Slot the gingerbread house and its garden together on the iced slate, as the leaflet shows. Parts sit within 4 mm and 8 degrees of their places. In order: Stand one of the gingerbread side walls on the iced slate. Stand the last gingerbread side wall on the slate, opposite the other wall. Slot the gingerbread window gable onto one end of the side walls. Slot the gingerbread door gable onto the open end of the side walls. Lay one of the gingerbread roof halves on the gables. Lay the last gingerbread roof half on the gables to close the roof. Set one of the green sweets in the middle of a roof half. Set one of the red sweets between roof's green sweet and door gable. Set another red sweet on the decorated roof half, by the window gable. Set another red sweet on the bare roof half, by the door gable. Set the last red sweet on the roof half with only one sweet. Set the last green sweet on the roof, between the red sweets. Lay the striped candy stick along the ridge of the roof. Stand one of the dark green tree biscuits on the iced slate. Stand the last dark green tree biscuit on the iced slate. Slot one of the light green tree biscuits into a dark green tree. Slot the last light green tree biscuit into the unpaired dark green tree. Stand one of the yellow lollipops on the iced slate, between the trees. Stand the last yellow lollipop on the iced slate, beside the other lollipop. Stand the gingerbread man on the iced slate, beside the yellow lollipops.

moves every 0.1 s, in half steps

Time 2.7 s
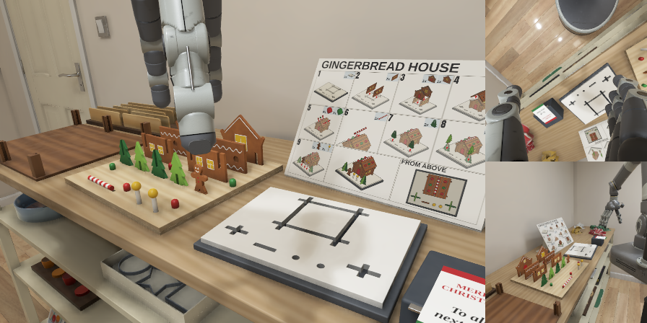C521 R487516335500600500482500598152t500408676i530590678m500590678r470590678e398404346

Rt500501500i500499500m500499500r500499500
R500494500t500509500i500491500m500491500r500491500
R500488500t500512500i500488500m500488500r500488500
R498484506t500511499i500489499m500489499r500489499
R497484518500502500500t500508499i500490499m500490499r500490499
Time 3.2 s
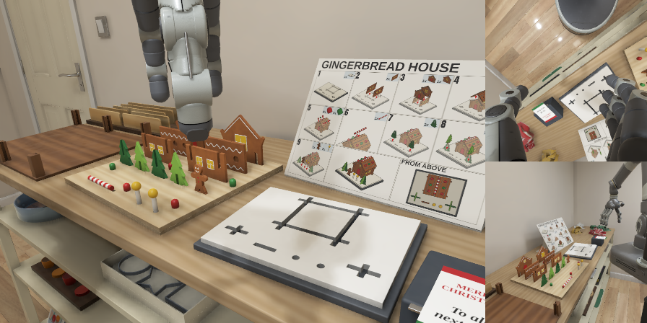C521 R487513336500600500482500598134t500420676i530577678m500577678r470577678e397404346

R497490532500504500500t500507500i500489500m500489500r500489500
R496500545500506500500t500506500i500488500m500488500r500488500
R494510552500508500500t500507500i500488500m500488500r500488500
R493514556500508500500t500507500i500488500m500488500r500488500
R492518558502510501500t500508499i500488500m500488500r500488500
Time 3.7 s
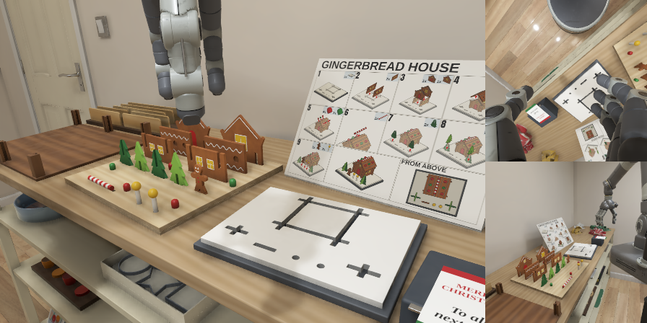C521 R485515349500600500489500599106t500429676i530559678m500559678r470559678e396403350

R494518559502512499500t500509499i500488500m500488500r500488500
R494520559502512499500t500510499i500488500m500488500r500488500
R492520558500512500500t500510500i500488500m500488500r500488500
R492520558500512500500t500511500i500488500m500488500r500488500
R494520559502512499500t500511500i500488500m500488500r500488500
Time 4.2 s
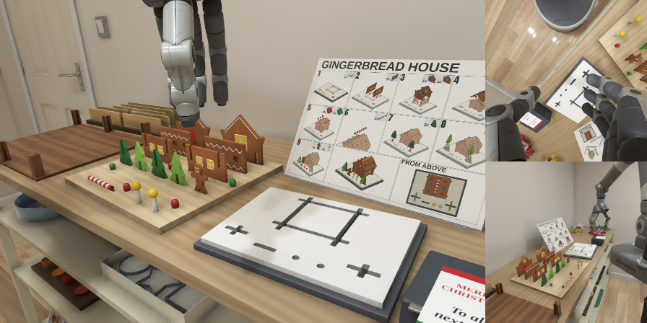C521 R483520366501600500501500600075t500443676i530541678m500541678r470541678e397403353

R492520558502514499500t500511500i500488500m500488500r500488500
R492520558502514499500t500512500i500488500m500488500r500488500
R494520559502514499500t500512500i500488500m500488500r500488500
R495520557502514501500t500512500i500488500m500488500r500488500
R492520558502516501500t500512500i500495500m500495500r500495500
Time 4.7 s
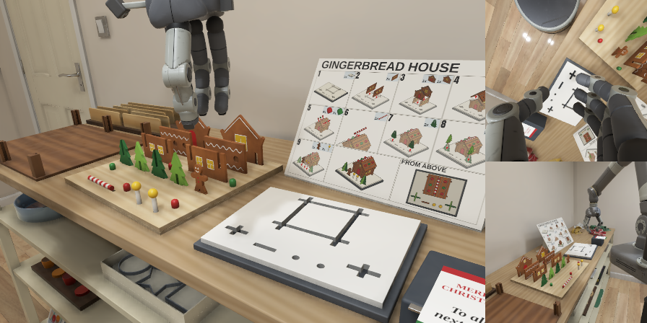C521 R482526382501600502515498599041t500459676i530524678m500524678r470524678e400404356

R492520558501516498500t500512500i500495500m500495500r500495500
R492520558501514498500t500512500i500498500m500498500r500498500
R494520559502514499500t500512500
R495520557502516499500t500501500i500498500m500498500r500498500
R493520556502516501500t500503499i500497499m500497499r500497499
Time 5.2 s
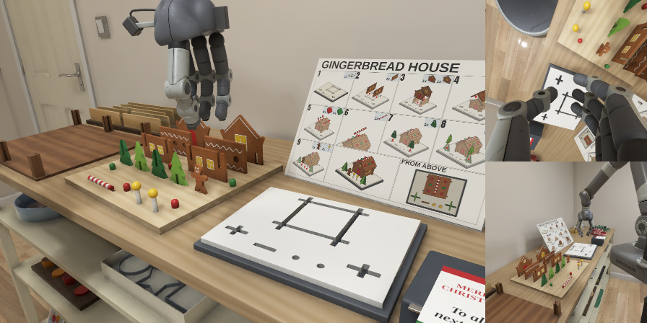C521 R480532398502600502530497595025t500472676i530520678m500520678r470520678e404406361

R492520558502516501500t500501500i500499500m500499500r500499500
R494518559502514499500t500505499i500499499m500499499r500499499
R494520559502514499500t500507498i500498499m500498499r500498499
R492520558502516499500t500499500i500501500m500501500r500501500
R492520558502516499500t500501500i500500501m500500501r500500501
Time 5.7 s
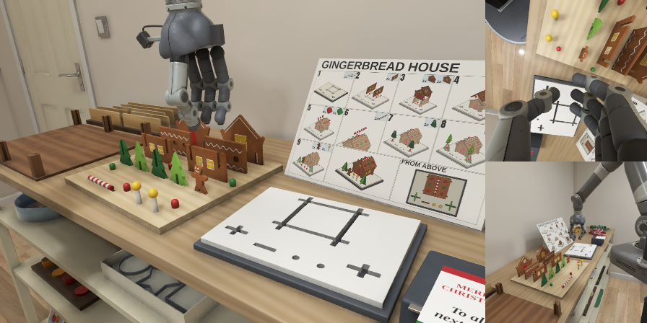C521 R478538414503600503544496590019t500476675i530519677m500519677r470519677e409409368

R492520558502514499500t500500501i500502501m500502501r500502501
R492520558502514501500t500501500i500500501m500500501r500500501
R495520557502514501500t500504499i500498499m500498499r500498499
R495520557502512499500t500501501i500501500m500501500r500501500
R495518557502512499500
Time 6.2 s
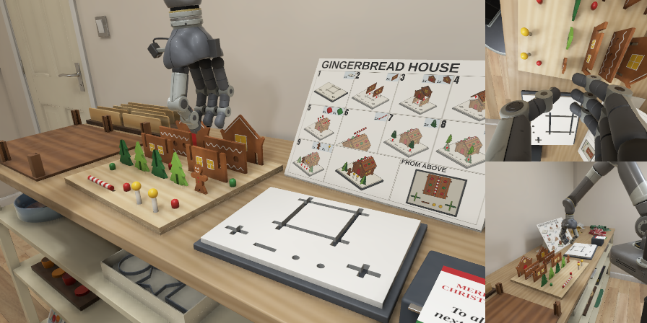C521 R476543430504600504556495583018t500478675i530519678m500519678r470519678e414413376

R493518556502512499500
R493520554502512499500
R492520550502510501500
R495518546502508501500
R495518542502508499500
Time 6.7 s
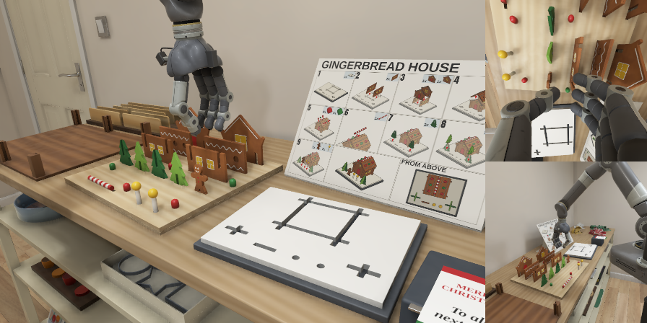C521 R475549445504600505564494577020t500477676i530520678m500520678r470520678e417418385

R496518538501506498500
R495516534500504500500
R498516531502506501500
R497518524
R497518520
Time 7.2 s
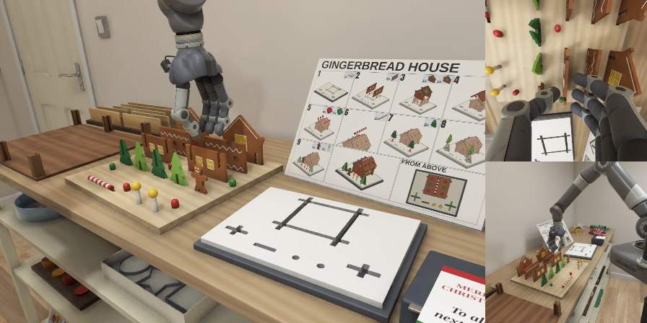C521 R474554453504600505567494574020t500477676i530520678m500520678r470520678e419422391

R498518514501502498500
R501516504
R500514500
R498512499
R498508499
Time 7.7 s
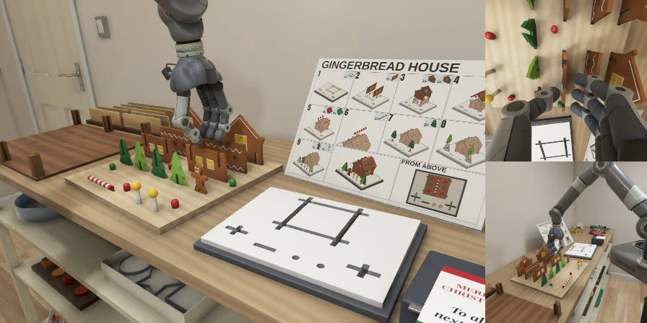C521 R473558454505600505568493573020t500477676i530520678m500520678r470520678e421424394

hold
hold
R500502500
R500516500
R499530502
R499538502500498500500
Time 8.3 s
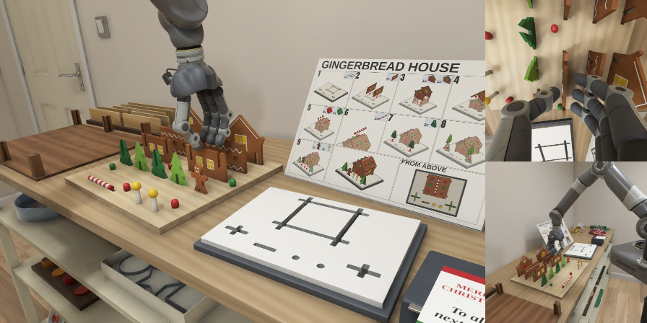C521 R473561454505600505568493573020t500477676i530520678m500520678r470520678e422426395

R498538499
R498530499
R498522499502500501500
R500510500
hold
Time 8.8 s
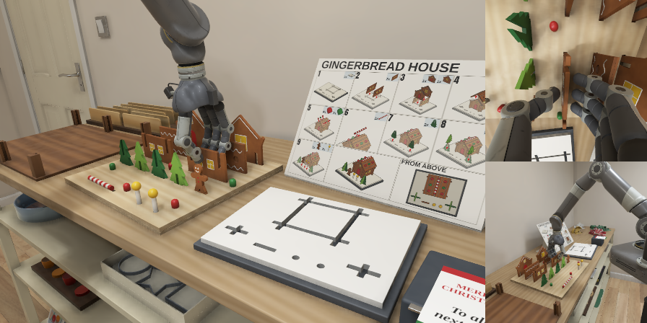C521 R473569454504600505567493574020t500477676i530520678m500520678r470520678e425430397

hold
R500500500
Rt500505500i500496500m500496500r500496500
Rt500506500i500495500m500495500r500495500
Ri500495500m500495500r500495500
Rt500506500i500495500m500495500r500495500
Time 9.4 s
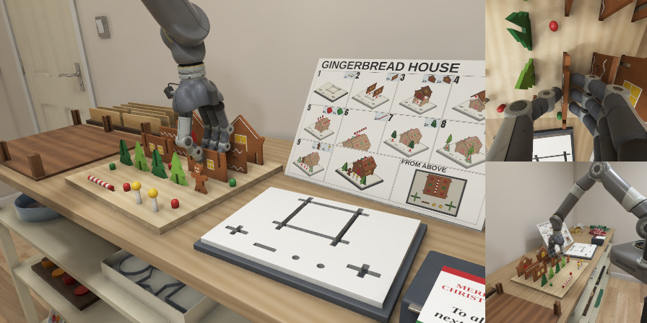C521 R473569455504600506567493574011t500482676i530516678m500516678r470516678e425430397

Rt500506500i500495500m500495500r500495500
Rt500506500i500495500m500495500r500495500
Rt500501500i500495500m500495500r500495500
Rt500503498i500499499m500499499r500499499
Rt500506497i500498499m500498499r500498499
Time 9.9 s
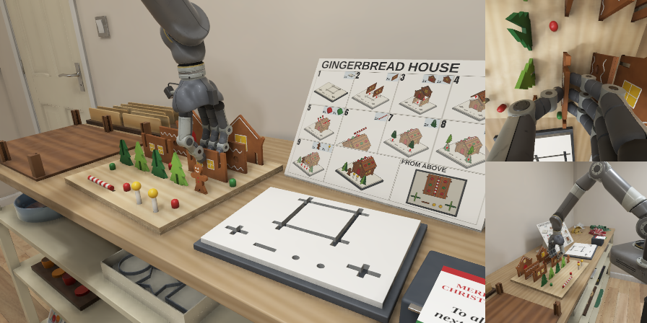C521 R473568455505600506567493574004t500484677i530512679m500512679r470512679e425430397

Rt500509496i500498498m500498498r500498498
hold
Ri500497499m500497499r500497499
hold
Ri500496499m500496499r500496499
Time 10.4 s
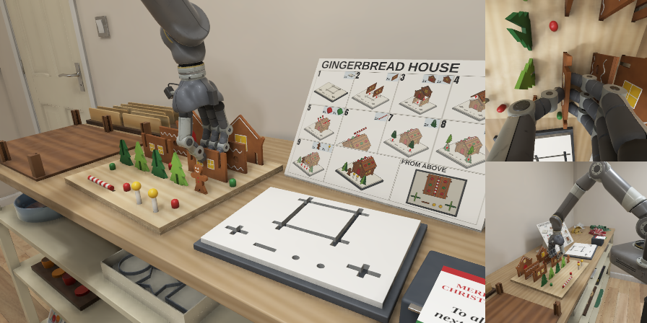C521 R473569455504600506567493574003t500486676i530513678m500513678r470513678e425430397

hold
R500498500
R500492500
R500484500
R501476498
R501468498
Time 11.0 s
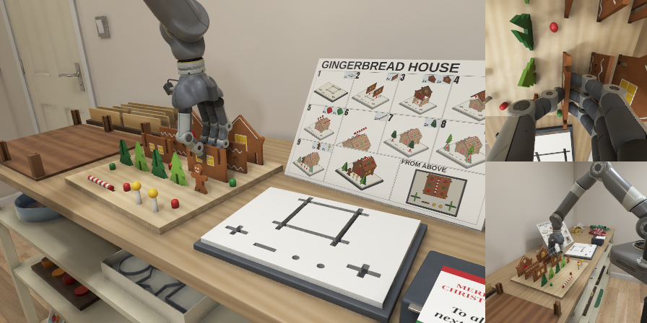C521 R473565454505600506567493574003t500486676i530512678m500512678r470512678e424428396

R506460493
R515456483499506502500
R540456459499520502500
R564456435499532502500
R578460420499542502500
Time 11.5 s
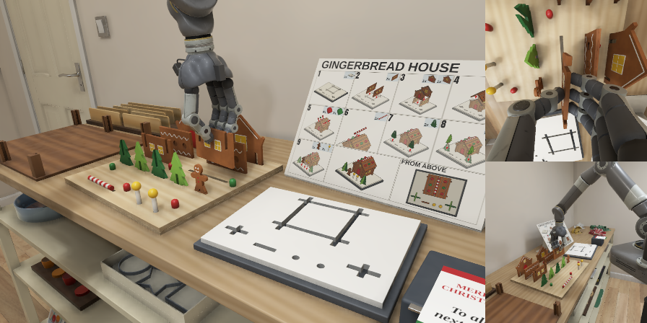C521 R481554446505600505577493564003t500486676i530512678m500512678r470512678e422423389

R582464415498552501500
R584468415498556501500
R584472415499558502500
R585482411500562500500
R585494411498562499500
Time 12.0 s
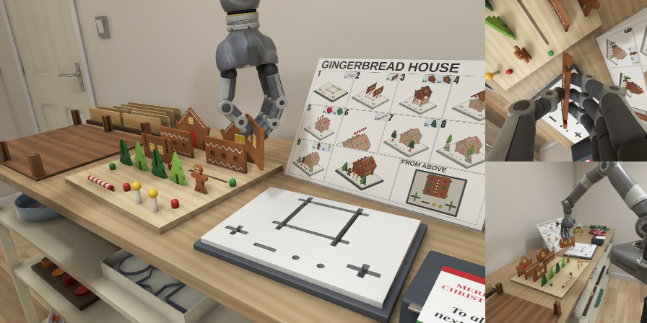C521 R505546422505600502599495515003t500486676i530512678m500512678r470512678e427424383

R584506413498562499500
R587512412499560498500
R584518413499556498500
R581522417499550498500
R572524429501542498500
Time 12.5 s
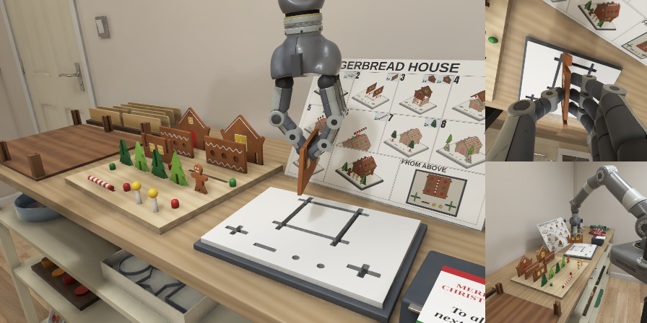C521 R528550398505600498592495460003t500486676i530512678m500512678r470512678e439435381

R561524436501534496500
R547526449499522496500
R535528464499514498500
R520528481
R507524491501502498500
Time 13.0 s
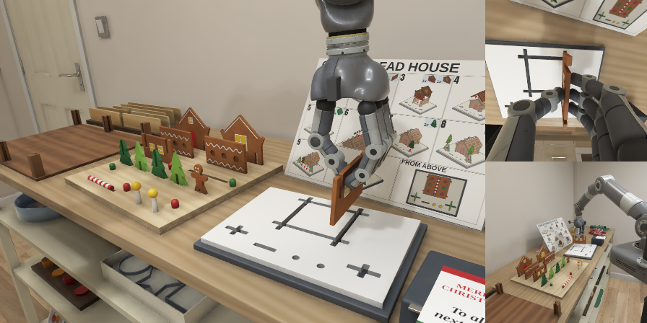C521 R540557386505600496582494443003t500486676i530512678m500512678r470512678e447446377

R500512500
R499502502
R499500502
hold
hold
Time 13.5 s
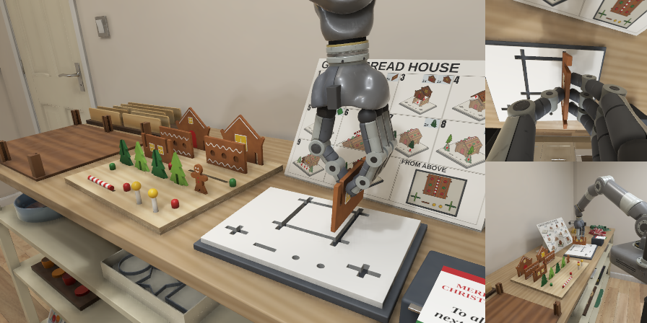C521 R540559386506600497581493442003t500486676i530512678m500512678r470512678e448447377

R498500499499500498500
R498500501495500495500
R498500501495500495500
R497502503497500495500
R498508501497500497500
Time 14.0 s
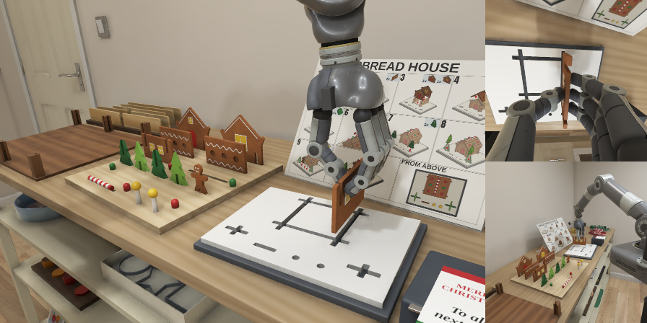C521 R540560386510599494581488443003t500486676i530512678m500512678r470512678e446445379

R500510500
R500510500
R501510498
R501510498
R500510500
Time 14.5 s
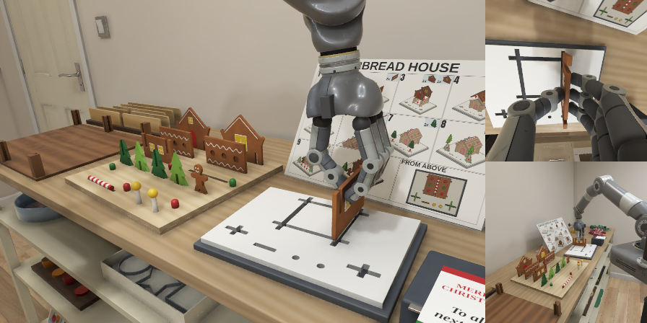C521 R540563386510599493581488443003t500486676i530512678m500512678r470512678e447446380

R500506500
hold
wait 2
R500502500
R500504500502500501500
R500506500
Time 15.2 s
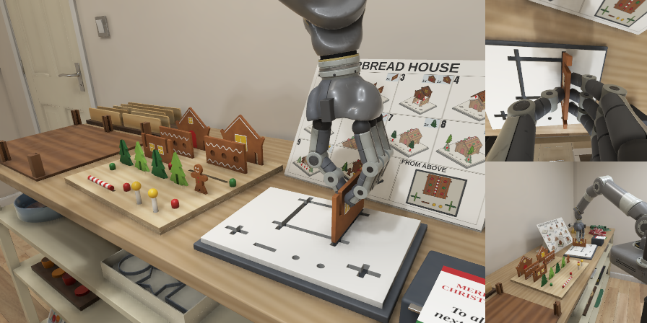C521 R540564386510599494581488443003t500486676i530512678m500512678r470512678e447447380

R500508500
R499510502
R499510502
R500510500
R498508499
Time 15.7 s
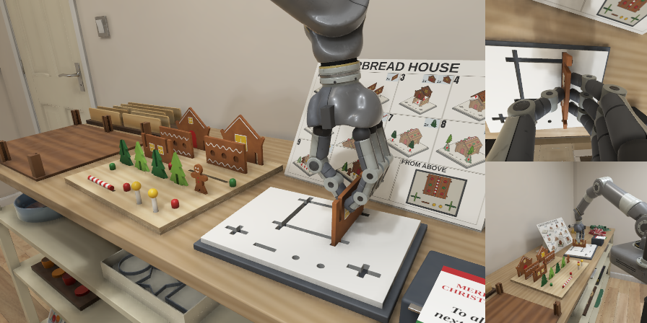C521 R540567386510599494581488443003t500486676i530512678m500512678r470512678e448448380

R498504499
hold
R500500500
hold
Rt500505499i500497499m500497499r500497499
Rt500502500i500499500m500499500r500499500
Rt500499500i500501500m500501500r500501500
Rt500498500i500502500m500502500r500502500
Rt500497500i500504500m500504500r500504500
Rt500496500i500505500m500505500r500505500
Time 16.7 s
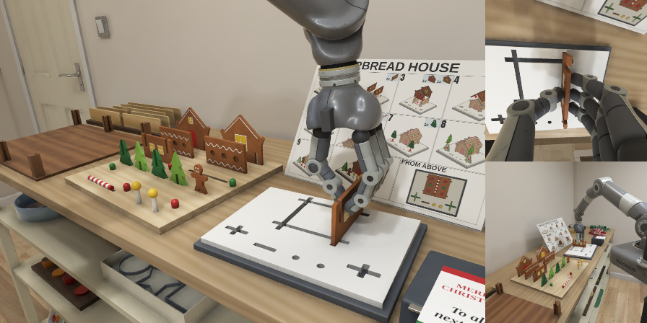C521 R540567386510599494581488443007t500484676i530514678m500514678r470514678e448449380

Rt500493500i500506500m500506500r500506500
hold
hold
hold
hold
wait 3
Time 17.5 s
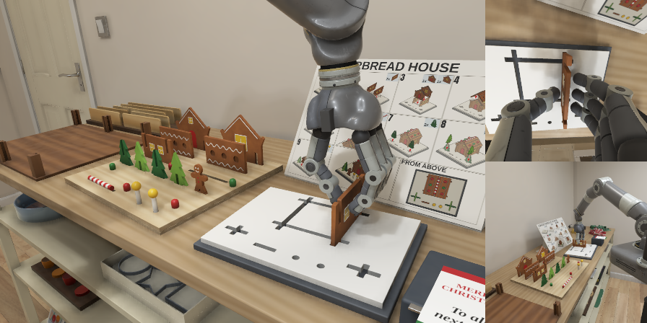C521 R540567386510599494581488443020t500477676i530520678m500520678r470520678e448449380

R500496500
R500478500
R498456501
R489430509499496502500
R477418523499492502500
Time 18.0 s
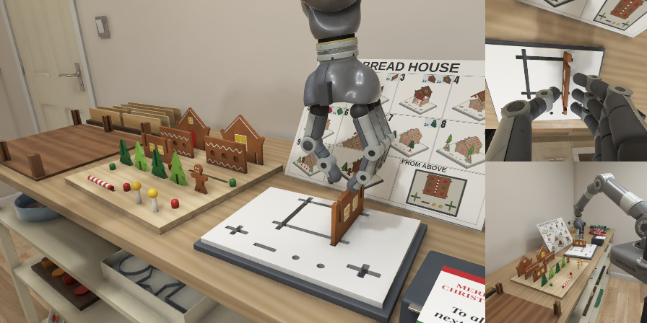C521 R538555388510599494582489444020t500477676i530520678m500520678r470520678e445443380

R451440549499486502500
R426472571499478504500
R416494585499472504500
R414502586499468504500
R414506584499466504500
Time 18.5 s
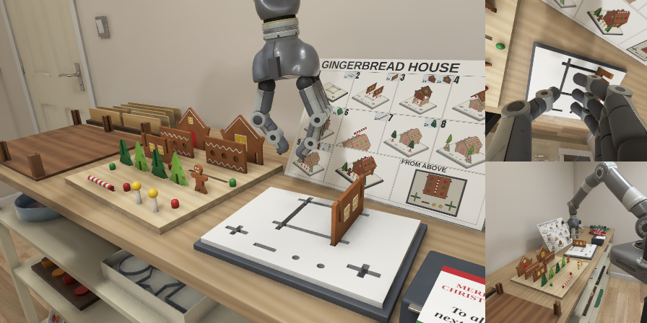C521 R517550408509600496594490466020t500477676i530520678m500520678r470520678e432430385

R415506582499466504500
R415506582499464504500
R416506585501462504500
R415506582501460504500
R417506583501460502500
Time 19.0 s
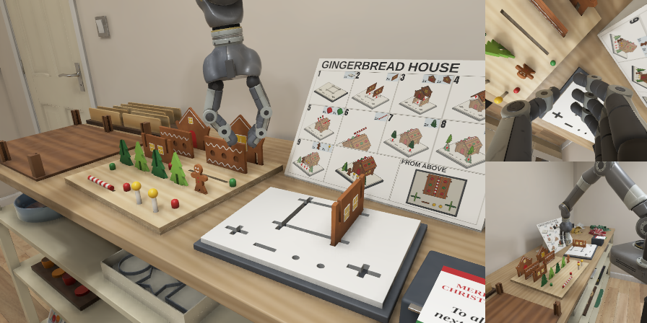C521 R494552431508600499600492502020t500477676i530520678m500520678r470520678e422424391

R414506584501460502500
R414506584499460502500
R415506582499460502500
R415506582501462502500
R417506583501462502500
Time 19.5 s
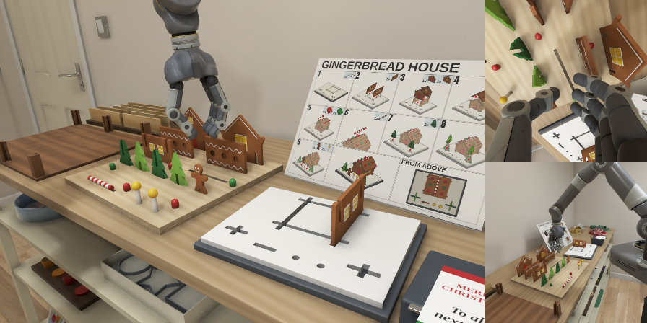C521 R470554455506600501592494539020t500477676i530520678m500520678r470520678e414422397

R417506583502462501500
R414506584502466501500
R414506584502468501500
R417508581502470501500e487514532
R422512578500472500500
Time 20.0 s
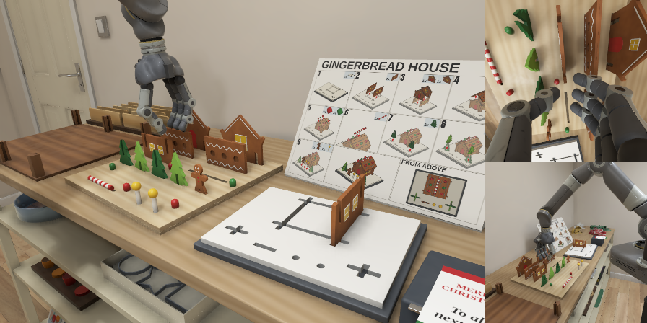C521 R447556478505600504575493566020t500477676i530520678m500520678r470520678e409424406

R432522566500478500500
R443530555502484501500
R466540534
R485544517502498501500
R495540505
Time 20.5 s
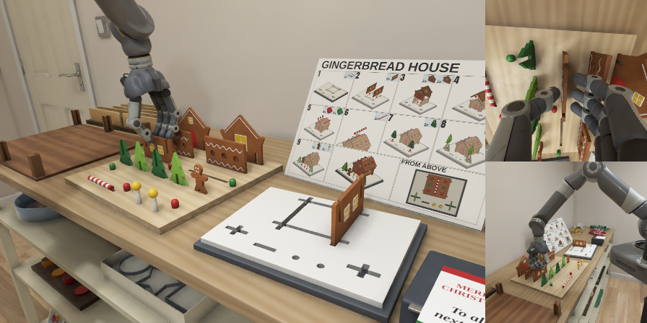C521 R436566488504600505568494573020t500477676i530520678m500520678r470520678e407431415

R498528499
R501514498
R501504498
hold
hold
Rt500506500i500495500m500495500r500495500
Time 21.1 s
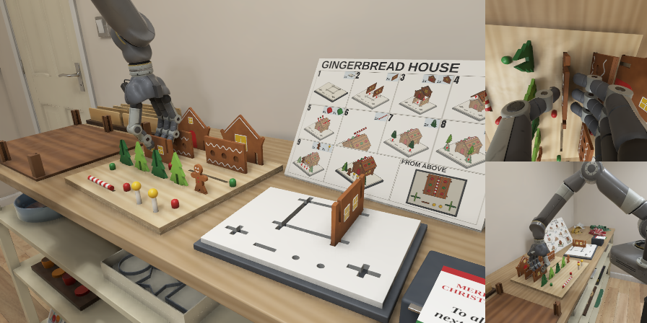C521 R436569488504600505568493573020t500477676i530520678m500520678r470520678e408432417

Ri500494500m500494500r500494500
Rt500506500i500494500m500494500r500494500
Rt500507500i500494500m500494500r500494500
Rt500506500i500494500m500494500r500494500
Rt500506500i500494500m500494500r500494500
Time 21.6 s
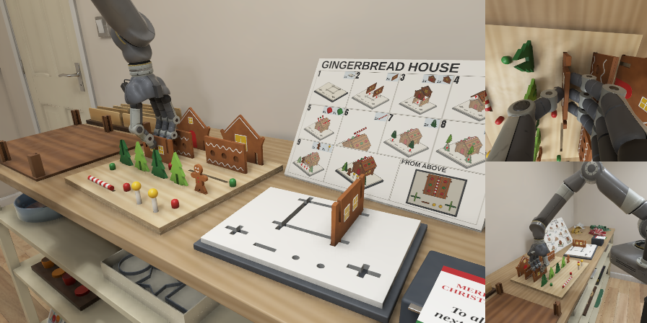C521 R436569488504600505568493573004t500485677i530512679m500512679r470512679e408432417

Rt500503499i500498499m500498499r500498499
Rt500506497i500498498m500498498r500498498
Rt500509496i500497498m500497498r500497498
Rt500509496i500496498m500496498r500496498
hold
hold
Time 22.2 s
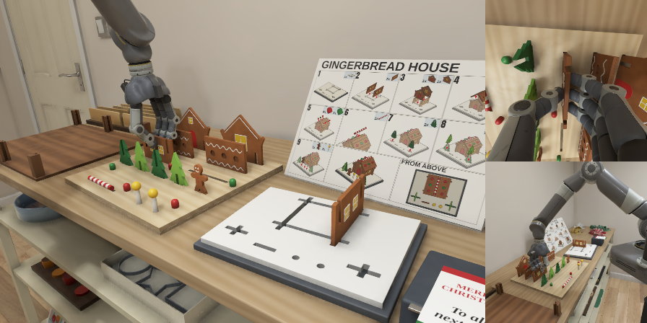C521 R436569488504600505568493573003t500486676i530512678m500512678r470512678e408432417

R500492500
R500484500
R500474500
R500468500
R501458498
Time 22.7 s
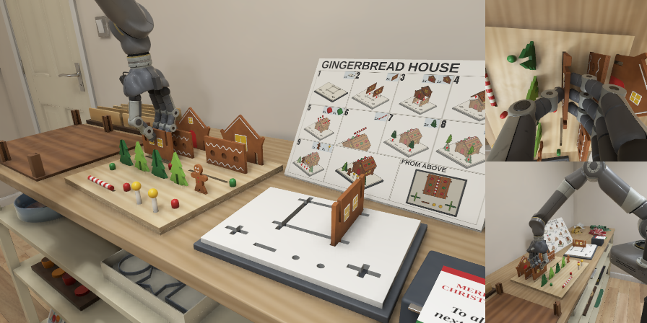C521 R436563488505600505568493573003t500486676i530512678m500512678r470512678e407430415

R506448493
R527440470500508500500
R553440444499518502500
R573452423499528502500
R582468413498536501500
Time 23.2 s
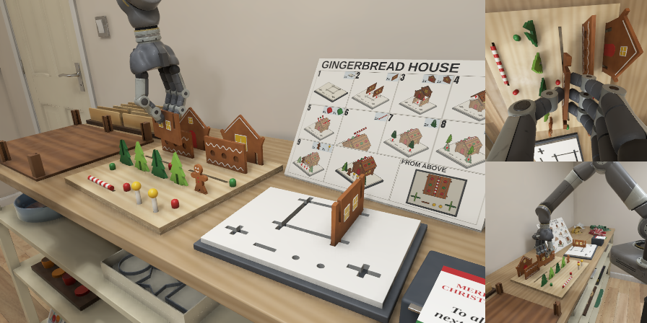C521 R449548475505600505579493561003t500486676i530512678m500512678r470512678e406421404

R585478411498542501500
R585482409499544502500
R585484409499546502500
R585486409498548501500
R585494409498550501500
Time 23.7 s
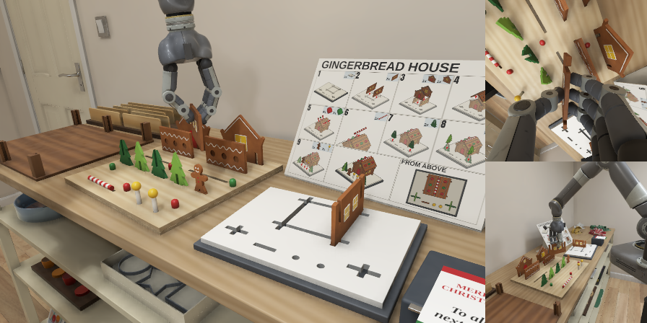C521 R472544450505600502598495521003t500486676i530512678m500512678r470512678e410418394

R587502410498550499500
R587510410498550499500
R585518410500550500500
R583524411501548498500
R583526411499546498500
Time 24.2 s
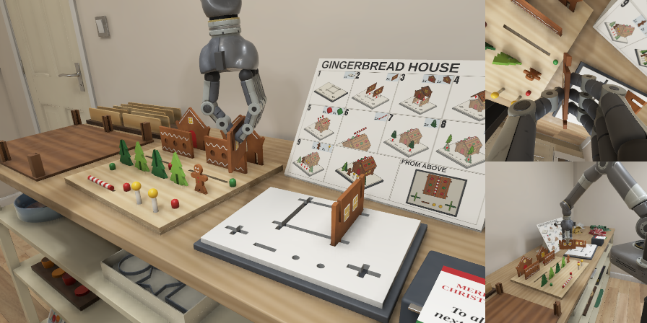C521 R496548425505600499596495474003t500486676i530512678m500512678r470512678e420422389

R582526413499542498500
R579528416499538498500
R571528424499532498500
R562526434501526498500
R547528449501518498500
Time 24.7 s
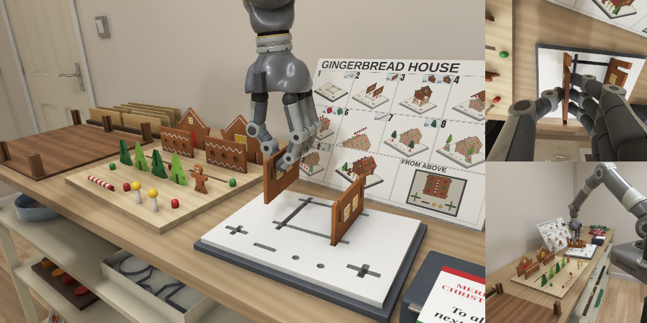C521 R516556404504600497584495445003t500486676i530512678m500512678r470512678e432431386

R535530462499512498500
R520530479499506498500
R506526493
R498514499
hold
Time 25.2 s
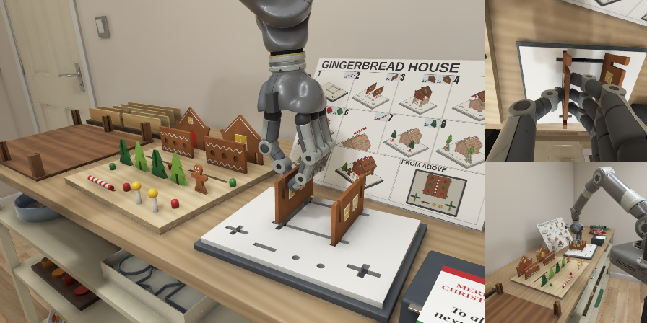C521 R520563400505600496581494442003t500486676i530512678m500512678r470512678e437436385

hold
hold
R500500500
R499500502501500498500
R499502502499500498500
R499506502499500498500
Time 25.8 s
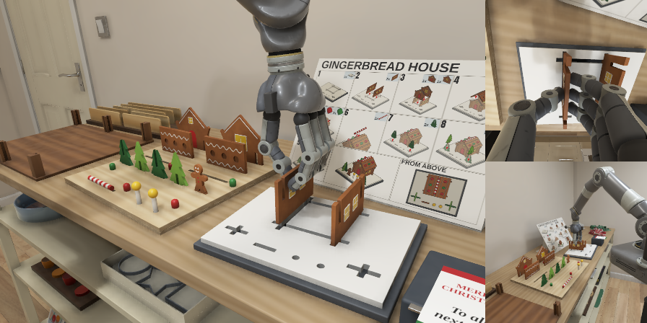C521 R520563400506600496581492442003t500486676i530512678m500512678r470512678e437436386

R500510500
R498510499
R498508499
R500508500
R500510500
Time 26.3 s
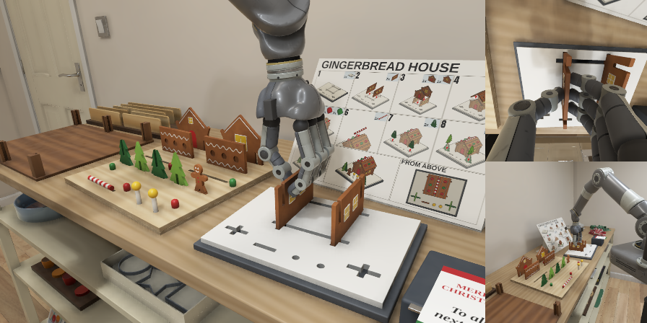C521 R519566400507600496581492442003t500486676i530512678m500512678r470512678e438437386

R500510500
R500508500
R500504500
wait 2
Rt500504498i500498499m500498499r500498499
Rt500501500i500499500m500499500r500499500
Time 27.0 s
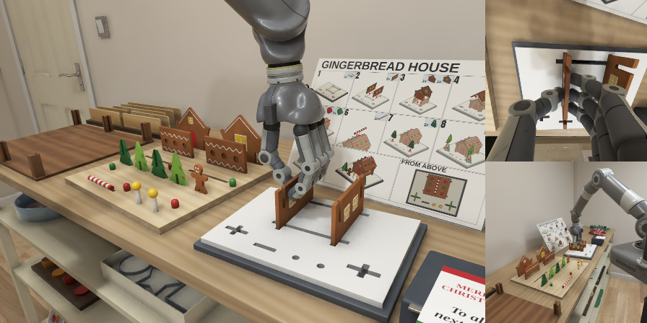C521 R519567400507600496581492442003t500486676i530512678m500512678r470512678e438438387

Rt500498500i500502500m500502500r500502500
Rt500497500i500503500m500503500r500503500
Rt500496500i500504500m500504500r500504500
Rt500492500i500507500m500507500r500507500
Ri500507500m500507500r500507500
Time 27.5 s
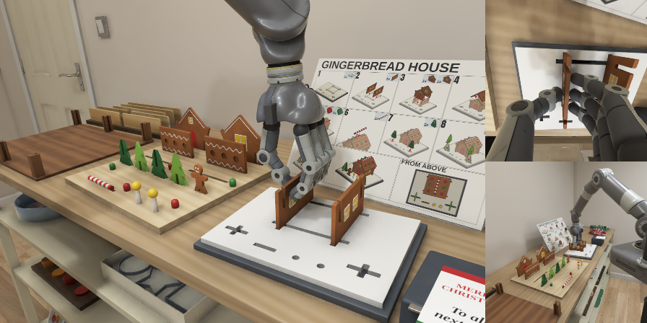C521 R519567400507600496581492442012t500481677i530516678m500517678r470517678e438438387

hold
Rt500498499
hold
hold
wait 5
R500488500
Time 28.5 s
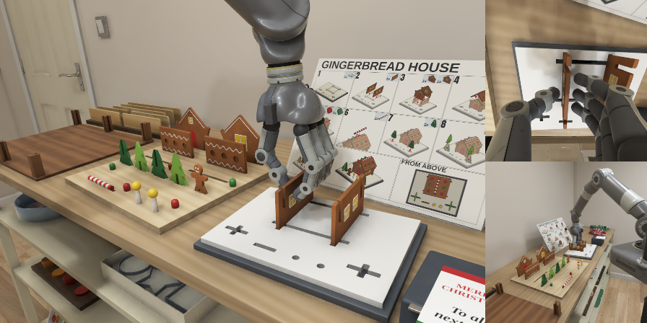C521 R519567400507600496581492442022t500477676i530522678m500522678r470522678e438438387

R500468500
R500448515500494500500
R499434539499482502500
R500432568499470502500
R500440591499458502500
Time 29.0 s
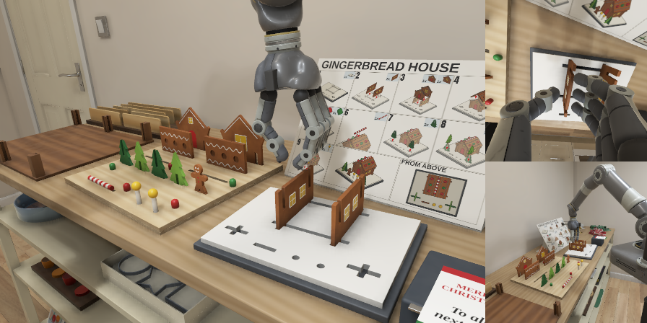C521 R519553409507600497588492453022t500477676i530522678m500522678r470522678e434433387

R498448603499448504500
R500452606499442504500
R493458606501440502500
R484464610502438501500
R472472608502438501500
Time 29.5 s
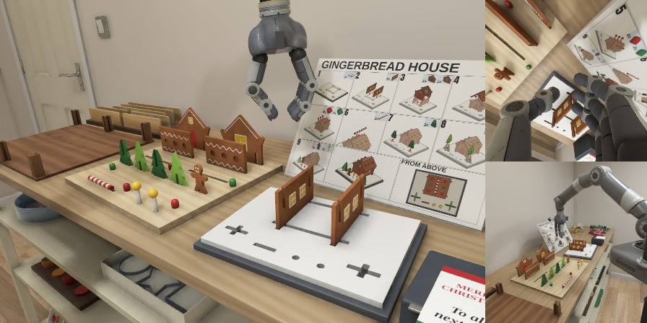C521 R518540438506600500600494507022t500476676i530522678m500522678r470522678e433435393

R458484607500438500500
R448496604500438500500
R441504600502442501500
R439516593502448501500
R441530587502454499500
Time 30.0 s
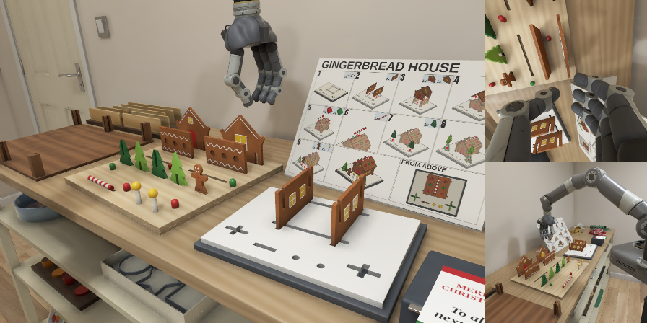C521 R503540467504600503580494559022t500476676i530522678m500522678r470522678e430439402

R451544572502464499500
R466558549501478498500
R483564524500490500500
R493560509502498501500
R499548502
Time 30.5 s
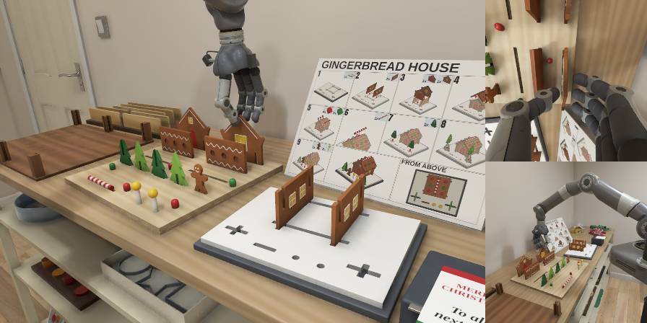C521 R495555479504600504567494574022t500476676i530522678m500522678r470522678e431446409

R499534498
R498520499
hold
hold
hold
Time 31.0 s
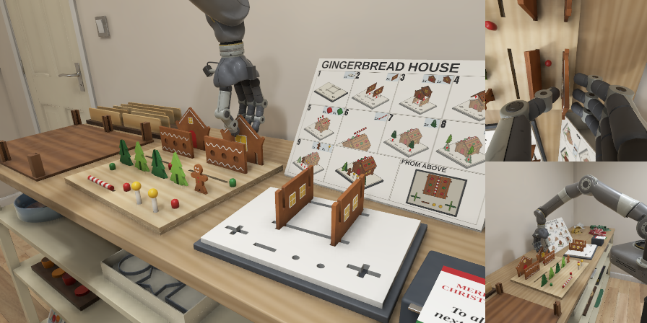C521 R495560479505600505567493574022t500476676i530522678m500522678r470522678e432448409

hold
Rt500504500i500495500m500495500r500495500
Rt500505500i500494500m500494500r500494500
Rt500505500i500494500m500494500r500494500
Rt500505500i500494499m500494499r500494499
Rt500505500i500494500m500494500r500494500
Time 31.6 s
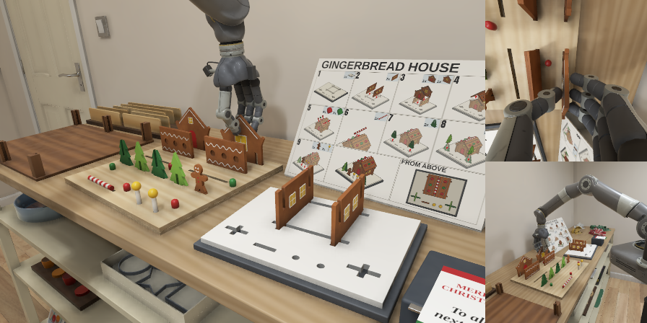C521 R495560479505600505567493574009t500482676i530514678m500514678r470514678e432448409

Rt500505500i500494500m500494500r500494500
Rt500505500i500495500m500495500r500495500
Rt500501499i500499499m500499499r500499499
Rt500504498i500498499m500498499r500498499
Rt500507497i500497498m500497498r500497498
hold
R501500498
Ri500496499
Rm500496499
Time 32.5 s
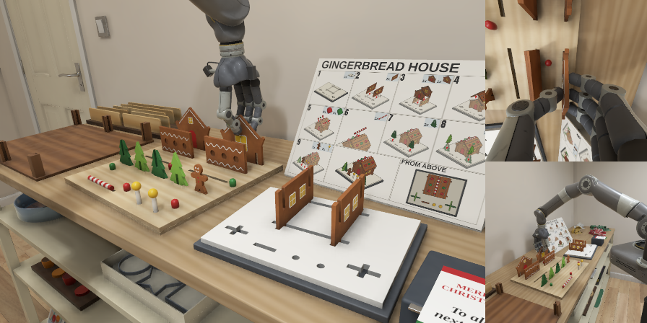C521 R495560478505600505567493574003t500485676i530511678m500511678r470511678e432448409

Rr500496499
R500498500
R500492500
R500484500
R500476500
R500468500
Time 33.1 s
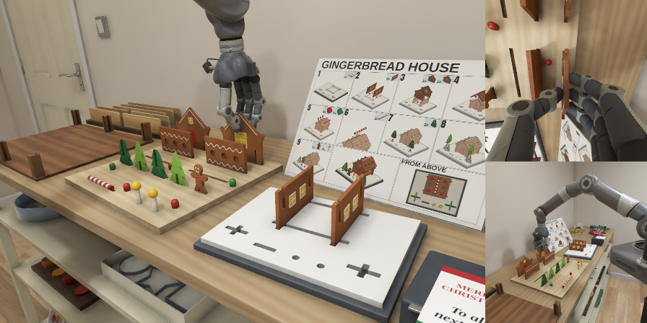C521 R495557479505600505567493574003t500485676i530511678m500511678r470511678e431446409

R500456500
R504448495
R514436473
R530426446500498500500
R542430422499496502500
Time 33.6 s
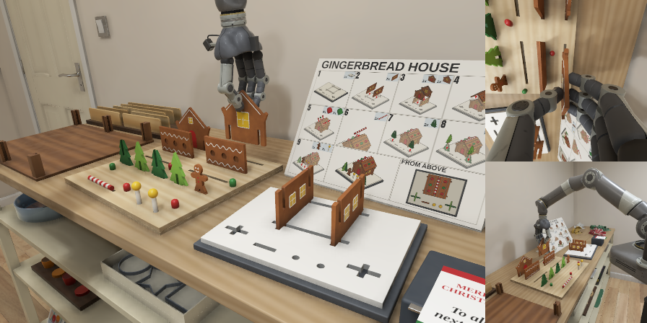C521 R498542473505600505567492574003t500485676i530511678m500511678r470511678e429438403

R550440410499496502500
R553452405499496502500
R554456403500494500500
R555464399498494499500
R558474396498494501500
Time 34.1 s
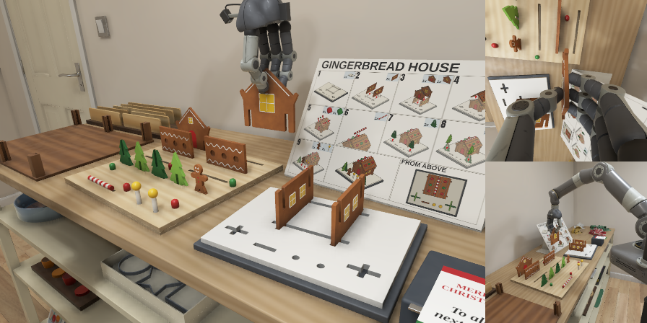C521 R513528446505600506563493577003t500485676i530511678m500511678r470511678e432431388

R560488396499494502500
R560498396500496500500
R556506397500496500500
R554510403498496499500
R549514412498496499500
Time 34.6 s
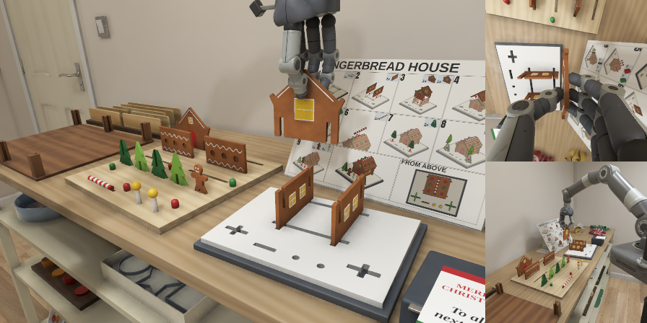C521 R529528418504600506559493580003t500485676i530511678m500511678r470511678e439434376

R542518424
R533520441
R522524456500498500500
R513524477
R504524493
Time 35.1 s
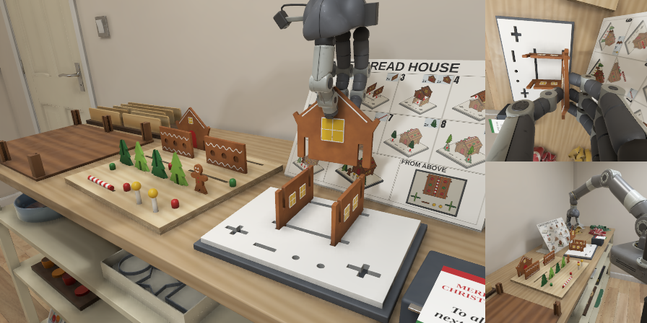C521 R537534403503600506557493582003t500485676i530511678m500511678r470511678e444439370

R500514500
hold
hold
hold
R500500500501500498500
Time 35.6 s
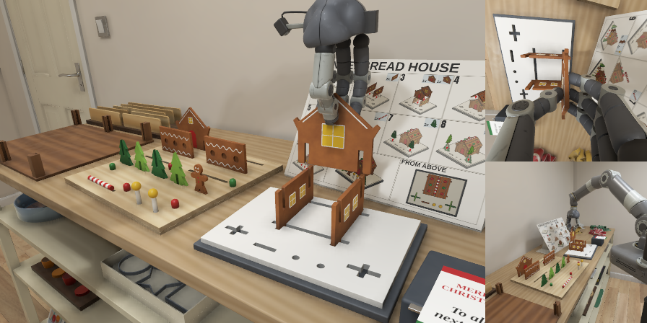C521 R537536403504600506557493582003t500485676i530511678m500511678r470511678e444439370

R499504502
R500514500502500499500
R500526500
R500532500
R500532500
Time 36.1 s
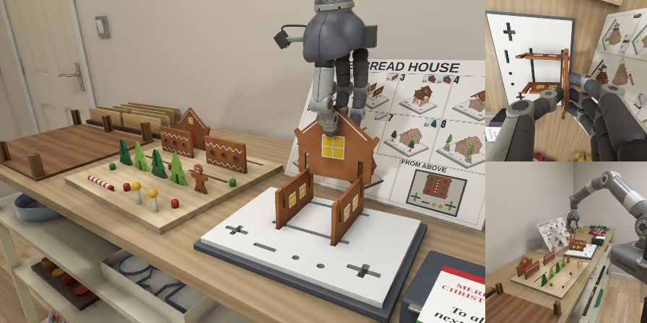C521 R537542404504600507557492581003t500485676i530511678m500511678r470511678e445440370

R500532500
R500530500
R500518500
hold
hold
hold
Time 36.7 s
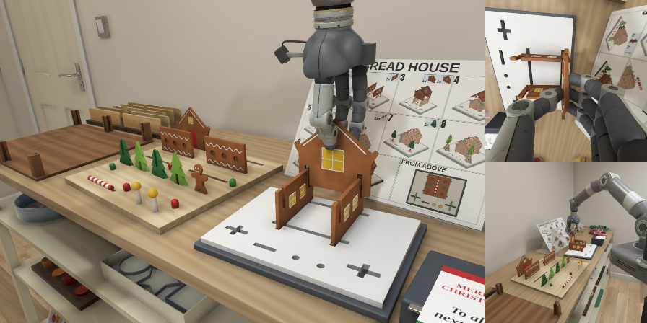C521 R537547404504600507557492581003t500485676i530511678m500511678r470511678e447442370

hold
hold
R498500499
R498504499
R500508500
R500510500
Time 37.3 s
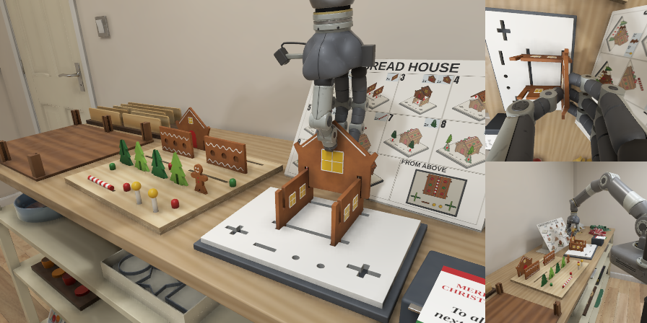C521 R537548404504600507557492581003t500485676i530511678m500511678r470511678e447443370

R500510500
R500508500
R500508500
R500508500
R498510499
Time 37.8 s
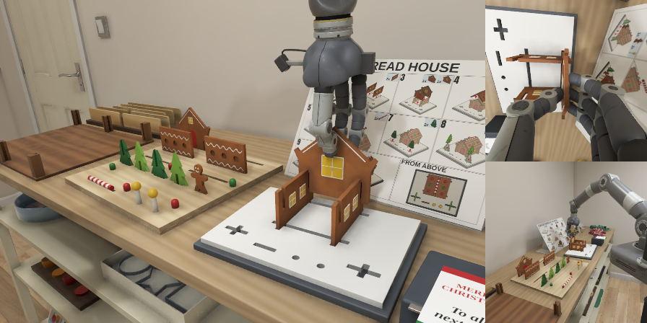C521 R537551404504600507557492581003t500485676i530511678m500511678r470511678e447444370

R498510499
R501508498
R501508498
R500508500
R500510500
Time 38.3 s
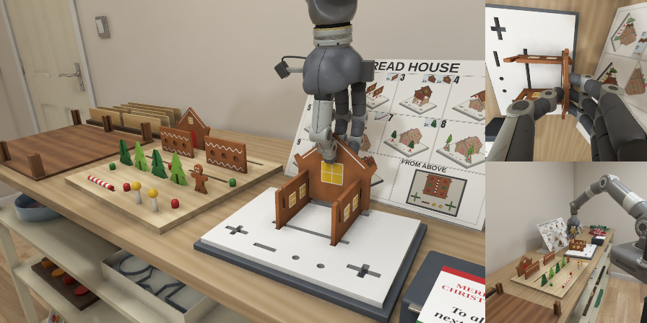C521 R537554403504600507557492581003t500485676i530511678m500511678r470511678e448445370

R500510500
R500510500
R500508500
R500508500
R500510500
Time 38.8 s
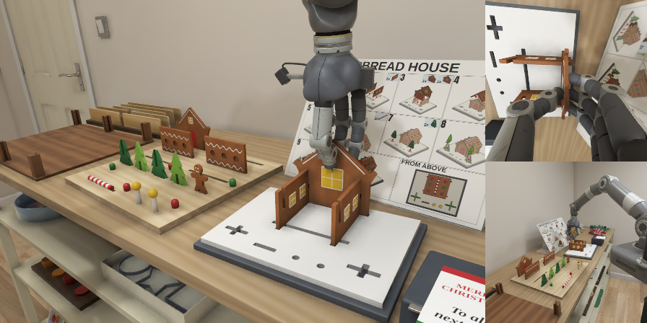C521 R537556403504600507557492581003t500485676i530511678m500511678r470511678e449446370

R500510500
R500508500
R500506500
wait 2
Rt500505498i500497499m500498499r500498499
Rt500502500i500499500m500499500r500499500
Rt500499500i500501500m500501500r500501500
Rt500498500i500502500m500502500r500502500
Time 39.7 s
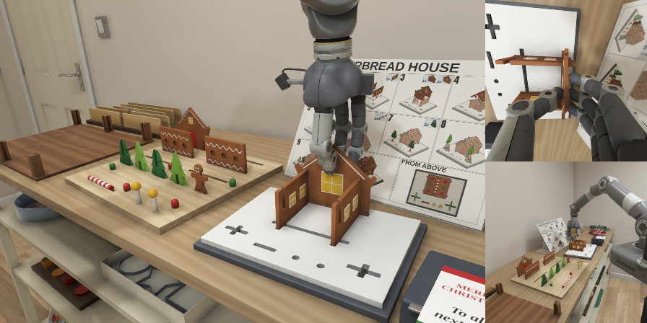C521 R537558403505600507557492581005t500484676i530512679m500512679r470512679e449447370

Rt500497500i500504500m500504500r500504500
Rt500495500i500505500m500505500r500505500
Rt500492500i500509500m500509500r500509500
Rt500495500
hold
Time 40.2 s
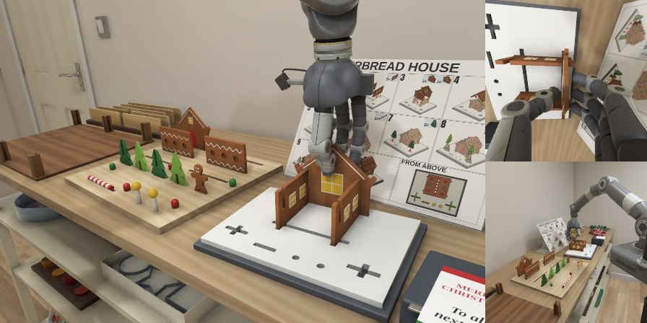C521 R537559403504600507557492581021t500477676i530521679m500521678r470521678e449447370

hold
hold
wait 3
R498496499
R498476499
R498452501
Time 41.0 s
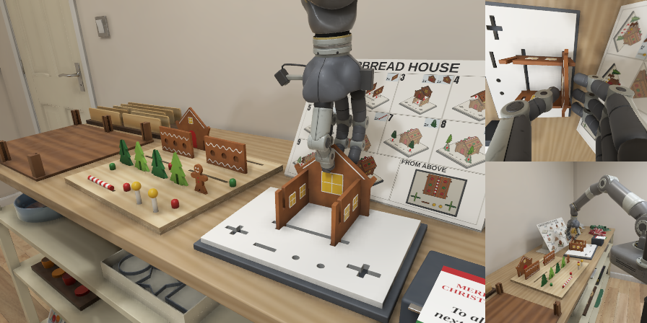C521 R537555403505600507557492581022t500476676i530522679m500522678r470522678e449446370

R490428514
R476418533500502500500
R456438562
R436468588499502502500
R429490601499502502500e469472537
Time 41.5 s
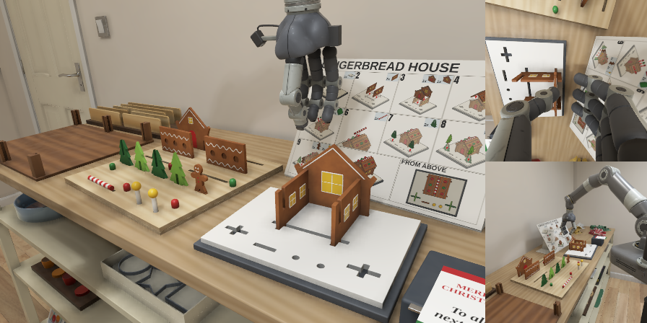C521 R526540419505600507559491580022t500476676i530522679m500522678r470522678e440435375

R429498601498504501500e470480540
R427500600
R426500602500502500500
R426498602500504500500
R427498600
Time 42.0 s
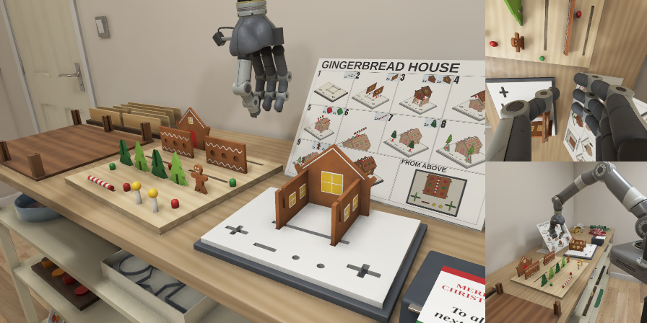C521 R505540447505600506562493578022t500476676i530522679m500522678r470522678e431430387

R427500600500504500500
R427502600500504500500
R426500602501504502500
R427500600501504502500
R427500600500504500500
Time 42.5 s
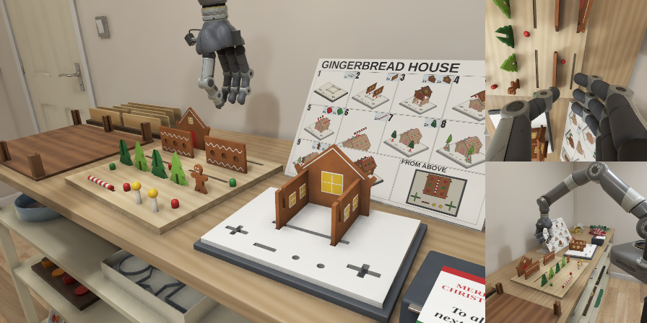C521 R485540475504600505565493576022t500476676i530522679m500522678r470522678e424431401

R427500600
R427500600500502500500
R429504599500504500500
R431510599
R433522591502502501500
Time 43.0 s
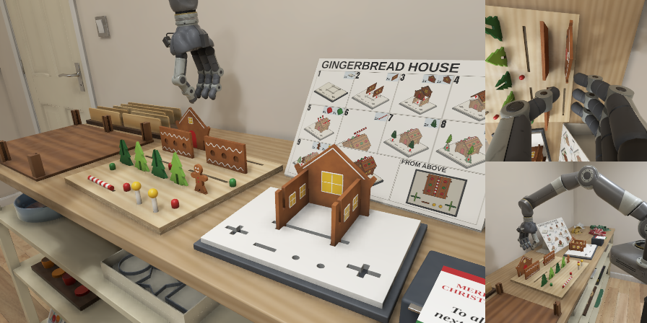C521 R465542503504600505567494574022t500476676i530522679m500522678r470522678e416439417

R447542572
R464560548
R483564524
R496558507
R501544498
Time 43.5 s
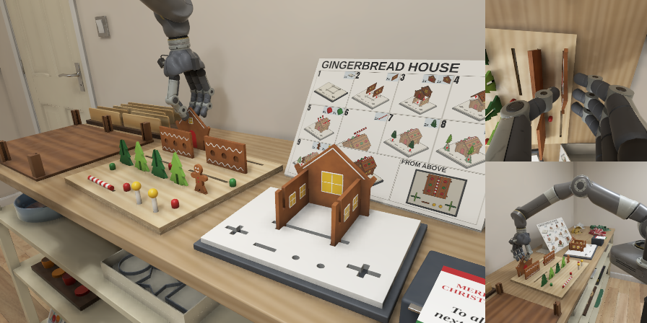C521 R458557512504600505567494574022t500476676i530522679m500522678r470522678e414450427

R501530498
R500516500
hold
hold
hold
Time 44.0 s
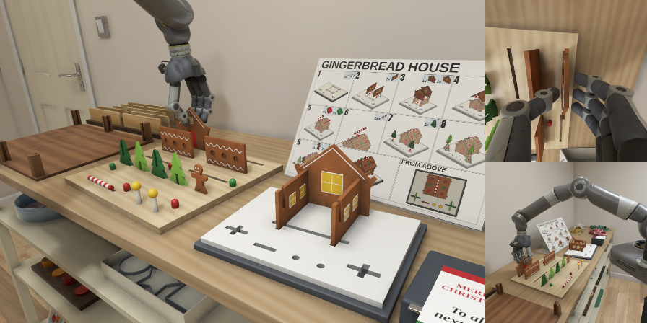C521 R458560512504600505567493574022t500476676i530522679m500522678r470522678e415451427

hold
Rt500505500i500495500m500495500r500495500
Rt500506500i500494500m500494500r500494500
Rt500506500i500494500m500494500r500494500
Rt500506499i500494499m500494499r500494499
Rt500506500i500494500m500494500r500494500
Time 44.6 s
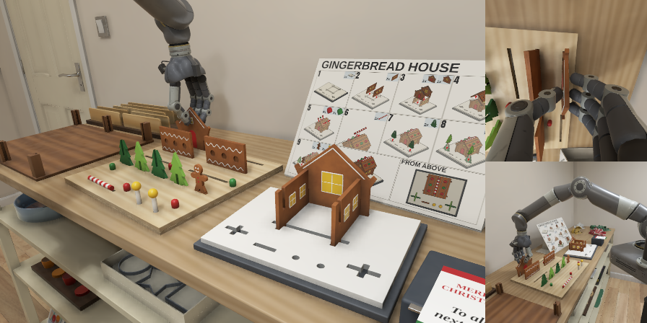C521 R458560512504600505567493574008t500483676i530514678m500515678r470515678e415451427

Rt500506500i500494500m500494500r500494500
Rt500502500i500495500m500495500r500495500
Rt500502499i500498499m500499499r500499499
Rt500505497i500498498m500498498r500498498
Rt500509496i500497498m500497498r500497498
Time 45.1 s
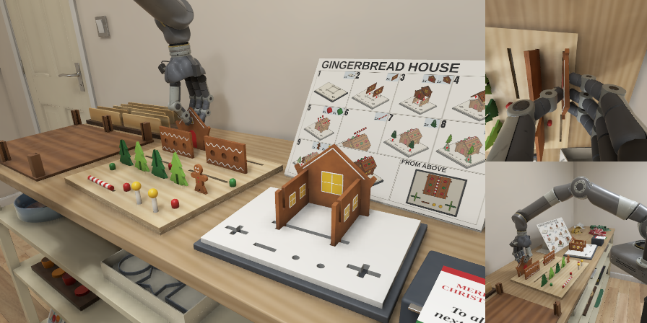C521 R458560512504600505567493574004t500485676i530512678m500512678r470512678e415451427

hold
hold
R500492500t500507497
R500484500
R500474500
R501468498
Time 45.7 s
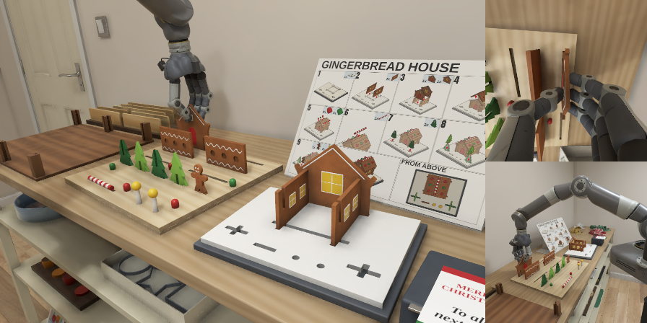C521 R458557512504600505567493574003t500486676i530512678m500512678r470512678e415450427

R504460493
R511456482
R531454455
R553456428
R566458412498498501500
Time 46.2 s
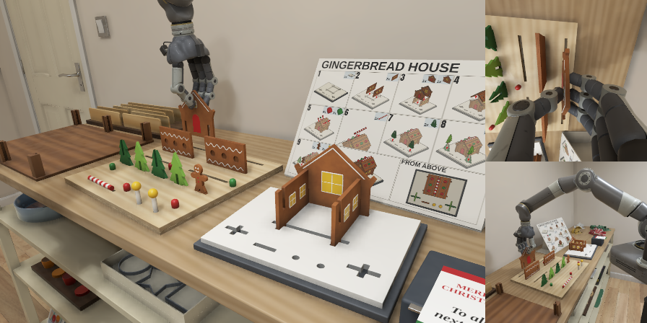C521 R465546503505600506567493574003t500486676i530512678m500512678r470512678e416441419

R567462407498496501500
R567466407
R568468405500498500500
R570468405500496500500
R570466405
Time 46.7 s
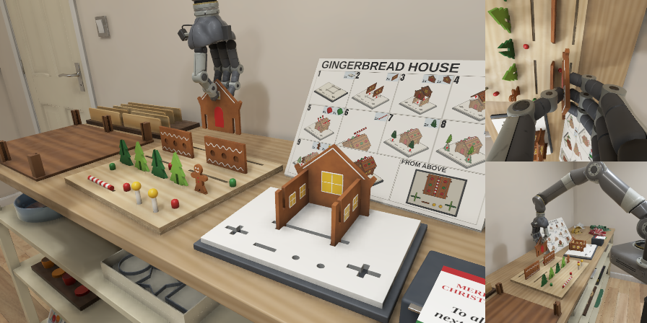C521 R484536477504600506565493576003t500486676i530512678m500512678r470512678e422431403

R567468407498498499500
R566470404498496499500
R561474399
R557482393499498502500
R549490389499496502500
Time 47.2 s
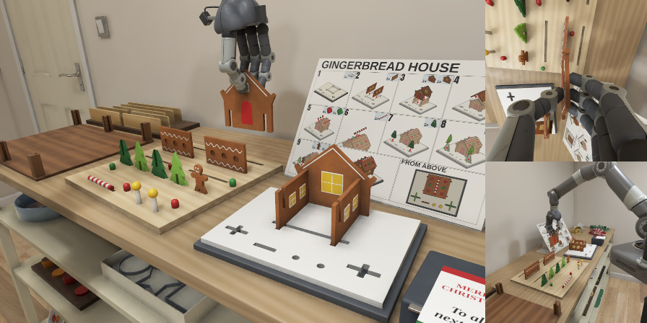C521 R501529450504600506562493578003t500486676i530512678m500512678r470512678e426426388

R544494388
R538498386498496499500
R534500385
R534502385500498500500
R536502385500498500500
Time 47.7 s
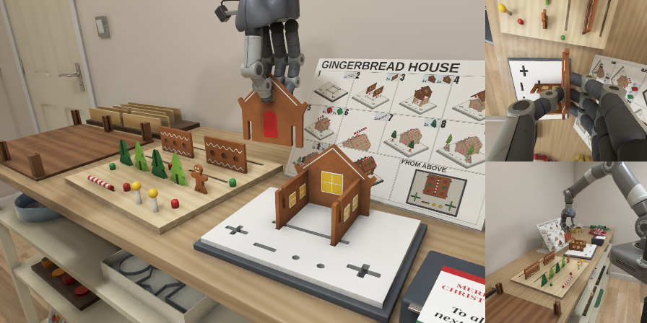C521 R512528418504600506560493580003t500486676i530512678m500512678r470512678e427422374

R533504387
R532504393498498499500
R529506402498496499500
R524508415
R519514433
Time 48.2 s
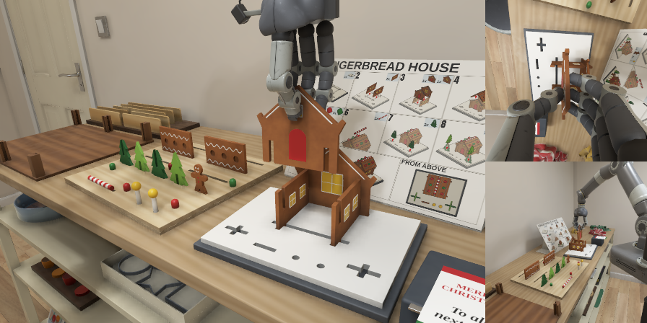C521 R520530390504600505558493581003t500486676i530512678m500512678r470512678e430422362

R516520450
R509524474500500500500
R502522492
R498514499
hold
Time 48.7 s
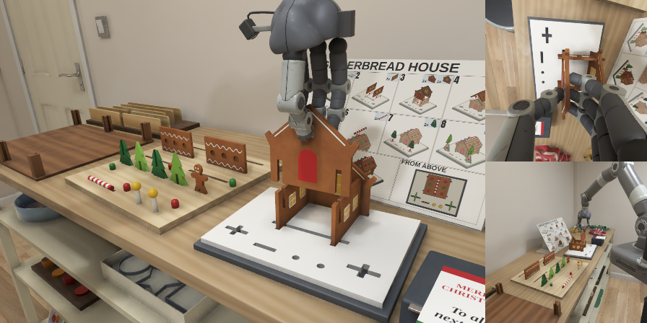C521 R523536383504600506558493581003t500486676i530512678m500512678r470512678e433424360

hold
hold
R500500500502500499500
R500504500505500497500
R498516499
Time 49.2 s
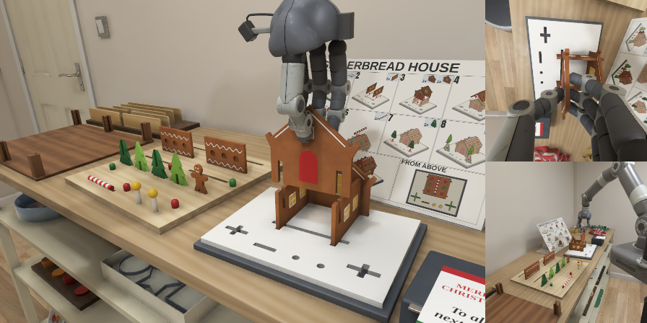C521 R523537383505600507558491581003t500486676i530512678m500512678r470512678e432424359

R498526499
R502532501
R500532500
R500532500
R498528499
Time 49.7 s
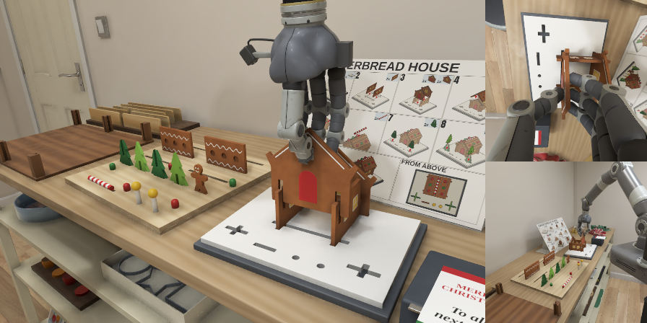C521 R523546383505600508558491581003t500486676i530512678m500512678r470512678e435427359

R500518500
hold
hold
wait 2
R498500499
R498502499501500498500
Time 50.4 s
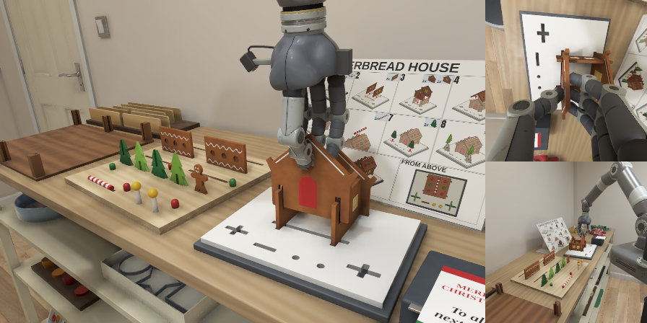C521 R522547383505600508558491581003t500486676i530512678m500512678r470512678e436428359

R500506500
R500508500
R500508500
R500508500
R500510500
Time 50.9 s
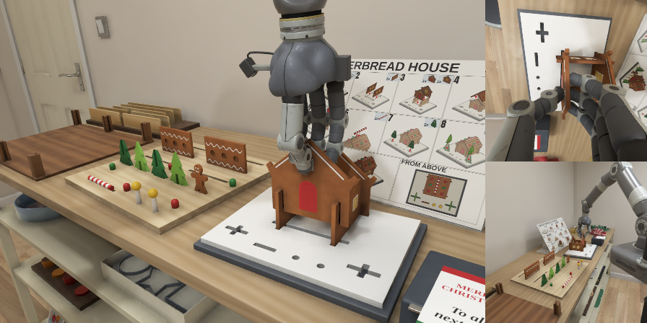C521 R522549383506600508558490581003t500486676i530512678m500512678r470512678e437428359

R500510500
R500510500
R498508499
R498508499
R500508500
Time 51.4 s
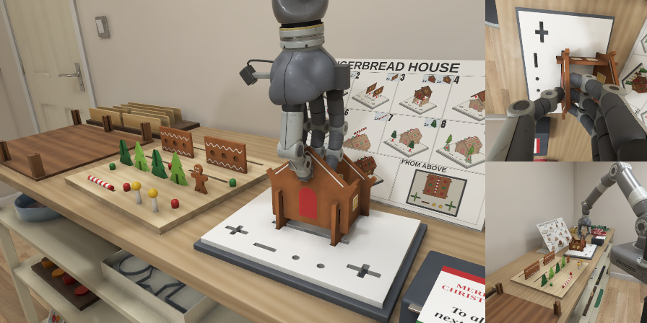C521 R522552383506600508558490581003t500486676i530512678m500512678r470512678e438429359

R500510500
R500510500
R500508500
R500508500
R500510500
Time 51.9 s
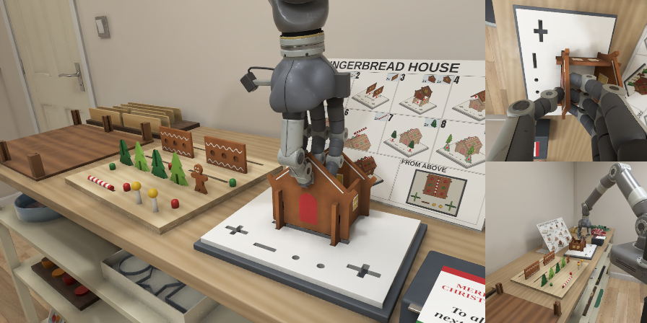C521 R522555383506600508558490581003t500486676i530512678m500512678r470512678e439431359

R498510499
R498508499
R500508500
R500510500
R500508500
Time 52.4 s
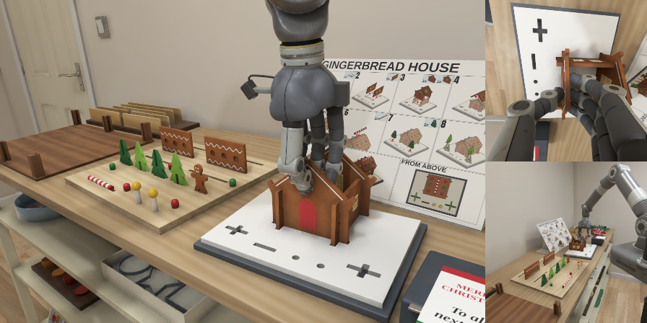C521 R522558383506600508558490581003t500486676i530512678m500512678r470512678e440432359

R500504500
hold
hold
Rt500505498m500497499r500497499
Rt500502500i500499500m500499500r500499500
Rt500499500i500501500m500501500r500501500
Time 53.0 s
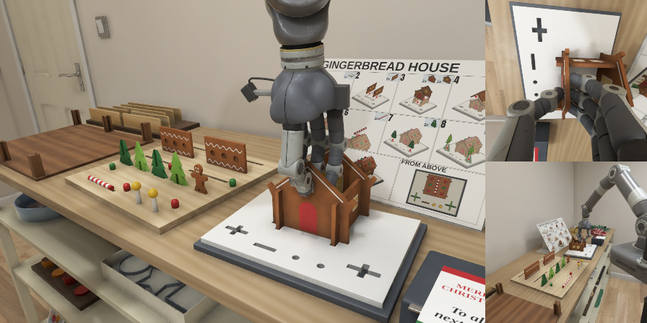C521 R522558383506600508558490581003t500485676i530512678m500512678r470512678e440432359

Rt500498500i500502500m500502500r500502500
Rt500497500i500504500m500504500r500504500
Rt500496500i500505500m500505500r500505500
Rt500493500i500508500m500507500r500507500
Rm500506500r500506500
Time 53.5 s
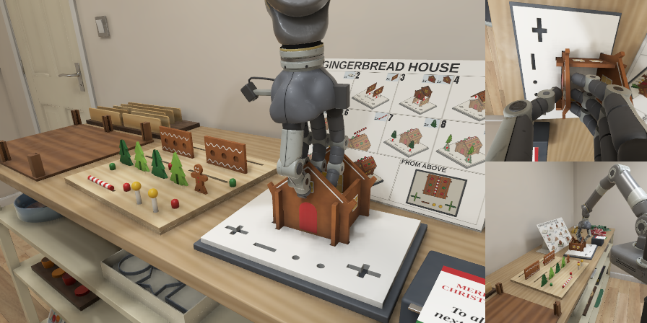C521 R522558383506600508558490581016t500479676i530519678m500519678r470519678e440432359

hold
hold
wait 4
R500496500
R500480500
R499460502
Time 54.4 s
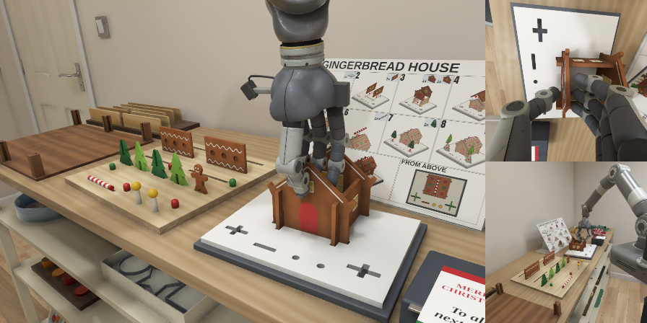C521 R522557383506600508558490581022t500477676i530522678m500521678r470522678e439431359

R497436503
R492422512
R480444542
R468478570
R467506574
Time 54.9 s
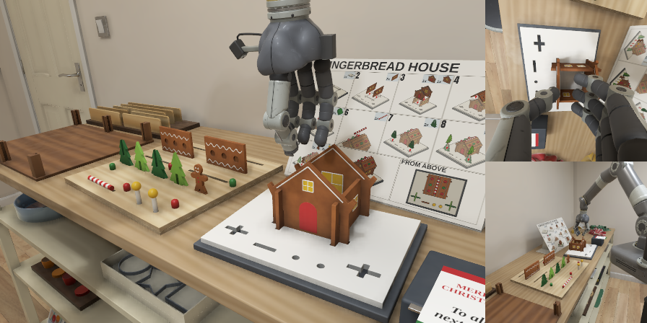C521 R518542392506599508558490581022t500477676i530522678m500521678r470522678e432424362

R470518564
R477528546
R485530531
R491530516
R496524505
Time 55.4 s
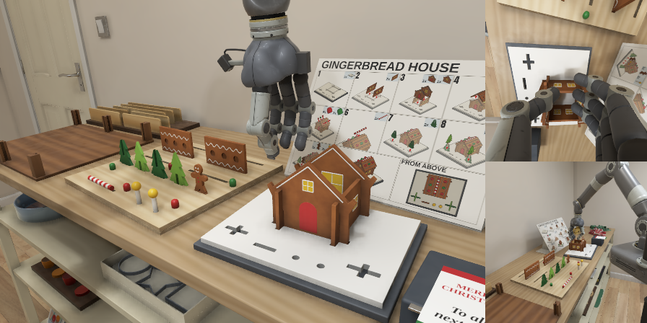C521 R513549403506600508558491581022t500477676i530522678m500522678r470522678e433425368

R501512498
hold
hold
hold
Rt500496501i500505501m500503501r500505502
Rt500480506i500521504m500520505r500521504
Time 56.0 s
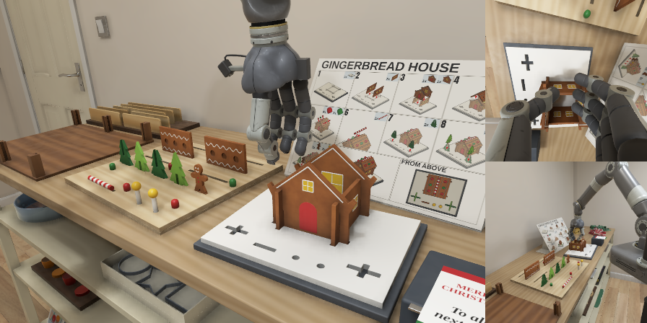C521 R513551403506600508558490581025t500475677i530524679m500523679r470524679e433426368

Rt500460506i500558503m500544505r500558503
Rt500443501i500581488m500554501r500581488
Rt500450496i500571480m500549495r500571480
Rt500466494i500541482m500530494
Rt500481494i500519488r500518489
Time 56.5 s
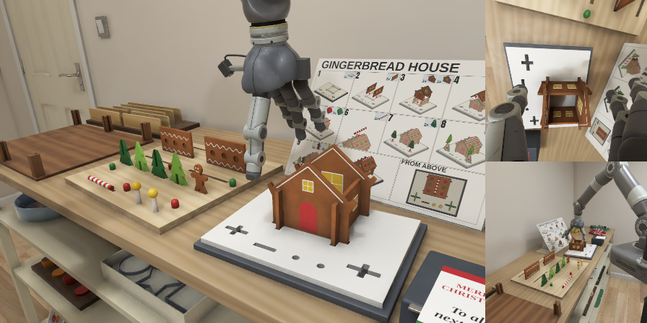C521 R513551403506600508558490581150t500414679i530613666m500588679r470613666e433426368

Rt500490496i500512491m500505498r500512491
Rt500495498i500510492r500509493
R497490503r500508494
R495472511502502501500
R485460533506518500500
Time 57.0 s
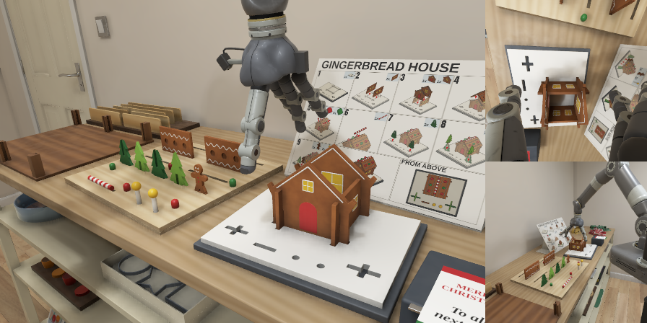C521 R512547405506599509560489580152t500407676i530625657m500590678r470625657e432425368

R467458566511540497500
R455466587516558496500
R453476595520566495500
R455486589523568498500
R456496583527568501500
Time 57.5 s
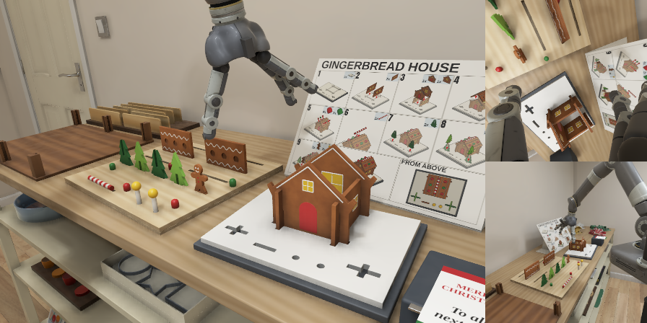C521 R500540429517596520593477530152t500407676i530625657m500590678r470625657e419416376

R459508582529568502500
R459516580531568502500
R460526578534566505500
R460534578535564508500
R461546581535562508500
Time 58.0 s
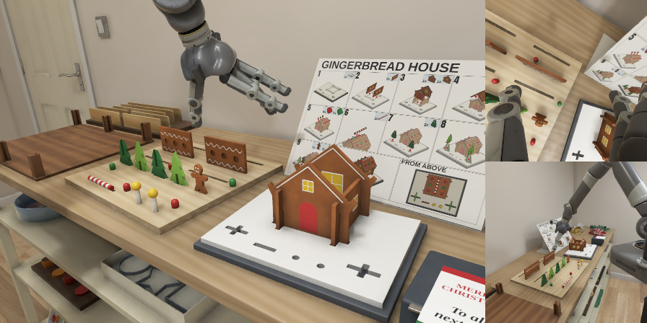C521 R490547452530589533591484462152t500407676i530625657m500590678r470625657e412415386

R461560581535560510500
R465570567531548509500
R478578544521532506500
R487576523512516503500
R495566511
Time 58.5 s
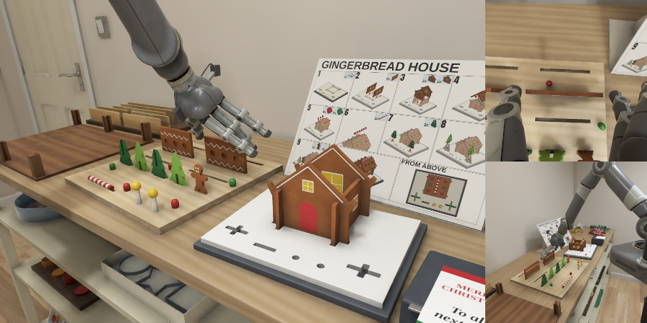C521 R483566465537584539574500432152t500407676i530625657m500590678r470625657e421425394

R499552502502500499500
R500536500
R498522499
hold
R500502500
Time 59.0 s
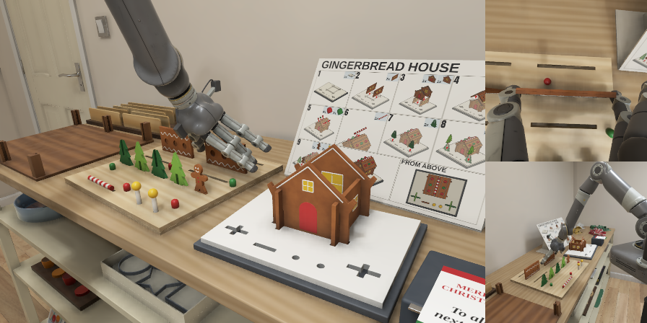C521 R483573465537584540574500432152t500407676i530625657m500590678r470625657e429431394

hold
hold
Rt500509500m500492500
R501500498t500512500m500488500
Rm500489500
Rt500509499m500490500
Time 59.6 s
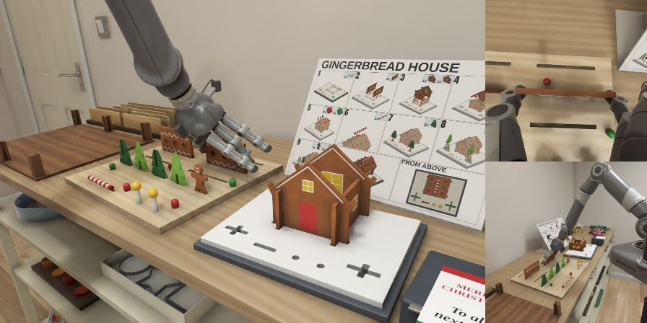C521 R483573465537584540574500432138t500418677i530625657m500579678r470625657e429431393

Rt500496500m500501500
Rt500499501i500498502m500496501r500498501
Rt500501502i500493506m500493502r500494505
Rt500505501m500490502r500493506
Rt500506501i500492506r500492506
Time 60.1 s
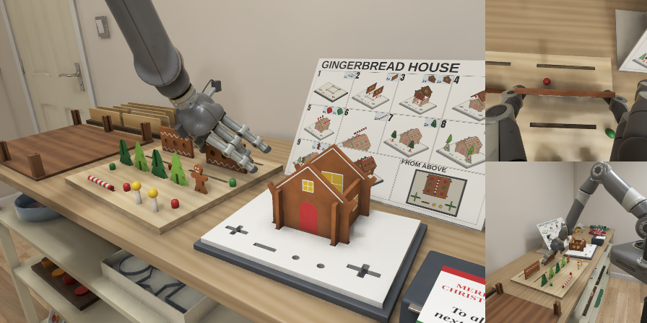C521 R483573465537584540574500432137t500416677i530619662m500577679r470620661e429431393

Ri500492506r500492506
Rt500504501i500492506r500492506
Ri500492505r500492505
Ri500493504r500492505
Ri500495503r500493504
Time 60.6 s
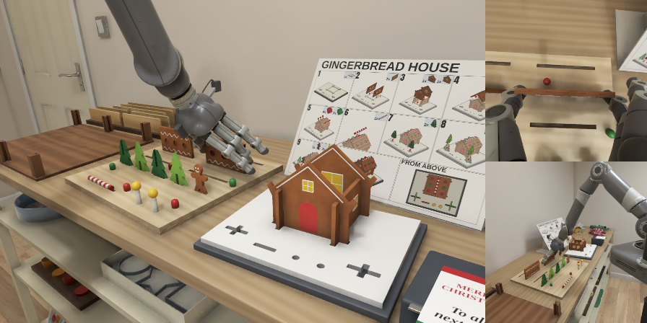C521 R483573465537584540574499432136t500417677i530607670m500577679r470608670e429431394

Ri500494503r500493504
Ri500494503r500494503
hold
R498496499
R498488499
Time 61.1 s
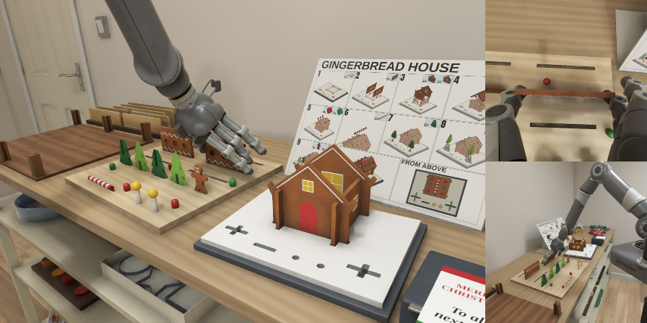C521 R483573465537584540574500432136t500417676i530601673m500576679r470600674e429431393

R500480500
R500472500
R501464496
R505456491498498499500
R518448474490490497500
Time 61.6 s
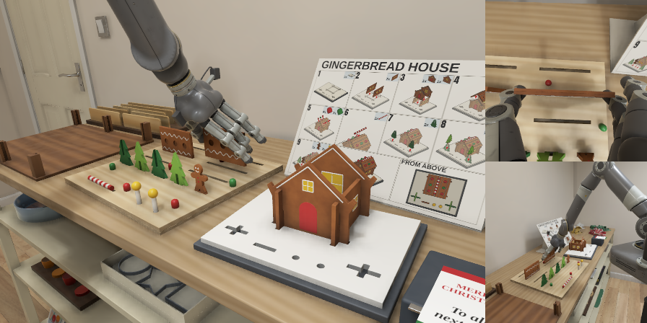C521 R483564464537584540574499433136t500417677i530601673m500576679r470600674e423425392

R537440448479476492500
R553434430470464490500
R560434417464456488500
R561436415458450488500
R561440413453444489500
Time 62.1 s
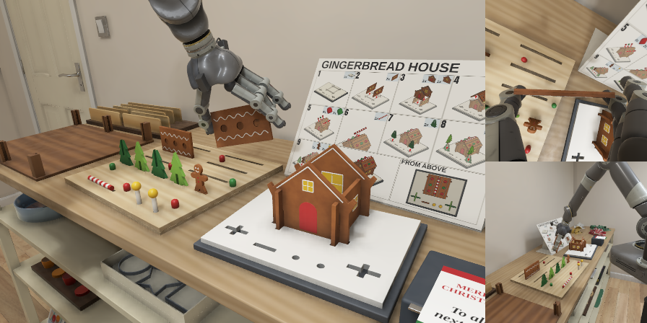C521 R497547445534590528591476466136t500417676i530601673m500576679r470600674e412417390

R564442412453440491500
R567450409452440495500
R569460407451440497500
R570470405452438499500
R571478401455438504500
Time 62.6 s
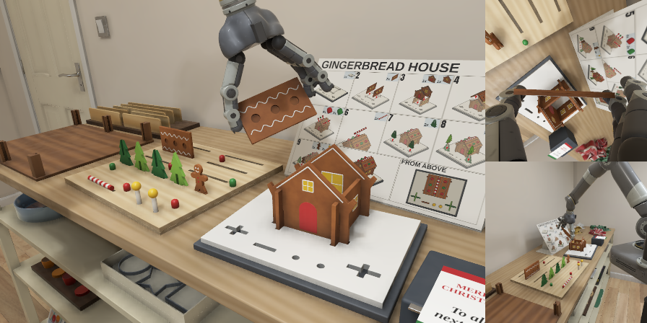C521 R514535420529596505589471535136t500417676i530601673m500576679r470600674e416417385

R571484399459440507500
R571496401463446506500
R567508407467452507500
R558526418473462507500
R544548439482476503500
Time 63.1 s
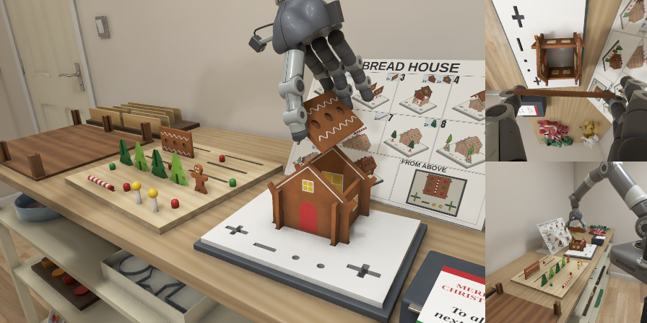C521 R533536394524596486561496579136t500417676i530601673m500576679r470600674e430426380

R524560465491488502500
R510558488
R502548499
R498536499
R498522499
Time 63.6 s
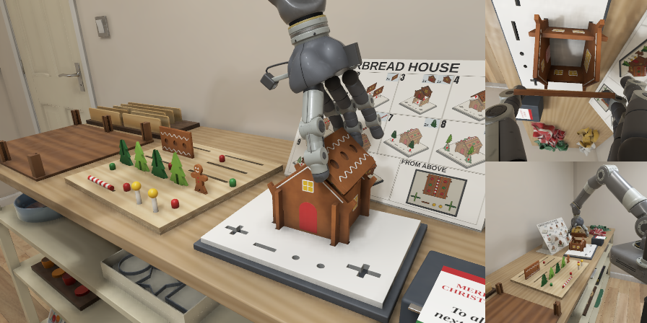C521 R536550389523596483557500582136t500417676i530601673m500576679r470600674e437433380

hold
hold
hold
hold
R500500500
R499502502499500498500
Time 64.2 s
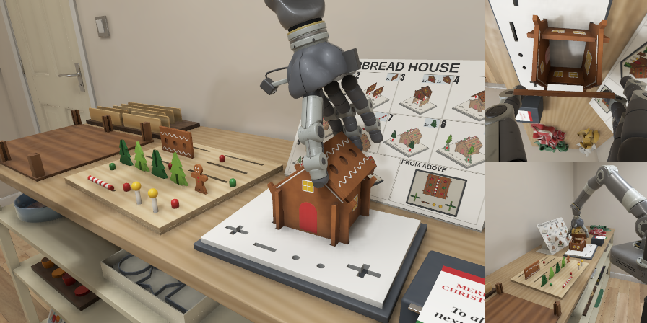C521 R536551389524596484557500582136t500417676i530601673m500576679r470600674e437434380

R499502504500500494500
R499504502
R498508499
R501510498t500506501m500494501
R500510500
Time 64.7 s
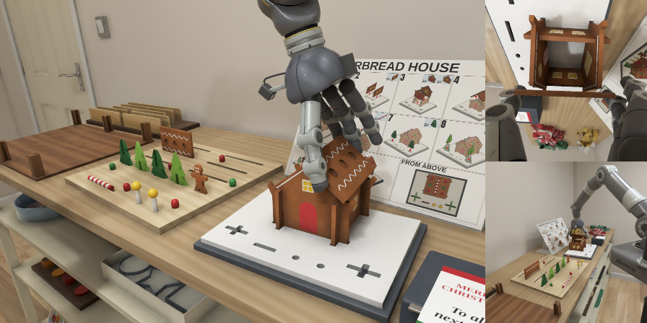C521 R536553389526595483557498582136t500417676i530601673m500576679r470600674e437434381

R500508500
R500508500
R500504500
hold
hold
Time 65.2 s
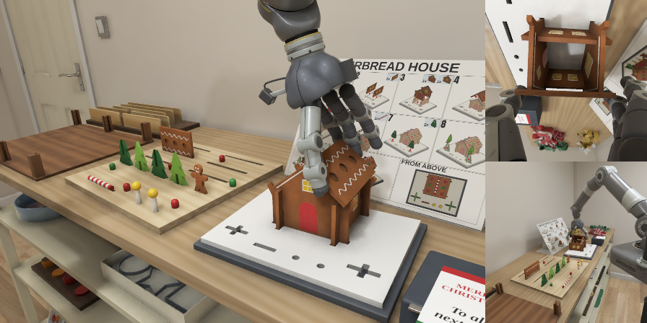C521 R536555389526595483557498582137t500417676i530601673m500577679r470600674e438434381

Rt500502501m500496501
R500500500t500499500m500499500
Rt500498500m500502500
Rt500498500m500503500
Rt500497500m500504500
Rt500494500i500507496m500510500r500507496
Rt500494500i500514492m500509500r500514491
Rt500495500i500516490m500507500r500519488
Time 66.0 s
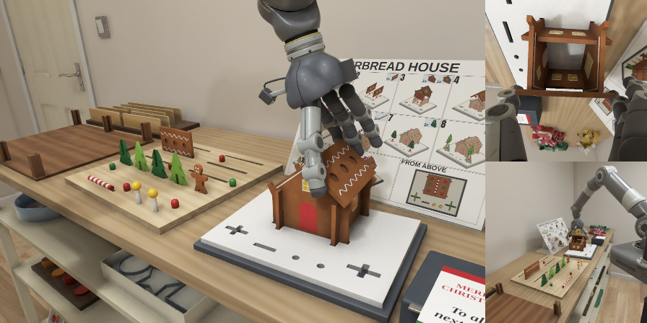C521 R536555389526595483557498582152t500410676i530607670m500588678r470606670e438434381

Ri500514490r500516489
Ri500511492r500511492
Ri500508494r500506495
hold
hold
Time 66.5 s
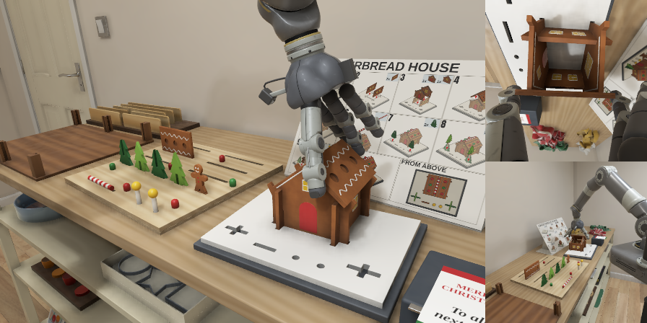C521 R536555389526595483557498582152t500408676i530624658m500591678r470624658e438434381

Rt500499500i500501499r500501499
R500488500
R500466500
R494442507500498500500
R483422518500494500500
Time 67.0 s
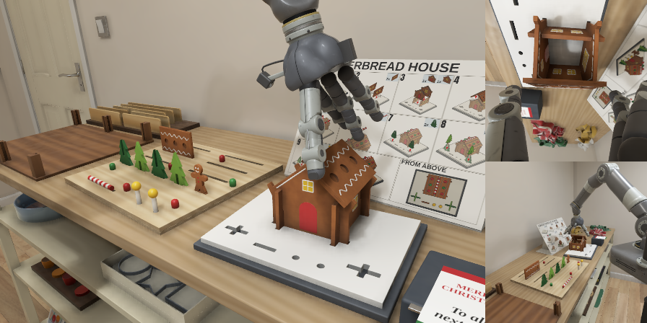C521 R535546390527595484556498583152t500407676i530623658m500591678r470624657e435431381

R464430542501488502500
R441464571503480503500
R427494590504474501500
R422508593502470501500
R422512593504466501500
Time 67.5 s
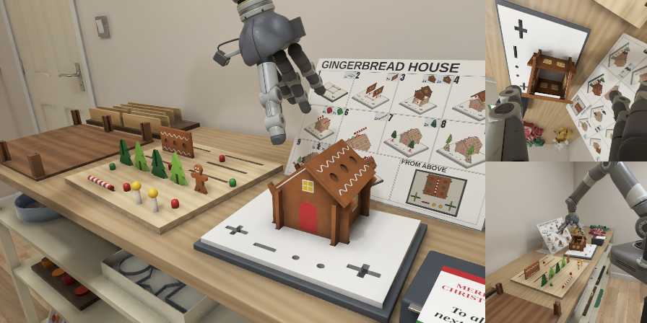C521 R517539412529595493535496593152t500407676i530623658m500591678r470624657e423421382

R422514593504464501500
R423516591504462499500
R422514593505460497500
R423514591505460495500
R423514591504458495500
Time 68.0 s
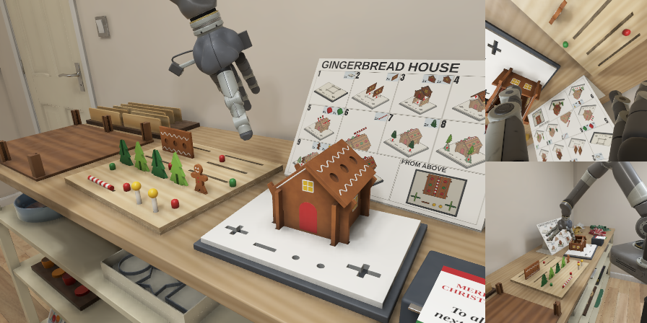C521 R496544438532594508498492600152t500407676i530623658m500591678r470624657e414416384

R423516591504458493500
R424514593505460491500
R423514591505460491500
R423514591503460488500
R423516591503462488500
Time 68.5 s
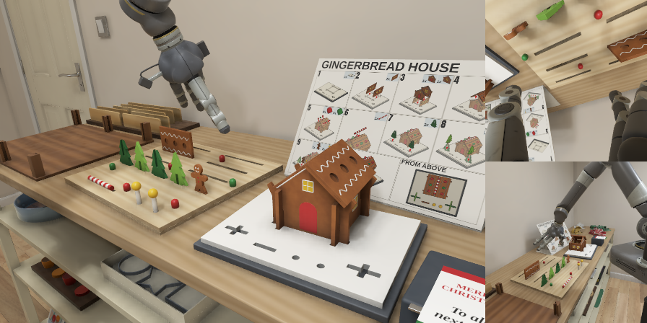C521 R475548464535591524459492591152t500407676i530623658m500591678r470624657e408415392

R422516593503464488500
R423516591504466487500
R423514591504468487500
R425520589502470486500
R430532587502474486500e442528573
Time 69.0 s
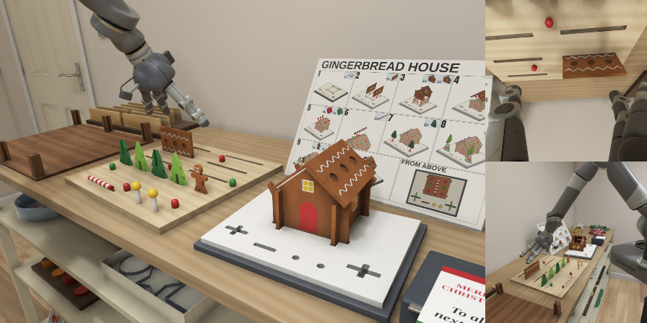C521 R454553489536586536432497574152t500407676i530623658m500591678r470624657e395418407

R440546573501480490500
R457560550502488494500
R477564529502494494500
R490560512
R499550502
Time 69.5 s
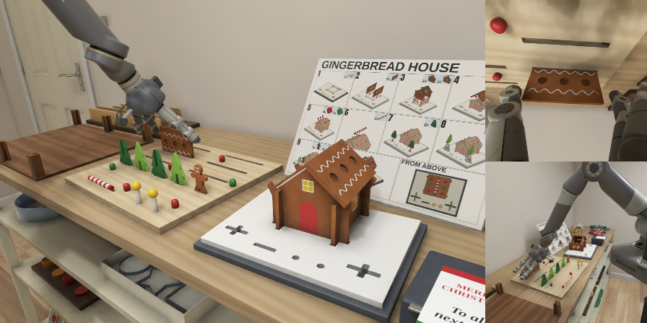C521 R445569500537584540426501568152t500407676i530623658m500591678r470624657e379431427

R505536497502500501500
R502522499
hold
hold
hold
hold
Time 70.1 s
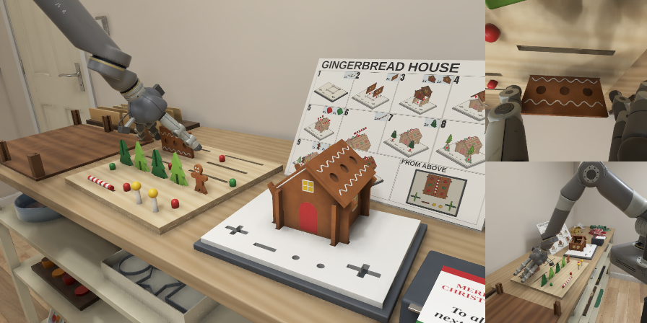C521 R446573500537584540426500567152t500407676i530623658m500591678r470624657e376436432

R501500498
Rt500505500m500496500
Rt500512500m500488500
hold
Rt500509499m500490499
R500500500t500508499m500497499
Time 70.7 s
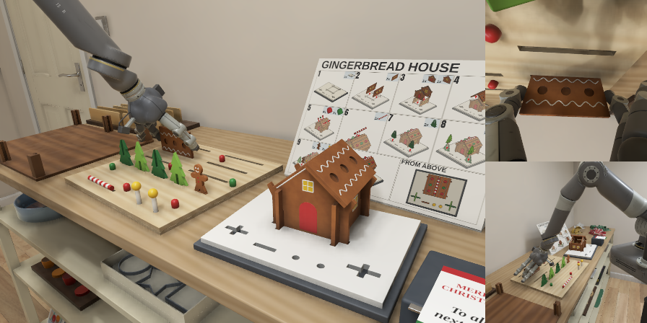C521 R446573499537584540426500567137t500419676i530623658m500579678r470624657e376436432

Rt500497500i500501499m500499500
Rt500500502i500499501m500493503r500495504
Ri500494505m500492503r500493506
Rt500506501i500492506m500490501r500492506
Ri500492506m500492501r500492506
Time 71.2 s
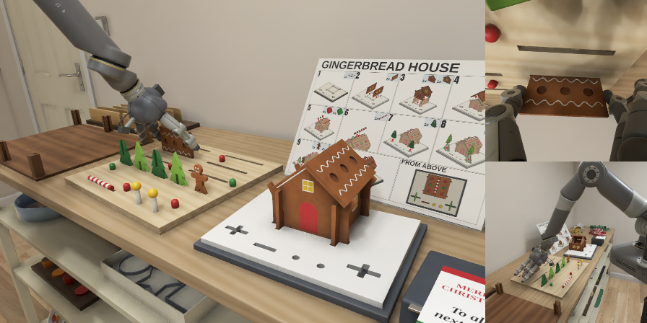C521 R446573500537584540426500567136t500417677i530616664m500576679r470617663e376436432

Ri500492506r500492506
Ri500492505r500492505
Ri500493505r500492505
Ri500495503r500492505
Ri500495503r500493504
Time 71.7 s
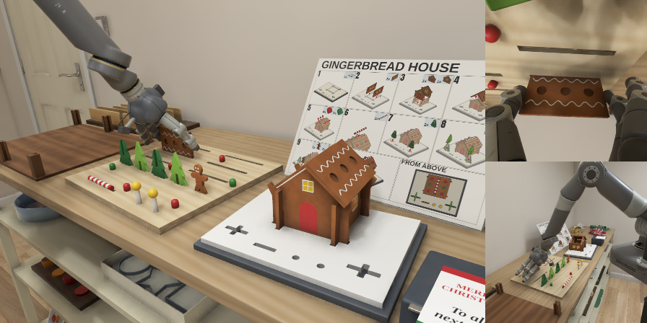C521 R446573499537584540426500567136t500418676i530607671m500577678r470605671e376436432

Ri500497501r500494504
R500498500i500497501
R500492500i500497501
R500484500i500497502
R500476500
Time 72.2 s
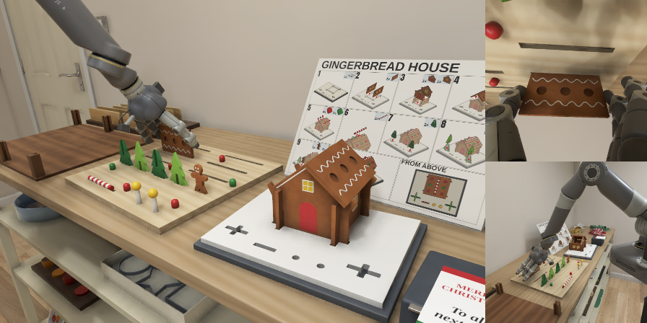C521 R446571500537584540426500567136t500418676i530601673m500577678r470601674e377435431

R501468498
R507460491500502500500
R511456482501504502500
R523462469502506509500
R535470458501510513500
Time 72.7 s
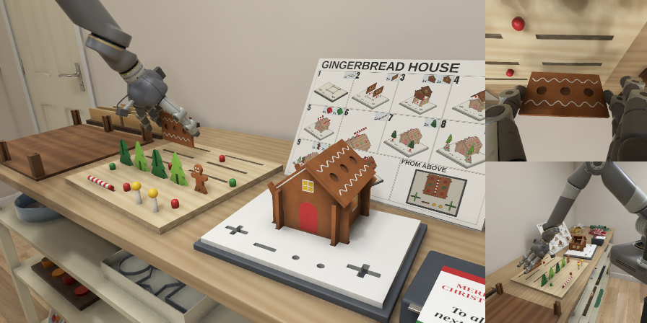C521 R449561495535585540429497570136t500418676i530601674m500577678r470601674e386425420

R540472453503512513500e581470431
R536474452503512513500e568476434
R532478453502512515500e569482432
R538480454502514515500e567488431
R538482452502516515500e560492434
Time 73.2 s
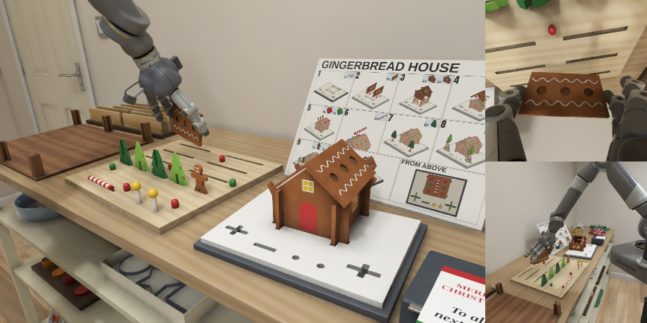C521 R459555482529588537440487579136t500418676i530601674m500577678r470601674e405419402

R538482452502516517500e553492436
R542478445502520521500e550494433
R548476439502522523500e543494433
R554474432501526525500e534496437
R564470420500534529500e534500437
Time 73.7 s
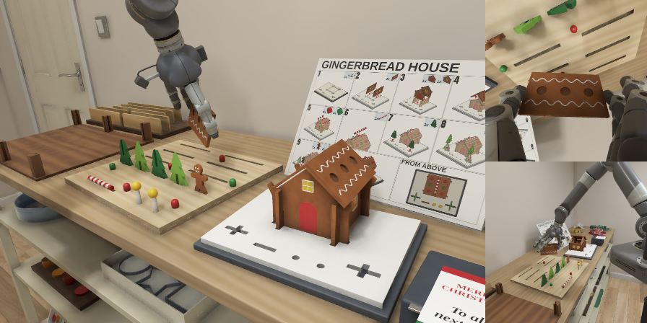C521 R472548465519592533463475589136t500418676i530600674m500577678r470601674e416417385

R573468408499538535500e537504435
R581474402498542537500
R582482400496544538500
R580492398492544537500
R582498398490544535500
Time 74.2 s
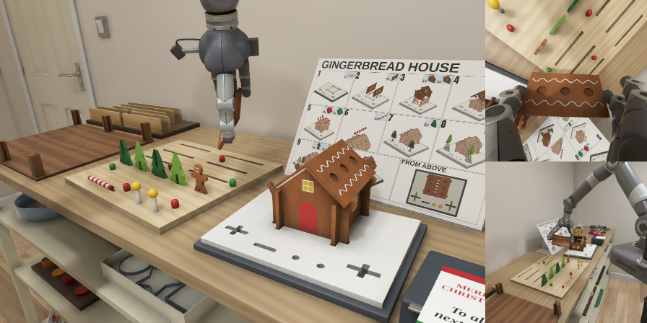C521 R493543438498597526510474596136t500418676i530600674m500577678r470601674e426421371

R582504398489542532500
R580506398488540530500
R578508399489538526500
R577508403487534523500
R568510413488528520500
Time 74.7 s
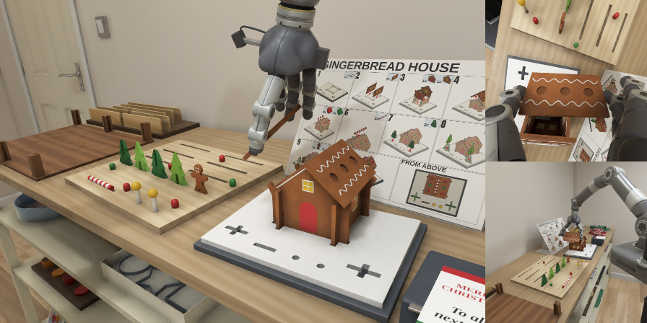C521 R514544410481596519548492587136t500418676i530600674m500577678r470601674e441434367

R558514427489522516500
R546518440493514510500
R535522456496510507500
R520526474
R506524493
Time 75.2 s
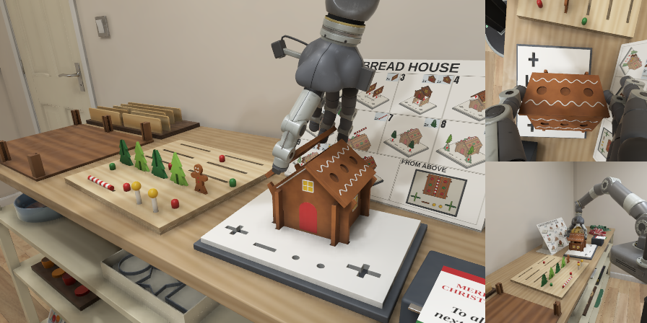C521 R524550397475595518558500582136t500418676i530600674m500577678r470601674e451448364

R499514502
hold
hold
hold
R500500500
R501502498503500503500
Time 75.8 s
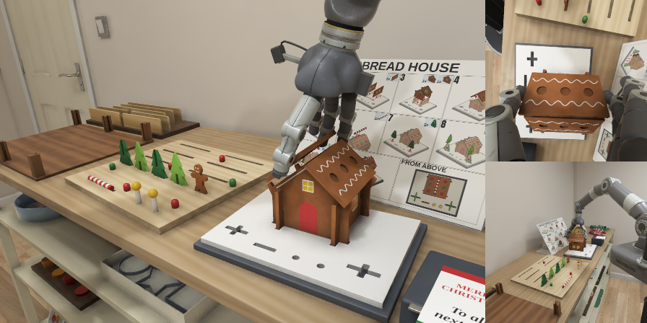C521 R524551398475595518558500582136t500418676i530600674m500577678r470601674e451449364

R501504498
R501508498
R500510500
R500510500
R500510500
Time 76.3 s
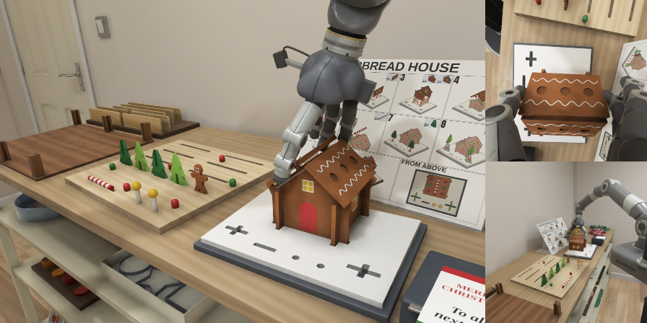C521 R524554398474595519558499582136t500418676i530600674m500577678r470601674e453451364

R498508499
R498506499
hold
hold
hold
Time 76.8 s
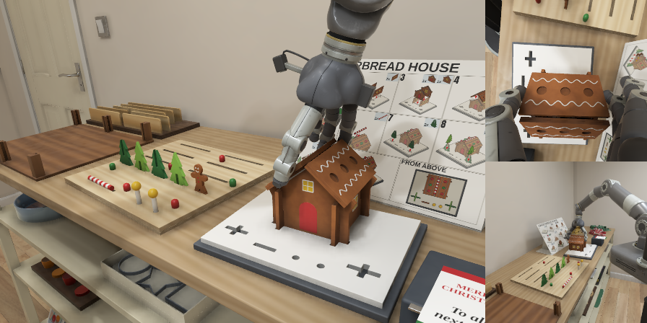C521 R524555398474595519558499582136t500418676i530600674m500577678r470601674e453451364

Rm500495501
Rt500501500m500499500
Rt500499500m500501500
Rt500497500m500502500
Rt500496500m500503500
Rt500495500i500502499m500505500r500502499
Rt500493500i500512492m500510500r500512492
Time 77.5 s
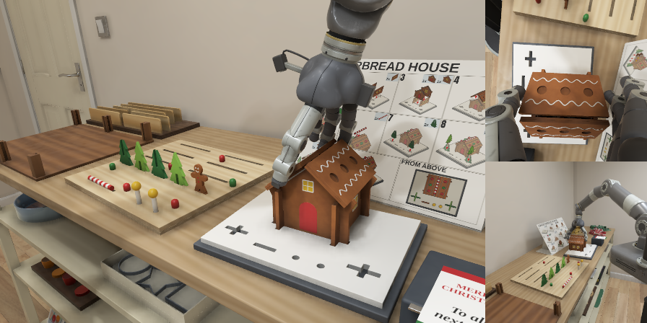C521 R524555398474595519558499582145t500413676i530601674m500581678r470601674e453451364

Ri500516490m500509500r500516490
Ri500516489r500516489
Ri500513490r500513490
Rt500499500i500509493r500508493
Rr500506495
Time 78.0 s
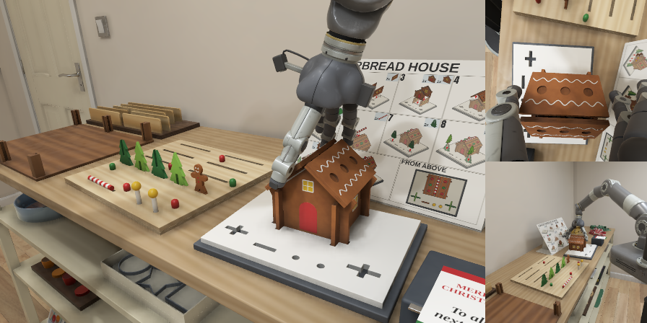C521 R524555398474595519558499582152t500407676i530622660m500591678r470621660e453451364

hold
Ri500501499
R500494500
R500480500
R500464500
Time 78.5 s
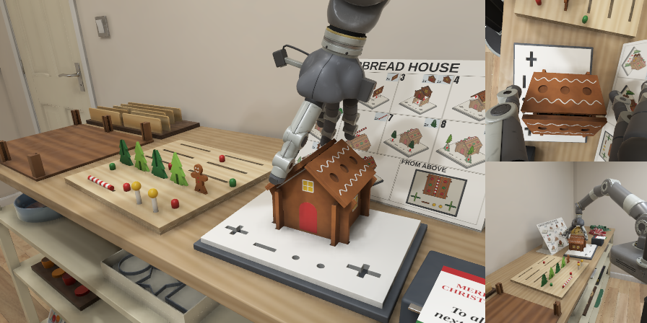C521 R524552398474595519558499582152t500407676i530624657m500591678r470625657e452450364

R500456500
R500456500
R500464500
R500476500
R500488500
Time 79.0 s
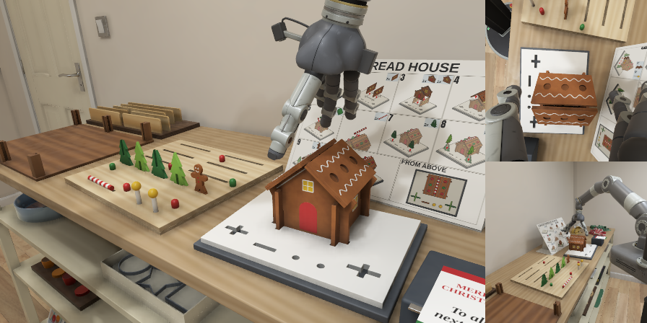C521 R524542398475595519558499582152t500407676i530625657m500591678r470625657e450446364

R500496500
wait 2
R500496500t500506500m500495500
R500492500t500513500m500488500
R500488500t500512500m500488500
R499486502t500510500m500489500
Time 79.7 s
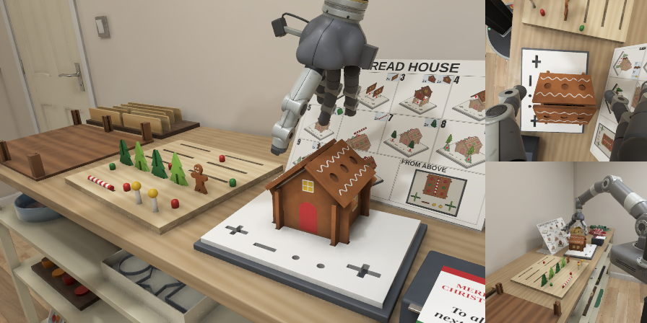C521 R524541398474595519558499582138t500418676i530625657m500579678r470625657e450446364

R495488505t500508500m500489500
R491492510t500507500m500489500
R486498515t500506500m500489500
R482502520499500498500t500506500m500489500
R481506522t500507500m500489500
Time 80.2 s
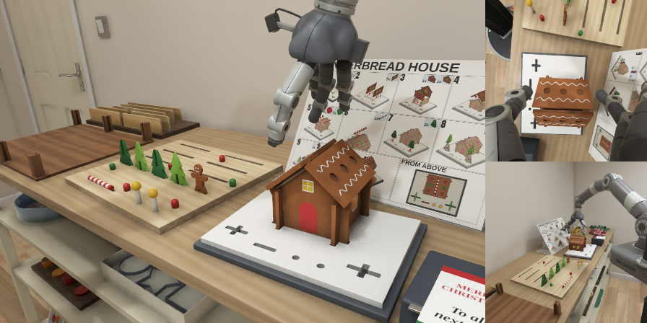C521 R521539401475595518558499582112t500428677i530625657m500563678r470625657e447442365

R479508523499498496500t500508499m500489499
R479512523497498495500t500509499m500489499
R479512523497498495500t500509500m500488500
R478512525497498495500t500509500m500488501
R478512525497498495500t500509500m500488501
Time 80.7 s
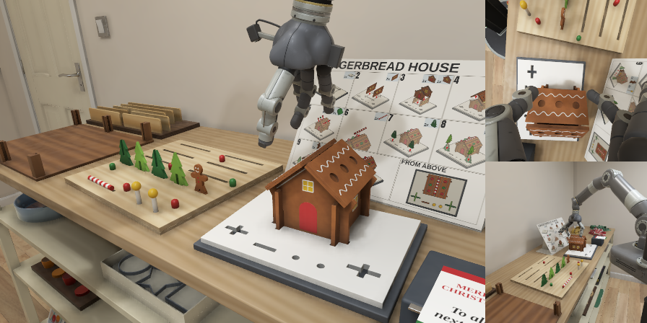C521 R516543407479596516556499583084t500439676i530625657m500546678r470625657e444438368

R477514525497496495500t500509500m500488500
R477514525497496495500t500509500m500488500
R477514525496498493500t500511500m500487500
R477516525496498493500t500511500m500487500
R477514525495496495500t500512500m500494500
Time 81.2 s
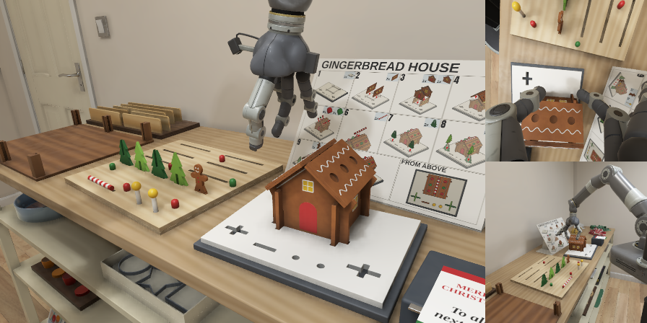C521 R509547414484598512554498584051t500453676i530625657m500528679r470625657e440433372

R478514525495496495500t500512500m500495500
R478516525498498493500t500512500
R478516525498498493500t500513500
R478514525495496495500t500513500
R478514525495496495500t500502499i500498502m500495498r500498502
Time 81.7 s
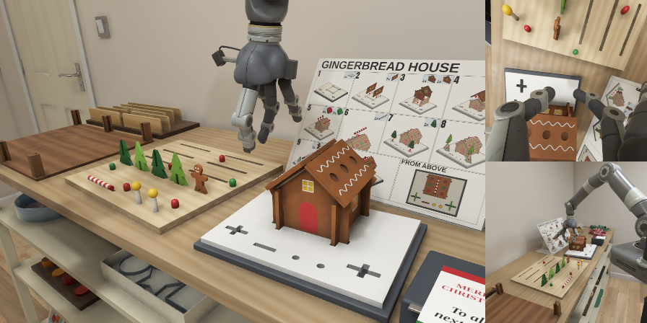C521 R503551421489599508551499586029t500470676i530625657m500523678r470625657e436431377

R477514523497498495500t500503500i500500499m500500499r500500499
R480514521498498493500t500503500i500500499m500501500
R480516521495498495500i500501499m500502501
R481514524495496495500r500503497
R481514522r500503497
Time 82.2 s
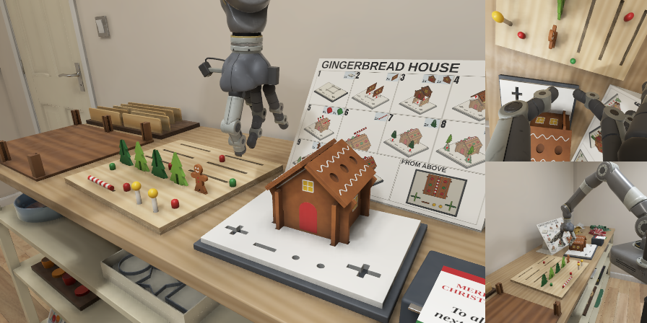C521 R498555428494600504549499587025t500474676i530625656m500523678r470620661e433430382

R483512518499498496500r500503497
R483512516497498495500
R485512517r500503497
R485512517499498498500r500503497
R486514515499498498500r500503497
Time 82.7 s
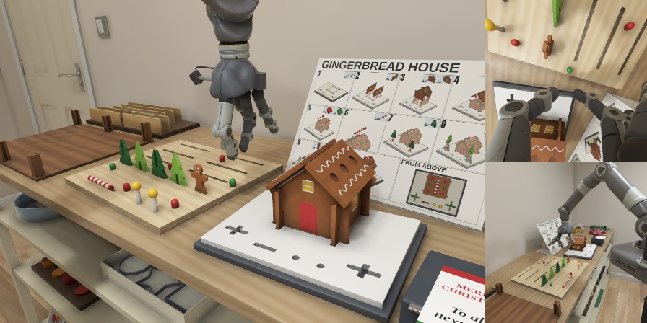C521 R493559432497600502547499588024t500475676i530625657m500523678r470617663e431430386

R488512513497498497500r500503497
R490512514r500505496
R490512512499500498500
R491512510r500505496
R491510510r500505496
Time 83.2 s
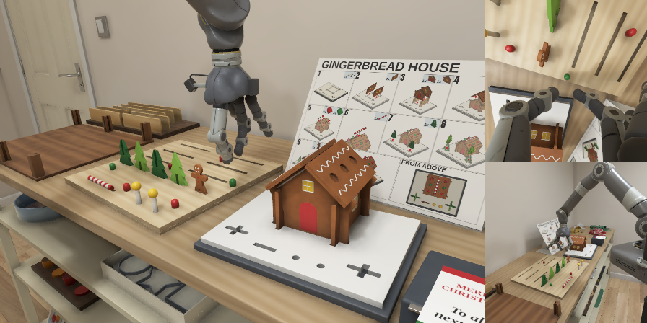C521 R491562436499600500547500588024t500475676i530625657m500523678r470620661e430430390

R492512508r500504496
R495512505
R497512503501498498500r500504496
R498510501
R498508499500500500500
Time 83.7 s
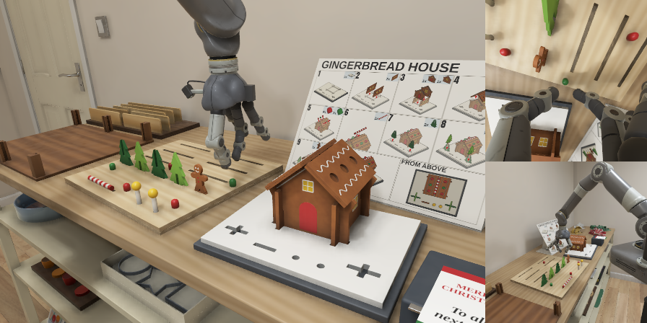C521 R489566437500600500546500589024t500475676i530625657m500523678r470621660e430431391

R500508500
R502508501
R500506500
R498504499
hold
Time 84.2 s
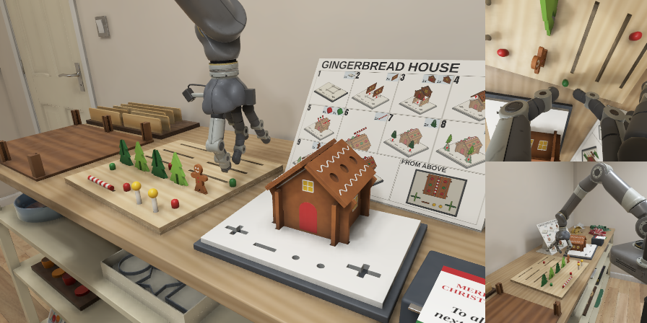C521 R489568437500600500546500589024t500475676i530625657m500523678r470621660e431433392

hold
hold
R502514501
R502528501
R500536500r500505496
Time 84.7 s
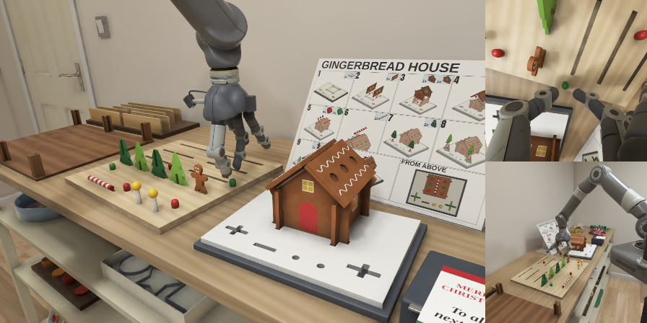C521 R489572437500600500546500589024t500475676i530625657m500523678r470622660e433434392

R500532500
R500526500r500503497
R500518500
R500510500
hold
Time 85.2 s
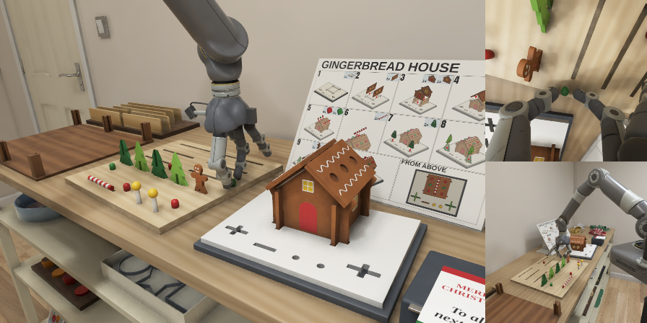C521 R489577438500600500546500589024t500475676i530625657m500523678r470625656e435438394

hold
Rt500505500m500495500
hold
Rt500506500m500494500
Rt500506500m500494500
Rt500506500m500494500
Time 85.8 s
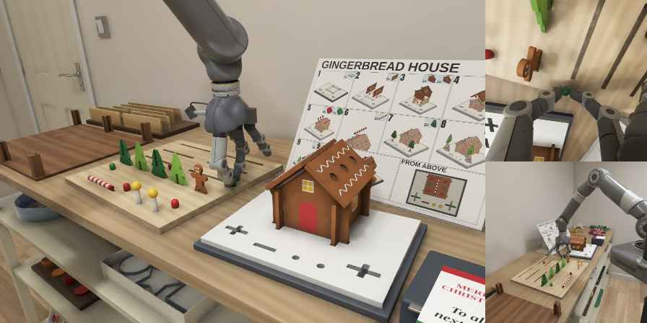C521 R489577438500600500546500589011t500482676i530625657m500516678r470625656e435438394

Rt500506500m500494500
Rt500502499m500497498r500499501
Rt500503498i500494505m500493497r500494505
Ri500493506r500493506
Rt500505498i500493506m500492497r500493506
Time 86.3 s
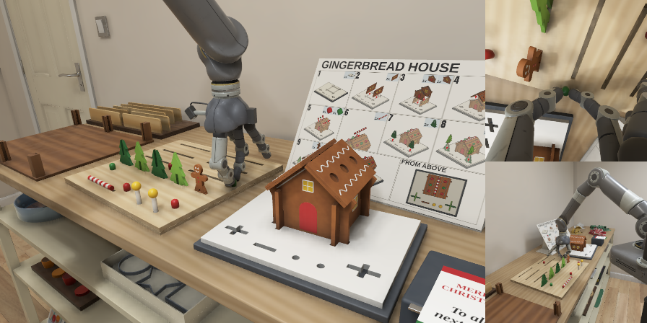C521 R489577438500600500546500589008t500483676i530620661m500514678r470620661e435438394

Ri500492506r500492506
Ri500492506r500492506
Ri500493505r500492505
R501496498i500494504r500493505
R504480495498498499500
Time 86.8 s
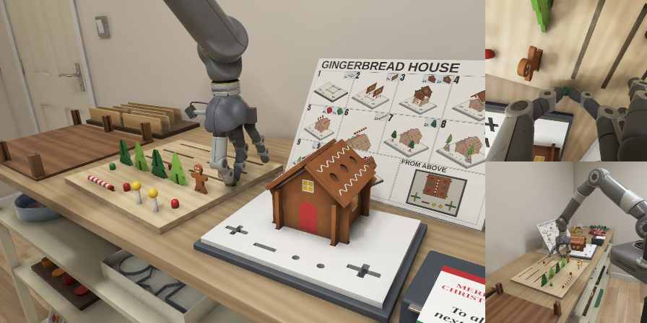C521 R490576437500600500546500589008t500483676i530609669m500514678r470609669e435438394

R510460486495492495500i500496502r500496502
R527446464487476486500
R541442443475458477500
R547446436466448472500
R546452438460446470500
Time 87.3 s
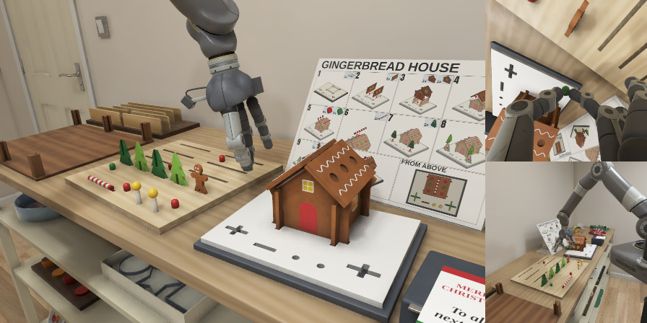C521 R499562424521596484515513598008t500483676i530606670m500514678r470605670e426429394

R546456440457446474500i500499501
R546458440454450477500
R545462444456456479500
R542468447459462484500
R538474452464472488500
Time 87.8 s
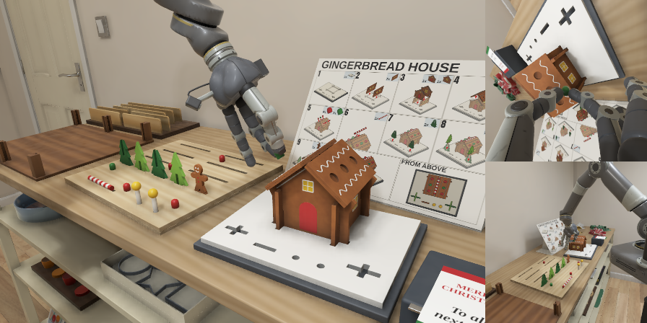C521 R512551408548580464480549585008t500483676i530605671m500514678r470605670e417426401

R535482458472480490500
R527494470483488493500
R517504482
R509506490
hold
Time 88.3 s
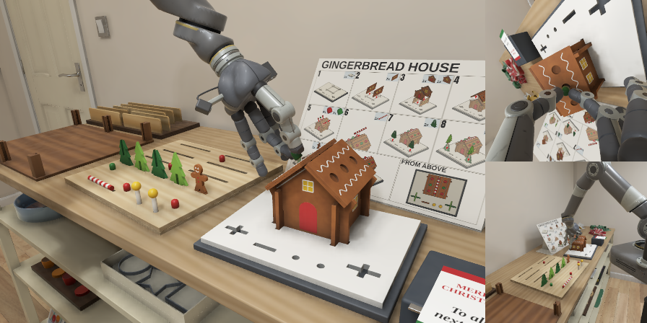C521 R517551402553575460477558578008t500483676i530605671m500514678r470605670e417428404

hold
hold
R500502500
hold
R502504501
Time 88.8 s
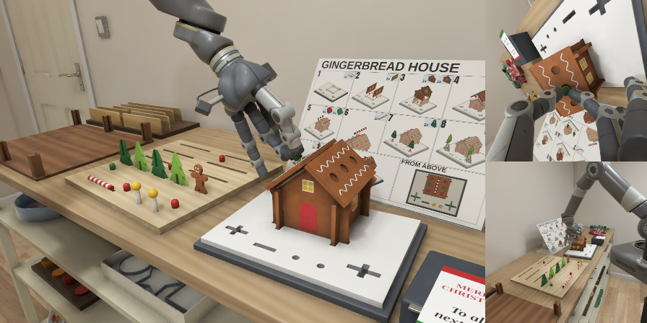C521 R517551402553575460477558578008t500483676i530605671m500514678r470605670e417428404

R504506499
R505508497
R505506495
R503504497
hold
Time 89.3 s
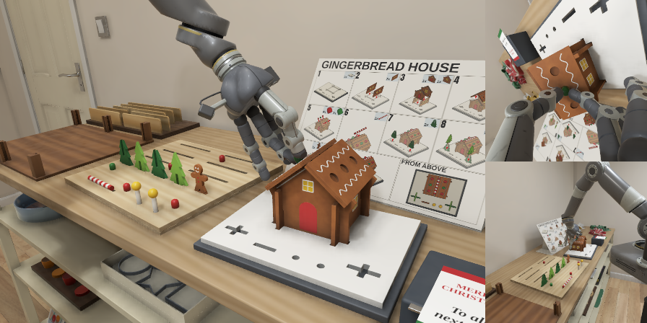C521 R518553401553575460477558578008t500483676i530605671m500514678r470605670e418429405

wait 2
Rt500503499m500496499
Rt500499500m500499500
Rt500498500m500502500
Rt500497500m500503500
Rt500496500m500504500
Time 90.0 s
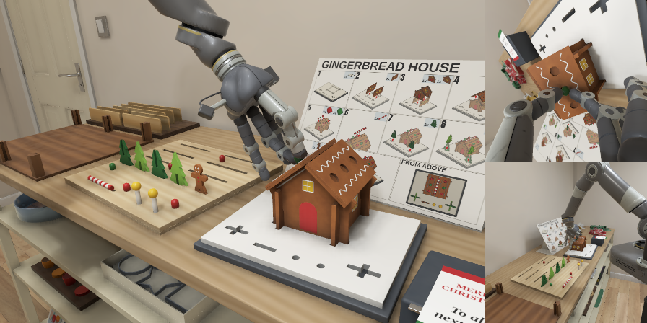C521 R518553402553575460477558578012t500481676i530605671m500516679r470605670e418429405

Rt500494500i500505497m500507500r500505497
Ri500512492r500511493
Ri500515489r500515490
Ri500513490
Ri500508493r500508493
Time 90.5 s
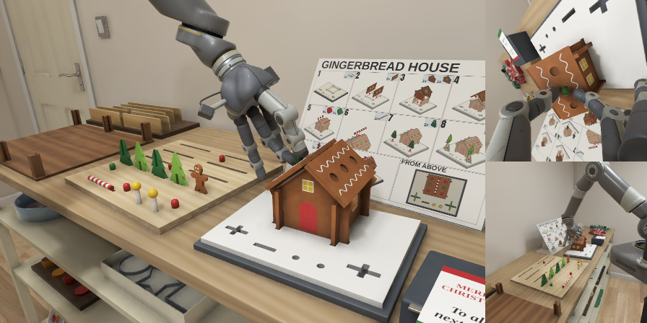C521 R518553402553575460477558578024t500475676i530619661m500523679r470619661e418429405

Ri500505496r500505496
hold
hold
hold
R492494506
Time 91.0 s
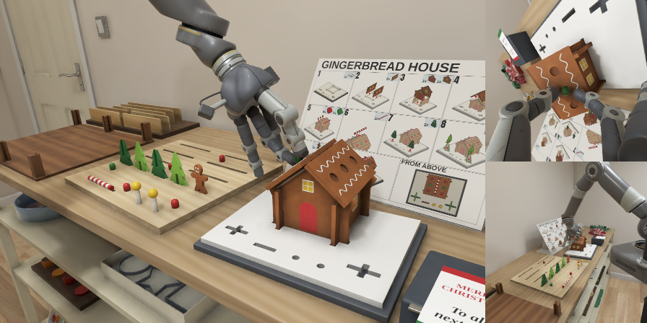C521 R518553402553575460477558578024t500475676i530624657m500523679r470625657e418429405

R478486519501500502500
R458480540505500505500
R436478559507498512500i500500499
R421480576509496519500
R415484580511496522500i500501499
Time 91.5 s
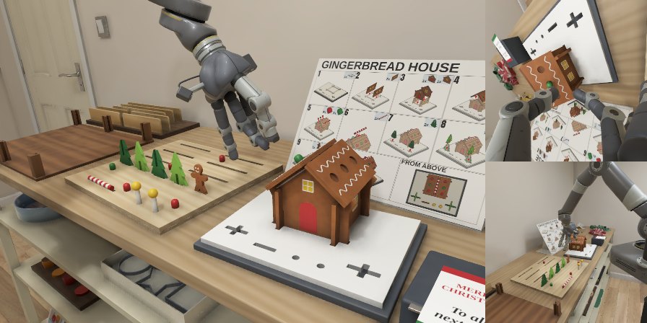C521 R505548415548581465470552580024t500475676i530623658m500523679r470624657e412423402

R415488582514496525500
R414492584515496527500
R414498584517496528500
R414510584517496528500
R415520582517496528500
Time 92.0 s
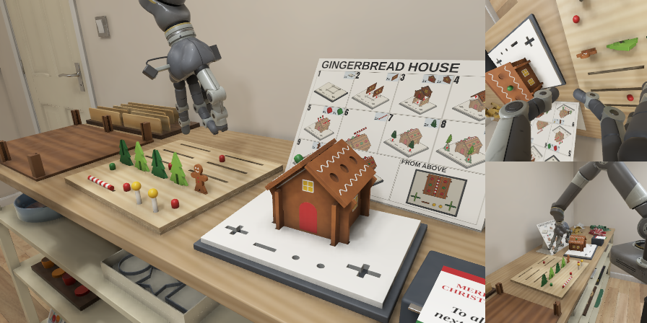C521 R480547438529594479457532584025t500475676i530625657m500523679r470624657e409419397

R417530581517494528500
R420536579517494528500
R420540578518496526500
R426540571515496521500
R437538563512496518500
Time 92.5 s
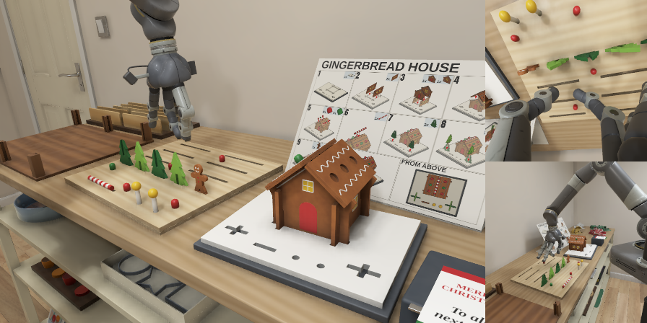C521 R458557460508600494448509585025t500475676i530625657m500523679r470624657e413423400

R448538552511498513500
R460540539508498508500
R473536524505498505500e507520521
R487530511e506516514
R497520503e506510508
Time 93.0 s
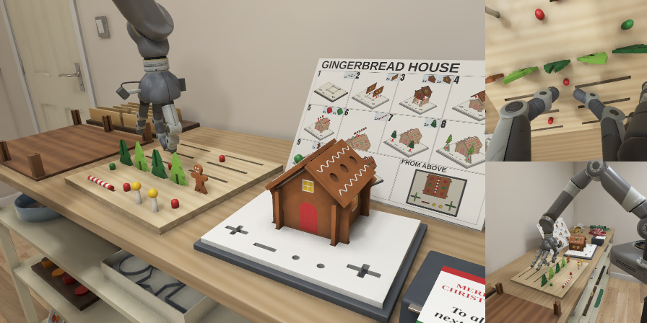C521 R448566469501600499446501584025t500475676i530625657m500523679r470624657e416429406

R502510499502500501500e504504501
hold
hold
hold
R500514500
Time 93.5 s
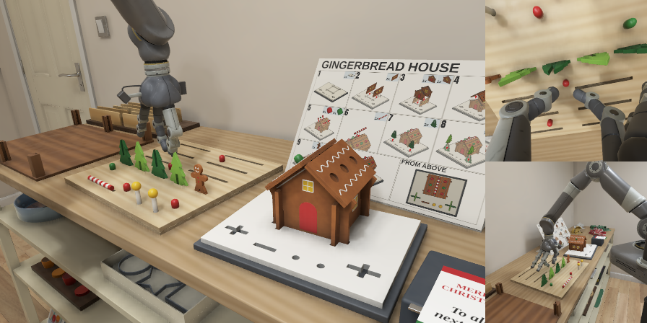C521 R448568469500600500446500584025t500475676i530625657m500523679r470624657e417429406

R499528502
R499536502
R500534500
R501526498
R500520500
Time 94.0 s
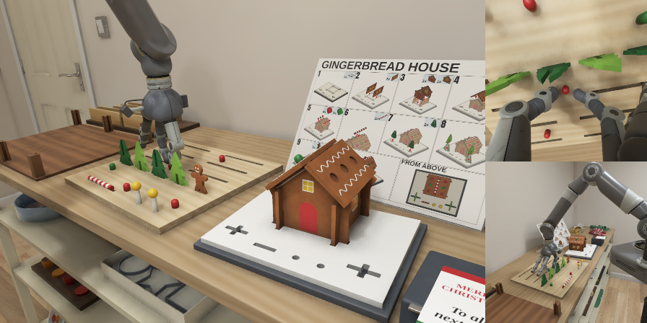C521 R448577469500600500446500584025t500475676i530625657m500523679r470624657e419434409

R500510500
hold
hold
hold
Rt500505500m500494500
Rt500506500
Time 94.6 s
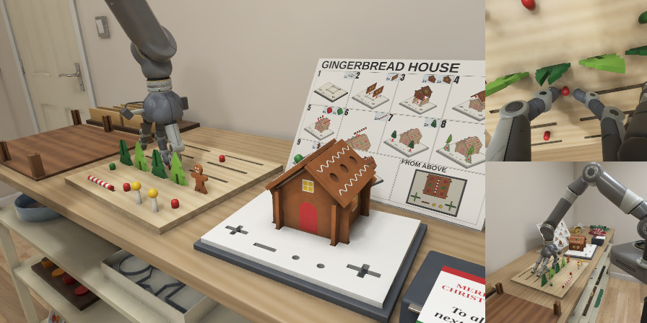C521 R448577469500600500446500584023t500476676i530625657m500522679r470624657e419435410

Rm500494500
Rt500506500m500493500
Rt500506500m500494500
Rt500506500m500493499
Rt500503498i500498502m500495497
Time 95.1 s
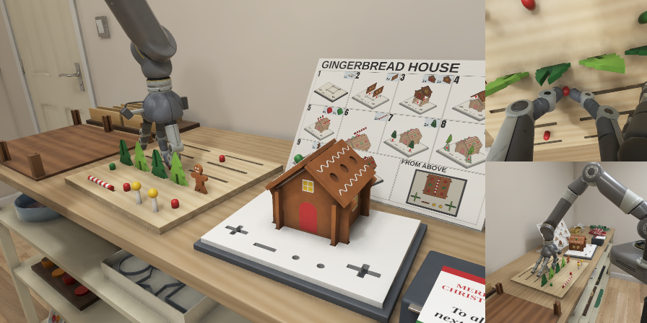C521 R448577469500600500446500584009t500483677i530625657m500515680r470624657e419435410

Rt500503498i500493506m500492496r500496503
Ri500493506r500493506
Ri500492506m500493497r500493506
Ri500492506r500492506
Rt500504498i500492506r500494504
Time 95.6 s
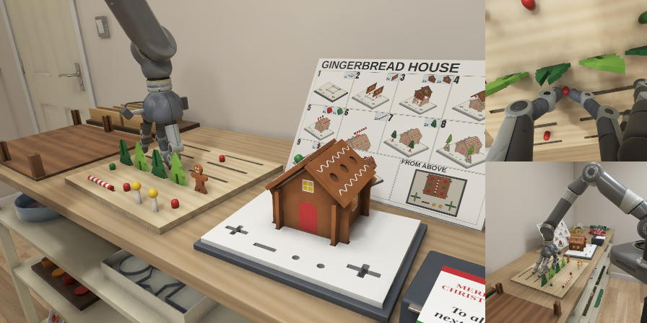C521 R448577469500600500446500584009t500482676i530615664m500514678r470617664e419435410

Ri500492505
R500496500m500494498r500495503
R500478500i500496502r500494504
R501454498i500497502r500493504
R510424488500496500500
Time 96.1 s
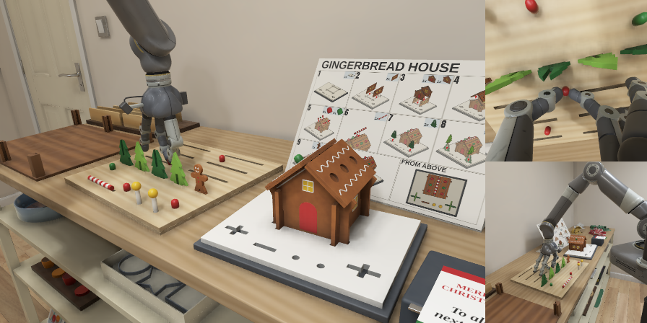C521 R448572470500600500446500584009t500482676i530607670m500515678r470608670e418432408

R522406473497492497500
R539412449492482492500
R555430430487470486500
R566446419484464483500
R570456412480460482500
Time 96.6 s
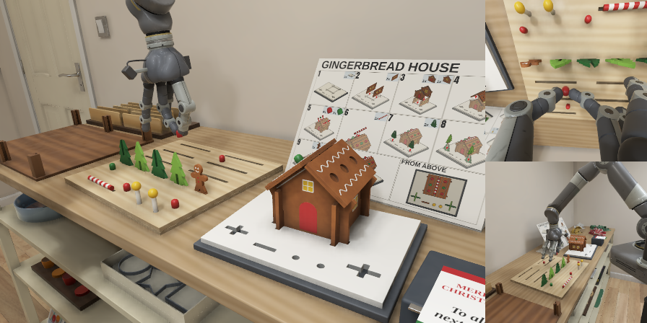C521 R461551455511599494430512570009t500482676i530605671m500515678r470605671e412419395

R571462410476456483500
R573468408472456482500
R575478409470454481500
R576488407467454483500
R574498404465456484500
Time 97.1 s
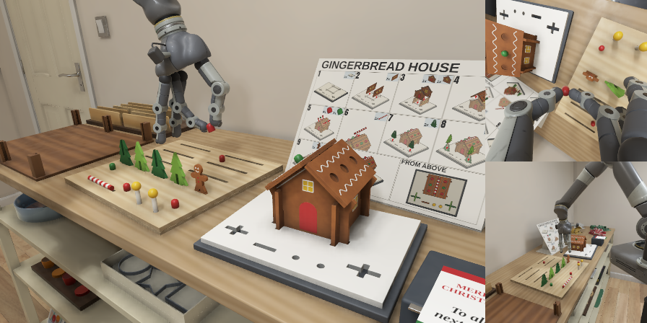C521 R481543429532592479412538529009t500482676i530605671m500515678r470605671e409415388

R574508404464460486500
R573514408466462488500
R572516412468466489500
R566516419471472492500
R555516430477478494500
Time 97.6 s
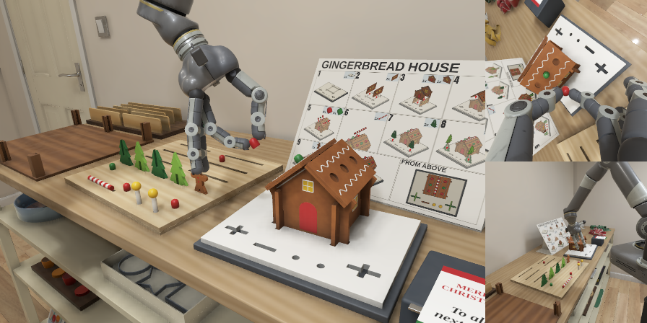C521 R501546404550580467413548486009t500482676i530605671m500515678r470605671e413417389

R545516442483484495500
R538516454487488496500
R527516468
R517516482497498497500
R508510492
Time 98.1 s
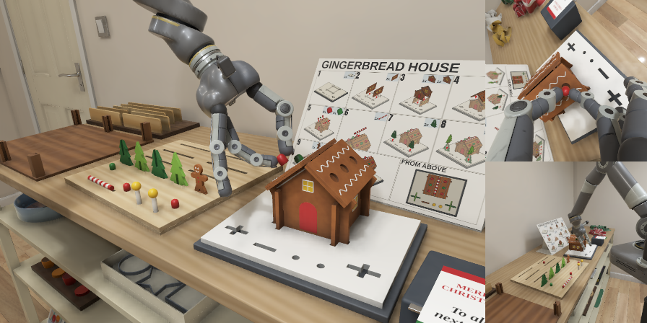C521 R511550393555575464417548473009t500482676i530605671m500515678r470605671e418421390

hold
hold
hold
hold
R502500501
R502502499
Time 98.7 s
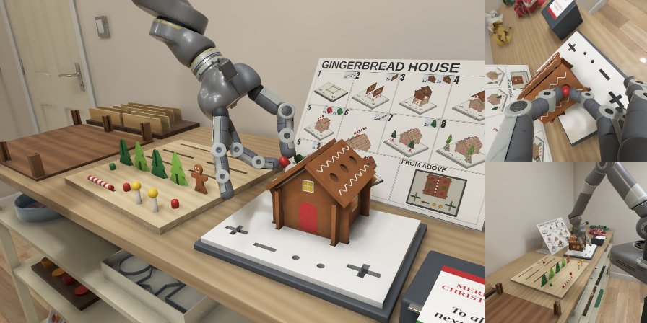C521 R511551393556575464417548473009t500482676i530605671m500515678r470605671e418421391

R502504499
R503506497
R505506497502500501500
R505506497
R503504497
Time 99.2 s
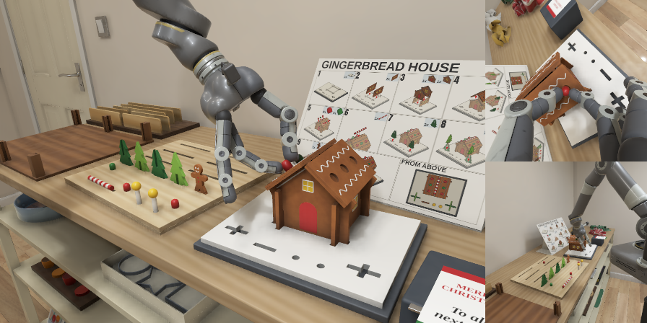C521 R512552392555575464417548473009t500482676i530605671m500515678r470605671e419422391

hold
hold
Rt500503499m500495498
Rt500501500m500498500
Rt500499500m500501500
Rt500498500m500502500
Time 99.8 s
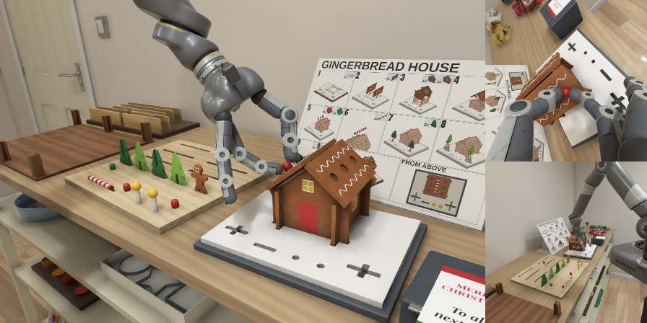C521 R512553392555575464417548473011t500481676i530605671m500516679r470605671e419422391

Rt500496500m500503500
Rt500495500m500504500
Rt500495500i500509494m500506500r500510494
Ri500514490m500505499r500513492
Ri500515489r500514491
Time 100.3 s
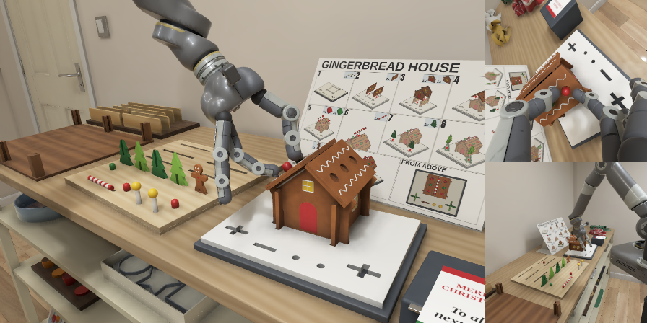C521 R512552392555575464417548473023t500476676i530615665m500522678r470615665e419422391

Ri500511491r500510492
Ri500507495r500507494
Ri500504497
hold
hold
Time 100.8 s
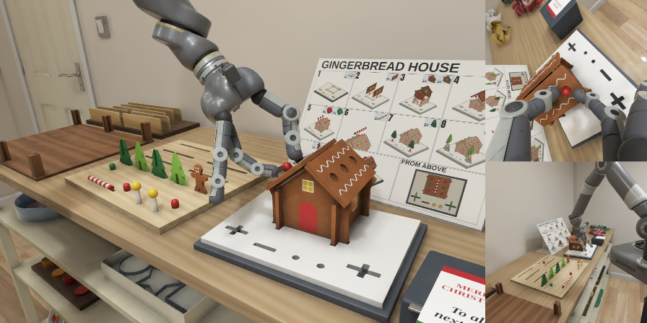C521 R512552392555575464417548473024t500475676i530622659m500523678r470624658e419422391

R497498503i500502498r500501499
R489490516502502501500i500504496
R481482532506504502500i500504496
R473480561513512504500
R467480588524522504500i500504496
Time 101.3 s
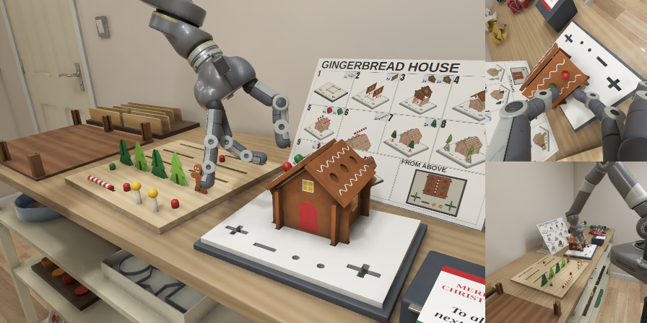C521 R507549403552579467414549483024t500475676i530622660m500523678r470624657e417420390

R465482604529530508500
R463484610533536509500
R463490610536540512500
R463496610536544514500
R465506611535546516500
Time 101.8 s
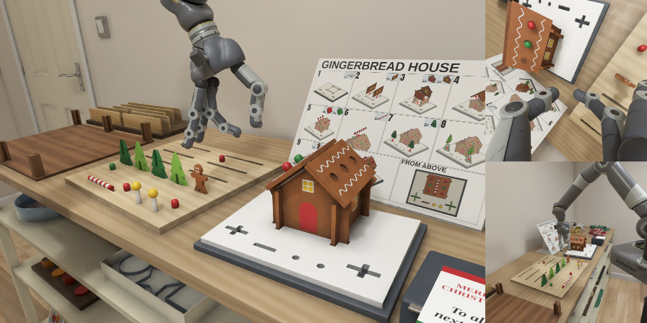C521 R497546433533592478413539530024t500475676i530622660m500523678r470625657e418422392

R465516611534548518500
R466528607530548519500
R467534605528548520500
R465540602524544519500
R468540595520540518500
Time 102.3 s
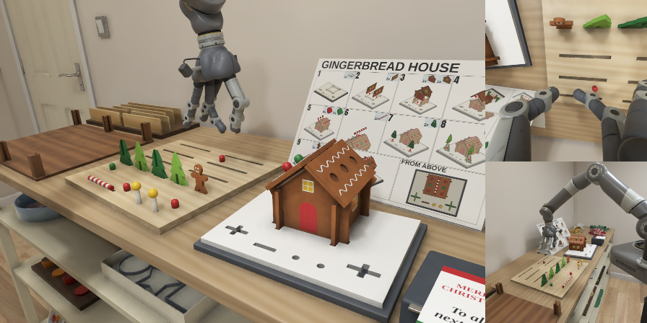C521 R486555462510599492432513572024t500475676i530622660m500523678r470625657e426433400

R470540585517532515500
R476538572513526512500
R483538555510518509500
R487536540507512506500
R492532521503506503500
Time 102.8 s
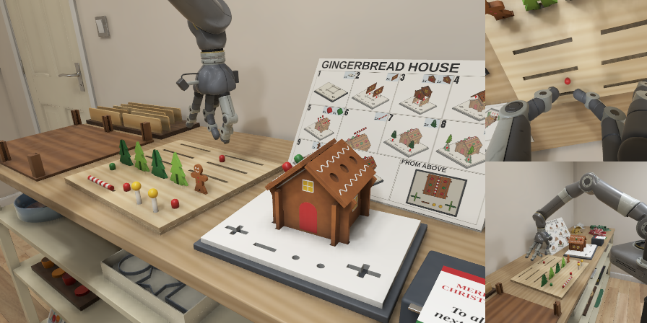C521 R481565478500600499446501584024t500475676i530622660m500523678r470625657e431445409

R498526508
R500516500
hold
hold
hold
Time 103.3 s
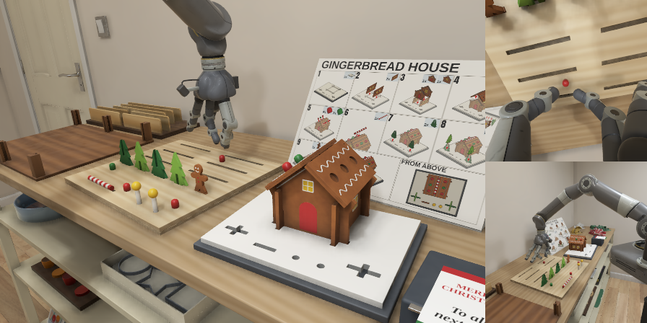C521 R481568478500600500446500584024t500475676i530622660m500523678r470625657e431448410

R500514500
R500528500
R498534499
R500532500
R501526498
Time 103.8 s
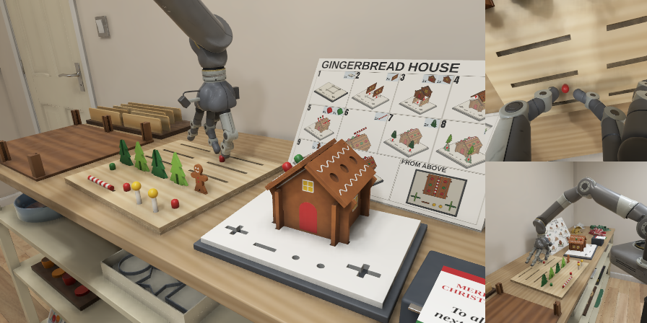C521 R481575478500600500446500584024t500475676i530622660m500523678r470625657e433451411

R500520500
hold
hold
R501500498
hold
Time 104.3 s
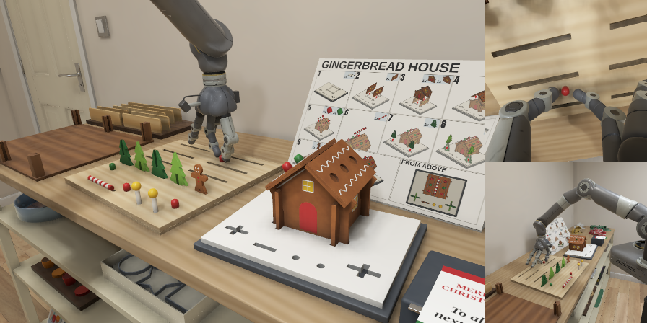C521 R481577478500600500446500584024t500475676i530622660m500523678r470625657e433453412

hold
hold
Rt500505500i500503497m500495500
R499498502
Rt500505500
Rt500505500m500495500
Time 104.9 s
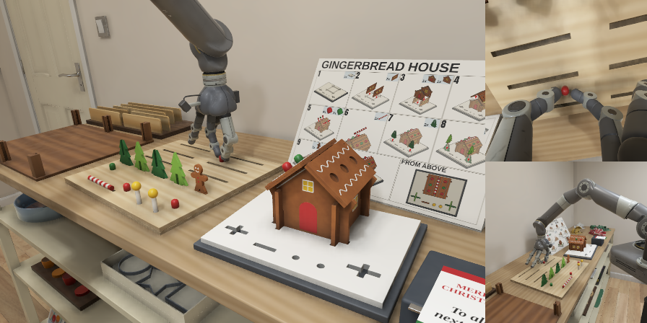C521 R481577479500600500446500584015t500480676i530621660m500518678r470625657e433453412

Rt500505500m500495500
Rt500505500m500495500
Rt500502500m500499500
Rt500502499i500503497m500496498r500498502
Rt500503498i500499501m500494497r500493506
Rt500504498i500497502m500493497
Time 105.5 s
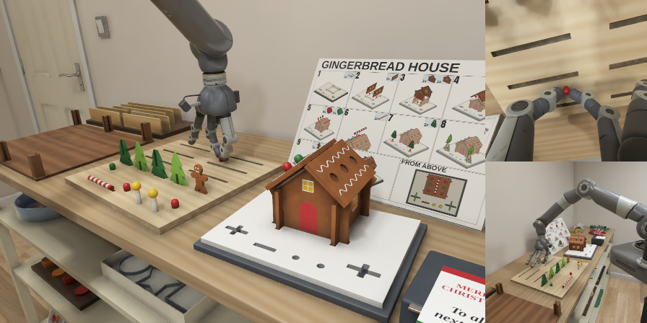C521 R481577479500600500446500584009t500483676i530620661m500515678r470623659e433453412

Ri500496503r500492506
Ri500496503r500492506
Ri500494505r500492506
Ri500494504r500492505
Ri500497502
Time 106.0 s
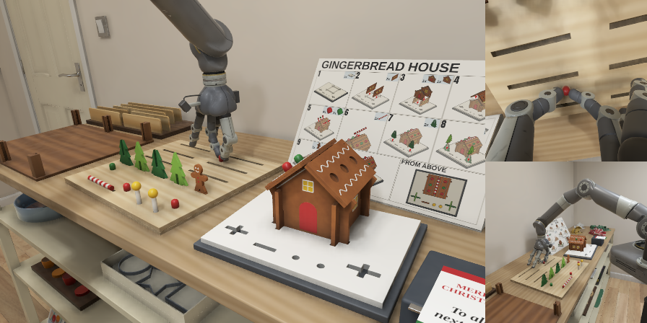C521 R481577479500600500446500584008t500483676i530613667m500515678r470610668e433453412

hold
Ri500498501r500498501
R501490496
R505470491500498500500
R516448473495492495500i500497502r500499501
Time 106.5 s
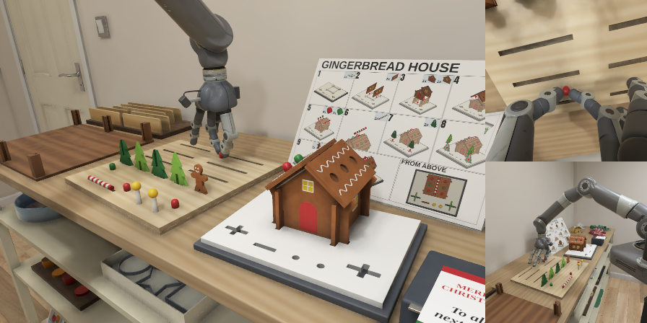C521 R482573477501600500445501584008t500483676i530609669m500515678r470606670e433451410

R531436446491482487500
R544434425486472484500
R551436414479464480500
R554440411475460478500
R554444409471458477500
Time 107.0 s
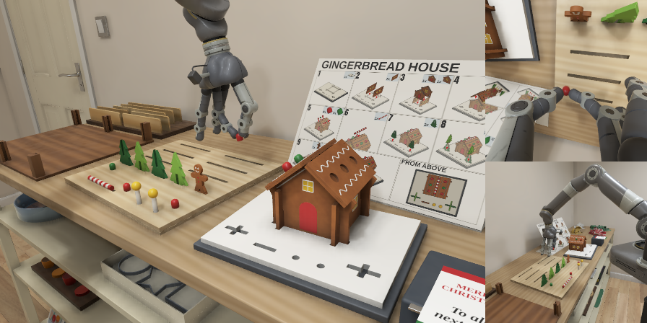C521 R495555455521597486424525561008t500483676i530606671m500515678r470606671e427436403

R555454405467458476500
R558466402465460478500
R561480401462462481500e479482502
R561490401463464484500e484490506
R557496408467468485500e493496504
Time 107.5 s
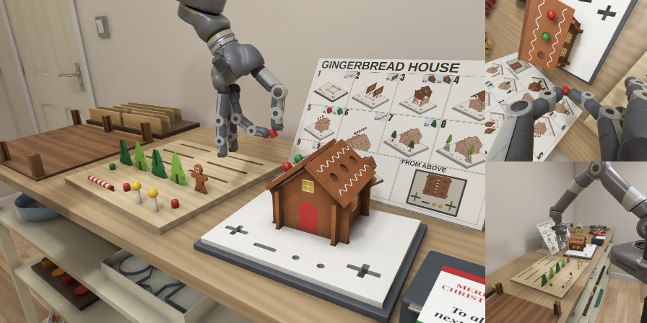C521 R512548428545584470416552518008t500483676i530606671m500515678r470605671e421428400

R550502416470476488500
R543504429475482491500
R536508444483486493500
R528510458489492495500
R520512472
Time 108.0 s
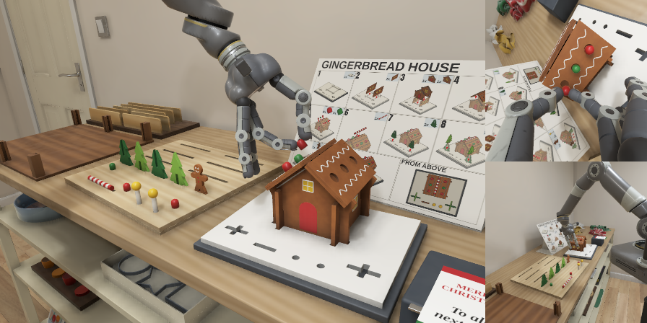C521 R522550411555575463419558497008t500483676i530606671m500515678r470605671e422429400

R512510487
R505506495498500499500
hold
hold
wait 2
R502502499
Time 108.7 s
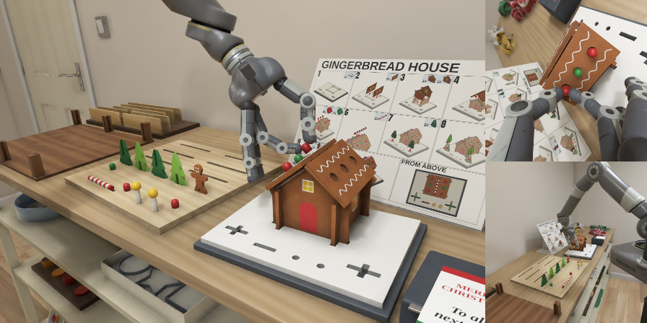C521 R523551410555574462419558497008t500483676i530606671m500515678r470605671e423431401

R504504499
R505506497
R505506495
R505506495
hold
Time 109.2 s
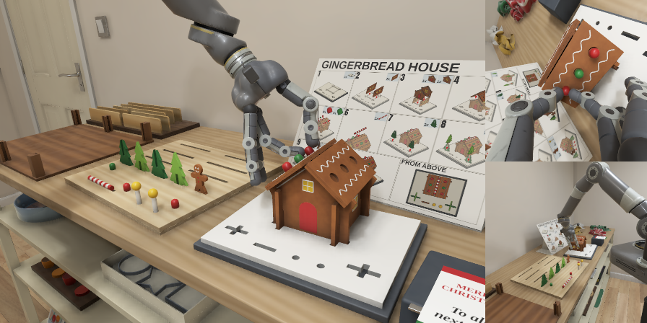C521 R524553410555574462419558497008t500483676i530606671m500515678r470605671e425432401

hold
hold
Rt500502499m500497499
Rt500499500m500499500
Rt500498500m500502500
Rt500497500m500503500
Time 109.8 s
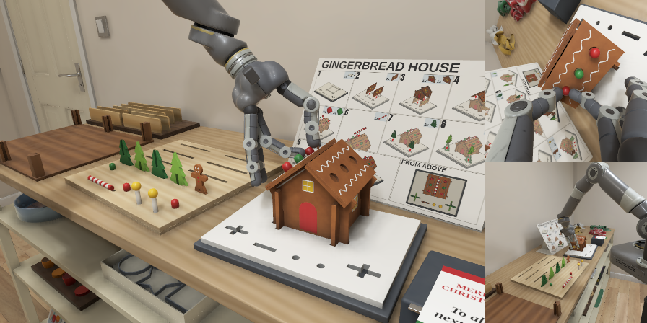C521 R524553410555574462419558497010t500482676i530606671m500515678r470605671e425432401

Rt500496500m500504500
Rt500494500i500505497m500505500r500505497
Ri500511492m500505500r500512492
Ri500513490r500515490
Ri500512491r500512490
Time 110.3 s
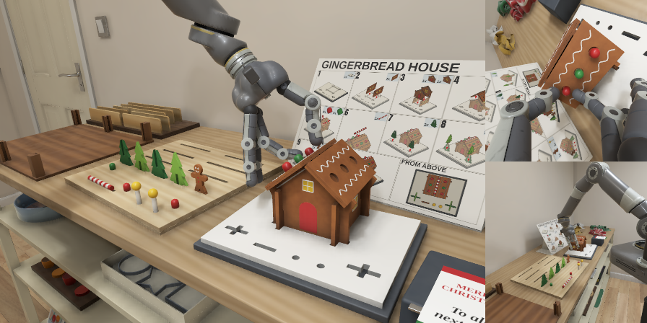C521 R524553410555574462419558497022t500476676i530615665m500522678r470616664e425432401

Ri500509493r500508493
Rr500505496
Ri500502498
Rr500501499
hold
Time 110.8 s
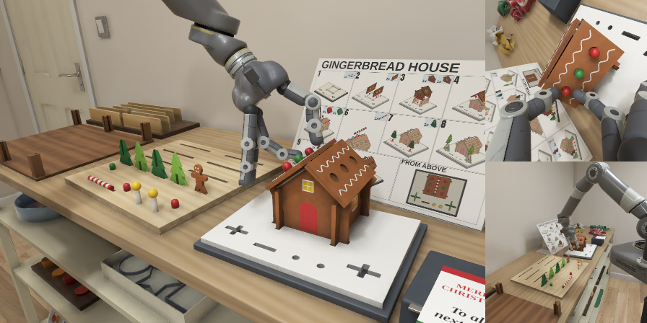C521 R524553410555574462419558497024t500476676i530623659m500522678r470625657e425432401

R491494504502500501500i500503497r500500499
R474484511504502501500r500504496
R449478519507506504500r500505496
R422476526512514510500
R405476530517520515500
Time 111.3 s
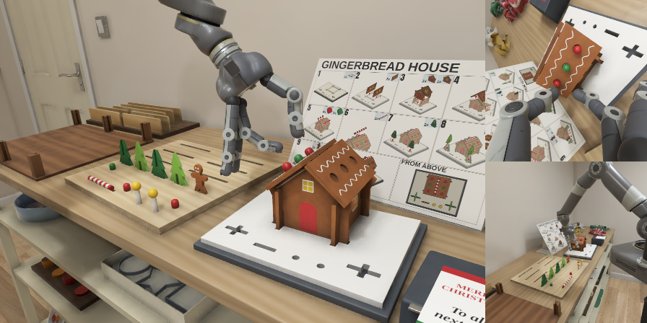C521 R514549414551578464417556504024t500475676i530622659m500522678r470624658e419426399

R395478533520526518500r500501499
R393478533521530520500
R391480534523534523500
R391486534520538524500
R391496534520538526500
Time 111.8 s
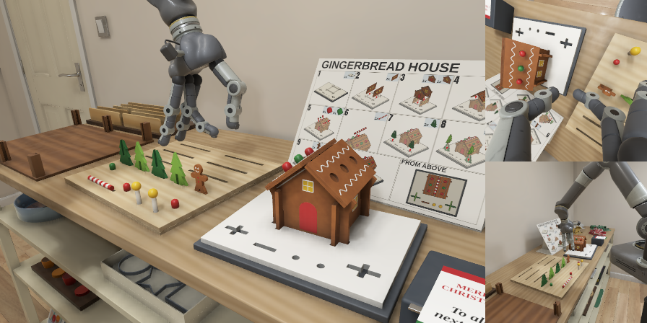C521 R483543423526592470415537538024t500475676i530622659m500523678r470625657e411416391

R391508534517540528500
R391516534515540529500
R393522535513538528500
R393528533509538527500
R396534531507536527500
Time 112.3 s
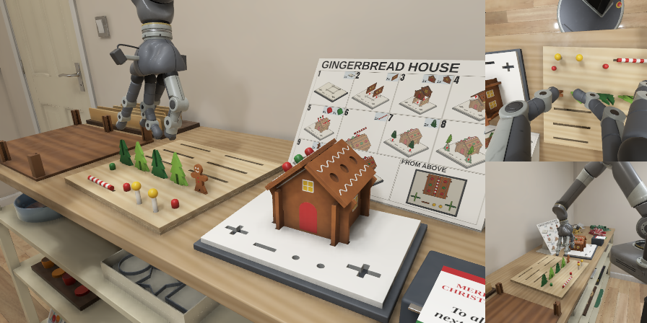C521 R453548433494598479429511570024t500475676i530622659m500523678r470625657e410415390

R400538530506532524500
R410542527502528521500
R423546522502522517500
R447550519503514513500
R471552508
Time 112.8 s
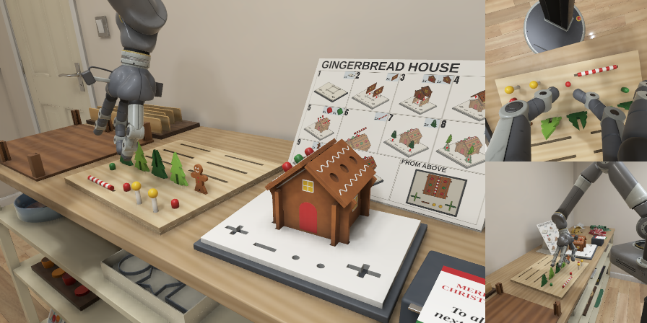C521 R430560440474595485446499584024t500475676i530622659m500523678r470625657e414420394

R487546503
R496534501
R500520500
hold
R500502500
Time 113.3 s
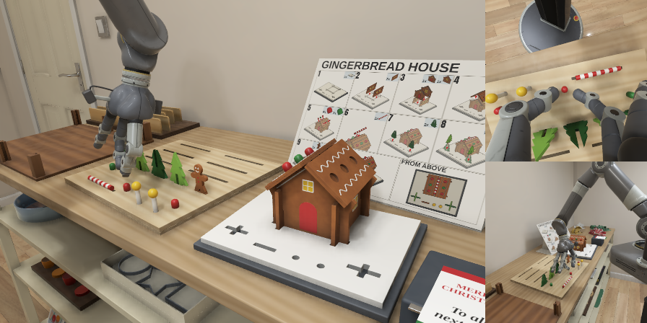C521 R429568440473595485447498585024t500475676i530622659m500523678r470625657e418424397

hold
hold
R501514498e499506510
R501528498
R500534500
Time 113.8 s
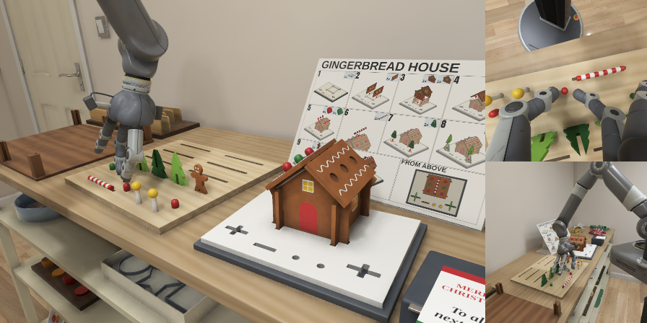C521 R428572440473595485447498585024t500475676i530622659m500523678r470625657e418426399

R502534501
R500528500
R500518500500500500500
R500508500
hold
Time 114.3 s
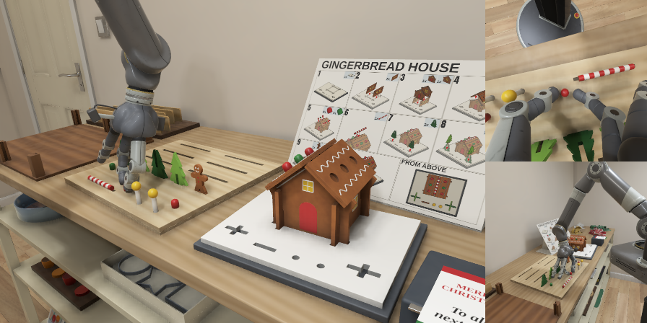C521 R429577440472595485447498585024t500475676i530622659m500523678r470625657e421430402

hold
Rt500504500i500502498m500496500
Rt500505500
Rt500505500m500496500
Rt500505500i500503497m500495500
Rt500505500
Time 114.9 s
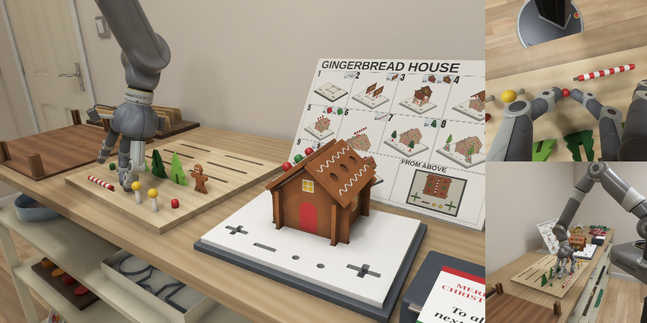C521 R429577440472595485447498585013t500481676i530621660m500517678r470625657e421430402

Rt500505500m500495500
Rt500505500m500495500
Rt500502499i500503497m500497499r500499501
Rt500503498i500499500m500494497r500495504
Ri500497502r500493506
Rt500505498i500497503m500492497r500493506
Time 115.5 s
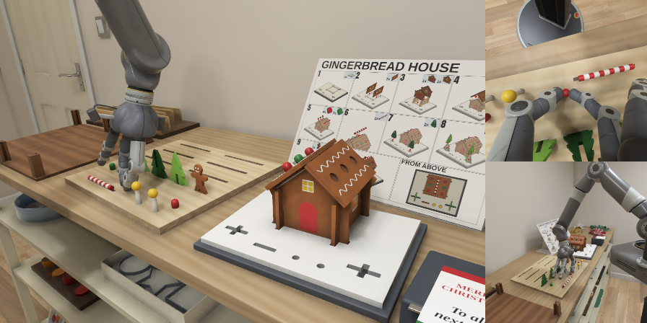C521 R429577440472595485447498585009t500483676i530615665m500515678r470620661e421430402

Ri500499501m500493498r500492506
hold
R501496498
R501476498i500499501r500495503
R500450500r500494504
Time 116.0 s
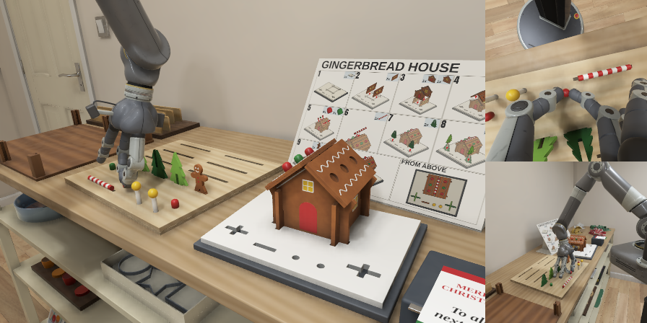C521 R429574440472595485447498585008t500484676i530615665m500515678r470611668e420428401

R501418498
R507396491498504499500r500496503
R528392473497528497500
R550402454493552494500
R567426438491566493500r500500499
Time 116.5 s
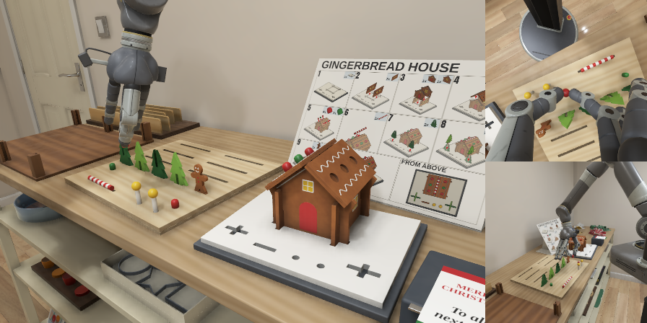C521 R436547433473596490471502596008t500484676i530614666m500515678r470606671e409414387

R575448432491574495500
R575464432490576497500
R573470433492574498500t500505499r500499500
R568474436492574498500
R565476437492576500500
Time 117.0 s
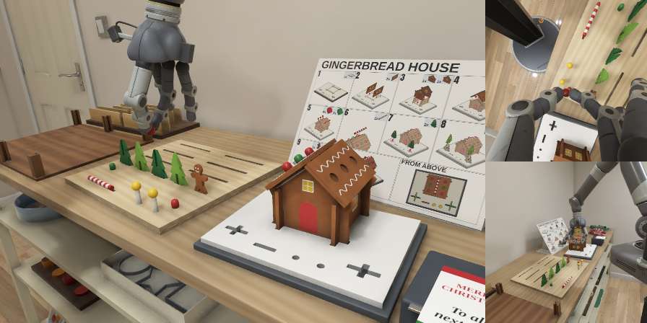C521 R456538415473596503542509590008t500484676i530614666m500515678r470605671e407410377

R564476441493574504500
R564476443492574506500
R563480445492574506500
R564482447492574508500
R567488452493572510500e529516500
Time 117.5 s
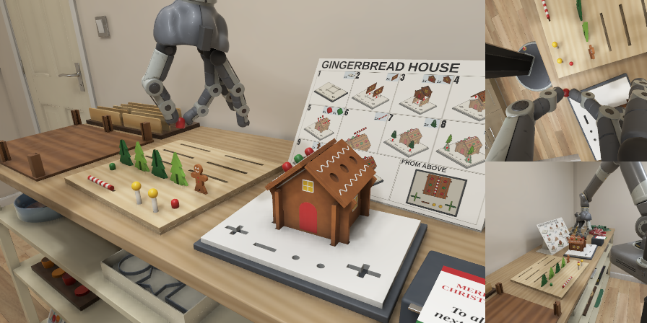C521 R474532400474595515590519539008t500484676i530614666m500515678r470604671e411411372

R571492455495572511500
R573496460494574513500
R577498461494574515500
R579502464493572517500
R580504466495570519500
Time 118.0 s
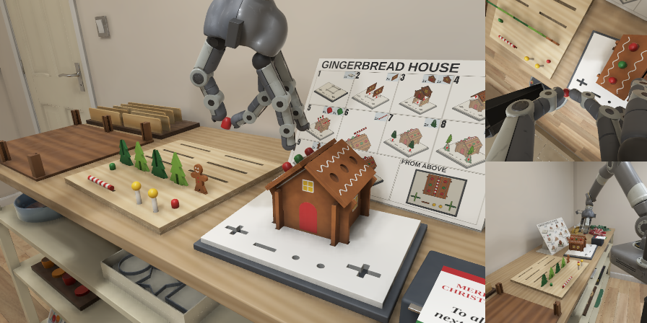C521 R495531390474593528590533471008t500484676i530614666m500515678r470604671e424419372

R584504467496570522500
R586506466494570523500
R591508465496570524500
R593508465496570524500
R593510465496564524500
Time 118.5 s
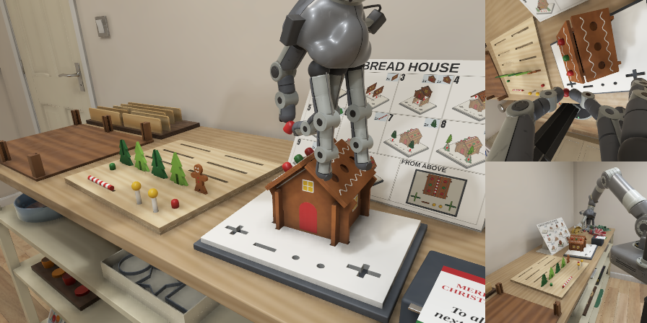C521 R520533380475588540542547422008t500484676i530614666m500515678r470604671e443437370

R591512465497556524500
R581526469498550522500
R567548475497542518500
R542560485499526510500
R516562496501510502500
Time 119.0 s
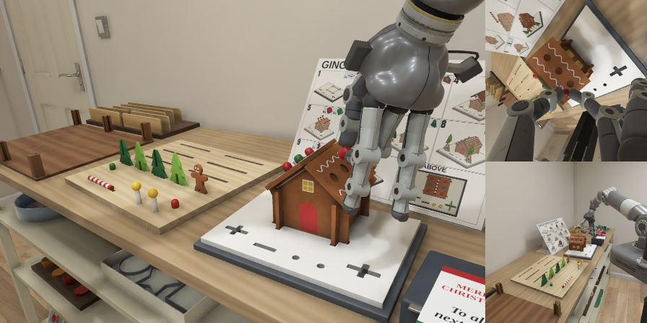C521 R537544374475585546502548412008t500484676i530614666m500515678r470604671e458464360

R497550503
R489534509
R490518507
hold
hold
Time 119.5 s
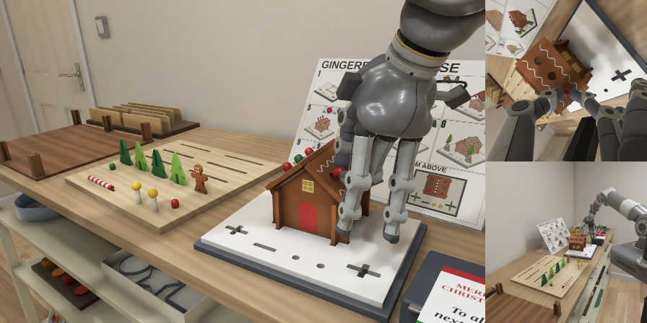C521 R535550375476585547503549413008t500484676i530614666m500515678r470604671e459465362

R500500500
hold
R499500502499500502500
R499500502499500504500
R499502502499498504500
R498504501
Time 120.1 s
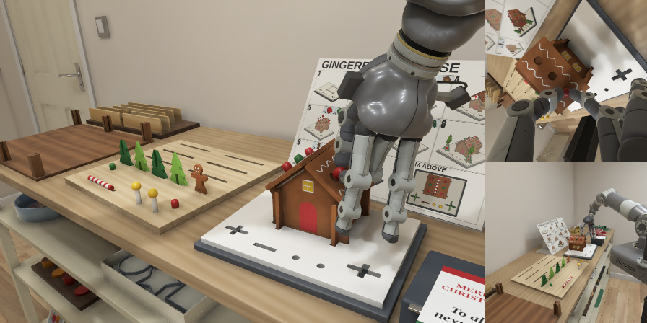C521 R535551376474585546502548412008t500484676i530614666m500515678r470604671e459467362

R495506503
R495506505
hold
hold
R500500500
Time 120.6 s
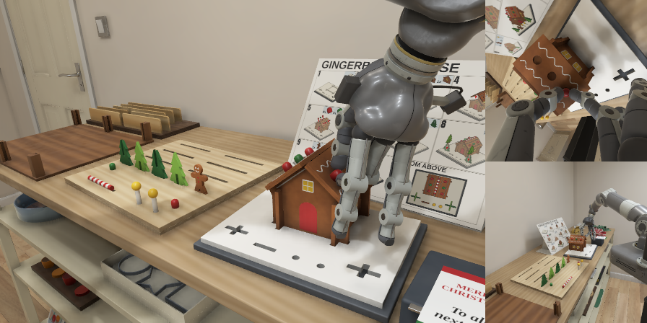C521 R534552376474585546502548412008t500484676i530614666m500515678r470604671e459466362

hold
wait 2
R501498498
R502496499
R502496499
R500500500
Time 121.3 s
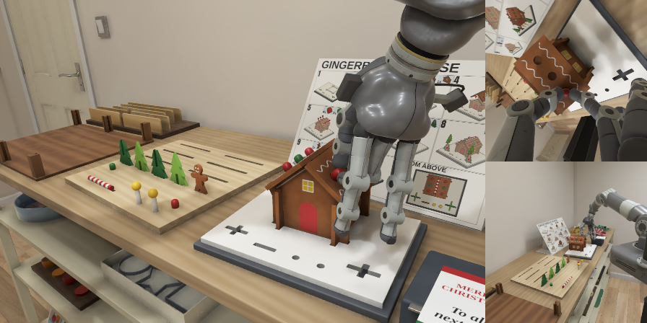C521 R535551376474585546502548412008t500484676i530614666m500515678r470604671e459467362

R498504501
R498504501
R498502501
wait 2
Rr500501500
Rt500502499m500497499
Rt500499500m500501500r500499500
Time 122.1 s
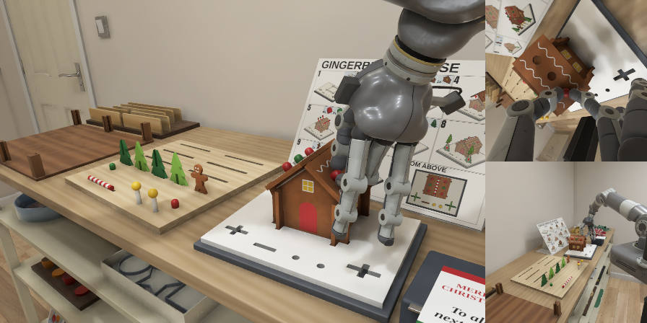C521 R534552376474585546502548412008t500484676i530614666m500515678r470606671e459466362

Rt500498500m500502500r500499500
Rt500497500m500503500
Rt500496500m500504500
Rt500493500i500503497m500506500r500507496
Ri500507494r500513492
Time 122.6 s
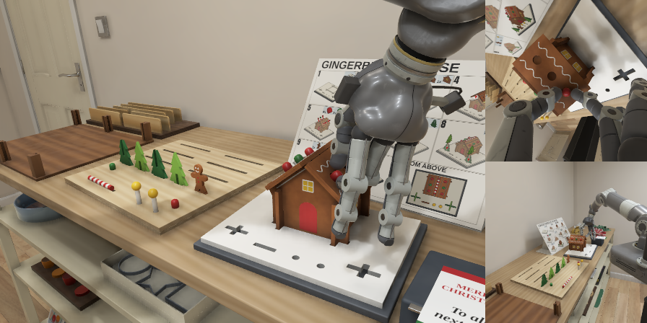C521 R534552376474585546502548412017t500479676i530614666m500520678r470606670e459466362

Ri500508493r500515490
Ri500507494r500512491
Ri500505496r500508494
Rr500505496
Rr500503498
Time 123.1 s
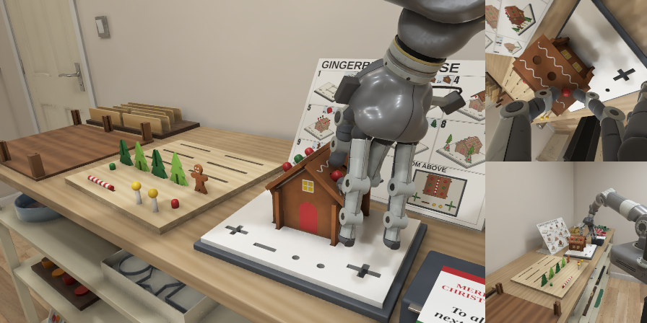C521 R534552376474585546502548412024t500475676i530625657m500523678r470624658e459466362

hold
R500498500
R505486497m500501499
R510464493m500500499
R493444496499496498500
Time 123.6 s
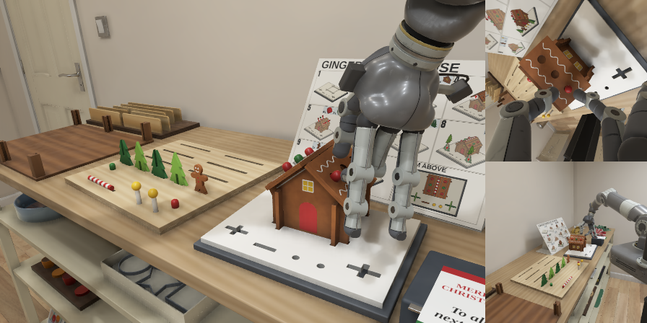C521 R535547375474585546503548412024t500475676i530625657m500523677r470625657e459466361

R463428504493490494500e465416536
R436436515488484490500m500500501e445392557
R417466523484478489500e432394564
R409490522484474489500e427404563
R397498525478466488500
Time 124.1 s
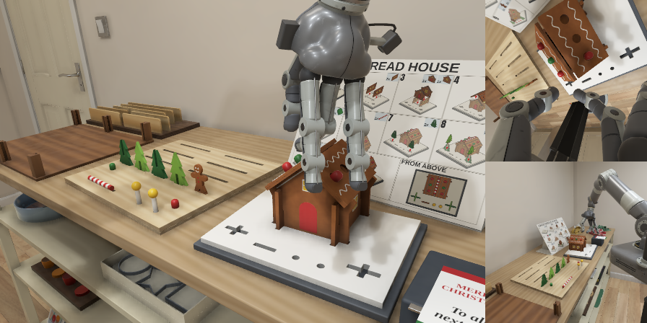C521 R516537379477592531524536410025t500475676i530625657m500523678r470625657e444440375

R383504532473458486500
R378516545468452489500
R383528555465448492500
R396542567464448494500
R404552577465450499500
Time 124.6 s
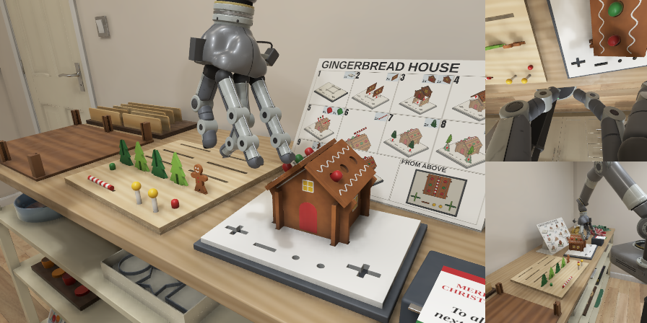C521 R485544393481598492565507424025t500475676i530625657m500523678r470625657e418422393

R411558581466452503500
R417562581470454504500
R428560573474462505500
R437554561478470506500
R451550549484480506500
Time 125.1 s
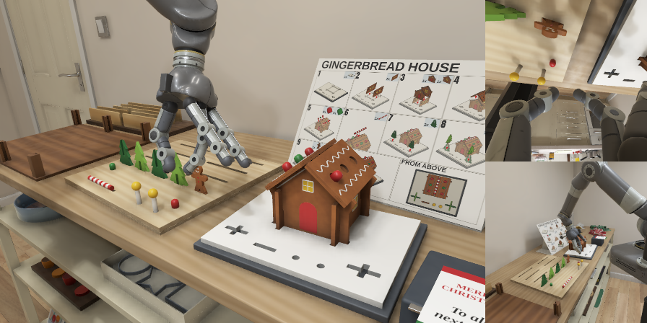C521 R465560412485591462588494452025t500475676i530625657m500523678r470625657e406429414

R463546537491486504500
R478538521495492503500
R492530508
R500520500
hold
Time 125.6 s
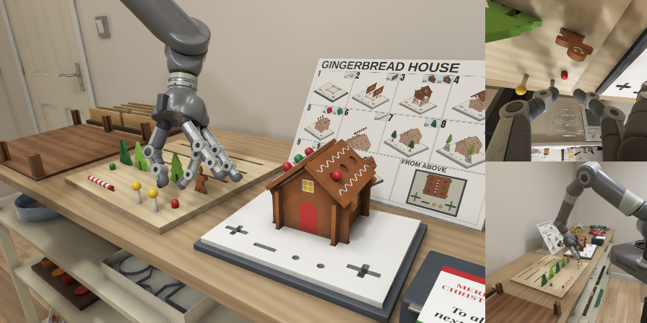C521 R461568416485589458590494457025t500475676i530625657m500523678r470625657e406436422

hold
hold
R499512502
R499526502
R499534502
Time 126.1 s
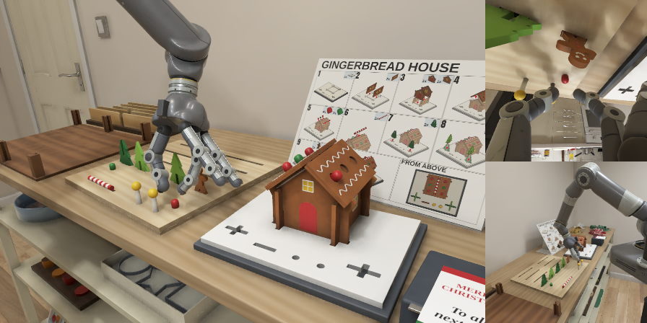C521 R461572416485590458590494457025t500475676i530625657m500523678r470625657e407437423

R500532500
R500526500e503518511
R500518500e501514511
R500508500
hold
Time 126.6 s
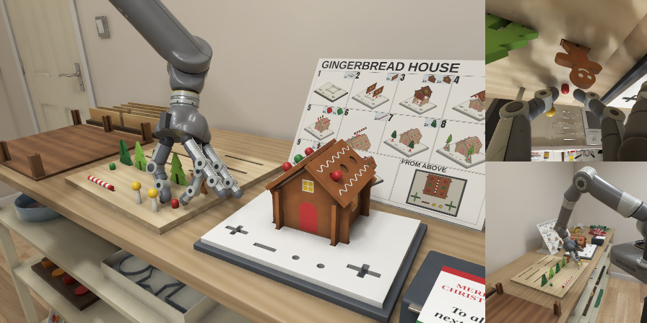C521 R461577416485590458590494457025t500475676i530625657m500523678r470625657e408442425

hold
hold
R498502499t500505500m500495500
R499504498500502500500t500506500m500494500
Rt500506500m500494500
Rt500506500m500494500
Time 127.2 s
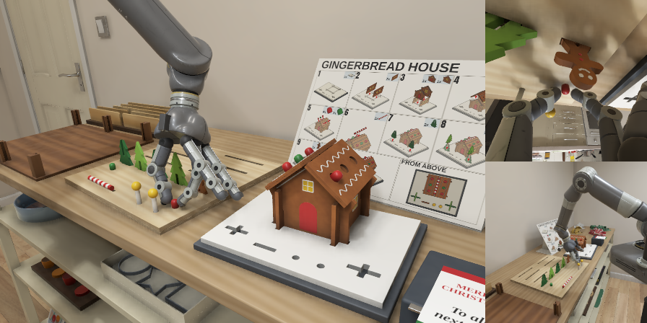C521 R461578416485590458590494456015t500480676i530625657m500518678r470625657e408442425

Rt500506500m500494500
Rt500506500m500494500
Rt500503499m500495498
Rt500504497i500496503m500493496r500496503
R500496500i500493506r500493506
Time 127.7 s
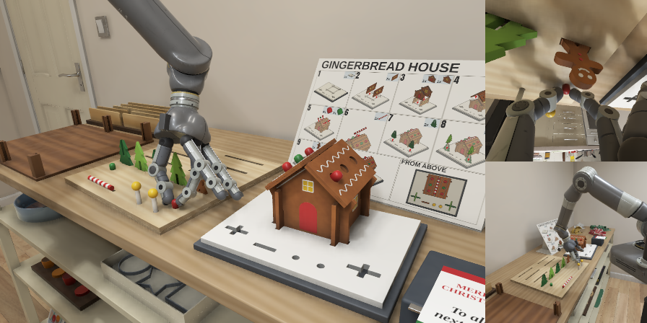C521 R461577416485590458590494456009t500483677i530623658m500515679r470623658e408442425

R500476500i500493506r500493506
R501450498i500492506m500494498r500492506
R503416497
R511394497502496501500
R536390489512478510500t500504499i500495503r500495503
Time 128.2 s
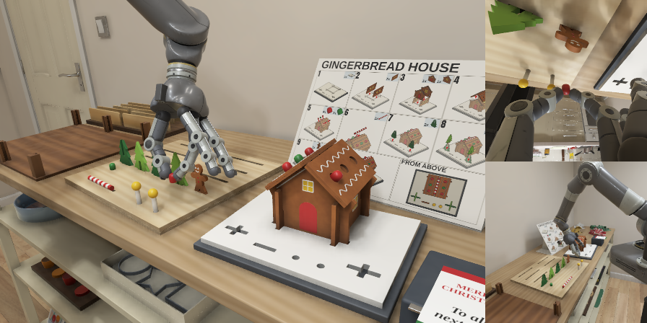C521 R462560416486590459590494457009t500483676i530613666m500515678r470613666e403431419

R564400480524460517500i500494504r500494504
R589422473532446519500
R598442469534440518500i500496503r500496503
R597458471537438516500
R595466472538436513500
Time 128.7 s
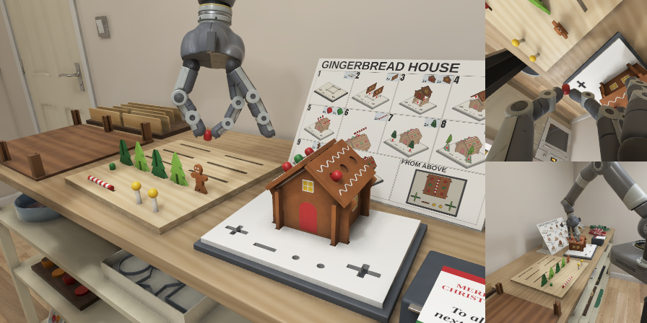C521 R484541410486597480598516508009t500483676i530607671m500515678r470607671e414421397

R591472471538434506500i500500499r500500499
R590478473537434502500
R590488473537434500500
R592498474538434496500i500499500r500499500
R595504470538434492500
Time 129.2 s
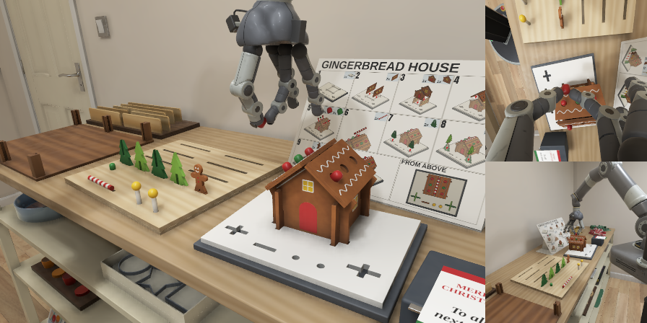C521 R510536403488599507572504569009t500483676i530606670m500515678r470606670e430426379

R597508471539434488500
R601514472538436483500
R606520471536438481500
R599522471533444480500
R588524475528456481500
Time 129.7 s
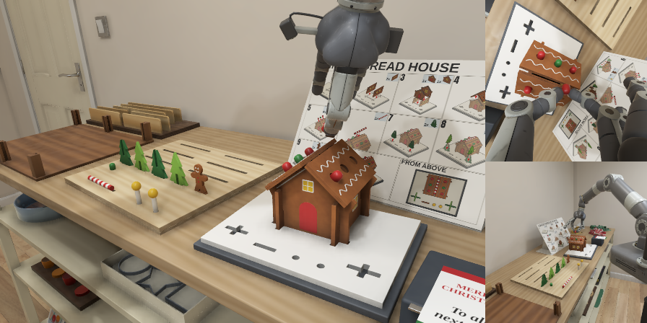C521 R537539395489594532518470594009t500483676i530604671m500515678r470605671e450446361

R572528480521466483500
R546540490516478488500
R521548500508488494500
R502540507503496497500
R493526509
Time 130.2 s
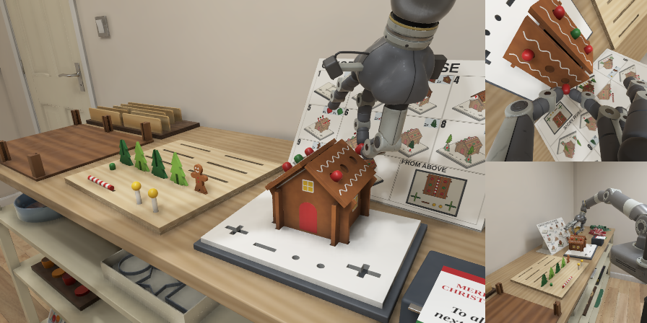C521 R548548393490590541497458591009t500483676i530604671m500515678r470605671e459464356

R493512504
hold
hold
hold
R500502500501500498500
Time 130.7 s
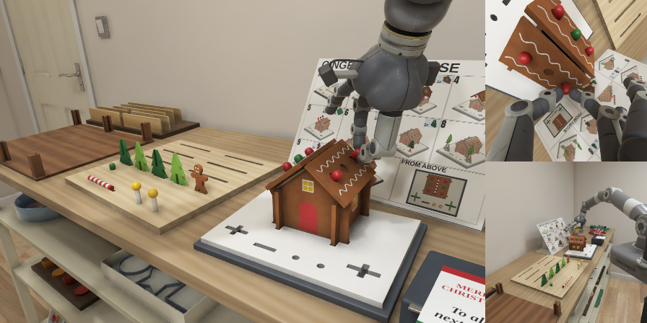C521 R547550394491590542497458591009t500483676i530604671m500515678r470605671e458463355

R501504498
R499504498
R496506501
R495506503
R495506503
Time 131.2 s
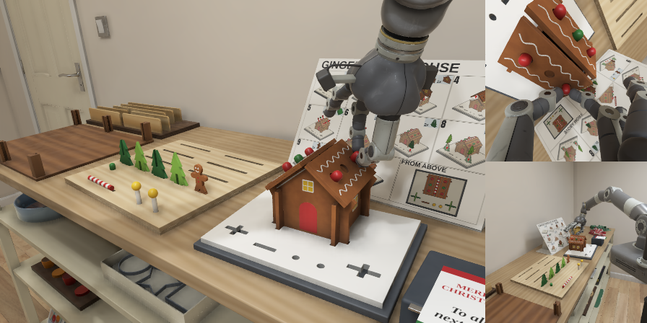C521 R546551394491590542497458591009t500483676i530604671m500515678r470605671e458462355

R497504503
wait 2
Rt500503499i500501500r500501500
Rt500501499m500497499
Rt500499500i500499500m500501500r500499500
Rt500498500i500499500m500502500r500499500
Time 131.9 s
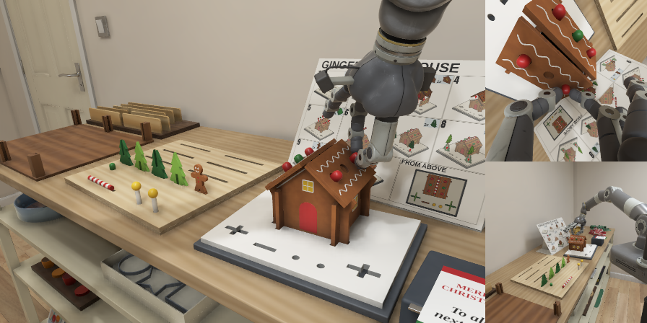C521 R546552394491590542497458591011t500482676i530604671m500516678r470604671e458462355

Rt500497500m500503500
Rt500496500m500504500
Rt500494500i500508496m500507500r500508496
Ri500511493m500507500r500511493
Rt500497500i500512492m500506500r500512492
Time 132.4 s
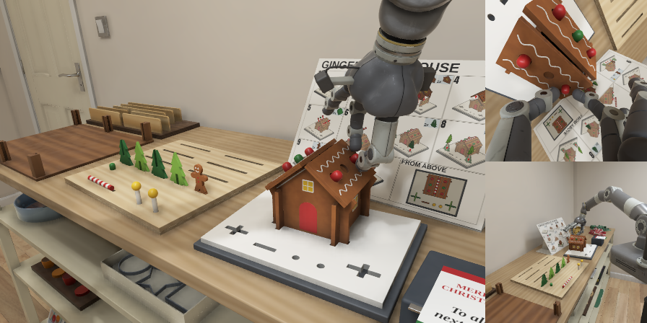C521 R546552394491590542497458591023t500476676i530612666m500522678r470612666e458462355

Ri500512491m500504500r500512491
Rm500503500
Ri500507495r500506495
Rr500503497
Rm500500501r500502498
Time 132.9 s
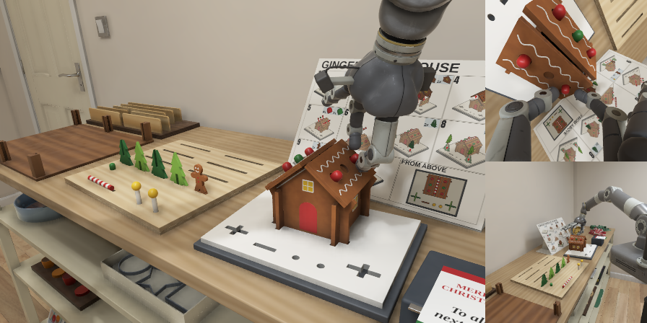C521 R546552394491590542497458591027t500475676i530625657m500525678r470623658e458462355

R500498500
R505484497m500499501
R510466492m500498500
R498442499501494496500r500501500
R477424516501484490500e471430508
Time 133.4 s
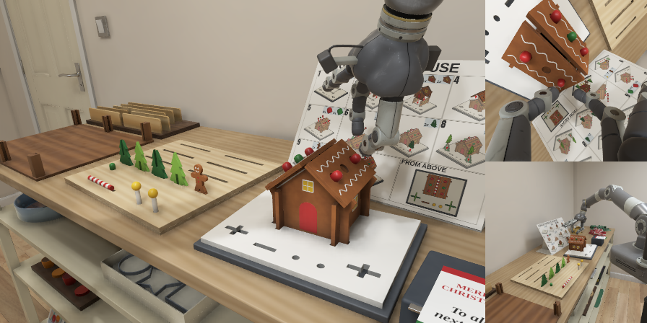C521 R546543394492590542493457590025t500475676i530625657m500523678r470625656e457459355

R454430537501472482500
R436456551500464477500
R428476557501458473500
R420480565502448469500
R410482570499440465500
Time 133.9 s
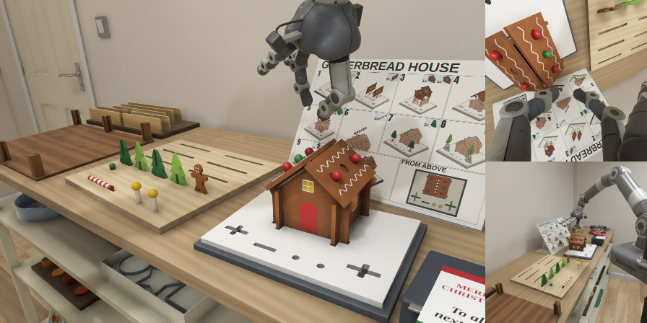C521 R527533409499591541447465577025t500475676i530625657m500523678r470625657e442434356

R409486572499436460500
R412486571497434460500
R416488564496436462500
R418488562494436463500
R421488561492436462500e456468494
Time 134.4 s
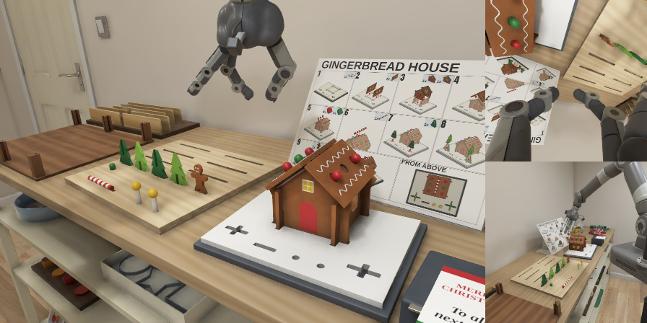C521 R504529428509591539404498528025t500475676i530625657m500523678r470625657e425418356

R423490562492436462500e469480477
R424492556492436462500e479488469
R425492554489436464500e485490473
R422496551487436463500e487494478
R418502548485436463500e490496483
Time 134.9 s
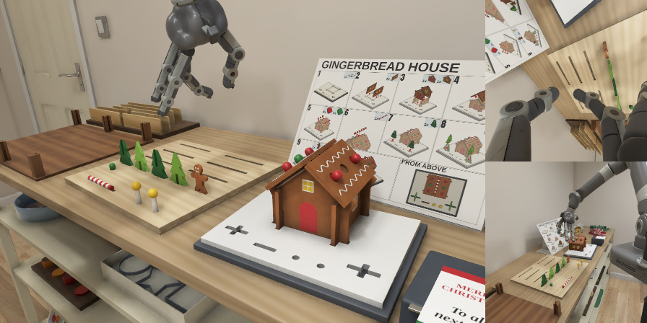C521 R482528443519590538412533466025t500475676i530625657m500523678r470625657e419414350

R417506544485436463500e487492496
R416508541483438462500e472480519
R412510540481438464500e456472540
R408514539481438464500e447472550
R409516535479438463500
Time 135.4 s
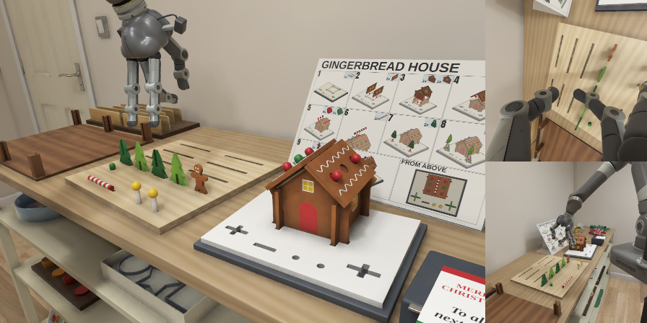C521 R458531454529588537464546419025t500475676i530625657m500523678r470625657e409408357

R407516535477438464500
R407514536477440464500
R405516536477442464500
R400518539474442466500
R396518540472442465500
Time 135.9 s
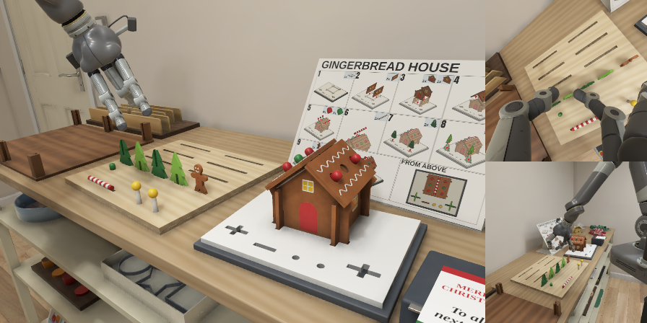C521 R432535465538585536530525408025t500475676i530625657m500523678r470625657e396404371

R395524541472446465500
R398534540474450468500
R409554535476456475500
R426574529479462478500
R455584519487478486500
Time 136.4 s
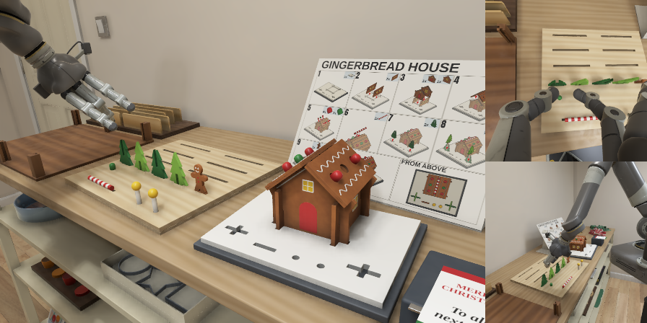C521 R408550474545583534569492428025t500475676i530625657m500523678r470625657e400412393

R479586507
R496574499500500500500
R501560498
R501544498
R501532498
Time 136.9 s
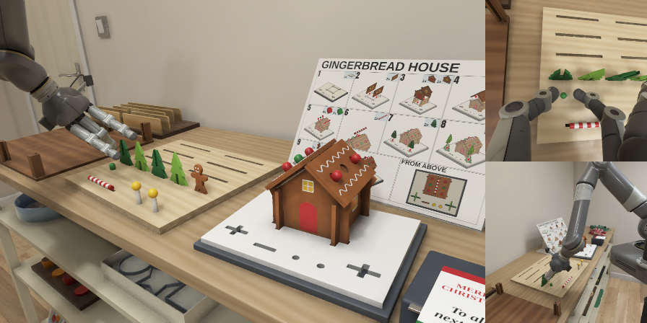C521 R406567475545582534569491429025t500475676i530625657m500523678r470625657e406425410

R501516498
hold
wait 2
R500500500
R500506500
R501520498
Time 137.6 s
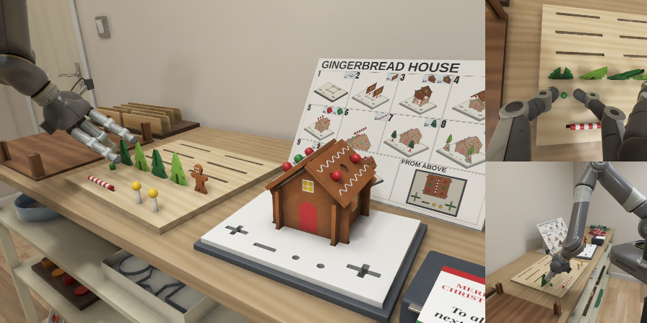C521 R406569475545582534569491428025t500475676i530625657m500523678r470625657e406427412

R501530498
R500534500
R501532498
R501524498
R500516500
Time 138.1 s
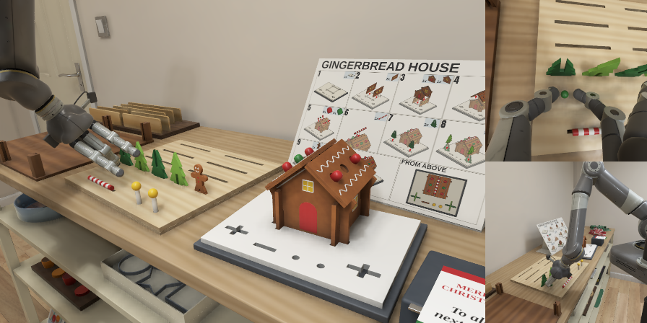C521 R407577474545583534569491428025t500475676i530625657m500523678r470625657e408433417

R500506500
hold
hold
Rt500504500m500496500
Rt500505500m500494500
Rt500505500
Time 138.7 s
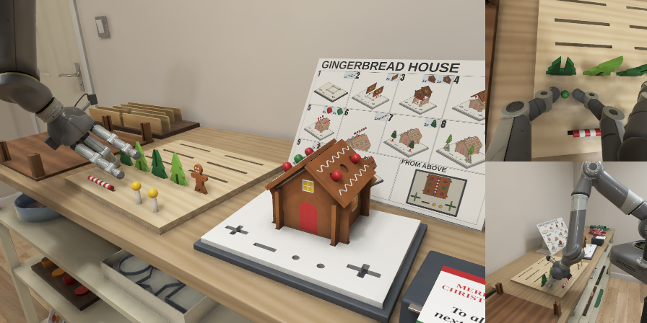C521 R407578474545582534569491428019t500478676i530625657m500520678r470625657e409434418

Rt500505500m500494500
Rt500505500m500494500
Rt500505500m500494500
Rt500501500m500498499
Rt500503498i500498502m500494497r500498502
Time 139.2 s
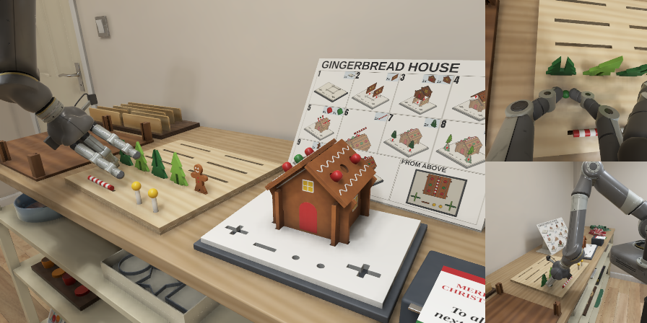C521 R407578474545582534569491428010t500482677i530625657m500515679r470625657e409434418

Ri500495504r500495505
Rt500505498i500493506m500492497r500493506
Ri500494505m500493498r500493505
Ri500493506r500494505
Rr500494505
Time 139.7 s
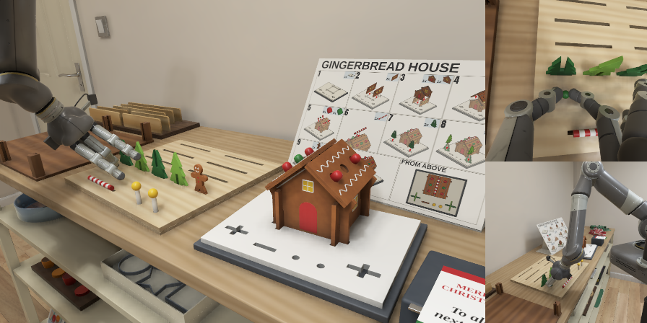C521 R407578474545582534569491428009t500482676i530617664m500515678r470616664e409434418

R500496500r500493505
R500476500i500499500r500499501
R500448500501502502500r500501499e494460461
R501412498514520510500i500499500r500500499e492438431
R501386498526544520500i500495503r500499500e483424410
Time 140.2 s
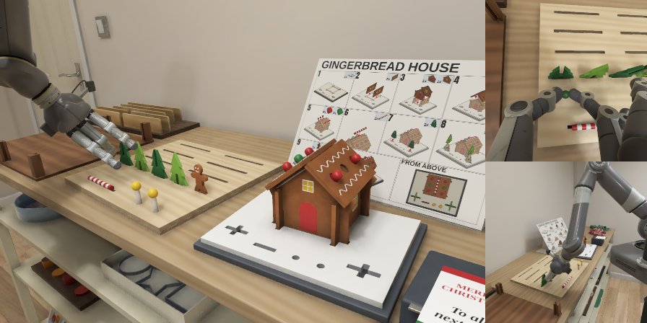C521 R407567474545582535565497424009t500482676i530613666m500515678r470611668e407425409

R500376500532560527500i500493504r500502498e474422399
R500378500535566530500e464428399
R500384500537566531500e454438402
R500390500537566531500
R504394499537568533500
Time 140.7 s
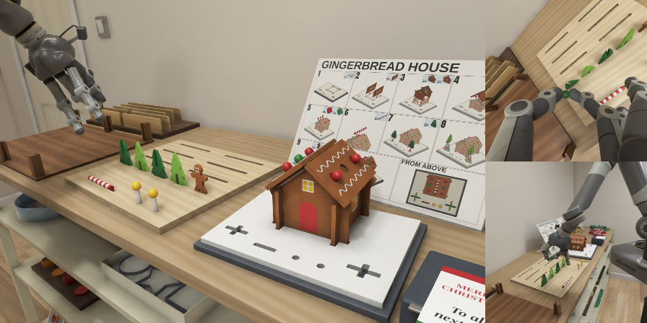C521 R407534474543583536506537407009t500482676i530606670m500515678r470608670e396407382

R507402498537566533500
R516424494532556527500
R528450487525544523500
R535462485521540522500
R543470481523542523500
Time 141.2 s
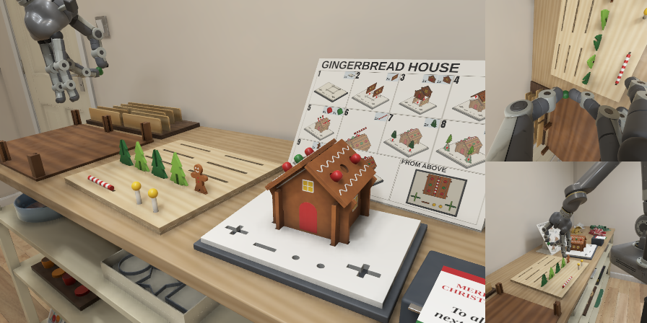C521 R412515472541583538451555432009t500482676i530606670m500515678r470608670e374399366

R554476476526548526500
R566484471531556529500
R574494466532562534500
R577500461533566538500
R577504461535566539500
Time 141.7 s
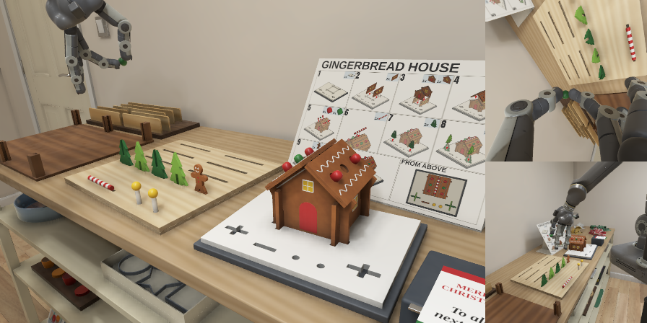C521 R430512463537584541412545487009t500482676i530606670m500515678r470608670e364399364

R577504463533566538500
R575504463531566540500
R574504465531564540500
R574506465531564540500
R574504465530566542500
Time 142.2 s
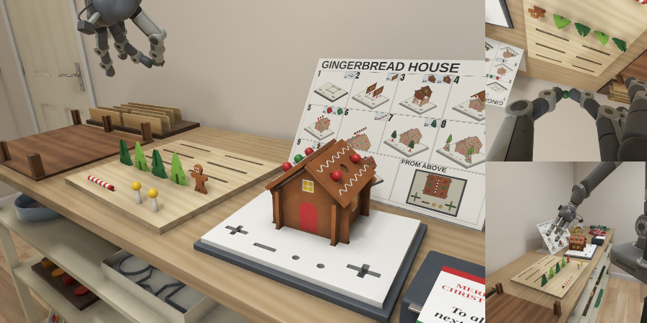C521 R451513453532584545415504553009t500482676i530606670m500515678r470608670e374399363

R574504465529566543500
R572506464529564543500
R572506464527564545500
R573506462527564545500
R571508460526564547500
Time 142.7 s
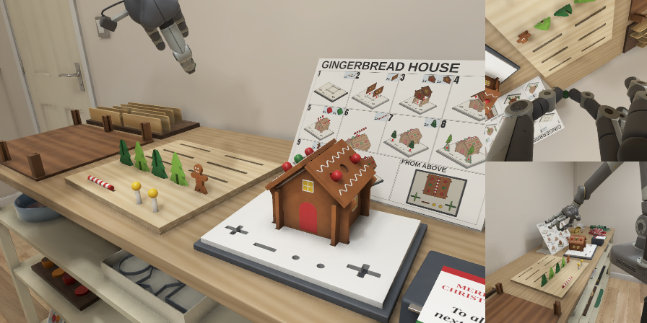C521 R471515444525583550471457586009t500482676i530606670m500515678r470608670e389401360

R570512457524564548500
R568516457524564548500
R567518454523564550500
R566520448521562551500
R565522445521562551500
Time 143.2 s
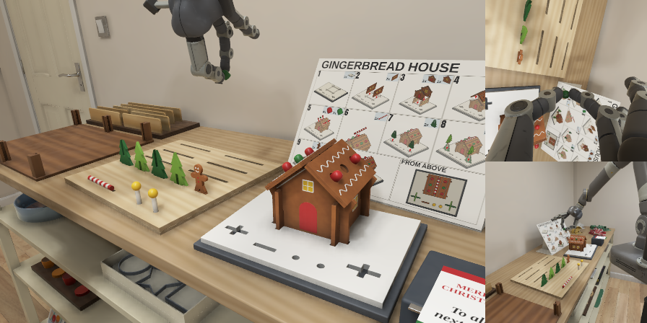C521 R490519431518582555548444568009t500482676i530606670m500515678r470608670e405406357

R563526445520562553500
R561526444518562555500
R564528443517562557500
R564530441516562556500
R567530438516560556500
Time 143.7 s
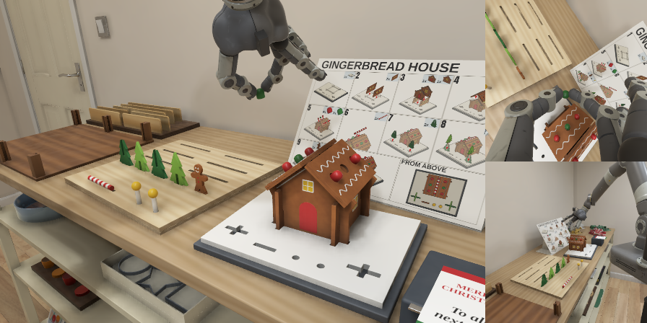C521 R507527415509579561597478514009t500482676i530606670m500515678r470608670e422416354

R570530436513560558500
R573532433513560560500
R574534433513558560500
R578536428510558561500
R580538427508556560500
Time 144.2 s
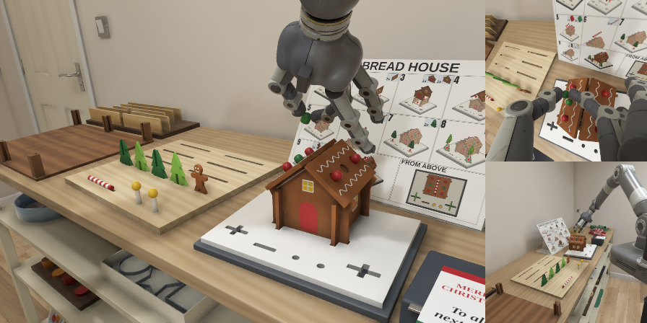C521 R528535396500574567584536460009t500482676i530606670m500515679r470608670e442434351

R578540428506550554500
R569542438506542547500
R545546458504530532500
R522550479503518519500
R503540497
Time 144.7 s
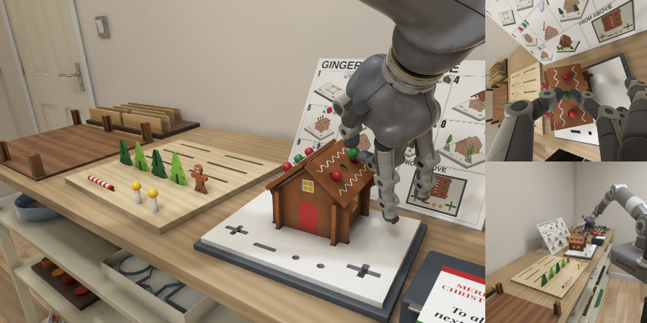C521 R542548383495570571546565439009t500482676i530606670m500515679r470608670e456460346

R493528504500502500500
R492512506
hold
hold
hold
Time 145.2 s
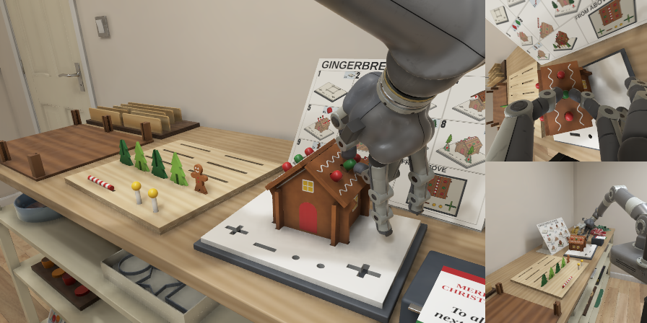C521 R541552383495570571545565439009t500482676i530606670m500515679r470608670e457460347

hold
R498500501
R498502501
R497504503
R495506503500502500500
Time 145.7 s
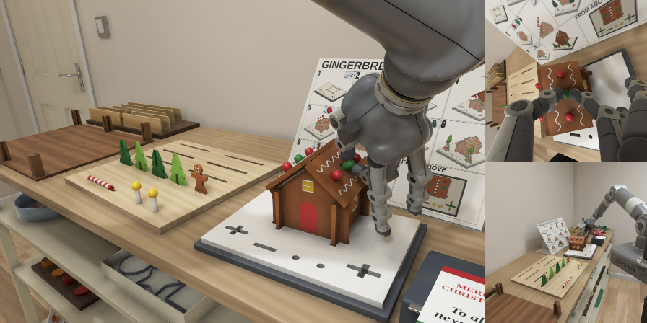C521 R541552384495570571545565439009t500482676i530606670m500515679r470608670e456460347

R495506503
R496504501500500500500
hold
hold
Ri500499501r500506496
Rt500502500m500496499r500503498
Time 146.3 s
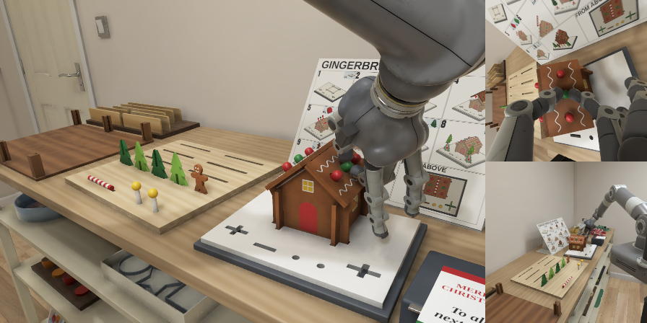C521 R540553384496570571545565438009t500482676i530606670m500515678r470608670e456459347

Rt500499500i500500499m500501500r500499500
Rt500498500i500500499m500502500r500497502
Rt500497500m500503500r500497502
Rt500496500i500501500m500504500r500500501
Rt500495500i500506497m500508500r500506496
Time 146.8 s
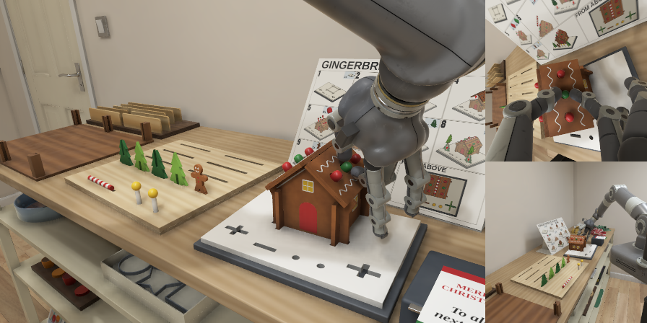C521 R540553384496570571545565438014t500479676i530606670m500517678r470608671e456459347

Ri500509494m500508500r500511492
Ri500512492m500507500r500511491
Ri500510493m500505500r500510492
Ri500508495r500508493
Ri500506495r500509493
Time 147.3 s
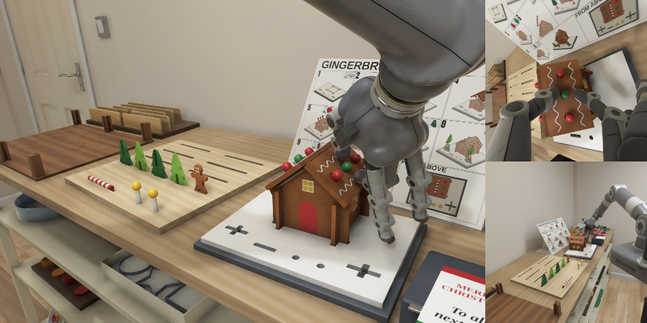C521 R540553384496570571545565438026t500476676i530620661m500525678r470619662e456459347

Ri500504496m500501500r500505496
Rm500499500r500503497
Ri500502498
R502488499
R507472496m500498500
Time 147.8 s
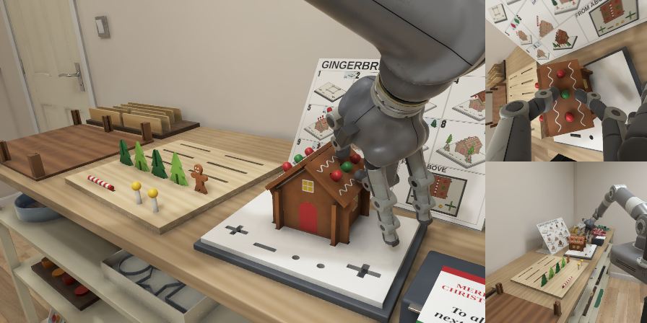C521 R540552384496570571545565438026t500476676i530624657m500525678r470624657e456459347

R505458495
R498454501m500498500
R495458505
R495468505
R497480503
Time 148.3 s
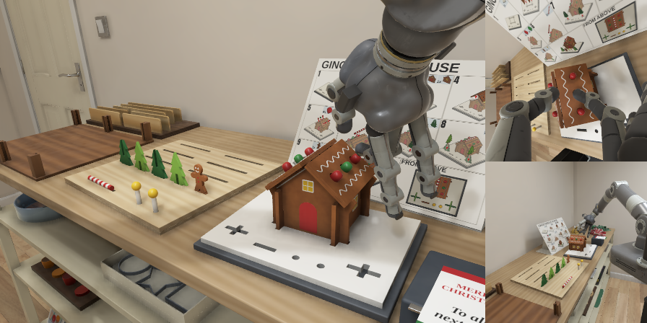C521 R540541384496571571545564438024t500476676i530625656m500523678r470624657e453453347

hold
hold
hold
Rt500495502m500504502
Rt500479506m500522506
Rt500459506m500546505
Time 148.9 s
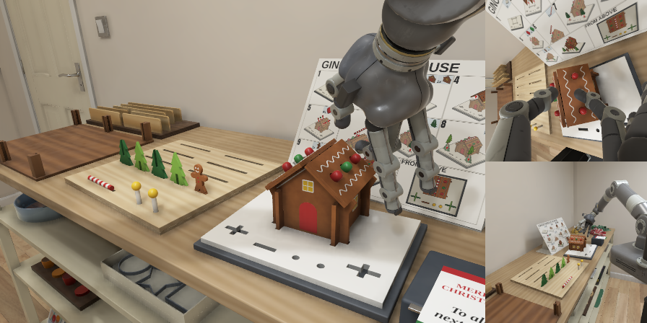C521 R540540384496570571545565438035t500470678i530625656m500529681r470624657e453452347

Rt500443500m500556499
Rt500451495m500547494
hold
Rt500483494
Rt500491497
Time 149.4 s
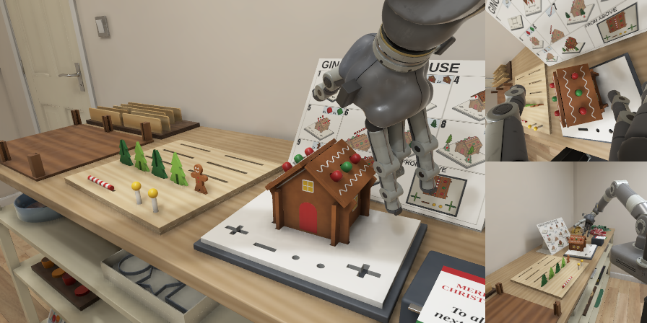C521 R540540384496570571545565438152t500412678i530625656m500589679r470624657e453452347

Rt500496498m500500499
R500494500t500507499m500491500
R500482500t500511500m500488500
R486476498t500511500m500488500
R468476497498502501500t500509499m500489499
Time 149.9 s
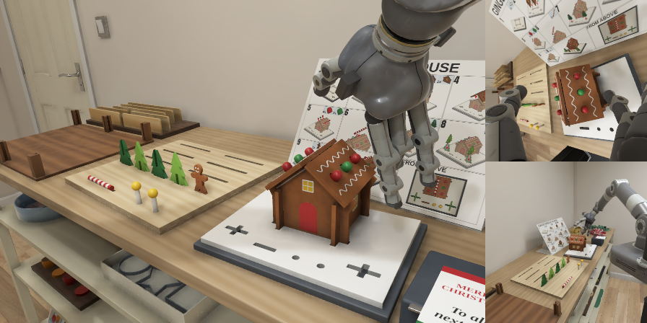C521 R539537384496570571545565438137t500418677i530625656m500578678r470624657e452450347

R450480494496504505500t500508499m500489499
R435486494493506509500t500507500m500489500
R427492494493508510500t500506500m500487500
R423494493493508510500t500507500m500487501
R421496493490508512500t500508499m500488500
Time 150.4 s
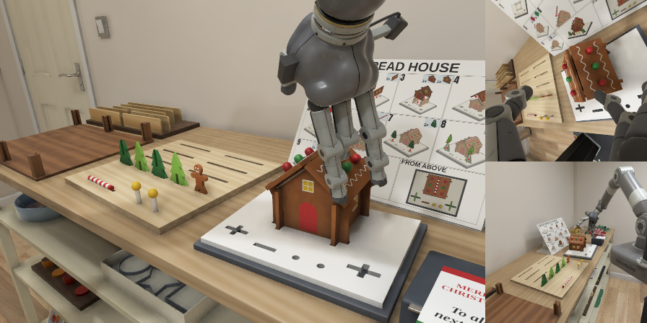C521 R521534382496574567536564432108t500428676i530625656m500560678r470624657e441433350

R423498493490510512500t500509499m500488500
R422498495490510512500t500509500m500488497
R421498495488510513500t500509500m500488491
R423502500488512513500t500510500m500487485
R424506506488512513500t500510500m500488485
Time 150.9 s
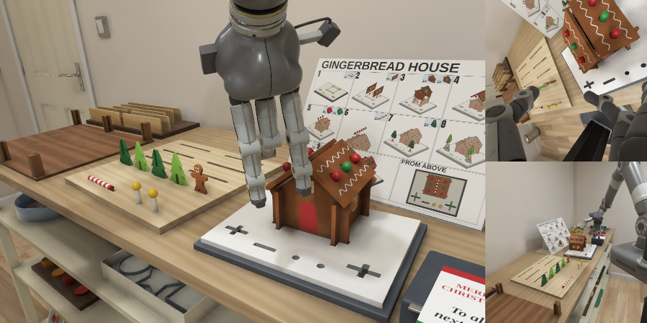C521 R500534381495579561521560423075t500441676i530625656m500539669r470624657e426419354

R425508515488512513500t500510500m500489491
R430512522488512513500t500511495m500490496
R431516531488514513500t500512490m500494499
R435518538488514513500t500512485m500494499
R438520543489514511500t500513486m500495500
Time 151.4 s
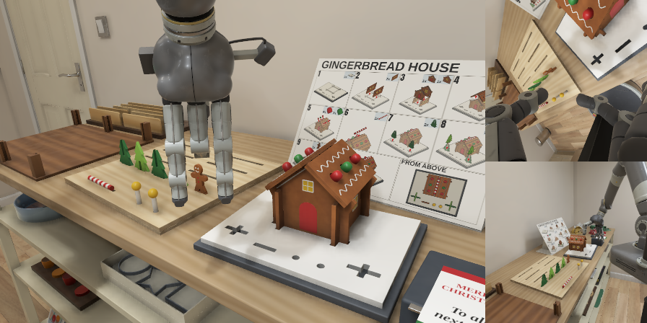C521 R480538388493585553503553415044t500459667i530625657m500526660r470624657e414411360

R442522546487516511500t500510491
R443524547487516511500t500508496m500498500
R445524549487516511500t500506499
R445524549487516511500t500505500
R445524549487516511500
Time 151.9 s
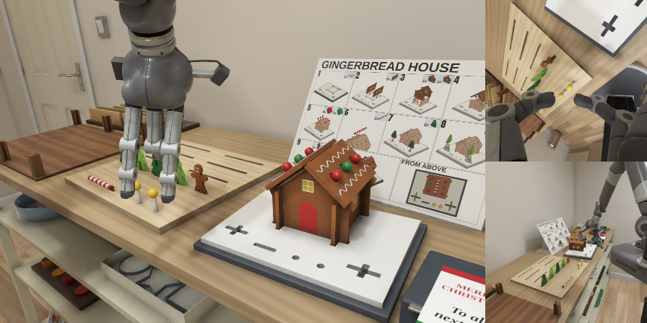C521 R464545401492590543484541410028t500471658i530625657m500523660r470624657e406408368

R445524549487516509500t500504500i500498502m500497499r500497503
R445524549487518509500i500500501m500499500r500501500
R445524549487518509500t500501500i500499501m500498499r500499501
R445524549488516507500t500501500i500501500m500501500r500501499
R445524549488516507500t500501500
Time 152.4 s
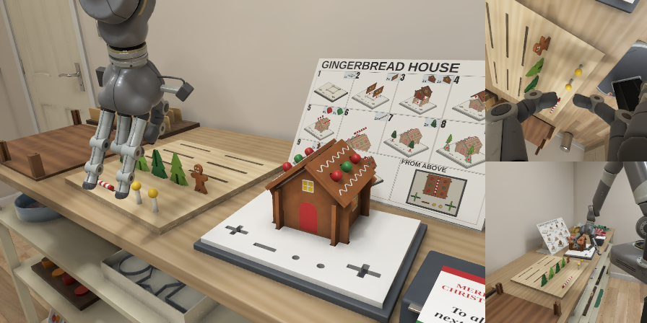C521 R449552414490594533466528410023t500474658i530624658m500521659r470623659e401407375

R445524549488516507500
R445524549488516507500
R445524549488516505500
R445524549490516506500
R445524549490516506500
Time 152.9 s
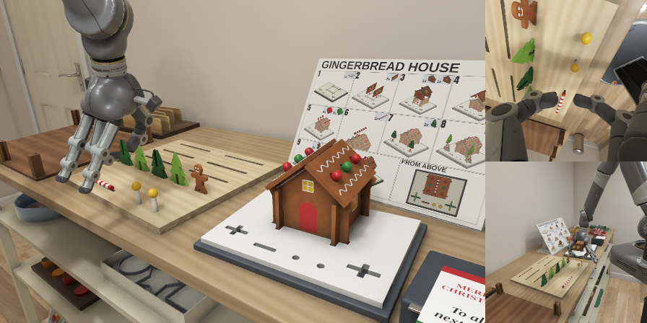C521 R434559428489596524450516415024t500475658i530625657m500522660r470623659e396408386

R445524549489516503500
R445526549489514503500
R445526549491514504500
R448526546493512504500
R451528542493510502500
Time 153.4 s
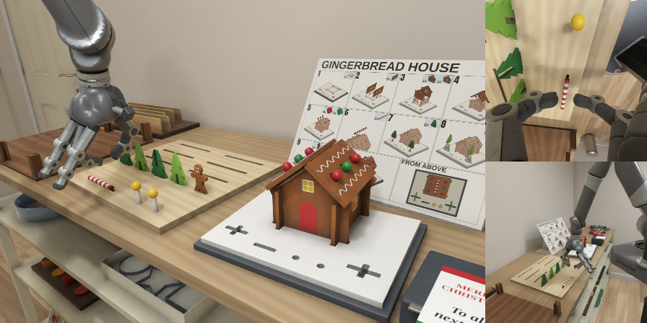C521 R419566441488598516438505421024t500475658i530625657m500522660r470623659e391412399

R456530540493510502500
R464530534495508503500
R470532527496506501500
R478534519498504501500
R487534511
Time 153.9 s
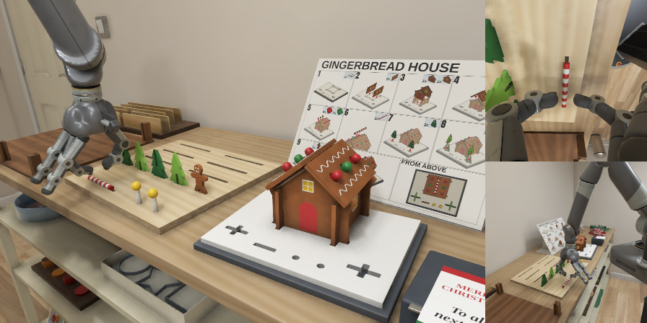C521 R409575449487599511433500426024t500475658i530625657m500522660r470623659e388418411

R495532505
R498528499
R500522500
R500516500
R500510500
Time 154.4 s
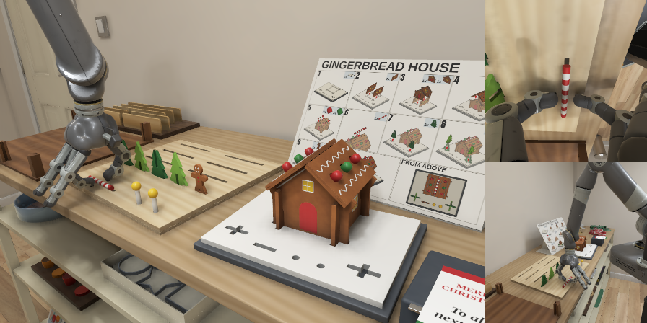C521 R408583450487598512433500426024t500475658i530625657m500522660r470623659e392423415

hold
hold
Rt500501500
Rt500505500m500496500
hold
Rt500505500m500496500
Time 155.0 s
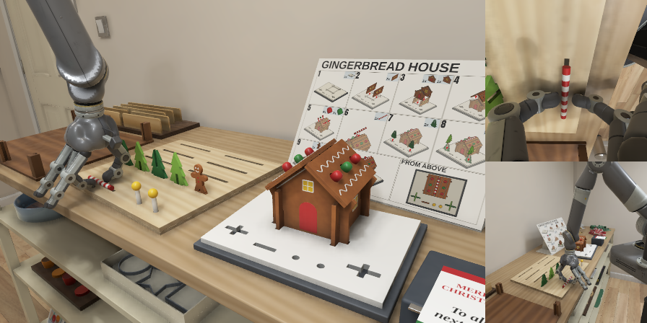C521 R408583450487598512433500426017t500479658i530625657m500519660r470623659e392423415

Rt500504500m500496500
Rt500503500m500496500
Rt500503500m500496501
Rt500504500m500496501
Rt500504500m500495500
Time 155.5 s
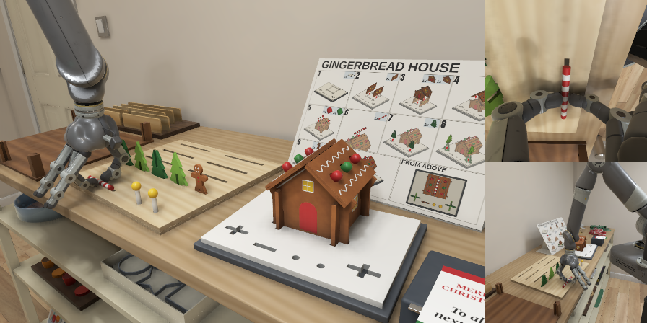C521 R408583450487598512433500426007t500483658i530625657m500513660r470623659e392423415

Rt500499500m500495500
Rm500495500
Rt500501498i500499501m500498498r500501499
Rt500504498i500493506m500498498r500498502
R502500501r500495504
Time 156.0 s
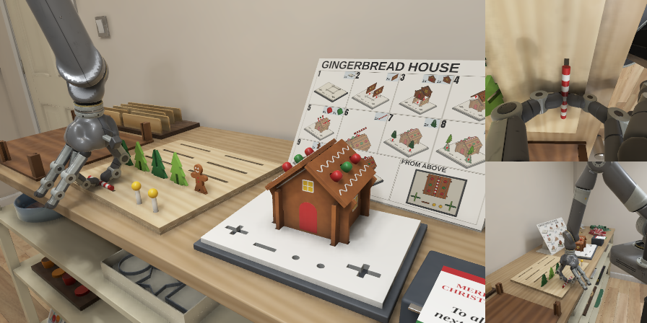C521 R408583450487598512433500426005t500483658i530621660m500511660r470621660e392423415

Rt500504499i500492506m500497499r500494505
Ri500492506m500496498r500495504
Ri500492506
R500496500i500492505
R500488500
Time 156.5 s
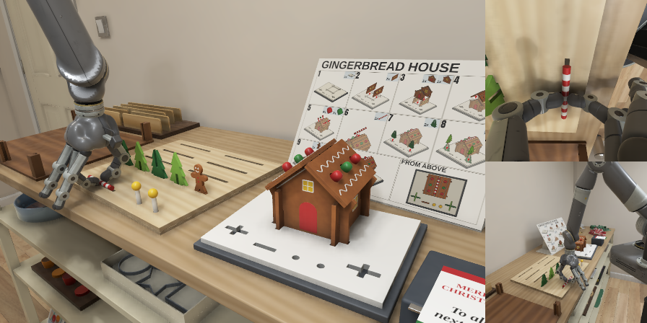C521 R408582450487598512433500426004t500484658i530609669m500511660r470613667e392423415

R502476499i500496503
R507464496
R524454488500494500500i500498501r500501499
R555448474499482498500i500499500
R581446462499474496500
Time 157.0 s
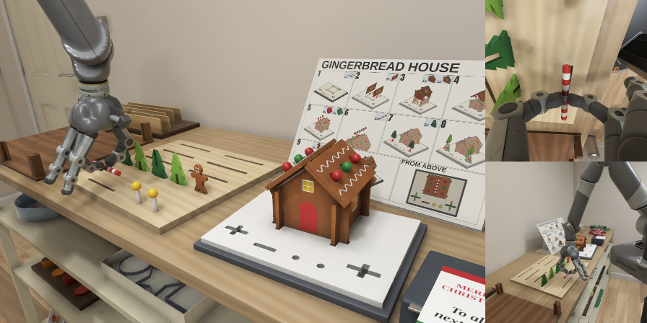C521 R417571446487599511440501420004t500484658i530606671m500511660r470611668e389417408

R593446457499468498500i500499500r500502498
R598448454499464498500
R598450454497460495500
R600452453497456495500
R598450454499454498500
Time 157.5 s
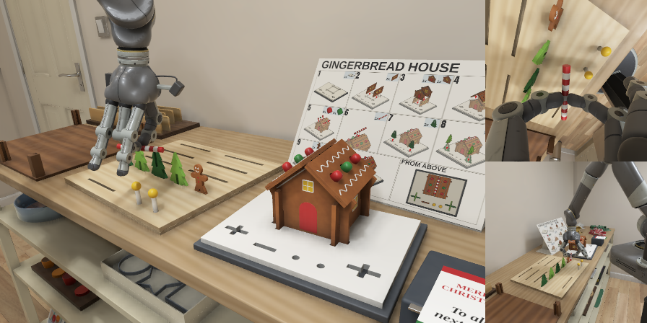C521 R444556433488599505474502403004t500484658i530605671m500511660r470608670e395413398

R600452455498454499500
R600454455497454497500
R600456455497452497500
R600462453498450499500
R603468452498452501500
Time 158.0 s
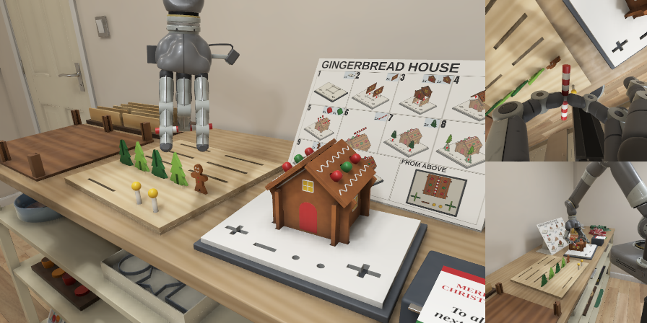C521 R471544420488599498520500402004t500484658i530605671m500511660r470608670e406414392

R605476452498452501500
R606480453498452499500
R607482451498454501500
R606484448498456501500
R605486450498458501500
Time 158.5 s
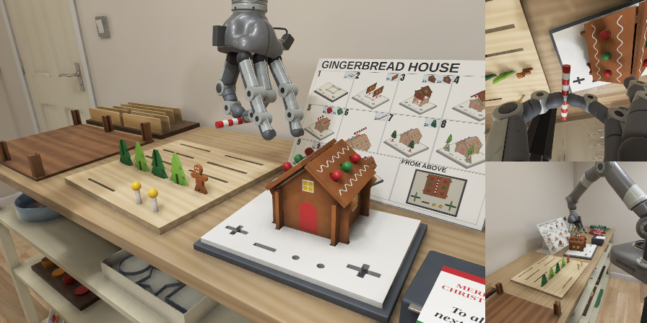C521 R501539406489599491561499420004t500484658i530605671m500511660r470608670e422423390

R605488452498462501500
R603490452499466502500
R596498454499470502500
R583508461499476502500
R562522471498482501500
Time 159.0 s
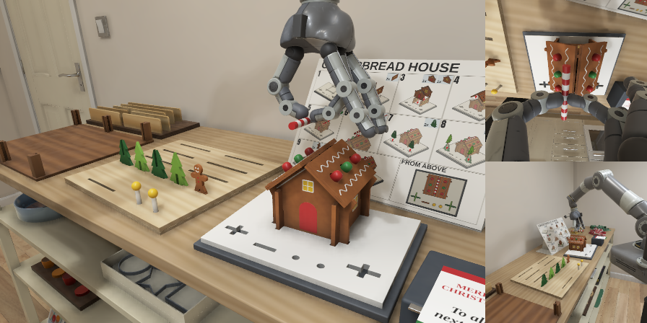C521 R527538394489598486581501441004t500484658i530605671m500511660r470608670e440439385

R536538483
R517542492501498498500
R505534497
R500522500i500501500
R499510502t500502499i500503499m500497499r500507495
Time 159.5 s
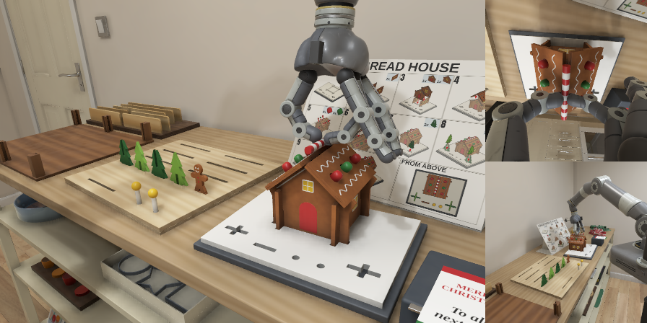C521 R530547393490598486582500443004t500484658i530606671m500511660r470608670e446447385

Ri500504498r500508494
hold
Ri500502498m500497498r500506495
R498500499502500499500
R498500499505502497500
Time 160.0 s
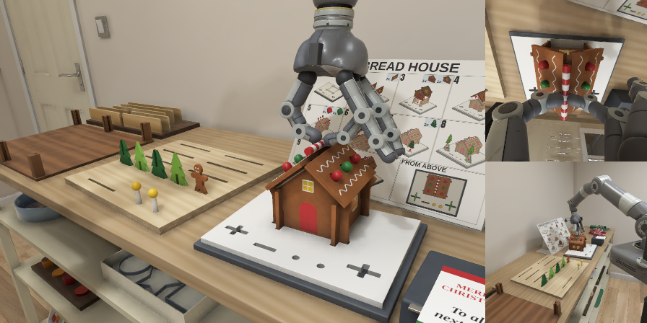C521 R530547393490599487582500443004t500484658i530609668m500511660r470610669e445446384

R499500498508502494500
R501500498508500494500
R499502498505500495500
R501506498
R501508498
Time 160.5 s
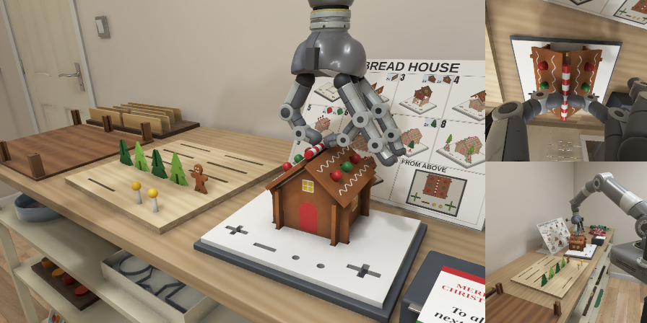C521 R530548393494599492582500442004t500484658i530609668m500511660r470610669e444443382

R500508500
R500506500
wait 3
Rt500501499m500498499r500504497
Rt500501500m500499500r500501500
Rt500499500m500501500
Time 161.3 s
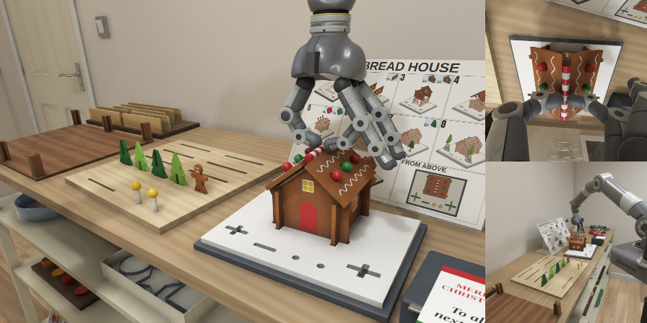C521 R530549393494599492582500442004t500484658i530609668m500511660r470610669e444443382

Rt500497500m500503500
Rt500495500m500505500r500499501
Rt500492500i500504498m500509500r500502498
Ri500509494m500509500r500508494
Ri500510493r500511491
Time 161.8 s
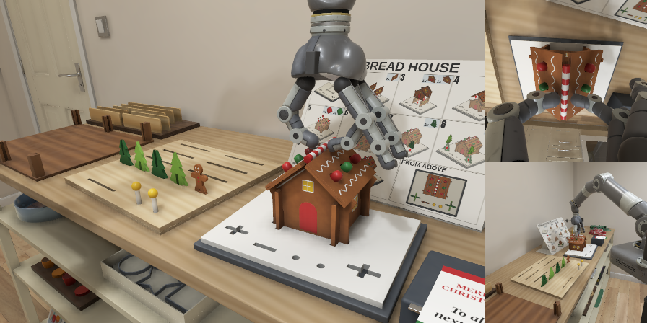C521 R530549393494599492582500442019t500477658i530613666m500519660r470612667e444443382

Ri500509493r500511491
Ri500507494r500507494
hold
Ri500503498r500502498
hold
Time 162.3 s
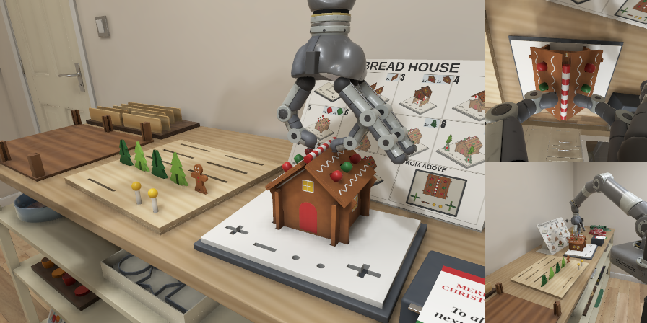C521 R530549393494599492582500442024t500475658i530624657m500523660r470623658e444443382

Rr500501499
hold
hold
R498492499
R498478501
R492470506
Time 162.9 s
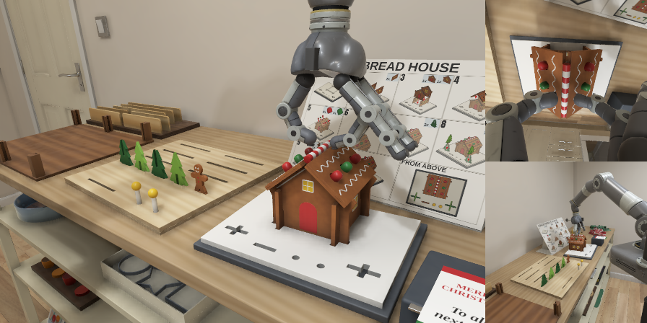C521 R530547393494599492582500442025t500475658i530624657m500523660r470624657e443442382

R482472514
R479478517
R481484516
R487492511
hold
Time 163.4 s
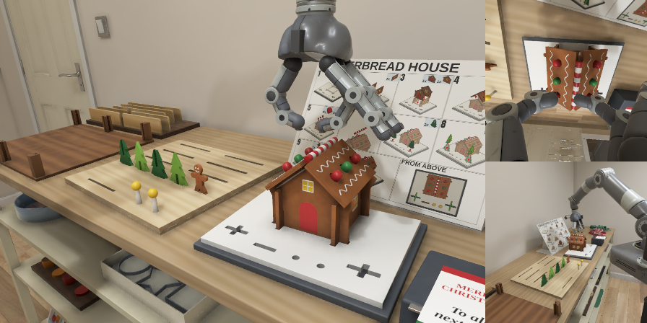C521 R525542396495600492582500442025t500475658i530624657m500523660r470624657e439437383

hold
hold
Rt500499502m500502502
Rt500486512m500515511
Rt500465520m500539520
Rt500444517m500551516
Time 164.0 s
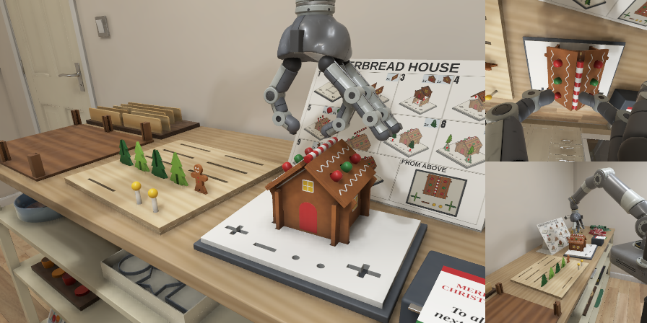C521 R525542396494599492582500442053t500463670i530624657m500539673r470624657e439437384

Rt500449508m500546507
Rt500465499m500529499
Rt500482496m500517497
hold
hold
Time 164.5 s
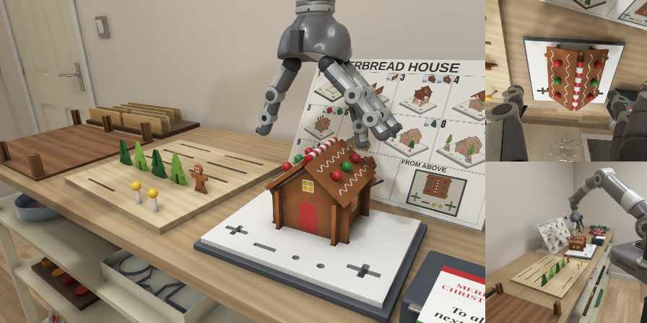C521 R525542396494599492582500442152t500409677i530624657m500589679r470624657e439437384

R500490500t500506499m500493500
R498480501t500511499m500488500
R487476509502498501500t500510499m500489500
R474480520502496501500t500509499m500490499
R462486531500492500500t500508499m500490499
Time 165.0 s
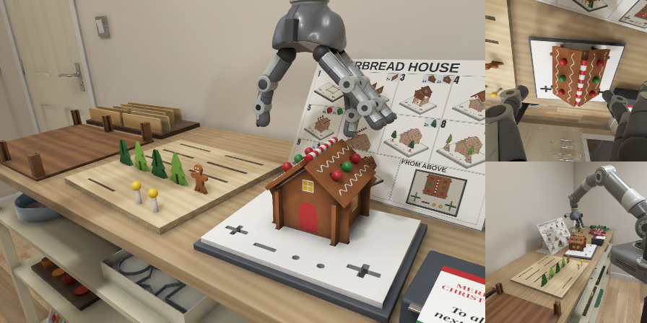C521 R522538398494600493582501443132t500420676i530624657m500576678r470624657e436434383

R452492539500488500500t500507500m500489500
R446498543502486501500t500507500m500488500
R444500545504484501500t500507500m500488500
R445502543502484501500t500507500m500488500
R445504543502484501500t500508500m500488500
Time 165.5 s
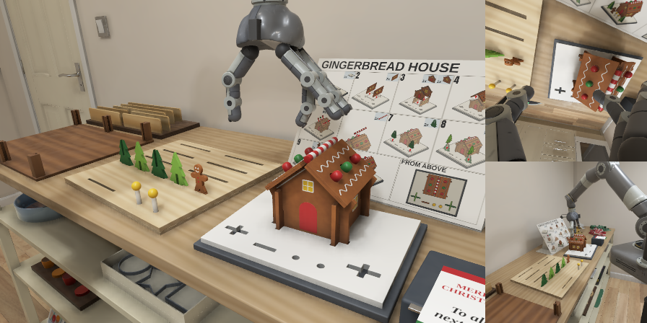C521 R508537410496600494589501455104t500431676i530624657m500558678r470624657e427425386

R445504543502482501500t500508500m500488500
R445504543502480501500t500509500m500488500
R445504543502480501500t500510500m500488500
R444504545504480501500t500510500m500488500
R446504545504480501500t500510500m500488500
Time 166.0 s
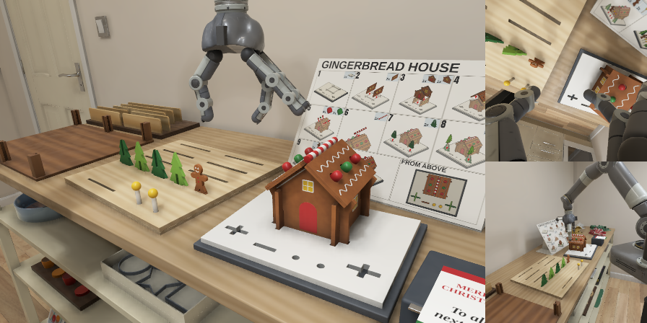C521 R493538422497600495596502473074t500443676i530624657m500540678r470624657e418420388

R445504543502478499500t500509500m500488500
R445504543502478499500t500511500m500488500
R445504543502478501500t500512500m500488500
R445506543504476501500t500512500m500495500
R445508543504476499500t500512500m500496500
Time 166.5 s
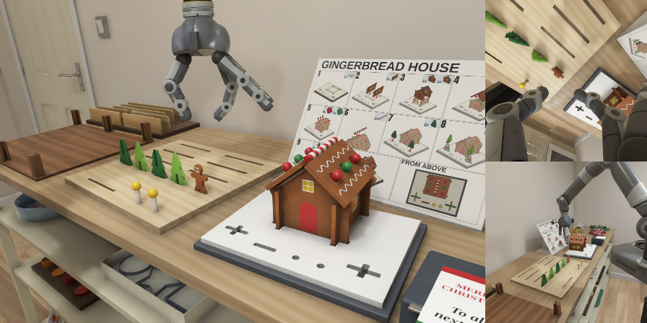C521 R477540435498600497600501495043t500458676i530624657m500524678r470624657e411416389

R445510543502478499500t500513500m500498500
R446512543502478499500t500513500
R446516543502476499500t500506500
R447518541502476501500t500503498i500499501m500494498r500497502
R447520541502478499500t500504500i500500499m500499500r500501500
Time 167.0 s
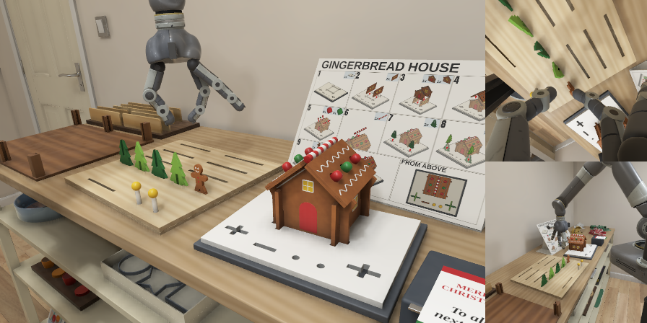C521 R462544447500600499598500517027t500471676i530624657m500521678r470624657e407415391

R447522541502478499500t500503499i500500499m500498499r500501500
R448522539502476499500t500506499i500497502m500495499r500497503
R448524539502476499500t500503500i500503497m500502500r500499500
R448524539502478499500t500501500i500505496m500499500
R447524541502478499500t500501501i500507494m500504501r500505496
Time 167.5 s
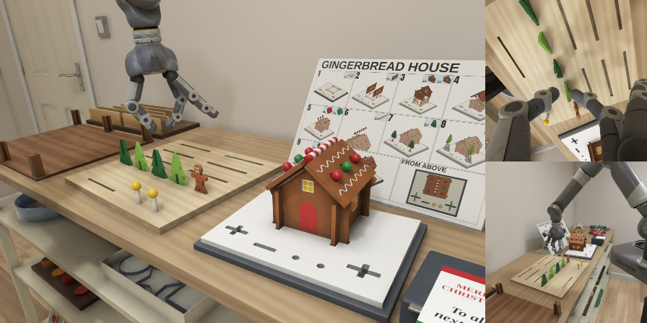C521 R448550458502600501592498539020t500476675i530619662m500519677r470619662e404416396

R447524541502478499500i500505496m500503501r500505496
R449524542502480499500i500504497
R449524540502480499500r500503497
R449524540503480497500i500501499
R448524539501482496500
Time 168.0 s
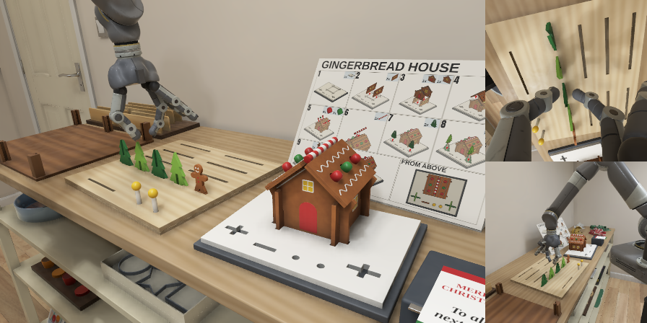C521 R433557469503600503583495556022t500476676i530624658m500521678r470624658e402418403

R447524541501482498500i500501499r500501499
R449522540502484499500
R453522535502484499500
R458522532501486498500
R462522531501488498500
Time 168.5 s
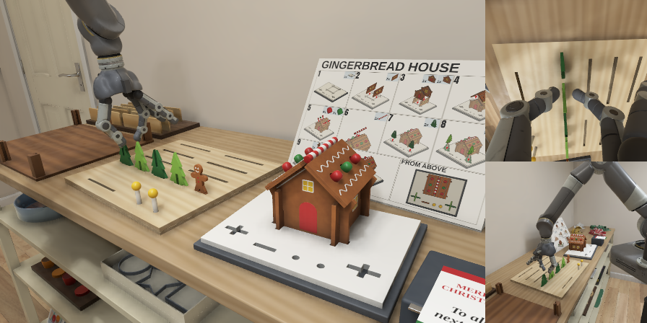C521 R420564480505600504573494568022t500476676i530623658m500521678r470624657e398423412

R468520526502490499500
R471520521502492499500
R474520518500494500500
R481520516500496500500
R489520509
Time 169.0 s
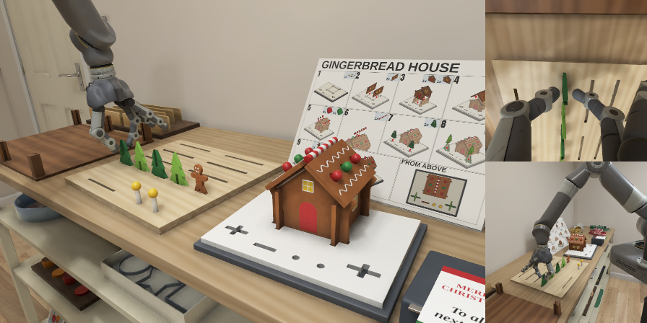C521 R412570486505600505568493573022t500476676i530623658m500521678r470624657e396427418

R495520503
R498516501
R498512499
R500506500
hold
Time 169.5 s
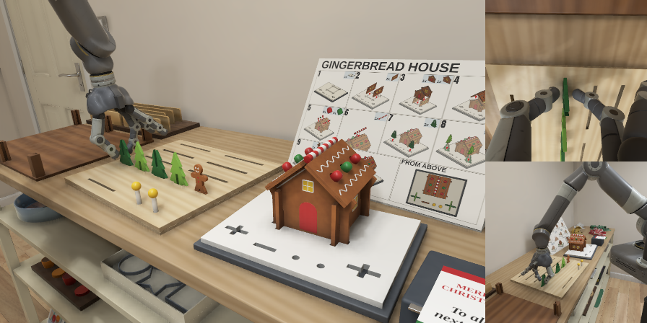C521 R412574487505600505568493573022t500476676i530623658m500521678r470624657e396429420

hold
hold
Rt500505500m500495500
hold
Rt500506500m500495500
Rt500506500m500495500
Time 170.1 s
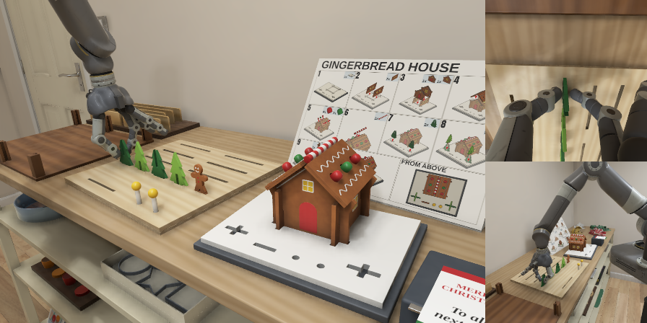C521 R412573487505600505568493573012t500481676i530623658m500517678r470624657e396429420

Rt500505500m500495500
Rt500505500m500495500
Rt500505500m500495500
Rt500501499m500498499
Rt500504498i500499500m500494497r500497503
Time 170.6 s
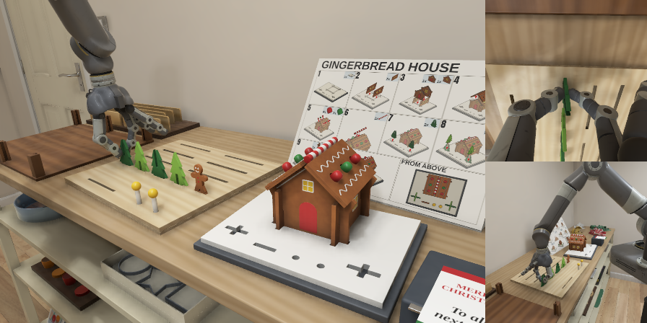C521 R412573487505600505568493573004t500486676i530623658m500513679r470624657e396429420

Ri500495504m500492496r500493506
Rt500505498i500493506m500492497
Rt500505498i500495504r500492506
Ri500497502r500492506
Ri500497502r500492506
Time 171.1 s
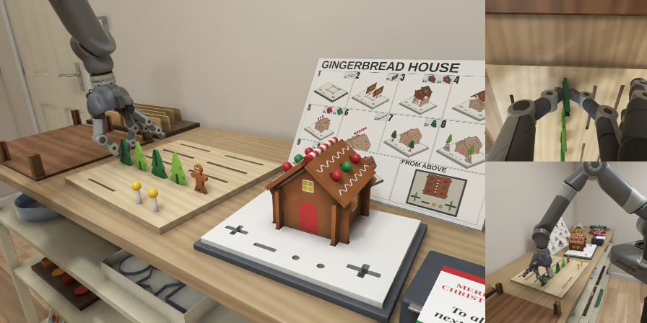C521 R412573487505600505568493573003t500486676i530613667m500512678r470614666e396429420

Ri500497502r500492505
R500496500i500495503r500493504
R500490500
R500480500i500496503r500494503
R499472498i500496502r500494503
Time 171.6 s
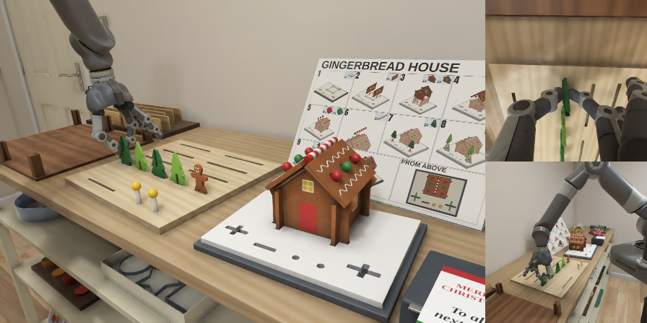C521 R412570487505600506567493573003t500486676i530608670m500512678r470604672e396428419

R499464498
R500454500i500500499
R502436501i500497501
R503412497i500495502
R514402481
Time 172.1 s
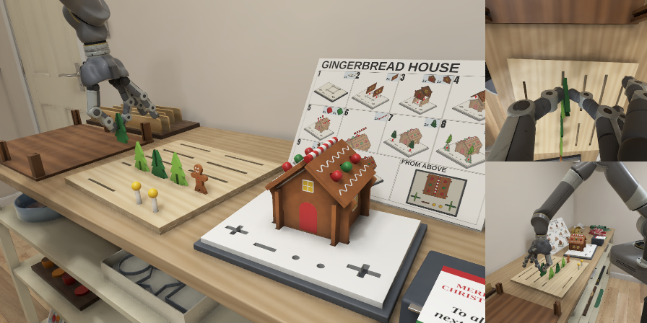C521 R412552486505600506567492573003t500486676i530601673m500512678r470600673e393420411

R532408459500498500500
R553432436
R567460417498498501500
R573484408498496501500
R576496407
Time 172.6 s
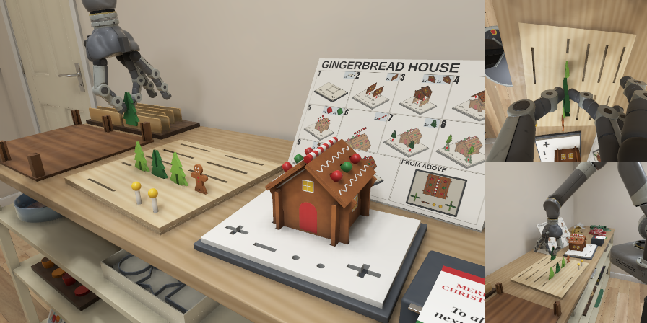C521 R428539466505600506565492575003t500486676i530600673m500512678r470600673e393409392

R576500407498498501500
R574500406498496499500
R574504406
R576508405498498499500
R576516407498496501500
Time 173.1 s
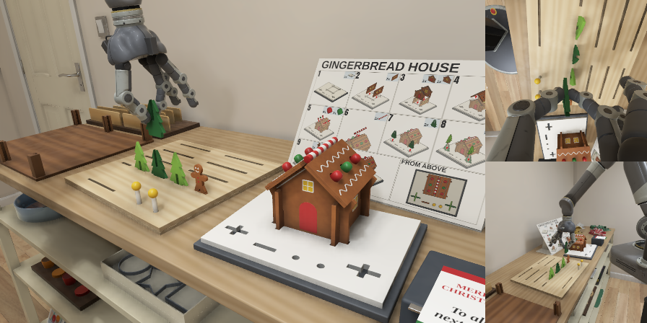C521 R449540440505600506563493577003t500486676i530600673m500512678r470600673e397406380

R573524408
R571530410500498500500
R570534412501496498500
R570538412
R572540412498498499500
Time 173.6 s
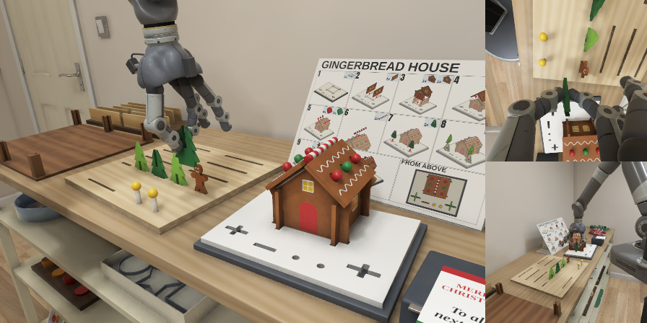C521 R469550415504600506561493579003t500486676i530600673m500512678r470600673e407409374

R570540413498498499500
R567538417498498499500
R561536423501498498500
R554536432501498498500
R545536444
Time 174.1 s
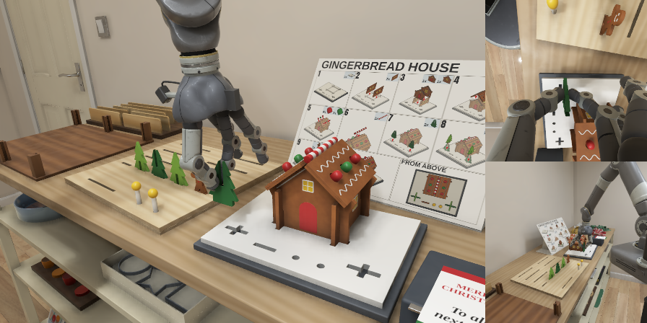C521 R486561394504600506559493581003t500486676i530600673m500512678r470600673e422416367

R532534459
R520532474
R507528490
R501520498
hold
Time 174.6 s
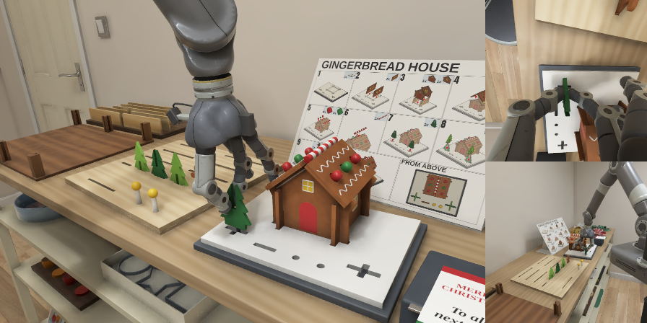C521 R490568389504600505559493581003t500486676i530600673m500512678r470600673e429421365

R500500500
R500498500500498500500
R500500500
hold
R500500500501500498500
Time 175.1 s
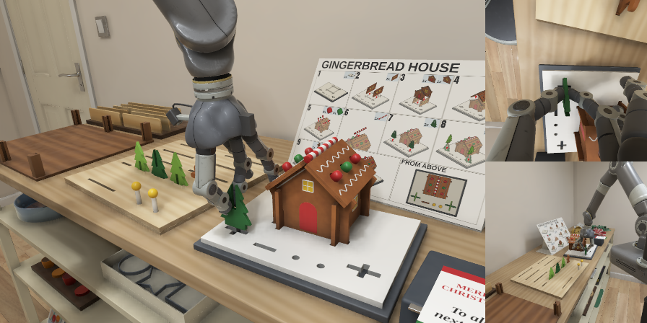C521 R490568389504600506558493581003t500486676i530600673m500512678r470600673e429422365

R498500499502500494500
R496504499
R498506499
R502508501501500498500
R502508501
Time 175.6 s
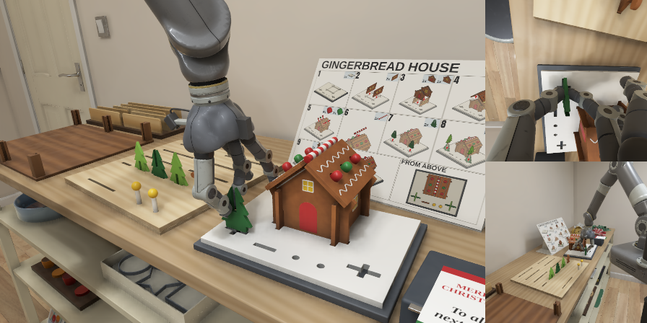C521 R490570389507600506558491581003t500486676i530600673m500512678r470600673e429421365

R498508499
R498508499
R500510500
R500508500
R500506500
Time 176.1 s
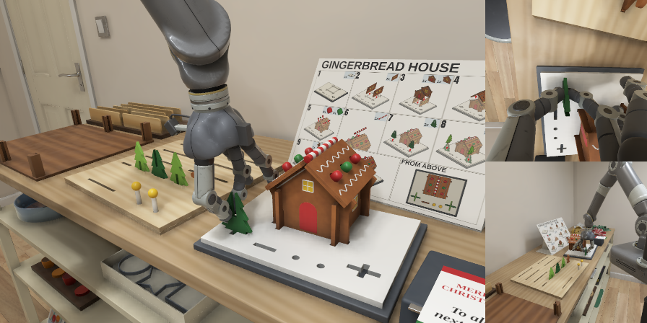C521 R490572389507600506558491581003t500486676i530600673m500512678r470600673e430423365

hold
hold
hold
Rt500503499m500496499
Rt500501500m500499500
Rt500498500m500501500
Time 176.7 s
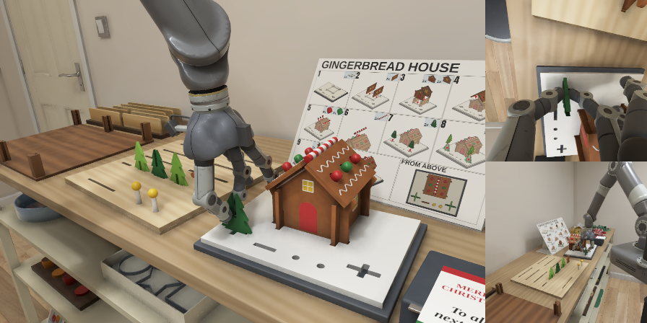C521 R490572389507600506558491581004t500486676i530600673m500513678r470600673e430423365

Rt500497500m500503500
Rt500496500m500504500
Rt500492500i500507496m500508500r500507496
Ri500514492r500514492
Ri500515491r500519488
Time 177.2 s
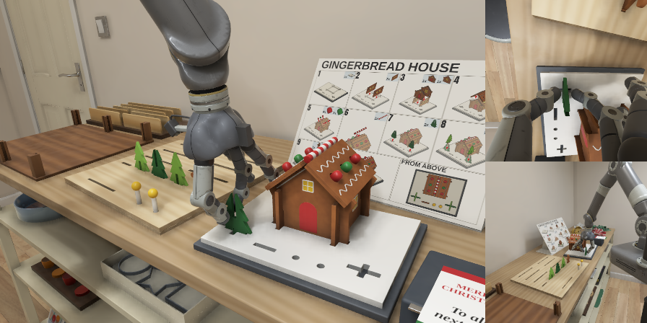C521 R489572389507600506558491581019t500478676i530609668m500520678r470610668e430423365

Ri500513491r500516489
Ri500511492r500510492
Ri500509493r500506495
Ri500506495
Rr500502498
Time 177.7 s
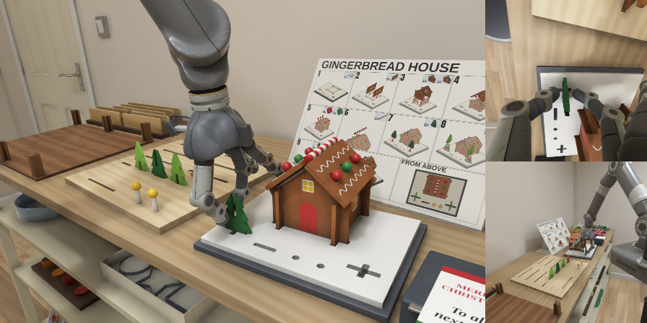C521 R489572389507600506558491581022t500476676i530623658m500522678r470624657e430423365

hold
R495490503i500501499
R489472509r500503497
R470456525
R444450547499502502500
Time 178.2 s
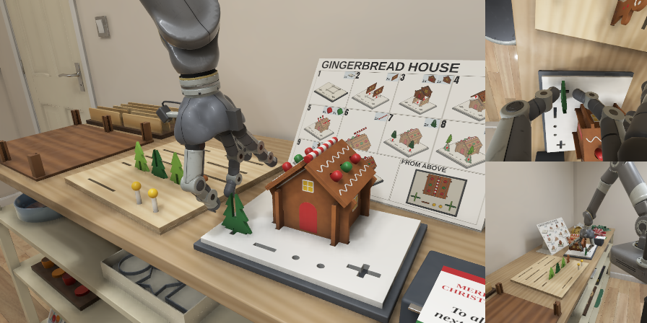C521 R485565393507600507558490581022t500476676i530624657m500522678r470622660e425419366

R423450562499504502500
R415450568499506502500
R415454574499506502500r500504496
R418458579499504502500
R425468589501504504500
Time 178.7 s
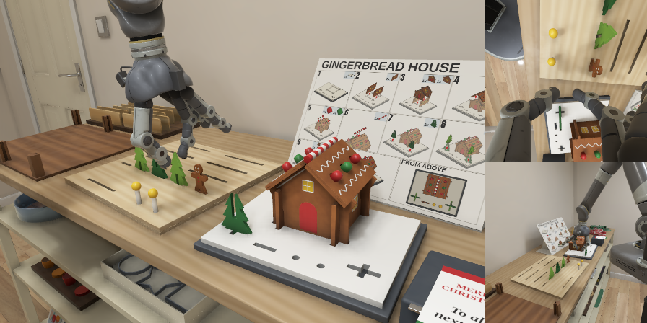C521 R462552413507600506562491578022t500476676i530624657m500522678r470622660e406408373

R435482600501506504500r500503497
R447494608499506502500
R456504614499504502500
R462516614501504502500
R468530609501504502500r500503497
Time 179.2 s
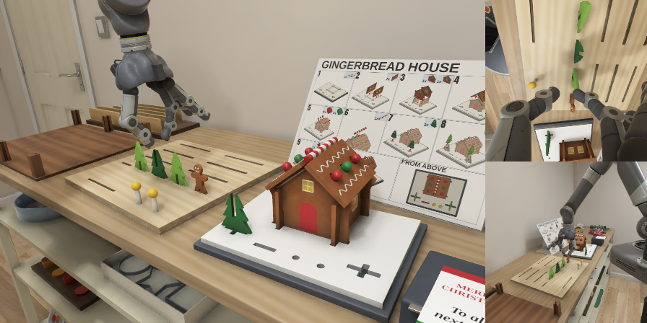C521 R449553444505600505566493575022t500476676i530624657m500522678r470621660e403411386

R473544590
R480560565502502501500
R489566539r500503497
R496562513502500499500
R500550500
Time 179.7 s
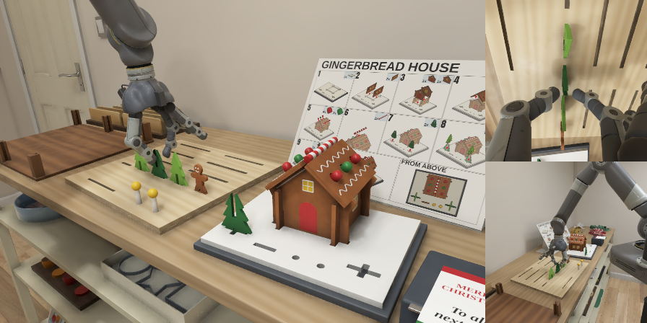C521 R445569457505600505567493574022t500476676i530625657m500522678r470619662e408421402

R501538496r500503497
R501522498
R501508498r500503497
Rr500507494
hold
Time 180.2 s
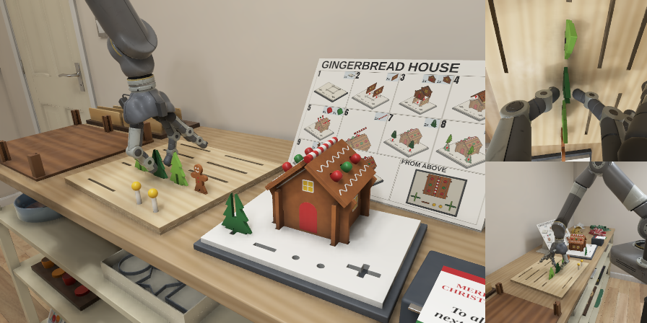C521 R445573456505600506567492574022t500476676i530625657m500522678r470620661e410424404

Rr500508493
Rt500506500m500494500r500503497
R500500500
Rm500494500
Rt500506500m500494500
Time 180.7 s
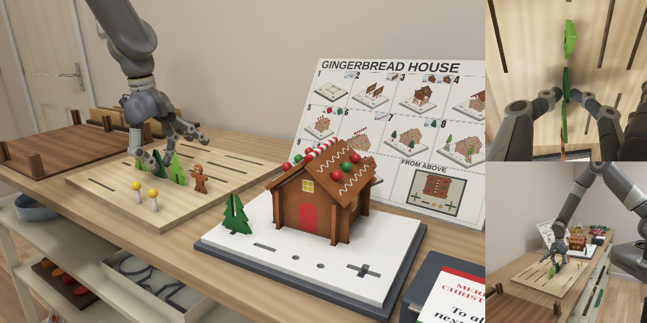C521 R445573456505600506567492574011t500482676i530625657m500516678r470624657e410424404

Rt500506500m500494500
Rt500506500m500494500
Rt500503500m500497500
Rt500503498i500499502m500494497r500498501
Rt500504497i500495505m500491495r500493506
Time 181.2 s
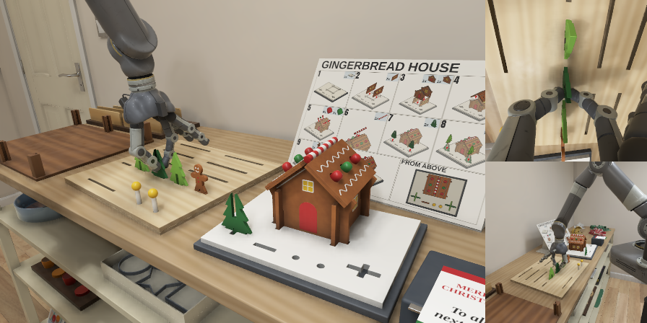C521 R445573456505600506567492574003t500485676i530624657m500512679r470623658e410424404

Ri500493506m500491496r500493506
Rt500506498i500493506m500491497r500492506
Ri500492506r500492506
Ri500492506r500492506
Ri500492506r500492505
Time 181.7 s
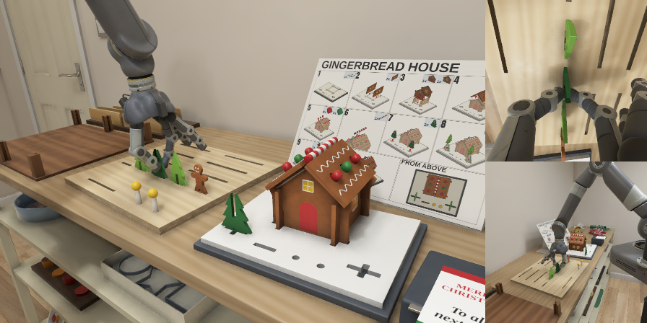C521 R445574456505600506567492574002t500486676i530613667m500511678r470611667e410424404

Ri500492505r500492505
R500496500i500495503r500492505
R500490500r500493504
R500480500i500496502
R500472500
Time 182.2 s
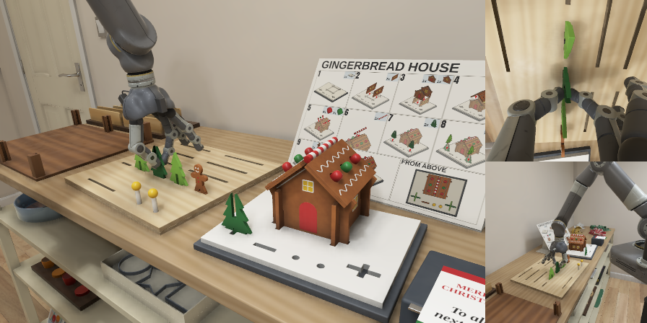C521 R445570457505600506567492574002t500486676i530605671m500511679r470601673e410423403

R500462500
R500456500i500496502
R504440493
R512418480
R526412459
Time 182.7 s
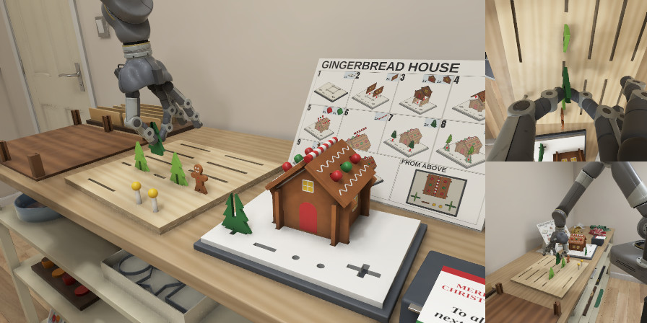C521 R447553454506600506567492574002t500486676i530601674m500511679r470601673e404415395

R543426433499498502500
R555448414
R562464405498498501500
R562470403498498499500
R563474401500498500500
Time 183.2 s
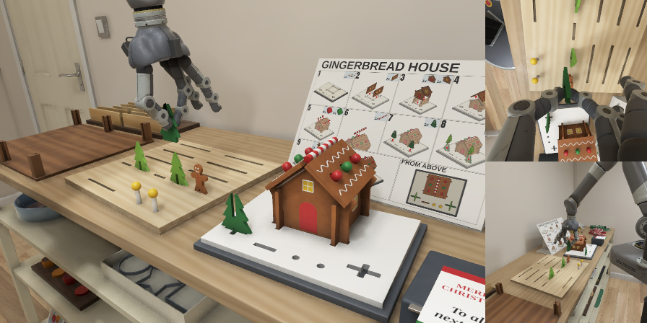C521 R462541429505600506565492575002t500486676i530600674m500511679r470601673e401408378

R563474399500496500500
R565476402
R566476404498498501500
R568480405498496501500
R573486408
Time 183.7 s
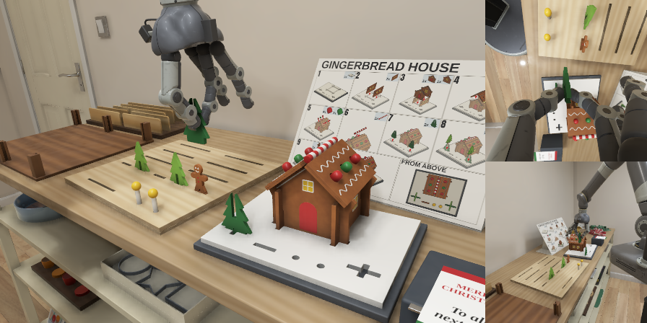C521 R480534402504600506563492578002t500486676i530600674m500511679r470601673e404406368

R578492412498498499500
R585498418498498499500
R590504423500496500500
R594510424
R595512427499498498500
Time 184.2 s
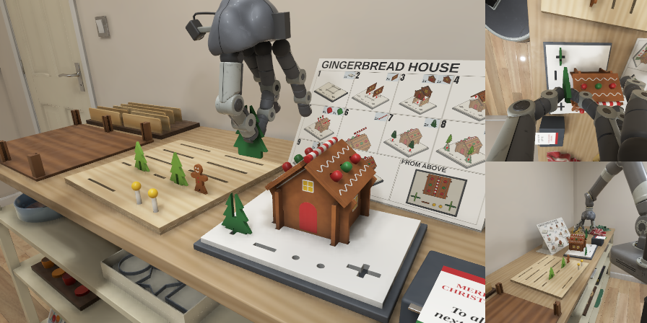C521 R505535380504600506561493579002t500486676i530600674m500511679r470601673e418413362

R595512429499498498500
R594510431501496498500
R594516429
R593524428
R582542438499498498500
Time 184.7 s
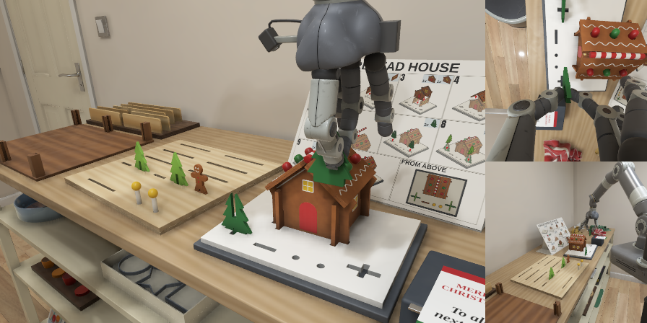C521 R531540361504600506559493581002t500486676i530600674m500511679r470601673e437428354

R568564450
R547580465
R523584484501500498500e534550497
R505576495
R499564502
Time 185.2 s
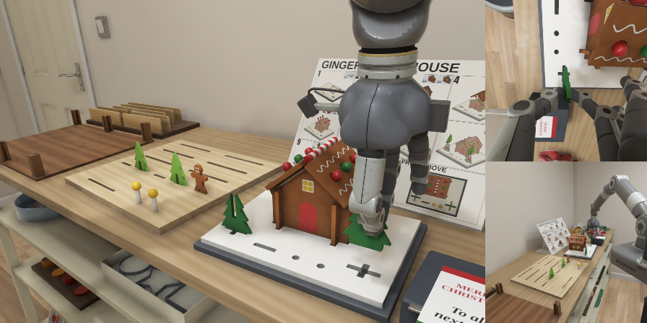C521 R540561354504600506558493581002t500486676i530600674m500511679r470601673e449445351

R498548501
R498536501
R499520502
R499508502
hold
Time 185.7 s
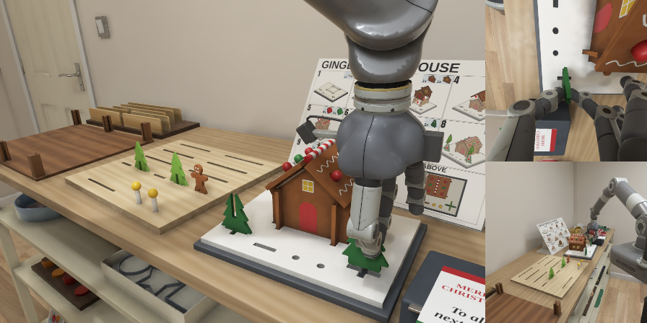C521 R539568354504600506558493581002t500486676i530600674m500511679r470601673e451449351

hold
R500500500
R498502499502500499500
R499504498505500497500
R499506498505500497500
R498510499
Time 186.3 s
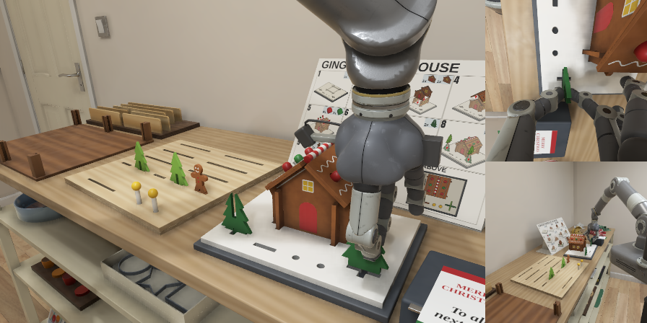C521 R539569354506599509558489581002t500486676i530600674m500511679r470601673e451448349

R500510500
R500510500
R500510500
R500510500
R500506500
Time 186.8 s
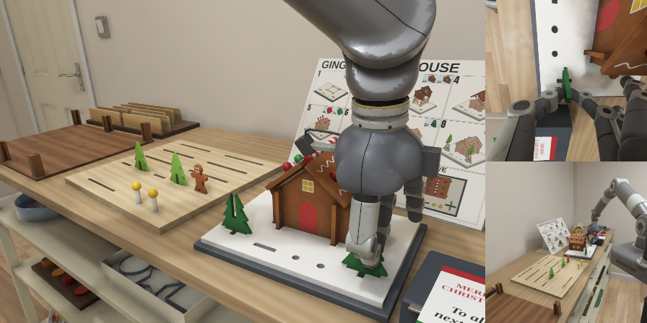C521 R539572354506599509558489581002t500486676i530600674m500511679r470601673e452450349

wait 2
Rt500504498m500493497
Rt500501499m500498499
Rt500499500m500501500
Rt500498500m500502500
Rt500497500m500503500
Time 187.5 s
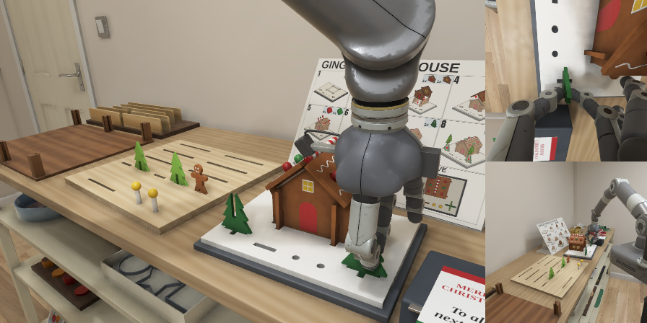C521 R539572354506599509558489581006t500484676i530600674m500513679r470601673e452450349

Rt500496500m500504500
Rt500488500i500512493m500512500r500512493
Rt500482500i500516490m500518500r500516490
Rt500485500i500516489r500516489
Ri500513490r500513490
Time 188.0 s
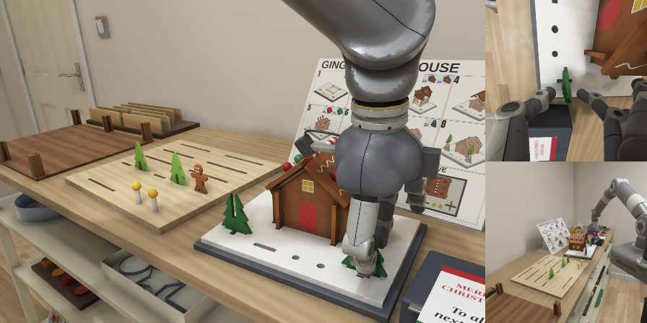C521 R539572354506599509558489581040t500468676i530616664m500531679r470616664e452450349

Ri500509493m500503499r500509493
Ri500507495r500506495
hold
Ri500501499r500502499
hold
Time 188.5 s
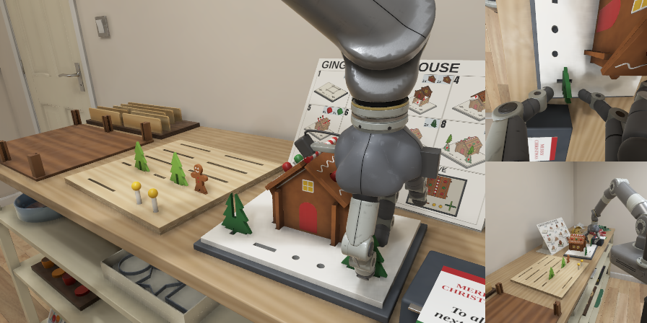C521 R539572354506599509558489581043t500465676i530623659m500532678r470624657e452450349

R500498500i500502498
R500494500
R500476500
R500452500
R500418500
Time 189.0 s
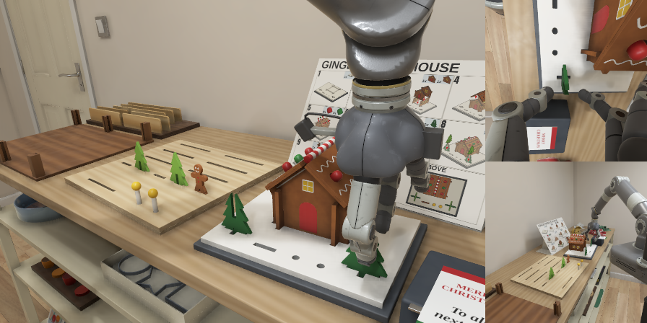C521 R539564354506599509558489581043t500465676i530623659m500532678r470625657e450447349

R498392501
R487382511499506502500
R471390523499512504500
R442420546498518506500
R415456568496526505500
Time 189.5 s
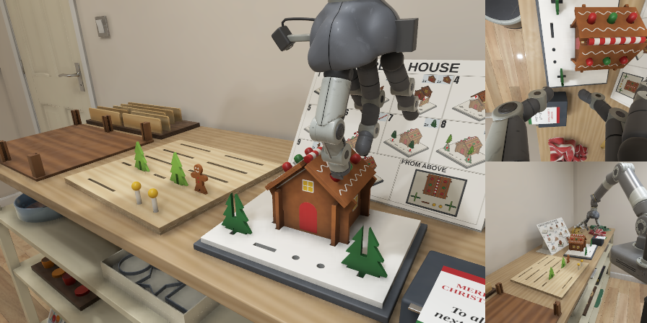C521 R530538361506600508567491574044t500465676i530623659m500532678r470625657e438430353

R403486579496530505500
R399504580496534507500
R400514578496536507500
R401514579494536507500
R400512578494538507500
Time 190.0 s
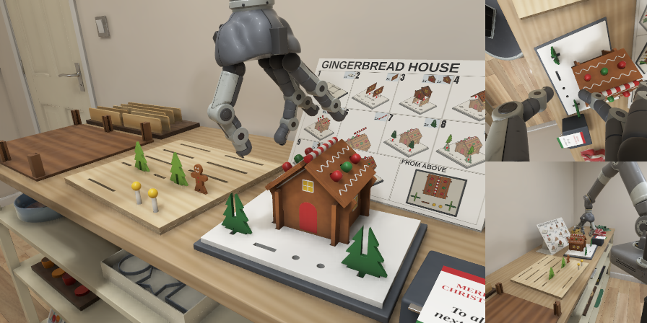C521 R502539383503600502588497548044t500465676i530623659m500532678r470625657e421416366

R401512579495540505500
R401512580495542505500
R403512581495542505500
R408514586493542504500
R415514591493544504500
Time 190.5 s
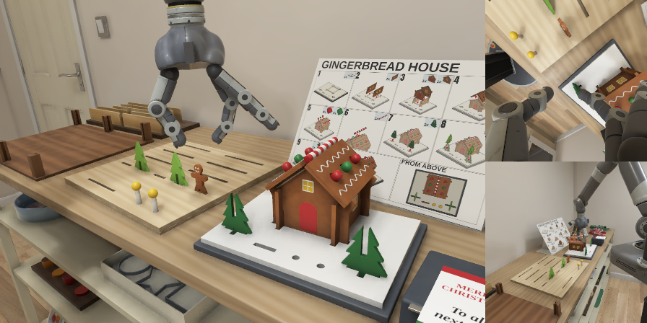C521 R476543406499600495600501509044t500465676i530623659m500532678r470625657e407410378

R419514598493544502500
R423514599493542502500
R426514602494542500500
R429512605492540500500
R429512605492538500500
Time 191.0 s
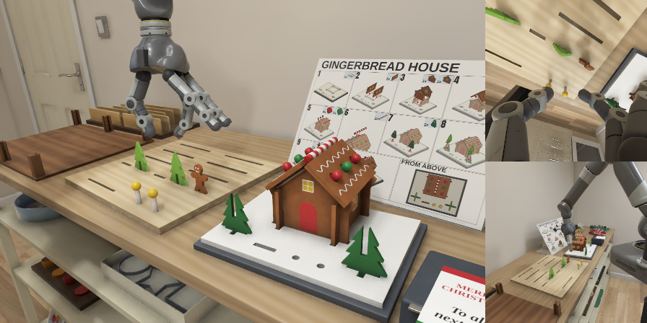C521 R455547434496599489595500468044t500465676i530623659m500532678r470625657e400412393

R429514605494538498500
R430514603494536498500
R430514603494534498500
R430524601494530498500
R435534594496526499500
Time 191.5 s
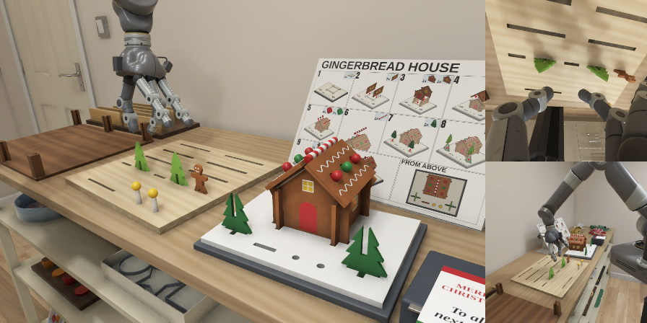C521 R435552462494598483580495440044t500465676i530623659m500532678r470625657e394420410

R451552573498518499500
R465564551498512499500e491546556
R482566526
R495560509
R502546499
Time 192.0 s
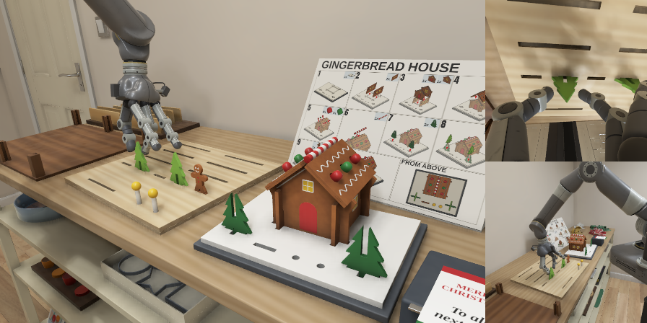C521 R429569472493598482575493434044t500465676i530623659m500532678r470625657e393432424

R503532497
R499516498
hold
hold
hold
Rt500505499i500502498m500496500
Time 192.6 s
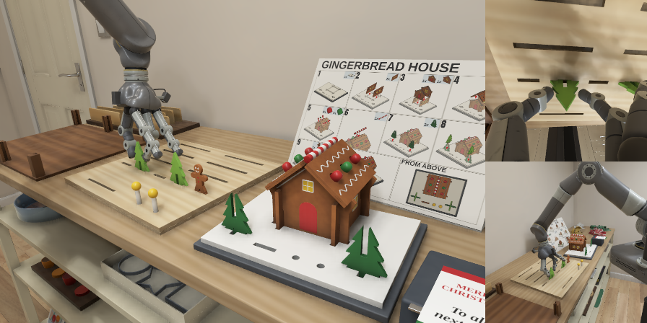C521 R429572472493598483575494434044t500465676i530623659m500532678r470625657e394434426

Rm500490500
Rt500505500m500496500
Rt500504500m500495500
Rt500504500m500497500
Rt500501499i500502498m500496499r500499501
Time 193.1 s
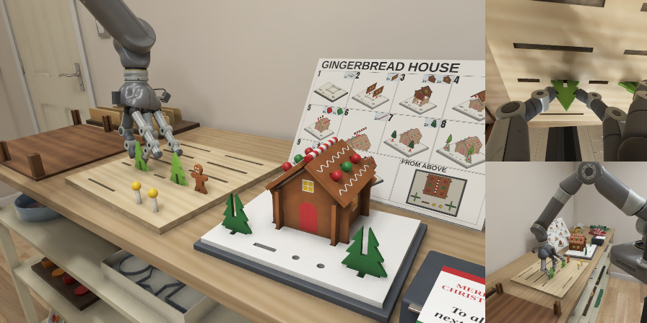C521 R429572472493598483575494434032t500471676i530622660m500526678r470625657e394434426

Rt500503499i500499501m500493498r500494505
Ri500496504r500493506
Rt500504499i500494504m500493498r500492506
Ri500494504r500492506
Ri500493505r500492506
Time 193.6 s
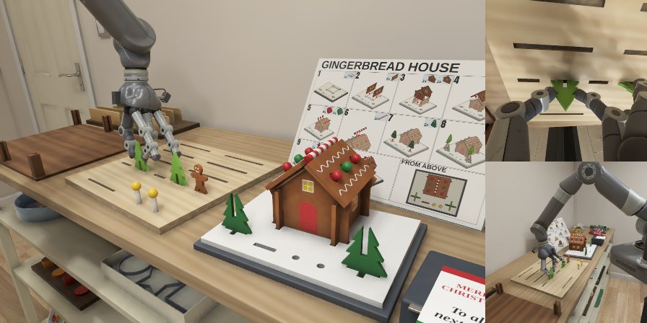C521 R429572472493598483575494434031t500470676i530615665m500524678r470616664e394434426

Ri500492505r500492505
Ri500492505r500492505
Ri500493504
R500492500i500495503r500495503
R500484500
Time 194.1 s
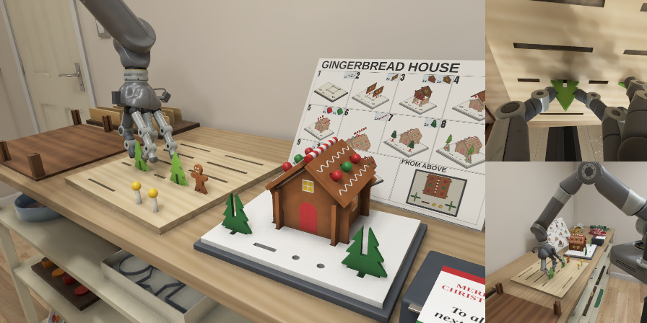C521 R429571472493598483575494434031t500470676i530605671m500524678r470605671e394434425

R501476498
R501470496
R504462493
R509458482500496500500
R523462448502482501500
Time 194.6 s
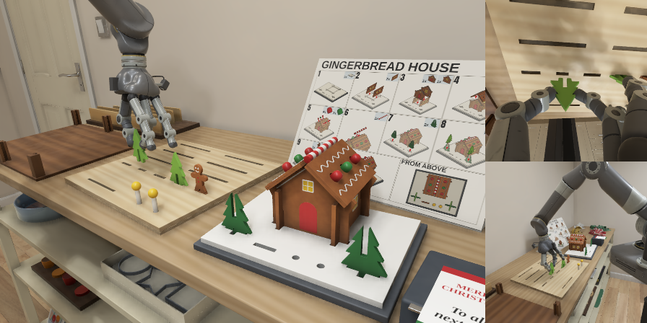C521 R430562470493598483575494435031t500470676i530603672m500524678r470603672e392428421

R536466416504468501500
R543472398506458502500
R544476392504450501500
R547478391504444499500
R549480391502440499500
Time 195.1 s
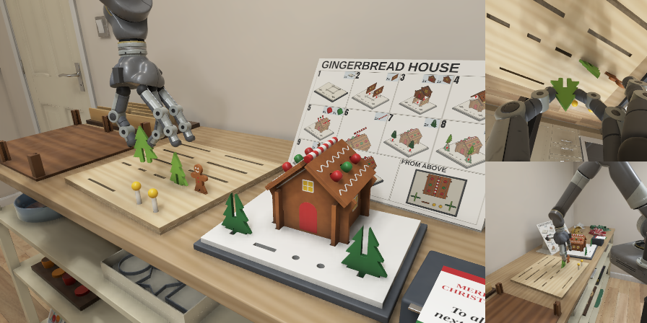C521 R441555443499599487596497472031t500470676i530603672m500524678r470603672e395415401

R553480392501438498500
R559480398501436498500
R570480405501434498500
R577480411499436498500
R583480417497438497500
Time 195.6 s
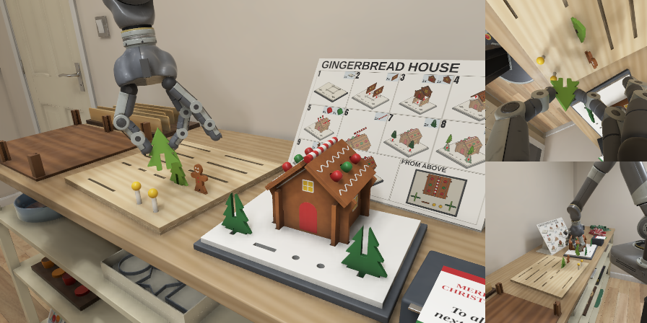C521 R459549416509599491594495533031t500470676i530603672m500524678r470603672e398408383

R586480420495440496500
R587480425495444495500
R584482428495450495500
R576486436497458497500
R567494444497468497500
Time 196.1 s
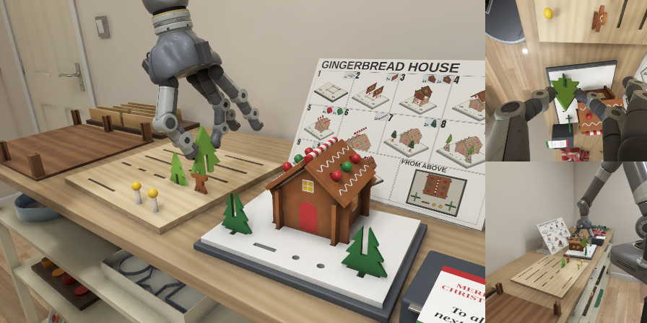C521 R482544395515599494566494575031t500470676i530603672m500524678r470603672e405408373

R554502455497478495500
R541510466497486497500
R522518481499492498500
R508522494
R500514500
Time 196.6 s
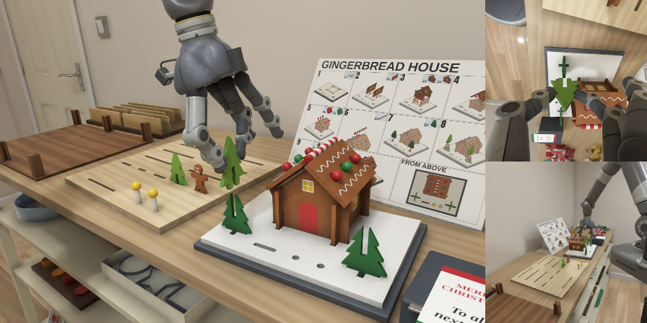C521 R492548388518598495556494583031t500470676i530603672m500524678r470603672e412411370

hold
hold
hold
R501500498498502501500
R502504499497502503500
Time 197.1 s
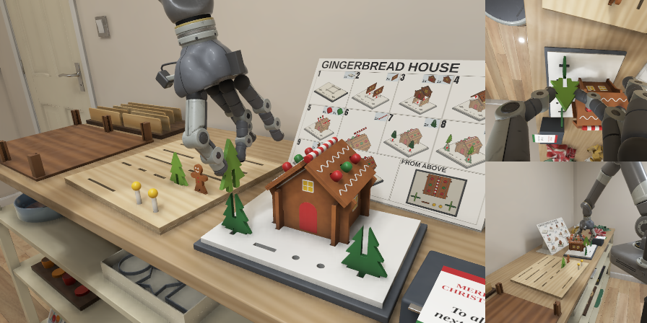C521 R492548388518598494557495582031t500470676i530603672m500524678r470603672e412411371

R502514501
R500524500499500502500
R498528499
R499528502
R499528502
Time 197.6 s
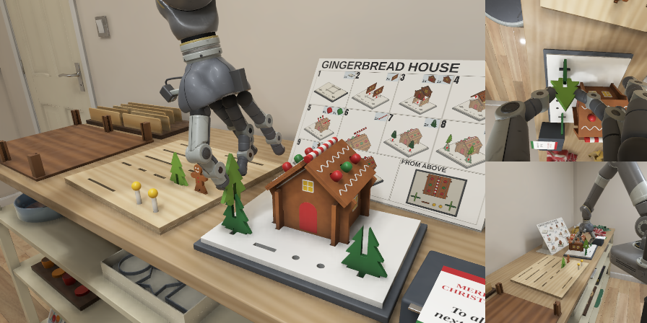C521 R492555388516598493557496582031t500470676i530603672m500524678r470603672e416414373

R500526500
R500516500
hold
R500498500
hold
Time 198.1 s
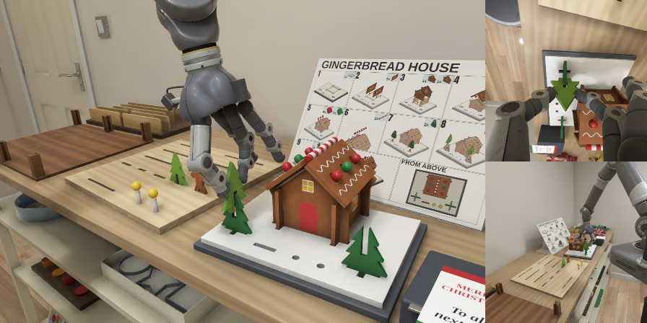C521 R492558388516598493557496582031t500470676i530603672m500524678r470603672e418415373

hold
R500502500
hold
R501506498
R501510498
R500510500
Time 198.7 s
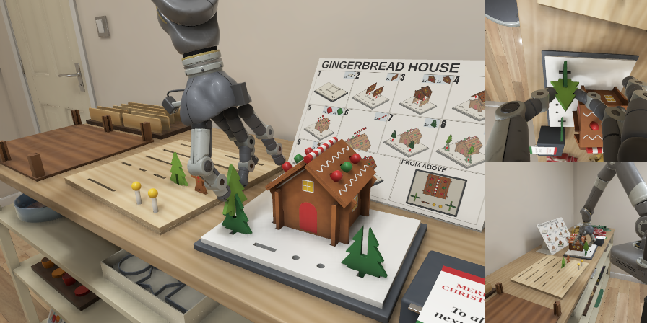C521 R492559388516598493557496582030t500470675i530603672m500524677r470603672e419416374

R500510500
R498514499
R500498500
hold
hold
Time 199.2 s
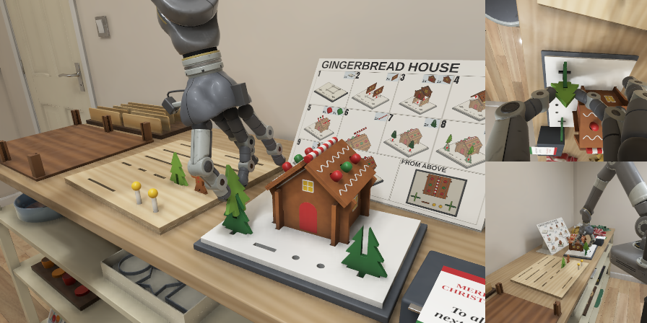C521 R492559388516598493557496582030t500471675i530603672m500524677r470603672e419416374

hold
hold
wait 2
R498498499
R500496500501498502500
R501496498505498505500
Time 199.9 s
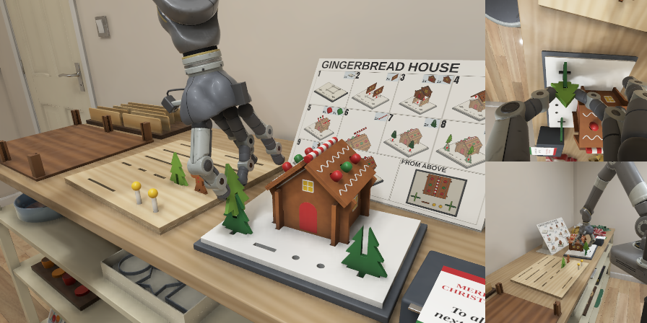C521 R492559388515599494556496583030t500471675i530603672m500524677r470603672e419416373

R503498497506500508500
R503500497506500510500t500505499m500495499
R502500501506500510500
R502500499506500508500
R502500499506500508500
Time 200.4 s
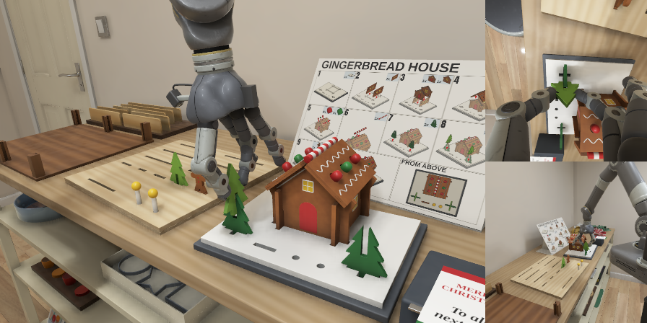C521 R492559387507600499556497582030t500471675i530603672m500525678r470603672e423417368

R502500499508500508500
R502500499508500508500
R502500499506500508500
R500502500504500507500
R501506498
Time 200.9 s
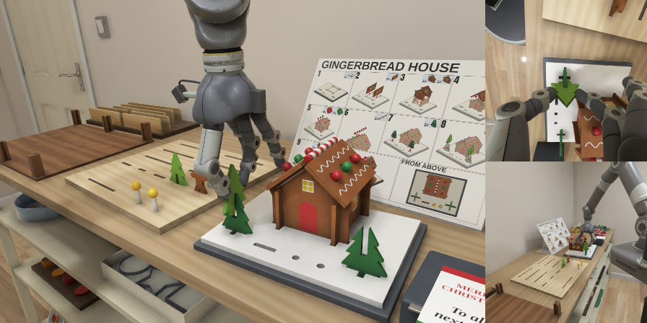C521 R493559387500600505557496582030t500471675i530603672m500525678r470603672e426419364

R501508498
R500512500
R499514502
R499514502
R498510499
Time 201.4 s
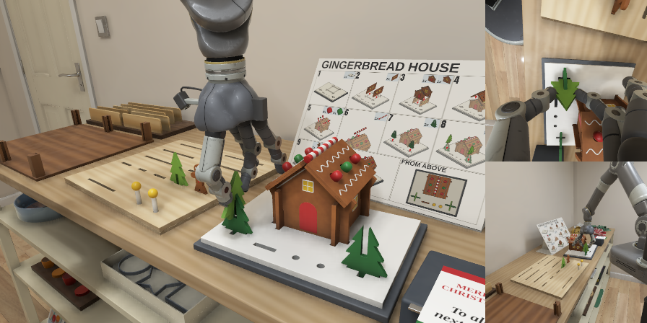C521 R493562387500600505557496582030t500471675i530603672m500525678r470603672e428421364

R498508499
R500510500
R500512500
R501512498
R501510498
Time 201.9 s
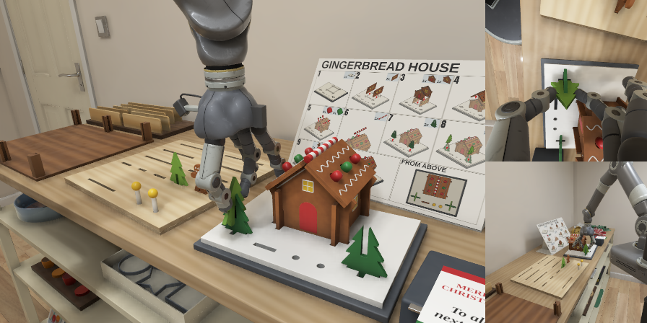C521 R493565387500600505556496583030t500471675i530603672m500525678r470604672e429422364

R500510500
R500512500
R500512500
R502510501
R500508500
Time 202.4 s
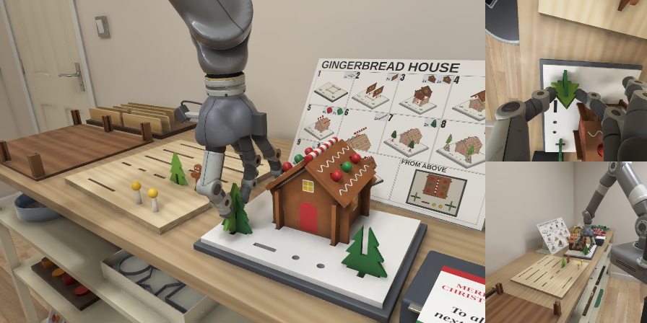C521 R493568388500600505556496583030t500471675i530603672m500525678r470604672e431423365

R501510498
R501512498
R500498500500500500500
hold
R500500500
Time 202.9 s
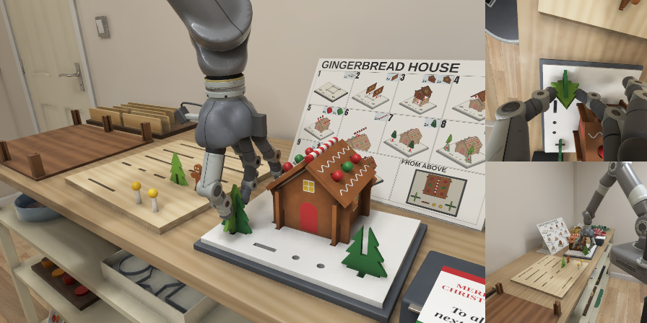C521 R493568387501600505556496583030t500471675i530603672m500525678r470603672e431423365

hold
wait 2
R500496500499502502500
R500494500
hold
hold
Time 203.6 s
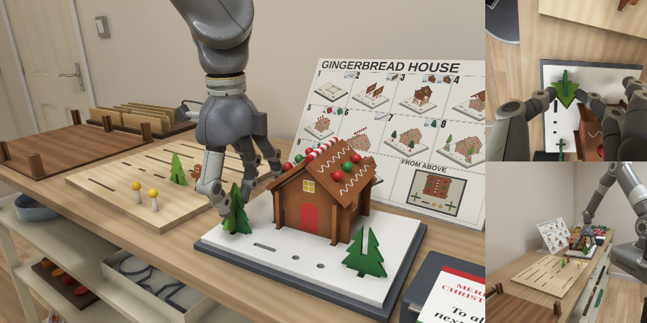C521 R493567387500600504557497582030t500471675i530603672m500525678r470603672e431423365

hold
R501498498501500498500
R498498499499500496500
R498500499498500493500
R498500499496500491500
R498502499496500493500
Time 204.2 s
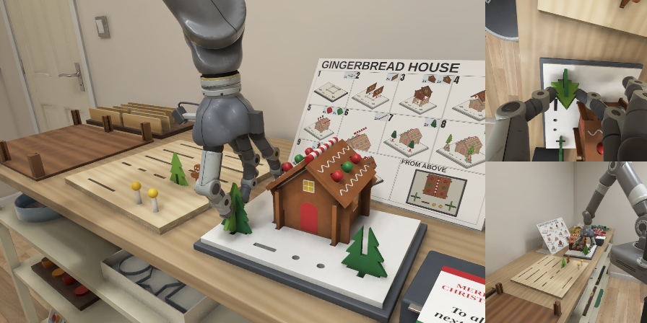C521 R492567387504600503556495583030t500471675i530603672m500525678r470603672e429422366

R498506499
R498510499
R500510500
R500508500
R500508500
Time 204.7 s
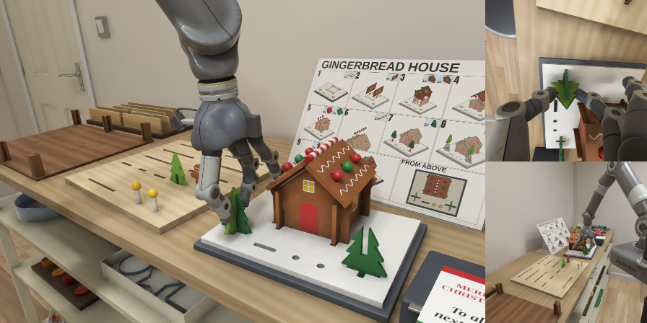C521 R492569387506600502556495583030t500471675i530603672m500525678r470603672e430423367

R500508500
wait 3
Rt500502500m500495499
Rt500501500m500498500
Rt500499500m500501500
Rt500498500m500502500
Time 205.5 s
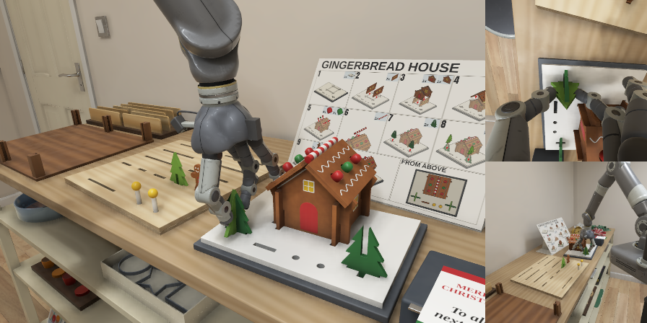C521 R492570387506600502556495583032t500470676i530603672m500526678r470603672e430423368

Rt500496500m500504500
Rt500495500m500505500
Ri500510494m500505500r500510494
Rt500498500i500515490r500515490
Ri500516489m500502500r500516489
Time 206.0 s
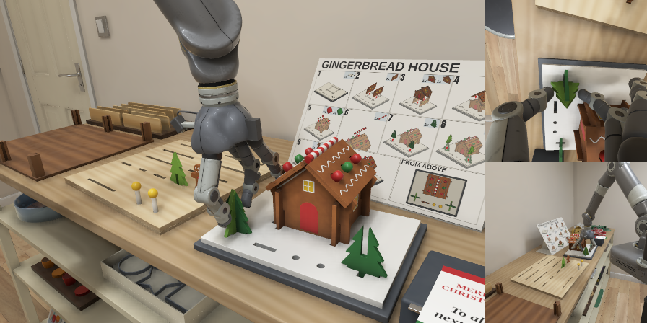C521 R492570387506600502556495583043t500466676i530614666m500532678r470614666e430423368

Ri500512491r500512491
Ri500507494r500508494
Ri500504496
Rr500502498
R500498500
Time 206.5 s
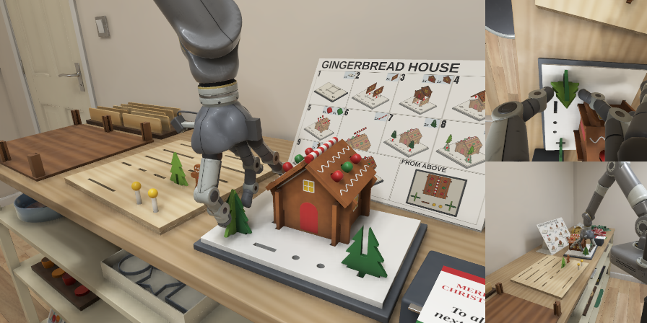C521 R492570387506600502556495583043t500466676i530624657m500532678r470623659e430423368

R500494500i500501499r500502498
R498478501r500504497
R494462507
R489456516r500502498
R487456523
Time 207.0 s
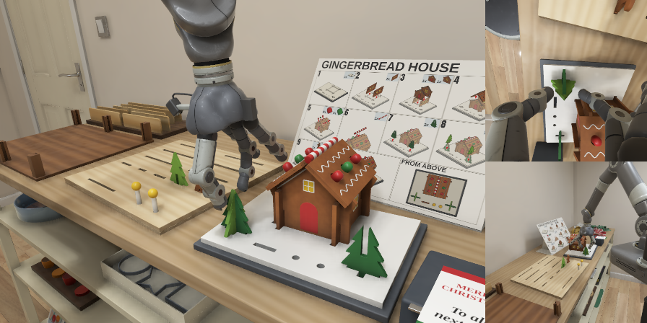C521 R491562390506600502556495583043t500466676i530624657m500532678r470625657e426419367

R488466522
R490478514
R496490507
hold
hold
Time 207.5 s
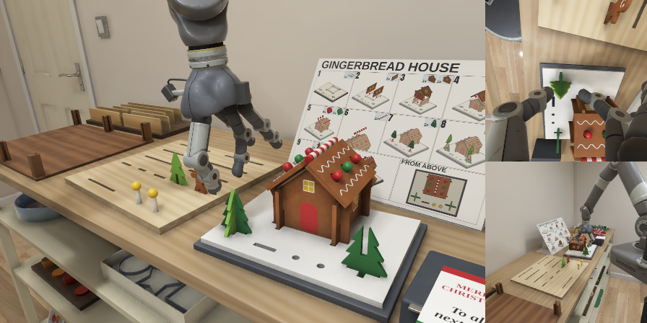C521 R489558393506600502556495583043t500466676i530624657m500532678r470625657e422416368

hold
Rt500499500m500501500
Rt500491503i500496504m500509502r500495504
Rt500472506i500485512m500525505r500485512
Rt500455503i500474517m500545502r500474517
Rt500451498i500472517m500546498r500472517
Rt500467496i500479511m500530496r500479511
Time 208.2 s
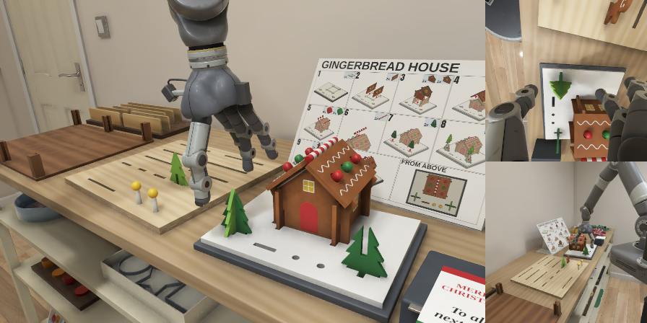C521 R489558392506600502556495583123t500427681i530601673m500574682r470601673e422417368

Ri500489505m500517496
Rt500490496
Rt500494497
R500498500t500500498i500496500m500497499r500495500
R500492500t500511499i500488500m500489500r500488500
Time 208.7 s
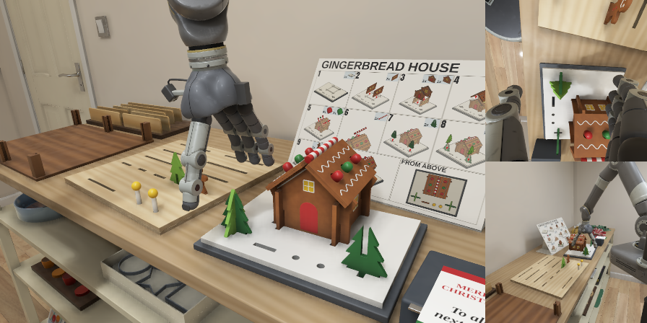C521 R489558392506600502556495583152t500409676i530589678m500589678r470589678e422416368

R500486500i500488500m500489500r500489500
R497482503t500510500i500489500m500489500r500490500
R496478507t500508500i500489500m500490500r500489500
R491478516500508500500t500507500i500489500m500490500r500489500
R485480525500516500500t500506500i500489500m500490500r500490500
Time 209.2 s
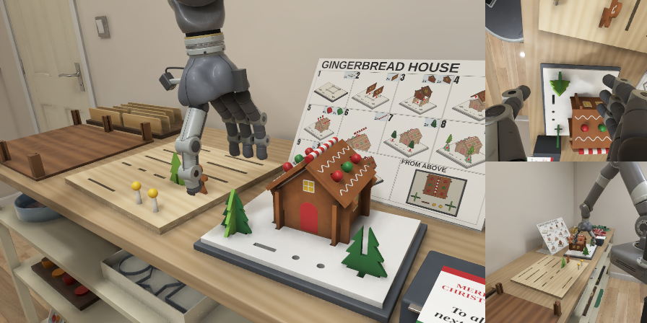C521 R488553394506600502558495581124t500424677i530570678m500571679r470571679e418414369

R479482531499524502500t500507500i500489500m500490500r500490500
R478482535501528502500t500507500i500489500m500489500r500489500
R477486537502530501500t500508500i500489500m500489500r500489500
R477488537500530500500t500509500i500489500m500489500r500489500
R478488535500530500500t500509500i500488500m500489500r500489500
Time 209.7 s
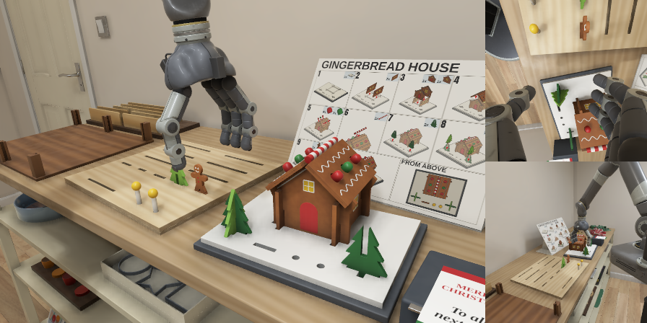C521 R482548404506600501577495563098t500434677i530554678m500555679r470555679e412412374

R480490534502532501500t500510500i500488500m500489500r500489500
R481494532502532501500t500510500i500488500m500488500r500488500
R481494532499530502500t500510500i500488500m500488500r500488500
R481496532499530502500t500510499i500494499m500488499r500488499
R483498531500532500500t500510499i500494499m500494499r500494499
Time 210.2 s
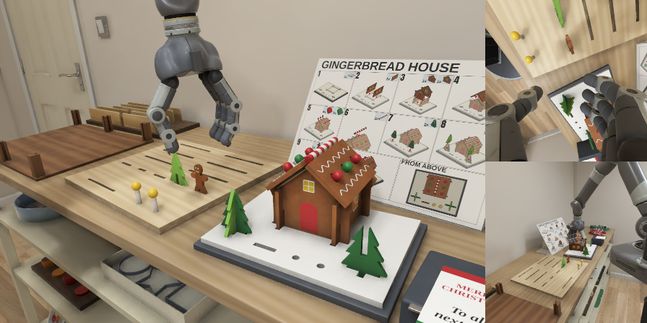C521 R477546413505600500593495537067t500447676i530537678m500538678r470538678e408411379

R481502530500532500500t500511500i500496500m500495500r500495500
R481502530502530501500t500512500
R481504530502530501500t500512500
R481506530500532500500t500502500i500498500m500498500r500498500
R481508530501532498500t500504499i500497499m500497499r500497499
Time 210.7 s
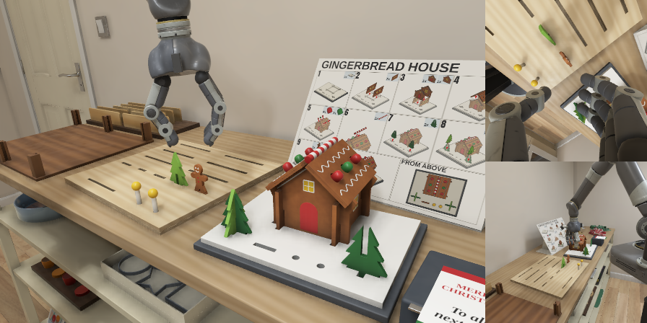C521 R471547421505600499600495507048t500461676i530533678m500533678r470533678e406412385

R481510530501530498500t500501500i500499500m500499500r500499500
R482510528500530500500t500505499i500499500m500499500r500499500
R484510529502530501500t500503500i500501500m500501500r500501500
R484514529502530501500i500499500m500499500r500500499
R482516528501532498500i500501500m500501500r500501500
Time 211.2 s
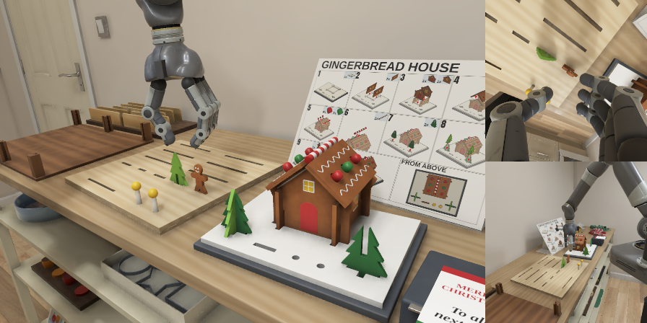C521 R467550430505600498597495477044t500464676i530532678m500532678r470532678e404413391

R481516530501532498500t500501500
R481516530500530500500
R481518530500528500500
R482522528501528498500
R484522527501526498500
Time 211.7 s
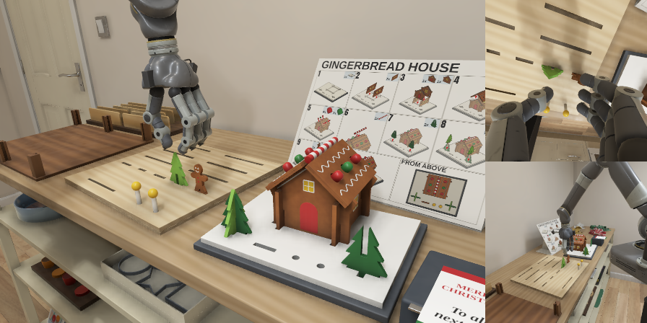C521 R462556438505600496586494450044t500465676i530532678m500532678r470532678e402416399

R484524527500524500500
R485524523501522498500
R486526519501518498500
R489526516502512501500
R494526513502508501500
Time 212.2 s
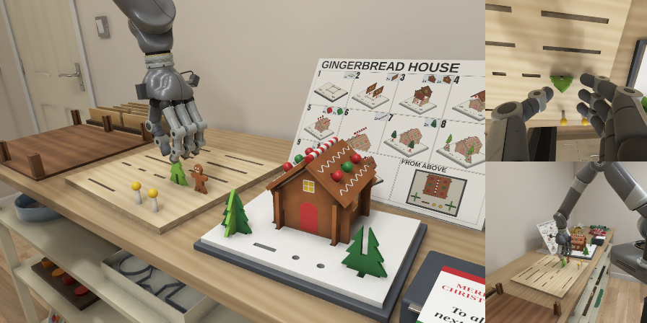C521 R458563444504600496575494434044t500465676i530532678m500532678r470532678e402421406

R496524507
R497522503
R498520499
R500518500
R500516500
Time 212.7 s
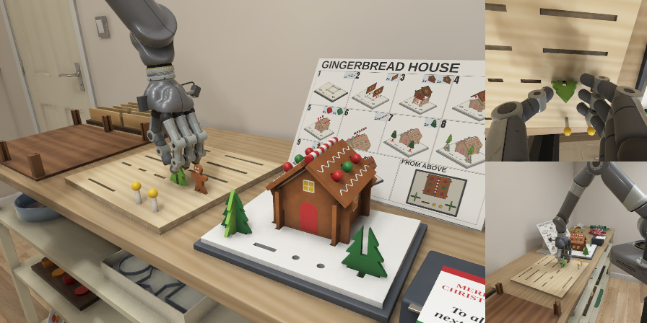C521 R457569445504600496574494433044t500465676i530532678m500532678r470532678e404424410

R500514500
R501510498
R501508498
hold
hold
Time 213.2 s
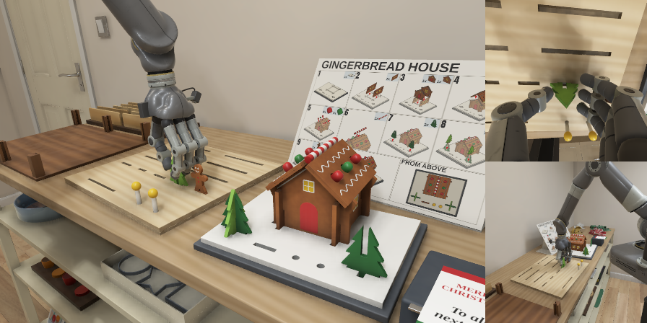C521 R457572445504600496574494433044t500465676i530532678m500532678r470532678e405425411

hold
R500498500498500499500t500504500i500496500m500496500r500496500
R501498502498500501500t500510500i500490500m500495500r500495500
Ri500496500m500495500r500495500
Rt500505500i500495500m500495500r500495500
Rt500499500i500497500m500499500r500495500
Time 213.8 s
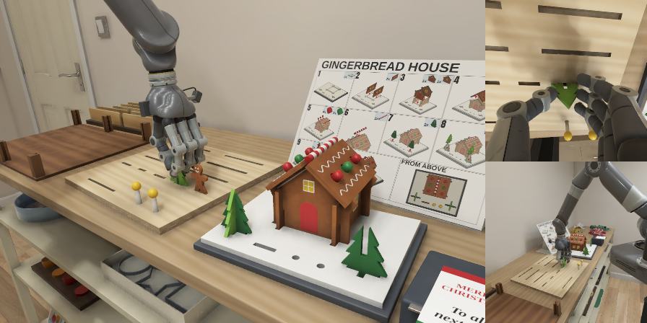C521 R457571445504600495574494433033t500472676i530526678m500528678r470527678e405426411

Rt500501500i500500501r500501500
Rt500505499i500500499m500498500r500500499
Rt500509498i500499499m500497499r500499499
Rt500509497i500497499m500496499r500497499
Rm500495499
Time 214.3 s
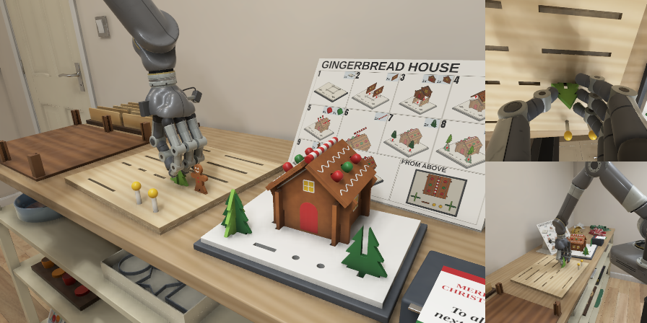C521 R457571445504600495574494433031t500475675i530524677m500529679r470524677e405426411

Rt500507498i500498500m500492498r500498500
hold
Ri500499500
Rr500499500
Ri500499500
Rm500491498
R501494498
R501486498
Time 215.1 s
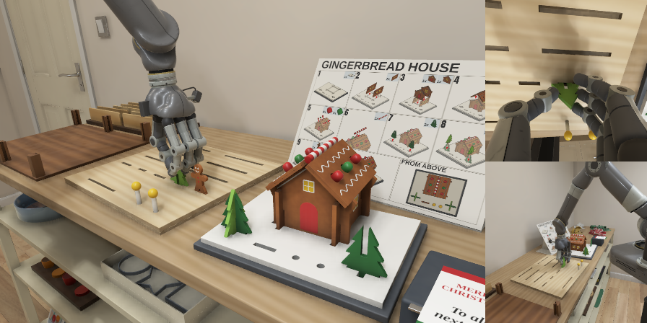C521 R457571445504600495574494433030t500475675i530521677m500529679r470522677e405425411

R500476500
R500466500
R500458500
R500450494500502500500
R510440465500508500500
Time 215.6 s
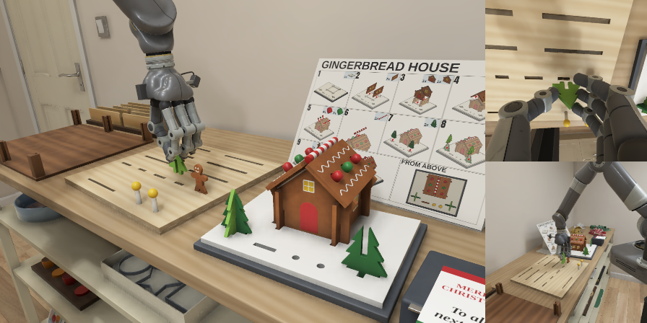C521 R457561445504600495574494433030t500476675i530521677m500529679r470522677e401420406

R520434435500516500500
R529442409500524500500
R534456393500530500500
R533466389499536502500
R535468387499538502500
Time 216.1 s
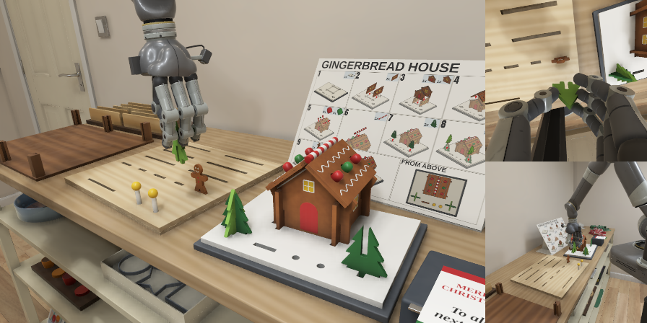C521 R465547420503600495555495417030t500476675i530521677m500529679r470522677e397411391

R535470387500540500500
R535472387500542500500
R543472391500544500500
R550476394498546501500
R568484405498546501500
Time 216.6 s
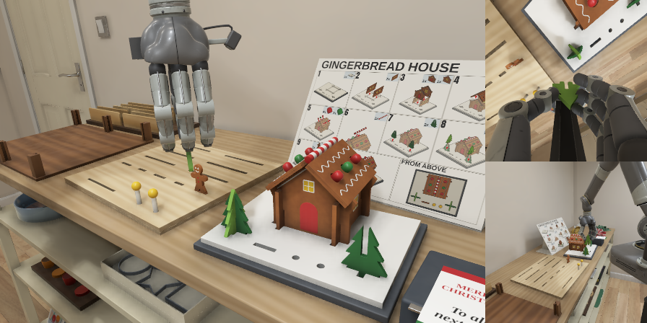C521 R476539389501600495517495401030t500476675i530521677m500529679r470522677e399408381

R585492418498546499500
R600500430498544499500
R608506441498542499500
R611510446498542499500
R611510450501542498500
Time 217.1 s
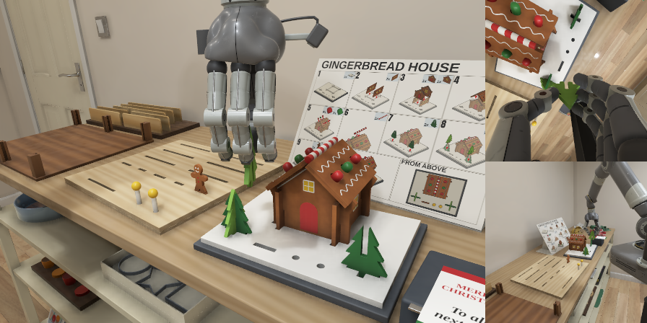C521 R503539370497600495474494404030t500476675i530521677m500529679r470522677e420420384

R608510453501538498500
R604512454499532498500
R594514460499526498500
R580514464499522498500
R564518472499516496500
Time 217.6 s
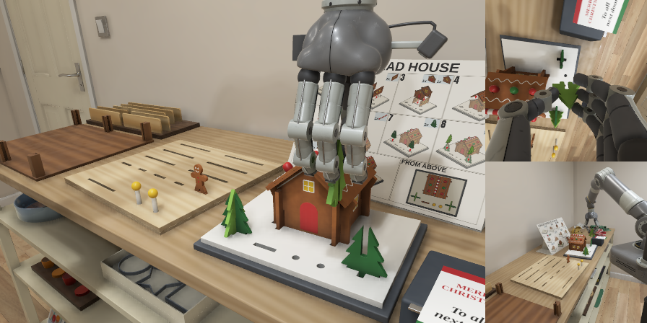C521 R530542358496600495447493416030t500476675i530521677m500529679r470522677e442440381

R547524480501510496500
R525526490
R509524498
R502514501
hold
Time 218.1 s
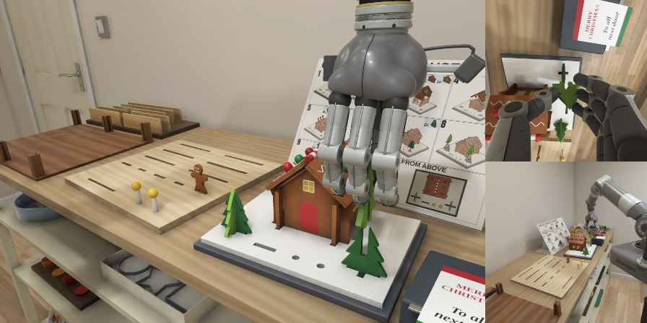C521 R537548356497600495443494418030t500476675i530521677m500529679r470522677e448448379

hold
hold
R501500504498500501500
R504504507t500506499i500499500m500491497r500499500
R505514505
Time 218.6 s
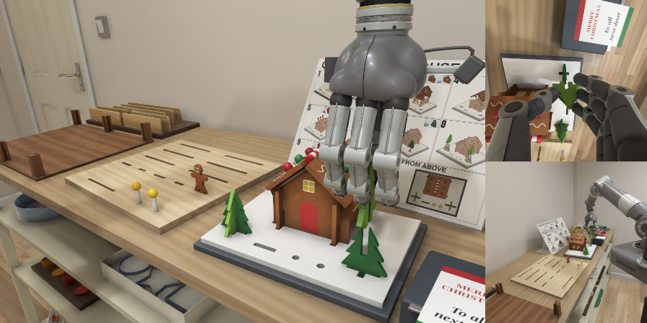C521 R538549356496600494443493418030t500475676i530520677m500528678r470522677e448449379

R502524501
R501528498
R500528500
R499526502
R500524500
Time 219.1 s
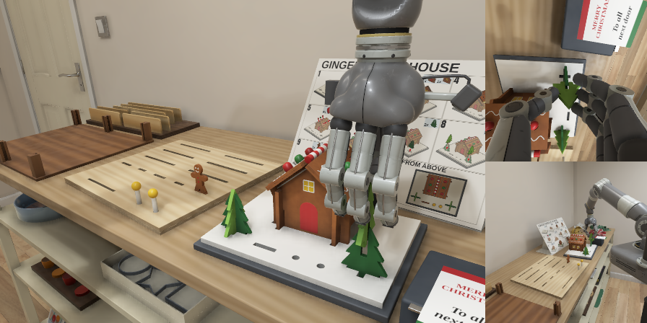C521 R538557357496600494443493418029t500475676i530520677m500528678r470521677e450452380

R500516500
Rm500491498
hold
hold
Rt500505499
R498500499502500499500
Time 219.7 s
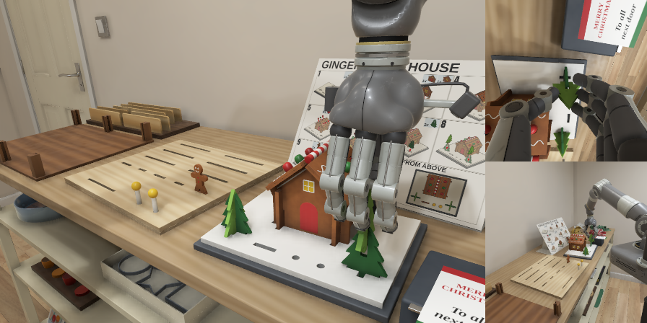C521 R538558357496600494443493418030t500475676i530520677m500528678r470521677e450453380

R498502499505500497500
R499506498m500492498
R500510500i500501500
R500512500t500504498m500493498r500501500
R500510500
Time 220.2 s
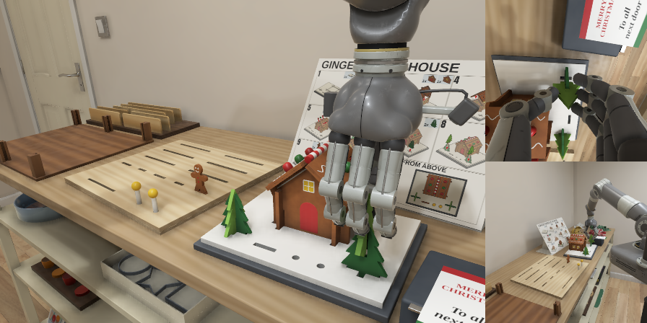C521 R538560357497600496443495418030t500475676i530520677m500528678r470521677e450452379

R500510500
R500510500t500506498m500492498
R500510500t500507498i500499500m500491498r500499500
R500510500
R500510500t500507498
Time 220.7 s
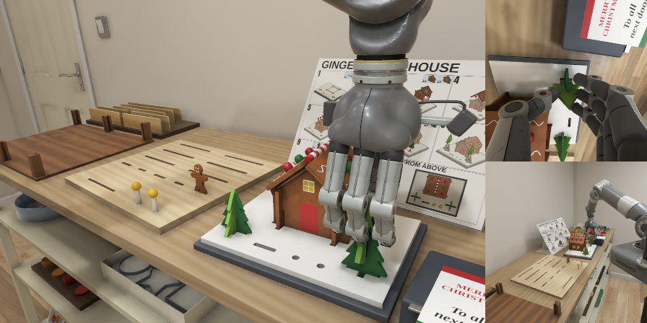C521 R538563356497600496443495418030t500475676i530520677m500528678r470521677e451454379

R500510500i500499500r500499500
R498510499
R498510499
R500510500
R500510500
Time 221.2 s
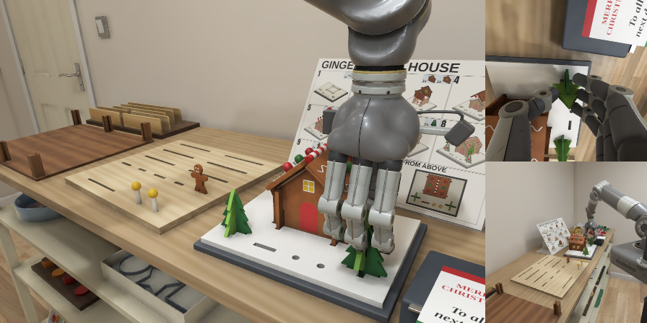C521 R537566357497600496443496418030t500476676i530519677m500528678r470521677e452455379

R501510498t500506499
R501510498i500501500
R500510500t500505499
R499510502m500492498r500501500
R500510500t500504498
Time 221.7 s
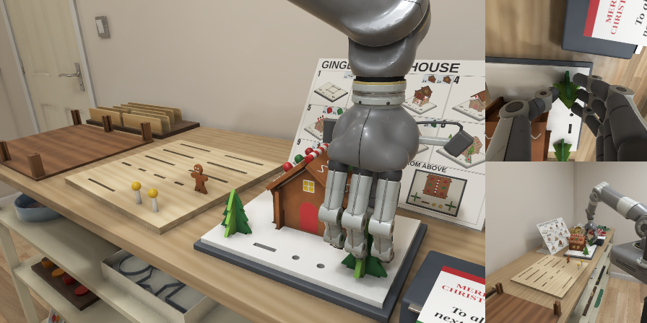C521 R538569356497600496443495418030t500475676i530520677m500528678r470521677e453457379

R500510500t500503499m500493499r500502501
Ri500501501
Rt500505499m500492498
Rr500499500
Rm500493498r500499500
Rt500503499m500495499
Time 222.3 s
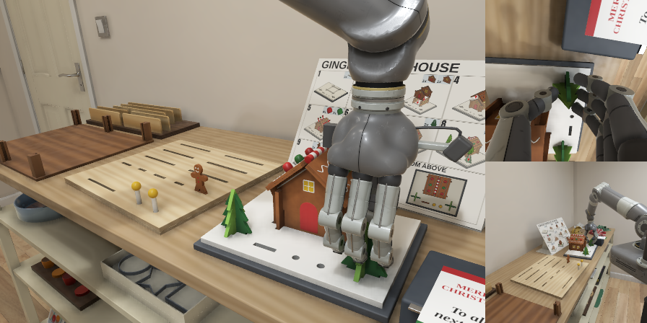C521 R538570356497600496443496418030t500475676i530521678m500528679r470522678e453457379

Rt500501500m500498500r500501500
Rt500499500i500501500m500501500
Rt500498500i500502500m500502500r500503500
Rt500496500i500504500m500503500r500504500
Rt500495500i500505500m500504500r500505500
Rt500492499i500509500m500506499r500508500
Ri500508500m500502499
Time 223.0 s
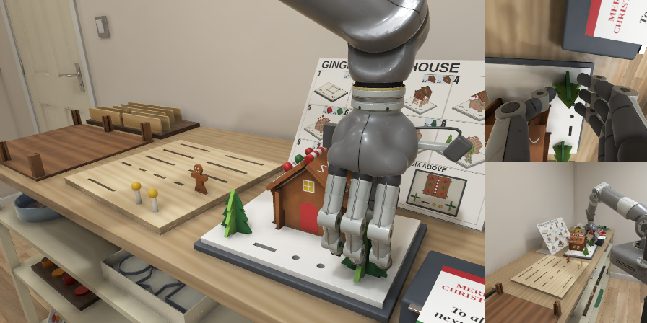C521 R538570356497600496443495418043t500468676i530529678m500534678r470529678e453457379

Rm500499499
Rt500498500m500498500
hold
hold
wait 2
R500496500
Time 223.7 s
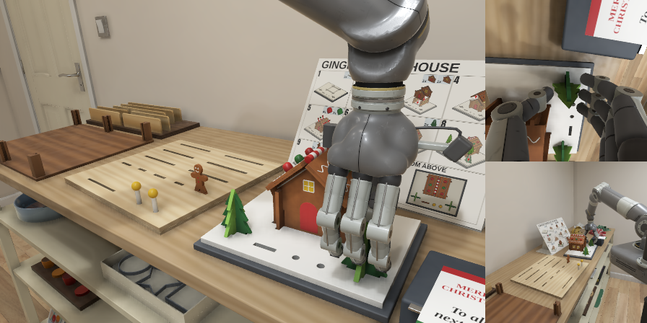C521 R538570356497600496443495418044t500465676i530532678m500533678r470532678e453457379

R500480500
R500464500
R498456499
R498456499
R500464500
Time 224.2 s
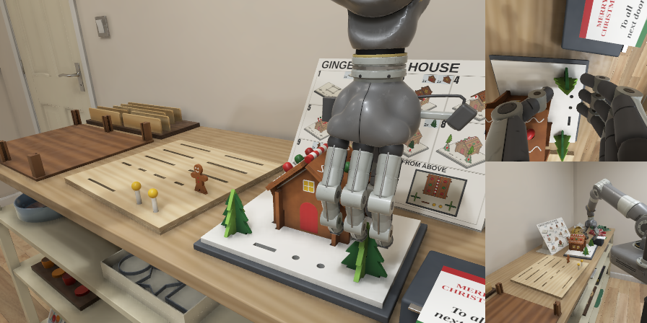C521 R537560356498600496443496418044t500465676i530532678m500533678r470532678e451453379

R500474500
R500488500
hold
R500500500
hold
Ri500501500r500501501
Rt500492503i500513503m500508502r500515503
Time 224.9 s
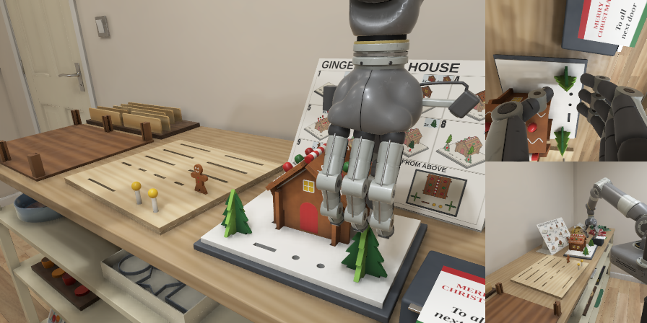C521 R537558356497600496443495418045t500465676i530533678m500533678r470533678e450451379

Rt500473506i500538503m500527505r500543503
Rt500455503i500574489m500545502r500565494
Rt500451498i500568483m500546498r500572479
Rt500467496i500546482m500533495r500552476
Rt500482496i500520488r500524486
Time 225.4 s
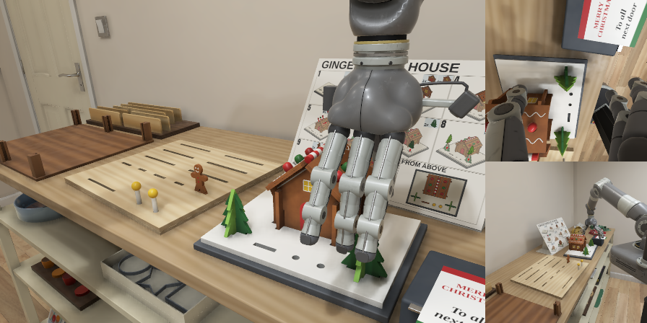C521 R537558356497600496443495418150t500414679i530613666m500587679r470618663e450451379

Rt500490496i500512491r500511491
Rt500495497i500510492r500505496
R500498500t500501499m500497500
R500490500t500510499m500488500
R500480500t500511500
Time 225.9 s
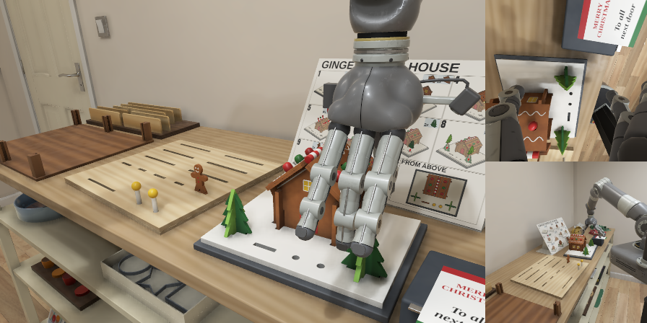C521 R537556356497600496443495418143t500415677i530625657m500582679r470625657e450451379

R500470500t500510499m500490499
R500462500t500508499m500490499
R495452503t500507500m500489500
R488444507t500506500m500488500
R474446518500494500500t500507500m500488500
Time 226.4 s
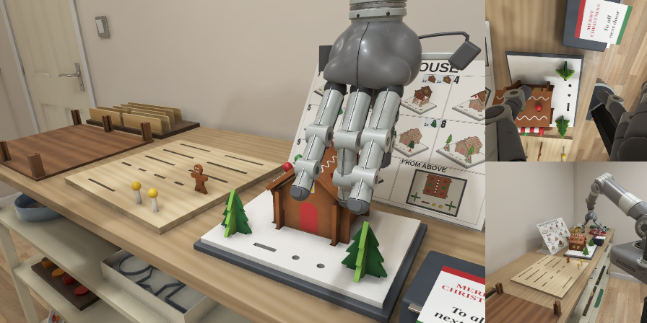C521 R536544358498600496443496418115t500426676i530625657m500565678r470625657e446445379

R461456527500490500500t500507500m500488500
R452468532498486499500t500508500m500488500
R447476535498484499500t500508499m500488500
R444484536498482499500t500509500m500488500
R444488536498482501500t500509500m500488500
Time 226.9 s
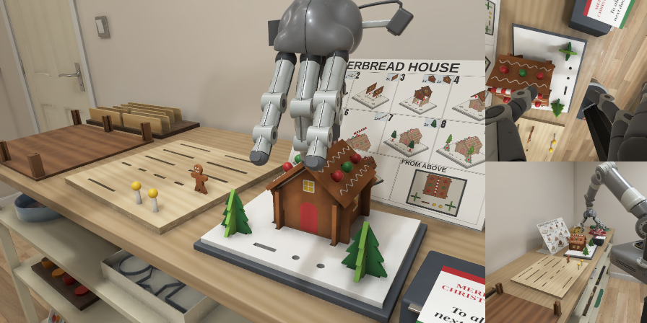C521 R522536367500600495456496410087t500437676i530625657m500547678r470625657e433431384

R444492538498482501500t500510500m500488500
R444494538498480499500t500510500m500488500
R444496538498480499500t500510500m500488500
R444496538498480501500t500510500m500488500
R444496538496478501500t500511500m500495500
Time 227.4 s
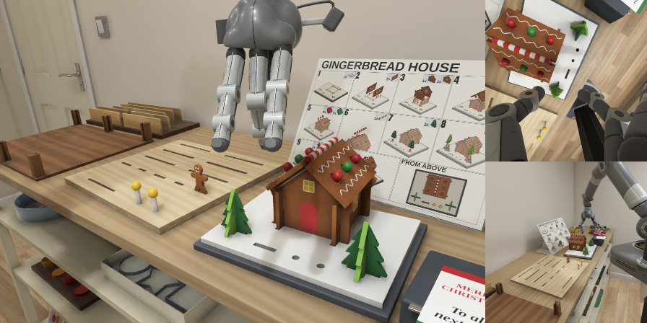C521 R506535378502600493475494403055t500451676i530625657m500530678r470625657e419420387

R444496538496476499500t500512500m500495500
R442496538498476499500t500512500m500497500
R442498538498478501500t500512500
R444504538496478501500t500513500
R444508538496476501500t500502499i500499501m500496499r500499501
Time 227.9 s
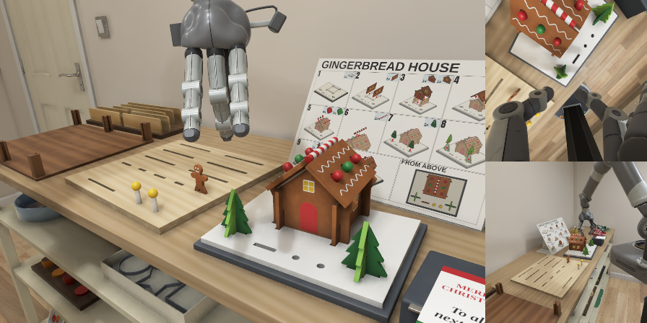C521 R490535388505599491497491400035t500468676i530625657m500526678r470625657e406412387

R444508538496476501500t500502499i500493506m500493498r500496504
R444510536496476501500t500502500i500500501m500499500r500500499
R444514538496476501500t500506499i500498502m500497499r500499501
R446516539496476501500i500494505m500498499r500495504
R446518537496478501500t500501500i500502498m500502501r500502499
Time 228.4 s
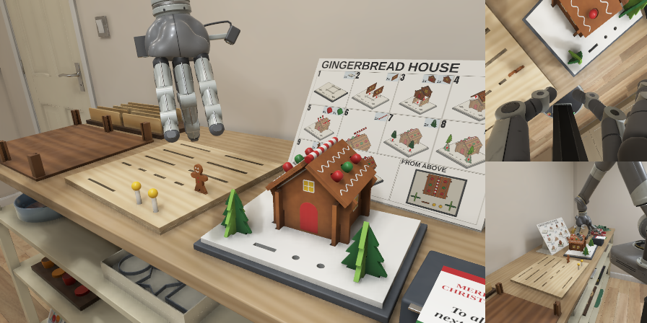C521 R475539399507599488520486403026t500472675i530619662m500521676r470621661e396409387

R447518535496478501500t500501500m500504501
R445520534496478501500i500506495
R444520536496478501500
R446520537498480501500
R446520537498480501500
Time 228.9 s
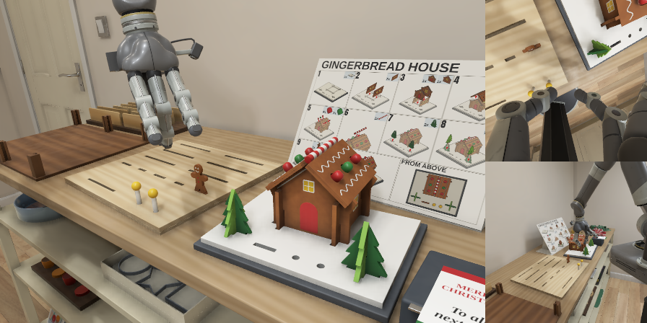C521 R460544409510598486540483410030t500472675i530625657m500525678r470624657e390407388

R447522535496480501500
R447524535496482501500
R449528536496482501500
R452532532498484501500
R457534528498486501500
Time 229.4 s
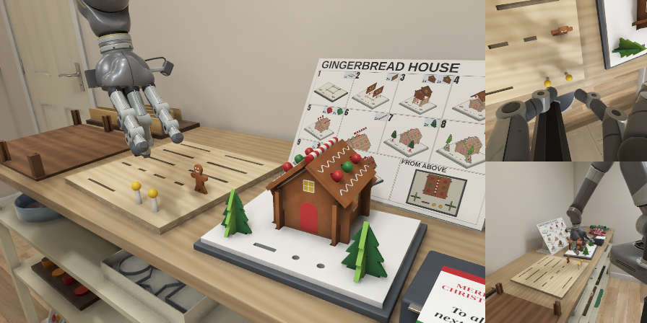C521 R446552418512598484555480419030t500472675i530625657m500525678r470624657e385408393

R463536523498488501500
R472540519500490500500
R480542513500494500500
R488540507
R495538505
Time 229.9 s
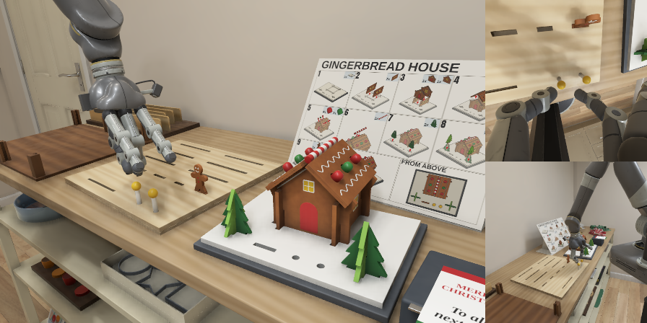C521 R440563422513598483560479423030t500472675i530625657m500525678r470624657e386413402

R498534501
R500530500
R500526500
R500520500
R501516498
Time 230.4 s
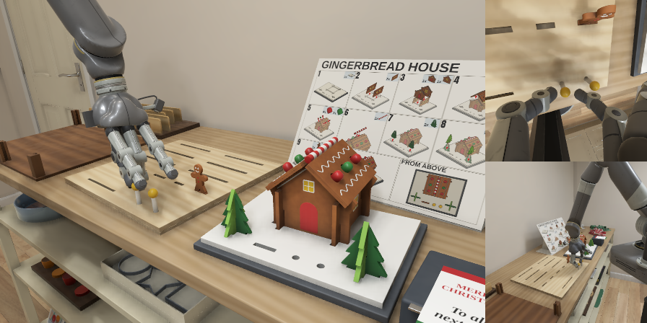C521 R440571422513598483560479423030t500472675i530625657m500525678r470624657e389417408

R501512498
hold
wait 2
R500500500t500504500m500496500
hold
Rm500496500
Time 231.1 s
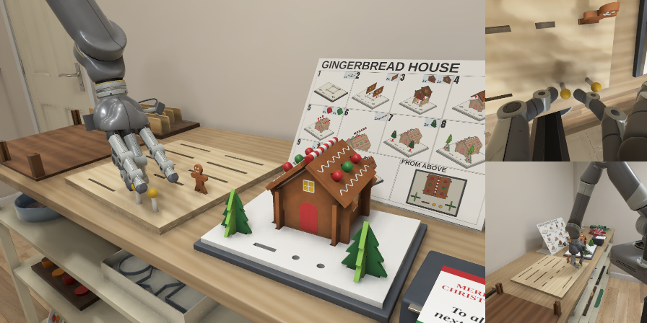C521 R440572422513598483560479423025t500474675i530625657m500523678r470624657e390418409

Rt500504500m500496500
Rm500496500
Rt500503500m500496500
Rt500503500m500496500
Rt500499501m500499500
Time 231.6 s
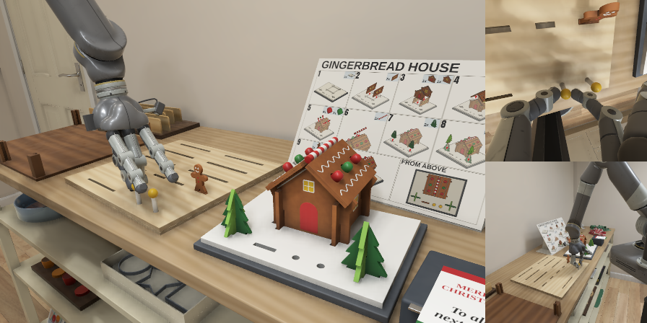C521 R440572422513598483560479423017t500478675i530625657m500518678r470624657e390418409

Rt500502499i500498502m500495498r500497503
Ri500494505r500493506
Rt500504499i500492506m500494498
Ri500493506r500494505
Ri500492506r500494504
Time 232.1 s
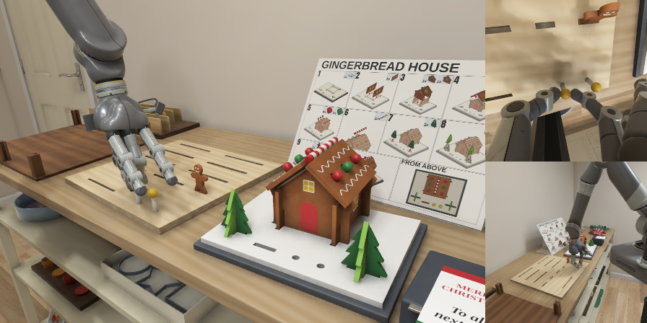C521 R440572422513598483560479423016t500478675i530617663m500517678r470617664e390418409

Ri500492506r500495504
Ri500496503r500496503
R500496500i500497502r500495503
R500490500r500499501
R500480500r500498501
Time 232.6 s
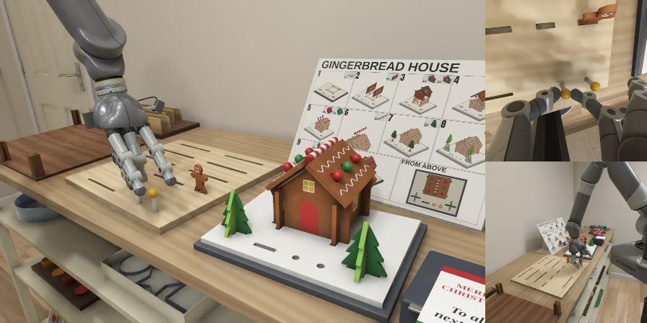C521 R440570422513598483560479423015t500478676i530610669m500517678r470612668e389417408

R500472500
R501464498i500499501r500499500
R501456498r500498501
R510446486500498500500i500499500r500497502
R532436461500496500500i500502498r500496502
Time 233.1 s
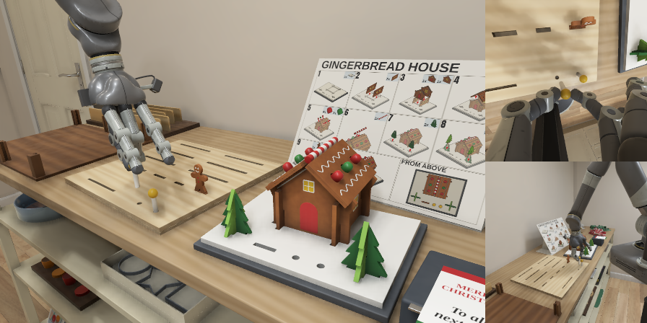C521 R441558420513598484561479423015t500478676i530608670m500517678r470608670e385411400

R552438433499492502500i500502498
R565452416499488502500i500498501r500498501
R571464410500484500500
R571470410498482499500i500495503
R575478409498482499500
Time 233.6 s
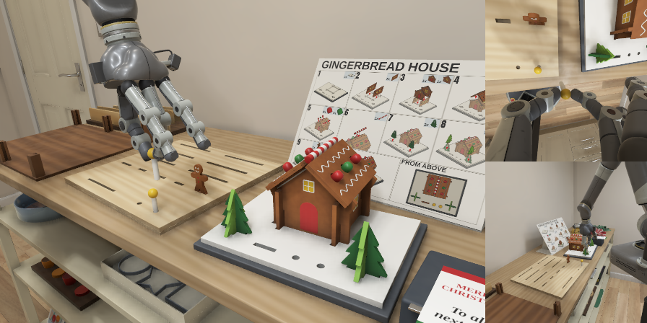C521 R460546397515598486571480433015t500478676i530606671m500517678r470605671e388405383

R582484415500482500500
R590494423498482499500
R598504432498480499500
R603514442499480498500
R608520447501482498500
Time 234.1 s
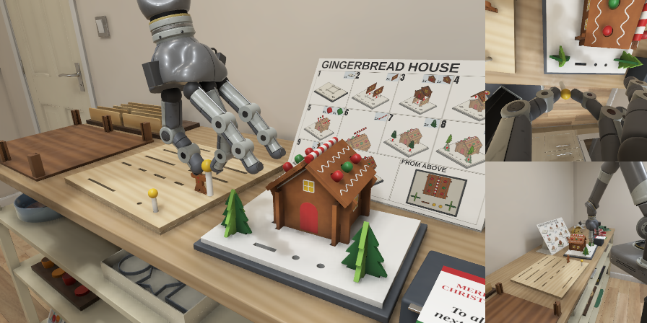C521 R486547377517598489582480447015t500478676i530605671m500517678r470605671e403408379

R607526453501484498500
R603530458499484498500
R593536464499486498500
R579540470501490496500
R556546478501492496500
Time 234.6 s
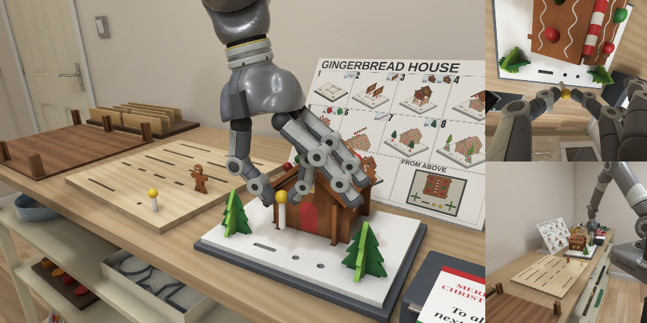C521 R512557366518598491588480457015t500479676i530605671m500517678r470605671e425421375

R532550490
R513546499
R503534503
R499520502
R498508499
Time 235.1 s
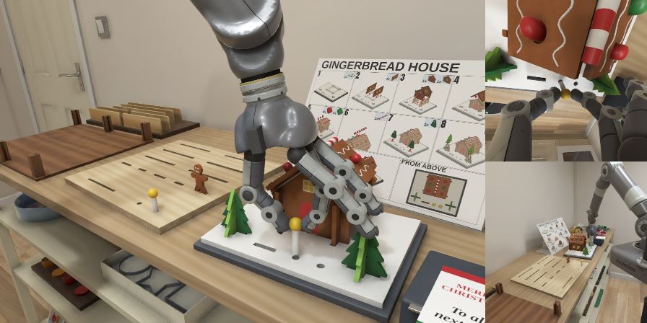C521 R514566365519598491589479458015t500479676i530605671m500517678r470605671e433427375

hold
hold
hold
R499502502498500499500
R499502502496500499500
R500506500
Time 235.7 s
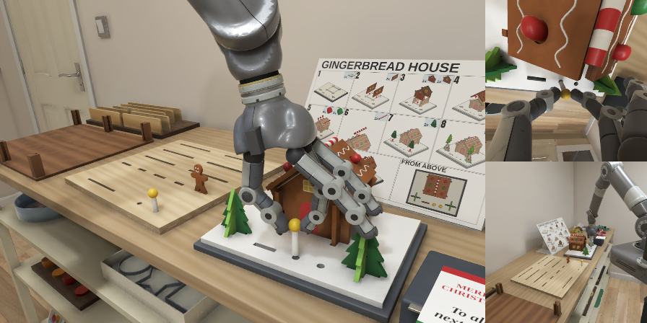C521 R514567366519598489588478459015t500479676i530605671m500517678r470605671e433428376

R500510500
R500512500
R499510502
R499510502
R500510500
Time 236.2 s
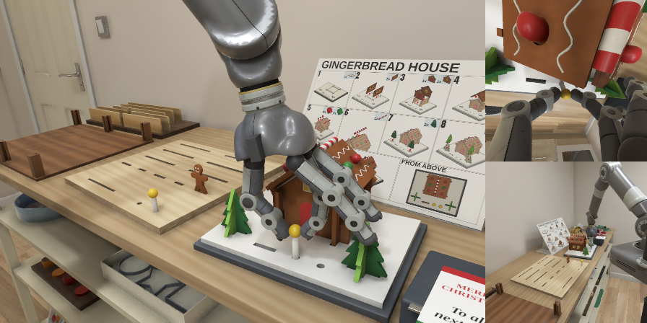C521 R514569366519597489588478459015t500479676i530605671m500517678r470605671e434429377

hold
hold
hold
R500500500t500502499m500498499
Rt500501500m500499500
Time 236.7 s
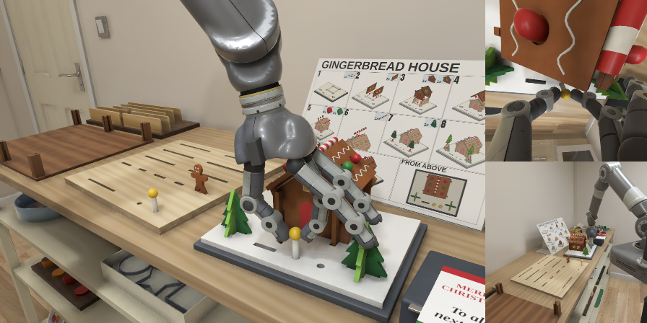C521 R514570366520597489588478459016t500479675i530605671m500518678r470605671e435430377

Rt500498500m500502500
Rt500497500m500503500
Rt500495500m500504500
Rt500495500i500506497m500506500r500506497
Ri500512492r500512492
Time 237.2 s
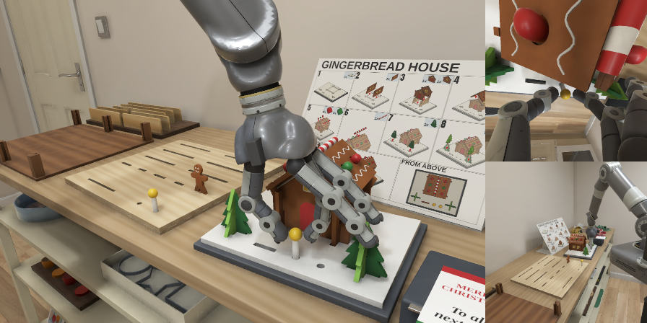C521 R514570366520597489588478459026t500474676i530609669m500523678r470609669e435430377

Ri500514490r500514490
Ri500511491r500511491
Ri500508493r500508493
Ri500505495r500505496
Ri500504497r500504497
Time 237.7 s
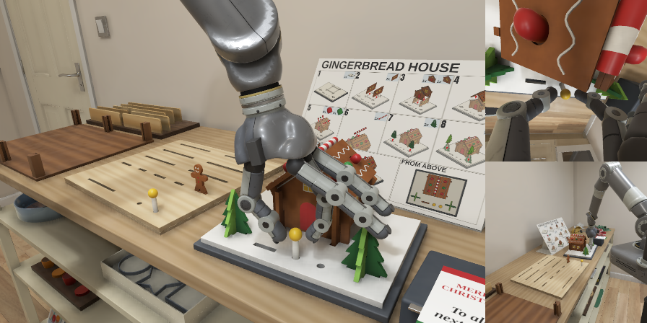C521 R514570366520597489588478459030t500472676i530623658m500525678r470624658e435430377

hold
hold
R500488500
R500466500
R495440505500504500500
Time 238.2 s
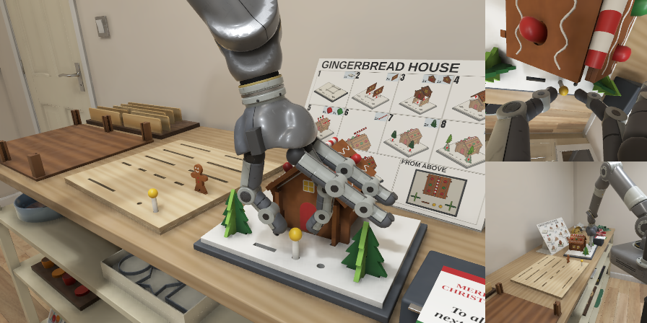C521 R514565366520597489588478458030t500472676i530625657m500525678r470625657e433428377

R483418510501510502500
R461420527503522505500
R432444550506540510500
R413468567507556512500
R406482571505564514500
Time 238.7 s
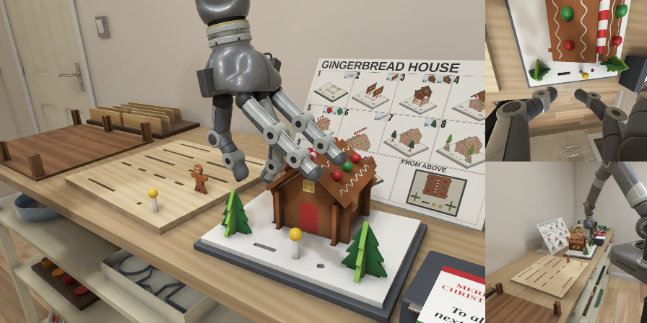C521 R498549378510599489569485429030t500472676i530625657m500525678r470625657e418417382

R405494571502568515500
R408508570502570517500
R408522568498572516500
R411532567496572515500
R411540567493568517500
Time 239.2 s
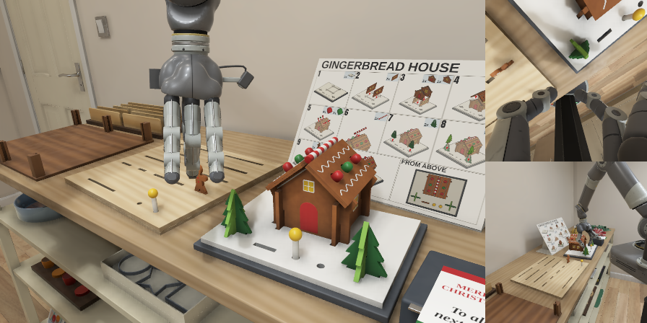C521 R473554397489599489511490401030t500472676i530625657m500525678r470625657e409417395

R416546564489564516500
R424548558490556512500
R432546550491544510500
R444544538493532509500
R459542528496522505500
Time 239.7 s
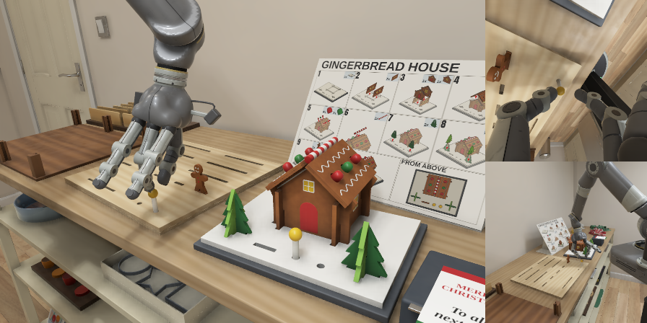C521 R454566410474596488469480407030t500472676i530625657m500525678r470625657e407425409

R474536518497512503500
R490530508
R499520502
hold
hold
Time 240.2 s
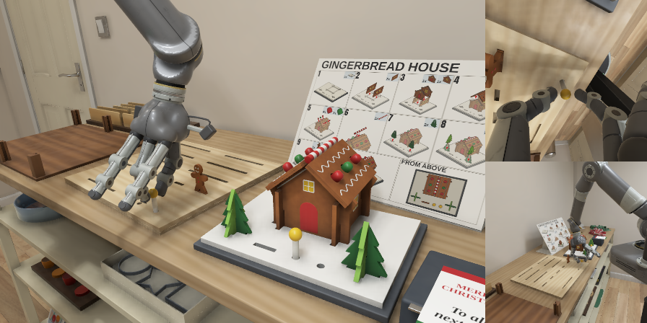C521 R452572412473596488467479408030t500472676i530625657m500525678r470625657e409429413

hold
hold
R498500499t500505500m500495500
hold
Rm500495500
Rt500505500m500495500
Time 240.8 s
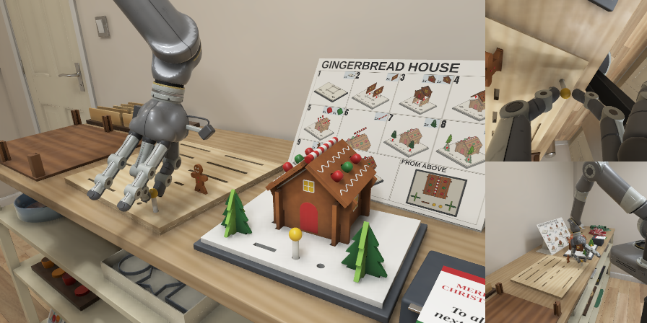C521 R451572412473596488467479408020t500477676i530625657m500520678r470625657e408429412

Rt500504500m500495500
R500500500t500504500m500495500
Rt500501500m500498499
Rt500503498i500497503m500494497r500497503
R500500500i500494505r500494505
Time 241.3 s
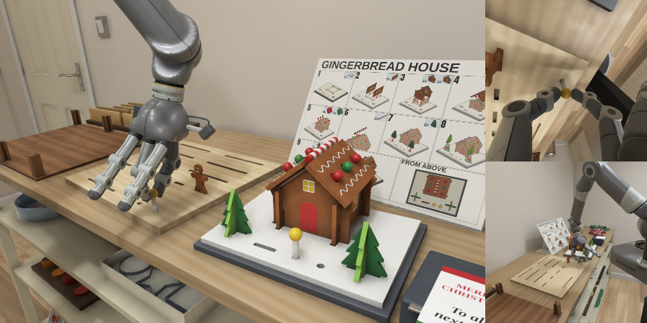C521 R451572412473596488467479408016t500479676i530623658m500518678r470624658e408429412

R500494500t500504499i500492507m500493498r500492507
R500484500i500493505r500493505
R500476500i500494505r500493505
R500468500
R500460500i500495504r500493505
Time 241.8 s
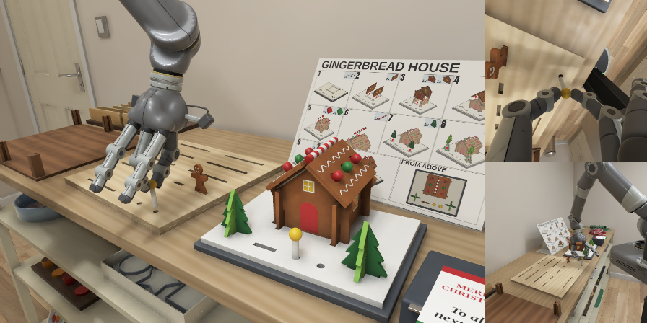C521 R451566412473596488467479408015t500479676i530615666m500518678r470613666e406426410

R503450497502498501500i500499501r500493504
R524440482505484497500
R549430464505470495500r500496502
R568436448507452496500
R579450441510438494500
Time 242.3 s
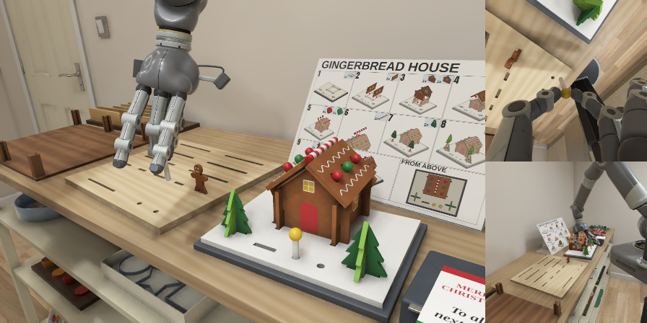C521 R463549403480597487494486401015t500479676i530613667m500518678r470606670e403417400

R581462441508432492500
R576466444507432491500
R573472446504430493500
R575478446502430492500
R573488446500430494500
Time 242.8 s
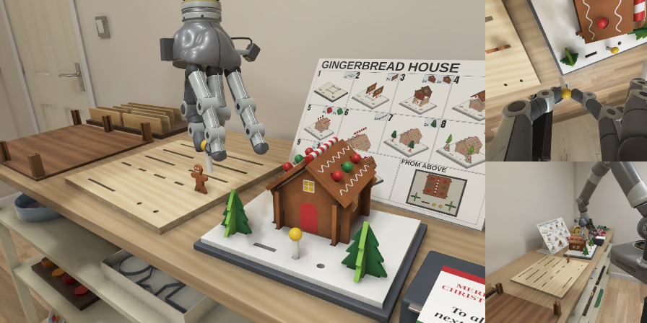C521 R485541388497599485557489418015t500479676i530613667m500518678r470605671e408414389

R571494445498430493500
R571502445496430493500
R575508446493430494500
R578514443491430493500
R581520439491432493500
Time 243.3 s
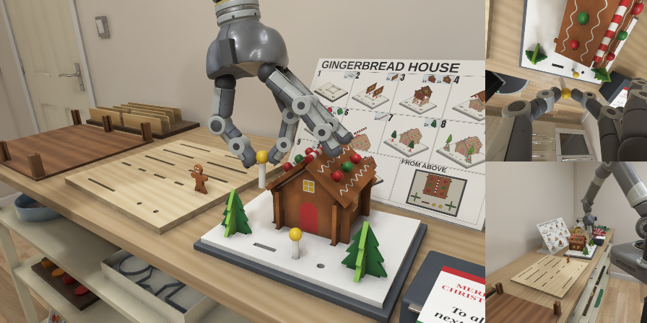C521 R506543372513598482595483473015t500479676i530613667m500518678r470605671e417416381

R579532439489436495500
R576546444487444494500
R559560458491460495500
R536568475495478496500
R516564488
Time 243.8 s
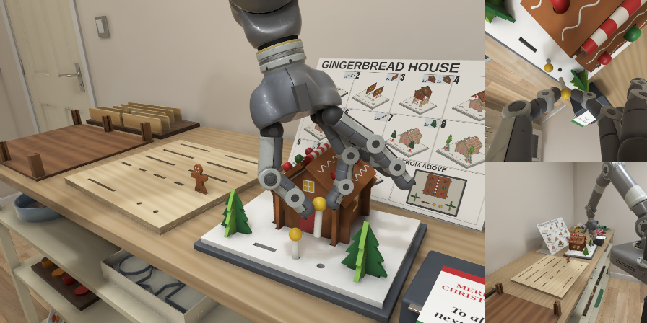C521 R522558360522596481597480512015t500479676i530613667m500518678r470605671e431426375

R502556499
R499542502501500498500
R498532499
R498516499
hold
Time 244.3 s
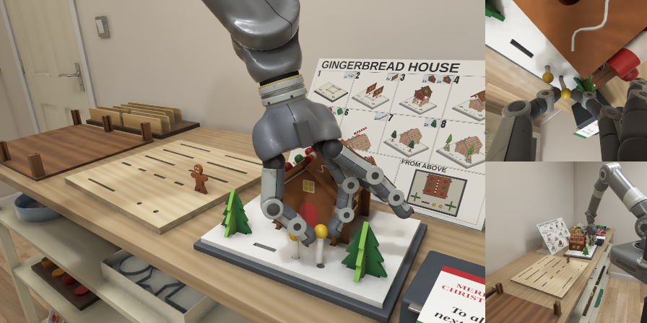C521 R522566360523596481597480513015t500479676i530613667m500518678r470605671e436431376

hold
hold
hold
R501500498501500496500
R501500498500500494500
R499502498498500493500
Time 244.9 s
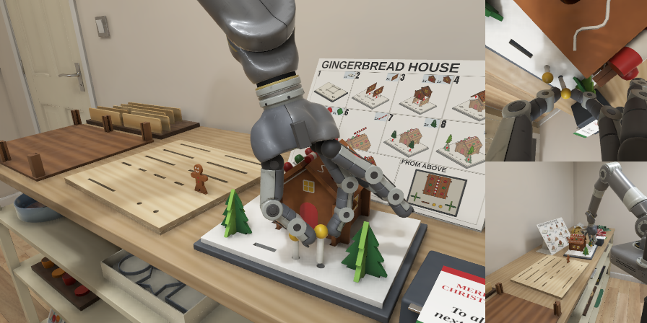C521 R522566360525595481597477512015t500479676i530613667m500518678r470605671e436430376

R498502499498500493500
R498504501
R500506500
R500510500
R500510500
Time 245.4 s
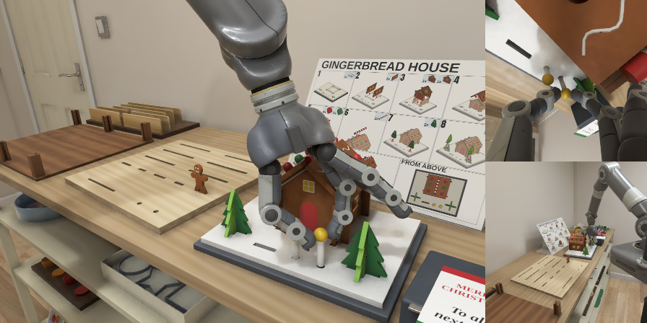C521 R522568360528594480596474512015t500479676i530613667m500518678r470605671e435431378

R500508500
R500508500
R500508500
R500508500
hold
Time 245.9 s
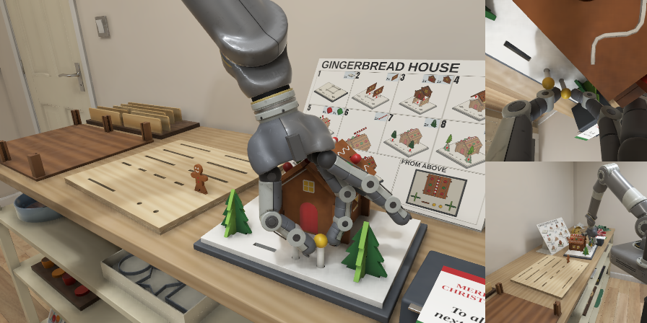C521 R522570360528594480596474513015t500479676i530613667m500518678r470605671e437432379

hold
hold
Rt500503499m500495499
Rt500501500m500498500
Rt500499500i500501500m500501500
Rt500498500m500502500
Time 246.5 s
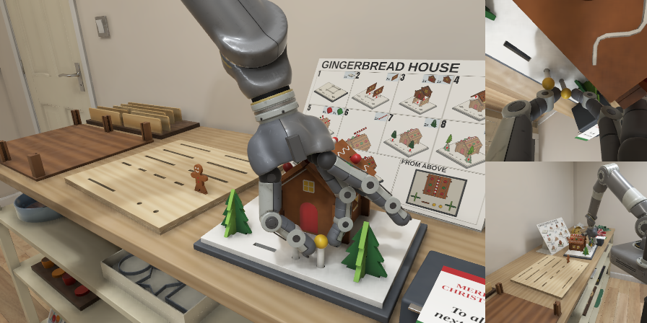C521 R522570360528594480596474513017t500479676i530613667m500519679r470605671e437432379

Rt500496500m500503499
Rt500495500m500504500
Rt500494500i500506496m500507500r500509494
Ri500508494r500513491
Ri500509493r500513491
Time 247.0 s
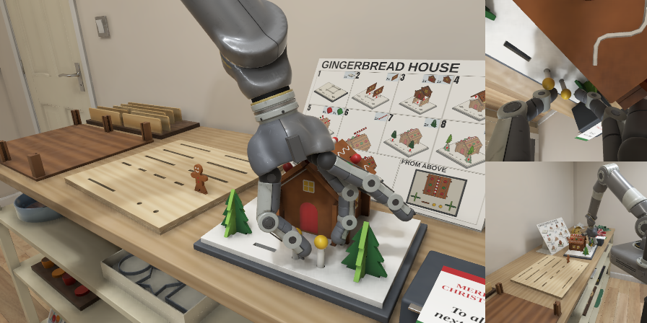C521 R522570360528594480596474513030t500472676i530619662m500526679r470615665e437432379

Ri500506495r500510493
Ri500504496r500507495
Rr500505496
Ri500502498
Ri500504496
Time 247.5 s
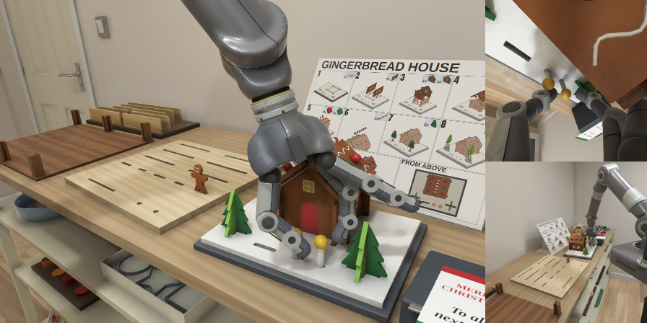C521 R522570360528594480596474513032t500472676i530621660m500527679r470623658e437432379

R500496500i500503497
R500478500i500505496r500502498
R498454501
R490426507502502501500i500504496
R476412518504508501500i500501499
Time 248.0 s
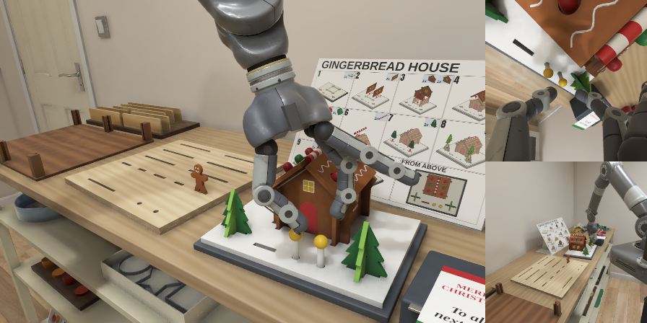C521 R521558361528594481596474511032t500472676i530625657m500527679r470623659e431427377

R449424542508516502500
R424446564511522505500
R411462573511528505500
R409472574513532506500
R409480581514534508500
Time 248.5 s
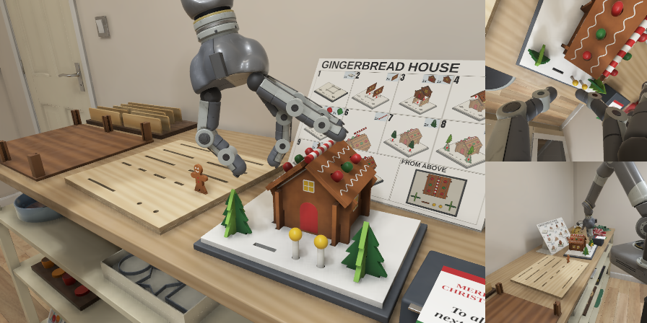C521 R499545379521597486596477485032t500472676i530625657m500527679r470623659e413414381

R414488586514534508500
R426500596512536510500
R436510603512536510500
R447522608512536510500
R453530609512534510500
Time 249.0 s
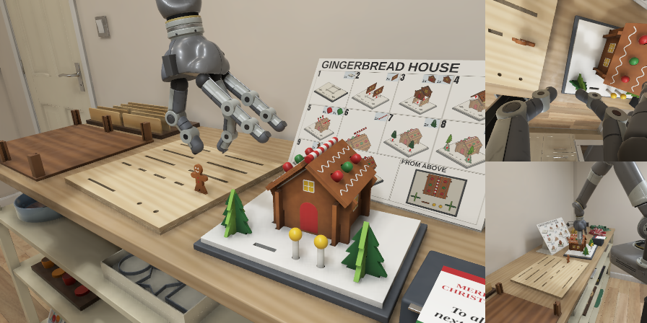C521 R481548406510599492586487451032t500472676i530625657m500527679r470623659e404412388

R460534607510530509500
R463536602509526507500
R469542589507522506500
R474546570505516505500
R486550544503508503500
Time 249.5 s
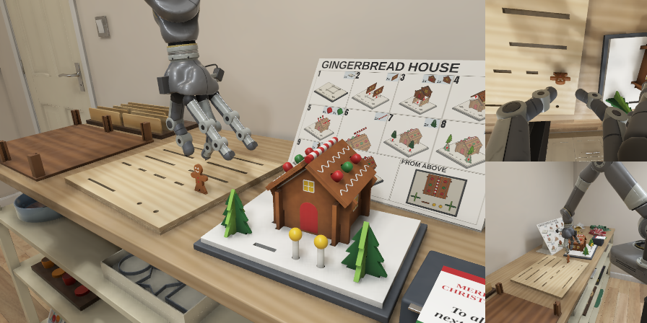C521 R472559431503600496574495433032t500472676i530625657m500527679r470623659e406420402

R492550521
R496542505502500499500
R500530500
R501514498
hold
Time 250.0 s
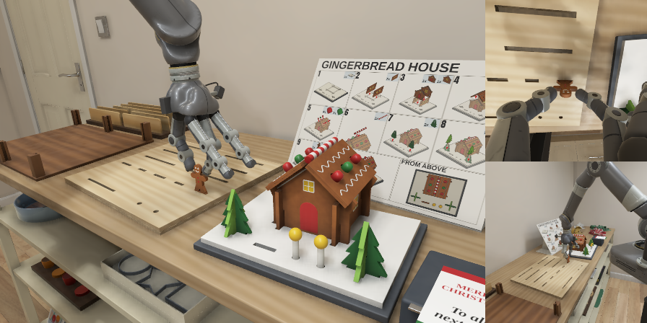C521 R472568432503600496574495433032t500472676i530625657m500527679r470623659e410425406

hold
hold
hold
Rt500505500m500494500r500502498
R500500500
Rt500505500m500494500
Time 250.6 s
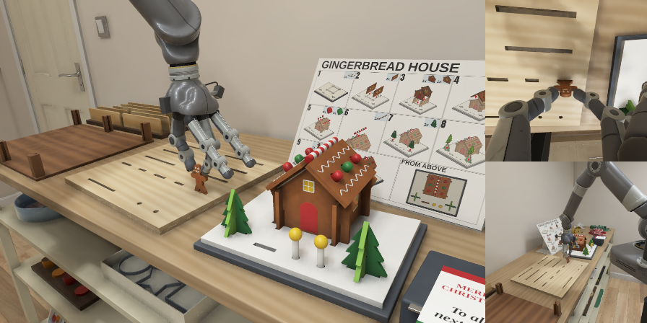C521 R471567432504600497574495433024t500475676i530625657m500522679r470622659e410424406

Rt500505500m500494500
Rt500505500m500494500
Rt500505500m500494500
Rt500502499i500499501m500495498r500502498
Rt500505498i500494505m500491496r500499501
Ri500493506r500495504
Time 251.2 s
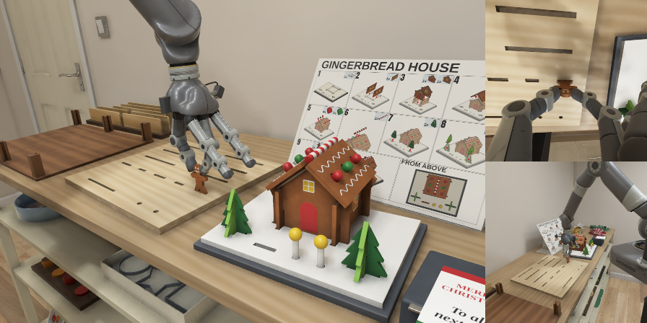C521 R471567432504600497574495433017t500478676i530623658m500518679r470621660e410424406

Rt500507498i500493506m500491497r500493505
Ri500492506r500493505
Ri500492506r500492506
Ri500492506r500492505
R500496500i500492505m500490497r500492505
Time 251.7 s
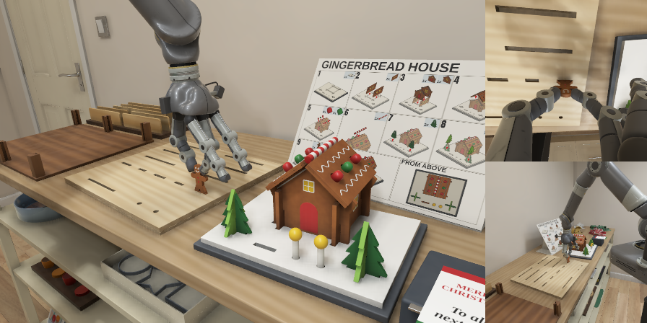C521 R471567432504600497574495433017t500479676i530612667m500518679r470610668e410425406

R500490500
R500480500i500497502r500495503
R500472500i500496502
R501464496
R504458493
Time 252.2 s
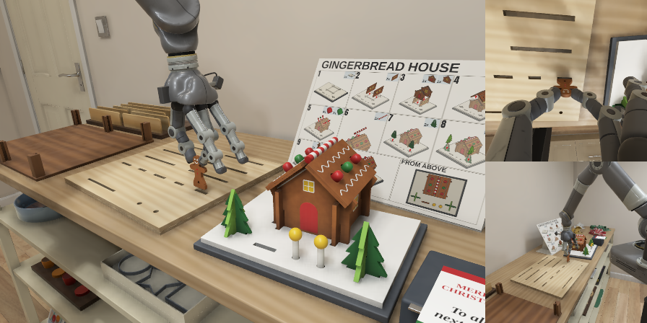C521 R472561432504600497574495433017t500479676i530603672m500518679r470603673e407421404

R513450475i500497501r500498500
R528438450499498502500
R538432430499496502500
R545432419500494500500
R547436413499494502500
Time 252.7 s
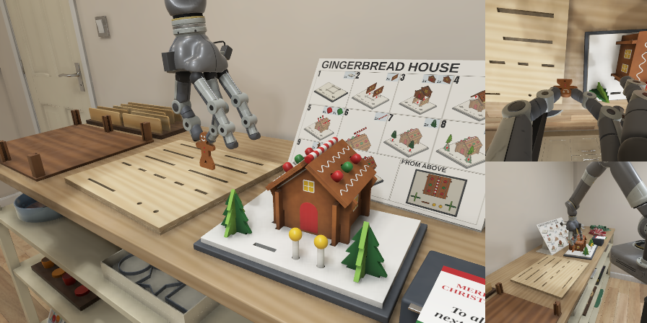C521 R480544417504600497576495435017t500479676i530600674m500518679r470600673e405414392

R550442410498494501500
R553456405498494501500
R554470401498494501500
R556484397498494501500
R556500397498494499500
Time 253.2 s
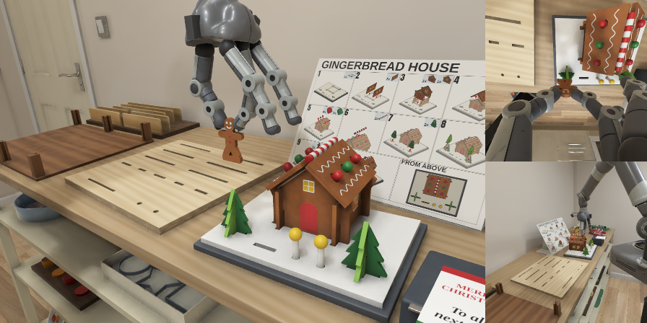C521 R494534391503600496580495440016t500479676i530600673m500518679r470601673e409412381

R550526408500494500500
R541558426500496500500
R528580452498498499500
R512584478
R501576496
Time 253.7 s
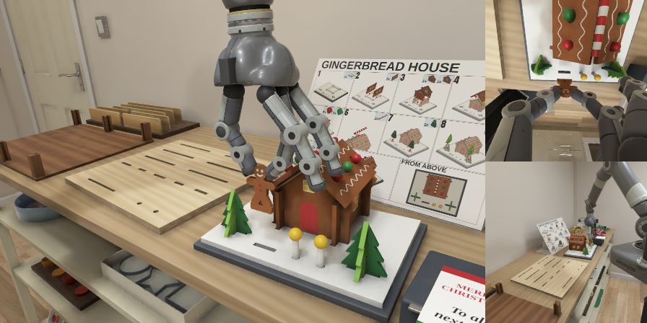C521 R504549373502600496582496443016t500479676i530600673m500518679r470601673e424420378

R498564501
R499550502
R500534500
R498520499
hold
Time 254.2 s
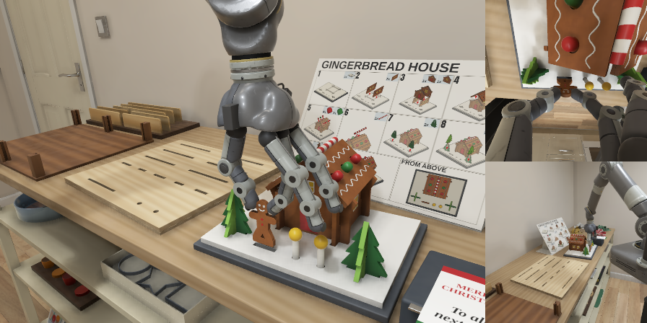C521 R504562373503600495582495443016t500479676i530600673m500518679r470601673e429425380

R499502502
hold
R500500500
hold
R498502499502500499500
R500504500503500497500
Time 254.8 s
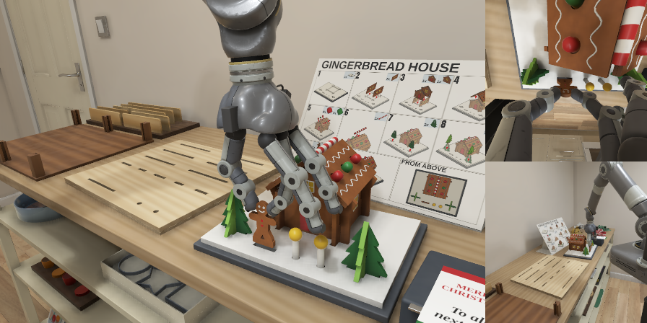C521 R503562374503600496582495442016t500479676i530600673m500518679r470601673e429425379

R501508498
R500510500
R500510500
R500510500
R500512500
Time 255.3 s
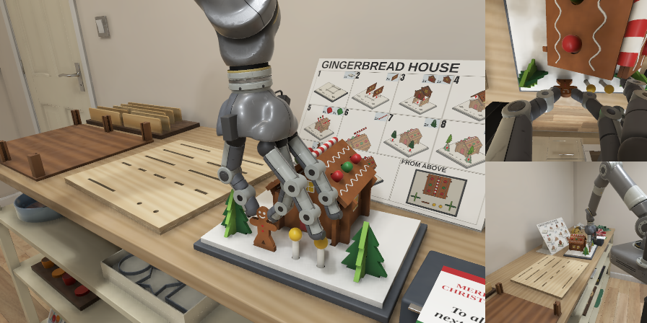C521 R504565373504600497582495442016t500479676i530600673m500518679r470601673e430426379

R500508500
R500504500
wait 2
R500500500t500503499m500495498
Rt500501500m500499500
Rt500498500m500502500
Rt500497500m500503500
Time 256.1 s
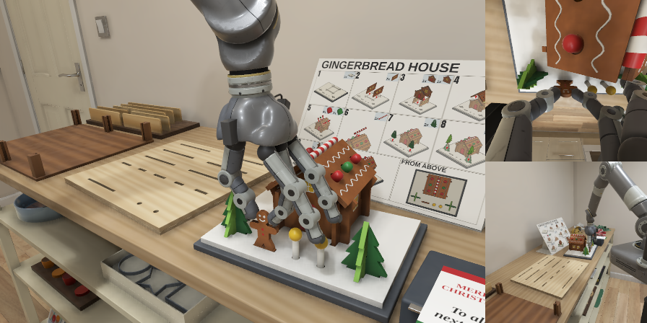C521 R503566373504600497582495442019t500478676i530600673m500520679r470601673e431427379

Rt500496500m500504500
Rt500492500i500507496m500508500r500507496
Rt500495499i500514492m500506499r500513492
Ri500519488m500503499r500514491
Ri500516489r500512492
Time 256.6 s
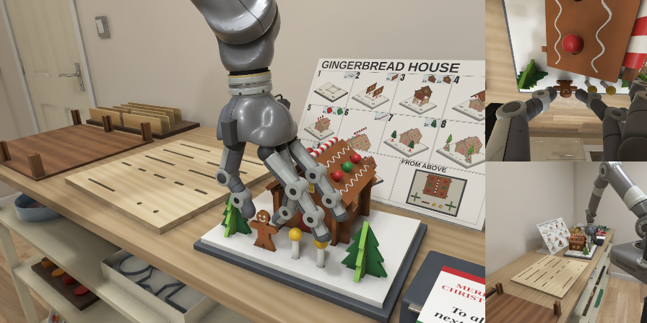C521 R503566373504600497582495442032t500471676i530613666m500527678r470611667e431427379

Ri500510492r500509494
Ri500506495r500507495
Rr500506495
Ri500502498r500505496
R500498500
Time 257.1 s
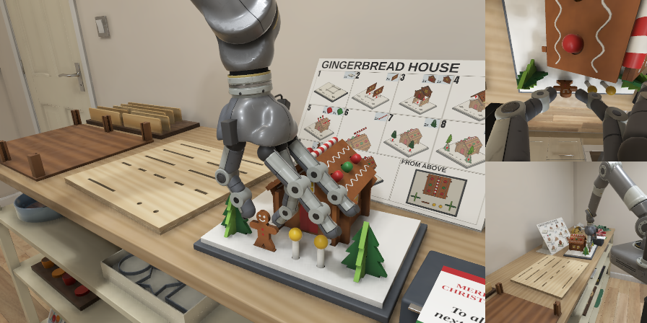C521 R504566373504600497582495442032t500471675i530624657m500527678r470623658e431427379

R500486500
R500464500i500503497
R498434499
R498404499
R492386498
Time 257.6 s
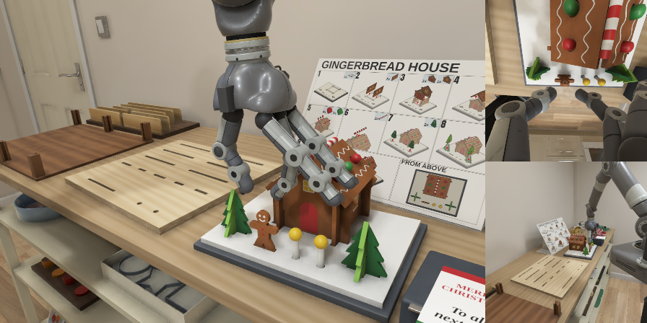C521 R503552373505600497582494442032t500471675i530622660m500527678r470625657e424420378

R480382497
R464392496i500504496
R448412494
R446432493
R452448493
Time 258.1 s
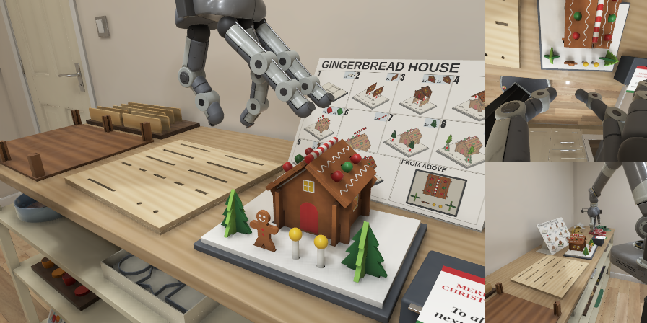C521 R493525372506600497582494442032t500471675i530622660m500527678r470625657e403407371

R460462493
R470472496
R482484497
R494494500
hold
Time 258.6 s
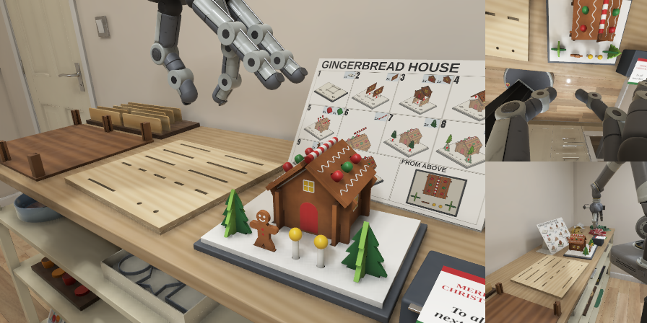C521 R486518371505600497582494442032t500471675i530622660m500527678r470625657e395404368

R502500501
hold
hold
hold
hold
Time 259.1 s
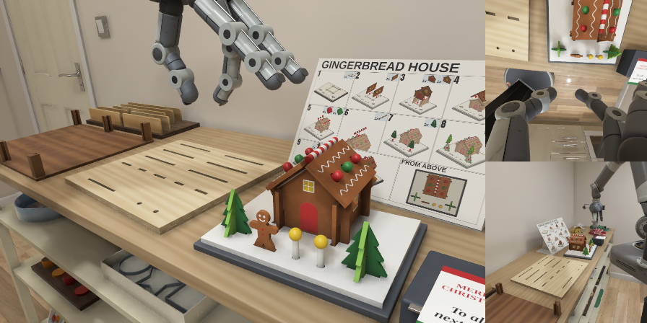C521 R486518371504600497582495442032t500471675i530622660m500527678r470625657e396404368

hold
hold
hold
hold
hold
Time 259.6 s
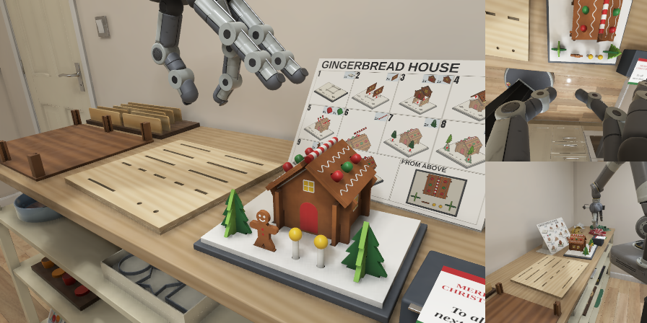C521 R486518371504600497582495442032t500471675i530622660m500527678r470625657e396404368

done
